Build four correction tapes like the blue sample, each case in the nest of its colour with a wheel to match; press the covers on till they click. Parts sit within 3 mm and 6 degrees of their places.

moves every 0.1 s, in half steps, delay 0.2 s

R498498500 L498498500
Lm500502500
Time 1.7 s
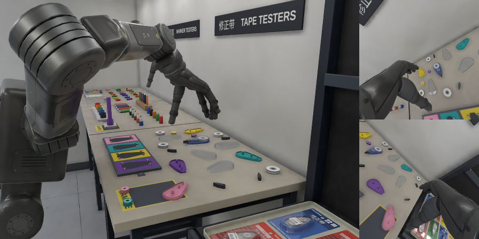C514 R507545440500600500586500551096t515488623i521606624m504606625r487607622l472604602e458499354 L482535540500600500414500449096t515512623i521394624m504394625r487393622l472396602e404513576

Li498500500m500519499r500511501l500502501
L496498500i496500500m500544485r500542494l502524507
Li495500500m501555462r502564467l506554496
Lm502542456r503552448l507561468
Li498500500m502518468r502524456l504538454
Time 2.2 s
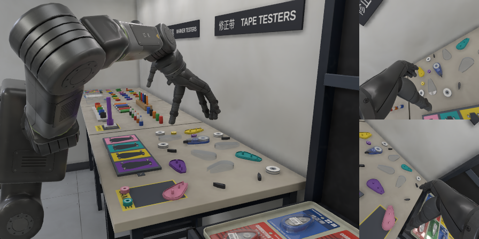C514 R508545440500600500586500551096t515488623i521606624m504606625r487607622l472604602e458499354 L482535540500600500414500449081t515512623i517394624m504438610r488437614l474422609e404513576

Lm501504487l502512463
Lm501501494r500500495l500500483
Li500501500m500500496r500499495l501500494
L498502496500504500500t500494501i500506501
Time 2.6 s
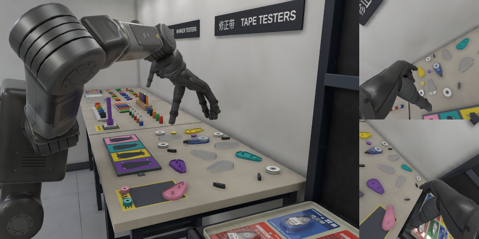C514 R507545440500600500586500551096t515488623i521606624m504606625r487607622l472604602e458499354 L482535540500600500414500449072t515512623i516395624m506456578r490461570l479461562e404513576

L499508492500510500500t500489501i500511501m500500498
L502516484500518500500t500488501i500515501
L505526475500528500500t500487500i500514500
L508536467500536498500t500487500i500513500
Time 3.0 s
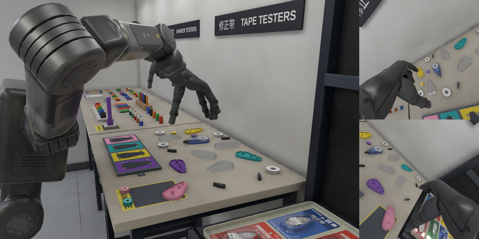C514 R507545440500600500586500551096t515488623i521606624m504606625r487607622l472604602e458499354 L482536539500600500412500453059t515504624i516404625m506456575r490460566l479461559e404514576

L509542461500542498500t500487500i500513500
L509544459500546500500t500487500i500513500
L508546455500548500500t500489500i500512500
L508546455498548500500t500490500i500511500
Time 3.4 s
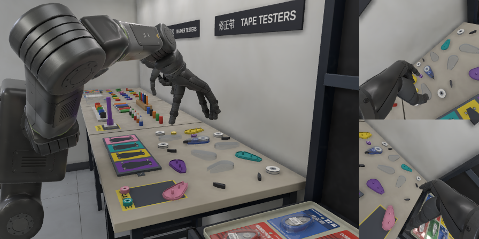C514 R508545440500600500586500551096t515488623i521606624m504606625r487607622l472604602e458499354 L485543532500600500403500476035t515489624i516421625m506456574r490460566l479461559e405519577

L511546456498546500500t500491500i500504500e511534505
L511546458500546500500t500491500i500504500
L511546456500548498500t500497499i500506499
L508546455500548498500t502482494i503523493m500500498r500500497l500499498
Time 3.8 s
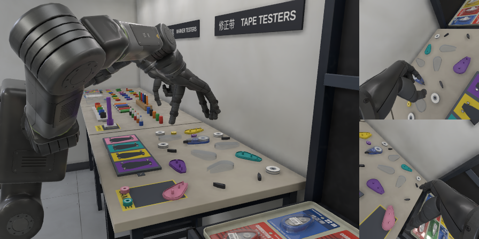C514 R508545440500600500586500551096t515488623i521606624m504606625r487607622l472604602e458499354 L487554523500600500401500511016t515475624i516432625m506456574r490460566l479461559e409528578

L509546457498546500500t500497500i500502500m499500500r500500499l500499500
L509546457500546500500t501488497i501508497m500500499r500500499l500500499
L511548456500548500500t502479492i503516492m500500497r500500498l500500498
L511546456500548498500t499503501i499497501m500500501r500500501l500500501
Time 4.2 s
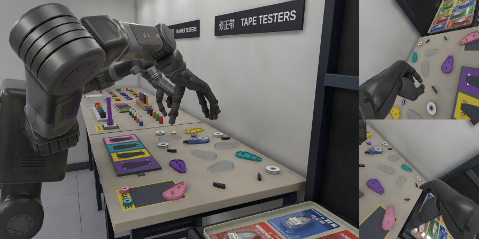C514 R507545440500600500586500551096t515488623i521606624m504606625r487607622l472604602e458499354 L489562515500600500408500538001t516466622i517444623m506456573r490460565l479460558e412533578

L511546456498548500500t499511504i498487505
L509546457498546500500i498487504m500500502
L509544457500546500500m500500501e533532474
L509546457500548498500e533530472
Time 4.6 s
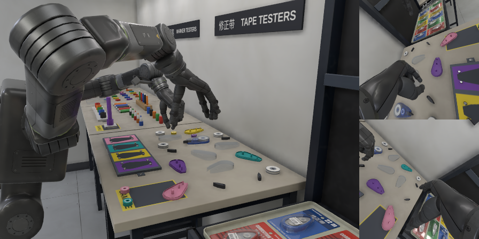C514 R508545440500600500586500551096t515488623i521606624m504606625r487607622l472604602e458499354 L492573505500600500427500568007t515469624i516438625m506456574r490460566l478461559e420544573

L509544457500548498500
L509546457500546500500
L511540456500546500500
L509534461500544500500
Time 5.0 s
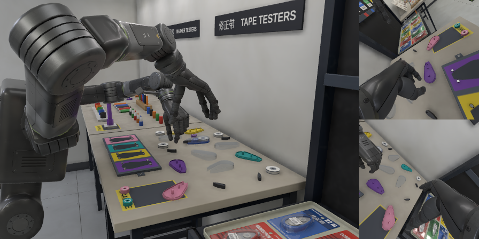C514 R508545440500600500586500551096t515488623i521606624m504606625r487607622l472604602e458499354 L494582497500600500452500588010t516471625i515436625m506456575r490460566l478461559e426550567

L508528465500540498500
L505526473500530498500
L503528479500522500500
L501520490500512500500
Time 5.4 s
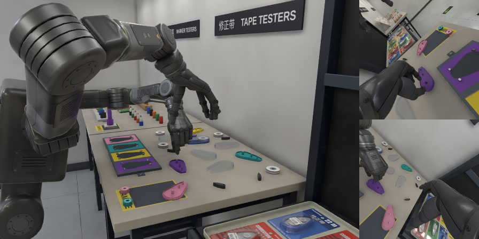C514 R508545440500600500586500551096t515488623i521606624m504606625r487607622l472604602e458499354 L496588489500600500477500597010t516471625i515436625m506456575r490460566l478461559e433555559

L500510496
hold
hold
hold
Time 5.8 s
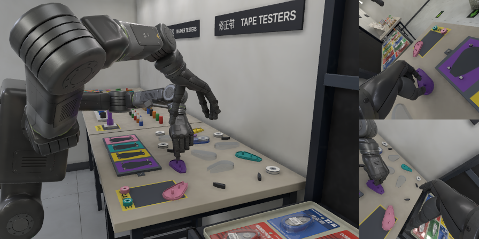C514 R507545440500600500586500551096t515488623i521606624m504606625r487607622l472604602e458499354 L497591488500600500482500598010t516471625i515436625m506456575r490460566l478461559e434556557

hold
L496496500
hold
L496494502
L496496502
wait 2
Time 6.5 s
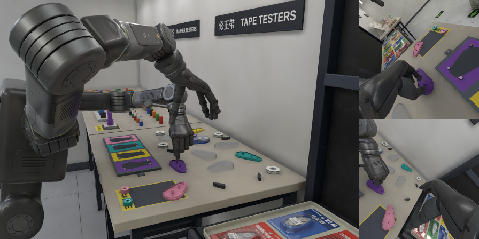C514 R508545440500600500586500551096t515488623i521606624m504606625r487607622l472604602e458499354 L497591488500600500482500598010t516471625i515436625m506456575r490460566l478461559e434556557

L498500500t500498500
L498512500t499494500i500504500
L498524500
L498524500t499494500i500505500
L498512500t500495500i500505500
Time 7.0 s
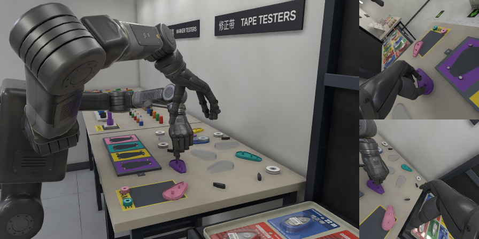C514 R508545440500600500586500551096t515488623i521606624m504606625r487607622l472604602e458499354 L497592488500600500482500598007t515469625i515436625m506456575r490460566l478461559e434557557

Lt500495500i500505500
L498500500t501495500i501505500
Lt501497499i501503499
Lt501493497i501507497m500500498r500500498l501500499
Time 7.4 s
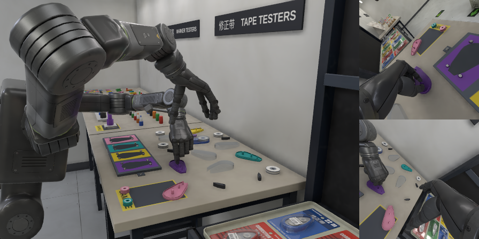C514 R508545440500600500586500551096t515488623i521606624m504606625r487607622l472604602e458499354 L497595488500600500482500598000t515463625i516442626m506456575r490460566l478461559e434559557

Lt501489496i501510496m500500497r500500497l501500497
Lm500500497
Lm500500497r500500497l501500497
Ll501501499
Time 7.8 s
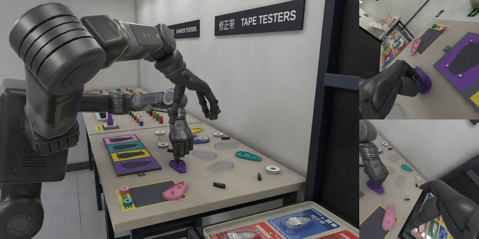C514 R508545440500600500586500551096t515488623i521606624m504606625r487607622l472604602e458499354 L497595488500600500482500598000t515462624i516443625m506456572r490460564l479460558e434559557

hold
Ll501501500
Ll501501500
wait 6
L498482500
L496466500
L490452499498490500500e497470510
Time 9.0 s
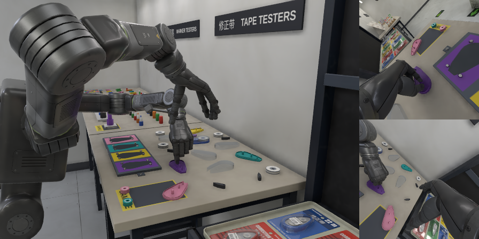C514 R508545440500600500586500551096t515488623i521606624m504606625r487607622l472604602e458499354 L497595488500600500482500598000t515461624i516443625m506456570r490460562l480462556e434559557

L477452497498478500500
L463454496500462500500
L451464494500448500500
L441474493500434500500
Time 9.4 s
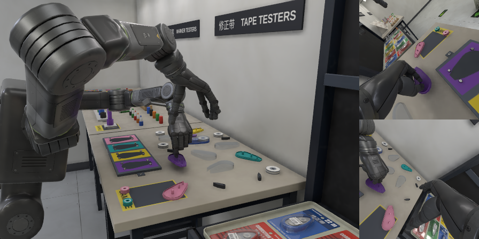C514 R508545440500600500586500551096t515488623i521606624m504606625r487607622l472604602e458499354 L495587488500600499473501596000t515461624i516443625m506456570r490460562l480462556e431553561

L434486490500426500500
L430494489500420502500
L428496489498418502500
L428498489498418502500
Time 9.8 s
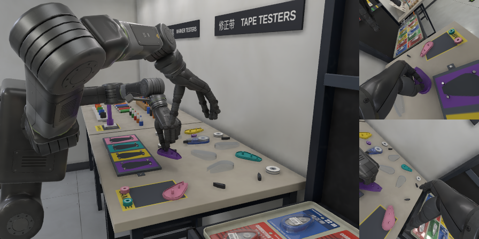C514 R507545440500600500586500551096t515488623i521606624m504606625r487607622l472604602e458499354 L485583486500600500439500580000t515461624i516443625m506456570r490460562l480462556e425548568

L430498489498418500500
L430500489500418500500
L432502488500420500500e546468450
L438510490500426500500e551472441
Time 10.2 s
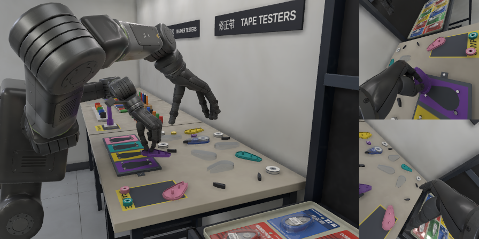C514 R507545440500600500586500551096t515488623i521606624m504606625r487607622l472604602e458499354 L471583484500600500407500537000t515461624i516443625m506456570r490460562l480462556e424542569

L447518493500436500500e547470440
L459530495500452502500e536472447
L471534497500468502500e525484459
L484524498500484502500
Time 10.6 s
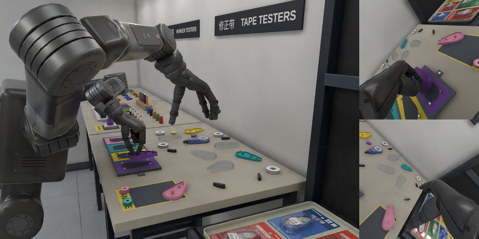C514 R508545440500600500586500551096t515488623i521606624m504606625r487607622l472604602e458499354 L459586482501600499401501485000t515461624i516443625m506456570r490460562l480462556e434535557

L492510499
hold
hold
L498498500
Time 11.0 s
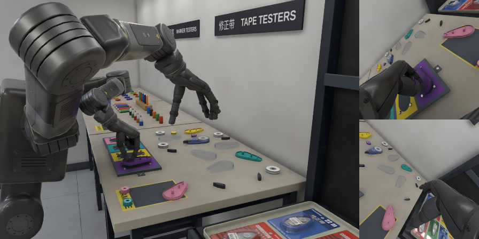C514 R508545440500600500586500551096t515488623i521606624m504606625r487607622l472604602e458499354 L456590482500600499403500475000t515461624i516443625m506456570r490460562l480462556e436535555

L498500498502502500500
L498502498
L498504498502502500500
L498506500
L498508500
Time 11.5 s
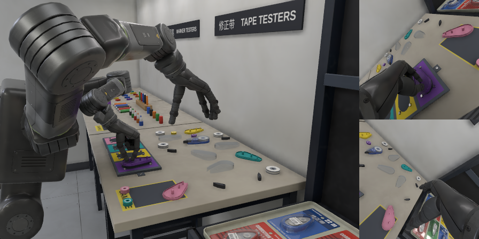C514 R508545440500600500586500551096t515488623i521606624m504606625r487607622l472604602e458499354 L456591481500600500403500475000t515461624i516443625m506456570r490460562l480462556e436535554

L498508502
L496508502
L496506500
hold
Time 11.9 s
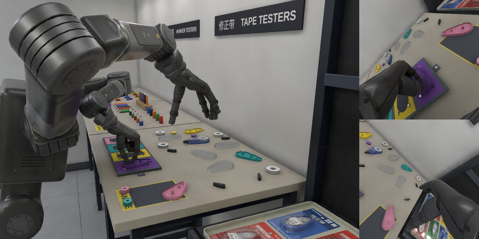C514 R508545440500600500586500551096t515488623i521606624m504606625r487607622l472604602e458499354 L456592481500600500403500476000t515461624i516443625m506456570r490460562l480462556e437536554

L498498500
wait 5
R500494486 Lt501492498i501508498l500501501
R506490467 L498496500t500497499i500503499l500501500
R513486442 Lt500501500i500499500l500499500
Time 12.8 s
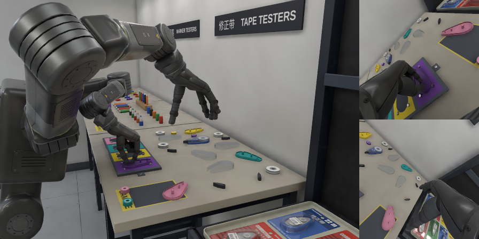C514 R508545440500600500586500551096t515488623i521606624m504606625r487607622l472604602e458499354 L456593481500600500403500476000t515461624i516443625m506456570r490460562l480462556e437537554

R517484429 Lt500501500i500499500l500499500
R514484438 L498496500t500502500i500498500
R510488454 L498492500t500502500i500498500
R503492477 L496482502t500506500i499495500m500500501r500500501
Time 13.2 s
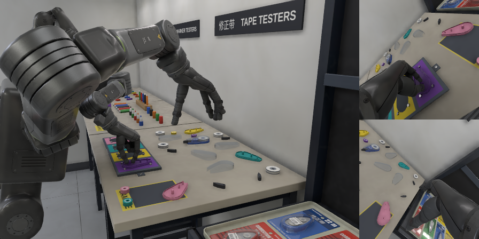C514 R511543429500600501586500551096t515488623i521606624m504606625r487607622l472604602e457511345 L456593481500600500403500476000t515463625i516442626m506456570r490460562l479462556e437536554

L498472500500502500500t500507500i499494500m500500502r500500502l500500502
L507466489500508500500i499496500m500500502
L519464475500516500500m500500502r500500502
L535472453500530500500t501501500m500500502r500500502l500499501
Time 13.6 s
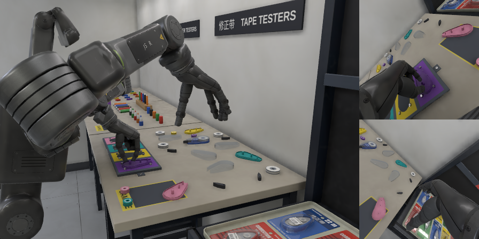C514 R512542425500600500586500551096t515488623i521606624m504606625r487607622l472604602e457514344 L456590481500600500403500476006t514468625i515438626m506456571r490460562l479462557e436535554

L549482438500540500500r500500502
L561490420500552500500l500499501e520504467
L570494411498558498500r500500501e523510459
L575496404498562498500e526514452
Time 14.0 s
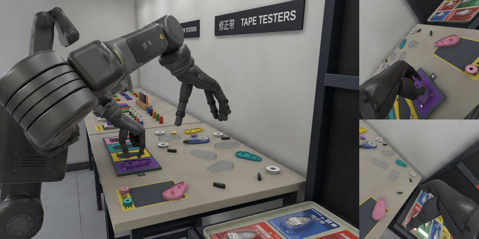C514 R512542424500600500586500551096t515488623i521606624m504606625r487607622l472604602e457514344 L464585472499600501400499497010t515471625i515436626m506456574r490460565l478461559e439533549

L575498404498562498500e528520448
L576500402498564498500e529520440
L573502404498562498500
L566510413498558498500
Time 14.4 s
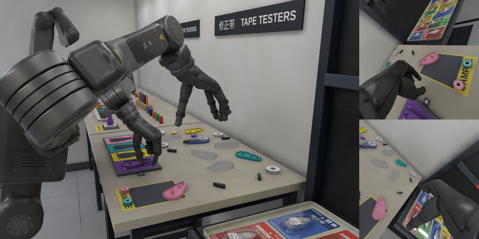C514 R512542425500600500586500551096t515488623i521606624m504606625r487607622l472604602e457514344 L477584455499600501405499532010t515471625i515436626m506456574r490460566l478461559e443535542

L557516424498550498500
L542528446498536498500
L528536462498524498500
L512528482500512498500
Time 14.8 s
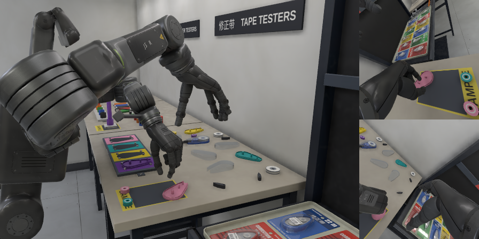C514 R512542424500600500586500551096t515488623i521606624m504606625r487607622l472604602e457514344 L491587437500600501427499568010t515471625i515436626m506456574r490460566l478461559e448542528

hold
L498500500
hold
hold
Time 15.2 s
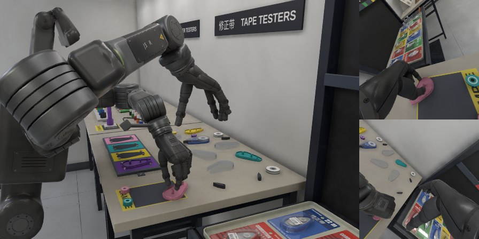C514 R512542425500600500586500551096t515488623i521606624m504606625r487607622l472604602e457514344 L494591434500600501432500573010t515471625i515436626m506456574r490460566l478461559e449545525

hold
hold
R496494500
hold
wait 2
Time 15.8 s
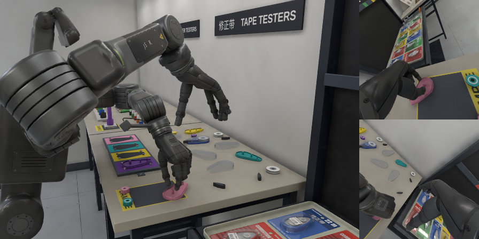C514 R512542424500600500586500551096t515488623i521606624m504606625r487607622l472604602e457514344 L494591433500600500432500573010t515471625i515436626m506456574r490460566l478461559e449545525

L498512502t500496500i501503500
L498522502498500502500t500494500i501506500
L498522502t500494500
L498512502t500494500i500506500
Lt500494500i501506500
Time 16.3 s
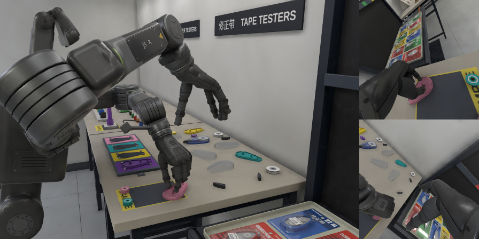C514 R512542424500600500586500551096t515488623i521606624m504606625r487607622l472604602e457514344 L494594434500600500432500573006t515468625i516439626m506456574r490460566l478461559e449546525

Lt500494500i501506500
Lt500497499i501504499
Lt500493497i501507497m500500499r500500499l501500499
Lt501489495i502511495m500500497r500500497l501500497
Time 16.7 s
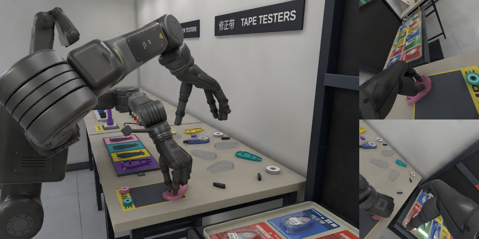C514 R512542424500600500586500551096t515488623i521606624m504606625r487607622l472604602e457514344 L494595434499600499432500573000t515463625i516443627m506456574r490460566l478461559e449547526

hold
Lt501488496i501511496m500500497r500500497
Li501509497l501501499
hold
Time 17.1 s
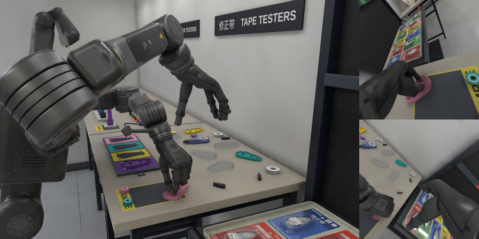C514 R512542424500600500586500551096t515488623i521606624m504606625r487607622l472604602e457514344 L494595434499600500432500573000t515462624i517445625m506456572r490460563l479461557e449547526

hold
Lt501489497l501501500
hold
L498498500i501507498
hold
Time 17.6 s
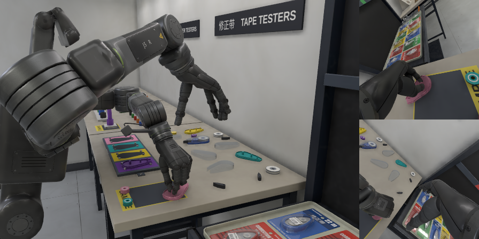C514 R512542424500600500586500551096t515488623i521606624m504606625r487607622l472604602e457514344 L494595434499600500432500573000t515462624i517444626m506456570r490460562l480462556e449547526

hold
hold
hold
L498484500
L496466502
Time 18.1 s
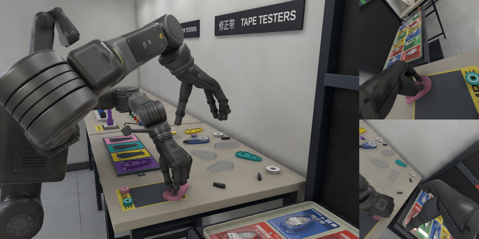C514 R512542424500600500586500551096t515488623i521606624m504606625r487607622l472604602e457514344 L494595434499600500432500573000t515461624i516443626m506456570r490460562l480462556e449547526

L490450515500502498500e498468512
L480448533500506498500e492462531
L467450559500510500500e481448559
L454458580500514500500e470458582
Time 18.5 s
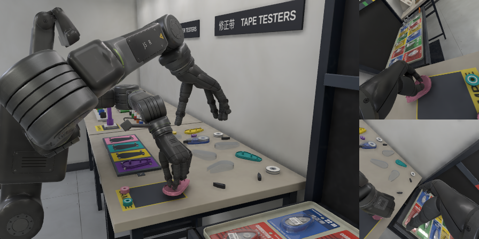C514 R512542424500600500586500551096t515488623i521606624m504606625r487607622l472604602e457514344 L494591434499600500432500574000t515461624i516443626m506456570r490460562l480462556e449545527

L442472602500516500500e458478602
L435482613500518502500e447500611
L432488619500518502500e437508613
L430490621502520502500e429524610
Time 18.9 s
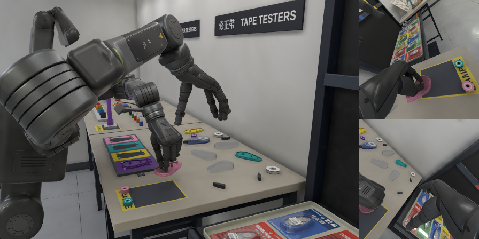C514 R512542424500600500586500551096t515488623i521606624m504606625r487607622l472604602e457513344 L486583449500600500439501579000t515461624i516443626m506456570r490460562l480462556e443537542

L430492621502520500500e420534605
L431492623500520500500e409532598
L431494623500520502500e399526593
L431496623500520502500e393522582
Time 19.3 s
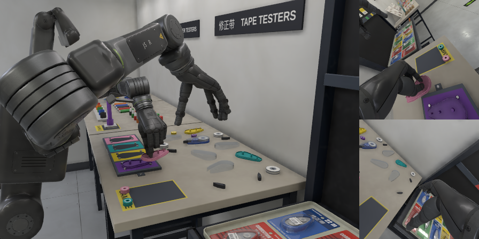C514 R512542425500600500586500551096t515488623i521606624m504606625r487607622l472604602e457514344 L472581475501600500450500587000t515461624i516443626m506456570r490460562l480462556e425542569

L430500621502520502500e390522570
L430502621502520502500e383522563
L430502621500520502500e379522551
L432504621500520502500e378520541
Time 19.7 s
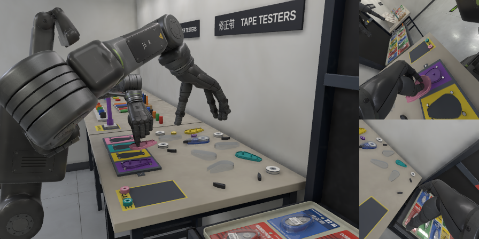C514 R512542425500600500586500551096t515488623i521606624m504606625r487607622l472604602e457514344 L460580495500600500460500592000t515461624i516443626m506456570r490460562l480462556e408545581

L431506623500520502500e377516531
L431506623500520500500e382510521
L431508625500520500500e387506512
L432512621500520502500e396504505
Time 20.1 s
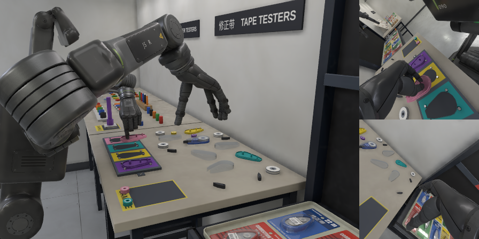C514 R512542425500600500586500551096t515488623i521606624m504606625r487607622l472604602e457514344 L446581521500600500474500597000t515461624i516443626m506456570r490460562l480462556e379549590

L439516612500518502500e411502499
R498498500 L447524593502516502500e429502497
L460534569502512500500
L474542548500508502500
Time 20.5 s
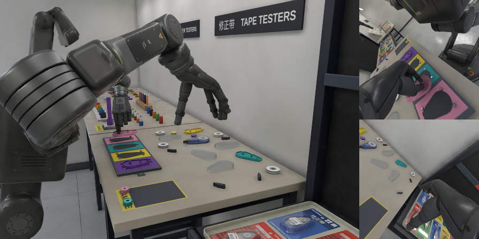C514 R511542425500600500586500551096t515488623i521606624m504606625r487607622l472604602e457514344 L435583541501600500485500599000t515461624i516443626m506456570r490460562l480462556e364550591

L487530526500504502500
hold
L498500500
hold
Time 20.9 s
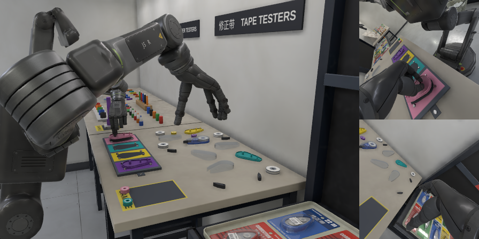C514 R511542425500600500586500551096t515488623i521606624m504606625r487607622l472604602e457514344 L429590552500600500491500600000t515461624i516443626m506456570r490460562l480462556e356551590

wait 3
L500498500
hold
L500500500
hold
hold
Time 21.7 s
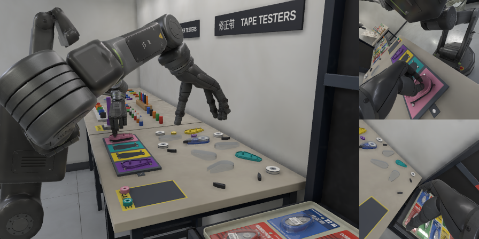C514 R511542425500600500586500551096t515488623i521606624m504606625r487607622l472604602e457514344 L429590552500600500491500600000t515461624i516443626m506456570r490460562l480462556e356551590

L500498500
L500498500500498498500
L502500500498494496500
L500502500496492497500
R498498500 L500504500
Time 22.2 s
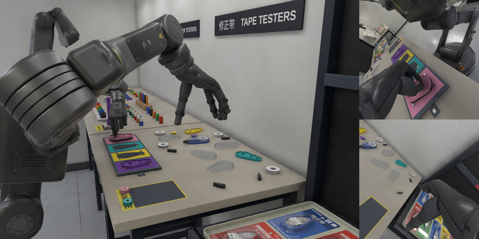C514 R511542425500600500586500551096t515488623i521606624m504606625r487607622l472604602e457514344 L429590552501600500490500599000t515461624i516443626m506456570r490460562l480462556e356551590

L498506500
L500508500
L500508500
L500508500
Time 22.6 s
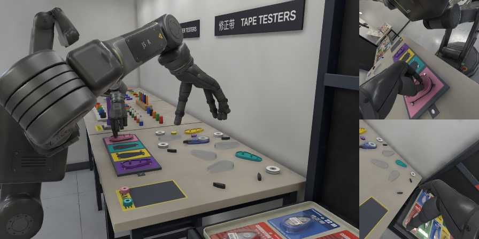C514 R511542425500600500586500551096t515488623i521606624m504606625r487607622l472604602e457514344 L430592552502600498487502599000t515461624i516443626m506456570r490460562l480462556e355551589

L498506500
hold
L498498500
hold
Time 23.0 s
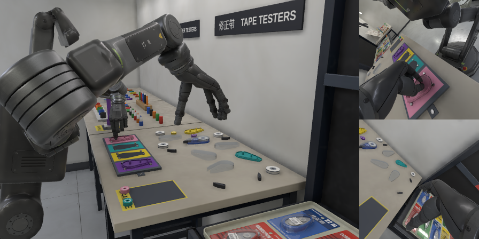C514 R511542425500600500586500551096t515488623i521606624m504606625r487607622l472604602e457514344 L430593552502600498487502599000t515461624i516443626m506456570r490460562l480462556e354552589

hold
hold
hold
hold
L500498498t501494498i501505498
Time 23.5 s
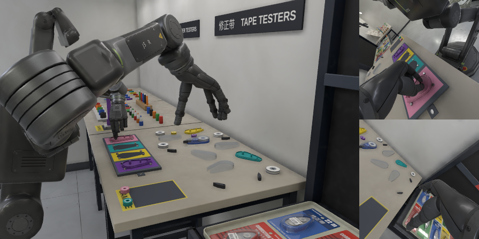C514 R511542425500600500586500551096t515488623i521606624m504606625r487607622l472604602e457514344 L430593552502600498487502599000t515461624i516443626m506456570r490460562l480462556e354552589

Lt500499500i500501500
Lt500501500i500499500
L498496500t500502500i500499500
Lt500502500i500498500
L498492500t500502500i499497500
L500482500t500507500i499494500m500500501r500500501l500500501
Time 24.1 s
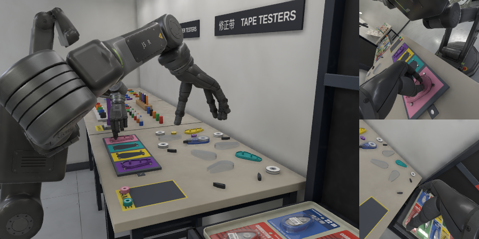C514 R511542425500600500586500551096t515488623i521606624m504606625r487607622l472604602e457514344 L430593552502600498487502599000t515463625i516441626m506456570r490460562l480462556e354552589

L502472500500498500500i499495499m500500502r500500502l499499502
L515466504500494500500m500501503l499499503
L532466512500490502500m500500502r500500502
L555474523500484502500m500500502r500500502
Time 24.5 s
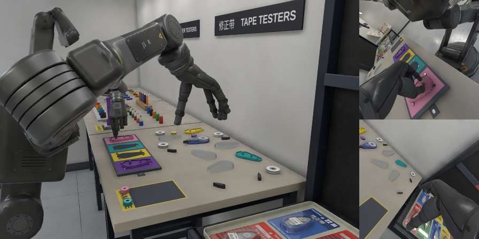C514 R511542425500600500586500551096t515488623i521606624m504606625r487607622l472604602e457514344 L430589552502600498486502599008t515469625i516436626m506456571r490460563l479462557e355551590

L578484531500476500500
L599490538500468500500
L612490543502464500500i500501500e577500501
L617492546502464500500e584494498
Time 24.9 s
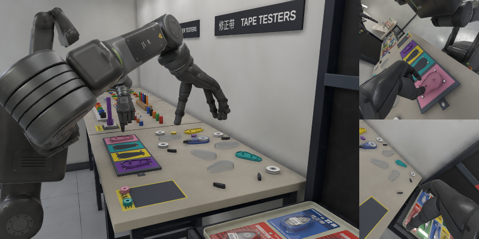C514 R511542425500600500586500551096t515488623i521606624m504606625r487607622l472604602e457514344 L442585556501600498474502597009t515470625i515435625m506456574r490460565l479461559e366552591

L619492546502464500500e586492493
L621496547502462500500e589494489
L621498547502462500500e589492483
L617500546502462500500
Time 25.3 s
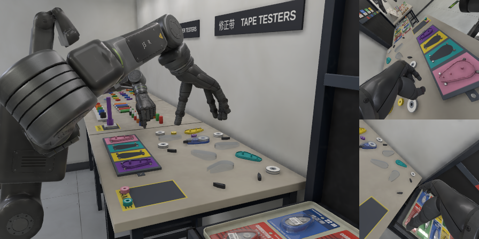C514 R511542425500600500586500551096t515488623i521606624m504606625r487607622l472604602e457514344 L462584564500600499455501589009t515470625i515436625m506456574r490460566l479461559e379551590

L617502546502462500500
L617504546502464498500
L619506548502464500500
L608512543502466500500
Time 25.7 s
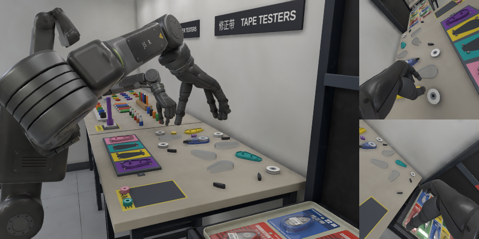C514 R511542425500600500586500551096t515488623i521606624m504606625r487607622l472604602e457514344 L488584574500600499431500573009t515470625i515436625m506456574r490460566l479461559e401549584

L591518537504470500500
L566530528504478498500
L545536519502486498500
L522528511502492498500
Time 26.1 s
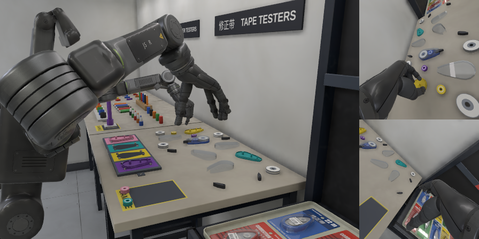C514 R512542425500600500586500551096t515488623i521606624m504606625r487607622l472604602e457514344 L506586581499600499419500558009t515470625i515436625m506456574r490460566l479461559e416548576

hold
hold
hold
hold
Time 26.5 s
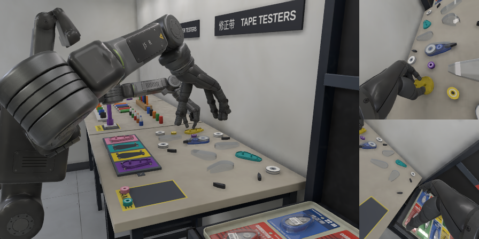C514 R512542425500600500586500551096t515488623i521606624m504606625r487607622l472604602e457514344 L512592584500600500415500553009t515470625i515436625m506456574r490460566l479461559e422549571

hold
hold
L496498500
hold
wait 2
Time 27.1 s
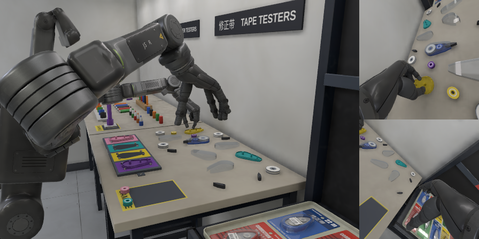C514 R512542425500600500586500551096t515488623i521606624m504606625r487607622l472604602e457514344 L512592584500600500415500553009t515470625i515436625m506456574r490460566l479461559e422549571

L496510499t500494500i500505500
L498520496498500500500
L498520496t500494500i500505500e502504498
L498510498t500494500i500505500
L498502500t500495500i500505500
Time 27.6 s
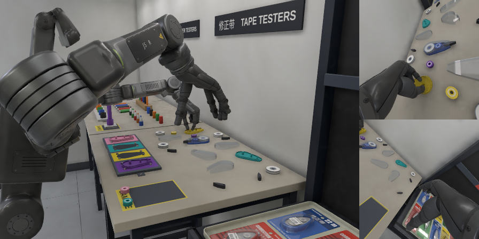C514 R512542425500600500586500551096t515488623i521606624m504606625r487607622l472604602e457514344 L512595583500600499415500553001t515465625i516441626m506456574r490460566l479461559e422551571

Lt501495500i501506500
Lt501496498i501504498
L496500500t501492497i501508497m500500498r500499498l500499498
Lt501489496i502510496m500500497r500500497l501500497
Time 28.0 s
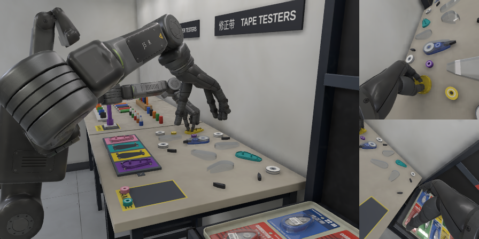C514 R511542425500600500586500551096t515488623i521606624m504606625r487607622l472604602e457514344 L512595583500600499415500553000t515462625i516443627m506456574r490460566l479461559e422550571

Lm500500497l501499497
Li502511496m500500497r500500497l501499497
Ll501501499
hold
Ll501501500
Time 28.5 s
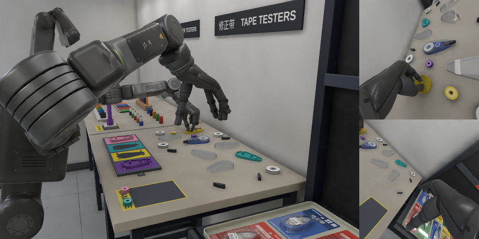C514 R512542425500600500586500551096t515488623i521606624m504606625r487607622l472604602e457514344 L512595583500600499415500553000t515461625i516444626m506456570r490460562l479460555e422550571

Ll501501500
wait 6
L498482500
L496466499
L488452487
L474450473500502500500
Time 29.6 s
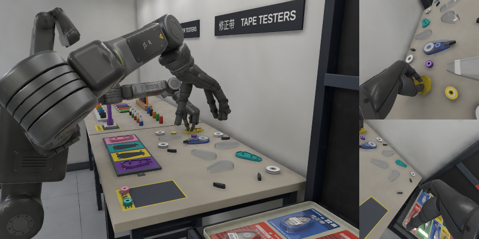C514 R512542425500600500586500551096t515488623i521606624m504606625r487607622l472604602e457514344 L512594583500600499415500553000t515462625i516444625m507456569r491460561l480462556e422550571

L458452453500504500500
L443460434500506500500
L429472418500508500500e421498546
L420482405500508500500e423498542
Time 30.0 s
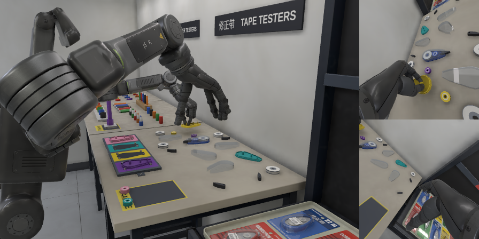C514 R512542425500600500586500551096t515488623i521606624m504606625r487607622l472604602e457514344 L505584575500600500416500555000t515462625i516444625m507456569r491460561l480462556e412547579

L415490398498510500500e426498535
L415492398498510500500
L417494399498510500500
L415496398500510500500
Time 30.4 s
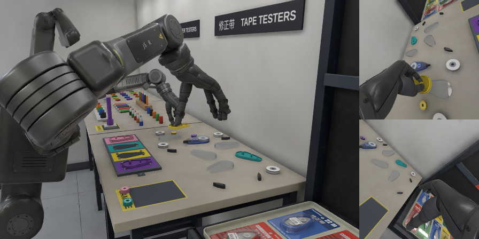C514 R511542425500600500586500551096t515488623i521606624m504606625r487607622l472604602e457514344 L492582559500600500419500559000t515462625i516444625m507456569r491460561l480462556e400547585

L415498398498510500500e459496511
L415500398498508500500e465492508
L417502399498508500500
L415504398500510502500
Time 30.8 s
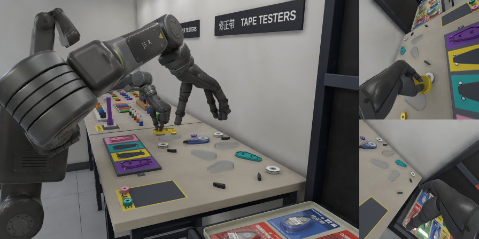C514 R511542425500600500586500551096t515488623i521606624m504606625r487607622l472604602e457514344 L474582537500600500423500564000t515462625i516444625m507456569r491460561l480462556e388546588

L415506400500510502500
L417508401500510500500
L424514411498508500500e506498499
L434520424498508500500e510500499
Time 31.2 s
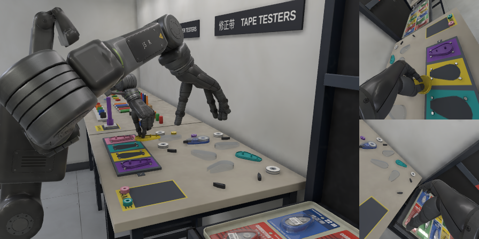C514 R512542425500600500586500551096t515488623i521606624m504606625r487607622l472604602e457514344 L458583518500600501427499568000t515462625i516444625m507456569r491460561l480462556e386546589

L451530446
L467536462
L481528480500502500500
hold
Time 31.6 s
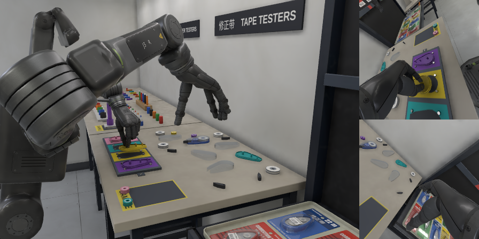C514 R511542425500600500586500551096t515488623i521606624m504606625r487607622l472604602e457514344 L448589506500600500429500571000t515462625i516444625m507456569r491460561l480462556e389548588

hold
hold
hold
hold
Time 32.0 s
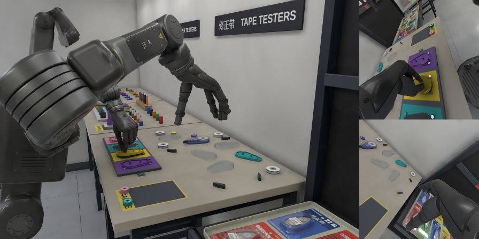C514 R511542425500600500586500551096t515488623i521606624m504606625r487607622l472604602e457514344 L447590505500600500430500572000t515462625i516444625m507456569r491460561l480462556e389549588

L500498502
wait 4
L498500502500500496500
L498502502
L498506502
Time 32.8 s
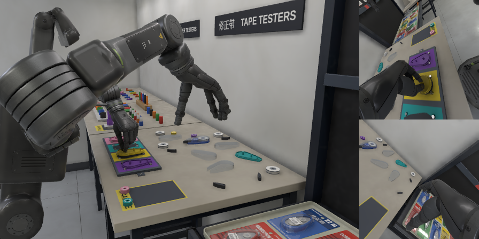C514 R511542425500600500586500551096t515488623i521606624m504606625r487607622l472604602e457514344 L447590505500600500430500571000t515462625i516444625m507456569r491460561l480462556e389549588

L498510500
L498512500
L498510500
hold
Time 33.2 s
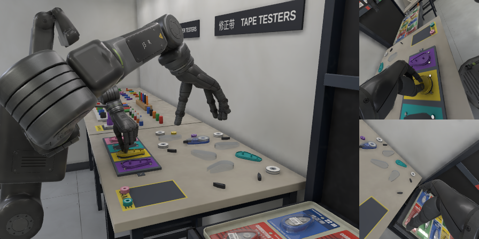C514 R511542425500600500586500551096t515488623i521606624m504606625r487607622l472604602e457514344 L448592505502600500430501571000t515462625i516444625m507456569r491460561l480462556e388550588

hold
L498498500
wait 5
Lt501494498i501506498
L496496500t500499500i500501500
Lt500501500i500499500
Lt500502500i500499500
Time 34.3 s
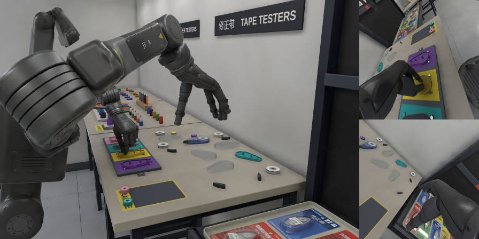C514 R511542425500600500586500551096t515488623i521606624m504606625r487607622l472604602e457514344 L448593505502600500430501571000t515462625i516444625m507456569r491460561l480462556e388550588

Lt500502500i500498500
L498494500t500502500i500497500
L498482500t500508500i499492500m500500502r500500502l500500501
L500472502t501513500i499487500l499499503
L512464513t501514500i499488500m500500502
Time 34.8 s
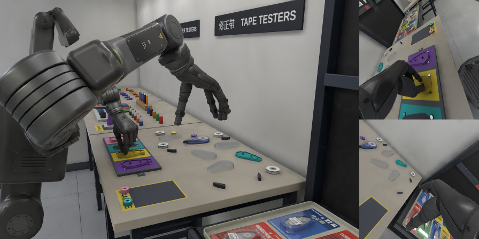C514 R511542425500600500586500551096t515488623i521606624m504606625r487607622l472604602e457514344 L447592505502600500430501571001t514465625i516441626m507456569r491460561l480462556e388550588

L525464525m500500502r499500502
L546472545498498500500m500500502l500500501
L564482559r500500502l500500501
L582490574500496500500m500500502r500500502
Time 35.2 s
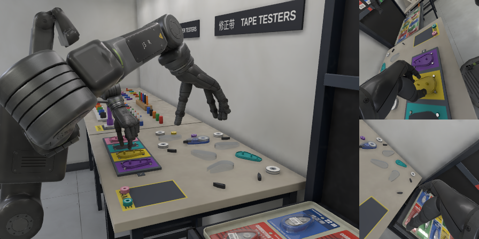C514 R511542425500600500586500551096t515488623i521606624m504606625r487607622l472604602e457514344 L451586508502600500430501572022t515479625i515428626m507456572r490460564l479461558e388547589

L591490583e518500496
L596492589500496500500e525498493
L598492591
L598496591500496500500
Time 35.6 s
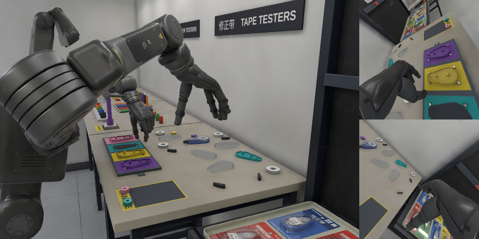C514 R512542425500600500586500551096t515488623i521606624m504606625r487607622l472604602e457514344 L467584522501600500429501570024t515480625i515427626m507456574r490460566l479461559e391547588

L598498589
L598500591502496500500
L598502591e565498472
L596504589502496500500e570494465
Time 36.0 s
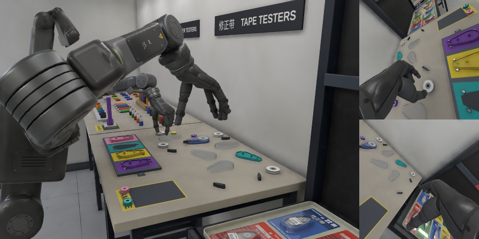C514 R512542425500600500586500551096t515488623i521606624m504606625r487607622l472604602e457514344 L486583540500600499427501569024t515480625i515427626m507456574r490460566l478461559e400549584

L593506587e577494456
L586512578500496498500e578498450
L575518569
L555528552
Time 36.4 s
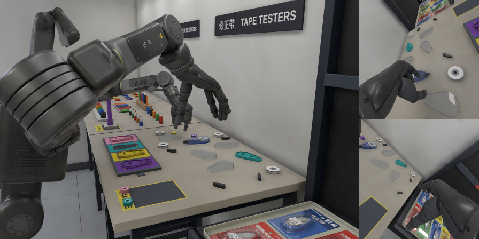C514 R512542425500600500586500551096t515488623i521606624m504606625r487607622l472604602e457514344 L503585555500600499426500568024t515480625i515427626m507456574r490460566l478461559e411548579

L535536536502498500500
L516528518
L505510507
hold
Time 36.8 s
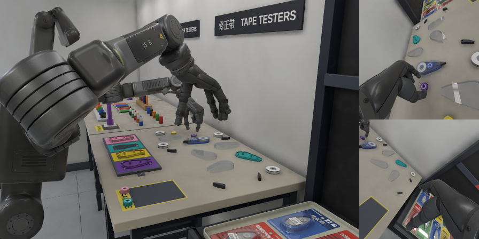C514 R512542425500600500586500551096t515488623i521606624m504606625r487607622l472604602e457514344 L515591566500600499425501566024t515480625i515427626m507456574r490460566l478461559e425549568

hold
hold
hold
hold
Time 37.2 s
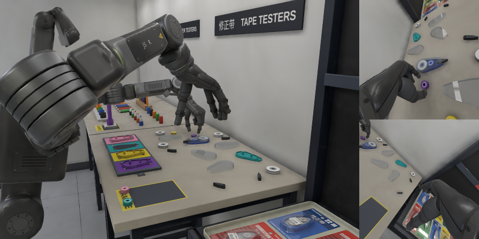C514 R512542425500600500586500551096t515488623i521606624m504606625r487607622l472604602e457514344 L516592566500600499425500566024t515480625i515427626m507456574r490460566l478461559e425549568

hold
L496496500
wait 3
L498516498t500495500i500504500
L498530498t500493500i500506500
L498530498i500506500
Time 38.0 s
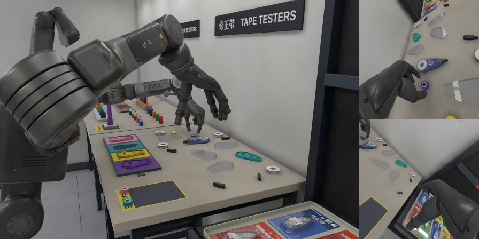C514 R512542425500600500586500551096t515488623i521606624m504606625r487607622l472604602e457514344 L516591566500600499425500566024t515480625i515427626m507456574r490460566l478461559e425549568

L500514500502500500500t500494500i500506500
Lt500494500i500506500
Li500507500
Lt500497499i500505499
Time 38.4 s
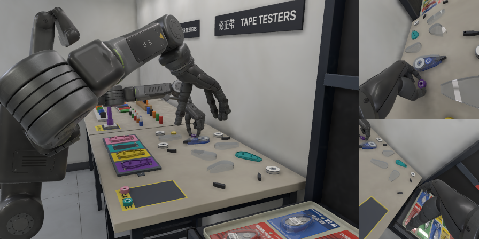C514 R512542425500600500586500551096t515488623i521606624m504606625r487607622l472604602e457514344 L516596566500600500425500566013t515473625i515434626m507456574r490460566l478461559e425552568

Lt500492497i501508497m500500497r500500498l500499498
Lt501490497i502509497r500500497l501500497
Lt501488497i502510497m500500497l501499497
Lm500500497r500500497l501499497
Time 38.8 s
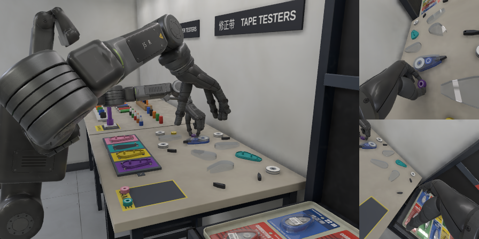C514 R512542425500600500586500551096t515488623i521606624m504606625r487607622l472604602e457514344 L516596566500600500425500566011t515472625i515436626m507456574r490460566l478461559e425552568

Lm500500497r500500497
Lm500500497l500500498
L496490500m500500497r500500497l500500498
L496474500
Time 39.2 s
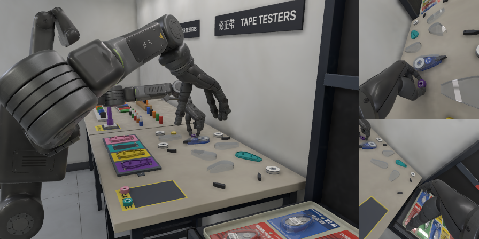C514 R512542425500600500586500551096t515488623i521606624m504606625r487607622l472604602e457514344 L516596566500600500425500566010t515471625i516436626m507456569r490460561l479460555e425552568

L493458493m500500497r500499497l500499498
L485448478
L470448455500502500500m500500497l500499498
L453454433498504500500r500499499e455484540
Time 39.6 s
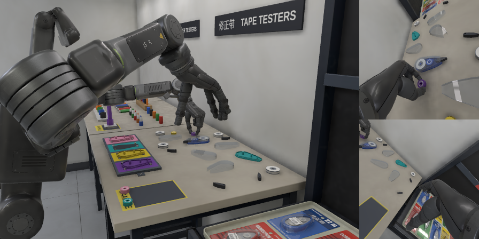C514 R512542425500600500586500551096t515488623i521606624m504606625r487607622l472604602e457514344 L515592565500600500425500566010t515471625i516436626m507456566r490459558l478459553e423549570

L441464411498506500500
L433478396498506500500t502490498m500499499
L427486384500506500500r499499499l500499500
L423492381500506500500e465496523
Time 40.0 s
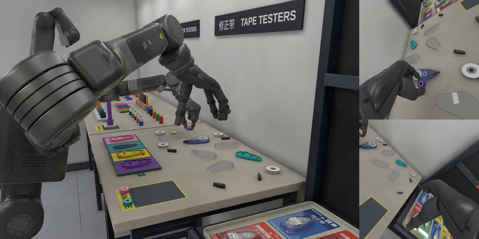C514 R512542425500600500586500551096t515488623i521606624m504606625r487607622l472604602e457514344 L508584554500600500426500568010t515471625i516436626m507456564r490459557l478459551e416547576

L423494381498508500500e474492515
L423496381498508500500e485490508
L425498382498508500500e494492503
L425500380498506500500e506492497
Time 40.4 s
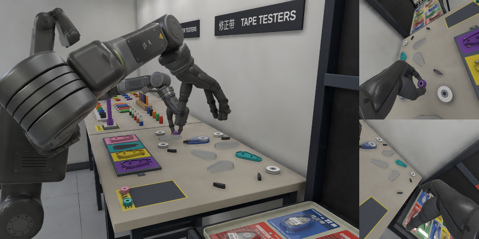C514 R512542425500600500586500551096t515488623i521606624m504606625r487607622l472604602e457514344 L494583531500600501429500571011t516471625i516436626m507455563r490458556l478458551e409547580

L425502380498506500500e515492492
L425504382500506500500e524490485
L428506390500506500500e532492480
L435508399498506500500e535494477
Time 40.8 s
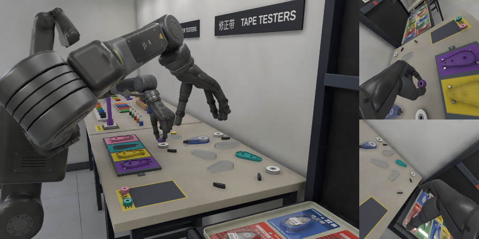C514 R512542425500600500586500551096t515488623i521606624m504606625r487607622l472604602e457514344 L480583508500600500432500574011t516471625i516436626m507455563r490458556l478458551e409545580

L448516422498506500500
L463524446
L476524467
L488514485
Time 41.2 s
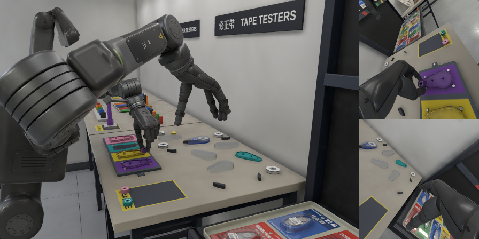C514 R512542425500600500586500551096t515488623i521606624m504606625r487607622l472604602e457514344 L467586487501600500436500577011t516471625i516436626m507455563r490458556l478458551e416544575

hold
hold
hold
hold
L498500502
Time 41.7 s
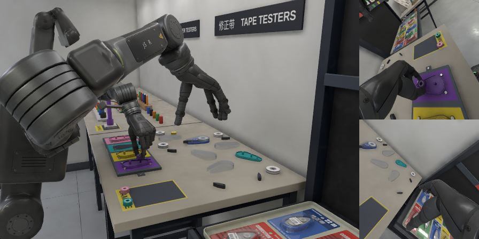C514 R512542425500600500586500551096t515488623i521606624m504606625r487607622l472604602e457514344 L465588484500600500436501577011t516471625i516436626m507455563r490458556l478458551e417545575

L499502504500502502500
L499504504
L498506502
L498508500
L498510500
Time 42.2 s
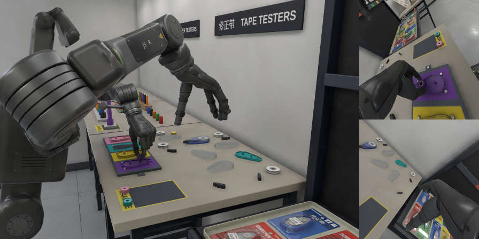C514 R512542425500600500586500551096t515488623i521606624m504606625r487607622l472604602e457514344 L465589485499600500437500577011t516471625i516436626m507455563r490458556l478458551e417546575

L496510500
L496510502
L496510502
L498510500
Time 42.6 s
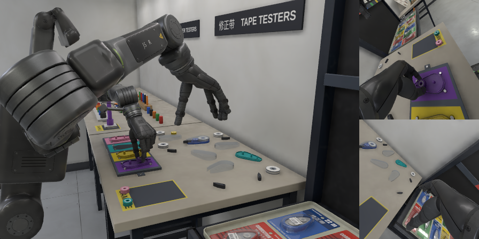C514 R512542425500600500586500551096t515488623i521606624m504606625r487607622l472604602e457514344 L465592485499600500437500577011t516471625i516436626m507455563r490458556l478458551e417547575

L498498500
hold
hold
hold
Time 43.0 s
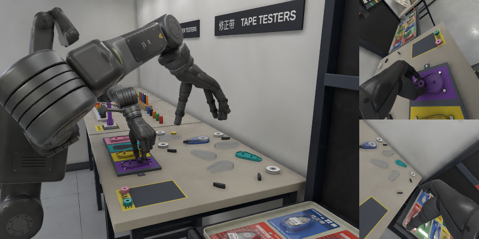C514 R511542425500600500586500551096t515488623i521606624m504606625r487607622l472604602e457514344 L465592485499600500437500577011t516472625i516436626m507455563r490458556l478458551e417548575

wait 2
Lt501492498i500507498
L498496500t500497499i500502499
Lt500501500i500499500
Lt500502500i501499500
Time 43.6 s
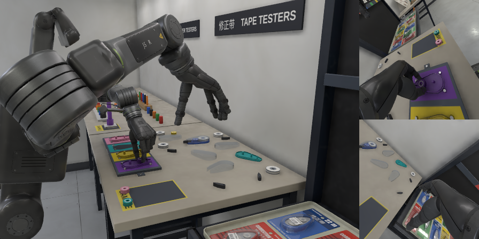C514 R512542425500600500586500551096t515488623i521606624m504606625r487607622l472604602e457514344 L465592485499600500437500577011t516472625i516436625m507455563r489458556l478458551e417548575

L498496500t500502500i500499500
L496492500t500502500i500498500
L496482500t500505500i500495500m500501502r500501501l500501501
L498472498t500506500i500493500m500501505r501503503l500500503
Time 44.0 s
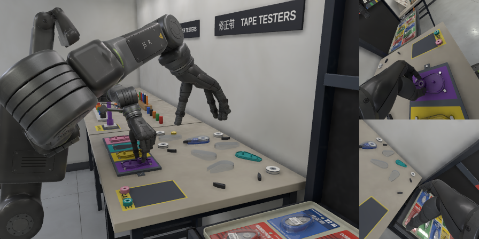C514 R512542425500600500586500551096t515488623i521606624m504606625r487607622l472604602e457514344 L465592485499600500437500577014t515474625i516434626m507455563r490458556l478458551e417547575

L496468486m500502507r500501506l500501504
L494472470m499501507r500501505l501502506
L491480447502502500500m499500506l501501503
L489486425r500500502l500500502
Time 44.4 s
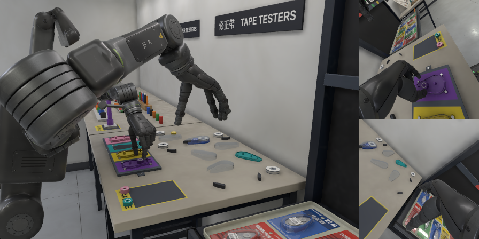C514 R511542425500600500586500551096t515488623i521606624m504606625r487607622l472604602e457514344 L465587484499600500437500577022t515479625i515428626m507456568r490460559l478458554e418545574

L486492405500504498500r500500502l500500502
L485496395m500500501r500500502
L482498387500504498500r500500502e571484409
L482502389r500500502l501501501e567484403
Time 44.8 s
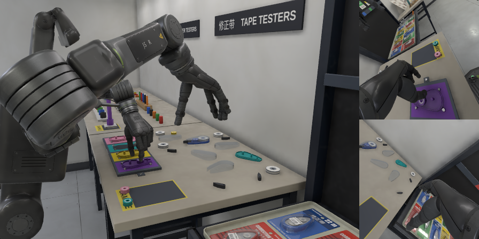C514 R512542425500600500586500551096t515488623i521606624m504606625r487607622l472604602e457514344 L464585471500600501438499578024t515480625i516427626m506457573r490460563l478460557e428542566

L483508399e555490409
L485518415500502500500
L490526437
L491534457498502498500
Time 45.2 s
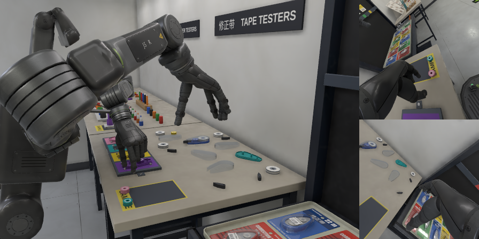C514 R512542424500600500586500551096t515488623i521606624m504606625r487607622l472604602e457514344 L461586447500600501439499579023t515480625i516427626m506457574r490460566l479461559e442540544

L496524480
hold
L498500500
hold
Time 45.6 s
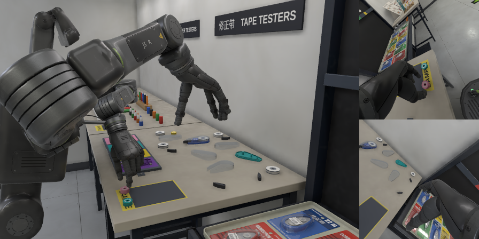C514 R512542425500600500586500551096t515488623i521606624m504606625r487607622l472604602e457513344 L460591440501600500440500580023t515480625i516427626m506457574r490460566l479461560e445543539

hold
L498514500500502502500t500494500i500505500
L498528500
L498528502t500494500i500505500
L498516502t500494500i500506500
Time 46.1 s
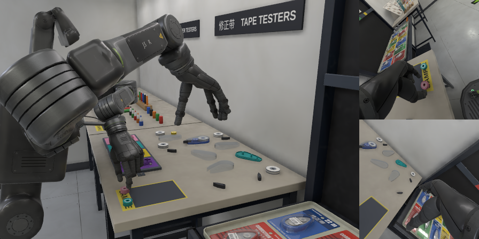C514 R511542425500600500586500551096t515488623i521606624m504606625r487607622l472604602e457514344 L460592440500600500440500580022t515479625i516427626m506457574r490460566l479461560e445543539

Lt500495500
Lt500495500i500506500
Lt500498499i500503499
Lt500494498i500507498m500500499r500500499l500500499
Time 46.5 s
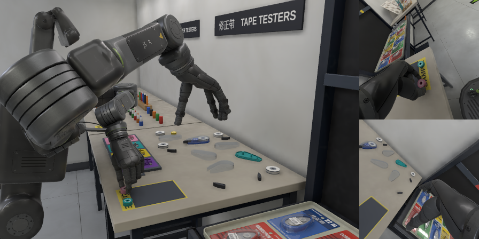C514 R511542425500600500586500551096t515488623i521606624m504606625r487607622l472604602e457514344 L460596440500600500441500581011t515471625i516434626m506457574r490460566l479461560e445546539

Lt501491497i501509497m500500497r500500497l500500497
Ll501500497
Lt500491498i501509498m500500497r500500497
Lm500500497r500500497l501499498
Lm500500497l501500498
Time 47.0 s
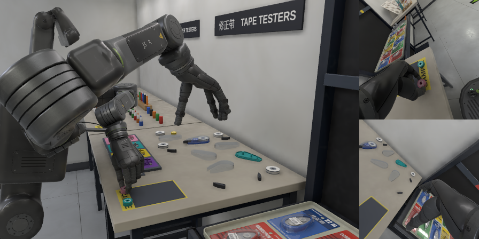C514 R512542425500600500586500551096t515488623i521606624m504606625r487607622l472604602e457514344 L460596440500600500441500581010t515471624i515436625m506457571r490460563l479461557e445546539

L498490500t501491498m500500497r500500497l500500498
L498474500m500500497r500499497l500500498
L495460509
L493452525m500500497r500499498l500499498
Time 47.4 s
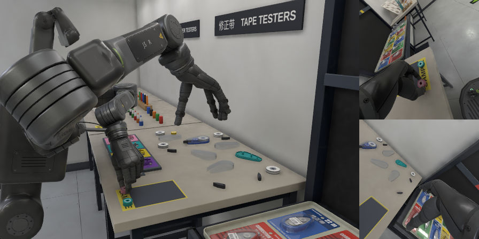C514 R512542425500600500586500551096t515488623i521606624m504606625r487607622l472604602e457514344 L460596440500600500441500581010t515471624i515436626m506456568r490460560l479460554e445545539

L488452550500502500500
L483454577m500499498r500499498l500499498
L478464599500504500500e447482591
L476476618500506500500e427492610
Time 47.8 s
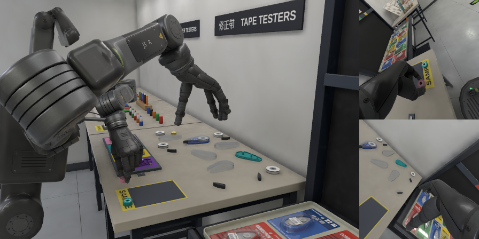C514 R512542424500600500586500551096t515488623i521606624m504606625r487607622l472604602e457514344 L459588444500600500441500581010t515471624i515436626m506456565r490459558l479460552e443542543

L476486628500506500500m500499499r499499499l500499499e410502616
L474490632500506500500
L474492630
L474494630500506502500
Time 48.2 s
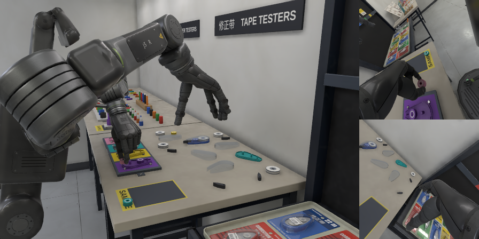C514 R511542425500600500586500551096t515488623i521606624m504606625r487607622l472604602e457514344 L454583468500600500444500583010t515471624i515436626m506455563r490458556l478458551e424541569

L474496630500506502500
L474498634500506502500
L472500632502506500500
L474500632502506500500e369512536
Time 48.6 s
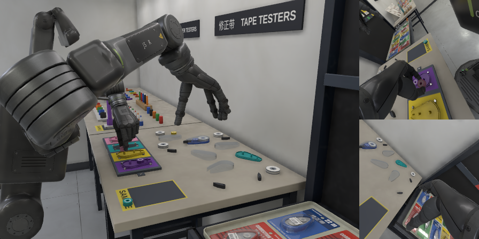C514 R512542425500600500586500551096t515488623i521606624m504606625r487607622l472604602e457514344 L450582490500600499446501584011t515471624i515436626m506455563r490458556l478458551e406544582

L474504630502506500500e372508526
L474504630500506500500e381508515
L474508630e396508505
L474508632500506502500e409506499
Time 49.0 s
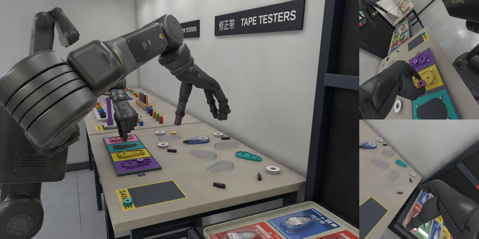C514 R511542425500600500586500551096t515488623i521606624m504606625r487607622l472604602e457514344 L445582516500600500449500586011t515471624i515436626m506455563r490458556l478458551e379547590

L475508624e427502495
L479508609502506500500
L482516585
L488526564502504500500
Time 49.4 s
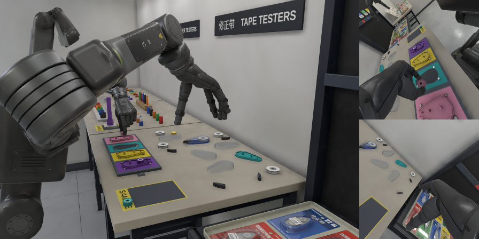C514 R511542425500600500586500551096t515488623i521606624m504606625r487607622l472604602e457514344 L440584544500600499452501588011t515471624i515436626m506455563r490458556l478458551e358548590

L493526537
L498516516
hold
hold
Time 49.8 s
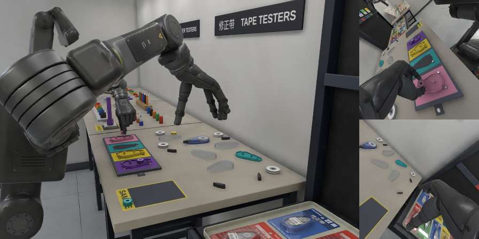C514 R511542425500600500586500551096t515488623i521606624m504606625r487607622l472604602e457514344 L438588554500600499454500589011t515471624i515436626m506455563r490458556l478458551e354549590

hold
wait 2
L500498498
hold
hold
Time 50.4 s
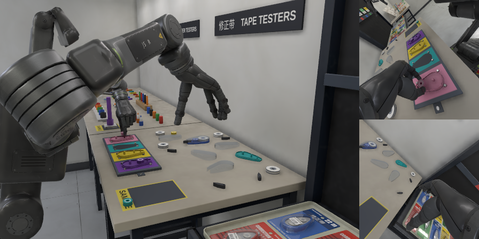C514 R511542425500600500586500551096t515488623i521606624m504606625r487607622l472604602e457514344 L438589555500600500454500589011t515471624i515436626m506455563r490458556l478458551e355549590

L500498500
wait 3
L500498500
L500500500
L500504500
L500508500
L500510500
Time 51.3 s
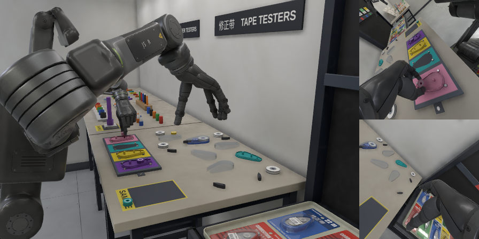C514 R511542425500600500586500551096t515488623i521606624m504606625r487607622l472604602e457514344 L438589555500600500454500589011t515471624i515436626m506455563r490458556l478458551e355550590

L498510500
L498510498
L498508498
L498508500
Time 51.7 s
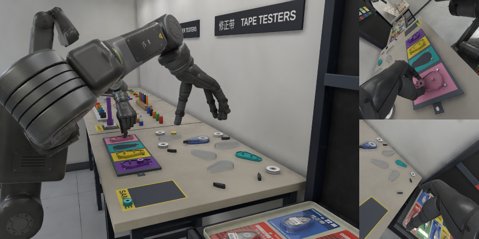C514 R511542425500600500586500551096t515488623i521606624m504606625r487607622l472604602e457514344 L438592555500600500454500589011t515471624i515436626m506455563r490458556l478458551e355550590

L500498500
hold
hold
L498498500
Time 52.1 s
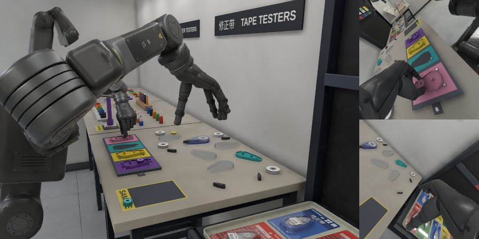C514 R511542425500600500586500551096t515488623i521606624m504606625r487607622l472604602e457514344 L438592555500600500454500589011t515471624i515435626m506455563r490458556l478458551e355550590

hold
hold
Lt500492498r500499500
Lt500496499i501504499
L498496500t500501500i500499500r500501500
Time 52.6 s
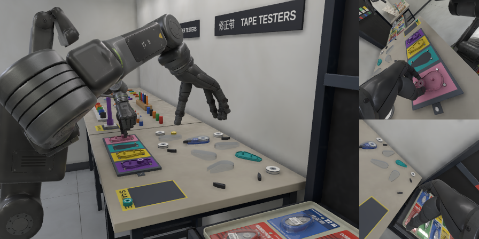C514 R511542425500600500586500551096t515488623i521606624m504606625r487607622l472604602e457514344 L438592555500600500454500589011t515471624i515435626m506455563r490458556l478458551e355550590

Lr500501500
Lt500502500i499498500
L500496500t500502500i500498500
L500494500t500503500i500497500
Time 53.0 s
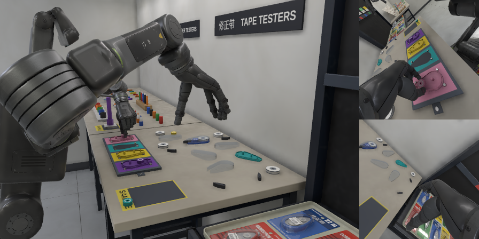C514 R511542425500600500586500551096t515488623i521606624m504606625r487607622l472604602e457514344 L438592555500600500454500589013t515472624i515433626m506455563r490458556l478458551e355550590

L500484500t500508500i500492500m500500503r500501504l500501501
L500474500t500513500i500488500m500502507l501502505
L511468507500506500500t500513500i500488500m500502507r500501507l500502504
L524470515500516500500m500501507l501501506
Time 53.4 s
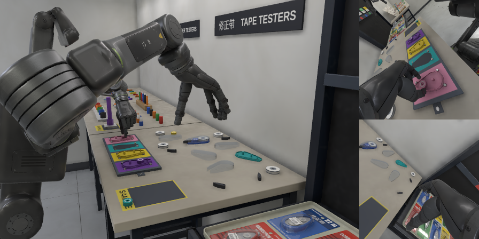C514 R511542425500600500586500551096t515488623i521606624m504606625r487607622l472604602e457514344 L438590555500600500454500589021t515478625i515428626m506455564r490459558l478459551e355550590

L546478527498528500500m500500505r500500504
L563488539500538500500l501501504
L579494549500546500500r500500502l500500502
L588496556502552500500m500500501r500500502e635498487
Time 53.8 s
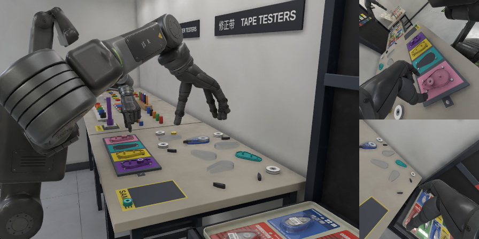C514 R511542425500600500586500551096t515488623i521606624m504606625r487607622l472604602e457514344 L444585559500600499466501594036t515488625i515418626m506457573r490460564l479460558e362550590

L594498557500556500500l500500501e648490474
L594500557502556500500e652484461
L585508552502550500500e643486450
L570516544502544500500e626486442
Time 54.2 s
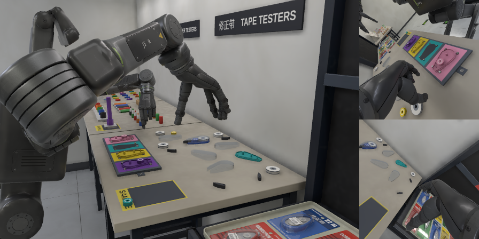C514 R511542425500600500586500551096t515488623i521606624m504606625r487607622l472604602e457514344 L464585571500600499505501600036t515489624i515418626m506457574r490460566l478461560e395550586

L550526532502532500500
L533534522502522498500
L516528514502512500500
hold
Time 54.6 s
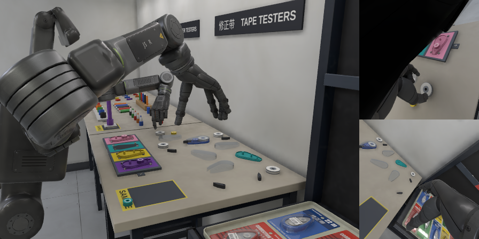C514 R512542425500600500586500551096t515488623i521606624m504606625r487607622l472604602e457514344 L475588577499600499527502596036t515489624i515418626m506457574r490460566l478461560e412548578

hold
hold
hold
hold
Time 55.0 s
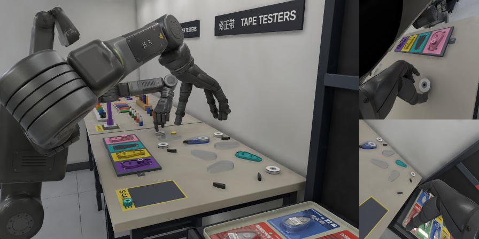C514 R511542425500600500586500551096t515488623i521606624m504606625r487607622l472604602e457514344 L476591578499600499530501595036t515489624i515418626m506457574r490460566l478461560e417548575

hold
L496498502
hold
L496498500
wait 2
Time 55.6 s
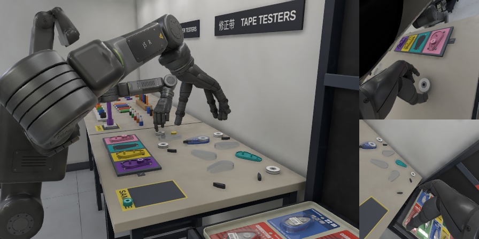C514 R512542425500600500586500551096t515488623i521606624m504606625r487607622l472604602e457514344 L476591578499600499530501595036t515489624i515418626m506457574r490460566l478461560e417548575

L498516498502500498500t500497500i500502500
L498530496t500495500i500504500
L498530498
L500514498t500496500i500506500
Lt500496500i500506500
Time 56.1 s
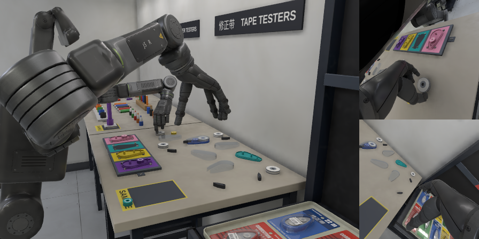C514 R512542425500600500586500551096t515488623i521606624m504606625r487607622l472604602e457514344 L476594578500600500530500595033t515487625i515420626m506457574r490460566l478461560e416550576

Lt500496500i500507500
L498498500t500496500i500507500
Li501505499l500500499
Lt501492499i501509498m500500497r500500497l501500497
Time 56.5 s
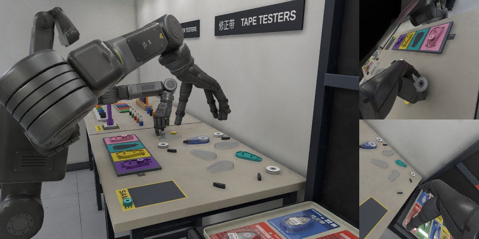C514 R512542425500600500586500551096t515488623i521606624m504606625r487607622l472604602e457514344 L476596578500600500530500595027t515483625i515426626m506457574r490460566l478461560e416551576

Lt501491498
Lt501489498i501510498m500500497r500500497
Lm500500497r500500497l501499497
Lm500500497
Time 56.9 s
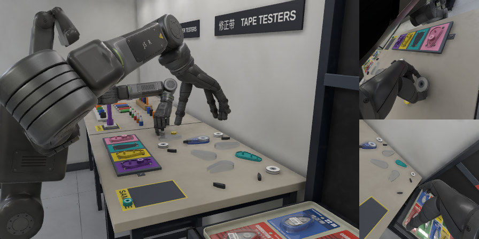C514 R512542425500600500586500551096t515488623i521606624m504606625r487607622l472604602e457514344 L476596578500600500530500595025t515482625i515427626m506457572r490460564l479461558e416551575

L496490500t500490499m500500497r500500497
L496476500m500500497r500500497l500500498
L489458495500494500500
L476448487500484500500m500500497r500499497l500500498
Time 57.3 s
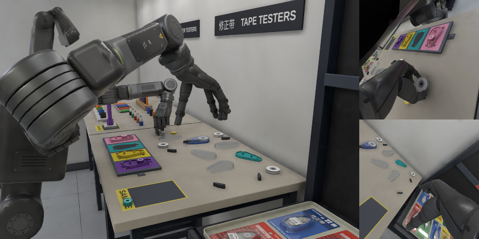C514 R512542425500600500586500551096t515488623i521606624m504606625r487607622l472604602e457514344 L476596578500600500530500595025t515482624i515428626m506457568r490460561l479460555e416550576

L455450477500470500500e419492548
L433458466500454500500e380500559
L416470456500442500500m500499498r500499498l500499499e356506558
L403482446500432498500e337510548
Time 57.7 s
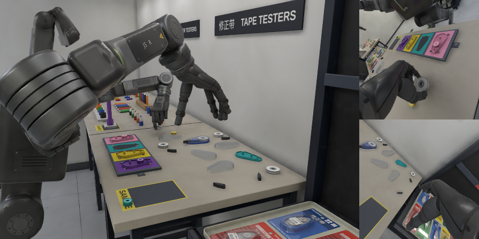C514 R512542425500600500586500551096t515488623i521606624m504606625r487607622l472604602e457514344 L471587575500600501517499599025t515482625i515428626m506457565r490459558l479460552e402549583

L396492440498426498500e329506533
L389498437498420498500m500499499r499498499l500499499e319498516
L385504436496418500500e318490498
L394506439496424500500
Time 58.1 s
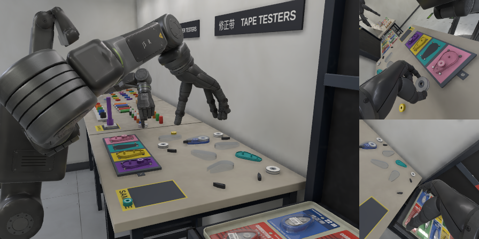C514 R511542425500600500586500551096t515488623i521606624m504606625r487607622l472604602e457514344 L455584566501600502479498598026t515482625i515428626m506456563r490458556l478459551e379550590

L411508449498436500500
L435520462498452500500
L457528475498468500500
L480520486
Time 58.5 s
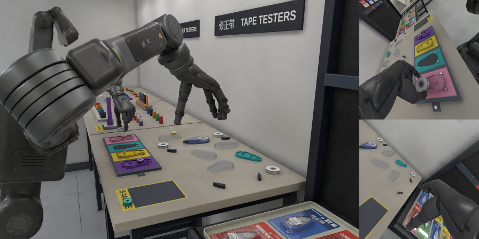C514 R511542425500600500586500551096t515488623i521606624m504606625r487607622l472604602e457514344 L434585554500600501431499573026t515482625i515428626m506455563r490457556l478458551e342547587

L493508495
L500500500500500500500
hold
hold
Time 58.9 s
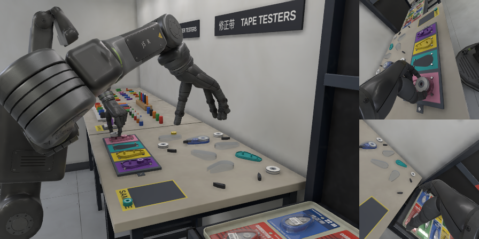C514 R511542425500600500586500551096t515488623i521606624m504606625r487607622l472604602e457514344 L430589551500600500425500566026t515482625i515428626m506455563r490457556l478458551e338546585

hold
L502500502
L502502502
L502506502
L500510500500498498500
L500510500
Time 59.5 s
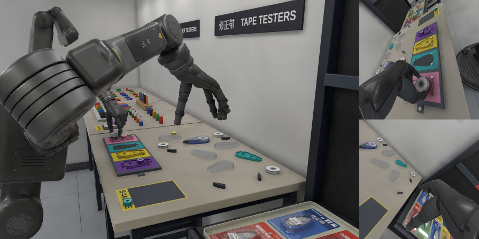C514 R511542425500600500586500551096t515488623i521606624m504606625r487607622l472604602e457514344 L430589551500600500425500566026t515482625i515428626m506455563r490457556l478458551e339547585

L498510500
L500508500
L500510500
L500510498
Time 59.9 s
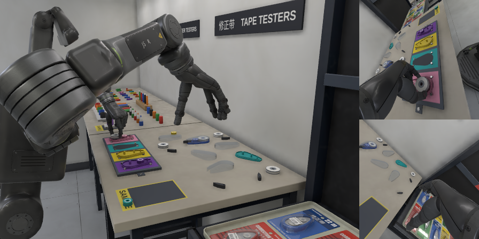C514 R511542425500600500586500551096t515488623i521606624m504606625r487607622l472604602e457514344 L430591552501600500424500565026t515482625i515428626m506455563r490457556l478458551e338547585

hold
L498498500
hold
hold
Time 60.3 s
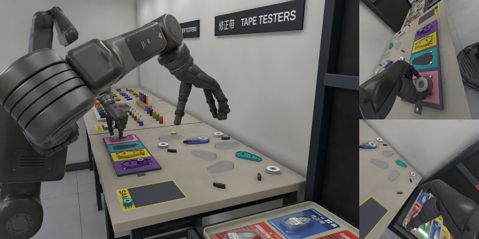C514 R511542425500600500586500551096t515488623i521606624m504606625r487607622l472604602e457514344 L430592551501600500424501565026t515483625i515428625m506455563r490457556l478458551e338547585

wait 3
L500498500t500495499i500505499
L500496500t500501500i500501500
Li500499500
Lt500501500i500498500
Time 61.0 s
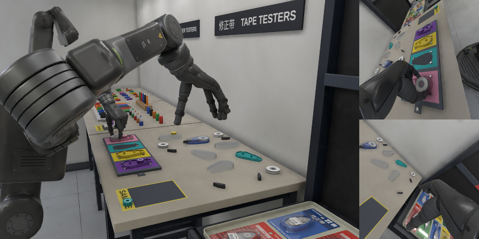C514 R511542425500600500586500551096t515488623i521606624m504606625r487607622l472604602e457514344 L430592551501600500424500565026t515483625i515428625m506455563r490457556l478458551e338547585

L500496500t500502500i500498500
L500494500t500503500i500497500
L500484500t500504500i500494500m500501504r500502504l500501503
L500474500t500502500m500502507
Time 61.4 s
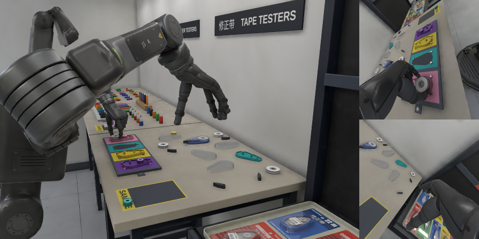C514 R511542425500600500586500551096t515488623i521606624m504606625r487607622l472604602e457514344 L430592552501600500424500565030t515485625i515425625m506455563r490457556l478458551e338547585

L500466500500500502500m500502507r500502507l501502506
L500464500t500499500m500500507r500500504l501501503
L500466500m500500505r500500504l500500503
L500468500l500500502
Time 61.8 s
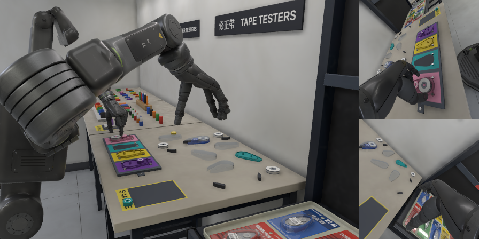C514 R511542425500600500586500551096t515488623i521606624m504606625r487607622l472604602e457514344 L430588552500600500424500565034t515488625i515420625m506457569r490459560l478460554e338546585

L498480500r500500502
Lr500500502
Ll501500501
Lr500501501
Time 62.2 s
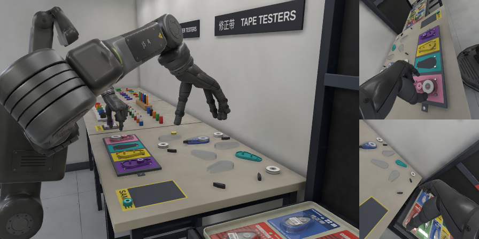C514 R511542425500600500586500551096t515488623i521606624m504606625r487607622l472604602e457514344 L430582551500600500424500565034t515487625i515420625m506457574r490459564l478460558e339546586

Lr500501501
Ll500501501
hold
L502500498
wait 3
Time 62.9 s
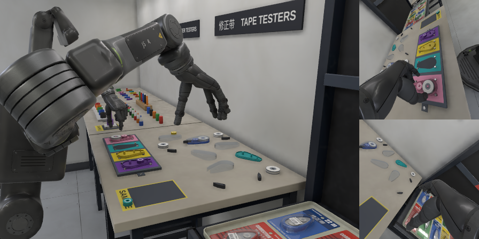C514 R511542425500600500586500551096t515488623i521606624m504606625r487607622l472604602e457514344 L430582551500600500424500565034t515487625i515420625m506457574r490460566l478461559e340546586

L500498500498500500500 B500499499
B500492491
B498479475
B497465457
B495452443
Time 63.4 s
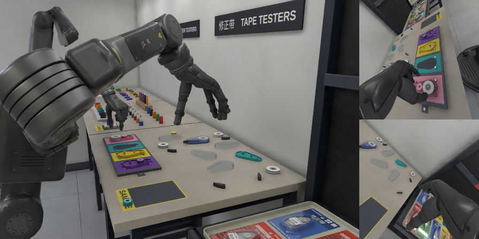C514 R511541422500600499587500549096t515488623i521606624m504606625r487607622l472604602e455514339 L432582550500600499425501566034t515487625i515420625m506457574r490460566l478461559e345546584

B494445435
B494442432
B494444433
L497500504500500500500 B494450440
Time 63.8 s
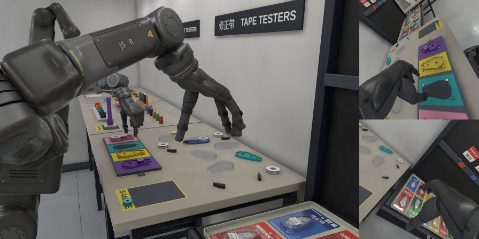C514 R514542387499600500593500536096t515488623i521606624m504606625r487607622l472604602e446515316 L453582525499600500435500576034t515487625i515420625m506457574r490460566l478461559e369546573

B495461453
B498474469
B500490487
hold
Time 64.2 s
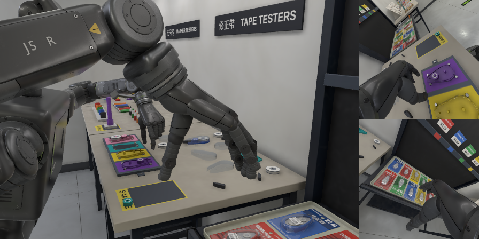C514 R508542344500600501598500520096t515488623i521606624m504606625r487607622l472604602e429514287 L473582491499600500450499586034t515487625i515420625m506457574r490460566l478461559e399546554

hold
hold
hold
L499496494
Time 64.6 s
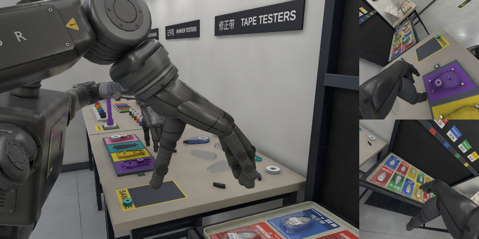C514 R506541342500600500598500518096t515488623i521606624m504606625r487607622l472604602e427513284 L475583488499600500451500587034t515487625i515420625m506457574r490460566l478461559e402546551

hold
hold
hold
L509500511500488500500t500495500i500506500
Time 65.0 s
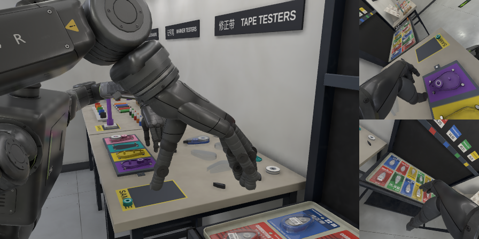C514 R507542340500600500598500517096t515488623i521606624m504606625r487607622l472604602e427514284 L475582487499600500452500588034t515487625i515420625m506457574r490460566l478461559e402546551

L523502521498476502500t500489500i500511500
L541504539496456502500t500488500i500512500
L555506552496442502500t500492500i500505500
L571506568494426503500t501496499i501505499r500500499l501500499
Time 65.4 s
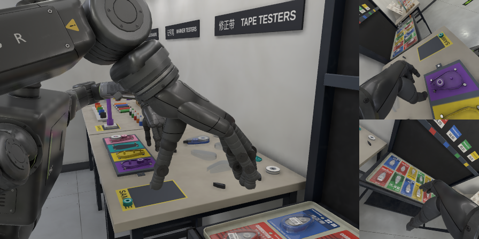C514 R506542340500600500598500517096t515488623i521606624m504606625r487607622l472604602e427514284 L477582489499600499446500584027t515482625i515425625m506457574r490460566l478461559e402546551

L580506575494416503500t500499500i500503500m500500501r501500500l501500500
L582500578492410501500i500501500
L582496578494410499500t500496499i500504499m500500499r500500499l500499500
L583494580494410497500t500498500i500502500m500499500r499500500
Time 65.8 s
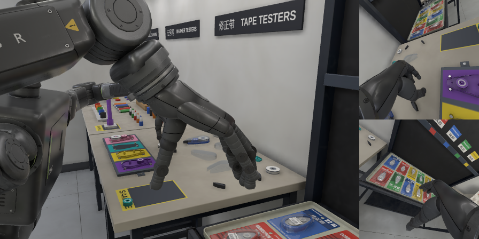C514 R506542341500600500598500517096t515488623i521606624m504606625r487607622l472604602e427514284 L489584501498600495414501551015t515474624i515433625m506457574r490460566l479461559e402546551

L585494580494408497500t500497500i500502500
L584496578494408497500t500495499i500505499m500500498r500500498l500500499e560504495
L582496576495410495500t500499500i500501500m499500500r500500501l500501501
L582498576495410495500t500501500i500499500m500500501r500500501
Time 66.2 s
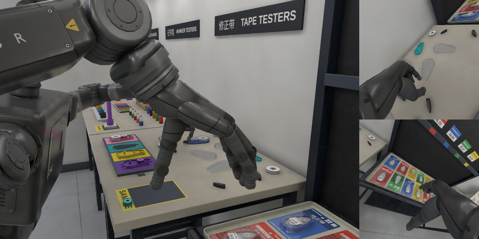C514 R506542341500600500598500517096t515488623i521606624m504606625r487607622l472604602e427514284 L506583516503599490400502493012t515472624i515435625m507456574r490460566l479460559e408548551

L580500577497410494500
L582502576497408492500m500500501
L584502576499408492500
L584504574499408492500e613502450
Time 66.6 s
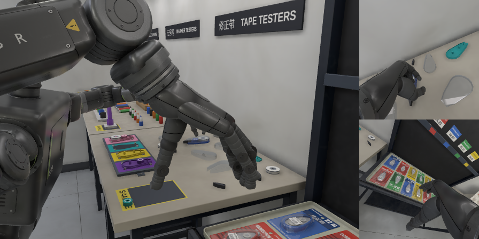C514 R507542341500600500598500517096t515488623i521606624m504606625r487607622l472604602e427514284 L522584531512599490421503438010t515471624i516435625m506456574r490460566l478461560e423549548

L582506573501410492500
L573510566503418494500
L561518555503430494500
L545526541503448496500
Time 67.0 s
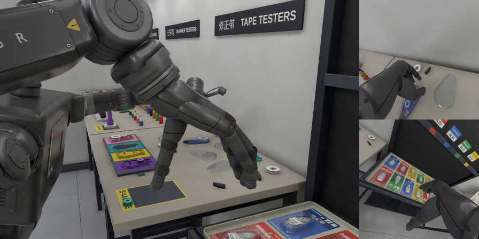C514 R507542341500600500598500517096t515488623i521606624m504606625r487607622l472604602e427514284 L538585546521598498471504404011t515472624i516435625m506456574r490460566l478461560e444550540

L532534528503464496500
L516526514502480498500
hold
L498498500
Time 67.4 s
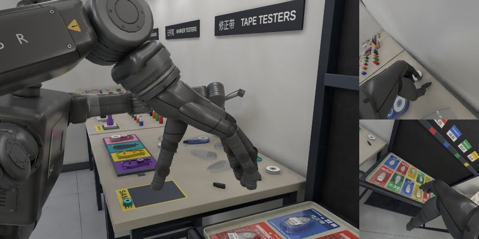C514 R507542340500600500598500517096t515488623i521606624m504606625r487607622l472604602e427514284 L549591556523597508510506401011t515472624i516435625m506456574r490460566l478461560e461552525

hold
hold
hold
L500516498t500498500i500501500
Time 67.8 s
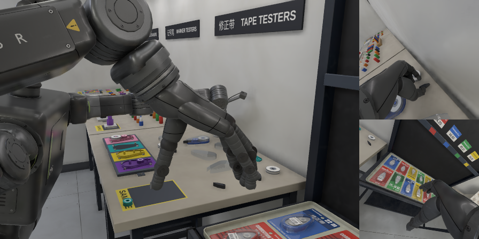C514 R507542340500600500598500517096t515488623i521606624m504606625r487607622l472604602e427514284 L549591556523597509512506401011t515472624i516435625m506456574r490460566l478461560e462552525

L498530498500500502500t500495500i500503500
L498530498
L498514498t500496500i500503500
Lt500496500i500503500
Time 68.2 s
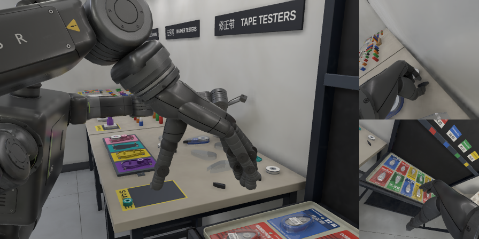C514 R507542340500600500598500517096t515488623i521606624m504606625r487607622l472604602e427514284 L549596556522597509512506401006t515468624i516437625m506456574r490460566l478461560e462554524

Li500503500
L498498502t500497500i500504500
Lt499496500i500504500
Li500504500
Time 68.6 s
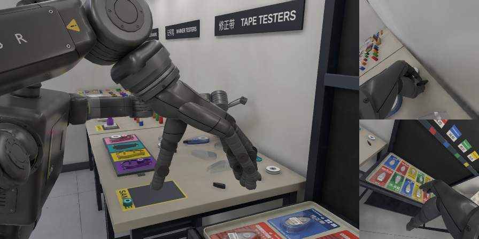C514 R507542340500600500598500517096t515488623i521606624m504606625r487607622l472604602e427514284 L549596556522597509512506401002t515465624i516440625m506456574r490460566l478461560e462554524

Lt500498499i500502499m500500499r500500499l500500499
L498500500t501494498i501506498m500500497r500500497l501500498
Ll501500497
Lt501492498i501507498m500500497r500500497
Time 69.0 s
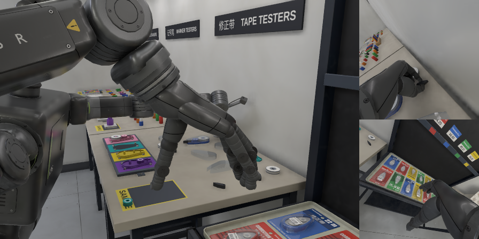C514 R507542340500600500598500517096t515488623i521606624m504606625r487607622l472604602e427514284 L549596556522597509512506401000t515464624i516441625m506456574r490460566l478461559e462554524

L498490500m500500497r500500497l501500497
L498476500m500500497r500500497
L490458501m500500497r500500497l501499498
L474450501m500500497r500499497l500499498e479476525
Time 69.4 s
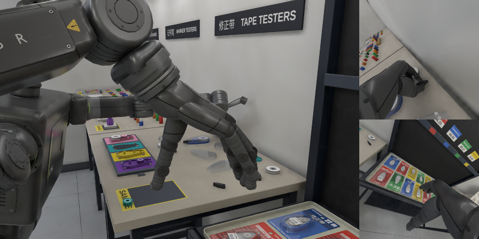C514 R507542341500600500598500517096t515488623i521606624m504606625r487607622l472604602e427514284 L549595556522597509512506401000t515463624i516442625m506456570r490460561l479461556e462554524

L448450502500496500500
L422456504498494500500t501493498m500500497l500499498
L398464503498492500500
L379476503498492500500r500499499l500499499
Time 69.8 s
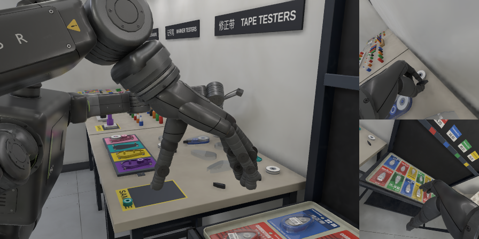C514 R507542340500600500598500517096t515488623i521606624m504606625r487607622l472604602e427514284 L543587556522597509513507401000t515463624i516442625m506456567r490460559l479460554e458551529

L371488502500490500500e401502561
L367492502500490502500e394494555
L365496503498490502500r500499499
L363496503498490502500
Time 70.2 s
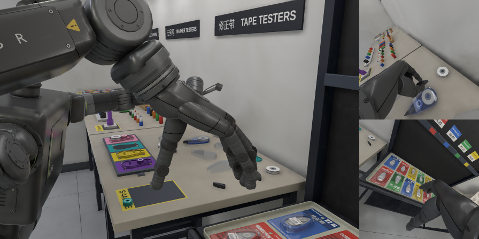C514 R507542341500600500598500517096t515488623i521606624m504606625r487607622l472604602e427514284 L518583557522597511519507402000t515463624i516442625m506456565r490459558l479459552e436550544

L363498503498488502500
L365498503498488502500
L365500503498490500500
L365504503498490500500
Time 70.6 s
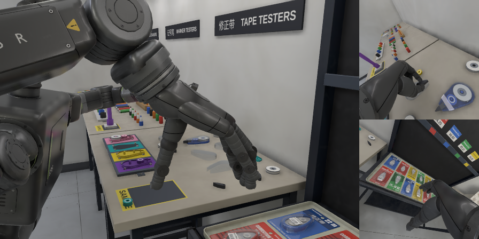C514 R507542341500600500598500517096t515488623i521606624m504606625r487607622l472604602e427514284 L492583557521597512526506404000t515463624i516442625m506456565r490458557l479459552e414549550

L367506502498490502500
L367508502498490502500
L375508501498490502500
L387508502498490500500e390470471
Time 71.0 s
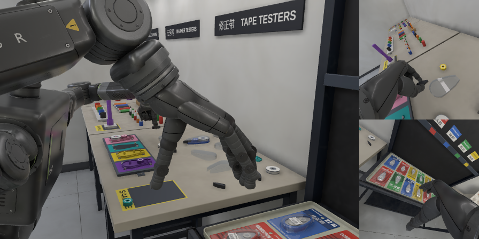C514 R506542341500600500598500517096t515488623i521606624m504606625r487607622l472604602e427514284 L469584558520597513532506405000t515463624i516442625m506456565r490458557l479459552e396546551

L413514501e414484472
L437524500500496500500e438486475
L464526500500498502500e464492486
L484518500e487494494
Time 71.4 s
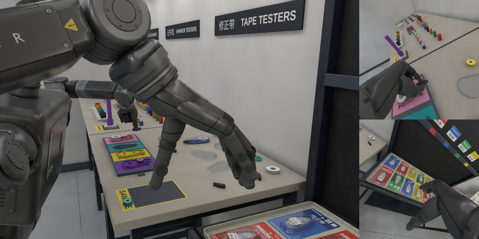C514 R506541340500600500598500517096t515488623i521606624m504606625r487607622l472604602e427514284 L449586558519597513536505407000t515463624i516442625m506456565r490458557l479459552e374540546

hold
hold
hold
hold
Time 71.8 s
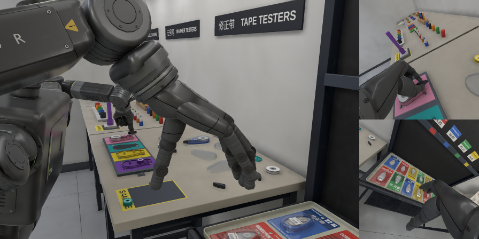C514 R506542341500600500598500517096t515488623i521606624m504606625r487607622l472604602e427514284 L446589558518597513537506407000t515463624i516442625m506456565r490458557l479459552e370539544

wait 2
L502500498
L501502496
L501506496
L502508498
L502510500500498498500
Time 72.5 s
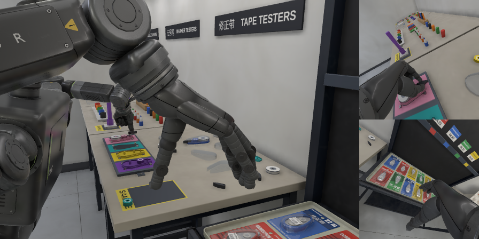C514 R506542341500600500598500517096t515488623i521606624m504606625r487607622l472604602e427514284 L446589557518597513537506407000t515463624i516442625m506456565r490458557l479459552e370539544

L500510500
L500510500502498500500
L500508500
L500510500
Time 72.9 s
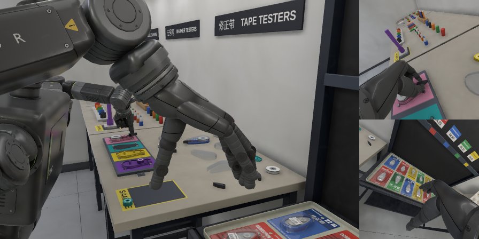C514 R506542341500600500598500517096t515488623i521606624m504606625r487607622l472604602e427514284 L446591557519597513538505408000t516463624i516442625m506456565r490458557l479459552e370539545

L500508500
hold
L500498500
hold
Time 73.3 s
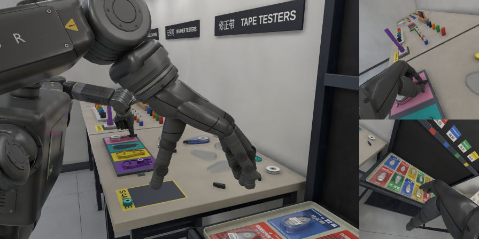C514 R506542340500600500598500517096t515488623i521606624m504606625r487607622l472604602e427514284 L446593557519597514538506408000t516463624i516442625m506456565r490458557l479459552e371539545

hold
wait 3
Lt500496499i501504499
L502498500t500499500i500501500
Lt500501500i500499500
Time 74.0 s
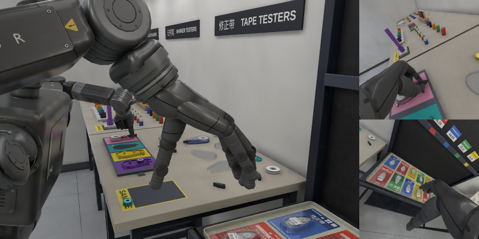C514 R506542341500600500598500517096t515488623i521606624m504606625r487607622l472604602e427514284 L446593557519597514538506408000t516463624i516442625m506456565r490458557l479459552e371539545

Lt500502500i500498500
L500496500t500502500i500498500
L500494500t500503500i499497500
L500482500t500509500i499492500m500500502r500500502l500500502
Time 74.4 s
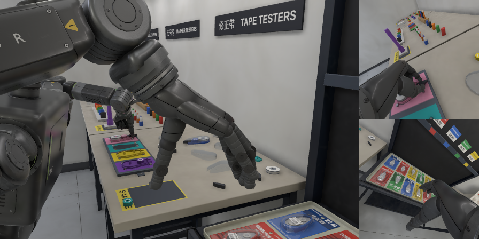C514 R506542341500600500598500517096t515488623i521606624m504606625r487607622l472604602e427514284 L446593557519597514538506408001t516464625i516440626m506456565r490458557l479459552e371539545

L504472500t499514500i499487500m500501505l500500503
L517466506498510500500i500490500m500500504r500502506l500501503
L532468514497522504500m500499504r500501505l500501502
L556476527495538507500m500500505r499500504l500500502
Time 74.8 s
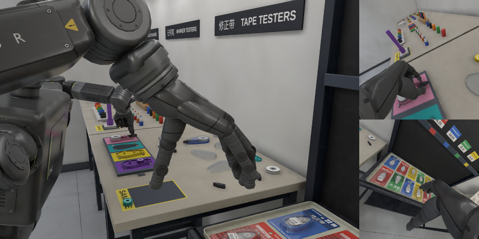C514 R506542341500600500598500517096t515488623i521606624m504606625r487607622l472604602e427514284 L446590557519597514538506408013t515472625i515432626m506456567r490458559l478459554e371539545

L579484537495552511500r500500502l500500502
L600492546496566513500r500500502
L615494550496576515500l500500502
L619498552498580516500
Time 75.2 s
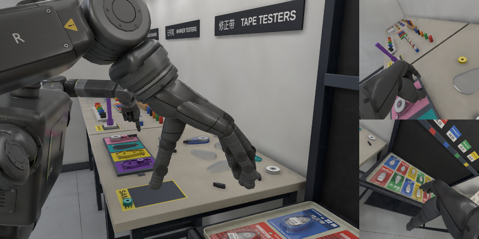C514 R506542341500600500598500517096t515488623i521606624m504606625r487607622l472604602e427514284 L458585563516599506511504401023t515479625i515427626m506457574r490459564l478460557e376540547

L619502550502580516500
L608508545504574514500l501501501
L593514539503564510500r500501501
L568528530505548507500
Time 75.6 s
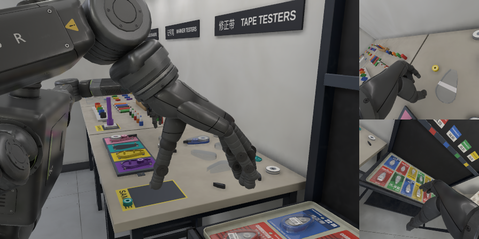C514 R506542341500600500598500517096t515488623i521606624m504606625r487607622l472604602e427514284 L477585571507600498466501406023t515480625i515427626m506457574r490459565l478460559e386543550

L547538520504532503500
L523530509502516502500
L508512503
hold
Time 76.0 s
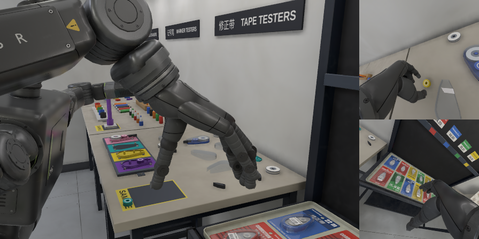C514 R507542341500600500598500517096t515488623i521606624m504606625r487607622l472604602e427514284 L491590577500600499436499423023t515480625i515427626m506457574r490460566l479461559e397547551

hold
hold
hold
L498514498502502500500t501496500i500503500
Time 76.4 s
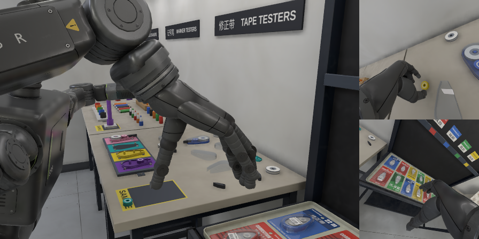C514 R506542341500600500598500517096t515488623i521606624m504606625r487607622l472604602e427514284 L493592578500600499434500425023t515480625i515427626m506457574r490460566l479461559e398547551

L498528496t501494500i500506500
L498528496t500494500
L500514498t500495500i500506500
Lt500495500i500506500
Lt500495500i500506500
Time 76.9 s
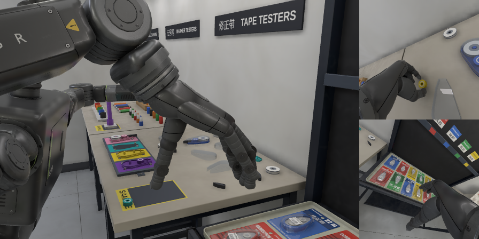C514 R506542341500600500598500517096t515488623i521606624m504606625r487607622l472604602e427514284 L492596578500600500434500425016t515475625i515431626m506457574r490460566l479461559e397547551

Lt500499499i500502499
Lt500495498i500506498m500500499r500499498l500500499
Lt501491497i501509497m500500497r500500497l500500497
Lr500500497l501500497
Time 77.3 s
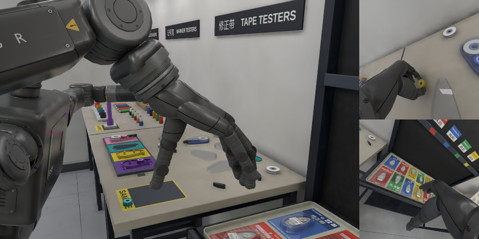C514 R506542341500600500598500517096t515488623i521606624m504606625r487607622l472604602e427514284 L492596578500600500434500425011t515472625i515435626m506457574r490460566l479461559e397547551

Lm500500497r500500497
Lm500500497r500500497l501499498
Lm500500497r500500497l500500498
Lm500500497r500500497l500500498
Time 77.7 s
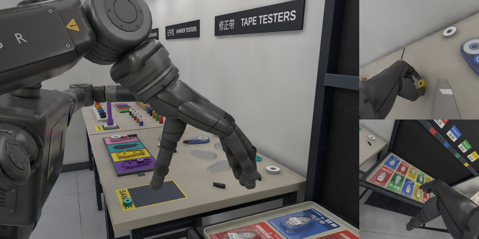C514 R507542341500600500598500517096t515488623i521606624m504606625r487607622l472604602e427514284 L492596578500600500434500425010t515471624i515436625m507456571r490460563l479461556e397547551

Lm500500497r500500497l500500498
L500496498
Lm500500497r500499498l500499498
hold
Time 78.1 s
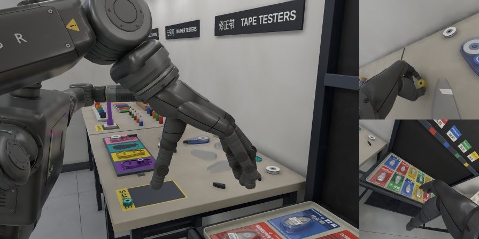C514 R507542341500600500598500517096t515488623i521606624m504606625r487607622l472604602e427514284 L492596578500600500434500425010t515471624i515436625m507456566r491460559l479460553e397547551

hold
L500482498t500492498m500499498r499499499l500499499
L498466496500502500500
L492450485500512500500
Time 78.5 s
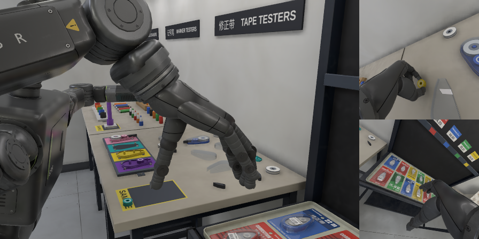C514 R507542341500600500598500517096t515488623i521606624m504606625r487607622l472604602e427514284 L492596578500600500434500425010t515471624i515436625m507456564r490459558l479459552e397547551

L482448468500524500500r500499499
L469452443500540500500
L458462421500554500500
L447474402500570500500e422478486
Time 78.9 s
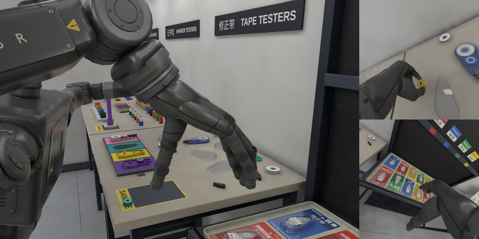C514 R507542341500600500598500517096t515488623i521606624m504606625r487607622l472604602e427514284 L490587572500600500424500435011t515471624i515436625m507455563r490458557l478458551e392545551

L440484389498580500500e419482480
L437492383498584500500e423486477
L437496379498586500500e435488478
L437498379498586500500
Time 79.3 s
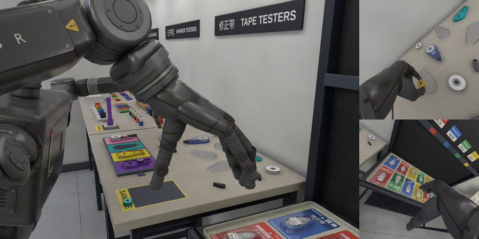C514 R506542341500600500598500517096t515488623i521606624m504606625r487607622l472604602e427514284 L479583552500600501402500479011t514471624i515436625m507455563r490458556l478458551e377541547

L437502379498588500500
L437506381498588502500
L439506383498586502500
L444508392498578502500
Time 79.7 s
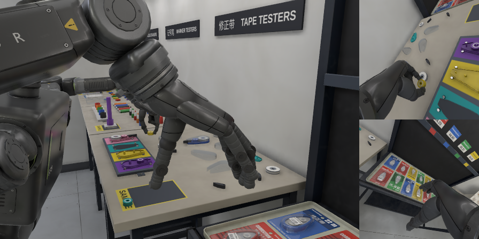C514 R506542341500600500598500517096t515488623i521606624m504606625r487607622l472604602e427514284 L467583529500600501407500536011t514471624i515436625m507455563r490458556l478458551e368539544

L452510407498566500500
L465520432498550500500
L476526455498534500500
L487522475498518502500
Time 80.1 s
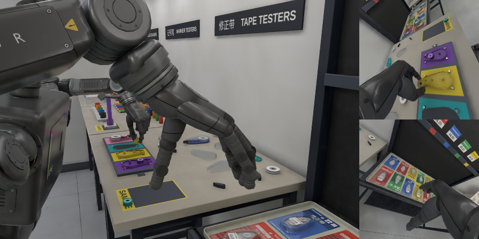C514 R506542341500600500598500517096t515488623i521606624m504606625r487607622l472604602e427514284 L458585512501600501429500570011t514471624i515436625m507455563r490458556l478458551e367540543

hold
hold
hold
hold
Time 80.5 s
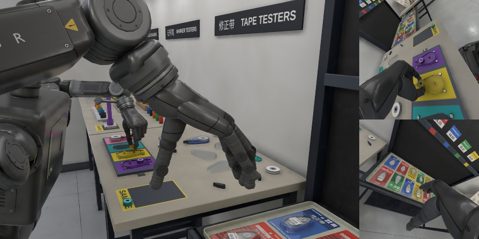C514 R506542341500600500598500517096t515488623i521606624m504606625r487607622l472604602e427514284 L455588508500600500437500578011t514471624i515436625m507455563r490458556l478458551e367540543

hold
L502500502
hold
hold
L502500500
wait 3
L500500500
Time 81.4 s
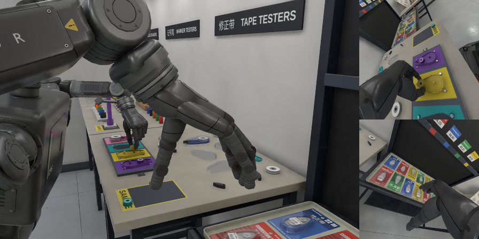C514 R506542341500600500598500517096t515488623i521606624m504606625r487607622l472604602e427514284 L456589508500600500437500578011t514471624i515436625m507455563r490458556l478458551e368540544

L500502500
L500504500e500508500
L502508500
L502510500
L502510500
L500510500t502492499r500499499
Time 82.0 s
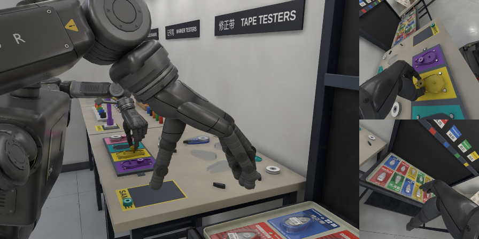C514 R506542341500600500598500517096t515488623i521606624m504606625r487607622l472604602e427514284 L456590508500600500437500578011t514471624i515436625m507455563r490458556l478458551e368541544

L500510500
L500510500
L500510500
L500498500
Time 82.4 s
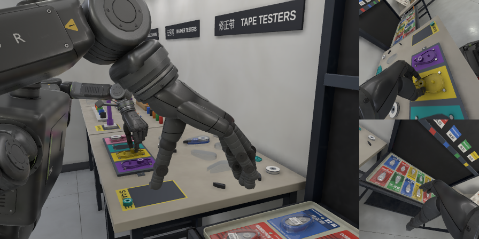C514 R506542341500600500598500517096t515488623i521606624m504606625r487607622l472604602e427514284 L456592508500600500437500578011t515471624i515436625m507455563r490457556l478458551e368541544

hold
hold
hold
hold
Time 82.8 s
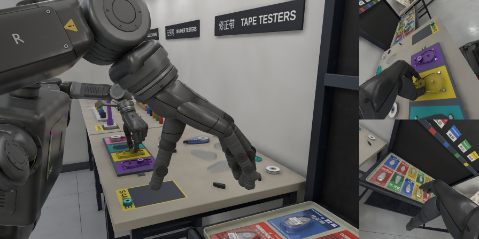C514 R506542341500600500598500517096t515488623i521606624m504606625r487607622l472604602e427514284 L456592508500600500437500578011t515471625i515436625m507455563r490457556l478458551e368541544

hold
Lt500495499i501505499
L502498500t500499500i500501500
Lt500501500i500499500
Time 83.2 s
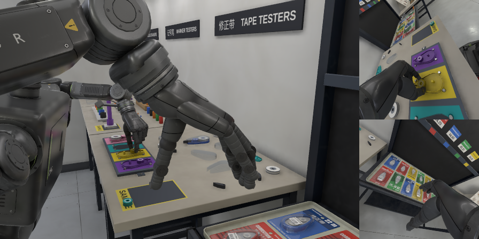C514 R506542341500600500598500517096t515488623i521606624m504606625r487607622l472604602e427514284 L456592508500600500437500578011t515471625i515436625m507455563r490457556l478458551e368541544

Lt500501500i500499500
L500496500t500502500i500498500
L500492500t500503500i500498500
L500482500t500507500i500493500m500501503r500501502l500501501
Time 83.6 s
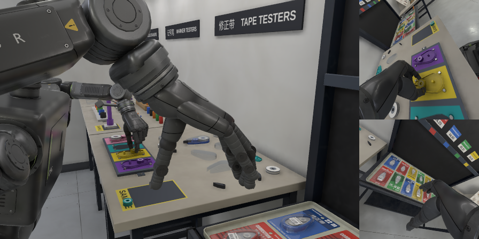C514 R506542341500600500598500517096t515488623i521606624m504606625r487607622l472604602e427514284 L456592508500600500437500578013t515473625i515434625m507455563r490457556l478458551e368541544

L502474502t500511500i500488500m500501506r500503503l500501504
L515470510500496500500t500513500i500486500r500502506l500501503
L531472520500490500500m499500506r500501504l501501505
L555478536500480500500m499500506l500500503
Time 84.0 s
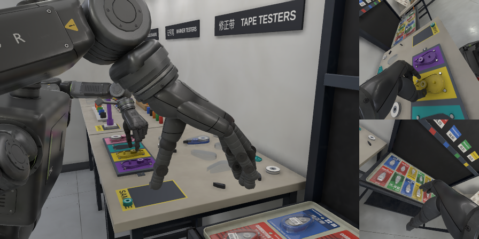C514 R506542341500600500598500517096t515488623i521606624m504606625r487607622l472604602e427514284 L456589508500600500437500578023t515479625i515427626m507456566r490459558l478459552e368541544

L575486549500474500500i500499500r500499504l500500503
L594490563500466500500m500500503l500500502
L606490574500462500500r500500502
L613490579500458498500r500500502
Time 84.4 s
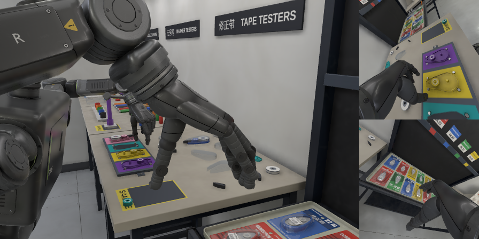C514 R506542340500600500598500517096t515488623i521606624m504606625r487607622l472604602e427514284 L465585514500600500429500570036t515489625i515418626m506457573r490459562l478460557e375541546

L612492577502460498500r500501501l501501501
L614494577502460498500
L614494577502458500500
L612496577502458500500e597512502
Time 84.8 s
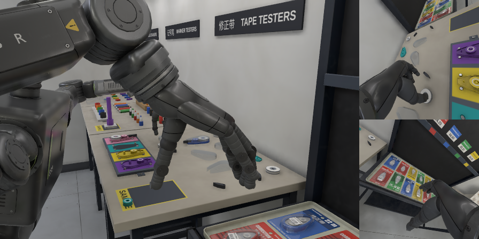C514 R506542341500600500598500517096t515488623i521606624m504606625r487607622l472604602e427514284 L486583529500600499413500550037t515489625i515418626m506457574r490459565l478460559e390544550

L613498579502458500500
L615500578502458498500
L613504579502458498500
L615504578502458498500
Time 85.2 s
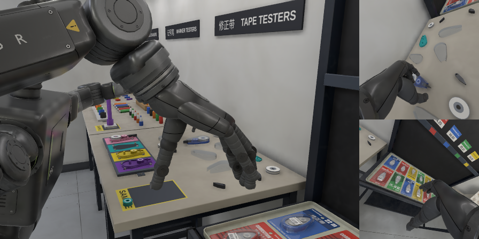C514 R507542341500600500598500517096t515488623i521606624m504606625r487607622l472604602e427514284 L511583546499600499402500521037t515489625i515418626m506457574r490460566l479461559e414548550

L612506577502458500500
L601512568504462500500
L584518560504468500500
L562528547504476498500e579496458
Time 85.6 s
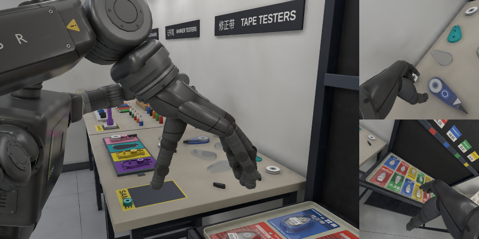C514 R507542341500600500598500517096t515488623i521606624m504606625r487607622l472604602e427514284 L533585560500600498400500494037t515489625i515418626m506457574r490460566l479461559e436548544

L542534531502484498500
L520526518
hold
hold
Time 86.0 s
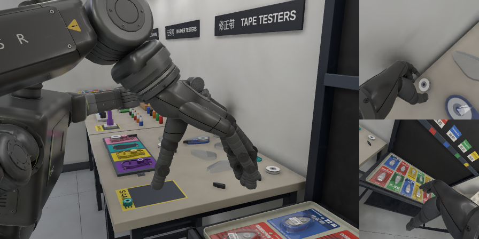C514 R507542341500600500598500517096t515488623i521606624m504606625r487607622l472604602e427514284 L544589568500600499402500480037t515489625i515418626m506457574r490460566l479461559e447548538

hold
hold
L500498498
L500500498t500498500i500502500
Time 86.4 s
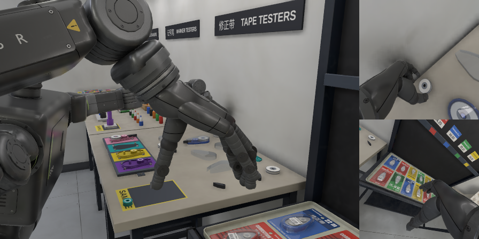C514 R507542341500600500598500517096t515488623i521606624m504606625r487607622l472604602e427514284 L545591569500600499402500479037t515489625i515418626m506457574r490460566l479461559e449549537

L498516498502498500500t500496500i500505500
L494530501
L494530501t500496500i500505500
L496514500t500496500i500505500
L498502500t500496500i500505500
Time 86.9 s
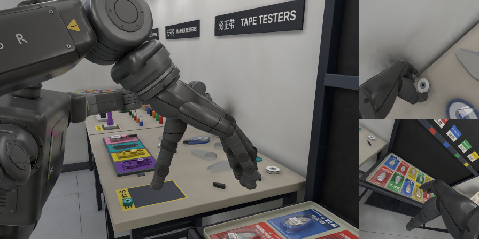C514 R507542341500600500598500517096t515488623i521606624m504606625r487607622l472604602e427514284 L544594569500600500402500478032t515486625i515422626m506457574r490460566l479461559e448550537

Lt500496500i500506500
Lt500498499i500502499
Lt500494499i501506499m500500499r500500499l500500499
Lt500491498i501509498m500500497r500500497l500500497
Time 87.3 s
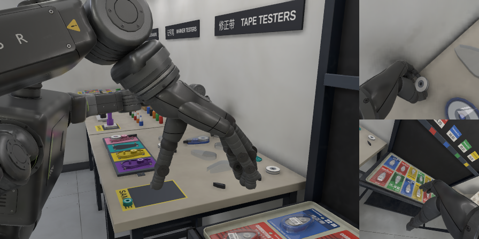C514 R507542341500600500598500517096t515488623i521606624m504606625r487607622l472604602e427514284 L544597569500600500402501478027t515483625i515426626m506457574r490460566l479461559e448551537

Ll501500497
Lt501491499m500500497r500500497
Lm500500497r500500497l501499498
Lm500500497l500500498
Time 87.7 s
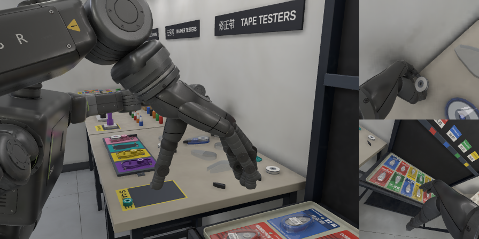C514 R507542341500600500598500517096t515488623i521606624m504606625r487607622l472604602e427514284 L544597569500600500402501478026t515482624i515427625m506457571r490460563l479461557e448551537

Lt500491499i501509499m500500497r500500497l500500498
Lm500500497r500500497l500500498
L496496499
Lm500500497r500499498l500499498
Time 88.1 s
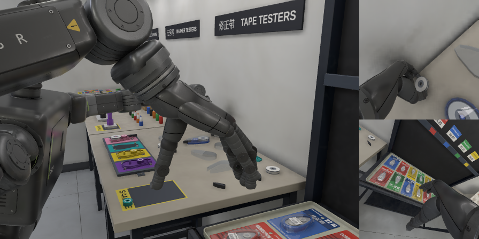C514 R507542341500600500598500517096t515488623i521606624m504606625r487607622l472604602e427514284 L544597569500600500402501478026t515482624i515427625m506456567r491460559l479461554e448551537

hold
hold
L498482498m500499498r499499499l500499499
L496466497
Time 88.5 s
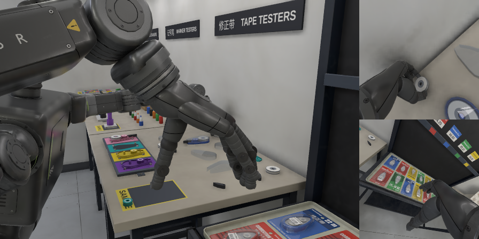C514 R507542341500600500598500517096t515488623i521606624m504606625r487607622l472604602e427514284 L544596569500600500402501478026t515482624i515427626m506456565r491459558l479460552e447551538

L485450490500508500500
L469448480500516502500r500499499l500499499
L445450464500528500500
L425458451500538500500
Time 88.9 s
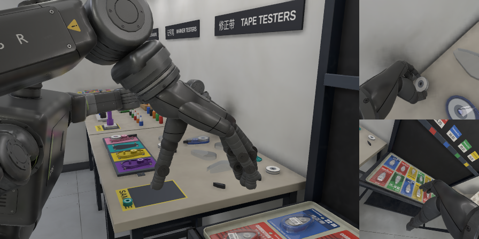C514 R507542341500600500598500517096t515488623i521606624m504606625r487607622l472604602e427514284 L541589567500600501401500483026t515482624i515427626m506455563r490458557l478459551e444549540

L406472439500550500500e404498542
L397482430498556500500e402498536
L388490425498560502500e403496530
L388492425498560502500
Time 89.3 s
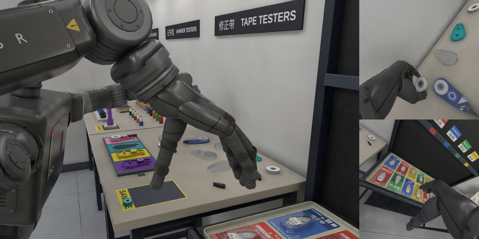C514 R507542341500600500598500517096t515488623i521606624m504606625r487607622l472604602e427514284 L528583558501600501400501508026t515482624i515427626m506455563r490458556l478458551e432548546

L388492425498560502500
L386494423498562500500
L386496423498562502500
L386498423498562502500
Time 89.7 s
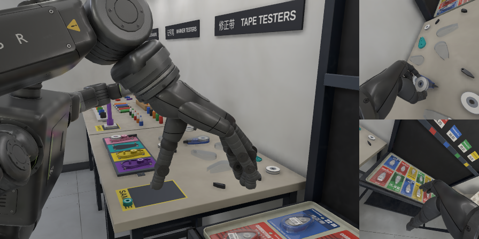C514 R507542341500600500598500517096t515488623i521606624m504606625r487607622l472604602e427514284 L504582542500600501413500550026t515482624i515427626m506455563r490458556l478458551e409547551

L390498425498560502500
L388502425496562500500
L388504423496562502500
L388506425498562502500
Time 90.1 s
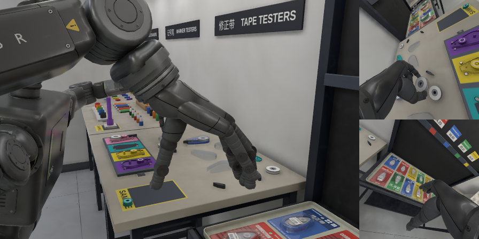C514 R507542341500600500598500517096t515488623i521606624m504606625r487607622l472604602e427514284 L485582530500600501436499577026t515482624i515427626m506455563r490458556l478458551e398546551

L388506425498560502500
L390508425498560502500
L401508432498554502500
L416510442498546500500e467494490
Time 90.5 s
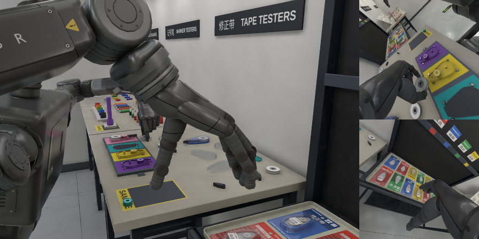C514 R506542341500600500598500517096t515488623i521606624m504606625r487607622l472604602e427514284 L461583514500600501476499597026t515482624i515427626m506455563r490458556l478458551e384542549

L436520458498534500500e475502493
L456528471498524502500e483504496
L478522487498514502500e494498499
hold
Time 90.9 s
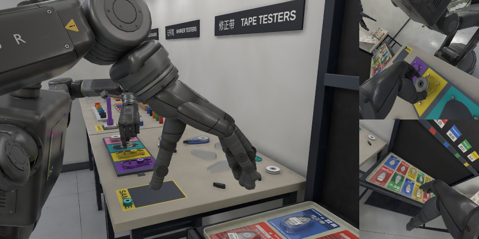C514 R506542340500600500598500517096t515488623i521606624m504606625r487607622l472604602e427514284 L449586505500600501499499600026t515482624i515427626m506455563r490458556l478458551e379542548

hold
hold
hold
hold
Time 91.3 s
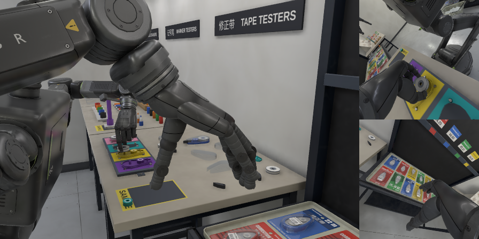C514 R506542341500600500598500517096t515488623i521606624m504606625r487607622l472604602e427514284 L447588504499600500503500600026t515482624i515427626m506455563r490458556l478458551e378541547

Lt502491499r500499500
L504500500
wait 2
L500500500
hold
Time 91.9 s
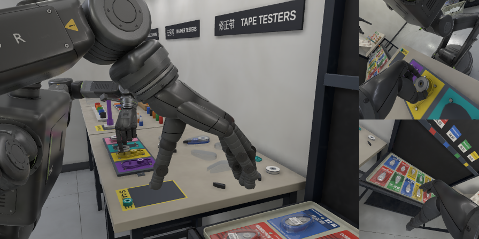C514 R506542341500600500598500517096t515488623i521606624m504606625r487607622l472604602e427514284 L447589504499600500503500600026t517482624i515427626m506455563r490457556l478458551e378541548

Lt499491499
hold
L500500502502500498500
L500504504
L500506502
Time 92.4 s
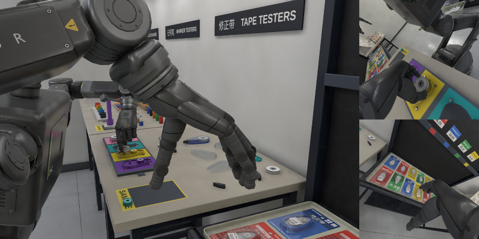C514 R506542341500600500598500517096t515488623i521606624m504606625r487607622l472604602e427514284 L447589504499600500503500600026t516482625i515427626m506455563r490457556l478458551e378541548

L502510502
L502510500
L502510500
L500510500
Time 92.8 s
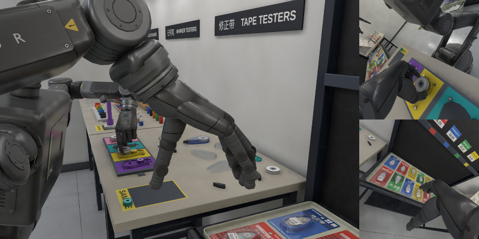C514 R506542341500600500598500517096t515488623i521606624m504606625r487607622l472604602e427514284 L447591504500600501503499600026t515482625i515427626m506455563r490457556l478458551e378541548

L500510500
L500510500
L502508500
hold
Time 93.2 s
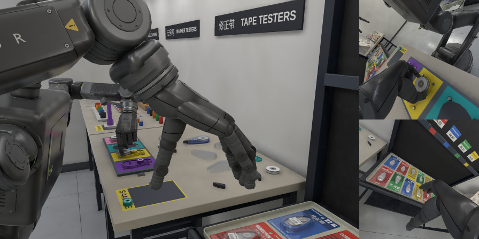C514 R506542341500600500598500517096t515488623i521606624m504606625r487607622l472604602e427514284 L447593504500600501503499600026t515482625i515427626m506455563r490457556l478458551e378541548

L500498500
hold
hold
hold
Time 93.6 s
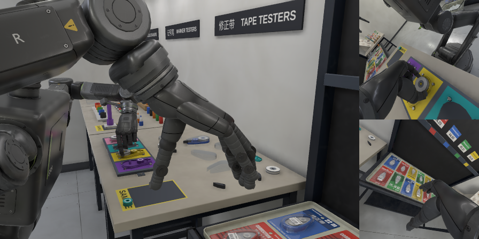C514 R506542340500600500598500517096t515488623i521606624m504606625r487607622l472604602e427514284 L447593504500600501503499600026t515482625i515427626m506455563r490457556l478458551e378541548

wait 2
L502498502t500496499i500505499
Lt501500500i500501500
Lt500501500i500499500
L500498500t500501500i500498500
L500496500t499502500i500498500
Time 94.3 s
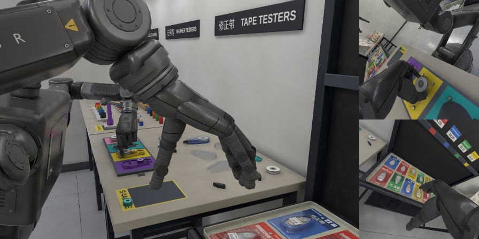C514 R506542341500600500598500517096t515488623i521606624m504606625r487607622l472604602e427514284 L447593505500600501503499600027t515483624i515427625m506455563r490457556l478458551e378541548

L500492500t500503500i500497500
L500484500t500506500i500493500m500501504r500501502l500502503
L502474500t500504500m500501507r500502506
L516466496500494500500m500501509r500501505l501502506
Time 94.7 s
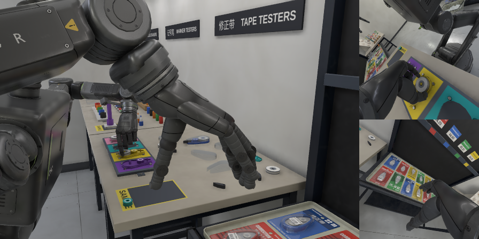C514 R506542341500600500598500517096t515488623i521606624m504606625r487607622l472604602e427514284 L448592505500600501503499600032t515486625i515423626m506455563r490457556l478458551e378541548

L537466489500488500500m500500506r500501503l500500504
L564474482500480500500m500500504r500500502l500500503
L588484477500474500500r500500502l500500502
L611488472500466500500m500500502r500500502
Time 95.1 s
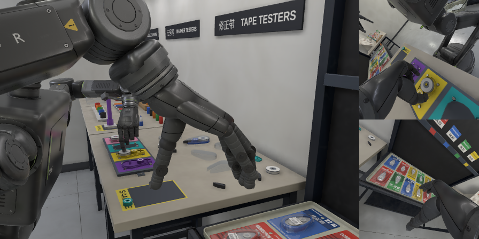C514 R506542341500600500598500517096t515488623i521606624m504606625r487607622l472604602e427514284 L450586504500600501499499600037t515489625i515418626m506457572r490459561l478460556e381542548

L625488468498462500500t500499500r500500502l501500502
L631488466500458498500r500500502
L631490466500458498500
L631490464500458498500r500501501l500501501e609512488
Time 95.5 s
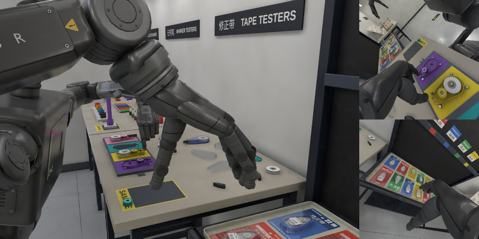C514 R506542341500600500598500517096t515488623i521606624m504606625r487607622l472604602e427514284 L470584499500600500479500598037t515489625i515418626m506457574r490459564l478460558e398546551

L633492465500458498500r500501501e610506480
L633494465502458498500e609502472
L631496466500458498500e605502467
L631498466500458498500e604500459
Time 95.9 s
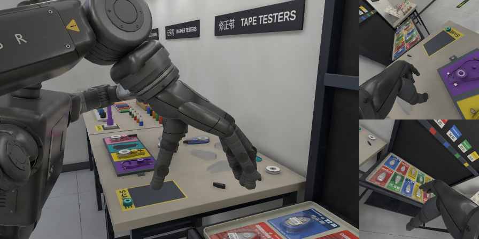C514 R507542341500600500598500517096t515488623i521606624m504606625r487607622l472604602e427514284 L496582492500600500453500588036t515489625i515418626m506457574r490460565l479461560e420549549

L631500468500458498500e601498453
L631500468502458498500e598494446
L629504468502458498500e597492438
L629504468502460498500e592490430
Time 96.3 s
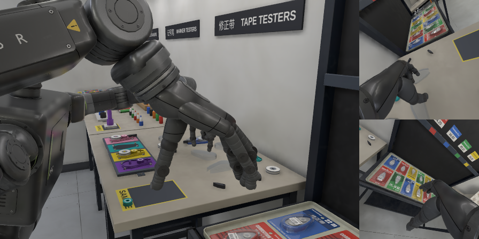C514 R507542340500600500598500517096t515488623i521606624m504606625r487607622l472604602e427514284 L522582485499600499430500572036t515489625i515418626m506457574r490460566l478461560e441549542

L629506468502458498500
L633508467502458498500
L631510468502458498500
L617514471502462498500
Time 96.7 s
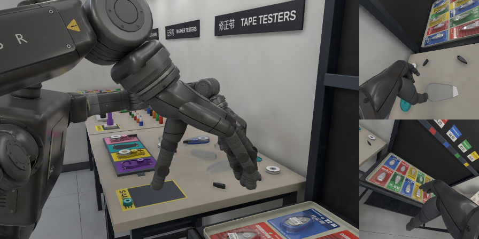C514 R507542340500600500598500517096t515488623i521606624m504606625r487607622l472604602e427514284 L550583478499600499412500547036t515489625i515418626m506457574r490460566l478461560e464547523

L598518476502468498500
L571528485502476498500
L549536492502482498500
L524530501
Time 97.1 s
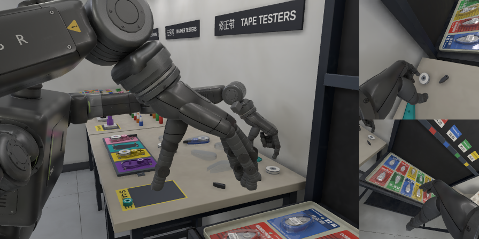C514 R507542340500600500598500517096t515488623i521606624m504606625r487607622l472604602e427514284 L572586472499600499403499525036t515489625i515418626m506457574r490460566l478461560e477547504

hold
hold
hold
L498498500
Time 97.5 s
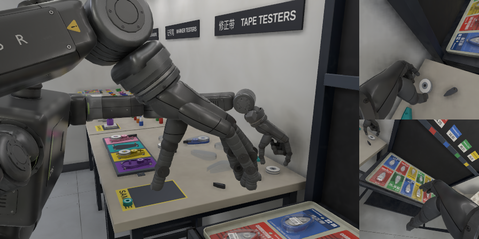C514 R507542340500600500598500517096t515488623i521606624m504606625r487607622l472604602e427514284 L577591471500600500402500520036t515489625i515418626m506457574r490460566l478461560e478548499

hold
hold
L496516500t500496500i500505500
L494532501e499512504
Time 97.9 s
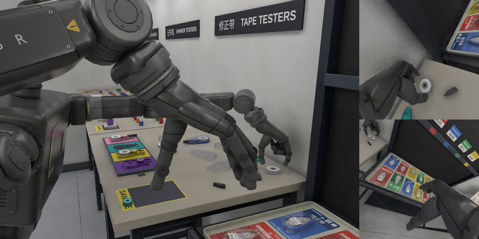C514 R507542340500600500598500517096t515488623i521606624m504606625r487607622l472604602e427514284 L577591471500600500402500520036t515489625i515418626m506457574r490460566l478461560e478548499

L494532501t500496500i500505500
L498514502t500496500i500505500
Lt500496500i500505500
Lt499496500i500506500
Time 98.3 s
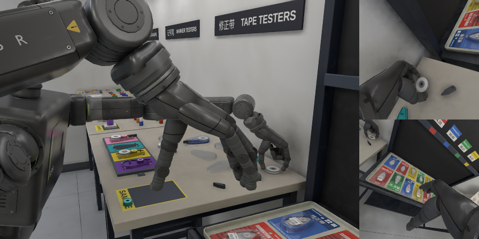C514 R507542340500600500598500517096t515488623i521606624m504606625r487607622l472604602e427514284 L576596471500600500402500520030t516485625i515423626m506457574r490460566l478461560e478550500

L496498500t499496500i500506500
Lt500497499i500504499
Lt501493499i501507499m500500497r500500498l501499498
Lt501491498i501508498r500500497
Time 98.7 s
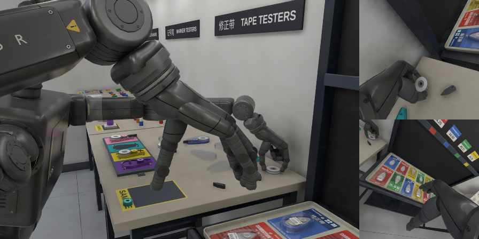C514 R507542340500600500598500517096t515488623i521606624m504606625r487607622l472604602e427514284 L576597471500600500402500520026t515482625i515427626m506457574r490460566l478461560e478550500

Lt501490499i501509499m500500497l501500497
Li501509498m500500497r500500497l501500497
Lm500500497r500500497
Lm500500497r500500497l500500498
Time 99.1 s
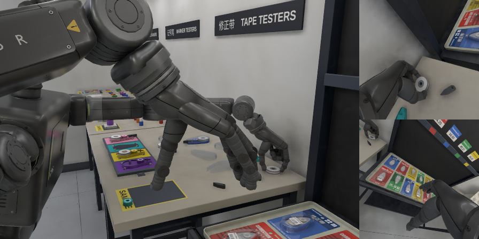C514 R507542340500600500598500517096t515488623i521606624m504606625r487607622l472604602e427514284 L576597471500600500402500520025t515481624i515427625m506457571r490460563l479460558e478550500

Lm500500497r500500497l500500498
L496496502
L494496503m500500497r500499497l500499498
hold
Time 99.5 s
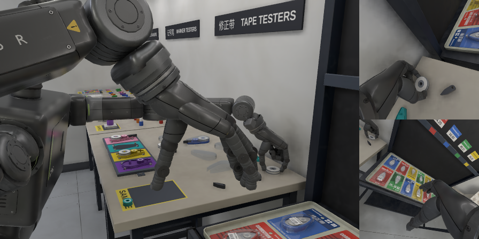C514 R507542340500600500598500517096t515488623i521606624m504606625r487607622l472604602e427514284 L576597471500600500402500520025t515482624i515428625m506457567r491460559l479460554e478550500

Lm500500497l500499498
hold
Lm500499498r499499499l500499499
L498488500
L498474500
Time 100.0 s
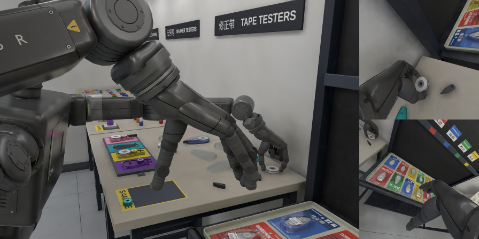C514 R507542340500600500598500517096t515488623i521606624m504606625r487607622l472604602e427514284 L576597471500600500402500520025t515482624i515428625m506457563r491459557l479459552e478550501

L488458501500504498500t502491499m500499500r500498499
L472450503500510500500
L446450507500518500500
L421454510500528500500
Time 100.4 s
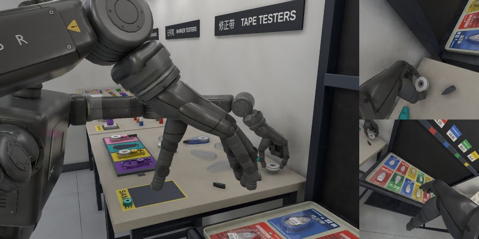C514 R507542340500600500598500517096t515488623i521606624m504606625r487607622l472604602e427514284 L576593471500600500402500521025t515482624i515428625m506455563r490458556l478459551e478549502

L395464511500536500500e441496594
L377476513498542500500e433502595
L367484513498548502500e423506592
L361492513498550502500e420512585
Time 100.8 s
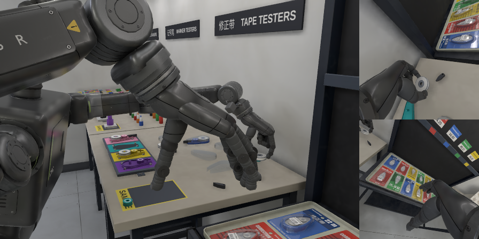C514 R507542340500600500598500517096t515488623i521606624m504606625r487607622l472604602e427514284 L559584472501600501408501540026t516482625i515428625m506455563r490457556l478458551e466547520

L361494513500550502500
L361496513500550502500t500490499
L359494514500550502500
L358498512498550502500
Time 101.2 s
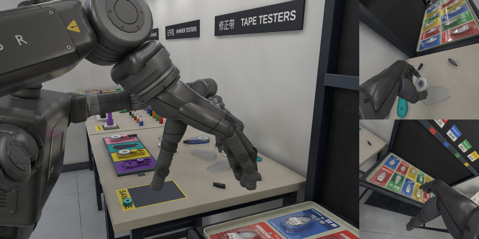C514 R507542340500600500598500517096t515488623i521606624m504606625r487607622l472604602e427514284 L537582474501600500423501563026t516482625i515428625m506455563r490457556l478458551e454548532

L361500513498550502500e417504545
L361502513498550502500e412500541
L361502513500550502500e414498535
L362506511500550502500e415498529
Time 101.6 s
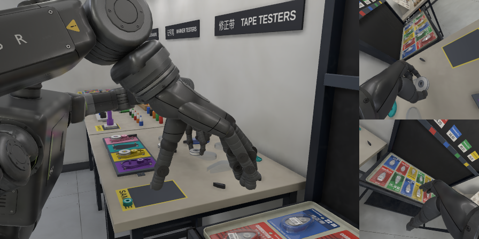C514 R507542340500600500598500517096t515488623i521606624m504606625r487607622l472604602e427514284 L507582477501600500451500587025t516481625i515427625m506455563r490457556l478458551e434550545

L362508511500550502500
L362508511498548502500
L370510512498546502500
L386510510498542502500
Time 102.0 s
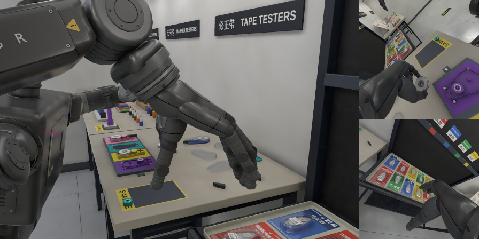C514 R507542340500600500598500517096t515488623i521606624m504606625r487607622l472604602e427514284 L480583479501600501482500598025t516481625i515427625m506455563r490457556l478458551e416549550

L408516507500534502500
L432526504500524502500
L460526503500514502500
L482516502
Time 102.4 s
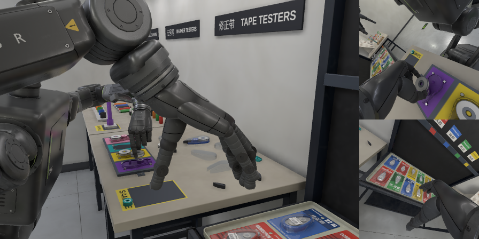C514 R506542341500600500598500517096t515488623i521606624m504606625r487607622l472604602e427514284 L461585481501600500505500600025t516481625i515427625m506455563r490457556l478458551e405548551

hold
hold
hold
hold
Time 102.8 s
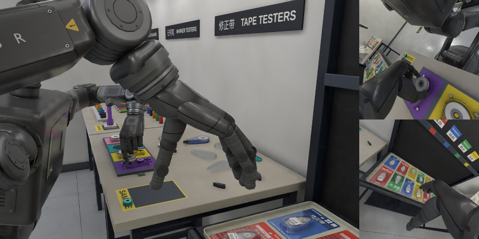C514 R506542340500600500598500517096t515488623i521606624m504606625r487607622l472604602e427514284 L456589481501600500511500599025t516481625i515427625m506455563r490457556l478458551e402548551

hold
hold
L502500500
hold
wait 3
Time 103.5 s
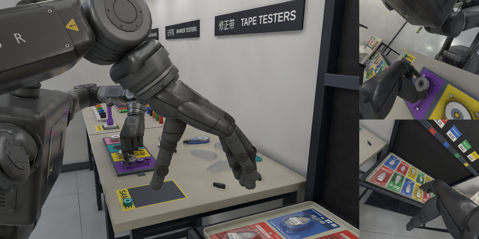C514 R506542340500600500598500517096t515488623i521606624m504606625r487607622l472604602e427514284 L457589481500600500511500599025t516481625i515427625m506455563r490457556l478458551e402548551

L500500498
hold
L500504498t500491498
L500506500
L500510500
L500510500
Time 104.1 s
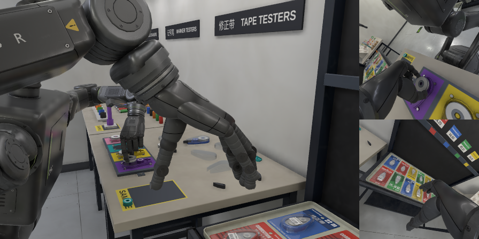C514 R506542340500600500598500517096t515488623i521606624m504606625r487607622l472604602e427514284 L457590481500600500511500599025t516482624i515428625m506455563r490457556l478458551e402548551

L498510500
L498508500
L500508500
L500508500
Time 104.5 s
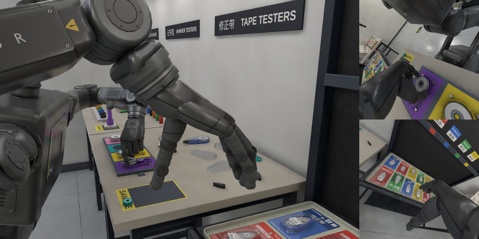C514 R506542340500600500598500517096t515488623i521606624m504606625r487607622l472604602e427514284 L456592481500600500511500599025t516482624i515428625m506455563r490457556l478458551e402548551

hold
L500498500
hold
hold
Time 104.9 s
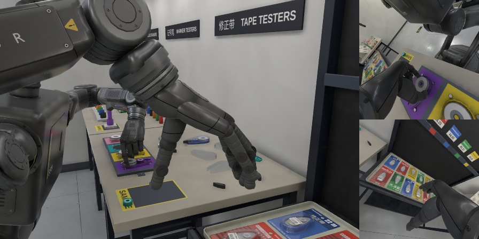C514 R506542340500600500598500517096t515488623i521606624m504606625r487607622l472604602e427514284 L456593481501600500511500599026t516482624i515428625m506455563r490457556l478458551e402548551

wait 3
L500498502t500495500i500504500
Lt500499500i500501500
Lt500501500i500499500
L500498500t500502500i500499500
L498496500t500502500i500498500
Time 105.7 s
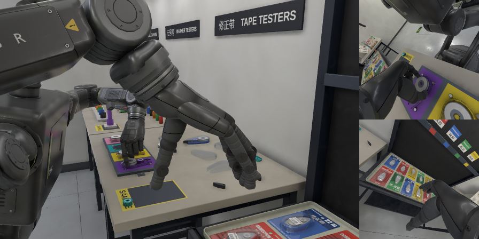C514 R506542340500600500598500517096t515488623i521606624m504606625r487607622l472604602e427514284 L457592481500600500511500599027t516483624i515427625m506455563r490457556l478458551e402548551

L498492500t500503500i500498500
L500482500t500504500i500496500m500500501
L500474500t500502500i500496500m500501505r500501502l500501504
L500468500i500496500m500502507r500502506l500501503
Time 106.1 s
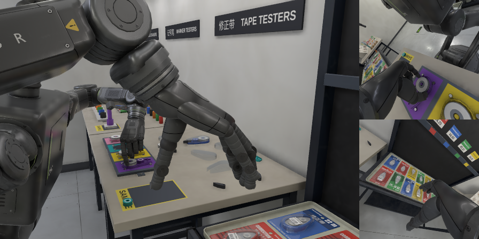C514 R506542340500600500598500517096t515488623i521606624m504606625r487607622l472604602e427514284 L456592481500600500511500599031t515485624i515424625m506455563r490457556l478458551e402548551

L500470500m500502508r500502504l501503504
L500480500m500500506r500502506l501502503
L500490500m500500504r500501505l501501503
hold
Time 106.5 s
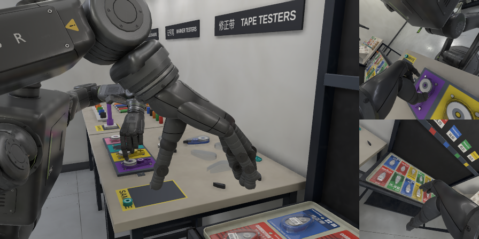C514 R506542340500600500598500517096t515488623i521606624m504606625r487607622l472604602e427514284 L457586481501600500511500599033t515487624i515420625m506457572r490459561l479461556e403548551

Ll500500502
Lm500500501r500500501
L508498499500496502500t500494500i500506500r500500501l500500502
L526498495500490502500t500489500i500511500
L551496490500480500500t500488500i500512500
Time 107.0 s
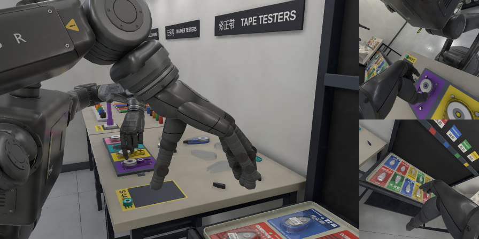C514 R506542340500600500598500517096t515488623i521606624m504606625r487607622l472604602e427514284 L457586481500600500511500599032t515486624i515421625m506457574r490460566l479461559e403548551

L576494482500468500500t500493500i500504500
L600490478500458500500t500496499i501505499m500500499r500500499l500500499
L620490473500450500500t499500500i500502500m500499500r499500500l500499500
L630490472500446498500i500501500e592508478
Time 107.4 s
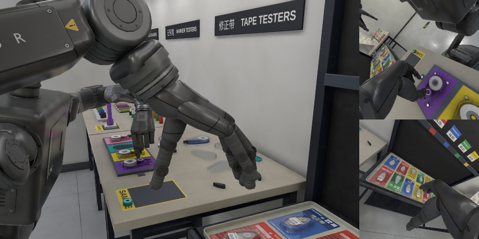C514 R506542341500600500598500517096t515488623i521606624m504606625r487607622l472604602e427514284 L468585479499600500495500600017t516475624i515431625m506457574r490460566l479461560e410549551

L633492469500444498500t500497499i500503499m500500499r500500499l501500500e592502475
L635492469500442498500t500498500i500502500m500500501r501500500e593498468
L635494469500442498500t500498500m500500501
L635498471500442498500t500495499i500504499m500500499r500500499l500500499
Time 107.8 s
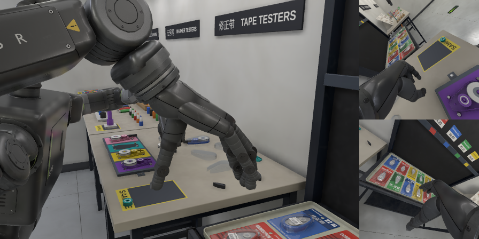C514 R507542340500600500598500517096t515488623i521606624m504606625r487607622l472604602e427514284 L492583473499600500461500592014t515474624i516434625m506456573r490460565l479461559e427552547

L633500471502444498500t500499500i500501500m499500500r500500501l500500501
L632502472502442498500t500498500i500502500m500500499r499500500l500500501
L631502470502442498500t500496499i500504499m500500498r500499498l500500499e587488435
L632504472500442498500t500500501i499500500m500500501r499500500l500500499e586486427
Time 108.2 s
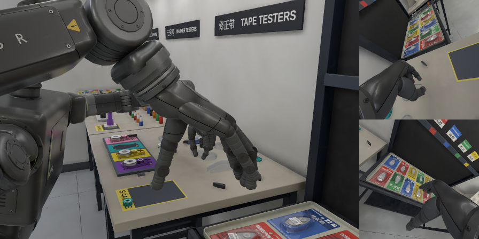C514 R507542340500600500598500517096t515488623i521606624m504606625r487607622l472604602e427514284 L522583467499600500426499568010t515471624i516436625m506457574r490460566l479461560e450552536

L633506471500444498500t500502501i499498501r500500501l500500501e584486417
L626512474502446498500m500500502l500500501
L612514476502452498500
L586524481502462498500
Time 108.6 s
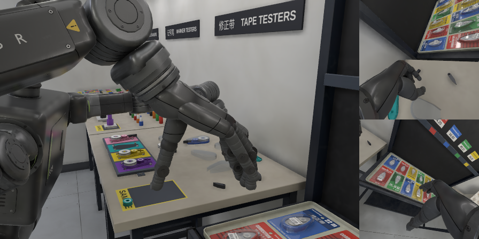C514 R507542340500600500598500517096t515488623i521606624m504606625r487607622l472604602e427514284 L548585461498600499407499536011t515471625i515435626m506457574r490460566l479461560e466549520

L561536488502472498500
L536536496502482498500
L514522500
hold
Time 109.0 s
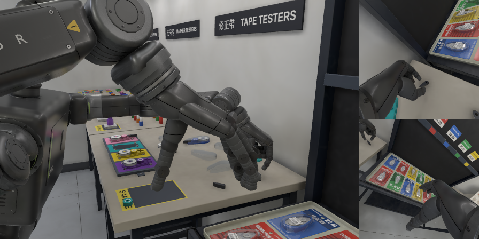C514 R507542340500600500598500517096t515488623i521606624m504606625r487607622l472604602e427514284 L561591458499600500401499516011t515472625i515435626m506457574r490460566l478461560e474551508

hold
hold
hold
hold
hold
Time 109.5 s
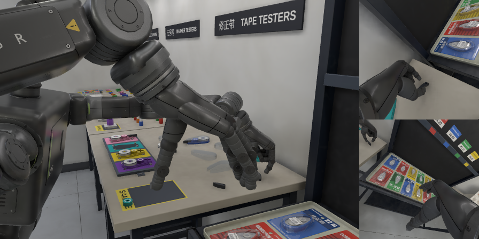C514 R507542340500600500598500517096t515488623i521606624m504606625r487607622l472604602e427514284 L562592458499600500401499515011t515472625i515435626m506457574r490460566l478461560e474551508

L496496502
hold
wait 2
L498512502t500496500i501505500
L498524502t500493500i501507500
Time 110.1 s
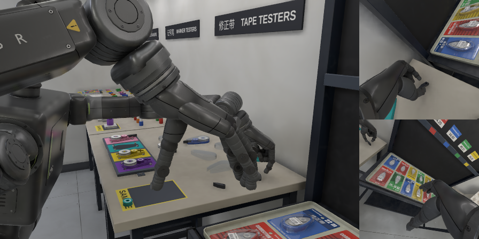C514 R507542340500600500598500517096t515488623i521606624m504606625r487607622l472604602e427514284 L562592458499600500401499515011t515472625i515435626m506457574r490460566l478461560e474551508

L498526502i501507500
L498514502t500494500i501507500
L496504502500502498500t500495500i501507500
Lt500499499i500504499
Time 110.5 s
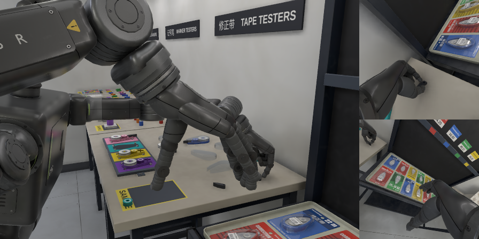C514 R507542340500600500598500517096t515488623i521606624m504606625r487607622l472604602e427514284 L562596458499600500401499515001t515465625i516442626m506457574r490460566l478461560e474553508

Lt501495498i501507497m500500499r500500499l501500499
Lt501492497i501508496m500500497r500500497l501500497
Lt501491497i501507497
Lt501490498i501508498m500500497r500500497l501500497
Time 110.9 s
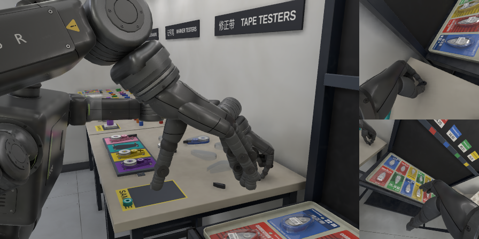C514 R507542340500600500598500517096t515488623i521606624m504606625r487607622l472604602e427514284 L561596458500600500401500516000t515465624i516444626m506456573r490460565l479461559e473554509

Lt500492498m500500497r500500497l500500497
Lt501492498m500500497
Lm500500497r500500497l500500498
L498490500
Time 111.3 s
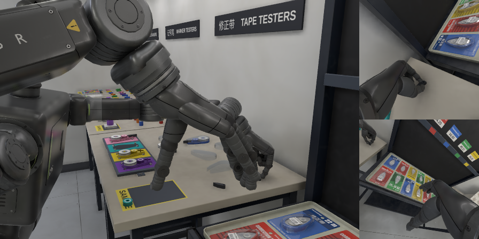C514 R507542340500600500598500517096t515488623i521606624m504606625r487607622l472604602e427514284 L561596458500600500401500516000t515464625i516443626m506456569r490460561l479461555e473554509

L498476500m500500497r500499498l500499498
L490458503500502500500e499476506
L475448509500508500500e491472521
L450448518500516500500m500499498r500499499l500499499
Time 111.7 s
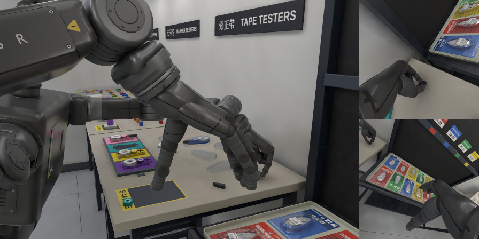C514 R507542340500600500598500517096t515488623i521606624m504606625r487607622l472604602e427514284 L562594458500600500401500516000t515464625i516443626m506456567r490460559l479460553e473553509

L425456525500524500500
L401466534500530500500
L382476541498538502500
L372488544498542502500e414504589
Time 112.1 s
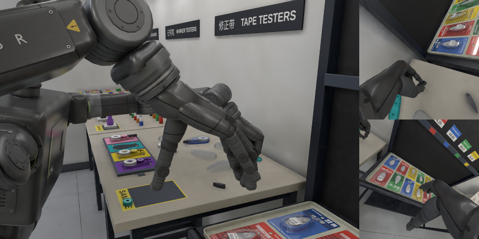C514 R507542340500600500598500517096t515488623i521606624m504606625r487607622l472604602e427514284 L549584462501600500405501530000t515464625i516443626m506455564r490458558l478459552e466549520

L367492545498544502500e406504584
L367494545500544500500e401502577
L368496545500542502500
L367500545500542502500
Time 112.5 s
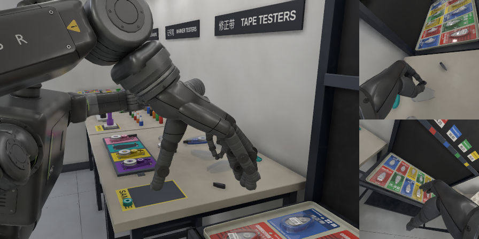C514 R507542340500600500598500517096t515488623i521606624m504606625r487607622l472604602e427514284 L527582469500600500415500552000t515464625i516443626m506455564r490458558l478459552e453550533

L368502543498542502500
L367504545498544502500
L370506544500544502500
L376506542500542502500
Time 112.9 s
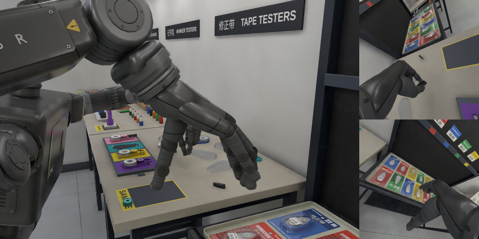C514 R507542340500600500598500517096t515488623i521606624m504606625r487607622l472604602e427514284 L499583479500600500435500576000t515464625i516443626m506455564r490458558l478459552e427550547

L390508536500536502500
L411514529498530502500
L438524520498522502500
L463526511
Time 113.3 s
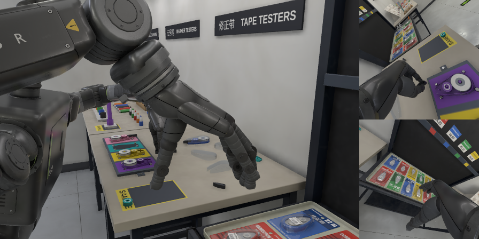C514 R506542341500600500598500517096t515488623i521606624m504606625r487607622l472604602e427514284 L478585486500600500455500589000t515464625i516443626m506455564r490458558l478459552e406548551

L483516506500506502500
hold
hold
hold
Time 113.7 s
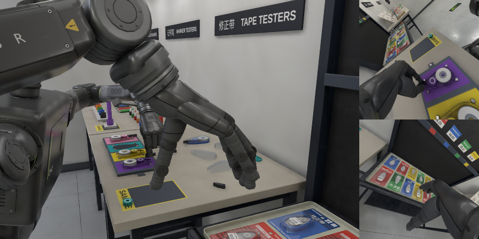C514 R506542341500600500598500517096t515488623i521606624m504606625r487607622l472604602e427514284 L473588487500600500461500592000t515464625i516443626m506455564r490458558l478459552e401548551

hold
L500500500
hold
L502502500500498498500
L504504501
L502508502
L500510500
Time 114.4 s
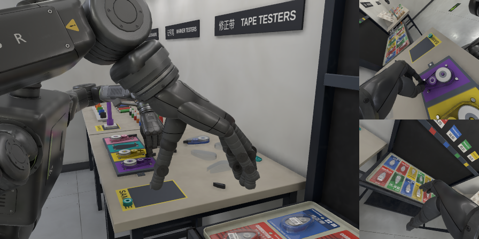C514 R507542341500600500598500517096t515488623i521606624m504606625r487607622l472604602e427514284 L473589487500600500460500592000t515464625i516443626m506455564r490458558l478459552e401548551

L498512500
L498512500
L500512500500502500500
L500510500
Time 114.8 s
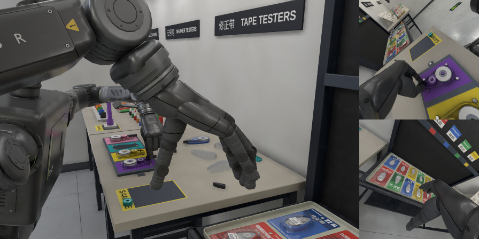C514 R507542341500600500598500517096t515488623i521606624m504606625r487607622l472604602e427514284 L473590487500600500460500592000t515464625i516444626m506455564r490458558l478459552e401548551

L500510500
L500508500
L500498500
hold
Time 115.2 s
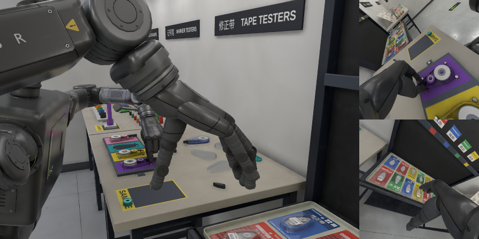C514 R506542340500600500598500517096t515488623i521606624m504606625r487607622l472604602e427514284 L473593487500600500461501592000t515464625i516444626m506455564r490458558l478459552e401548551

hold
hold
hold
hold
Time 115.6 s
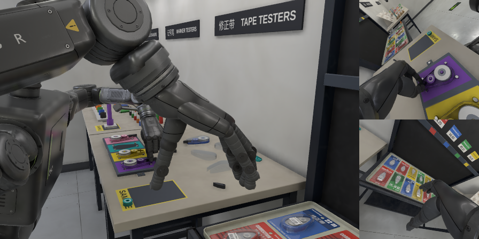C514 R507542341500600500598500517096t515488623i521606624m504606625r487607622l472604602e427514284 L473592487500600500461500592000t515465625i516444626m506455564r490458558l478459552e401548551

Lt501493498i501507497r500499499
L498498500t500497499i500503499
Lt500501500i500499500r500501500
Lt500501500i500499500r500501501
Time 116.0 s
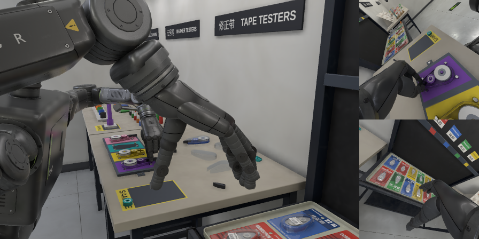C514 R506542340500600500598500517096t515488623i521606624m504606625r487607622l472604602e427514284 L473592487500600500461500592000t515465625i516444626m506455564r490458557l478459552e401548551

L500496500t500502500i500498500
L500492500t500502500i499498500
L500482500t500504500i499495500m500500501
L502474498500498500500t500506500i499492500m500501505r500500503l500501502
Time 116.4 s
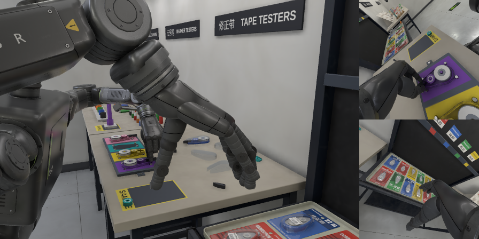C514 R506542340500600500598500517096t515488623i521606624m504606625r487607622l472604602e427514284 L473592487500600500461500592003t515467625i516442626m506455564r490459558l478459552e401548551

L509468493500490500500t500504500m500500504r500500504l501502505
L518470486500478500500i500496500m500499504r500501503
L533478474502462500500m500501505r500500502l500500503
L546486464502446500500r500500502l500500503
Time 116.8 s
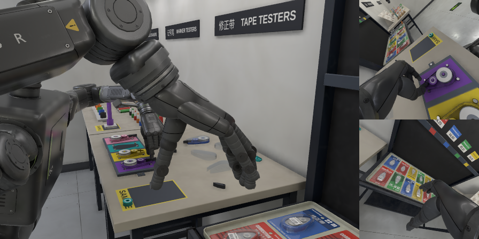C514 R506542341500600500598500517096t515488623i521606624m504606625r487607622l472604602e427514284 L474587487500600500457500590012t515472625i515435626m507456569r490459561l479461555e403548551

L559492454502432500500m500501504l500500502
L566494447500424500500r499500502
L572494445500418498500i500501499r499500502l500500501
L573494443500416498500e631510464
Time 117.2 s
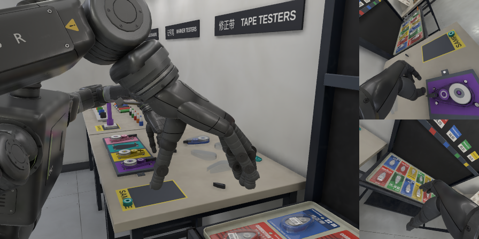C514 R506542341500600500598500517096t515488623i521606624m504606625r487607622l472604602e427514284 L482585481500600501432499573012t515472625i515434626m507457573r491459563l479461558e410549551

L572494445500416498500
L572494445500416498500r500501501
L570498445500414498500
L570500445500416500500
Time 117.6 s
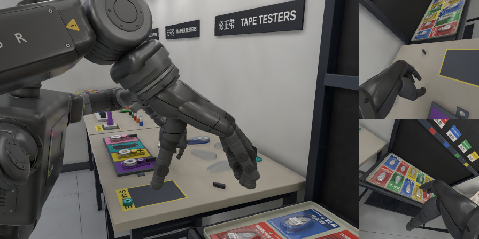C514 R507542340500600500598500517096t515488623i521606624m504606625r487607622l472604602e427514284 L498584469500600500402500521012t515472625i515435625m507456574r490459565l478461559e441552541

L570502445500416500500e625480390
L568504445502418500500e609452388
L568504447502416500500e594430382
L566506447502418500500e578430380
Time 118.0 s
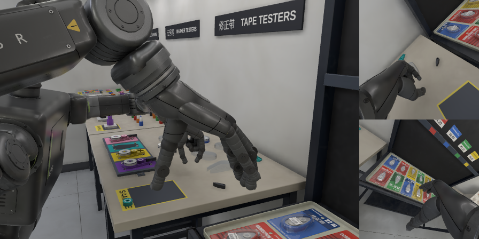C514 R507542340500600500598500517096t515488623i521606624m504606625r487607622l472604602e427514284 L512584458500600500406499466012t515472625i515435625m507456574r490460566l478461559e466549521

L561508454500426498500e560440384
L552516461500436498500e543456396
L537526473500454498500e527474422
L524532481500468498500e517486443
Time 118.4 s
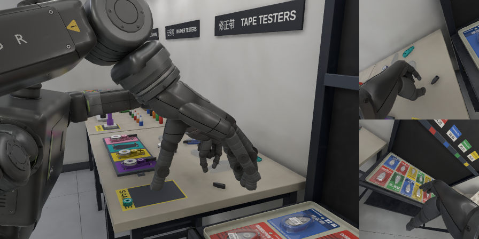C514 R507542340500600500598500517096t515488623i521606624m504606625r487607622l472604602e427514284 L525586448499600500435500424012t515472625i515435625m507456574r490460566l478461559e478537499

L511526493500484500500e510496469
L504510498
hold
hold
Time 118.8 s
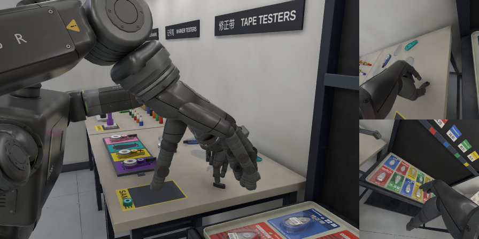C514 R507542340500600500598500517096t515488623i521606624m504606625r487607622l472604602e427514284 L529592445500600501451500413012t515472625i515435625m507456574r490460566l478461559e480536492

hold
L498512502498500498500t500494500i500504501e500496498
L496526502e498492500
L496524502t500494500i500505500e500494498
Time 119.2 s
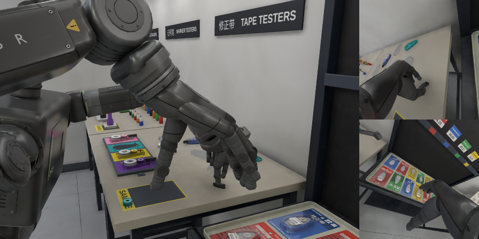C514 R507542340500600500598500517096t515488623i521606624m504606625r487607622l472604602e427514284 L529592444500600501452500413012t515472625i515435625m507456574r490460566l478461559e481536491

L496514502500502500500t501494500i501507500e500498498
Lt501494500i501507500
Lt500494500i501507500
Lt500496498i500505498
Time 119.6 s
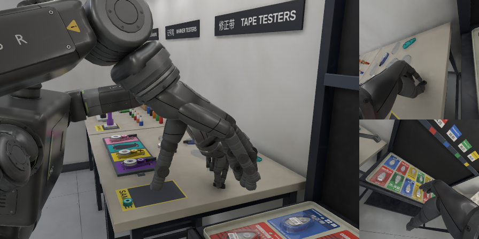C514 R507542340500600500598500517096t515488623i521606624m504606625r487607622l472604602e427513284 L529596445500600500451500413001t515465625i516441626m507456574r490460566l478461559e480534492

Lt500492496i501509496m500500497r500499498l501500498
Lr500500497
Lt501489497i501510497m500500497l501499497
Lt501490498m500500497r500500497
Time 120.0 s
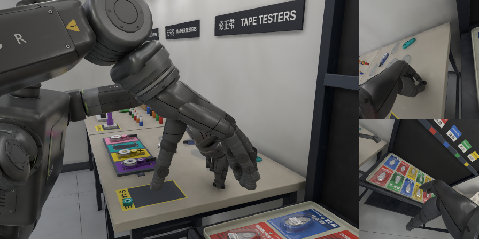C514 R507542340500600500598500517096t515488623i521606624m504606625r487607622l472604602e427514284 L529596445500600500451500413000t515464624i516443626m507456573r490460565l479461558e480535492

Lm500500497r500500497l501500498
Li502510497m500500497l500500498
L498490500t502490497m500500497r500500497l500500498
L498476500
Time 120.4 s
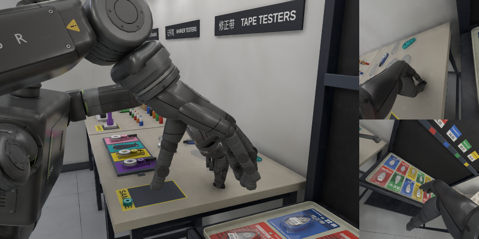C514 R507542340500600500598500517096t515488623i521606624m504606625r487607622l472604602e427513284 L529596445500600500451500413000t514464625i516443626m507456569r490460561l479460556e480535492

L493460507500506500500m500500497r500499498l500499498
L482450518500514500500e484464532
L468450534500530498500e469444556
L452456550500546500500m500499499r500499499e452444585
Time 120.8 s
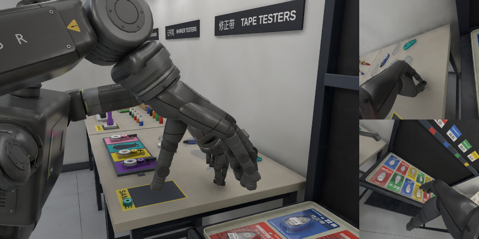C514 R507542340500600500598500517096t515488623i521606624m504606625r487607622l472604602e427513284 L529593445500600500450500413000t515464625i516443626m507456566r490460559l478460554e480533492

L436468566500560500500e432460615
L423480578498572502500e412490638
L418488585498580500500e388516653
L414492587500582500500e366532652
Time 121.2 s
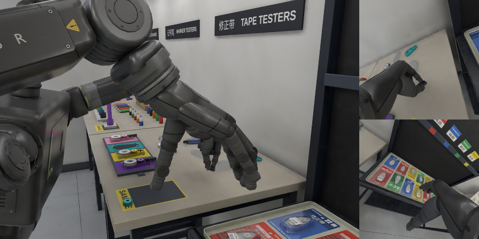C514 R507542340500600500598500517096t515488623i521606624m504606625r487607622l472604602e427514284 L521584453500600500428500430000t515464625i516443626m507455564r490459558l478459553e471523508

L414494587500582500500e344534636
L412494586500582500500
L414498585500582500500
L418500583500580500500
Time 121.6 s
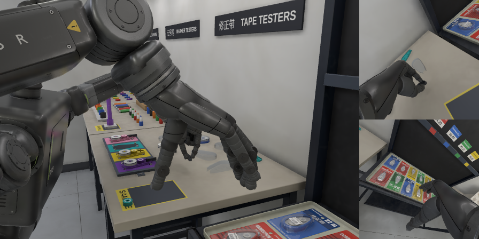C514 R507542340500600500598500517096t515488623i521606624m504606625r487607622l472604602e427514284 L505583469500600500403500477000t515464625i516443626m507455564r490458558l478459553e447527536

L423502580500576500500
L427502578500574500500
L427504578502572500500
L427506578502572500500
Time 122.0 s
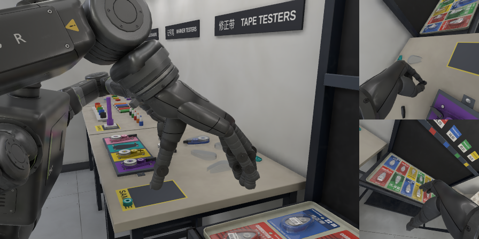C514 R507542341500600500598500517096t515488623i521606624m504606625r487607622l472604602e427514284 L487583487500600499406500535000t515464625i516443626m507455564r490458558l478459553e405540551

L425508576500574500500
L428508571500572500500
L437508564500566500500
L452516550500552502500
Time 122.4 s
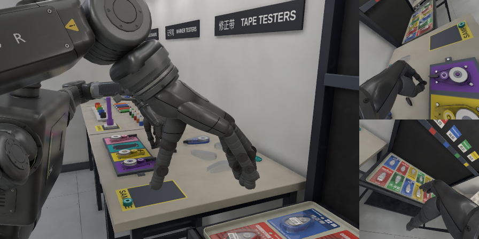C514 R506542340500600500598500517096t515488623i521606624m504606625r487607622l472604602e427514284 L475584500501600500428501570000t515464625i516443626m507455564r490458558l478459553e389545550

L466526536502536502500
L480524521502522502500t503491498r500499499e496508499
hold
hold
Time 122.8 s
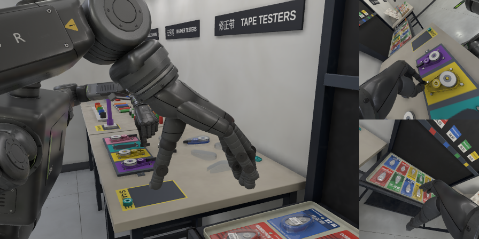C514 R506542341500600500598500517096t515488623i521606624m504606625r487607622l472604602e427514284 L465587510501600499457502590000t515464625i516443626m507455564r490458558l478459553e382548549

L500498500
hold
L500500500500500502500
L502500500
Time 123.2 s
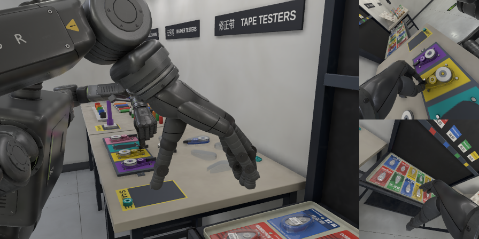C514 R506542341500600500598500517096t515488623i521606624m504606625r487607622l472604602e427514284 L464589511501600499461501592000t516464625i516443626m507455564r490458557l478459553e382548549

L504502500502502502500
L504504500
L502508500
L500510500
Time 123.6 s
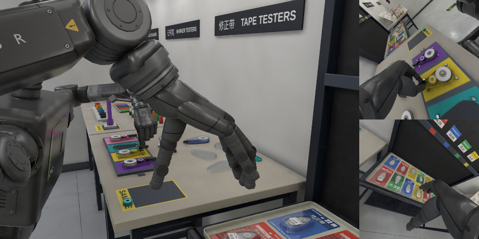C514 R506542341500600500598500517096t515488623i521606624m504606625r487607622l472604602e427514284 L464589511500600500461500592000t516464625i516443626m507455564r490458557l478459553e383548549

L500510500
L500508500
L500508500t500490497
L500510500
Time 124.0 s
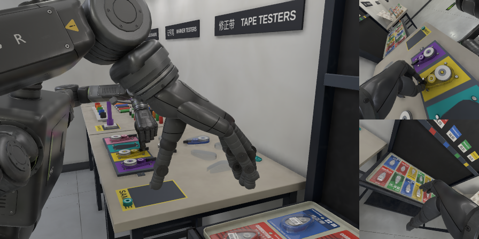C514 R506542341500600500598500517096t515488623i521606624m504606625r487607622l472604602e427514284 L464591511500600500462500592000t516464625i516443626m507455564r490458557l478459553e383548549

L500508500
L500498500
L500498500
hold
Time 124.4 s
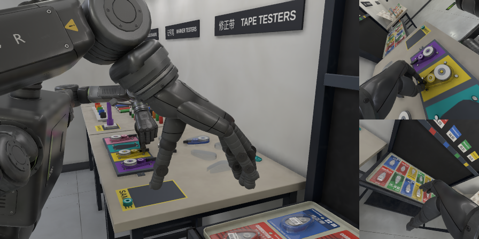C514 R506542340500600500598500517096t515488623i521606624m504606625r487607622l472604602e427514284 L464592511500600500462500592000t515464625i516443626m507455564r490458557l478459553e383548549

hold
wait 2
Li501509497
L500498500t501496499i501504499
Lt500501500i500499500
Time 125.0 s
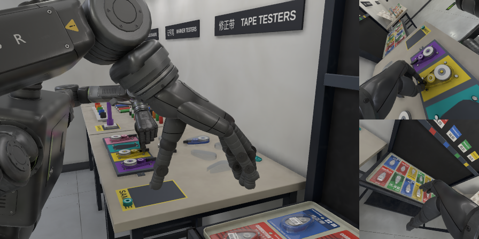C514 R506542341500600500598500517096t515488623i521606624m504606625r487607622l472604602e427514284 L464592511500600500462500592000t515464625i516443626m507455564r490458557l478459553e383548549

hold
Lt500502500i500499500
L500496500t500502500i500498500
L500492500t500503500i499497500
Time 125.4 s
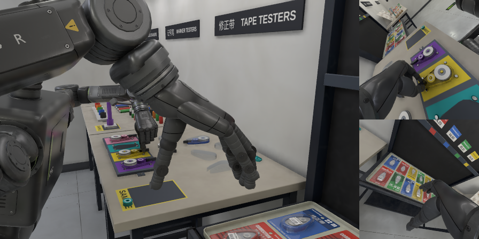C514 R506542341500600500598500517096t515488623i521606624m504606625r487607622l472604602e427514284 L464592511500600500462500592002t515465625i516442627m507455564r490458557l478459553e383548549

L500482500t500506499i499493499m500502503r500500502l500501502
L502472500t500504499i499495499m500500504r500503504l500501504
L518468498500498500500m500499505r500502506l500501503
L538470497500496500500m500500504
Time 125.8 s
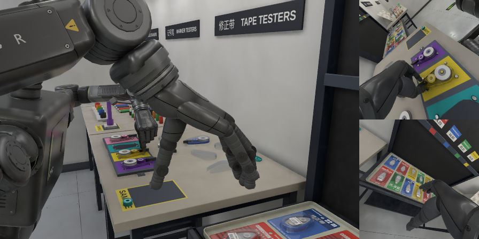C514 R506542341500600500598500517096t515488623i521606624m504606625r487607622l472604602e427514284 L464591511500600500462500592006t515469625i516439626m507456565r490458558l478459553e383548549

L566478496500492500500m499500503r500500504l501500502
L592484495500490500500
L616490494500486500500m500500502r500500502
L630490492500484500500m500500502l500500502
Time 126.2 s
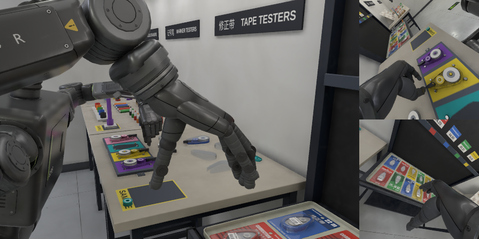C514 R506542341500600500598500517096t515488623i521606624m504606625r487607622l472604602e427514284 L471585511500600500459500591010t515471624i515435626m507456570r490460564l478460556e390546550

L636492491500484500500m500500502r500500501e620472491
L638492491500484498500m500500502e623470481
L636496493502484498500e618476473
L636500493502482498500e615486466
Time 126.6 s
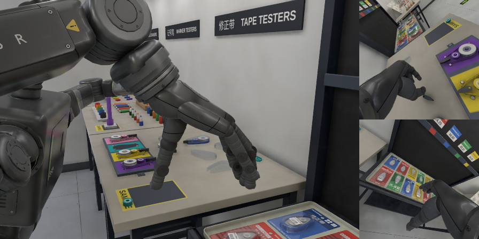C514 R507542341500600500598500517096t515488623i521606624m504606625r487607622l472604602e427514284 L498584509499600500450500586011t515471624i515435626m506456573r490460566l479460559e418540550

L636502493500482498500e618492457
L638500493500484498500e616492445
L636504493502484498500e619494433
L634506493502484498500e617502421
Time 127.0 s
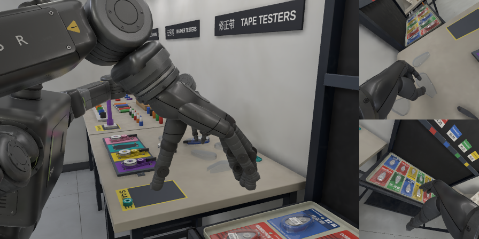C514 R507542341500600500598500517096t515488623i521606624m504606625r487607622l472604602e427514284 L521584508499600500441500581011t515471624i515435626m506456574r490460566l479460559e435538544

L620514493502484498500e605510418
L602520495502488498500e592518416
L578530498502490498500e573524426
L552534500500494498500e551526439
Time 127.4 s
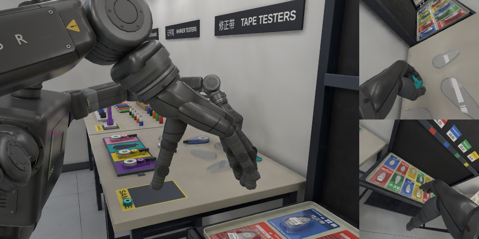C514 R507542340500600500598500517096t515488623i521606624m504606625r487607622l472604602e427514284 L550586506499600500432499574011t515471624i515435626m506456574r490460566l479460559e462539526

L525530503
L508510503
hold
hold
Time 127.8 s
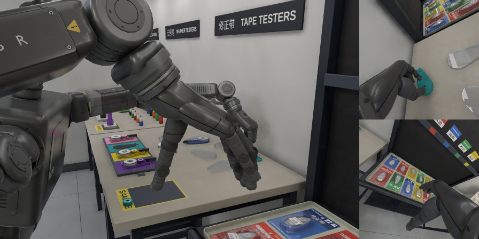C514 R507542340500600500598500517096t515488623i521606624m504606625r487607622l472604602e427514284 L559592506499600499430500571011t515471624i515435626m506456574r490460566l479460559e468542518

hold
L496510502t500495500i500505500
L494520503502498498500
L494522503t500495500i500505500
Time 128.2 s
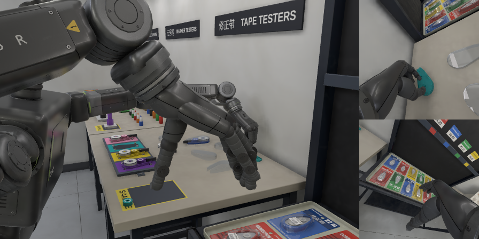C514 R507542340500600500598500517096t515488623i521606624m504606625r487607622l472604602e427514284 L559592506500600500430500571010t515471624i515435626m506456574r490460566l479460559e469542518

L496512502t500496500i501506500
Lt500496500i501505500
Lt500496500i501506500
Lt499500500i500506500
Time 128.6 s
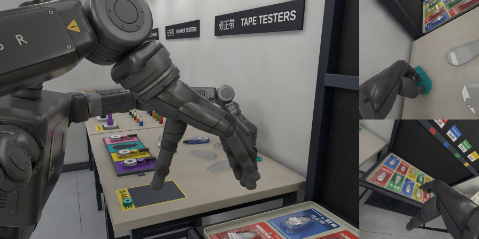C514 R507542340500600500598500517096t515488623i521606624m504606625r487607622l472604602e427514284 L559595507500600500429500571001t515465624i516442626m506456574r490460566l479460559e467544519

Lt500497499i500504499
Lt500492497i501507497m500500499r500500498l500500499
Lt501488496i502509496m500500497r500500497l501500497
hold
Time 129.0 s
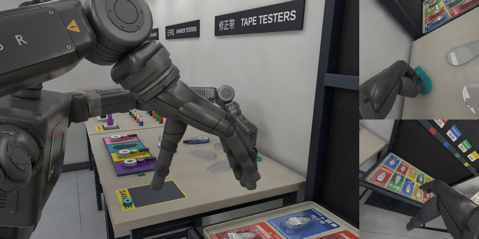C514 R507542340500600500598500517096t515488623i521606624m504606625r487607622l472604602e427514284 L559595506500600500429500571000t515465625i516445626m506456574r490460566l479460559e467544519

Ll502501499
Ll501501499
Ll501501499
Ll501501500
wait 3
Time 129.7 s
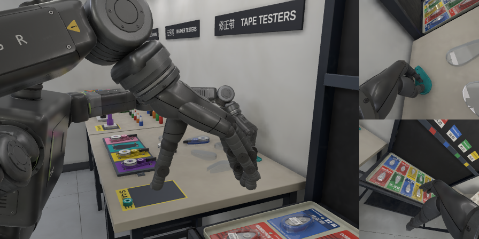C514 R507542340500600500598500517096t515488623i521606624m504606625r487607622l472604602e427514284 L559595507500600500429500571000t515463624i517445626m506456571r490460563l480462557e467544519

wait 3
L498484500
L498468500
L498462500
L496466500
L496464500
L498456500
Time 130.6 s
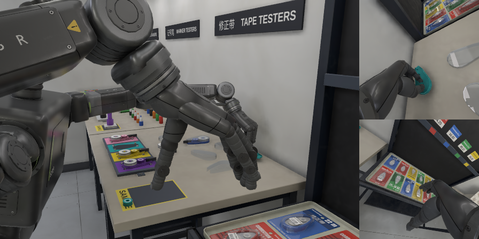C514 R507542340500600500598500517096t515488623i521606624m504606625r487607622l472604602e427514284 L559591507501600501429500571000t515463624i517445626m506456571r490460563l480462557e467542519

L498460500498500500500
L498468500
hold
hold
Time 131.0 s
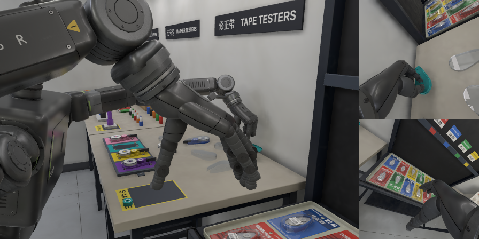C514 R507542340500600500598500517096t515488623i521606624m504606625r487607622l472604602e427514284 L559584506500600500429500571000t515463624i517445626m506456571r490460563l480462557e467539519

hold
B500500501
B498500509
B495500524
L496496502 B491500541
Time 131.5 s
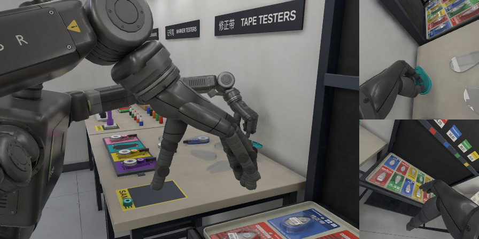C514 R507542340500600500598500518096t515488623i521606624m504606625r487607622l472604602e427514284 L559582507500600500429500571000t515463624i517445626m506456571r490460563l480462557e468538518

L494494503500500500500 B487499555
L494496503 B485499565
B484499571
B484499570
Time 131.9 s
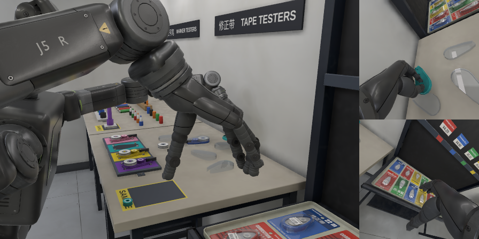C514 R510542352500600500596500528096t515488623i521606624m504606625r487607622l472604602e437515287 L545582522500600500423500563000t515463624i517445626m506456571r490460563l480462557e453538525

B485499565
L500498498 B488500554
B492500541
B495500522
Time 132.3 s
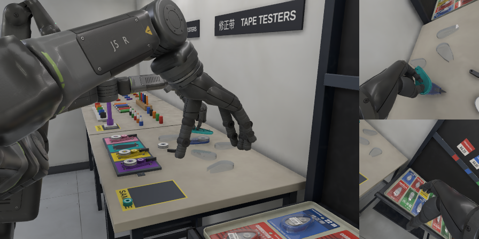C514 R513542374500600500589500546096t515488623i521606624m504606625r487607622l472604602e454514296 L513582548500600500412500547000t515463624i517445626m506456571r490460563l480462557e423538532

hold
hold
hold
hold
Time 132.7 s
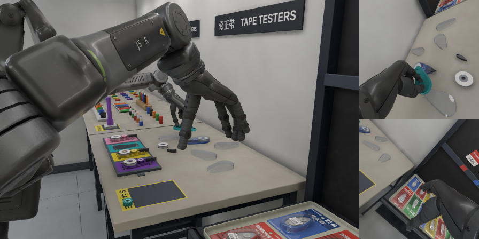C514 R514542383500600500585500553096t515488623i521606624m504606625r487607622l472604602e461514301 L500582557500600500408500539000t515463624i517445626m506456571r490460563l480462557e411539533

hold
L481500492500494500500
L464502484500488500500
L440502475500480500500
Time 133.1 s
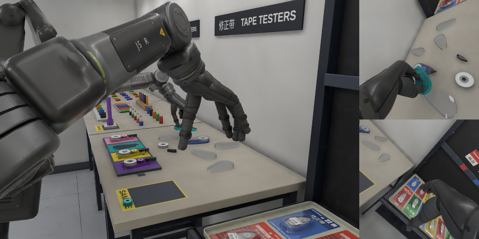C514 R514542383500600500585500553096t515488623i521606624m504606625r487607622l472604602e461514301 L500582557500600500408500539000t515463624i517445626m506456571r490460563l480462557e410538534

L426500469500474498500
L408498459500468498500e369474536
L395496451500464500500
L386494444498460500500
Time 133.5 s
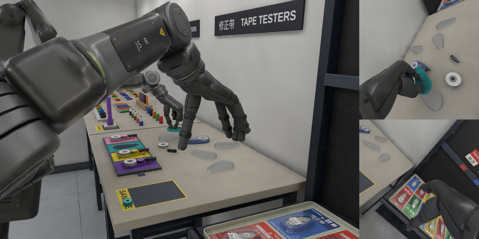C514 R514542383500600500585500553096t515488623i521606624m504606625r487607622l472604602e461514301 L491583553500600500404500528000t515463624i517445626m506456571r490460563l480462557e394537541

L380496440498456500500
L374500439498454500500
L374502439498454500500
L382508444498458502500
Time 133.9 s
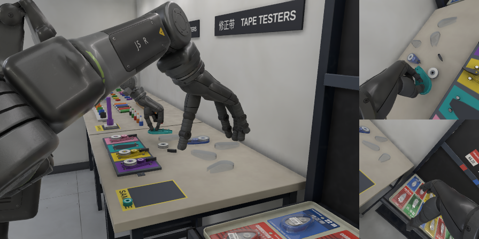C514 R513542383500600500585500553096t515488623i521606624m504606625r487607622l472604602e461514301 L467583542501600501400501498000t515463624i517445626m506456571r490460563l480462557e361533544

L393514449498462502500
L416524460500470502500
L440538471500478502500
L464538482498486502500
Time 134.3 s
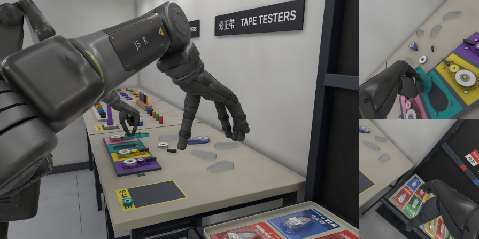C514 R513542383500600500585500553096t515488623i521606624m504606625r487607622l472604602e461514301 L447584532501600500404501474000t515463624i517445626m506456571r490460563l480462557e346538542

L483524492498494502500
hold
hold
hold
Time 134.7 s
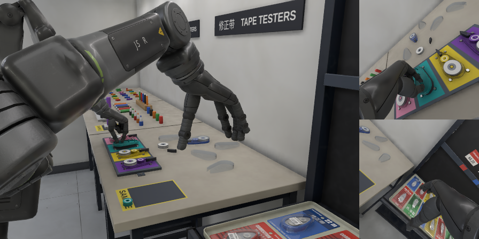C514 R513542383500600500585500553096t515488623i521606624m504606625r487607622l472604602e461514301 L439590528501600500407501463000t515463624i517445626m506456571r490460563l480462557e339542540

hold
hold
L500498500
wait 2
L502498500
L502500498
L502502498
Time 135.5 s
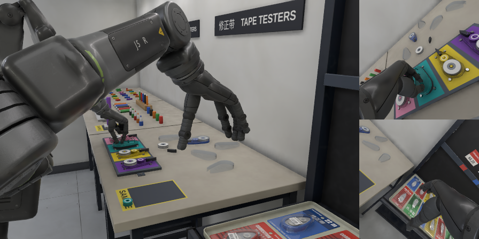C514 R513542383500600500585500553096t515488623i521606624m504606625r487607622l472604602e461514301 L439590528500600500407500463000t515463624i517445626m506456571r490460563l480462557e339542540

L500506498
L500510500
L500512500
L500510500
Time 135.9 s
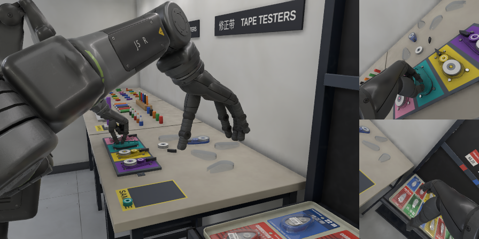C514 R513542383500600500585500553096t515488623i521606624m504606625r487607622l472604602e461514301 L439591528500600500407500463000t515463624i517445626m506456571r490460563l480462557e340541540

hold
hold
L500498500
hold
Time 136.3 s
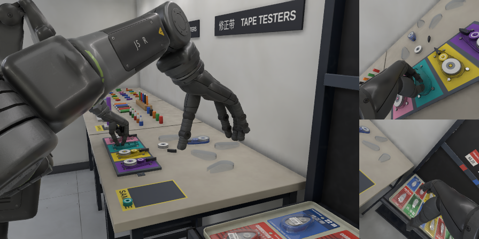C514 R513542383500600500585500553096t515488623i521606624m504606625r487607622l472604602e461514301 L439593528500600500407500463000t515463624i517445626m506456571r490460563l480462557e340542540

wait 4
L498498498t501494498i501505498l500501500
Lt500499500i500501500l500501500
L500496500t500501500i500499500l500499500
L500496500t500502500i500499500l500499500
L500496500t500502500i500498500
L498494500t500503500i500498500
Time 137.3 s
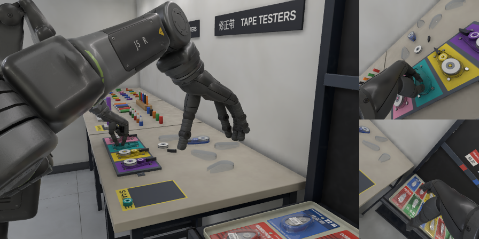C514 R513542383500600500585500553096t515488623i521606624m504606625r487607622l472604602e461514301 L439593528500600500407500463000t515465624i517444626m506456571r490460563l480462557e340542540

L500484500t500508500i499491500m500500501r500500501l500500501
L502472498t500513500i499486500m500500502r500500502
L512466482t500512500i499486500l500500501
L528464464500502500500t500507500m500500502r500500502l500500501
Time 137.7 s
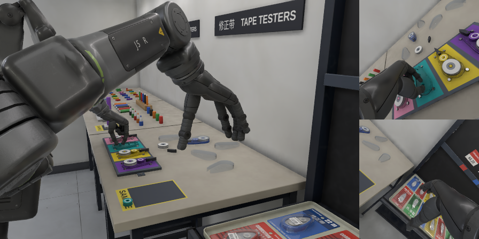C514 R513542383500600500585500553096t515488623i521606624m504606625r487607622l472604602e461514301 L439591528500600500407500463005t515468624i517441626m506456571r490460563l479462557e340542540

L547472438
L562482416t500501500l500499501
L573488392500502500500e633446516
L576490378l500499501
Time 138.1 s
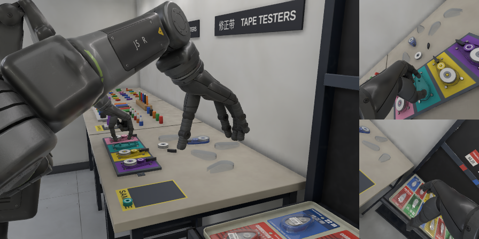C514 R513542383500600500585500553096t515488623i521606624m504606625r487607622l472604602e461514301 L445585520500600500407500464023t515479624i516427626m506456574r490460566l479462558e352536543

L571490372
L562492367500502500500e662456472
L552494367e656460456
L542494366e648460441
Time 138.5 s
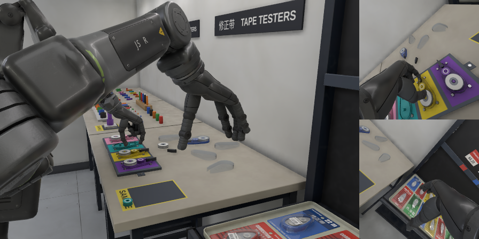C514 R514542383500600500585500553096t515488623i521606624m504606625r487607622l472604602e461514301 L460584497500600500406500465024t515480624i516427626m506456574r490460566l479461559e383526542

L532498365500502498500e640468428
L523500364e631474419
L513502361498504500500e623480406
L505502362e612482397
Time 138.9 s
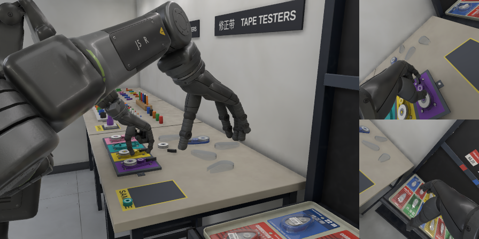C514 R514542383500600500585500553096t515488623i521606624m504606625r487607622l472604602e461514301 L467583474500600501406500466024t515480624i516427626m506456574r490460566l479461559e404520533

L493506362
L485510365500502498500
L479514376
L477520394500502500500e569530403
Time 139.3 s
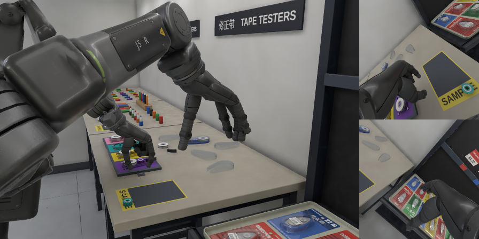C514 R514542383500600500585500553096t515488623i521606624m504606625r487607622l472604602e461514301 L469584447500600500406500467024t515480624i516427626m506456574r490460566l479461559e426517514

L478530424e554552433
L482536450e543572454
L489526475e525554477
hold
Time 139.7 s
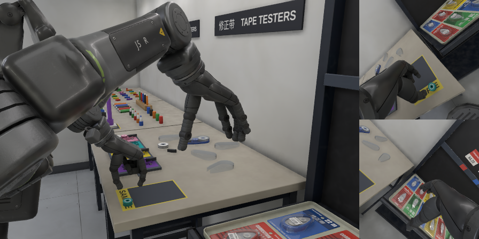C514 R514542383500600500585500553096t515488623i521606624m504606625r487607622l472604602e461514301 L465588426500600501405500468024t515480624i516427626m506456574r490460566l479461559e440522495

L498500498
hold
hold
hold
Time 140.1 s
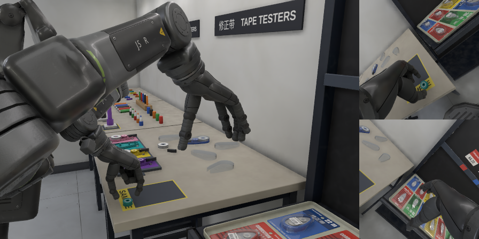C514 R514542383500600500585500553096t515488623i521606624m504606625r487607622l472604602e461514301 L464592422500600500405500468024t515480624i516427626m506456574r490460566l479461559e444529492

hold
hold
L496498502
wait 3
L500514502t500497500i499504499
L502530504t500495500i499507499e506534503
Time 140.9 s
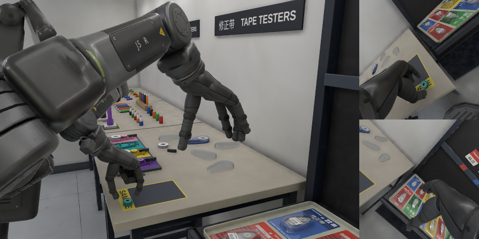C514 R514542383500600500585500553096t515488623i521606624m504606625r487607622l472604602e461514301 L464592423500600500405500468024t515480624i516427626m506456574r490460566l479461559e444529492

L500528504t500495500e507544505
L498514502t500496500i500504500e504538503
L498504500t500496500i500504500e502518504
Lt500496500i500504500e502508500
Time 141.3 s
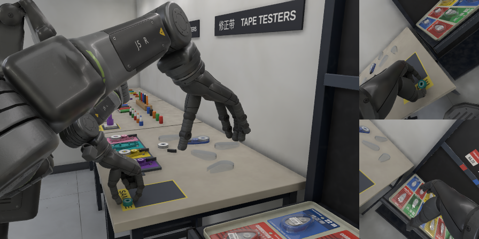C514 R514542383500600500585500553096t515488623i521606624m504606625r487607622l472604602e461514301 L465596423500600500405500468016t515475624i515433625m506456574r490460566l479461559e444533493

Lt500496500i500504500
Lt500499500i500501500
Lt500495499i501505499m500500499r500500499l500500499
Lt501492498i502508498m500500497r500500497l501500497
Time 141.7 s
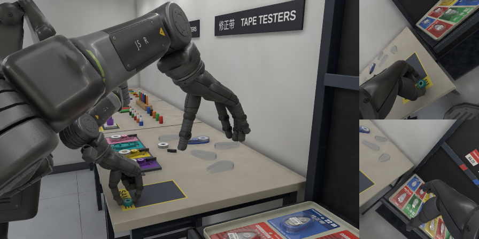C514 R514542383500600500585500553096t515488623i521606624m504606625r487607622l472604602e461514301 L465597423500600500405500468012t515472625i515435626m506456574r490460566l479461559e444536493

Li501508498
Lt501491498i501509498m500500497r500500497
Lm500500497r500500497l500500498
L498490500m500500497l500500498
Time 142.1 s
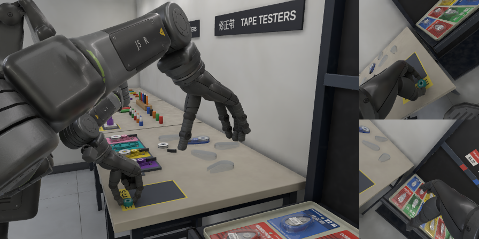C514 R514542383500600500585500553096t515488623i521606624m504606625r487607622l472604602e461514301 L465597423500600500405500468011t515471624i515436625m507456571r491460563l479461557e444536493

L498474502t500491498m500500497r500500497l500500498
L495458511500506498500m500500497r500500497l500499498
L493450527500516498500
L488450552500530500500m500500497r499499498l500499498
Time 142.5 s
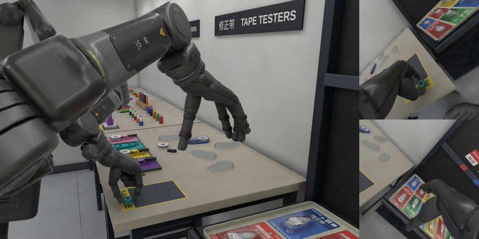C514 R514542383500600500585500553096t515488623i521606624m504606625r487607622l472604602e461514301 L465593423500600500405500469011t515472624i515436626m507456567r491460560l479460554e444534494

L486456580500544500500
L481466607498556500500
L479476626498564500500m500499498r500499499l500499499
L477486636500566500500e322528653
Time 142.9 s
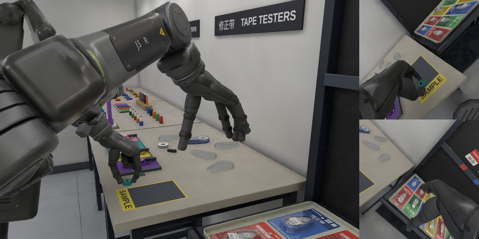C514 R514542383500600500585500553096t515488623i521606624m504606625r487607622l472604602e461514301 L463585434500600500400500490011t515471624i515436626m507456564r490460558l479459552e436531507

L477490638502564500500e310528624
L477494640502560500500t501491498r500499499e310528592
L477494642500558500500
L477496642500554500500
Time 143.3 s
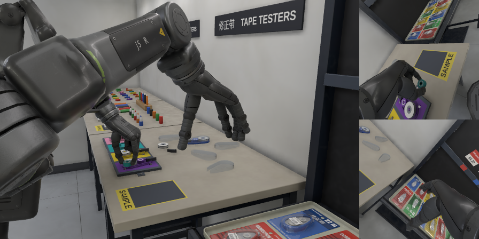C514 R513542383500600500585500553096t515488623i521606624m504606625r487607622l472604602e461514301 L459583460500600500405500532011t515471624i515436626m507455563r490459557l478458552e405535537

L477498642500550498500
L477502640500544498500
L475506640500540500500
L477506638502536500500
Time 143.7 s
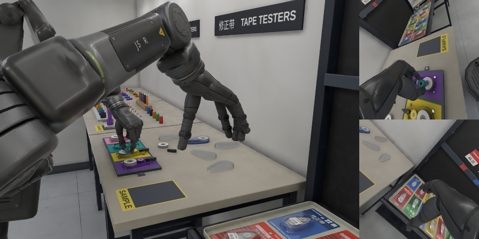C514 R513542383500600500585500553096t515488623i521606624m504606625r487607622l472604602e461514301 L454583490501600499424501565011t515471624i515436626m507455563r490458556l478458551e370543545

L477508638502532500500
L478508630502528500500e478504499
L480510615500522500500
L485514593502516500500
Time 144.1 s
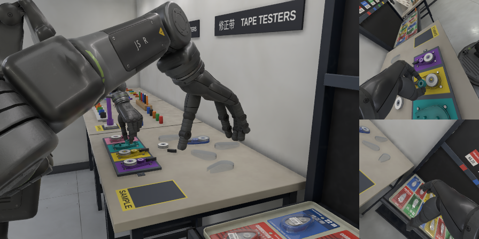C514 R513542383500600500585500553096t515488623i521606624m504606625r487607622l472604602e461514301 L450584517501600499439501579011t515471624i515436626m507455563r490458556l478458551e362546545

L490526564502510500500
L493526537
hold
L499502504
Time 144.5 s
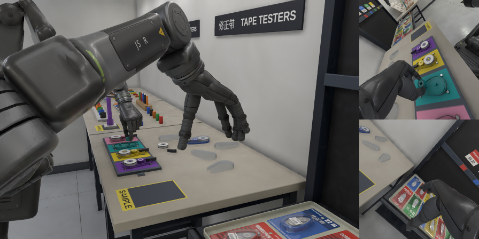C514 R513542383500600500585500553096t515488623i521606624m504606625r487607622l472604602e461514301 L448588531501600499445501584011t515471624i515436626m507455563r490458556l478458551e361547545

hold
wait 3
L500496496
hold
hold
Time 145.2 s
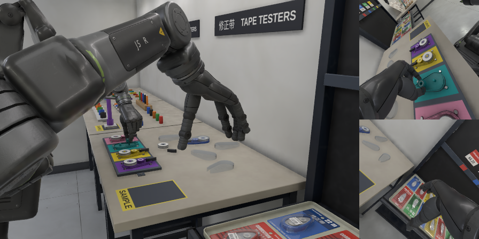C514 R513542383500600500585500553096t515488623i521606624m504606625r487607622l472604602e461514301 L448589532501600500445501584011t515471624i515436626m507455563r490458556l478458551e361548545

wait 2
L498500498500502502500
hold
L498502498
L498506498
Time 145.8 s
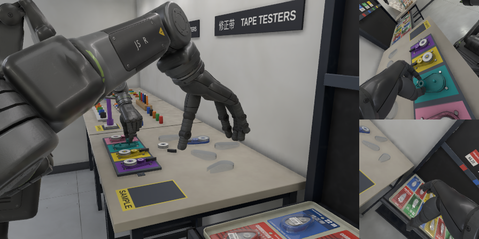C514 R513542383500600500585500553096t515488623i521606624m504606625r487607622l472604602e461514301 L448589531500600500446500584011t515471624i515436626m507455563r490458556l478458551e361548545

L498508498
L498510500
L498508500
L498508500
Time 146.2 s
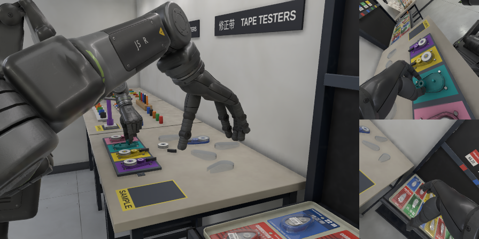C514 R513542383500600500585500553096t515488623i521606624m504606625r487607622l472604602e461514301 L448591531500600500446500584011t515471624i515436626m507455563r490458556l478458551e362548545

L498508498
L498508498
L498498500
L498498500
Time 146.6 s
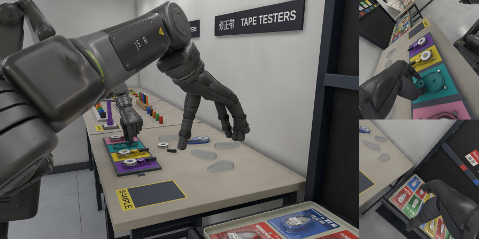C514 R513542383500600500585500553096t515488623i521606624m504606625r487607622l472604602e461514301 L448592531500600500446500584011t515471624i515436626m507455563r490458556l478458551e362549545

hold
hold
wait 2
L498496498t500496499i500505499
Lt501500500i500501500
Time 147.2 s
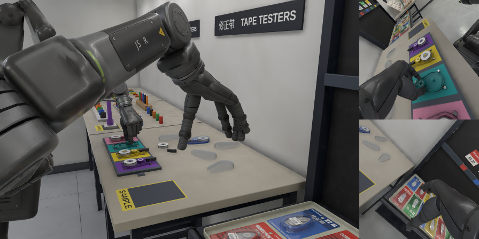C514 R513542383500600500585500553096t515488623i521606624m504606625r487607622l472604602e461514301 L447592531500600500446500584011t515471624i515436626m507455563r490458556l478458551e362549545

Lt500501500i500499500
Lt500502500i500498500
L500496500i500498500
L500492500t500503500i500497500
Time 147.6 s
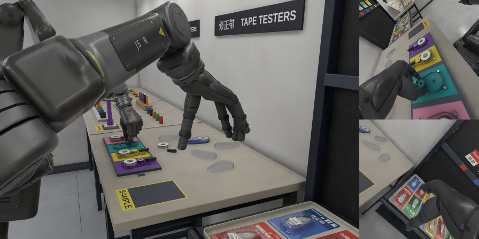C514 R513542383500600500585500553096t515488623i521606624m504606625r487607622l472604602e461514301 L447592531500600500446500584014t516473625i515434626m507455563r490458556l478458551e361549545

L500482500t500508500i500492500m500501504r500501504l500501501
L500472500t499513500i500487500m500502507l501503503
L512468501500498500500t499513500i500487500m500501508r500503504l501502505
L529472503t500508500m499500506r500501505
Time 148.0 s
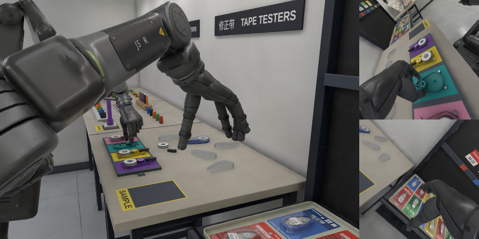C514 R513542383500600500585500553096t515488623i521606624m504606625r487607622l472604602e461514301 L448590531500600500446500584021t516478625i515429626m507456565r490459558l478459552e362548545

L555480503500496500500m499500505l500500502
L575488507500496500500r500499503l500500502
L596494508500494500500m500500502r500500502
L606498511502494500500r500500502l500500502e605494489
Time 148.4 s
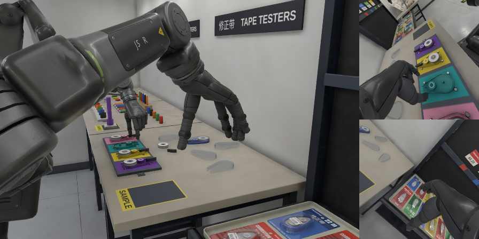C514 R513542383500600500585500553096t515488623i521606624m504606625r487607622l472604602e461514301 L455585532500600500444500583036t515488625i515418626m506457573r490460564l479461556e367547546

L602506510502494500500l500500502e601494483
L588514507502496498500e586498481
L563528504500496498500
L541534503
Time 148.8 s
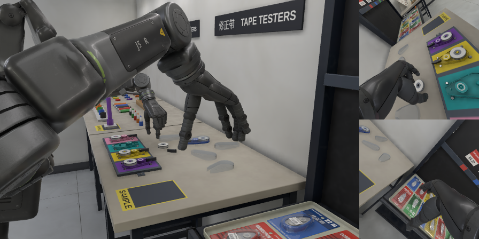C514 R514542383500600500585500553096t515488623i521606624m504606625r487607622l472604602e461514301 L476586534499600500441500581036t515489625i515418626m506456574r490460566l478461559e390547543

L521528503
hold
hold
hold
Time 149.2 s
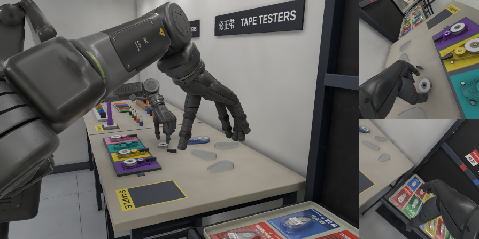C514 R514542383500600500585500553096t515488623i521606624m504606625r487607622l472604602e461514301 L482592535500600499440500580036t515489625i515418626m506456574r490460566l478461559e396549541

hold
hold
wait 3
L496514500502500500500t500496500i500504500
L496528500
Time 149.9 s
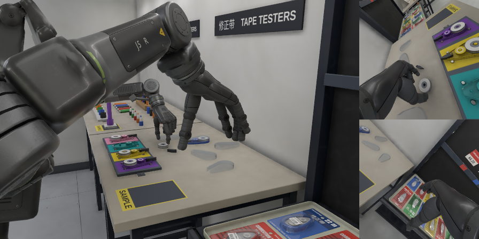C514 R514542383500600500585500553096t515488623i521606624m504606625r487607622l472604602e461514301 L482592535500600500440500580036t515489625i515418626m506456574r490460566l478461559e396549541

L498530500t500495500i500504500
L500514500t500496500i500506500
Lt500496500i500506500
L498498498t500496500i500507500
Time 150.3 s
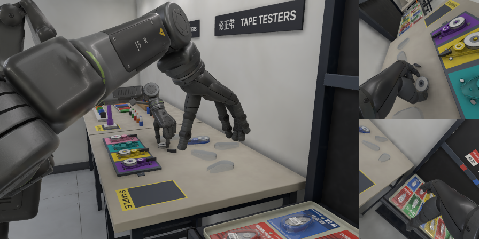C514 R514542383500600500585500553096t515488623i521606624m504606625r487607622l472604602e461514301 L482596535500600500440500580029t515484625i515423626m506456574r490460566l478461559e396551541

Lt499500500i500503500
Lt500496499i501506499m500500499
Lt500491499i501510498m500500497r500500497l501500497
Lt501490498i501509498
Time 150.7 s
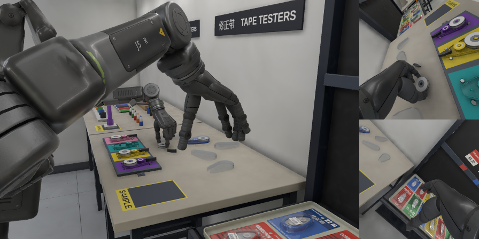C514 R514542383500600500585500553096t515488623i521606624m504606625r487607622l472604602e461514301 L482596535500600500440500580027t515483625i515426626m506456574r490460566l478461559e395551541

Lt501489498i501509498m500500497r500500497
Lm500500497r500500497l501500498
Lm500500497r500500497l501500498
L498490500t501491499i500510498m500500497r500500497l500500498
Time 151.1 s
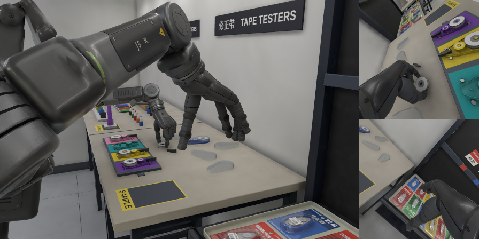C514 R514542383500600500585500553096t515488623i521606624m504606625r487607622l472604602e461514301 L482596535500600500440500580025t515482624i516427625m506456570r490460562l479461556e395551541

L498474500m500500497r500500497l500500498
L488458499500496500500
L471448496500490500500m500500497r500499498l500499498
L444450491500480500500e424476520
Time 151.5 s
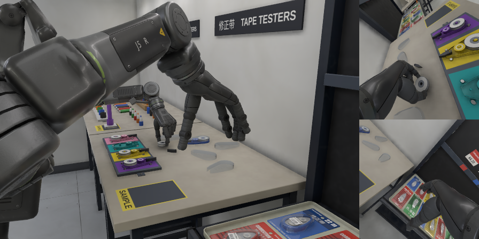C514 R514542383500600500585500553096t515488623i521606624m504606625r487607622l472604602e461514301 L482594535500600500440500580025t515482624i514427625m506456567r491460559l479461554e395551541

L418456486500472498500e392478523
L389472484500462500500m500499498r499499499l500499499e357484520
L367486480498456500500e334492509
L366498478498454500500
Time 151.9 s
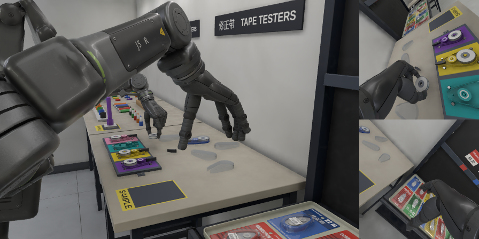C514 R514542383500600500585500553096t515488623i521606624m504606625r487607622l472604602e461514301 L467585533500600501427499568025t515482624i514427625m506456564r490459558l479460552e376546545

L378502479498458500500r500499499l500499499
L405512482498468500500
L432524486498478500500
L459526491498486500500r500498499
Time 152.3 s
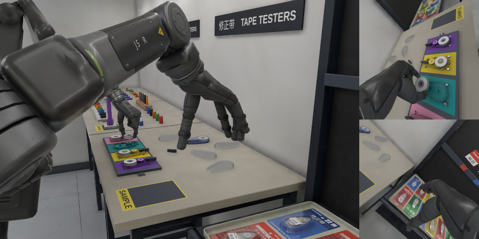C514 R513542383500600500585500553096t515488623i521606624m504606625r487607622l472604602e461514301 L446585529501600500412500547026t515482624i514427625m506455563r490459557l478458551e352545544

hold
hold
hold
L500498500
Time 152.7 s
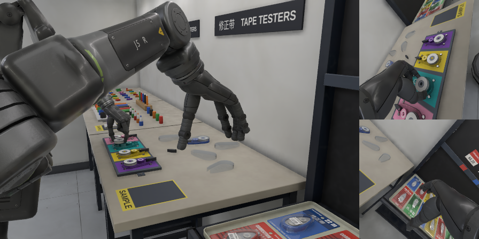C514 R513542383500600500585500553096t515488623i521606624m504606625r487607622l472604602e461514301 L439589528501600500408501539026t515482624i514427625m506455563r490457556l478458551e340546540

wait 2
L500500500502500502500
L502504500
L502506500
L500510500
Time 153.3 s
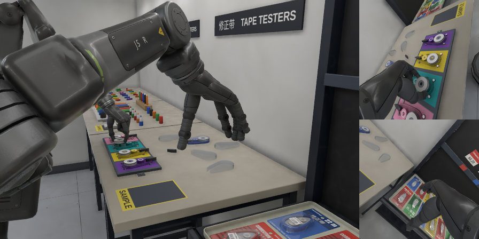C514 R513542383500600500585500553096t515488623i521606624m504606625r487607622l472604602e461514301 L439589528500600500408500539026t515482624i514427625m506455563r490457556l478458551e341546541

L498510500
L498510500
L498508500
L498510500
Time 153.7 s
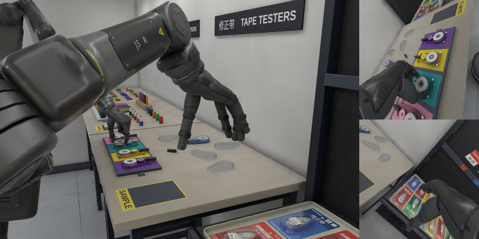C514 R513542383500600500585500553096t515488623i521606624m504606625r487607622l472604602e461514301 L439591528500600500408499539026t515482624i514427625m506455563r490457556l478458551e341546541

L498510500
L500508500
hold
L500498498t499490499i502509499
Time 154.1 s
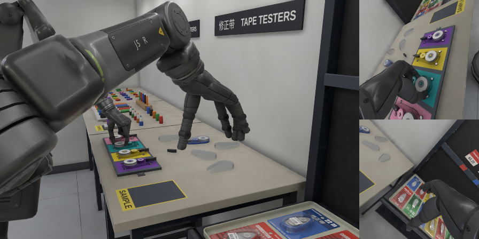C514 R513542383500600500585500553096t515488623i521606624m504606625r487607622l472604602e461514301 L439593528500600500408500539026t516482624i514428625m506455563r490457556l478458551e341547541

hold
hold
hold
hold
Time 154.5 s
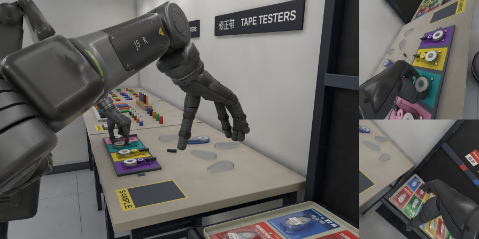C514 R513542383500600500585500553096t515488623i521606624m504606625r487607622l472604602e461514301 L439593528500600501408500539026t515482625i515428625m506455563r490457556l478458551e341547541

hold
Lt500495499i501505499
L500496500t500499500i500501500
Lt500501500i500499500
Lt500501500i500498500
Lt500502500i500497500
L498494498t500502500i500496500
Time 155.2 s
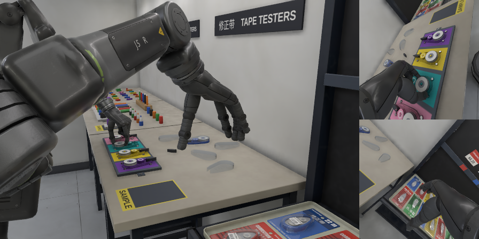C514 R513542383500600500585500553096t515488623i521606624m504606625r487607622l472604602e461514301 L439592528500600500408499539028t515484625i514427625m506455563r490457556l478458551e341547541

L498482498t499505500i500492500m500501504r500501502l500501501
L500472498t500502500i501491500m500501506r500502506l501502505
L500466500i501495500m500500506r500502504l500502504
L500468500i500499500m500500506r500503504l501502504
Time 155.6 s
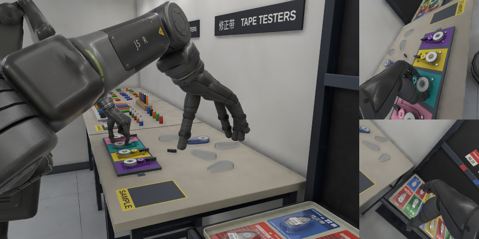C514 R513542383500600500585500553096t515488623i521606624m504606625r487607622l472604602e461514301 L439590528500600500408499539035t515488625i515420625m506456566r490458558l478459552e341546541

L498478500i500502500m500500506r500502504l500501504
hold
hold
Lr500500502l501500502
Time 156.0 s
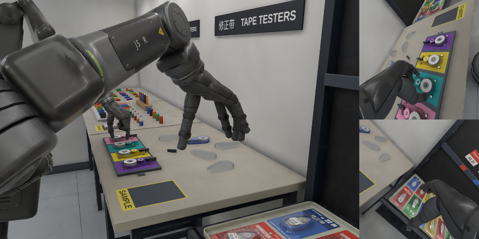C514 R513542383500600500585500553096t515488623i521606624m504606625r487607622l472604602e461514301 L439586528500600501408500539035t515487625i515419625m506456573r490461563l478461557e341546541

hold
Lr500499501
Lr500499501
L502500500
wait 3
L510498497500490500500t500498500i500503500
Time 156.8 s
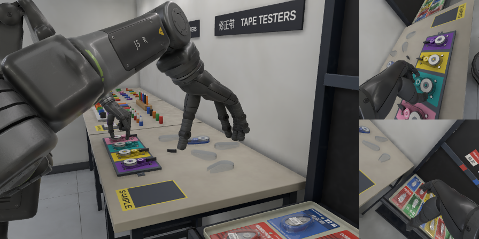C514 R513542383500600500585500553096t515488623i521606624m504606625r487607622l472604602e461514301 L439586528500600500408499539034t515487625i515420625m506456574r490460566l479461560e342546541

L524496495500476500500t500492500i500508500
L543494491500460500500t500488500i500512500
L559492489500446500500t500489500i500512500
L575492485500430500500t500499500i500502500
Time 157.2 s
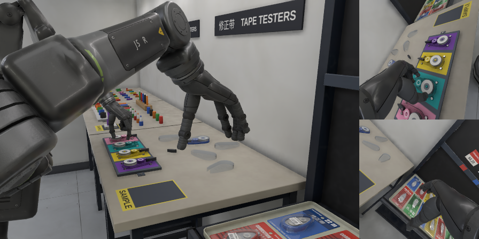C514 R513542383500600500585500553096t515488623i521606624m504606625r487607622l472604602e461514301 L441586528499600500406499533031t515485625i515423625m506456574r490460566l479461560e343546541

L585492483500420500500t500494499i500506499m500500499r500500499l500500499
L591494483500416498500t500496500i500502500m500500501r499500500l500499500e617486514
L593496482502414498500i500503500l500499500
L591498485502412498500t500498500i500502500m500500501
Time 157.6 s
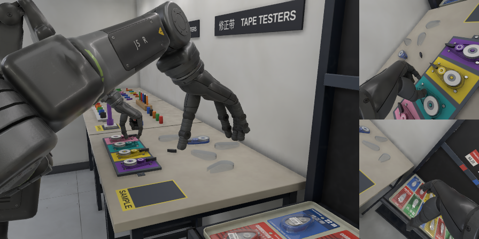C514 R513542383500600500585500553096t515488623i521606624m504606625r487607622l472604602e461514301 L456585525499600500401499485015t515475624i515433625m506456574r490460566l479461559e361545545

L589500485502412500500t500493498i501508498m500500497r500500498l500500498
L591502485500412500500t500499500i499500500m500500499r501500500l500501500
L589502483502416500500e655490453
L579508484502424500500i499496501m500500502r500500501e638494445
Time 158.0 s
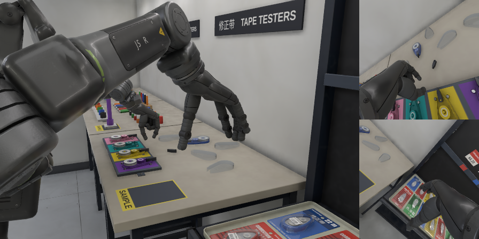C514 R513542383500600500585500553096t515488623i521606624m504606625r487607622l472604602e461514301 L472585522499600499421499439009t515471624i516437625m506456574r490460566l479460559e382543544

L567514486502434500500e610500446
L545528490500450500500e579512456
L532536494500466500500
L514526498500482500500
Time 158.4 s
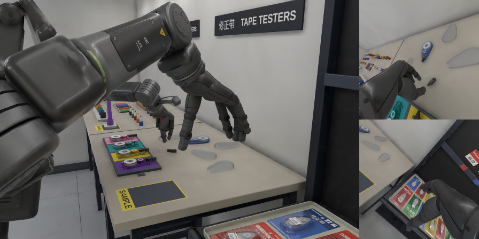C514 R514542383500600500585500553096t515488623i521606624m504606625r487607622l472604602e461514301 L490587519499600500465500406011t515471625i515435625m506456574r490460566l478461560e413543533

hold
hold
hold
hold
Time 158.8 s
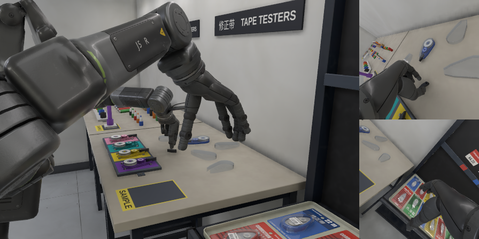C514 R514542383500600500585500553096t515488623i521606624m504606625r487607622l472604602e461514301 L493591519499600500477499403011t515471625i515435625m506456574r490460566l478461560e416545530

L498500502
L498502502t499496500i500502500
L498516502500502498500t500494500i501504500
L498528502t500494500i501505500
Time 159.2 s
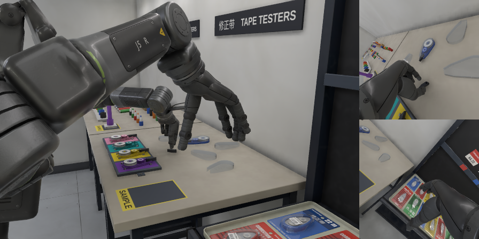C514 R514542383500600500585500553096t515488623i521606624m504606625r487607622l472604602e461514301 L493592519499600500476500403011t515471625i515435625m506456574r490460566l478461560e416545530

L498528502502502498500t500494500i500505500
L498514502t500495500i500504500
Lt500495500i500505500
Lt500498499i500502499
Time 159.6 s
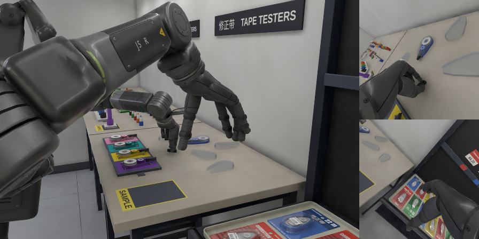C514 R514542383500600500585500553096t515488623i521606624m504606625r487607622l472604602e461514301 L493596519500600500475500403001t515464625i516440625m506456574r490460566l478461560e416547531

Lt500494498i501506498m500500498r500500499l500499498
Lt500493497i501507497m500500497r500500497l501500497
Lt501492497i501507498l501499497
Li501507498m500500497r500500497l501499497
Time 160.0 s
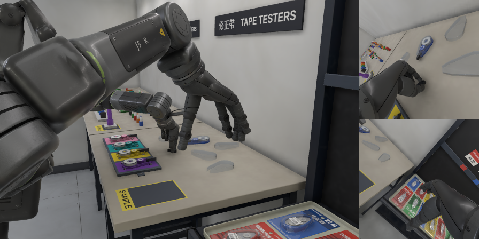C514 R514542383500600500585500553096t515488623i521606624m504606625r487607622l472604602e461514301 L493596519501600501475501403000t515463625i516441625m506456574r490460565l478461559e416548531

Lm500500497r500500497
Lm500500497l500500498
Lt501493498m500500497r500500497l500500498
hold
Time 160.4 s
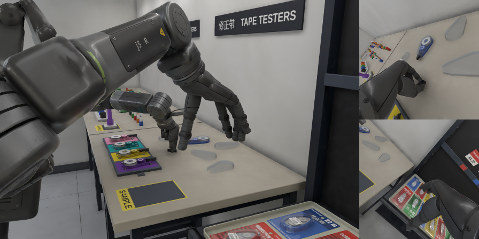C514 R514542383500600500585500553096t515488623i521606624m504606625r487607622l472604602e461514301 L493596519501600500475501403000t515463624i516441625m507456569r490460561l479460555e416548531

Lm500500497r500499498l500499498
L496498500
hold
Lm500499498r500499499
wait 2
L498482500
L496466500500502500500
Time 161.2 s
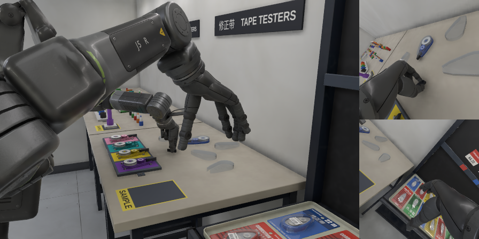C514 R514542383500600500585500553096t515488623i521606624m504606625r487607622l472604602e461514301 L493596519501600500475501403000t515463624i516442625m507455565r490459558l478459552e415548531

L492456503500512500500
L483460506500524500500
L473462511498544500500e444476533
L466466514498560500500
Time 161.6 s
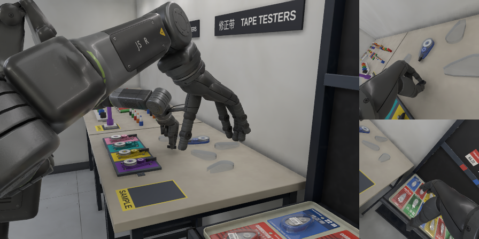C514 R514542383500600500585500553096t515488623i521606624m504606625r487607622l472604602e461514301 L492592519500600500473501404000t515463624i516442625m507455564r490458558l478459552e415546531

L458472519498576500500
L452480520500584498500
L450488520500590498500
L450494520500592498500e389506528
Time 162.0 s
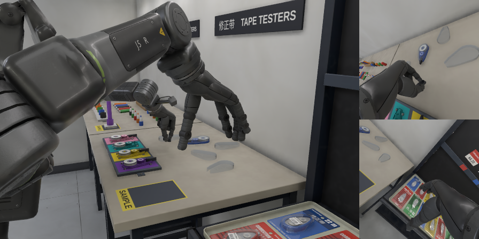C514 R513542383500600500585500553096t515488623i521606624m504606625r487607622l472604602e461514301 L487586522500600500440500420000t515463624i516442625m507455564r490458558l478459552e401542539

L450496520500592500500
L450496520500592500500
L450498520498592500500
L450498520498590500500
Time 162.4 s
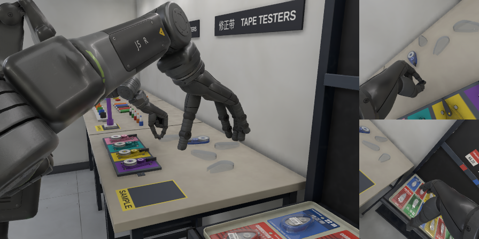C514 R513542383500600500585500553096t515488623i521606624m504606625r487607622l472604602e461514301 L477584525500600500405500469000t515463624i516442625m507455564r490458558l478459552e380544545

L450500520500592500500
L452500520500592498500
L450502520500594498500
L452502518500592500500e518508500
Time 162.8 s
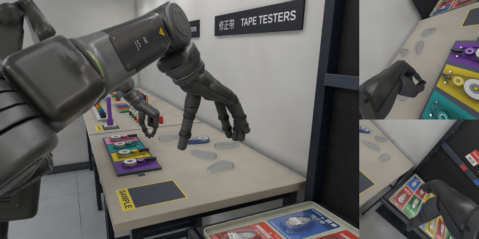C514 R513542383500600500585500553096t515488623i521606624m504606625r487607622l472604602e461514301 L468584529500600499404500528000t515463624i516442625m507455564r490458558l478459552e369547546

L456502516500584500500e526502499
L461504513500572500500
L471514510500554500500
L480526504500538500500
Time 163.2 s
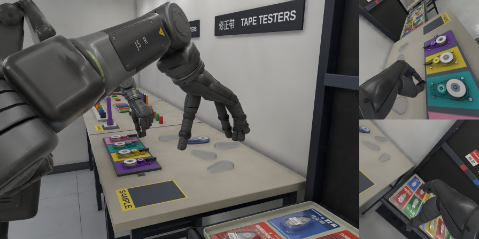C514 R514542383500600500585500553096t515488623i521606624m504606625r487607622l472604602e461514301 L458585533500600499441501581000t515463624i516442625m507455564r490458558l478459552e372549545

L490520503
L496508500500508500500
hold
L498498498
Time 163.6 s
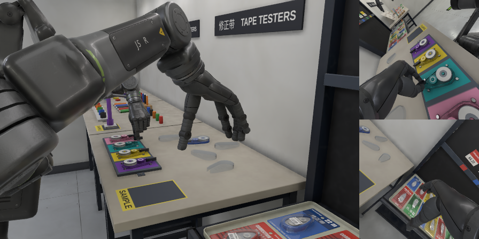C514 R514542383500600500585500553096t515488623i521606624m504606625r487607622l472604602e461514301 L455589534500600499460501592000t515463624i516442625m507455564r490458558l478459552e374551545

hold
hold
L498500498498498498500
L498502498496498497500
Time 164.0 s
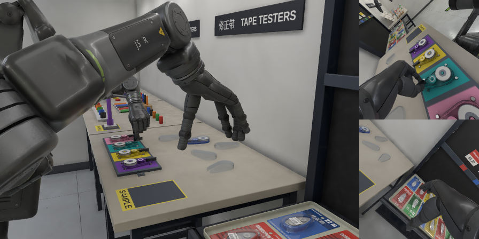C514 R513542383500600500585500553096t515488623i521606624m504606625r487607622l472604602e461514301 L455589535500600499461501592000t515463624i516442625m507455564r490458558l478459552e374551545

L498506498
L498510500
L498510500
L498510500
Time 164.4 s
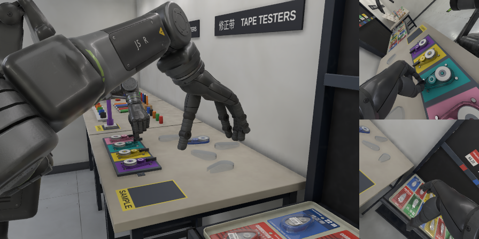C514 R513542383500600500585500553096t515488623i521606624m504606625r487607622l472604602e461514301 L455590534502600497461504592000t515463624i516442625m507455564r490458558l478459552e373552545

L498508500500502500500
L498510500
L500510498
L500508498
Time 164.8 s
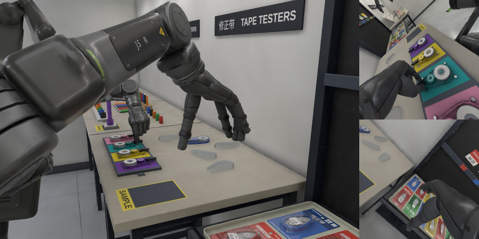C514 R513542383500600500585500553096t515488623i521606624m504606625r487607622l472604602e461514301 L455592535501600497461504592000t515463624i516442625m507455564r490458558l478459552e374552545

L498498500
hold
hold
L498498498
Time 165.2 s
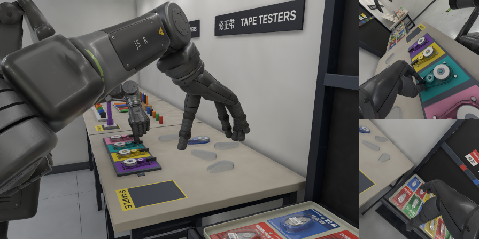C514 R513542383500600500585500553096t515488623i521606624m504606625r487607622l472604602e461514301 L455593535501600497461504592000t515463624i516442625m507455564r490458558l478459552e374553545

hold
hold
Lt502495499i501505499r500499500
L498496498t500499500i500502500r500499500
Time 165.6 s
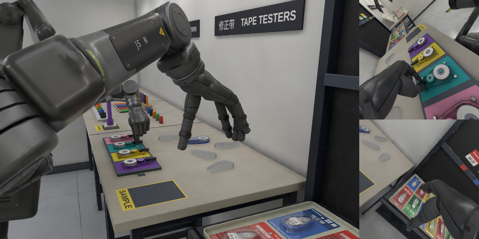C514 R513542383500600500585500553096t515488623i521606624m504606625r487607622l472604602e461514301 L455593534501600497461504592000t515463624i516442625m507455564r490458558l478459552e374553545

Lt500501500i500499500r500501500
Lt500501500i500498500r500501500
L500496500t500502499i500498499
L500492500t500502500i500497500
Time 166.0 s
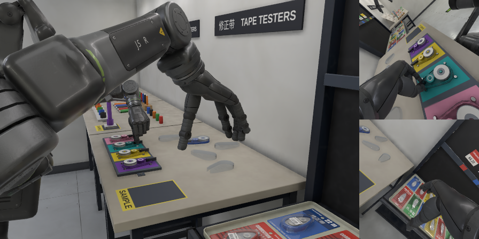C514 R514542383500600500585500553096t515488623i521606624m504606625r487607622l472604602e461514301 L455592534501600497461504592001t515464625i516441626m507455564r490459558l478459552e374553545

L498482500t500507500i499494500m500500502r500500502l500501501
L498472500500498500500t500512500i499489500r500501504l501502503
L502468502500488500500t500516500i499485500m500502505l501503503
L509470505500476500500t500518500i500483500m500501504r500502503l500501505
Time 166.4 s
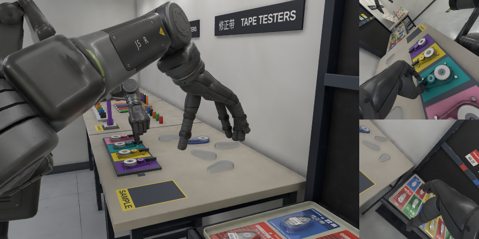C514 R514542383500600500585500553096t515488623i521606624m504606625r487607622l472604602e461514301 L455590534501600497461504592008t515469624i515436625m507455565r490459559l478460553e374552545

L514478512502458500500t500515500i500486500m500500506r500500502
L520488516502440500500t500510500m500500505r500500502
L525494521500424500500r500500502l501500502
L531496522500416500500r500500502e464486500
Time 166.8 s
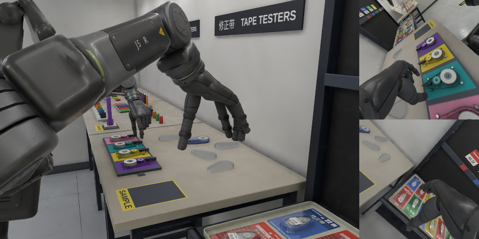C514 R513542383500600500585500553096t515488623i521606624m504606625r487607622l472604602e461514301 L458586537502600498439503579038t515489624i515416625m507456572r491460563l478461558e370550545

L531494524500410500500
L533494524500408500500r499499501
L533494524500408500500r499499501
L533496524502410500500
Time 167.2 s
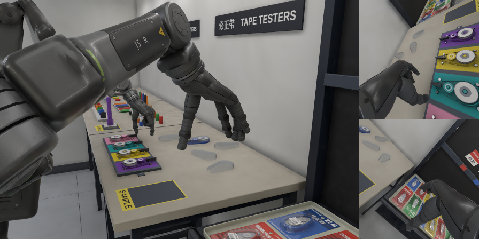C514 R513542383500600500585500553096t515488623i521606624m504606625r487607622l472604602e461514301 L464585541502600499405502532041t515491624i515415625m507456574r490460565l479461560e365548545

L533496524502408500500r500500501
L533496524500406500500
L533496524500406500500e552486500
L533498524500408500500e568486496
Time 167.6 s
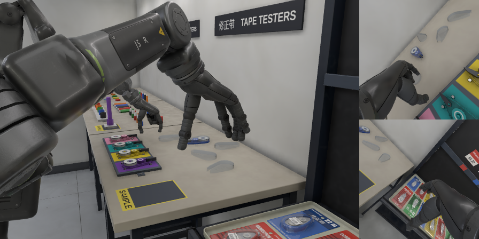C514 R513542383500600500585500553096t515488623i521606624m504606625r487607622l472604602e461514301 L470585546502600501402502480041t515491624i515415625m507456574r490460566l479461560e366546545

L533498524500408500500e580488492
L533500524500408500500e591492487
L533502526500406502500e600492481
L533500526500408502500e607492473
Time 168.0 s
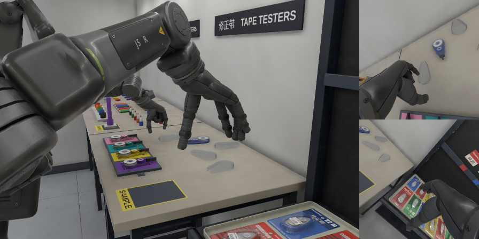C514 R513542383500600500585500553096t515488623i521606624m504606625r487607622l472604602e461514301 L476585551502600500431501428041t515491624i515415625m507456574r490460566l479461560e378544545

L533500526498408502500e608494464
L531500524500408500500e609496454
L527512521500418500500e601504451
L522520517500430500500e589508451
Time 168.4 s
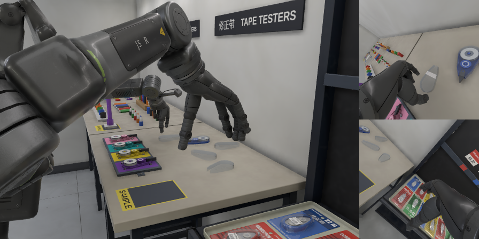C514 R514542383500600500585500553096t515488623i521606624m504606625r487607622l472604602e461514301 L483585556500600500485500401041t515491624i515415625m507456574r490460566l479461560e397543540

L516528514500448500500
L511528509500464500500
L505520505500482500500
hold
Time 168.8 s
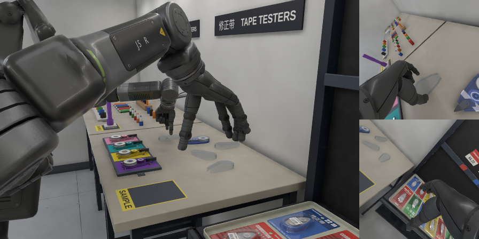C514 R514542383500600500585500553096t515488623i521606624m504606625r487607622l472604602e461514301 L488589559500600500528500404041t515491624i515415625m507456574r490460566l479461560e414544531

hold
L496498500500500500500
hold
L498508500t500495500i500505500
L498524500
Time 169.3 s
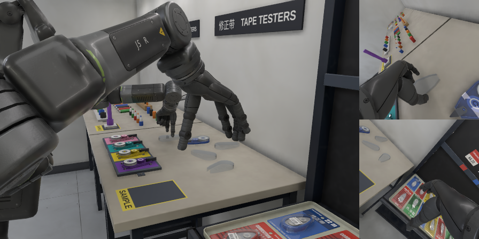C514 R514542383500600500585500553096t515488623i521606624m504606625r487607622l472604602e461514301 L488591560500600500534500406041t515491624i515415625m507456574r490460566l479461560e417545529

L496530500i500505500
L496522502t500497500i500505500
Lt500497500i500505500
L498500500t500497500i500505500
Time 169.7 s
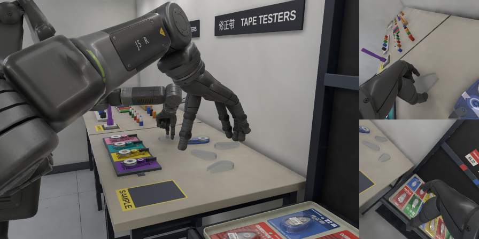C514 R514542383500600500585500553096t515488623i521606624m504606625r487607622l472604602e461514301 L488595559500600500534500406034t515487624i515420625m507456574r490460566l479461560e417547529

Lt500499500i500501500
Lt501488498i501512498m500500499r500500498l500499499
Lt502475495i503524494m500500497r500500497l500500497
Lt503467491i504532490l501500497
Lt502469492m500500497r500500497l501500497
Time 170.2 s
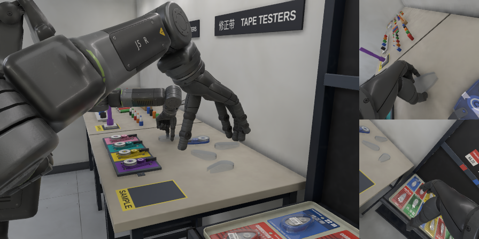C514 R514542383500600500585500553096t515488623i521606624m504606625r487607622l472604602e461514301 L488596560500600500534500406030t515485624i515424625m507456574r490460566l479461560e417548529

Lt502467491i504533490m500500497l502503500
Li505533490
hold
Ll502501502
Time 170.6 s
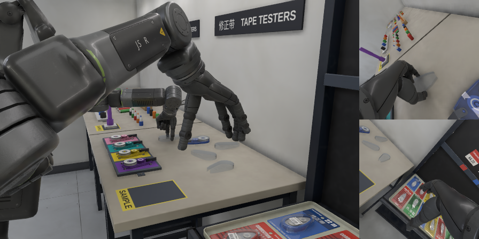C514 R514542383500600500585500553096t515488623i521606624m504606625r487607622l472604602e461514301 L488596560500600500534500406028t515483624i514425625m507456569r490460562l480463557e417548529

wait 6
L498484500
L496466499
L485452492
L467448480
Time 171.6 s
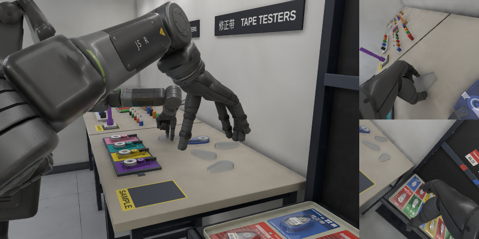C514 R514542383500600500585500553096t515488623i521606624m504606625r487607622l472604602e461514301 L488595560500600500534500406028t515483624i514425625m507456568r490460562l481465559e417547529

L443454465e452470532
L424460453e434454538
L404472441e418442540
L393486431e417434532
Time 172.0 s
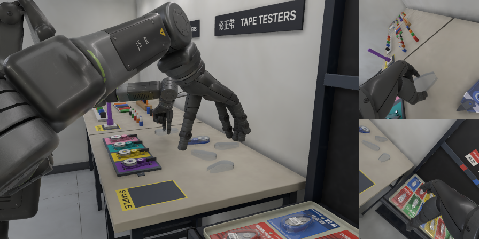C514 R514542383500600500585500553096t515488623i521606624m504606625r487607622l472604602e461514301 L481586555500600500533500406028t515483624i514425625m507456568r490460562l481465559e408541535

L386498425e416430524
L388502427498498502500e425430513
L397506432e438436506
Re500500498 L410508443e450448500
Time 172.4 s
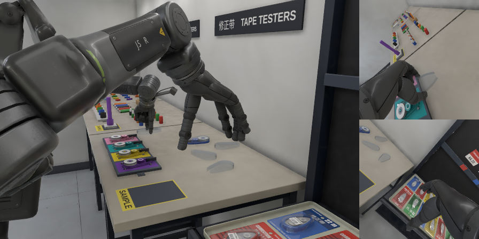C514 R513542383500600500585500553096t515488623i521606624m504606625r487607622l472604602e461514301 L462584542501600501533501406028t515483624i514425625m507456568r490460562l481465559e393529540

L432524458e468480502
L454532471e482500504
L476528485
hold
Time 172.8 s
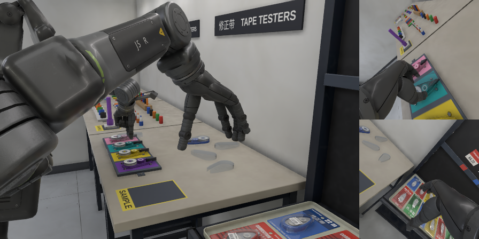C514 R513542383500600500585500553096t515488623i521606624m504606625r487607622l472604602e461514301 L447586532500600501534501406028t515483624i514425625m507456568r490460562l481465559e386522540

hold
hold
hold
L498500500
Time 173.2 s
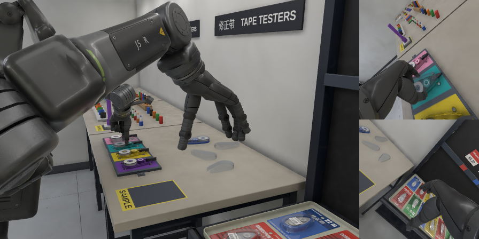C514 R514542383500600500585500553096t515488623i521606624m504606625r487607622l472604602e461514301 L444590530500600500534500406028t515483624i514425625m507456568r490460562l481465559e385523541

L498502500
L498506500
L498508498
L498508498
L498508500
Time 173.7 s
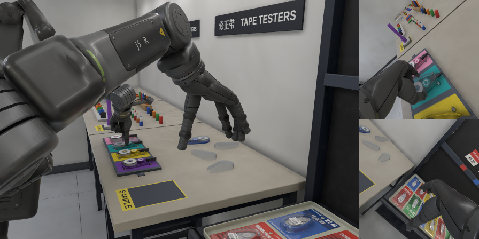C514 R514542383500600500585500553096t515488623i521606624m504606625r487607622l472604602e461514301 L444590530500600500534500406028t515483624i514425625m507456568r490460562l481465559e385524541

L498508500
L498508500
hold
L498498500
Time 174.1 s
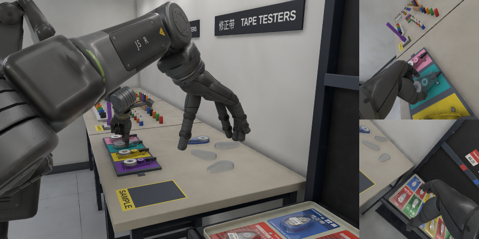C514 R514542383500600500585500553096t515488623i521606624m504606625r487607622l472604602e461514301 L444592530500600500534500406028t515483624i514425625m507456568r490460562l481465559e386525541

hold
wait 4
L498506500
L498512500
L498518500
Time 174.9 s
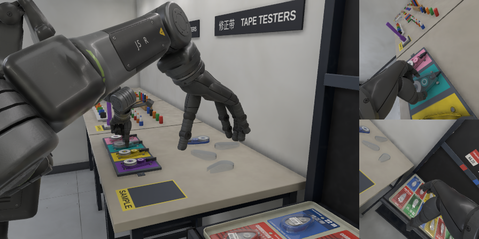C514 R514542383500600500585500553096t515488623i521606624m504606625r487607622l472604602e461514301 L444592530500600500534500406027t515483624i514425625m507456568r490460562l481465559e386525541

L498522500498500500500
L498524500
L496528500
hold
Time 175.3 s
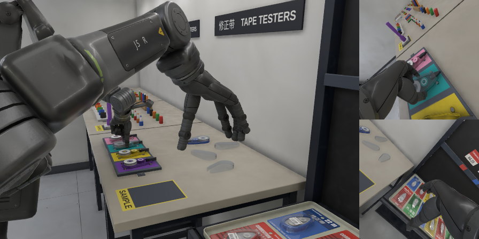C514 R513542382500600500585500553096t515488623i521606624m504606625r487607622l472604602e461514301 L444593530500600500534500406027t515483624i514425625m507456568r490460562l481465559e386526541

L496524500
L498516500
L498510500
L498504500
L496500500
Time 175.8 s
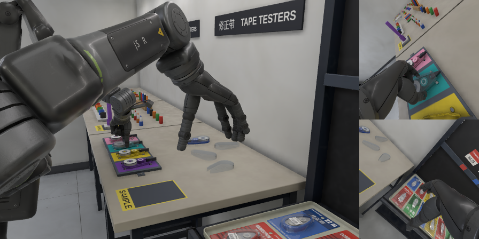C514 R513542382500600500585500553096t515488623i521606624m504606625r487607622l472604602e461514301 L444593530501600500534500406027t515483624i514425625m507456568r490460562l481465559e386526541

hold
hold
hold
L498500500t501483497i503517497l499500500
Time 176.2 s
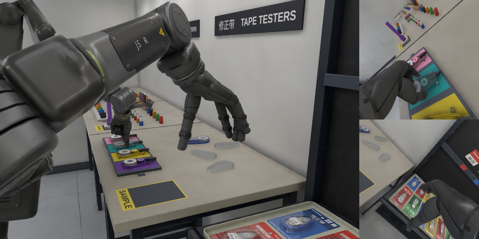C514 R514542383500600500585500553096t515488623i521606624m504606625r487607622l472604602e461514301 L444593530500600500534500406027t515483624i514425625m507456568r490460562l481465559e386526541

Lt499500500i500501500l500499500
Lt500501500i500499500l501500500
L498500500t500501500i500499500l501500500
L498498500t500501500i500499500
L498494500t500502500i500498500
L498484500t500508500i500492500m500500502r500500502l500499501
L500472498t500507500i501492500m500500504l500499500
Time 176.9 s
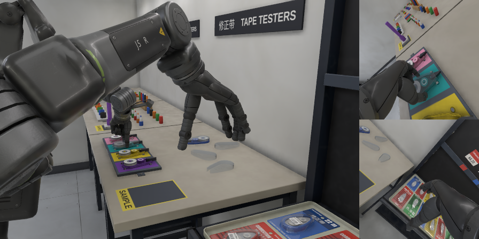C514 R514542383500600500585500553096t515488623i521606624m504606625r487607622l472604602e461514301 L444593530500600500534500406031t515486624i514423625m507456568r490460562l480465558e386526541

L513466494500506498500t500504500i501495500m500500504r500500502l499498500
L533466488500514500500m500500503r500500502e524466483
L562472480500524500500t500499500m499500502r500500502e545456474
L585482473500532500500l500499500e565464468
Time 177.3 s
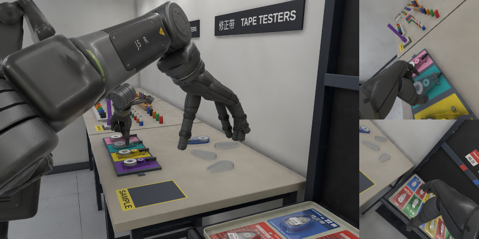C514 R513542383500600500585500553096t515488623i521606624m504606625r487607622l472604602e461514301 L446588530500600499532499405042t515492624i514415625m507457572r490460564l479463558e387522540

L609488468500540498500m500500501
L623492465500544498500l500499501
L628492462500548498500
L630494460502550500500l500499501
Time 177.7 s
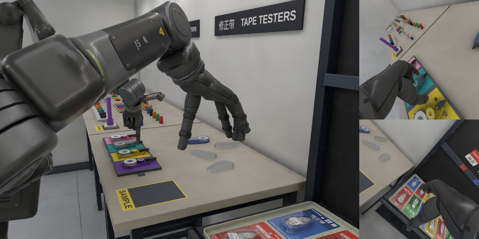C514 R514542383500600500585500553096t515488623i521606624m504606625r487607622l472604602e461514301 L460585525500600499514499401041t515492624i515415625m506457574r490460566l479462558e396517535

L630498458502550498500
L630500460500550498500
L630504460500550498500
L628506462500550498500
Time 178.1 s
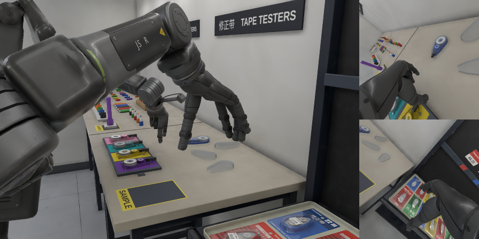C514 R514542383500600500585500553096t515488623i521606624m504606625r487607622l472604602e461514301 L486584518499600500482500402041t515492624i515415625m506457574r490460566l479461560e412519528

L617510465500544498500
L599516472500538498500e555528453
L572530479500528496500
L549538486500520496500
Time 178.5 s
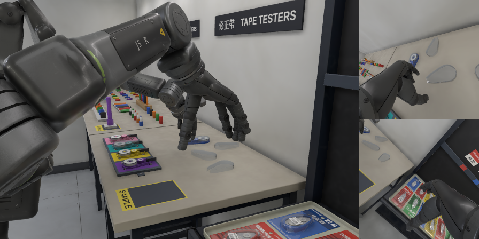C514 R514542383500600500585500553096t515488623i521606624m504606625r487607622l472604602e461514301 L511585510499600500452499412041t515492624i515415625m506457574r490460566l479461560e426524518

L523530493500510498500
L508512499
hold
hold
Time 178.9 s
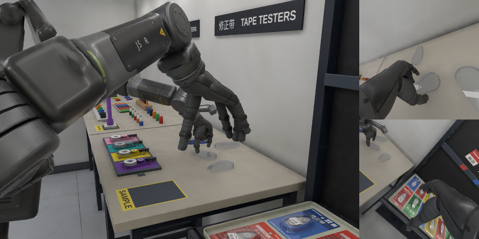C514 R514542383500600500585500553096t515488623i521606624m504606625r487607622l472604602e461514301 L522592507499600500439499421041t515492624i515415625m506457574r490460566l479461560e432530513

L496514500500500498500t500497500i500503500
L496528500t500495500i500505500
L496528500i500505500
L498514502t500496500i500505500
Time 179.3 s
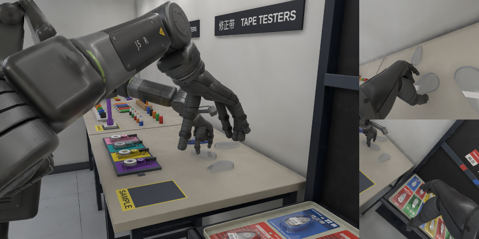C514 R514542383500600500585500553096t515488623i521606624m504606625r487607622l472604602e461514301 L522592507500600500439500421040t515491624i515416625m506457574r490460566l479461560e432530513

Lt500497500i500505500
Lt500497500i500505500
Lt500496500i500505500
Lt501494500i501506500
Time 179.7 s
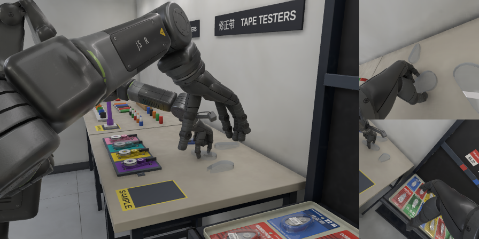C514 R514542383500600500585500553096t515488623i521606624m504606625r487607622l472604602e461514301 L522596507500600500439500421032t515486624i515422625m506457574r490460566l479461560e432533513

Lt502482497i503518496m500500497r500500498l500499498
Lt503470493i504529492r500500497l501500497
Lt503467491i504531490m500500497l501499497
Lt503466490i504532489m500500497r500500497l501499497
Li504533489m500500497r500500497
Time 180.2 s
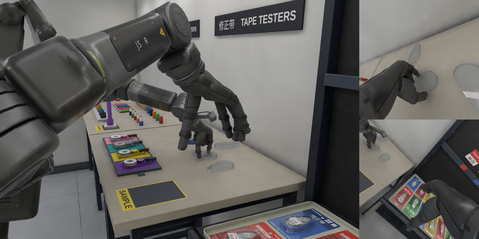C514 R514542383500600500585500553096t515488623i521606624m504606625r487607622l472604602e461514301 L522596507500600500439500421028t515484624i516425625m506456572r490460564l479460558e432533513

Lm500500497l500500498
Lt503467491m500500497r500500497l500500498
hold
Lm500500497r500499497l500499498
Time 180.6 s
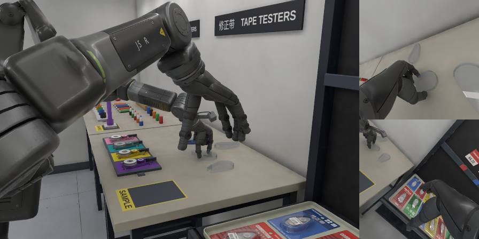C514 R514542383500600500585500553096t515488623i521606624m504606625r487607622l472604602e461514301 L522596507500600500439500421027t515483624i516425625m507456568r490460561l479460555e432533513

hold
Lm500500498l502502501
hold
hold
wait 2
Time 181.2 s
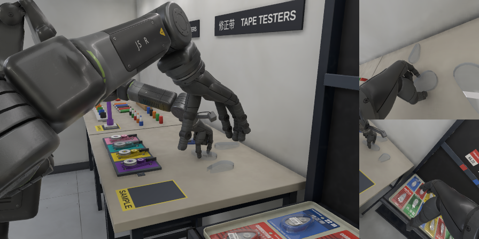C514 R514542383500600500585500553096t515488623i521606624m504606625r487607622l472604602e461514301 L522596507500600500439500421027t515483624i515425625m507456564r491459558l480461554e432533513

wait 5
L498482500
L496466499
L484450500500510498500
L470448500500524500500e464464531
L448452502500544500500e438466556
L432462502500558500500e416472571
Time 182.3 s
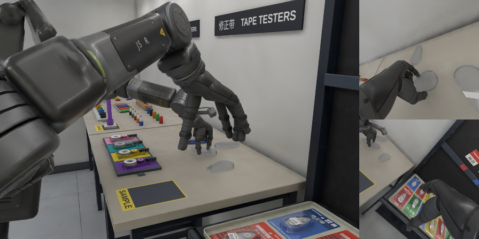C514 R514542383500600500585500553096t515488623i521606624m504606625r487607622l472604602e461514301 L521590506501600500436500423027t515483624i515425625m507456564r491459558l480461554e429528516

L414478503500574500500e397490583
L403488500500582500500e387502581
L397492501500590500500e380514575
L397494499498590500500
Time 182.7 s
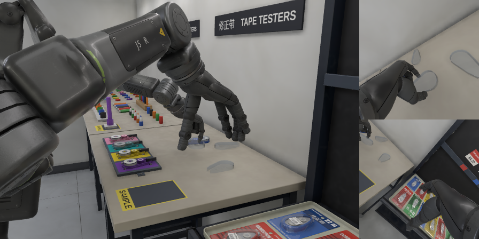C514 R513542383500600500585500553096t515488623i521606624m504606625r487607622l472604602e461514301 L510585507501600500414501448027t515483624i515425625m507456564r491459558l480461554e416525527

L397496501498590502500
L397498501500590502500
L397500501500590500500
L395502501498592500500
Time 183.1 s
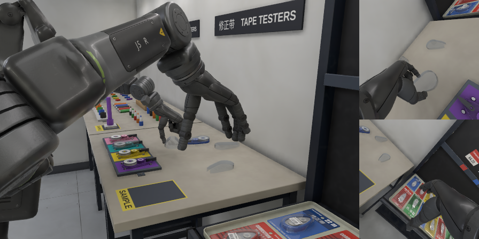C514 R514542383500600500585500553096t515488623i521606624m504606625r487607622l472604602e461514301 L490584507500600500400500505027t515483624i515425625m507456564r491459558l480461554e394528540

L397504501498592502500e437538516
L401506500498588502500e455526508
L409506499498580502500
L421508500498570500500
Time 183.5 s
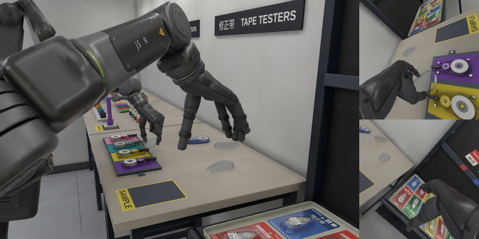C514 R513542383500600500585500553096t515488623i521606624m504606625r487607622l472604602e461514301 L471584507501600501420500560027t515483624i515425625m507456564r491459558l480461554e378536544

L439524499498554502500
L460532501498536502500
L478526501500518502500
hold
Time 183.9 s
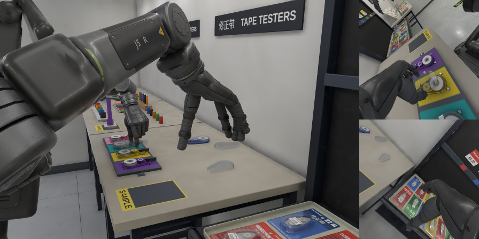C514 R513542383500600500585500553096t515488623i521606624m504606625r487607622l472604602e461514301 L455587507501600500459500591027t515483624i515425625m507456564r491459558l480461554e372541545

hold
hold
hold
L500500500498500502500
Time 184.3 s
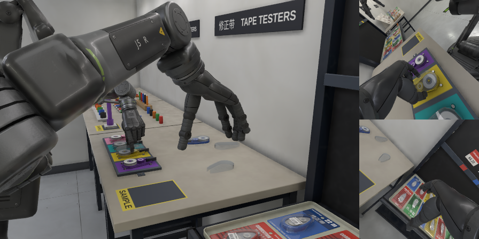C514 R513542383500600500585500553096t515488623i521606624m504606625r487607622l472604602e461513301 L453590507501600500464500593027t515483624i515425625m507456564r491459558l480461554e372542545

L500502500
L500506500
L498508498
L498508498
L498508500
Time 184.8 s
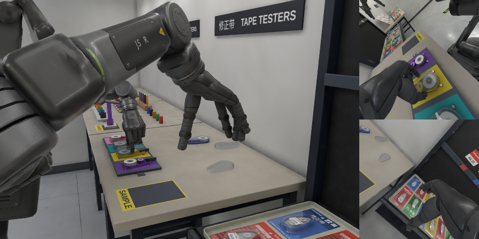C514 R514542383500600500585500553096t515488623i521606624m504606625r487607622l472604602e461513301 L453590507500600500464500593027t515483624i515425625m507456564r491459558l480461554e373542545

L498508500
L498508500
hold
L498498500
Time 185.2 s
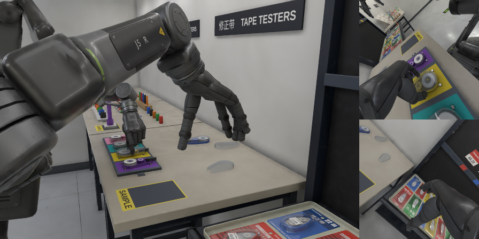C514 R514542383500600500585500553096t515488623i521606624m504606625r487607622l472604602e461513301 L453592507500600500464500593027t515483624i515425625m507456564r491459558l480461554e373543545

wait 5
L498506500
L498512500
L498518500
L498522500
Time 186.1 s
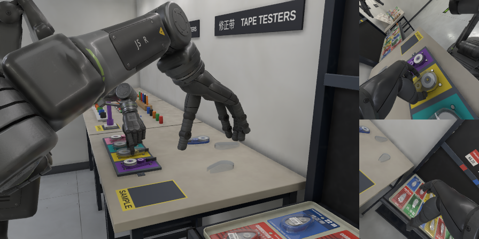C514 R513542383500600500585500553096t515488623i521606624m504606625r487607622l472604602e461513301 L453593507500600500464500593027t515483624i515425625m507456564r491459558l480461554e373543545

L498524500
L498526500
L498526500
L498524500
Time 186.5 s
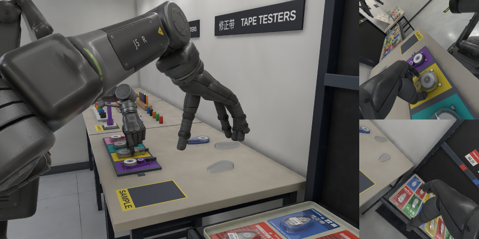C514 R513542383500600500585500553096t515488623i521606624m504606625r487607622l472604602e461513301 L453593507500600500464500593027t515483624i515426625m507456564r491459558l480461554e373544545

L498518500
L498510502
L498504502
L498500502
hold
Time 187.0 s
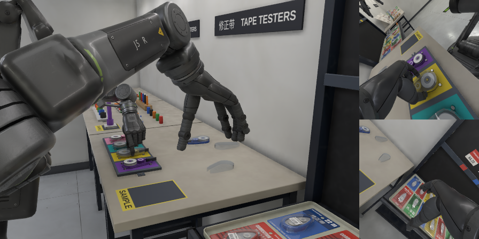C514 R513542383500600500585500553096t515488623i521606624m504606625r487607622l472604602e461514301 L453593506500600500464500593027t515483624i515426625m507456564r491459558l480461554e373544545

hold
L498500500t502474494i503525493l500501500
Lt501491499i501509499l500501500
Lt500501500i500499500l500499500
L498500500t500501500i500499500l500499500
L498498500t500502500i500499500
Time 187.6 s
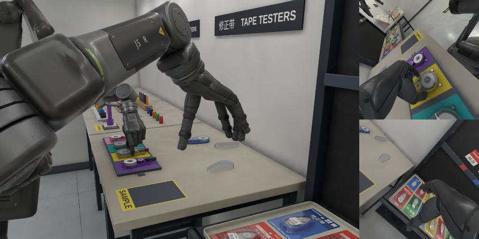C514 R513542383500600500585500553096t515488623i521606624m504606625r487607622l472604602e461513301 L453593507500600500464500593029t515485624i515424625m507456564r491459557l479462554e373544545

L498494500t500502500i500499500l501500500
L498484500t500505500i500495500m500500502r500500501l501500501
L498472500t500507500i500491500m500500505r500500503l500500503
L498464500t500505500i500493500m500500506r500501503
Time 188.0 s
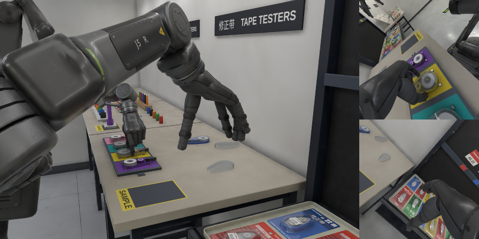C514 R514542383500600500585500553096t515488623i521606624m504606625r487607622l472604602e461513301 L453592507499600500464500593034t515488624i515422625m507456564r491459558l479461554e373544545

L498462500t500502500i500497500m500500506r499499505
L498464500m500500505r499501505l500500502
L500466498t500499500
L500478498m500500502r500501503l500500502
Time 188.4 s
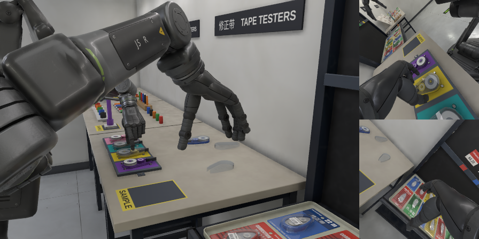C514 R513542383500600500585500553096t515488623i521606624m504606625r487607622l472604602e461513301 L453586507500600500464500593041t515492624i515415625m507457571r490459562l479461557e373542545

Le500492500
L498498500l501500502
hold
hold
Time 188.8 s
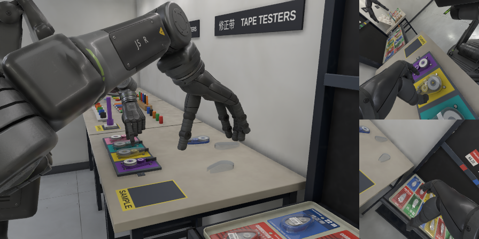C514 R514542383500600500585500553096t515488623i521606624m504606625r487607622l472604602e461514301 L453583507500600500464500593040t515491624i515415625m507457574r490460566l479461559e373540545

B501499496
B503496484
B507492467
B510487451
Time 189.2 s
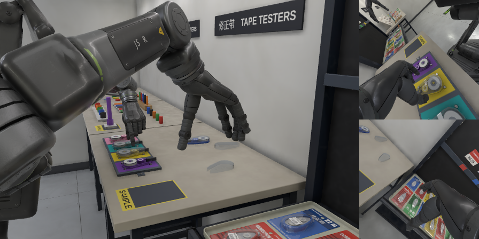C514 R513542381500600500586500552096t515488623i521606624m504606625r487607622l472604602e460514299 L455583506500600499465500594040t515491624i515415625m507457574r490460566l479461560e376540545

B512484440
B513482432
B514482430
B513483433
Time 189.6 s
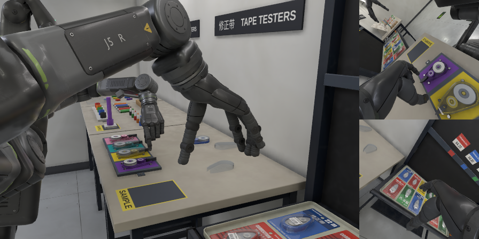C514 R515542357500600500593500537096t515488623i521606624m504606625r487607622l472604602e448514285 L478583489499600500481500598040t515491624i515415625m507457574r490460566l479461560e406540541

B511485441
B509488453
B506492469
hold
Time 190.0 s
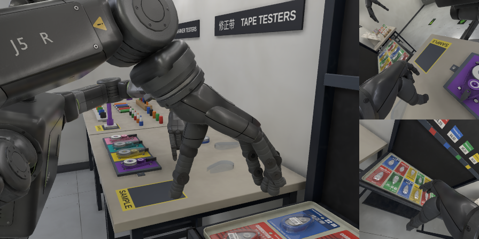C514 R512542331500600500598500520096t515488623i521606624m504606625r487607622l472604602e433514273 L498583468499600500498500600040t515491624i515415625m507457574r490460566l479461560e436540532

hold
hold
hold
hold
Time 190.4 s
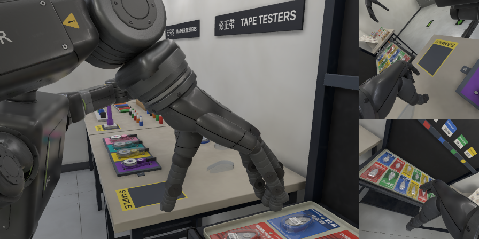C514 R511542328500600500598500518096t515488623i521606624m504606625r487607622l472604602e431514271 L500583465499600500501500600040t515491624i515415625m507457574r490460566l479461560e440540531

hold
hold
hold
hold
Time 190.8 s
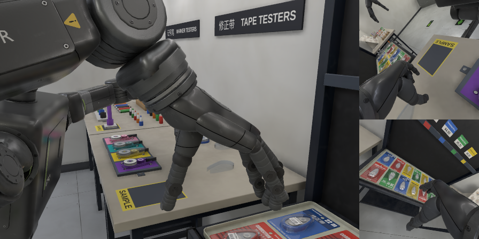C514 R511542328500600500598500518096t515488623i521606624m504606625r487607622l472604602e431514271 L501583465499600500501500600040t515491624i515415625m507457574r490460566l479461560e440540531

L502498502500488500500
L506500503500474500500
L511502507500456500500
L515504508500440500500
L521504509500424500500
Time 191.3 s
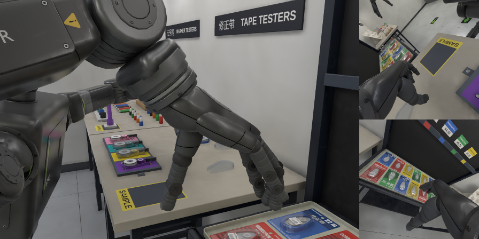C514 R511542328500600500598500518096t515488623i521606624m504606625r487607622l472604602e431514271 L502583466499600500486500599040t515491624i515415625m507457574r490460566l479461560e438540532

L526504511500412498500e463486513
L526504511500408498500
L526504511500406498500
L525502509500408500500
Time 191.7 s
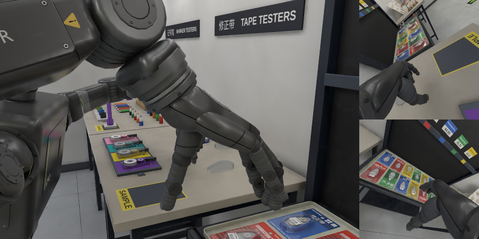C514 R511542328500600500598500518096t515488623i521606624m504606625r487607622l472604602e431514271 L506584468500600500442500582040t515491624i515415625m507457574r490460566l479461560e433539534

L527500509500406500500
L528498511500406500500
L528498511500406498500e544478480
L528498511500406498500
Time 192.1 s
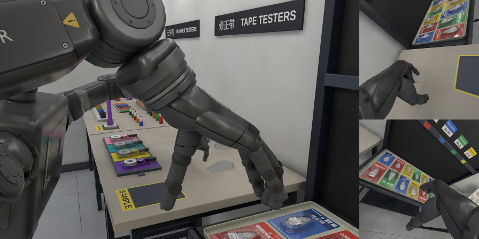C514 R511542328500600500598500518096t515488623i521606624m504606625r487607622l472604602e431514271 L511585470499600500406500533040t515491624i515415625m507457574r490460566l479461560e432537534

L530498510500406498500
L528498513500406500500
L528498513500406500500e580480448
L528498511500406502500e581482442
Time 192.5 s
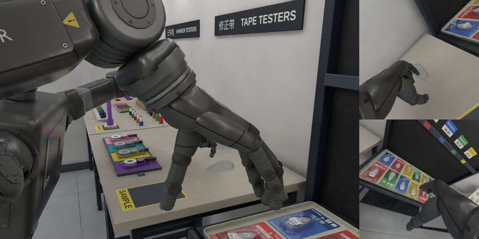C514 R511542328500600500598500518096t515488623i521606624m504606625r487607622l472604602e431514271 L517585472501600499404500472040t515491624i515415625m507457574r490460566l479461560e442533529

L528498511500408502500e579486436
L526500511500408502500e574494434
L526500511502408500500e566476429
L524504511502406500500e561456420
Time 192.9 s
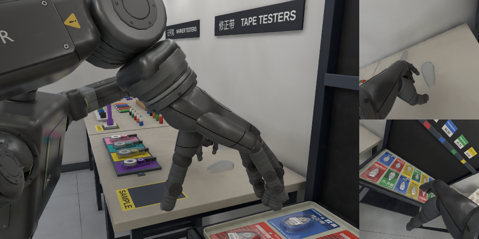C514 R511542328500600500598500518096t515488623i521606624m504606625r487607622l472604602e431514271 L523585474500600499438499421040t515491624i515415625m507457574r490460566l479461560e457530519

L526498511502408500500e552440413
L526500511500406500500e547450411
L528500513500408500500e544476418
L524510511500416500500e542508432
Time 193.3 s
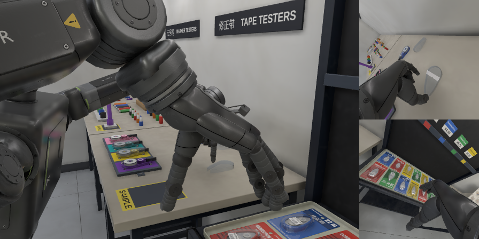C514 R511542328500600500598500518096t515488623i521606624m504606625r487607622l472604602e431514271 L529586476500600500504500400040t515491624i515415625m507457574r490460566l479461560e471521500

L522520511500428500500e534528449
L515526508500448498500
L509526507500464498500
L502516504500482500500
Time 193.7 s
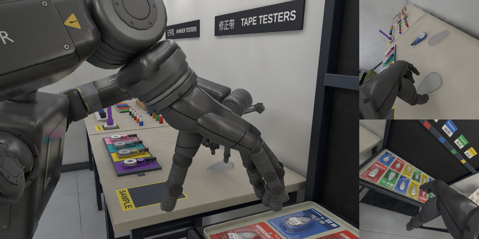C514 R511542328500600500598500518096t515488623i521606624m504606625r487607622l472604602e431514271 L533588478500600500547500412040t515491624i515415625m507457574r490460566l479461560e477522491

hold
hold
hold
L496516502t500498500i500503500
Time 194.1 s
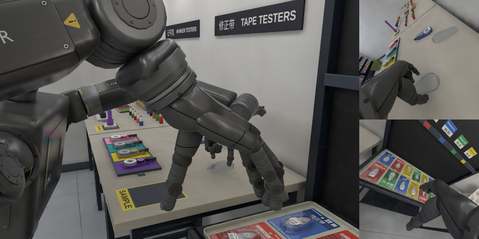C514 R511542328500600500598500518096t515488623i521606624m504606625r487607622l472604602e431514271 L534591478500600500557500418040t515491624i515415625m507457574r490460566l479461560e479527488

L496532502t500495500i500505500
L496532502i500505500
L498514502t500496500i500505500
L498502502t500496500i500505500
Li500505500
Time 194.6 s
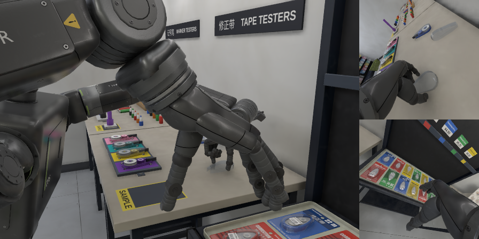C514 R511542328500600500598500518096t515488623i521606624m504606625r487607622l472604602e431514271 L534596478500600500557500418034t515487624i515420625m507457574r490460566l479461560e480529488

Lt500501500i500501500
Lt500489499i501511499m500500499r500500499l500499499
Lt501476496i502522495m500500497r500500497l500500497
Lt503466491i504531490
Lm500500497r500500497l501500497
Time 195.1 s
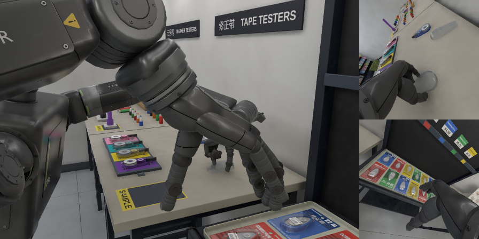C514 R511542328500600500598500518096t515488623i521606624m504606625r487607622l472604602e431514271 L534596478500600500557500418030t515485624i515425625m507457573r490460566l479461559e480529488

Li504530491l502503500
hold
hold
Lt502469492l502501502
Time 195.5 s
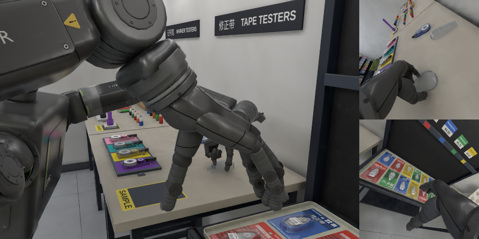C514 R511542328500600500598500518096t515488623i521606624m504606625r487607622l472604602e431514271 L534596478500600500557500418027t515483624i515425625m507457570r490460562l480463557e480529488

hold
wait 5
L496484502
L496468502500502498500
L492456501500514498500
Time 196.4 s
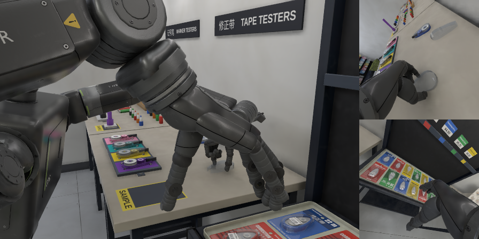C514 R511542328500600500598500518096t515488623i521606624m504606625r487607622l472604602e431514271 L534596478500600500557500418027t515483624i515425625m507457570r490460563l481465559e479529488

L484456502500530500500
L474458503500552500500e466450536
L466464504500570500500
L456474505500588500500
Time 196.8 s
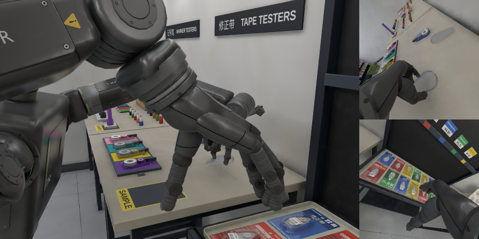C514 R511542328500600500598500518096t515488623i521606624m504606625r487607622l472604602e431514271 L533590478500600500549500413027t515483624i515425625m507457570r490460563l481465559e477525491

L450486506500598500500
L448492504500600500500e424476582
L448494502500600500500e419484579
L448494504500596500500e413494577
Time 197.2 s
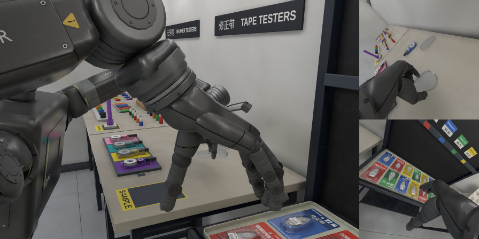C514 R511542328500600500598500518096t515488623i521606624m504606625r487607622l472604602e431513271 L525585479501600500498500400027t515483624i515425625m507457570r490460563l481465559e467516503

L450494504500592500500e407510580
L448496504500590500500e402518575
L448498504500586500500
L448496504500584500500
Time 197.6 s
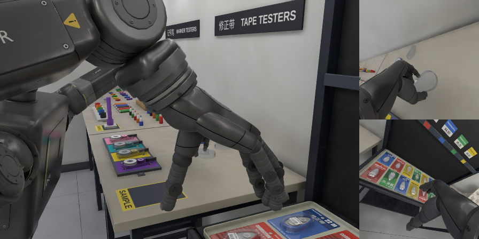C514 R511542328500600500598500518096t515488623i521606624m504606625r487607622l472604602e431514271 L515584480501600500432501427027t515483624i515425625m507457570r490460563l481465559e445516522

L448498504500580500500
L450496506500578500500
L450498504500574500500
L450498504500570500500
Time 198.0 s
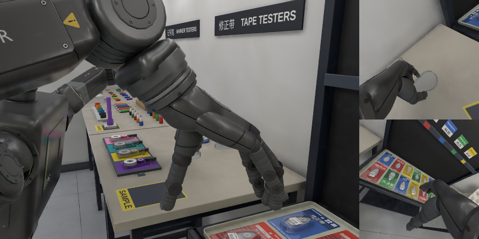C514 R511542328500600500598500518096t515488623i521606624m504606625r487607622l472604602e431514271 L505584480501600500404501474027t515483624i515425625m507457570r490460563l481465559e425525533

L450498504500568500500
L450498504500566500500
L450500504500564500500
L450500504500560500500
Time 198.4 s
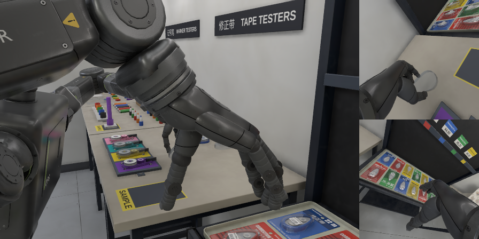C514 R511542328500600500598500518096t515488623i521606624m504606625r487607622l472604602e431514271 L496583481501600499402501520027t515483624i515425625m507457570r490460563l481465559e410534538

L450500506500556500500
L450500506500552500500
L450502504500550500500
L450502504502548502500
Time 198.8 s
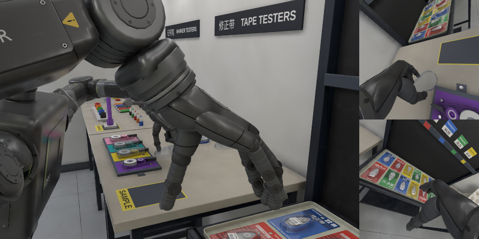C514 R511542328500600500598500518096t515488623i521606624m504606625r487607622l472604602e431514271 L487584482501600499415501552027t515483624i515425625m507457570r490460563l481465559e402540538

L450502504502546500500
L452504504500540500500
L450504502500538500500
L450504504500534502500
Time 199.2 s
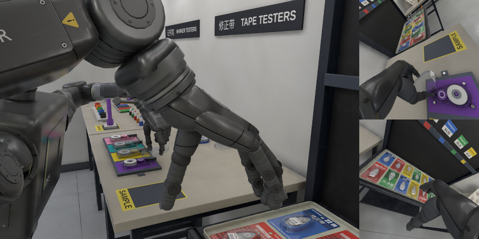C514 R511542328500600500598500518096t515488623i521606624m504606625r487607622l472604602e431514271 L476584483501600500438501578027t515483624i515425625m507457570r490460563l481465559e394546538

L452504504500530502500e477522493
L458506503500524500500e477526493
L464508502500520500500e479524495
L474518501500514500500e483518494
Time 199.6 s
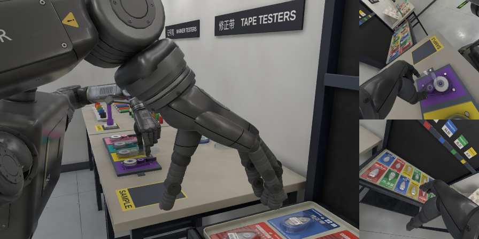C514 R510542328500600500598500518096t515488623i521606624m504606625r487607622l472604602e431514271 L468585483500600499454501589027t515483624i515425625m507457570r490460563l481465559e390548537

L482528500500508502500
L490522501500504502500
L496510500
hold
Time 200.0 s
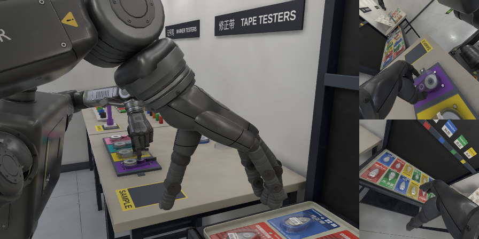C514 R510542328500600500598500518096t515488623i521606624m504606625r487607622l472604602e431514271 L462588483501600499464501593027t515483624i515425625m507457570r490460563l481465559e386553536

hold
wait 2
L502500500
hold
L502500500
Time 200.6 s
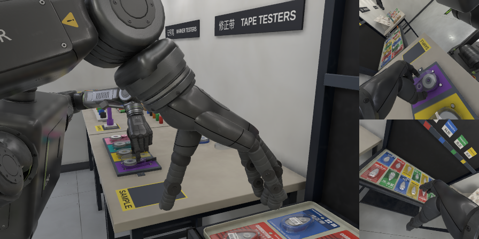C514 R510542328500600500598500518096t515488623i521606624m504606625r487607622l472604602e431514271 L462590484500600499465501594027t515483624i515425625m507457570r490460563l481465559e386553536

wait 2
L502500498502500498500
hold
L502502498
L500504500
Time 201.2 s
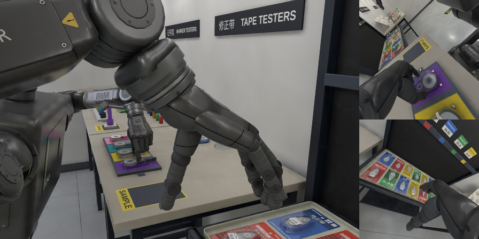C514 R510542328500600500598500518096t515488623i521606624m504606625r487607622l472604602e431514271 L462590483501600500465500594027t515483624i515425625m507457570r490460563l481465559e386552536

L500508500
L500508500
L500508500
L500508500
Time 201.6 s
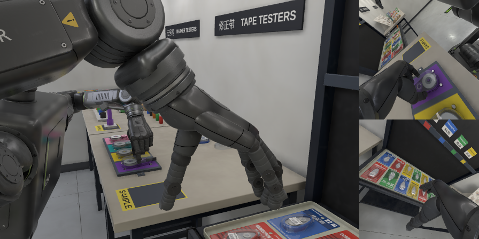C514 R510542328500600500598500518096t515488623i521606624m504606625r487607622l472604602e431514271 L462591483501600500465500594027t515483624i515425625m507457570r490460563l481465559e386552536

L500506500
L500504500
L500498500
hold
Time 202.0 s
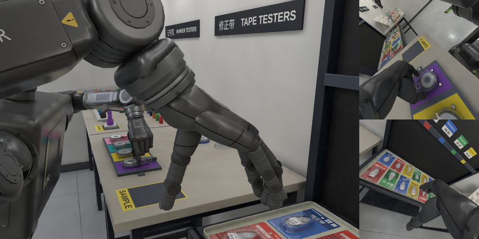C514 R510542328500600500598500518096t515488623i521606624m504606625r487607622l472604602e431514271 L462592483501600500465500593027t515483624i515425625m507457570r490460563l481465559e386553536

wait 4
L500506500
L500512500
L498518500
L498522500
L498526500
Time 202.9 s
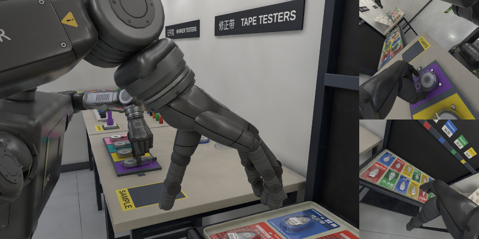C514 R510542328500600500598500518096t515488623i521606624m504606625r487607622l472604602e431514271 L462593483501600500465500593027t515483624i515425625m507457570r490460563l481465559e386552536

L500526502
L500526502
L498524502
L498516502
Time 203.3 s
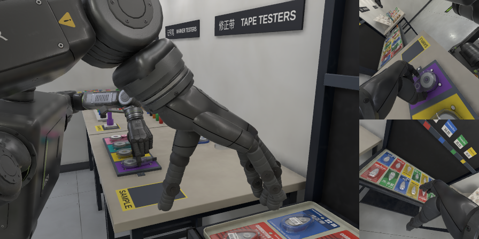C514 R510542328500600500598500518096t515488623i521606624m504606625r487607622l472604602e431514271 L462594483502600500464500593028t515484624i515426625m507457570r490460563l481465559e386552536

L498510502
L498504502
L498500502
hold
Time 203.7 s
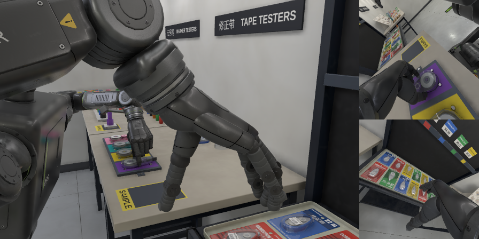C514 R510542328500600500598500518096t515488623i521606624m504606625r487607622l472604602e431514271 L462593483501600500464500593028t515484624i515426625m507457570r490460563l481465559e386552536

hold
L500500500t501476495i503523494l500501500
Lt500492499i501508499l499500500
Lt500501500i500499500l500499500
L500500502t500501500i500499500l501499500
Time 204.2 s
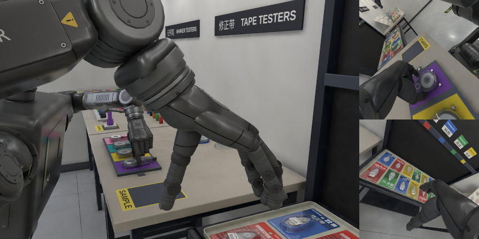C514 R510542328500600500598500518096t515488623i521606624m504606625r487607622l472604602e431514271 L462593483501600500465500594028t515484624i514426625m507457570r490460562l480465559e386552536

L500498502t500501500i500498500l501500500
L500494502t500502500i500498500
L500484500t500505500i500495500m500500501r500500501
L502474500500498500500t500506500i500492500m500500503r500500502l500499500
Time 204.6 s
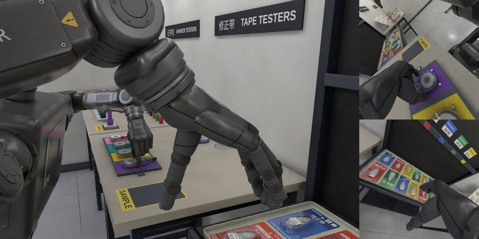C514 R510542328500600500598500518096t515488623i521606624m504606625r487607622l472604602e431514271 L462593483501600500465500594032t515487624i514422625m507457570r490460562l480465558e386552536

L511466505500488502500t500504500i501494500
L524466513500476502500m500500503r500500502
L543474525500458502500r500500502l500499500
L559484533500442500500l500499500
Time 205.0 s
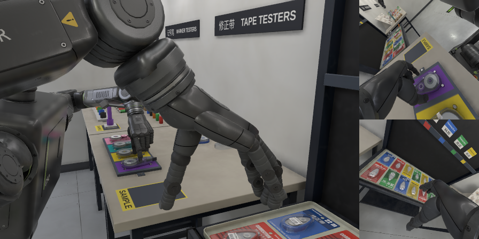C514 R510542328500600500598500518096t515488623i521606624m504606625r487607622l472604602e431514271 L464587484500600500458500591041t515492624i515415625m507457573r490460564l480464558e387551536

L572490541498426502500t500499500l500499500
L580492546498418500500l500499500
L587494550498412500500l500499500
L589494549500410500500l500499500
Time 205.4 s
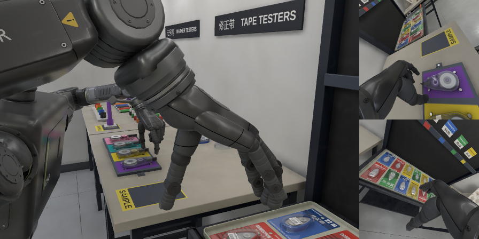C514 R510542328500600500598500518096t515488623i521606624m504606625r487607622l472604602e431514271 L477585492499600499423500563040t515491624i515415625m507457574r490460566l479463559e390549537

L589494549500410500500l500499501
L589494551500408500500
L589496549498408498500l500499501
L587498550498410498500e586450495
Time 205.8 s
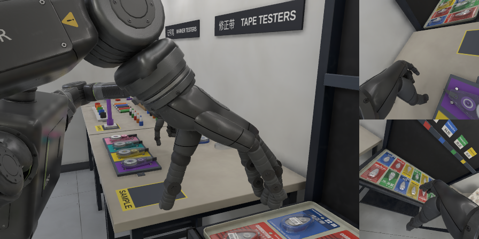C514 R510542328500600500598500518096t515488623i521606624m504606625r487607622l472604602e431514271 L492584500499600498401499516040t515491624i515415625m507457574r490460566l479462559e396544538

L587500550500410498500e599444488
L585500550502410498500e606444481
L587504550502408498500e615450472
L587502550500410498500
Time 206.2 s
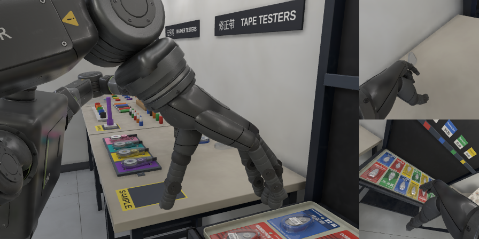C514 R510542328500600500598500518096t515488623i521606624m504606625r487607622l472604602e431514271 L511584511502600496413499450040t515491624i515415625m507457574r490460566l479461560e418532537

L587504550500408498500
L585506550502408498500
L582506546502412498500e624488430
L580506546502414498500e625498418
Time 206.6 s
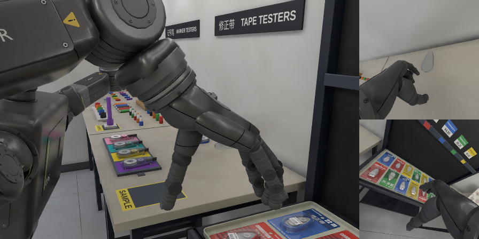C514 R511542328500600500598500518096t515488623i521606624m504606625r487607622l472604602e431513271 L526585520505600497450499413040t515491624i515415625m507457574r490460566l479461560e435527531

L574510543502420498500
L565516536504430498500
L548528526502448498500
L533536520502464498500
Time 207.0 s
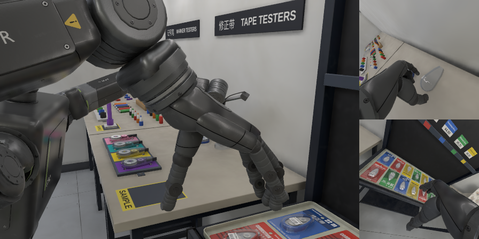C514 R511542328500600500598500518096t515488623i521606624m504606625r487607622l472604602e431514271 L543587529507600501509500400040t515491624i515415625m507457574r490460566l479461560e463528512

L516528512502480498500
hold
hold
L496498502500500500500
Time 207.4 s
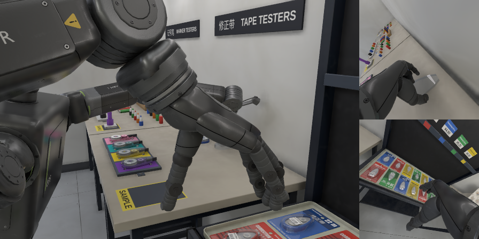C514 R511542328500600500598500518096t515488623i521606624m504606625r487607622l472604602e431514271 L548592532507600503525501403040t515491624i515415625m507457574r490460566l479461560e471534504

hold
hold
hold
hold
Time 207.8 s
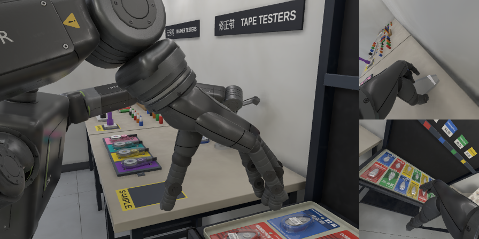C514 R511542328500600500598500518096t515488623i521606624m504606625r487607622l472604602e431514271 L548592532507600503526501403040t515491624i515415625m507457574r490460566l479461560e472535504

hold
L494496501
hold
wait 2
L498512500t500498500i500503500
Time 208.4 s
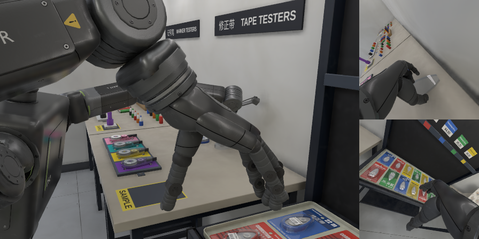C514 R511542328500600500598500518096t515488623i521606624m504606625r487607622l472604602e431514271 L547592532507600503526501403040t515491624i515415625m507457574r490460566l479461560e471534505

L498524498500500498500t500495500i500506500
L498526498
L498514500t500496500i500505500
Lt500496500i500505500
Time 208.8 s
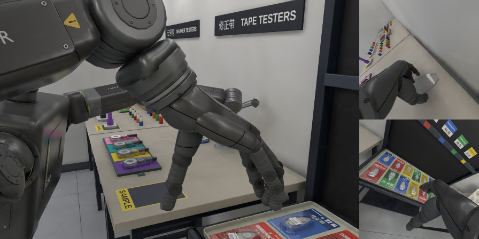C514 R511542328500600500598500518096t515488623i521606624m504606625r487607622l472604602e431514271 L547595532508600503526501403035t515488624i515419625m507457574r490460566l479461560e471535505

hold
Lt500501500i500500501
Lt501488499i501511499m500500499r500500499l500500499
Lt502476496i503524495m500500497r500500497l500500497
Lt503467491i504532490l501500497
Lm500500497r500500497
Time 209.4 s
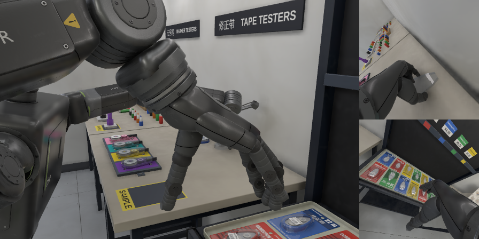C514 R511542328500600500598500518096t515488623i521606624m504606625r487607622l472604602e431514271 L547597532508600503526501403029t515485624i515424626m507457573r490460565l479461559e471536505

Lt502469492l502503500
hold
Ll502502501
Ll502501502
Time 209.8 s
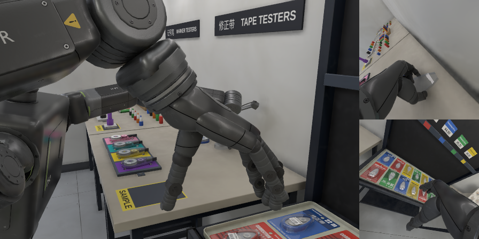C514 R511542328500600500598500518096t515488623i521606624m504606625r487607622l472604602e431514271 L547597532508600503526501403027t515483624i516425625m507457570r490460562l480462557e471536505

Lt503469492
Ll501501501
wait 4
L498482500
L496466502
L487452510
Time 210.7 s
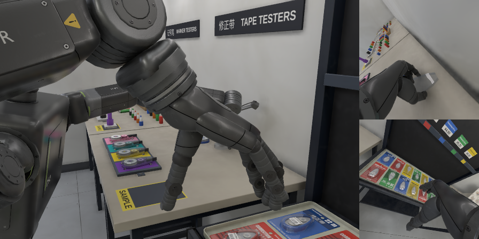C514 R511542328500600500598500518096t515488623i521606624m504606625r487607622l472604602e431514271 L547597532508600503526501403027t515483624i517425625m507457570r490460562l481465559e471536505

L474450519500498500500e480468519
L456452536
L441458546498496500500
L420472556
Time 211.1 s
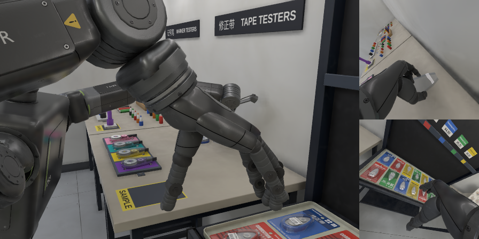C514 R511542328500600500598500518096t515488623i521606624m504606625r487607622l472604602e431514271 L545589533508600503526501403027t515483624i517425625m507457570r490460562l481465559e469532507

L408482556500496502500
L396488555500496502500e406484568
L393490550500496502500
L388492542498496500500
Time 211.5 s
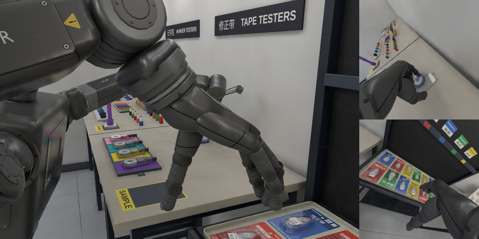C514 R511542328500600500598500518096t515488623i521606624m504606625r487607622l472604602e431514271 L532583543508600503528501404027t515483624i517425625m507457570r490460562l481465559e456527519

L382496537500494500500
L377496531500494502500
L372498526500496502500e384522539
L369498520498496502500
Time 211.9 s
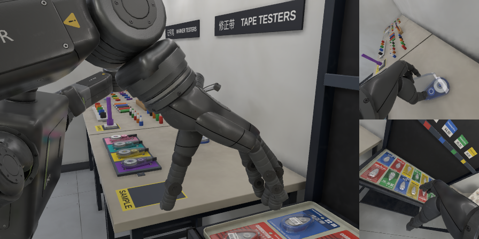C514 R511542328500600500598500518096t515488623i521606624m504606625r487607622l472604602e431514271 L507582552507600503531501405027t515483624i517425625m507457570r490460562l481465559e430528533

L363500515498496502500
L358502510500494502500
L357504504500494502500
L365506499
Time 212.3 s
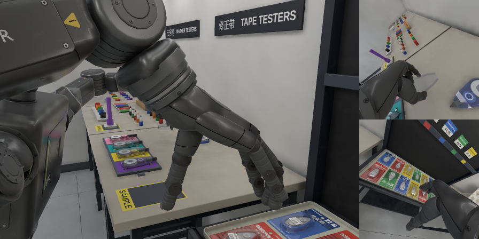C514 R511542328500600500598500518096t515488623i521606624m504606625r487607622l472604602e431514271 L482582556506600503534501406027t515483624i517425625m507457570r490460562l481465559e405538538

L378506495498496502500e393570483
Re500500500 L386506494e396544473
L386506492500496502500e393526467
L390510491e394516459
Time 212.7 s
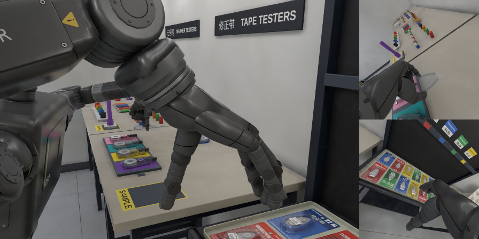C514 R510542328500600500598500518096t515488623i521606624m504606625r487607622l472604602e431514271 L459584556506600503536501407027t515483624i517425625m507457570r490460562l481465559e388550537

Re500496500 L410522489500498502500e408502459
L437532492e433484466
L469526496
hold
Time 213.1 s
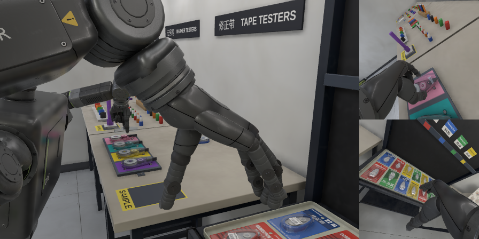C514 R510541328500600500598500518096t515488623i521606624m504606625r487607622l472604602e431513271 L438586554506600504538501408027t515483624i517425625m507457570r490460562l481465559e368554529

L504500500500498500500
hold
hold
L500500500
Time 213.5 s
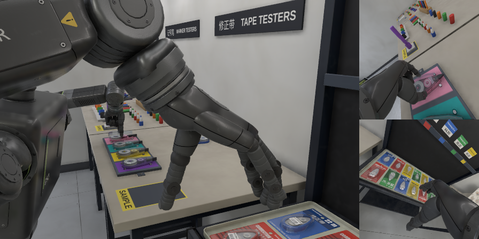C514 R510542328500600500598500518096t515488623i521606624m504606625r487607622l472604602e431513271 L434589554505600503539501408027t515483624i517425625m507457570r490460562l481465559e364552527

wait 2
L504498500500502500500
L506500499e502488502
L504504500e498484500
L502508498e500484500
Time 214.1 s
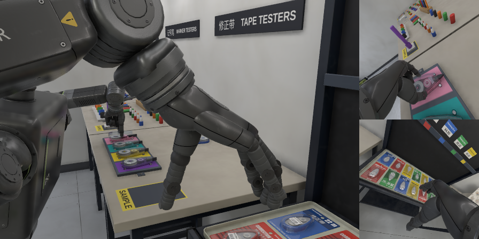C514 R510542328500600500598500518096t515488623i521606624m504606625r487607622l472604602e431513271 L434590554505600503539501408027t515483624i517425625m507457570r490460562l481465559e364552527

L502510498e500488500
L502510500e500486500
L500510500e496486499
L500510500e496488499
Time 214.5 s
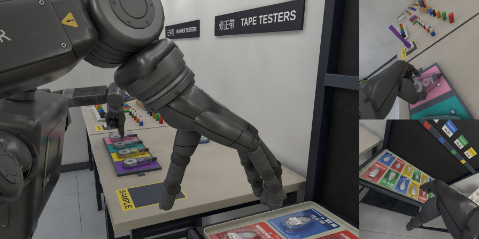C514 R510542328500600500598500518096t515488623i521606624m504606625r487607622l472604602e431514271 L435591554505600503538501408027t515483624i517425625m507457570r490460562l481465559e363549527

L500506500
R502500500 L502498500
hold
hold
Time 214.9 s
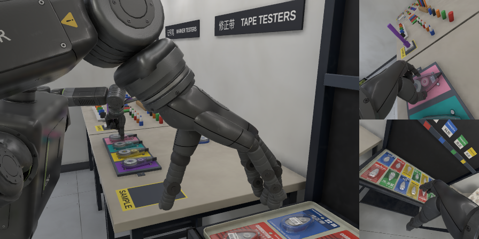C514 R510542328500600500598500518096t515488623i521606624m504606625r487607622l472604602e431514271 L435593554505600504538501408027t515483624i517425625m507457570r490460562l481465559e363547527

hold
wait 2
L500506498
L502512498
L500518498
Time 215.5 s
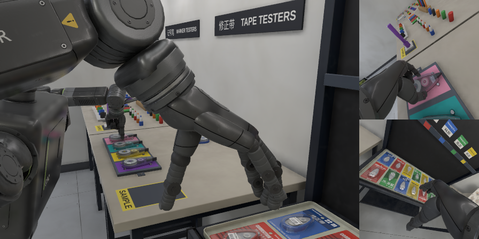C514 R510542328500600500598500518096t515488623i521606624m504606625r487607622l472604602e431514271 L435593554505600503538501408027t515483624i517425625m507457570r490460562l481465559e363547527

L500522500
L500524500
L502526500
hold
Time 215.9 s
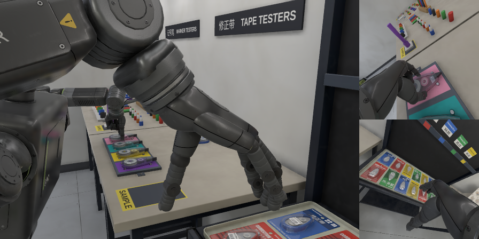C514 R510542328500600500598500518096t515488623i521606624m504606625r487607622l472604602e431514271 L435593554506600504538502408027t515483624i517425625m507457570r490460562l481465559e363546527

hold
L500518500
L500510500
L500504500
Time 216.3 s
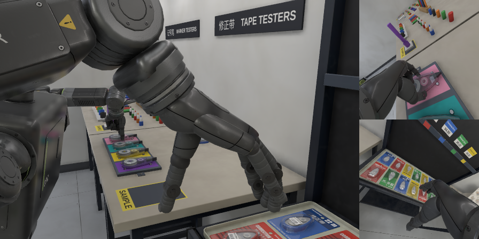C514 R510542328500600500598500518096t515488623i521606624m504606625r487607622l472604602e432513271 L435593553506600504538502408027t514482624i516424625m507457570r490460562l481465559e363546527

L500500500
hold
hold
hold
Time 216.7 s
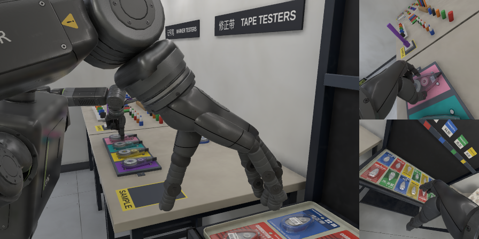C514 R510542328500600500598500518096t515488623i521606624m504606625r487607622l472604602e431514271 L435593554506600503538501408027t514483624i517425625m507457570r490460562l481465559e363546527

Lt501484498i501516497l499500500
L502500500t499500500i500501500l500499500
Lt500501500i500499500l501500500
Lt500501500i500499500l501500500
L500498500t500501500i500499500
L500494500t500502500i500498500
L500484500t501506500i500494500m500500502r500500502l500499500
L500474500t501504500i499495500m500500503e502488500
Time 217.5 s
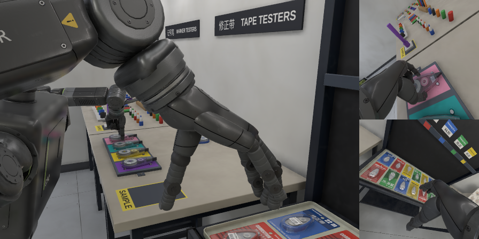C514 R510542328500600500598500518096t515488623i521606624m504606625r487607622l472604602e431514271 L435593554505600503538501408031t514485624i516422625m507457570r490460562l480465558e363546527

L492466503t501502500i499498500m500500503l499498500e493478495
L483464508500500502500m500500503r500500502e485472490
L469454514498500502500e478470483
L460442519497500504500r500500502l500499500e467458476
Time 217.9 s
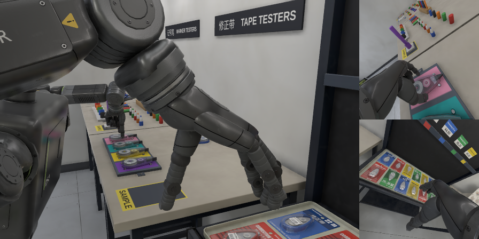C514 R510542328500600500598500518096t515488623i521606624m504606625r487607622l472604602e431514271 L434588554505600503538501408037t515489624i515417625m507457573r490460564l479463558e362543526

L449426525497498504500e460444467
L441416529499500504500l500499501e461430459
L445418527499500504500e464428456
L453430524499500504500l500499501e475432459
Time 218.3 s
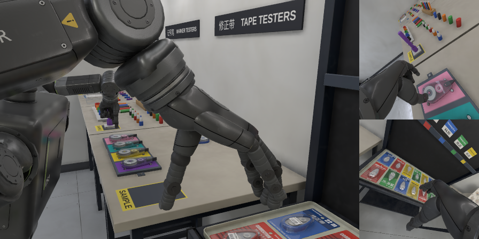C514 R510542328500600500598500518096t515488623i521606624m504606625r487607622l472604602e431514271 L427578557503600502538500408037t515489624i515418625m507457574r490460566l479462558e357536522

L466448516499500504500e484454472
L477464511
L491482505
hold
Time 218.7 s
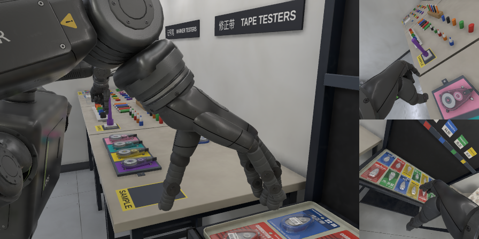C514 R510542328500600500598500518096t515488623i521606624m504606625r487607622l472604602e431514271 L416564562500600500538500408037t515489624i515418625m507457574r490460566l479461560e351523514

R502500500
hold
L502498500
hold
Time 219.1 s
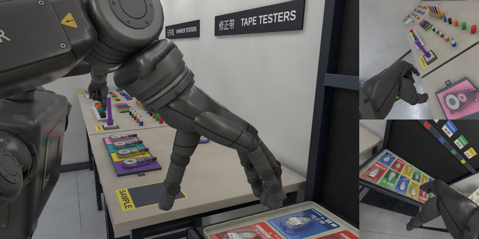C514 R510542328500600500598500518096t515488623i521606624m504606625r487607622l472604602e431514271 L415562563500600500538500408037t515489624i515418625m507457574r490460566l479461560e351523514

hold
hold
L502500500
hold
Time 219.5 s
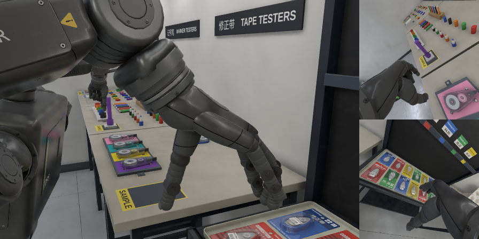C514 R510542328500600500598500518096t515488623i521606624m504606625r487607622l472604602e431514271 L415562563500600500538500408037t515489624i515418625m507457574r490460566l479461560e351523514

hold
hold
hold
hold
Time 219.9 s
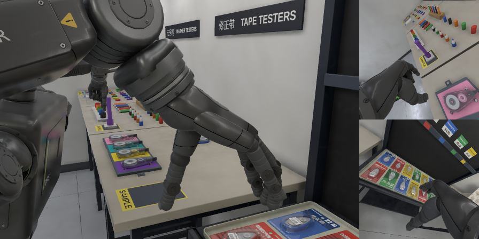C514 R510542328500600500598500518096t515488623i521606624m504606625r487607622l472604602e431514271 L415562563500600500538500408037t515489624i515418625m507457574r490460566l479461560e351523514

done
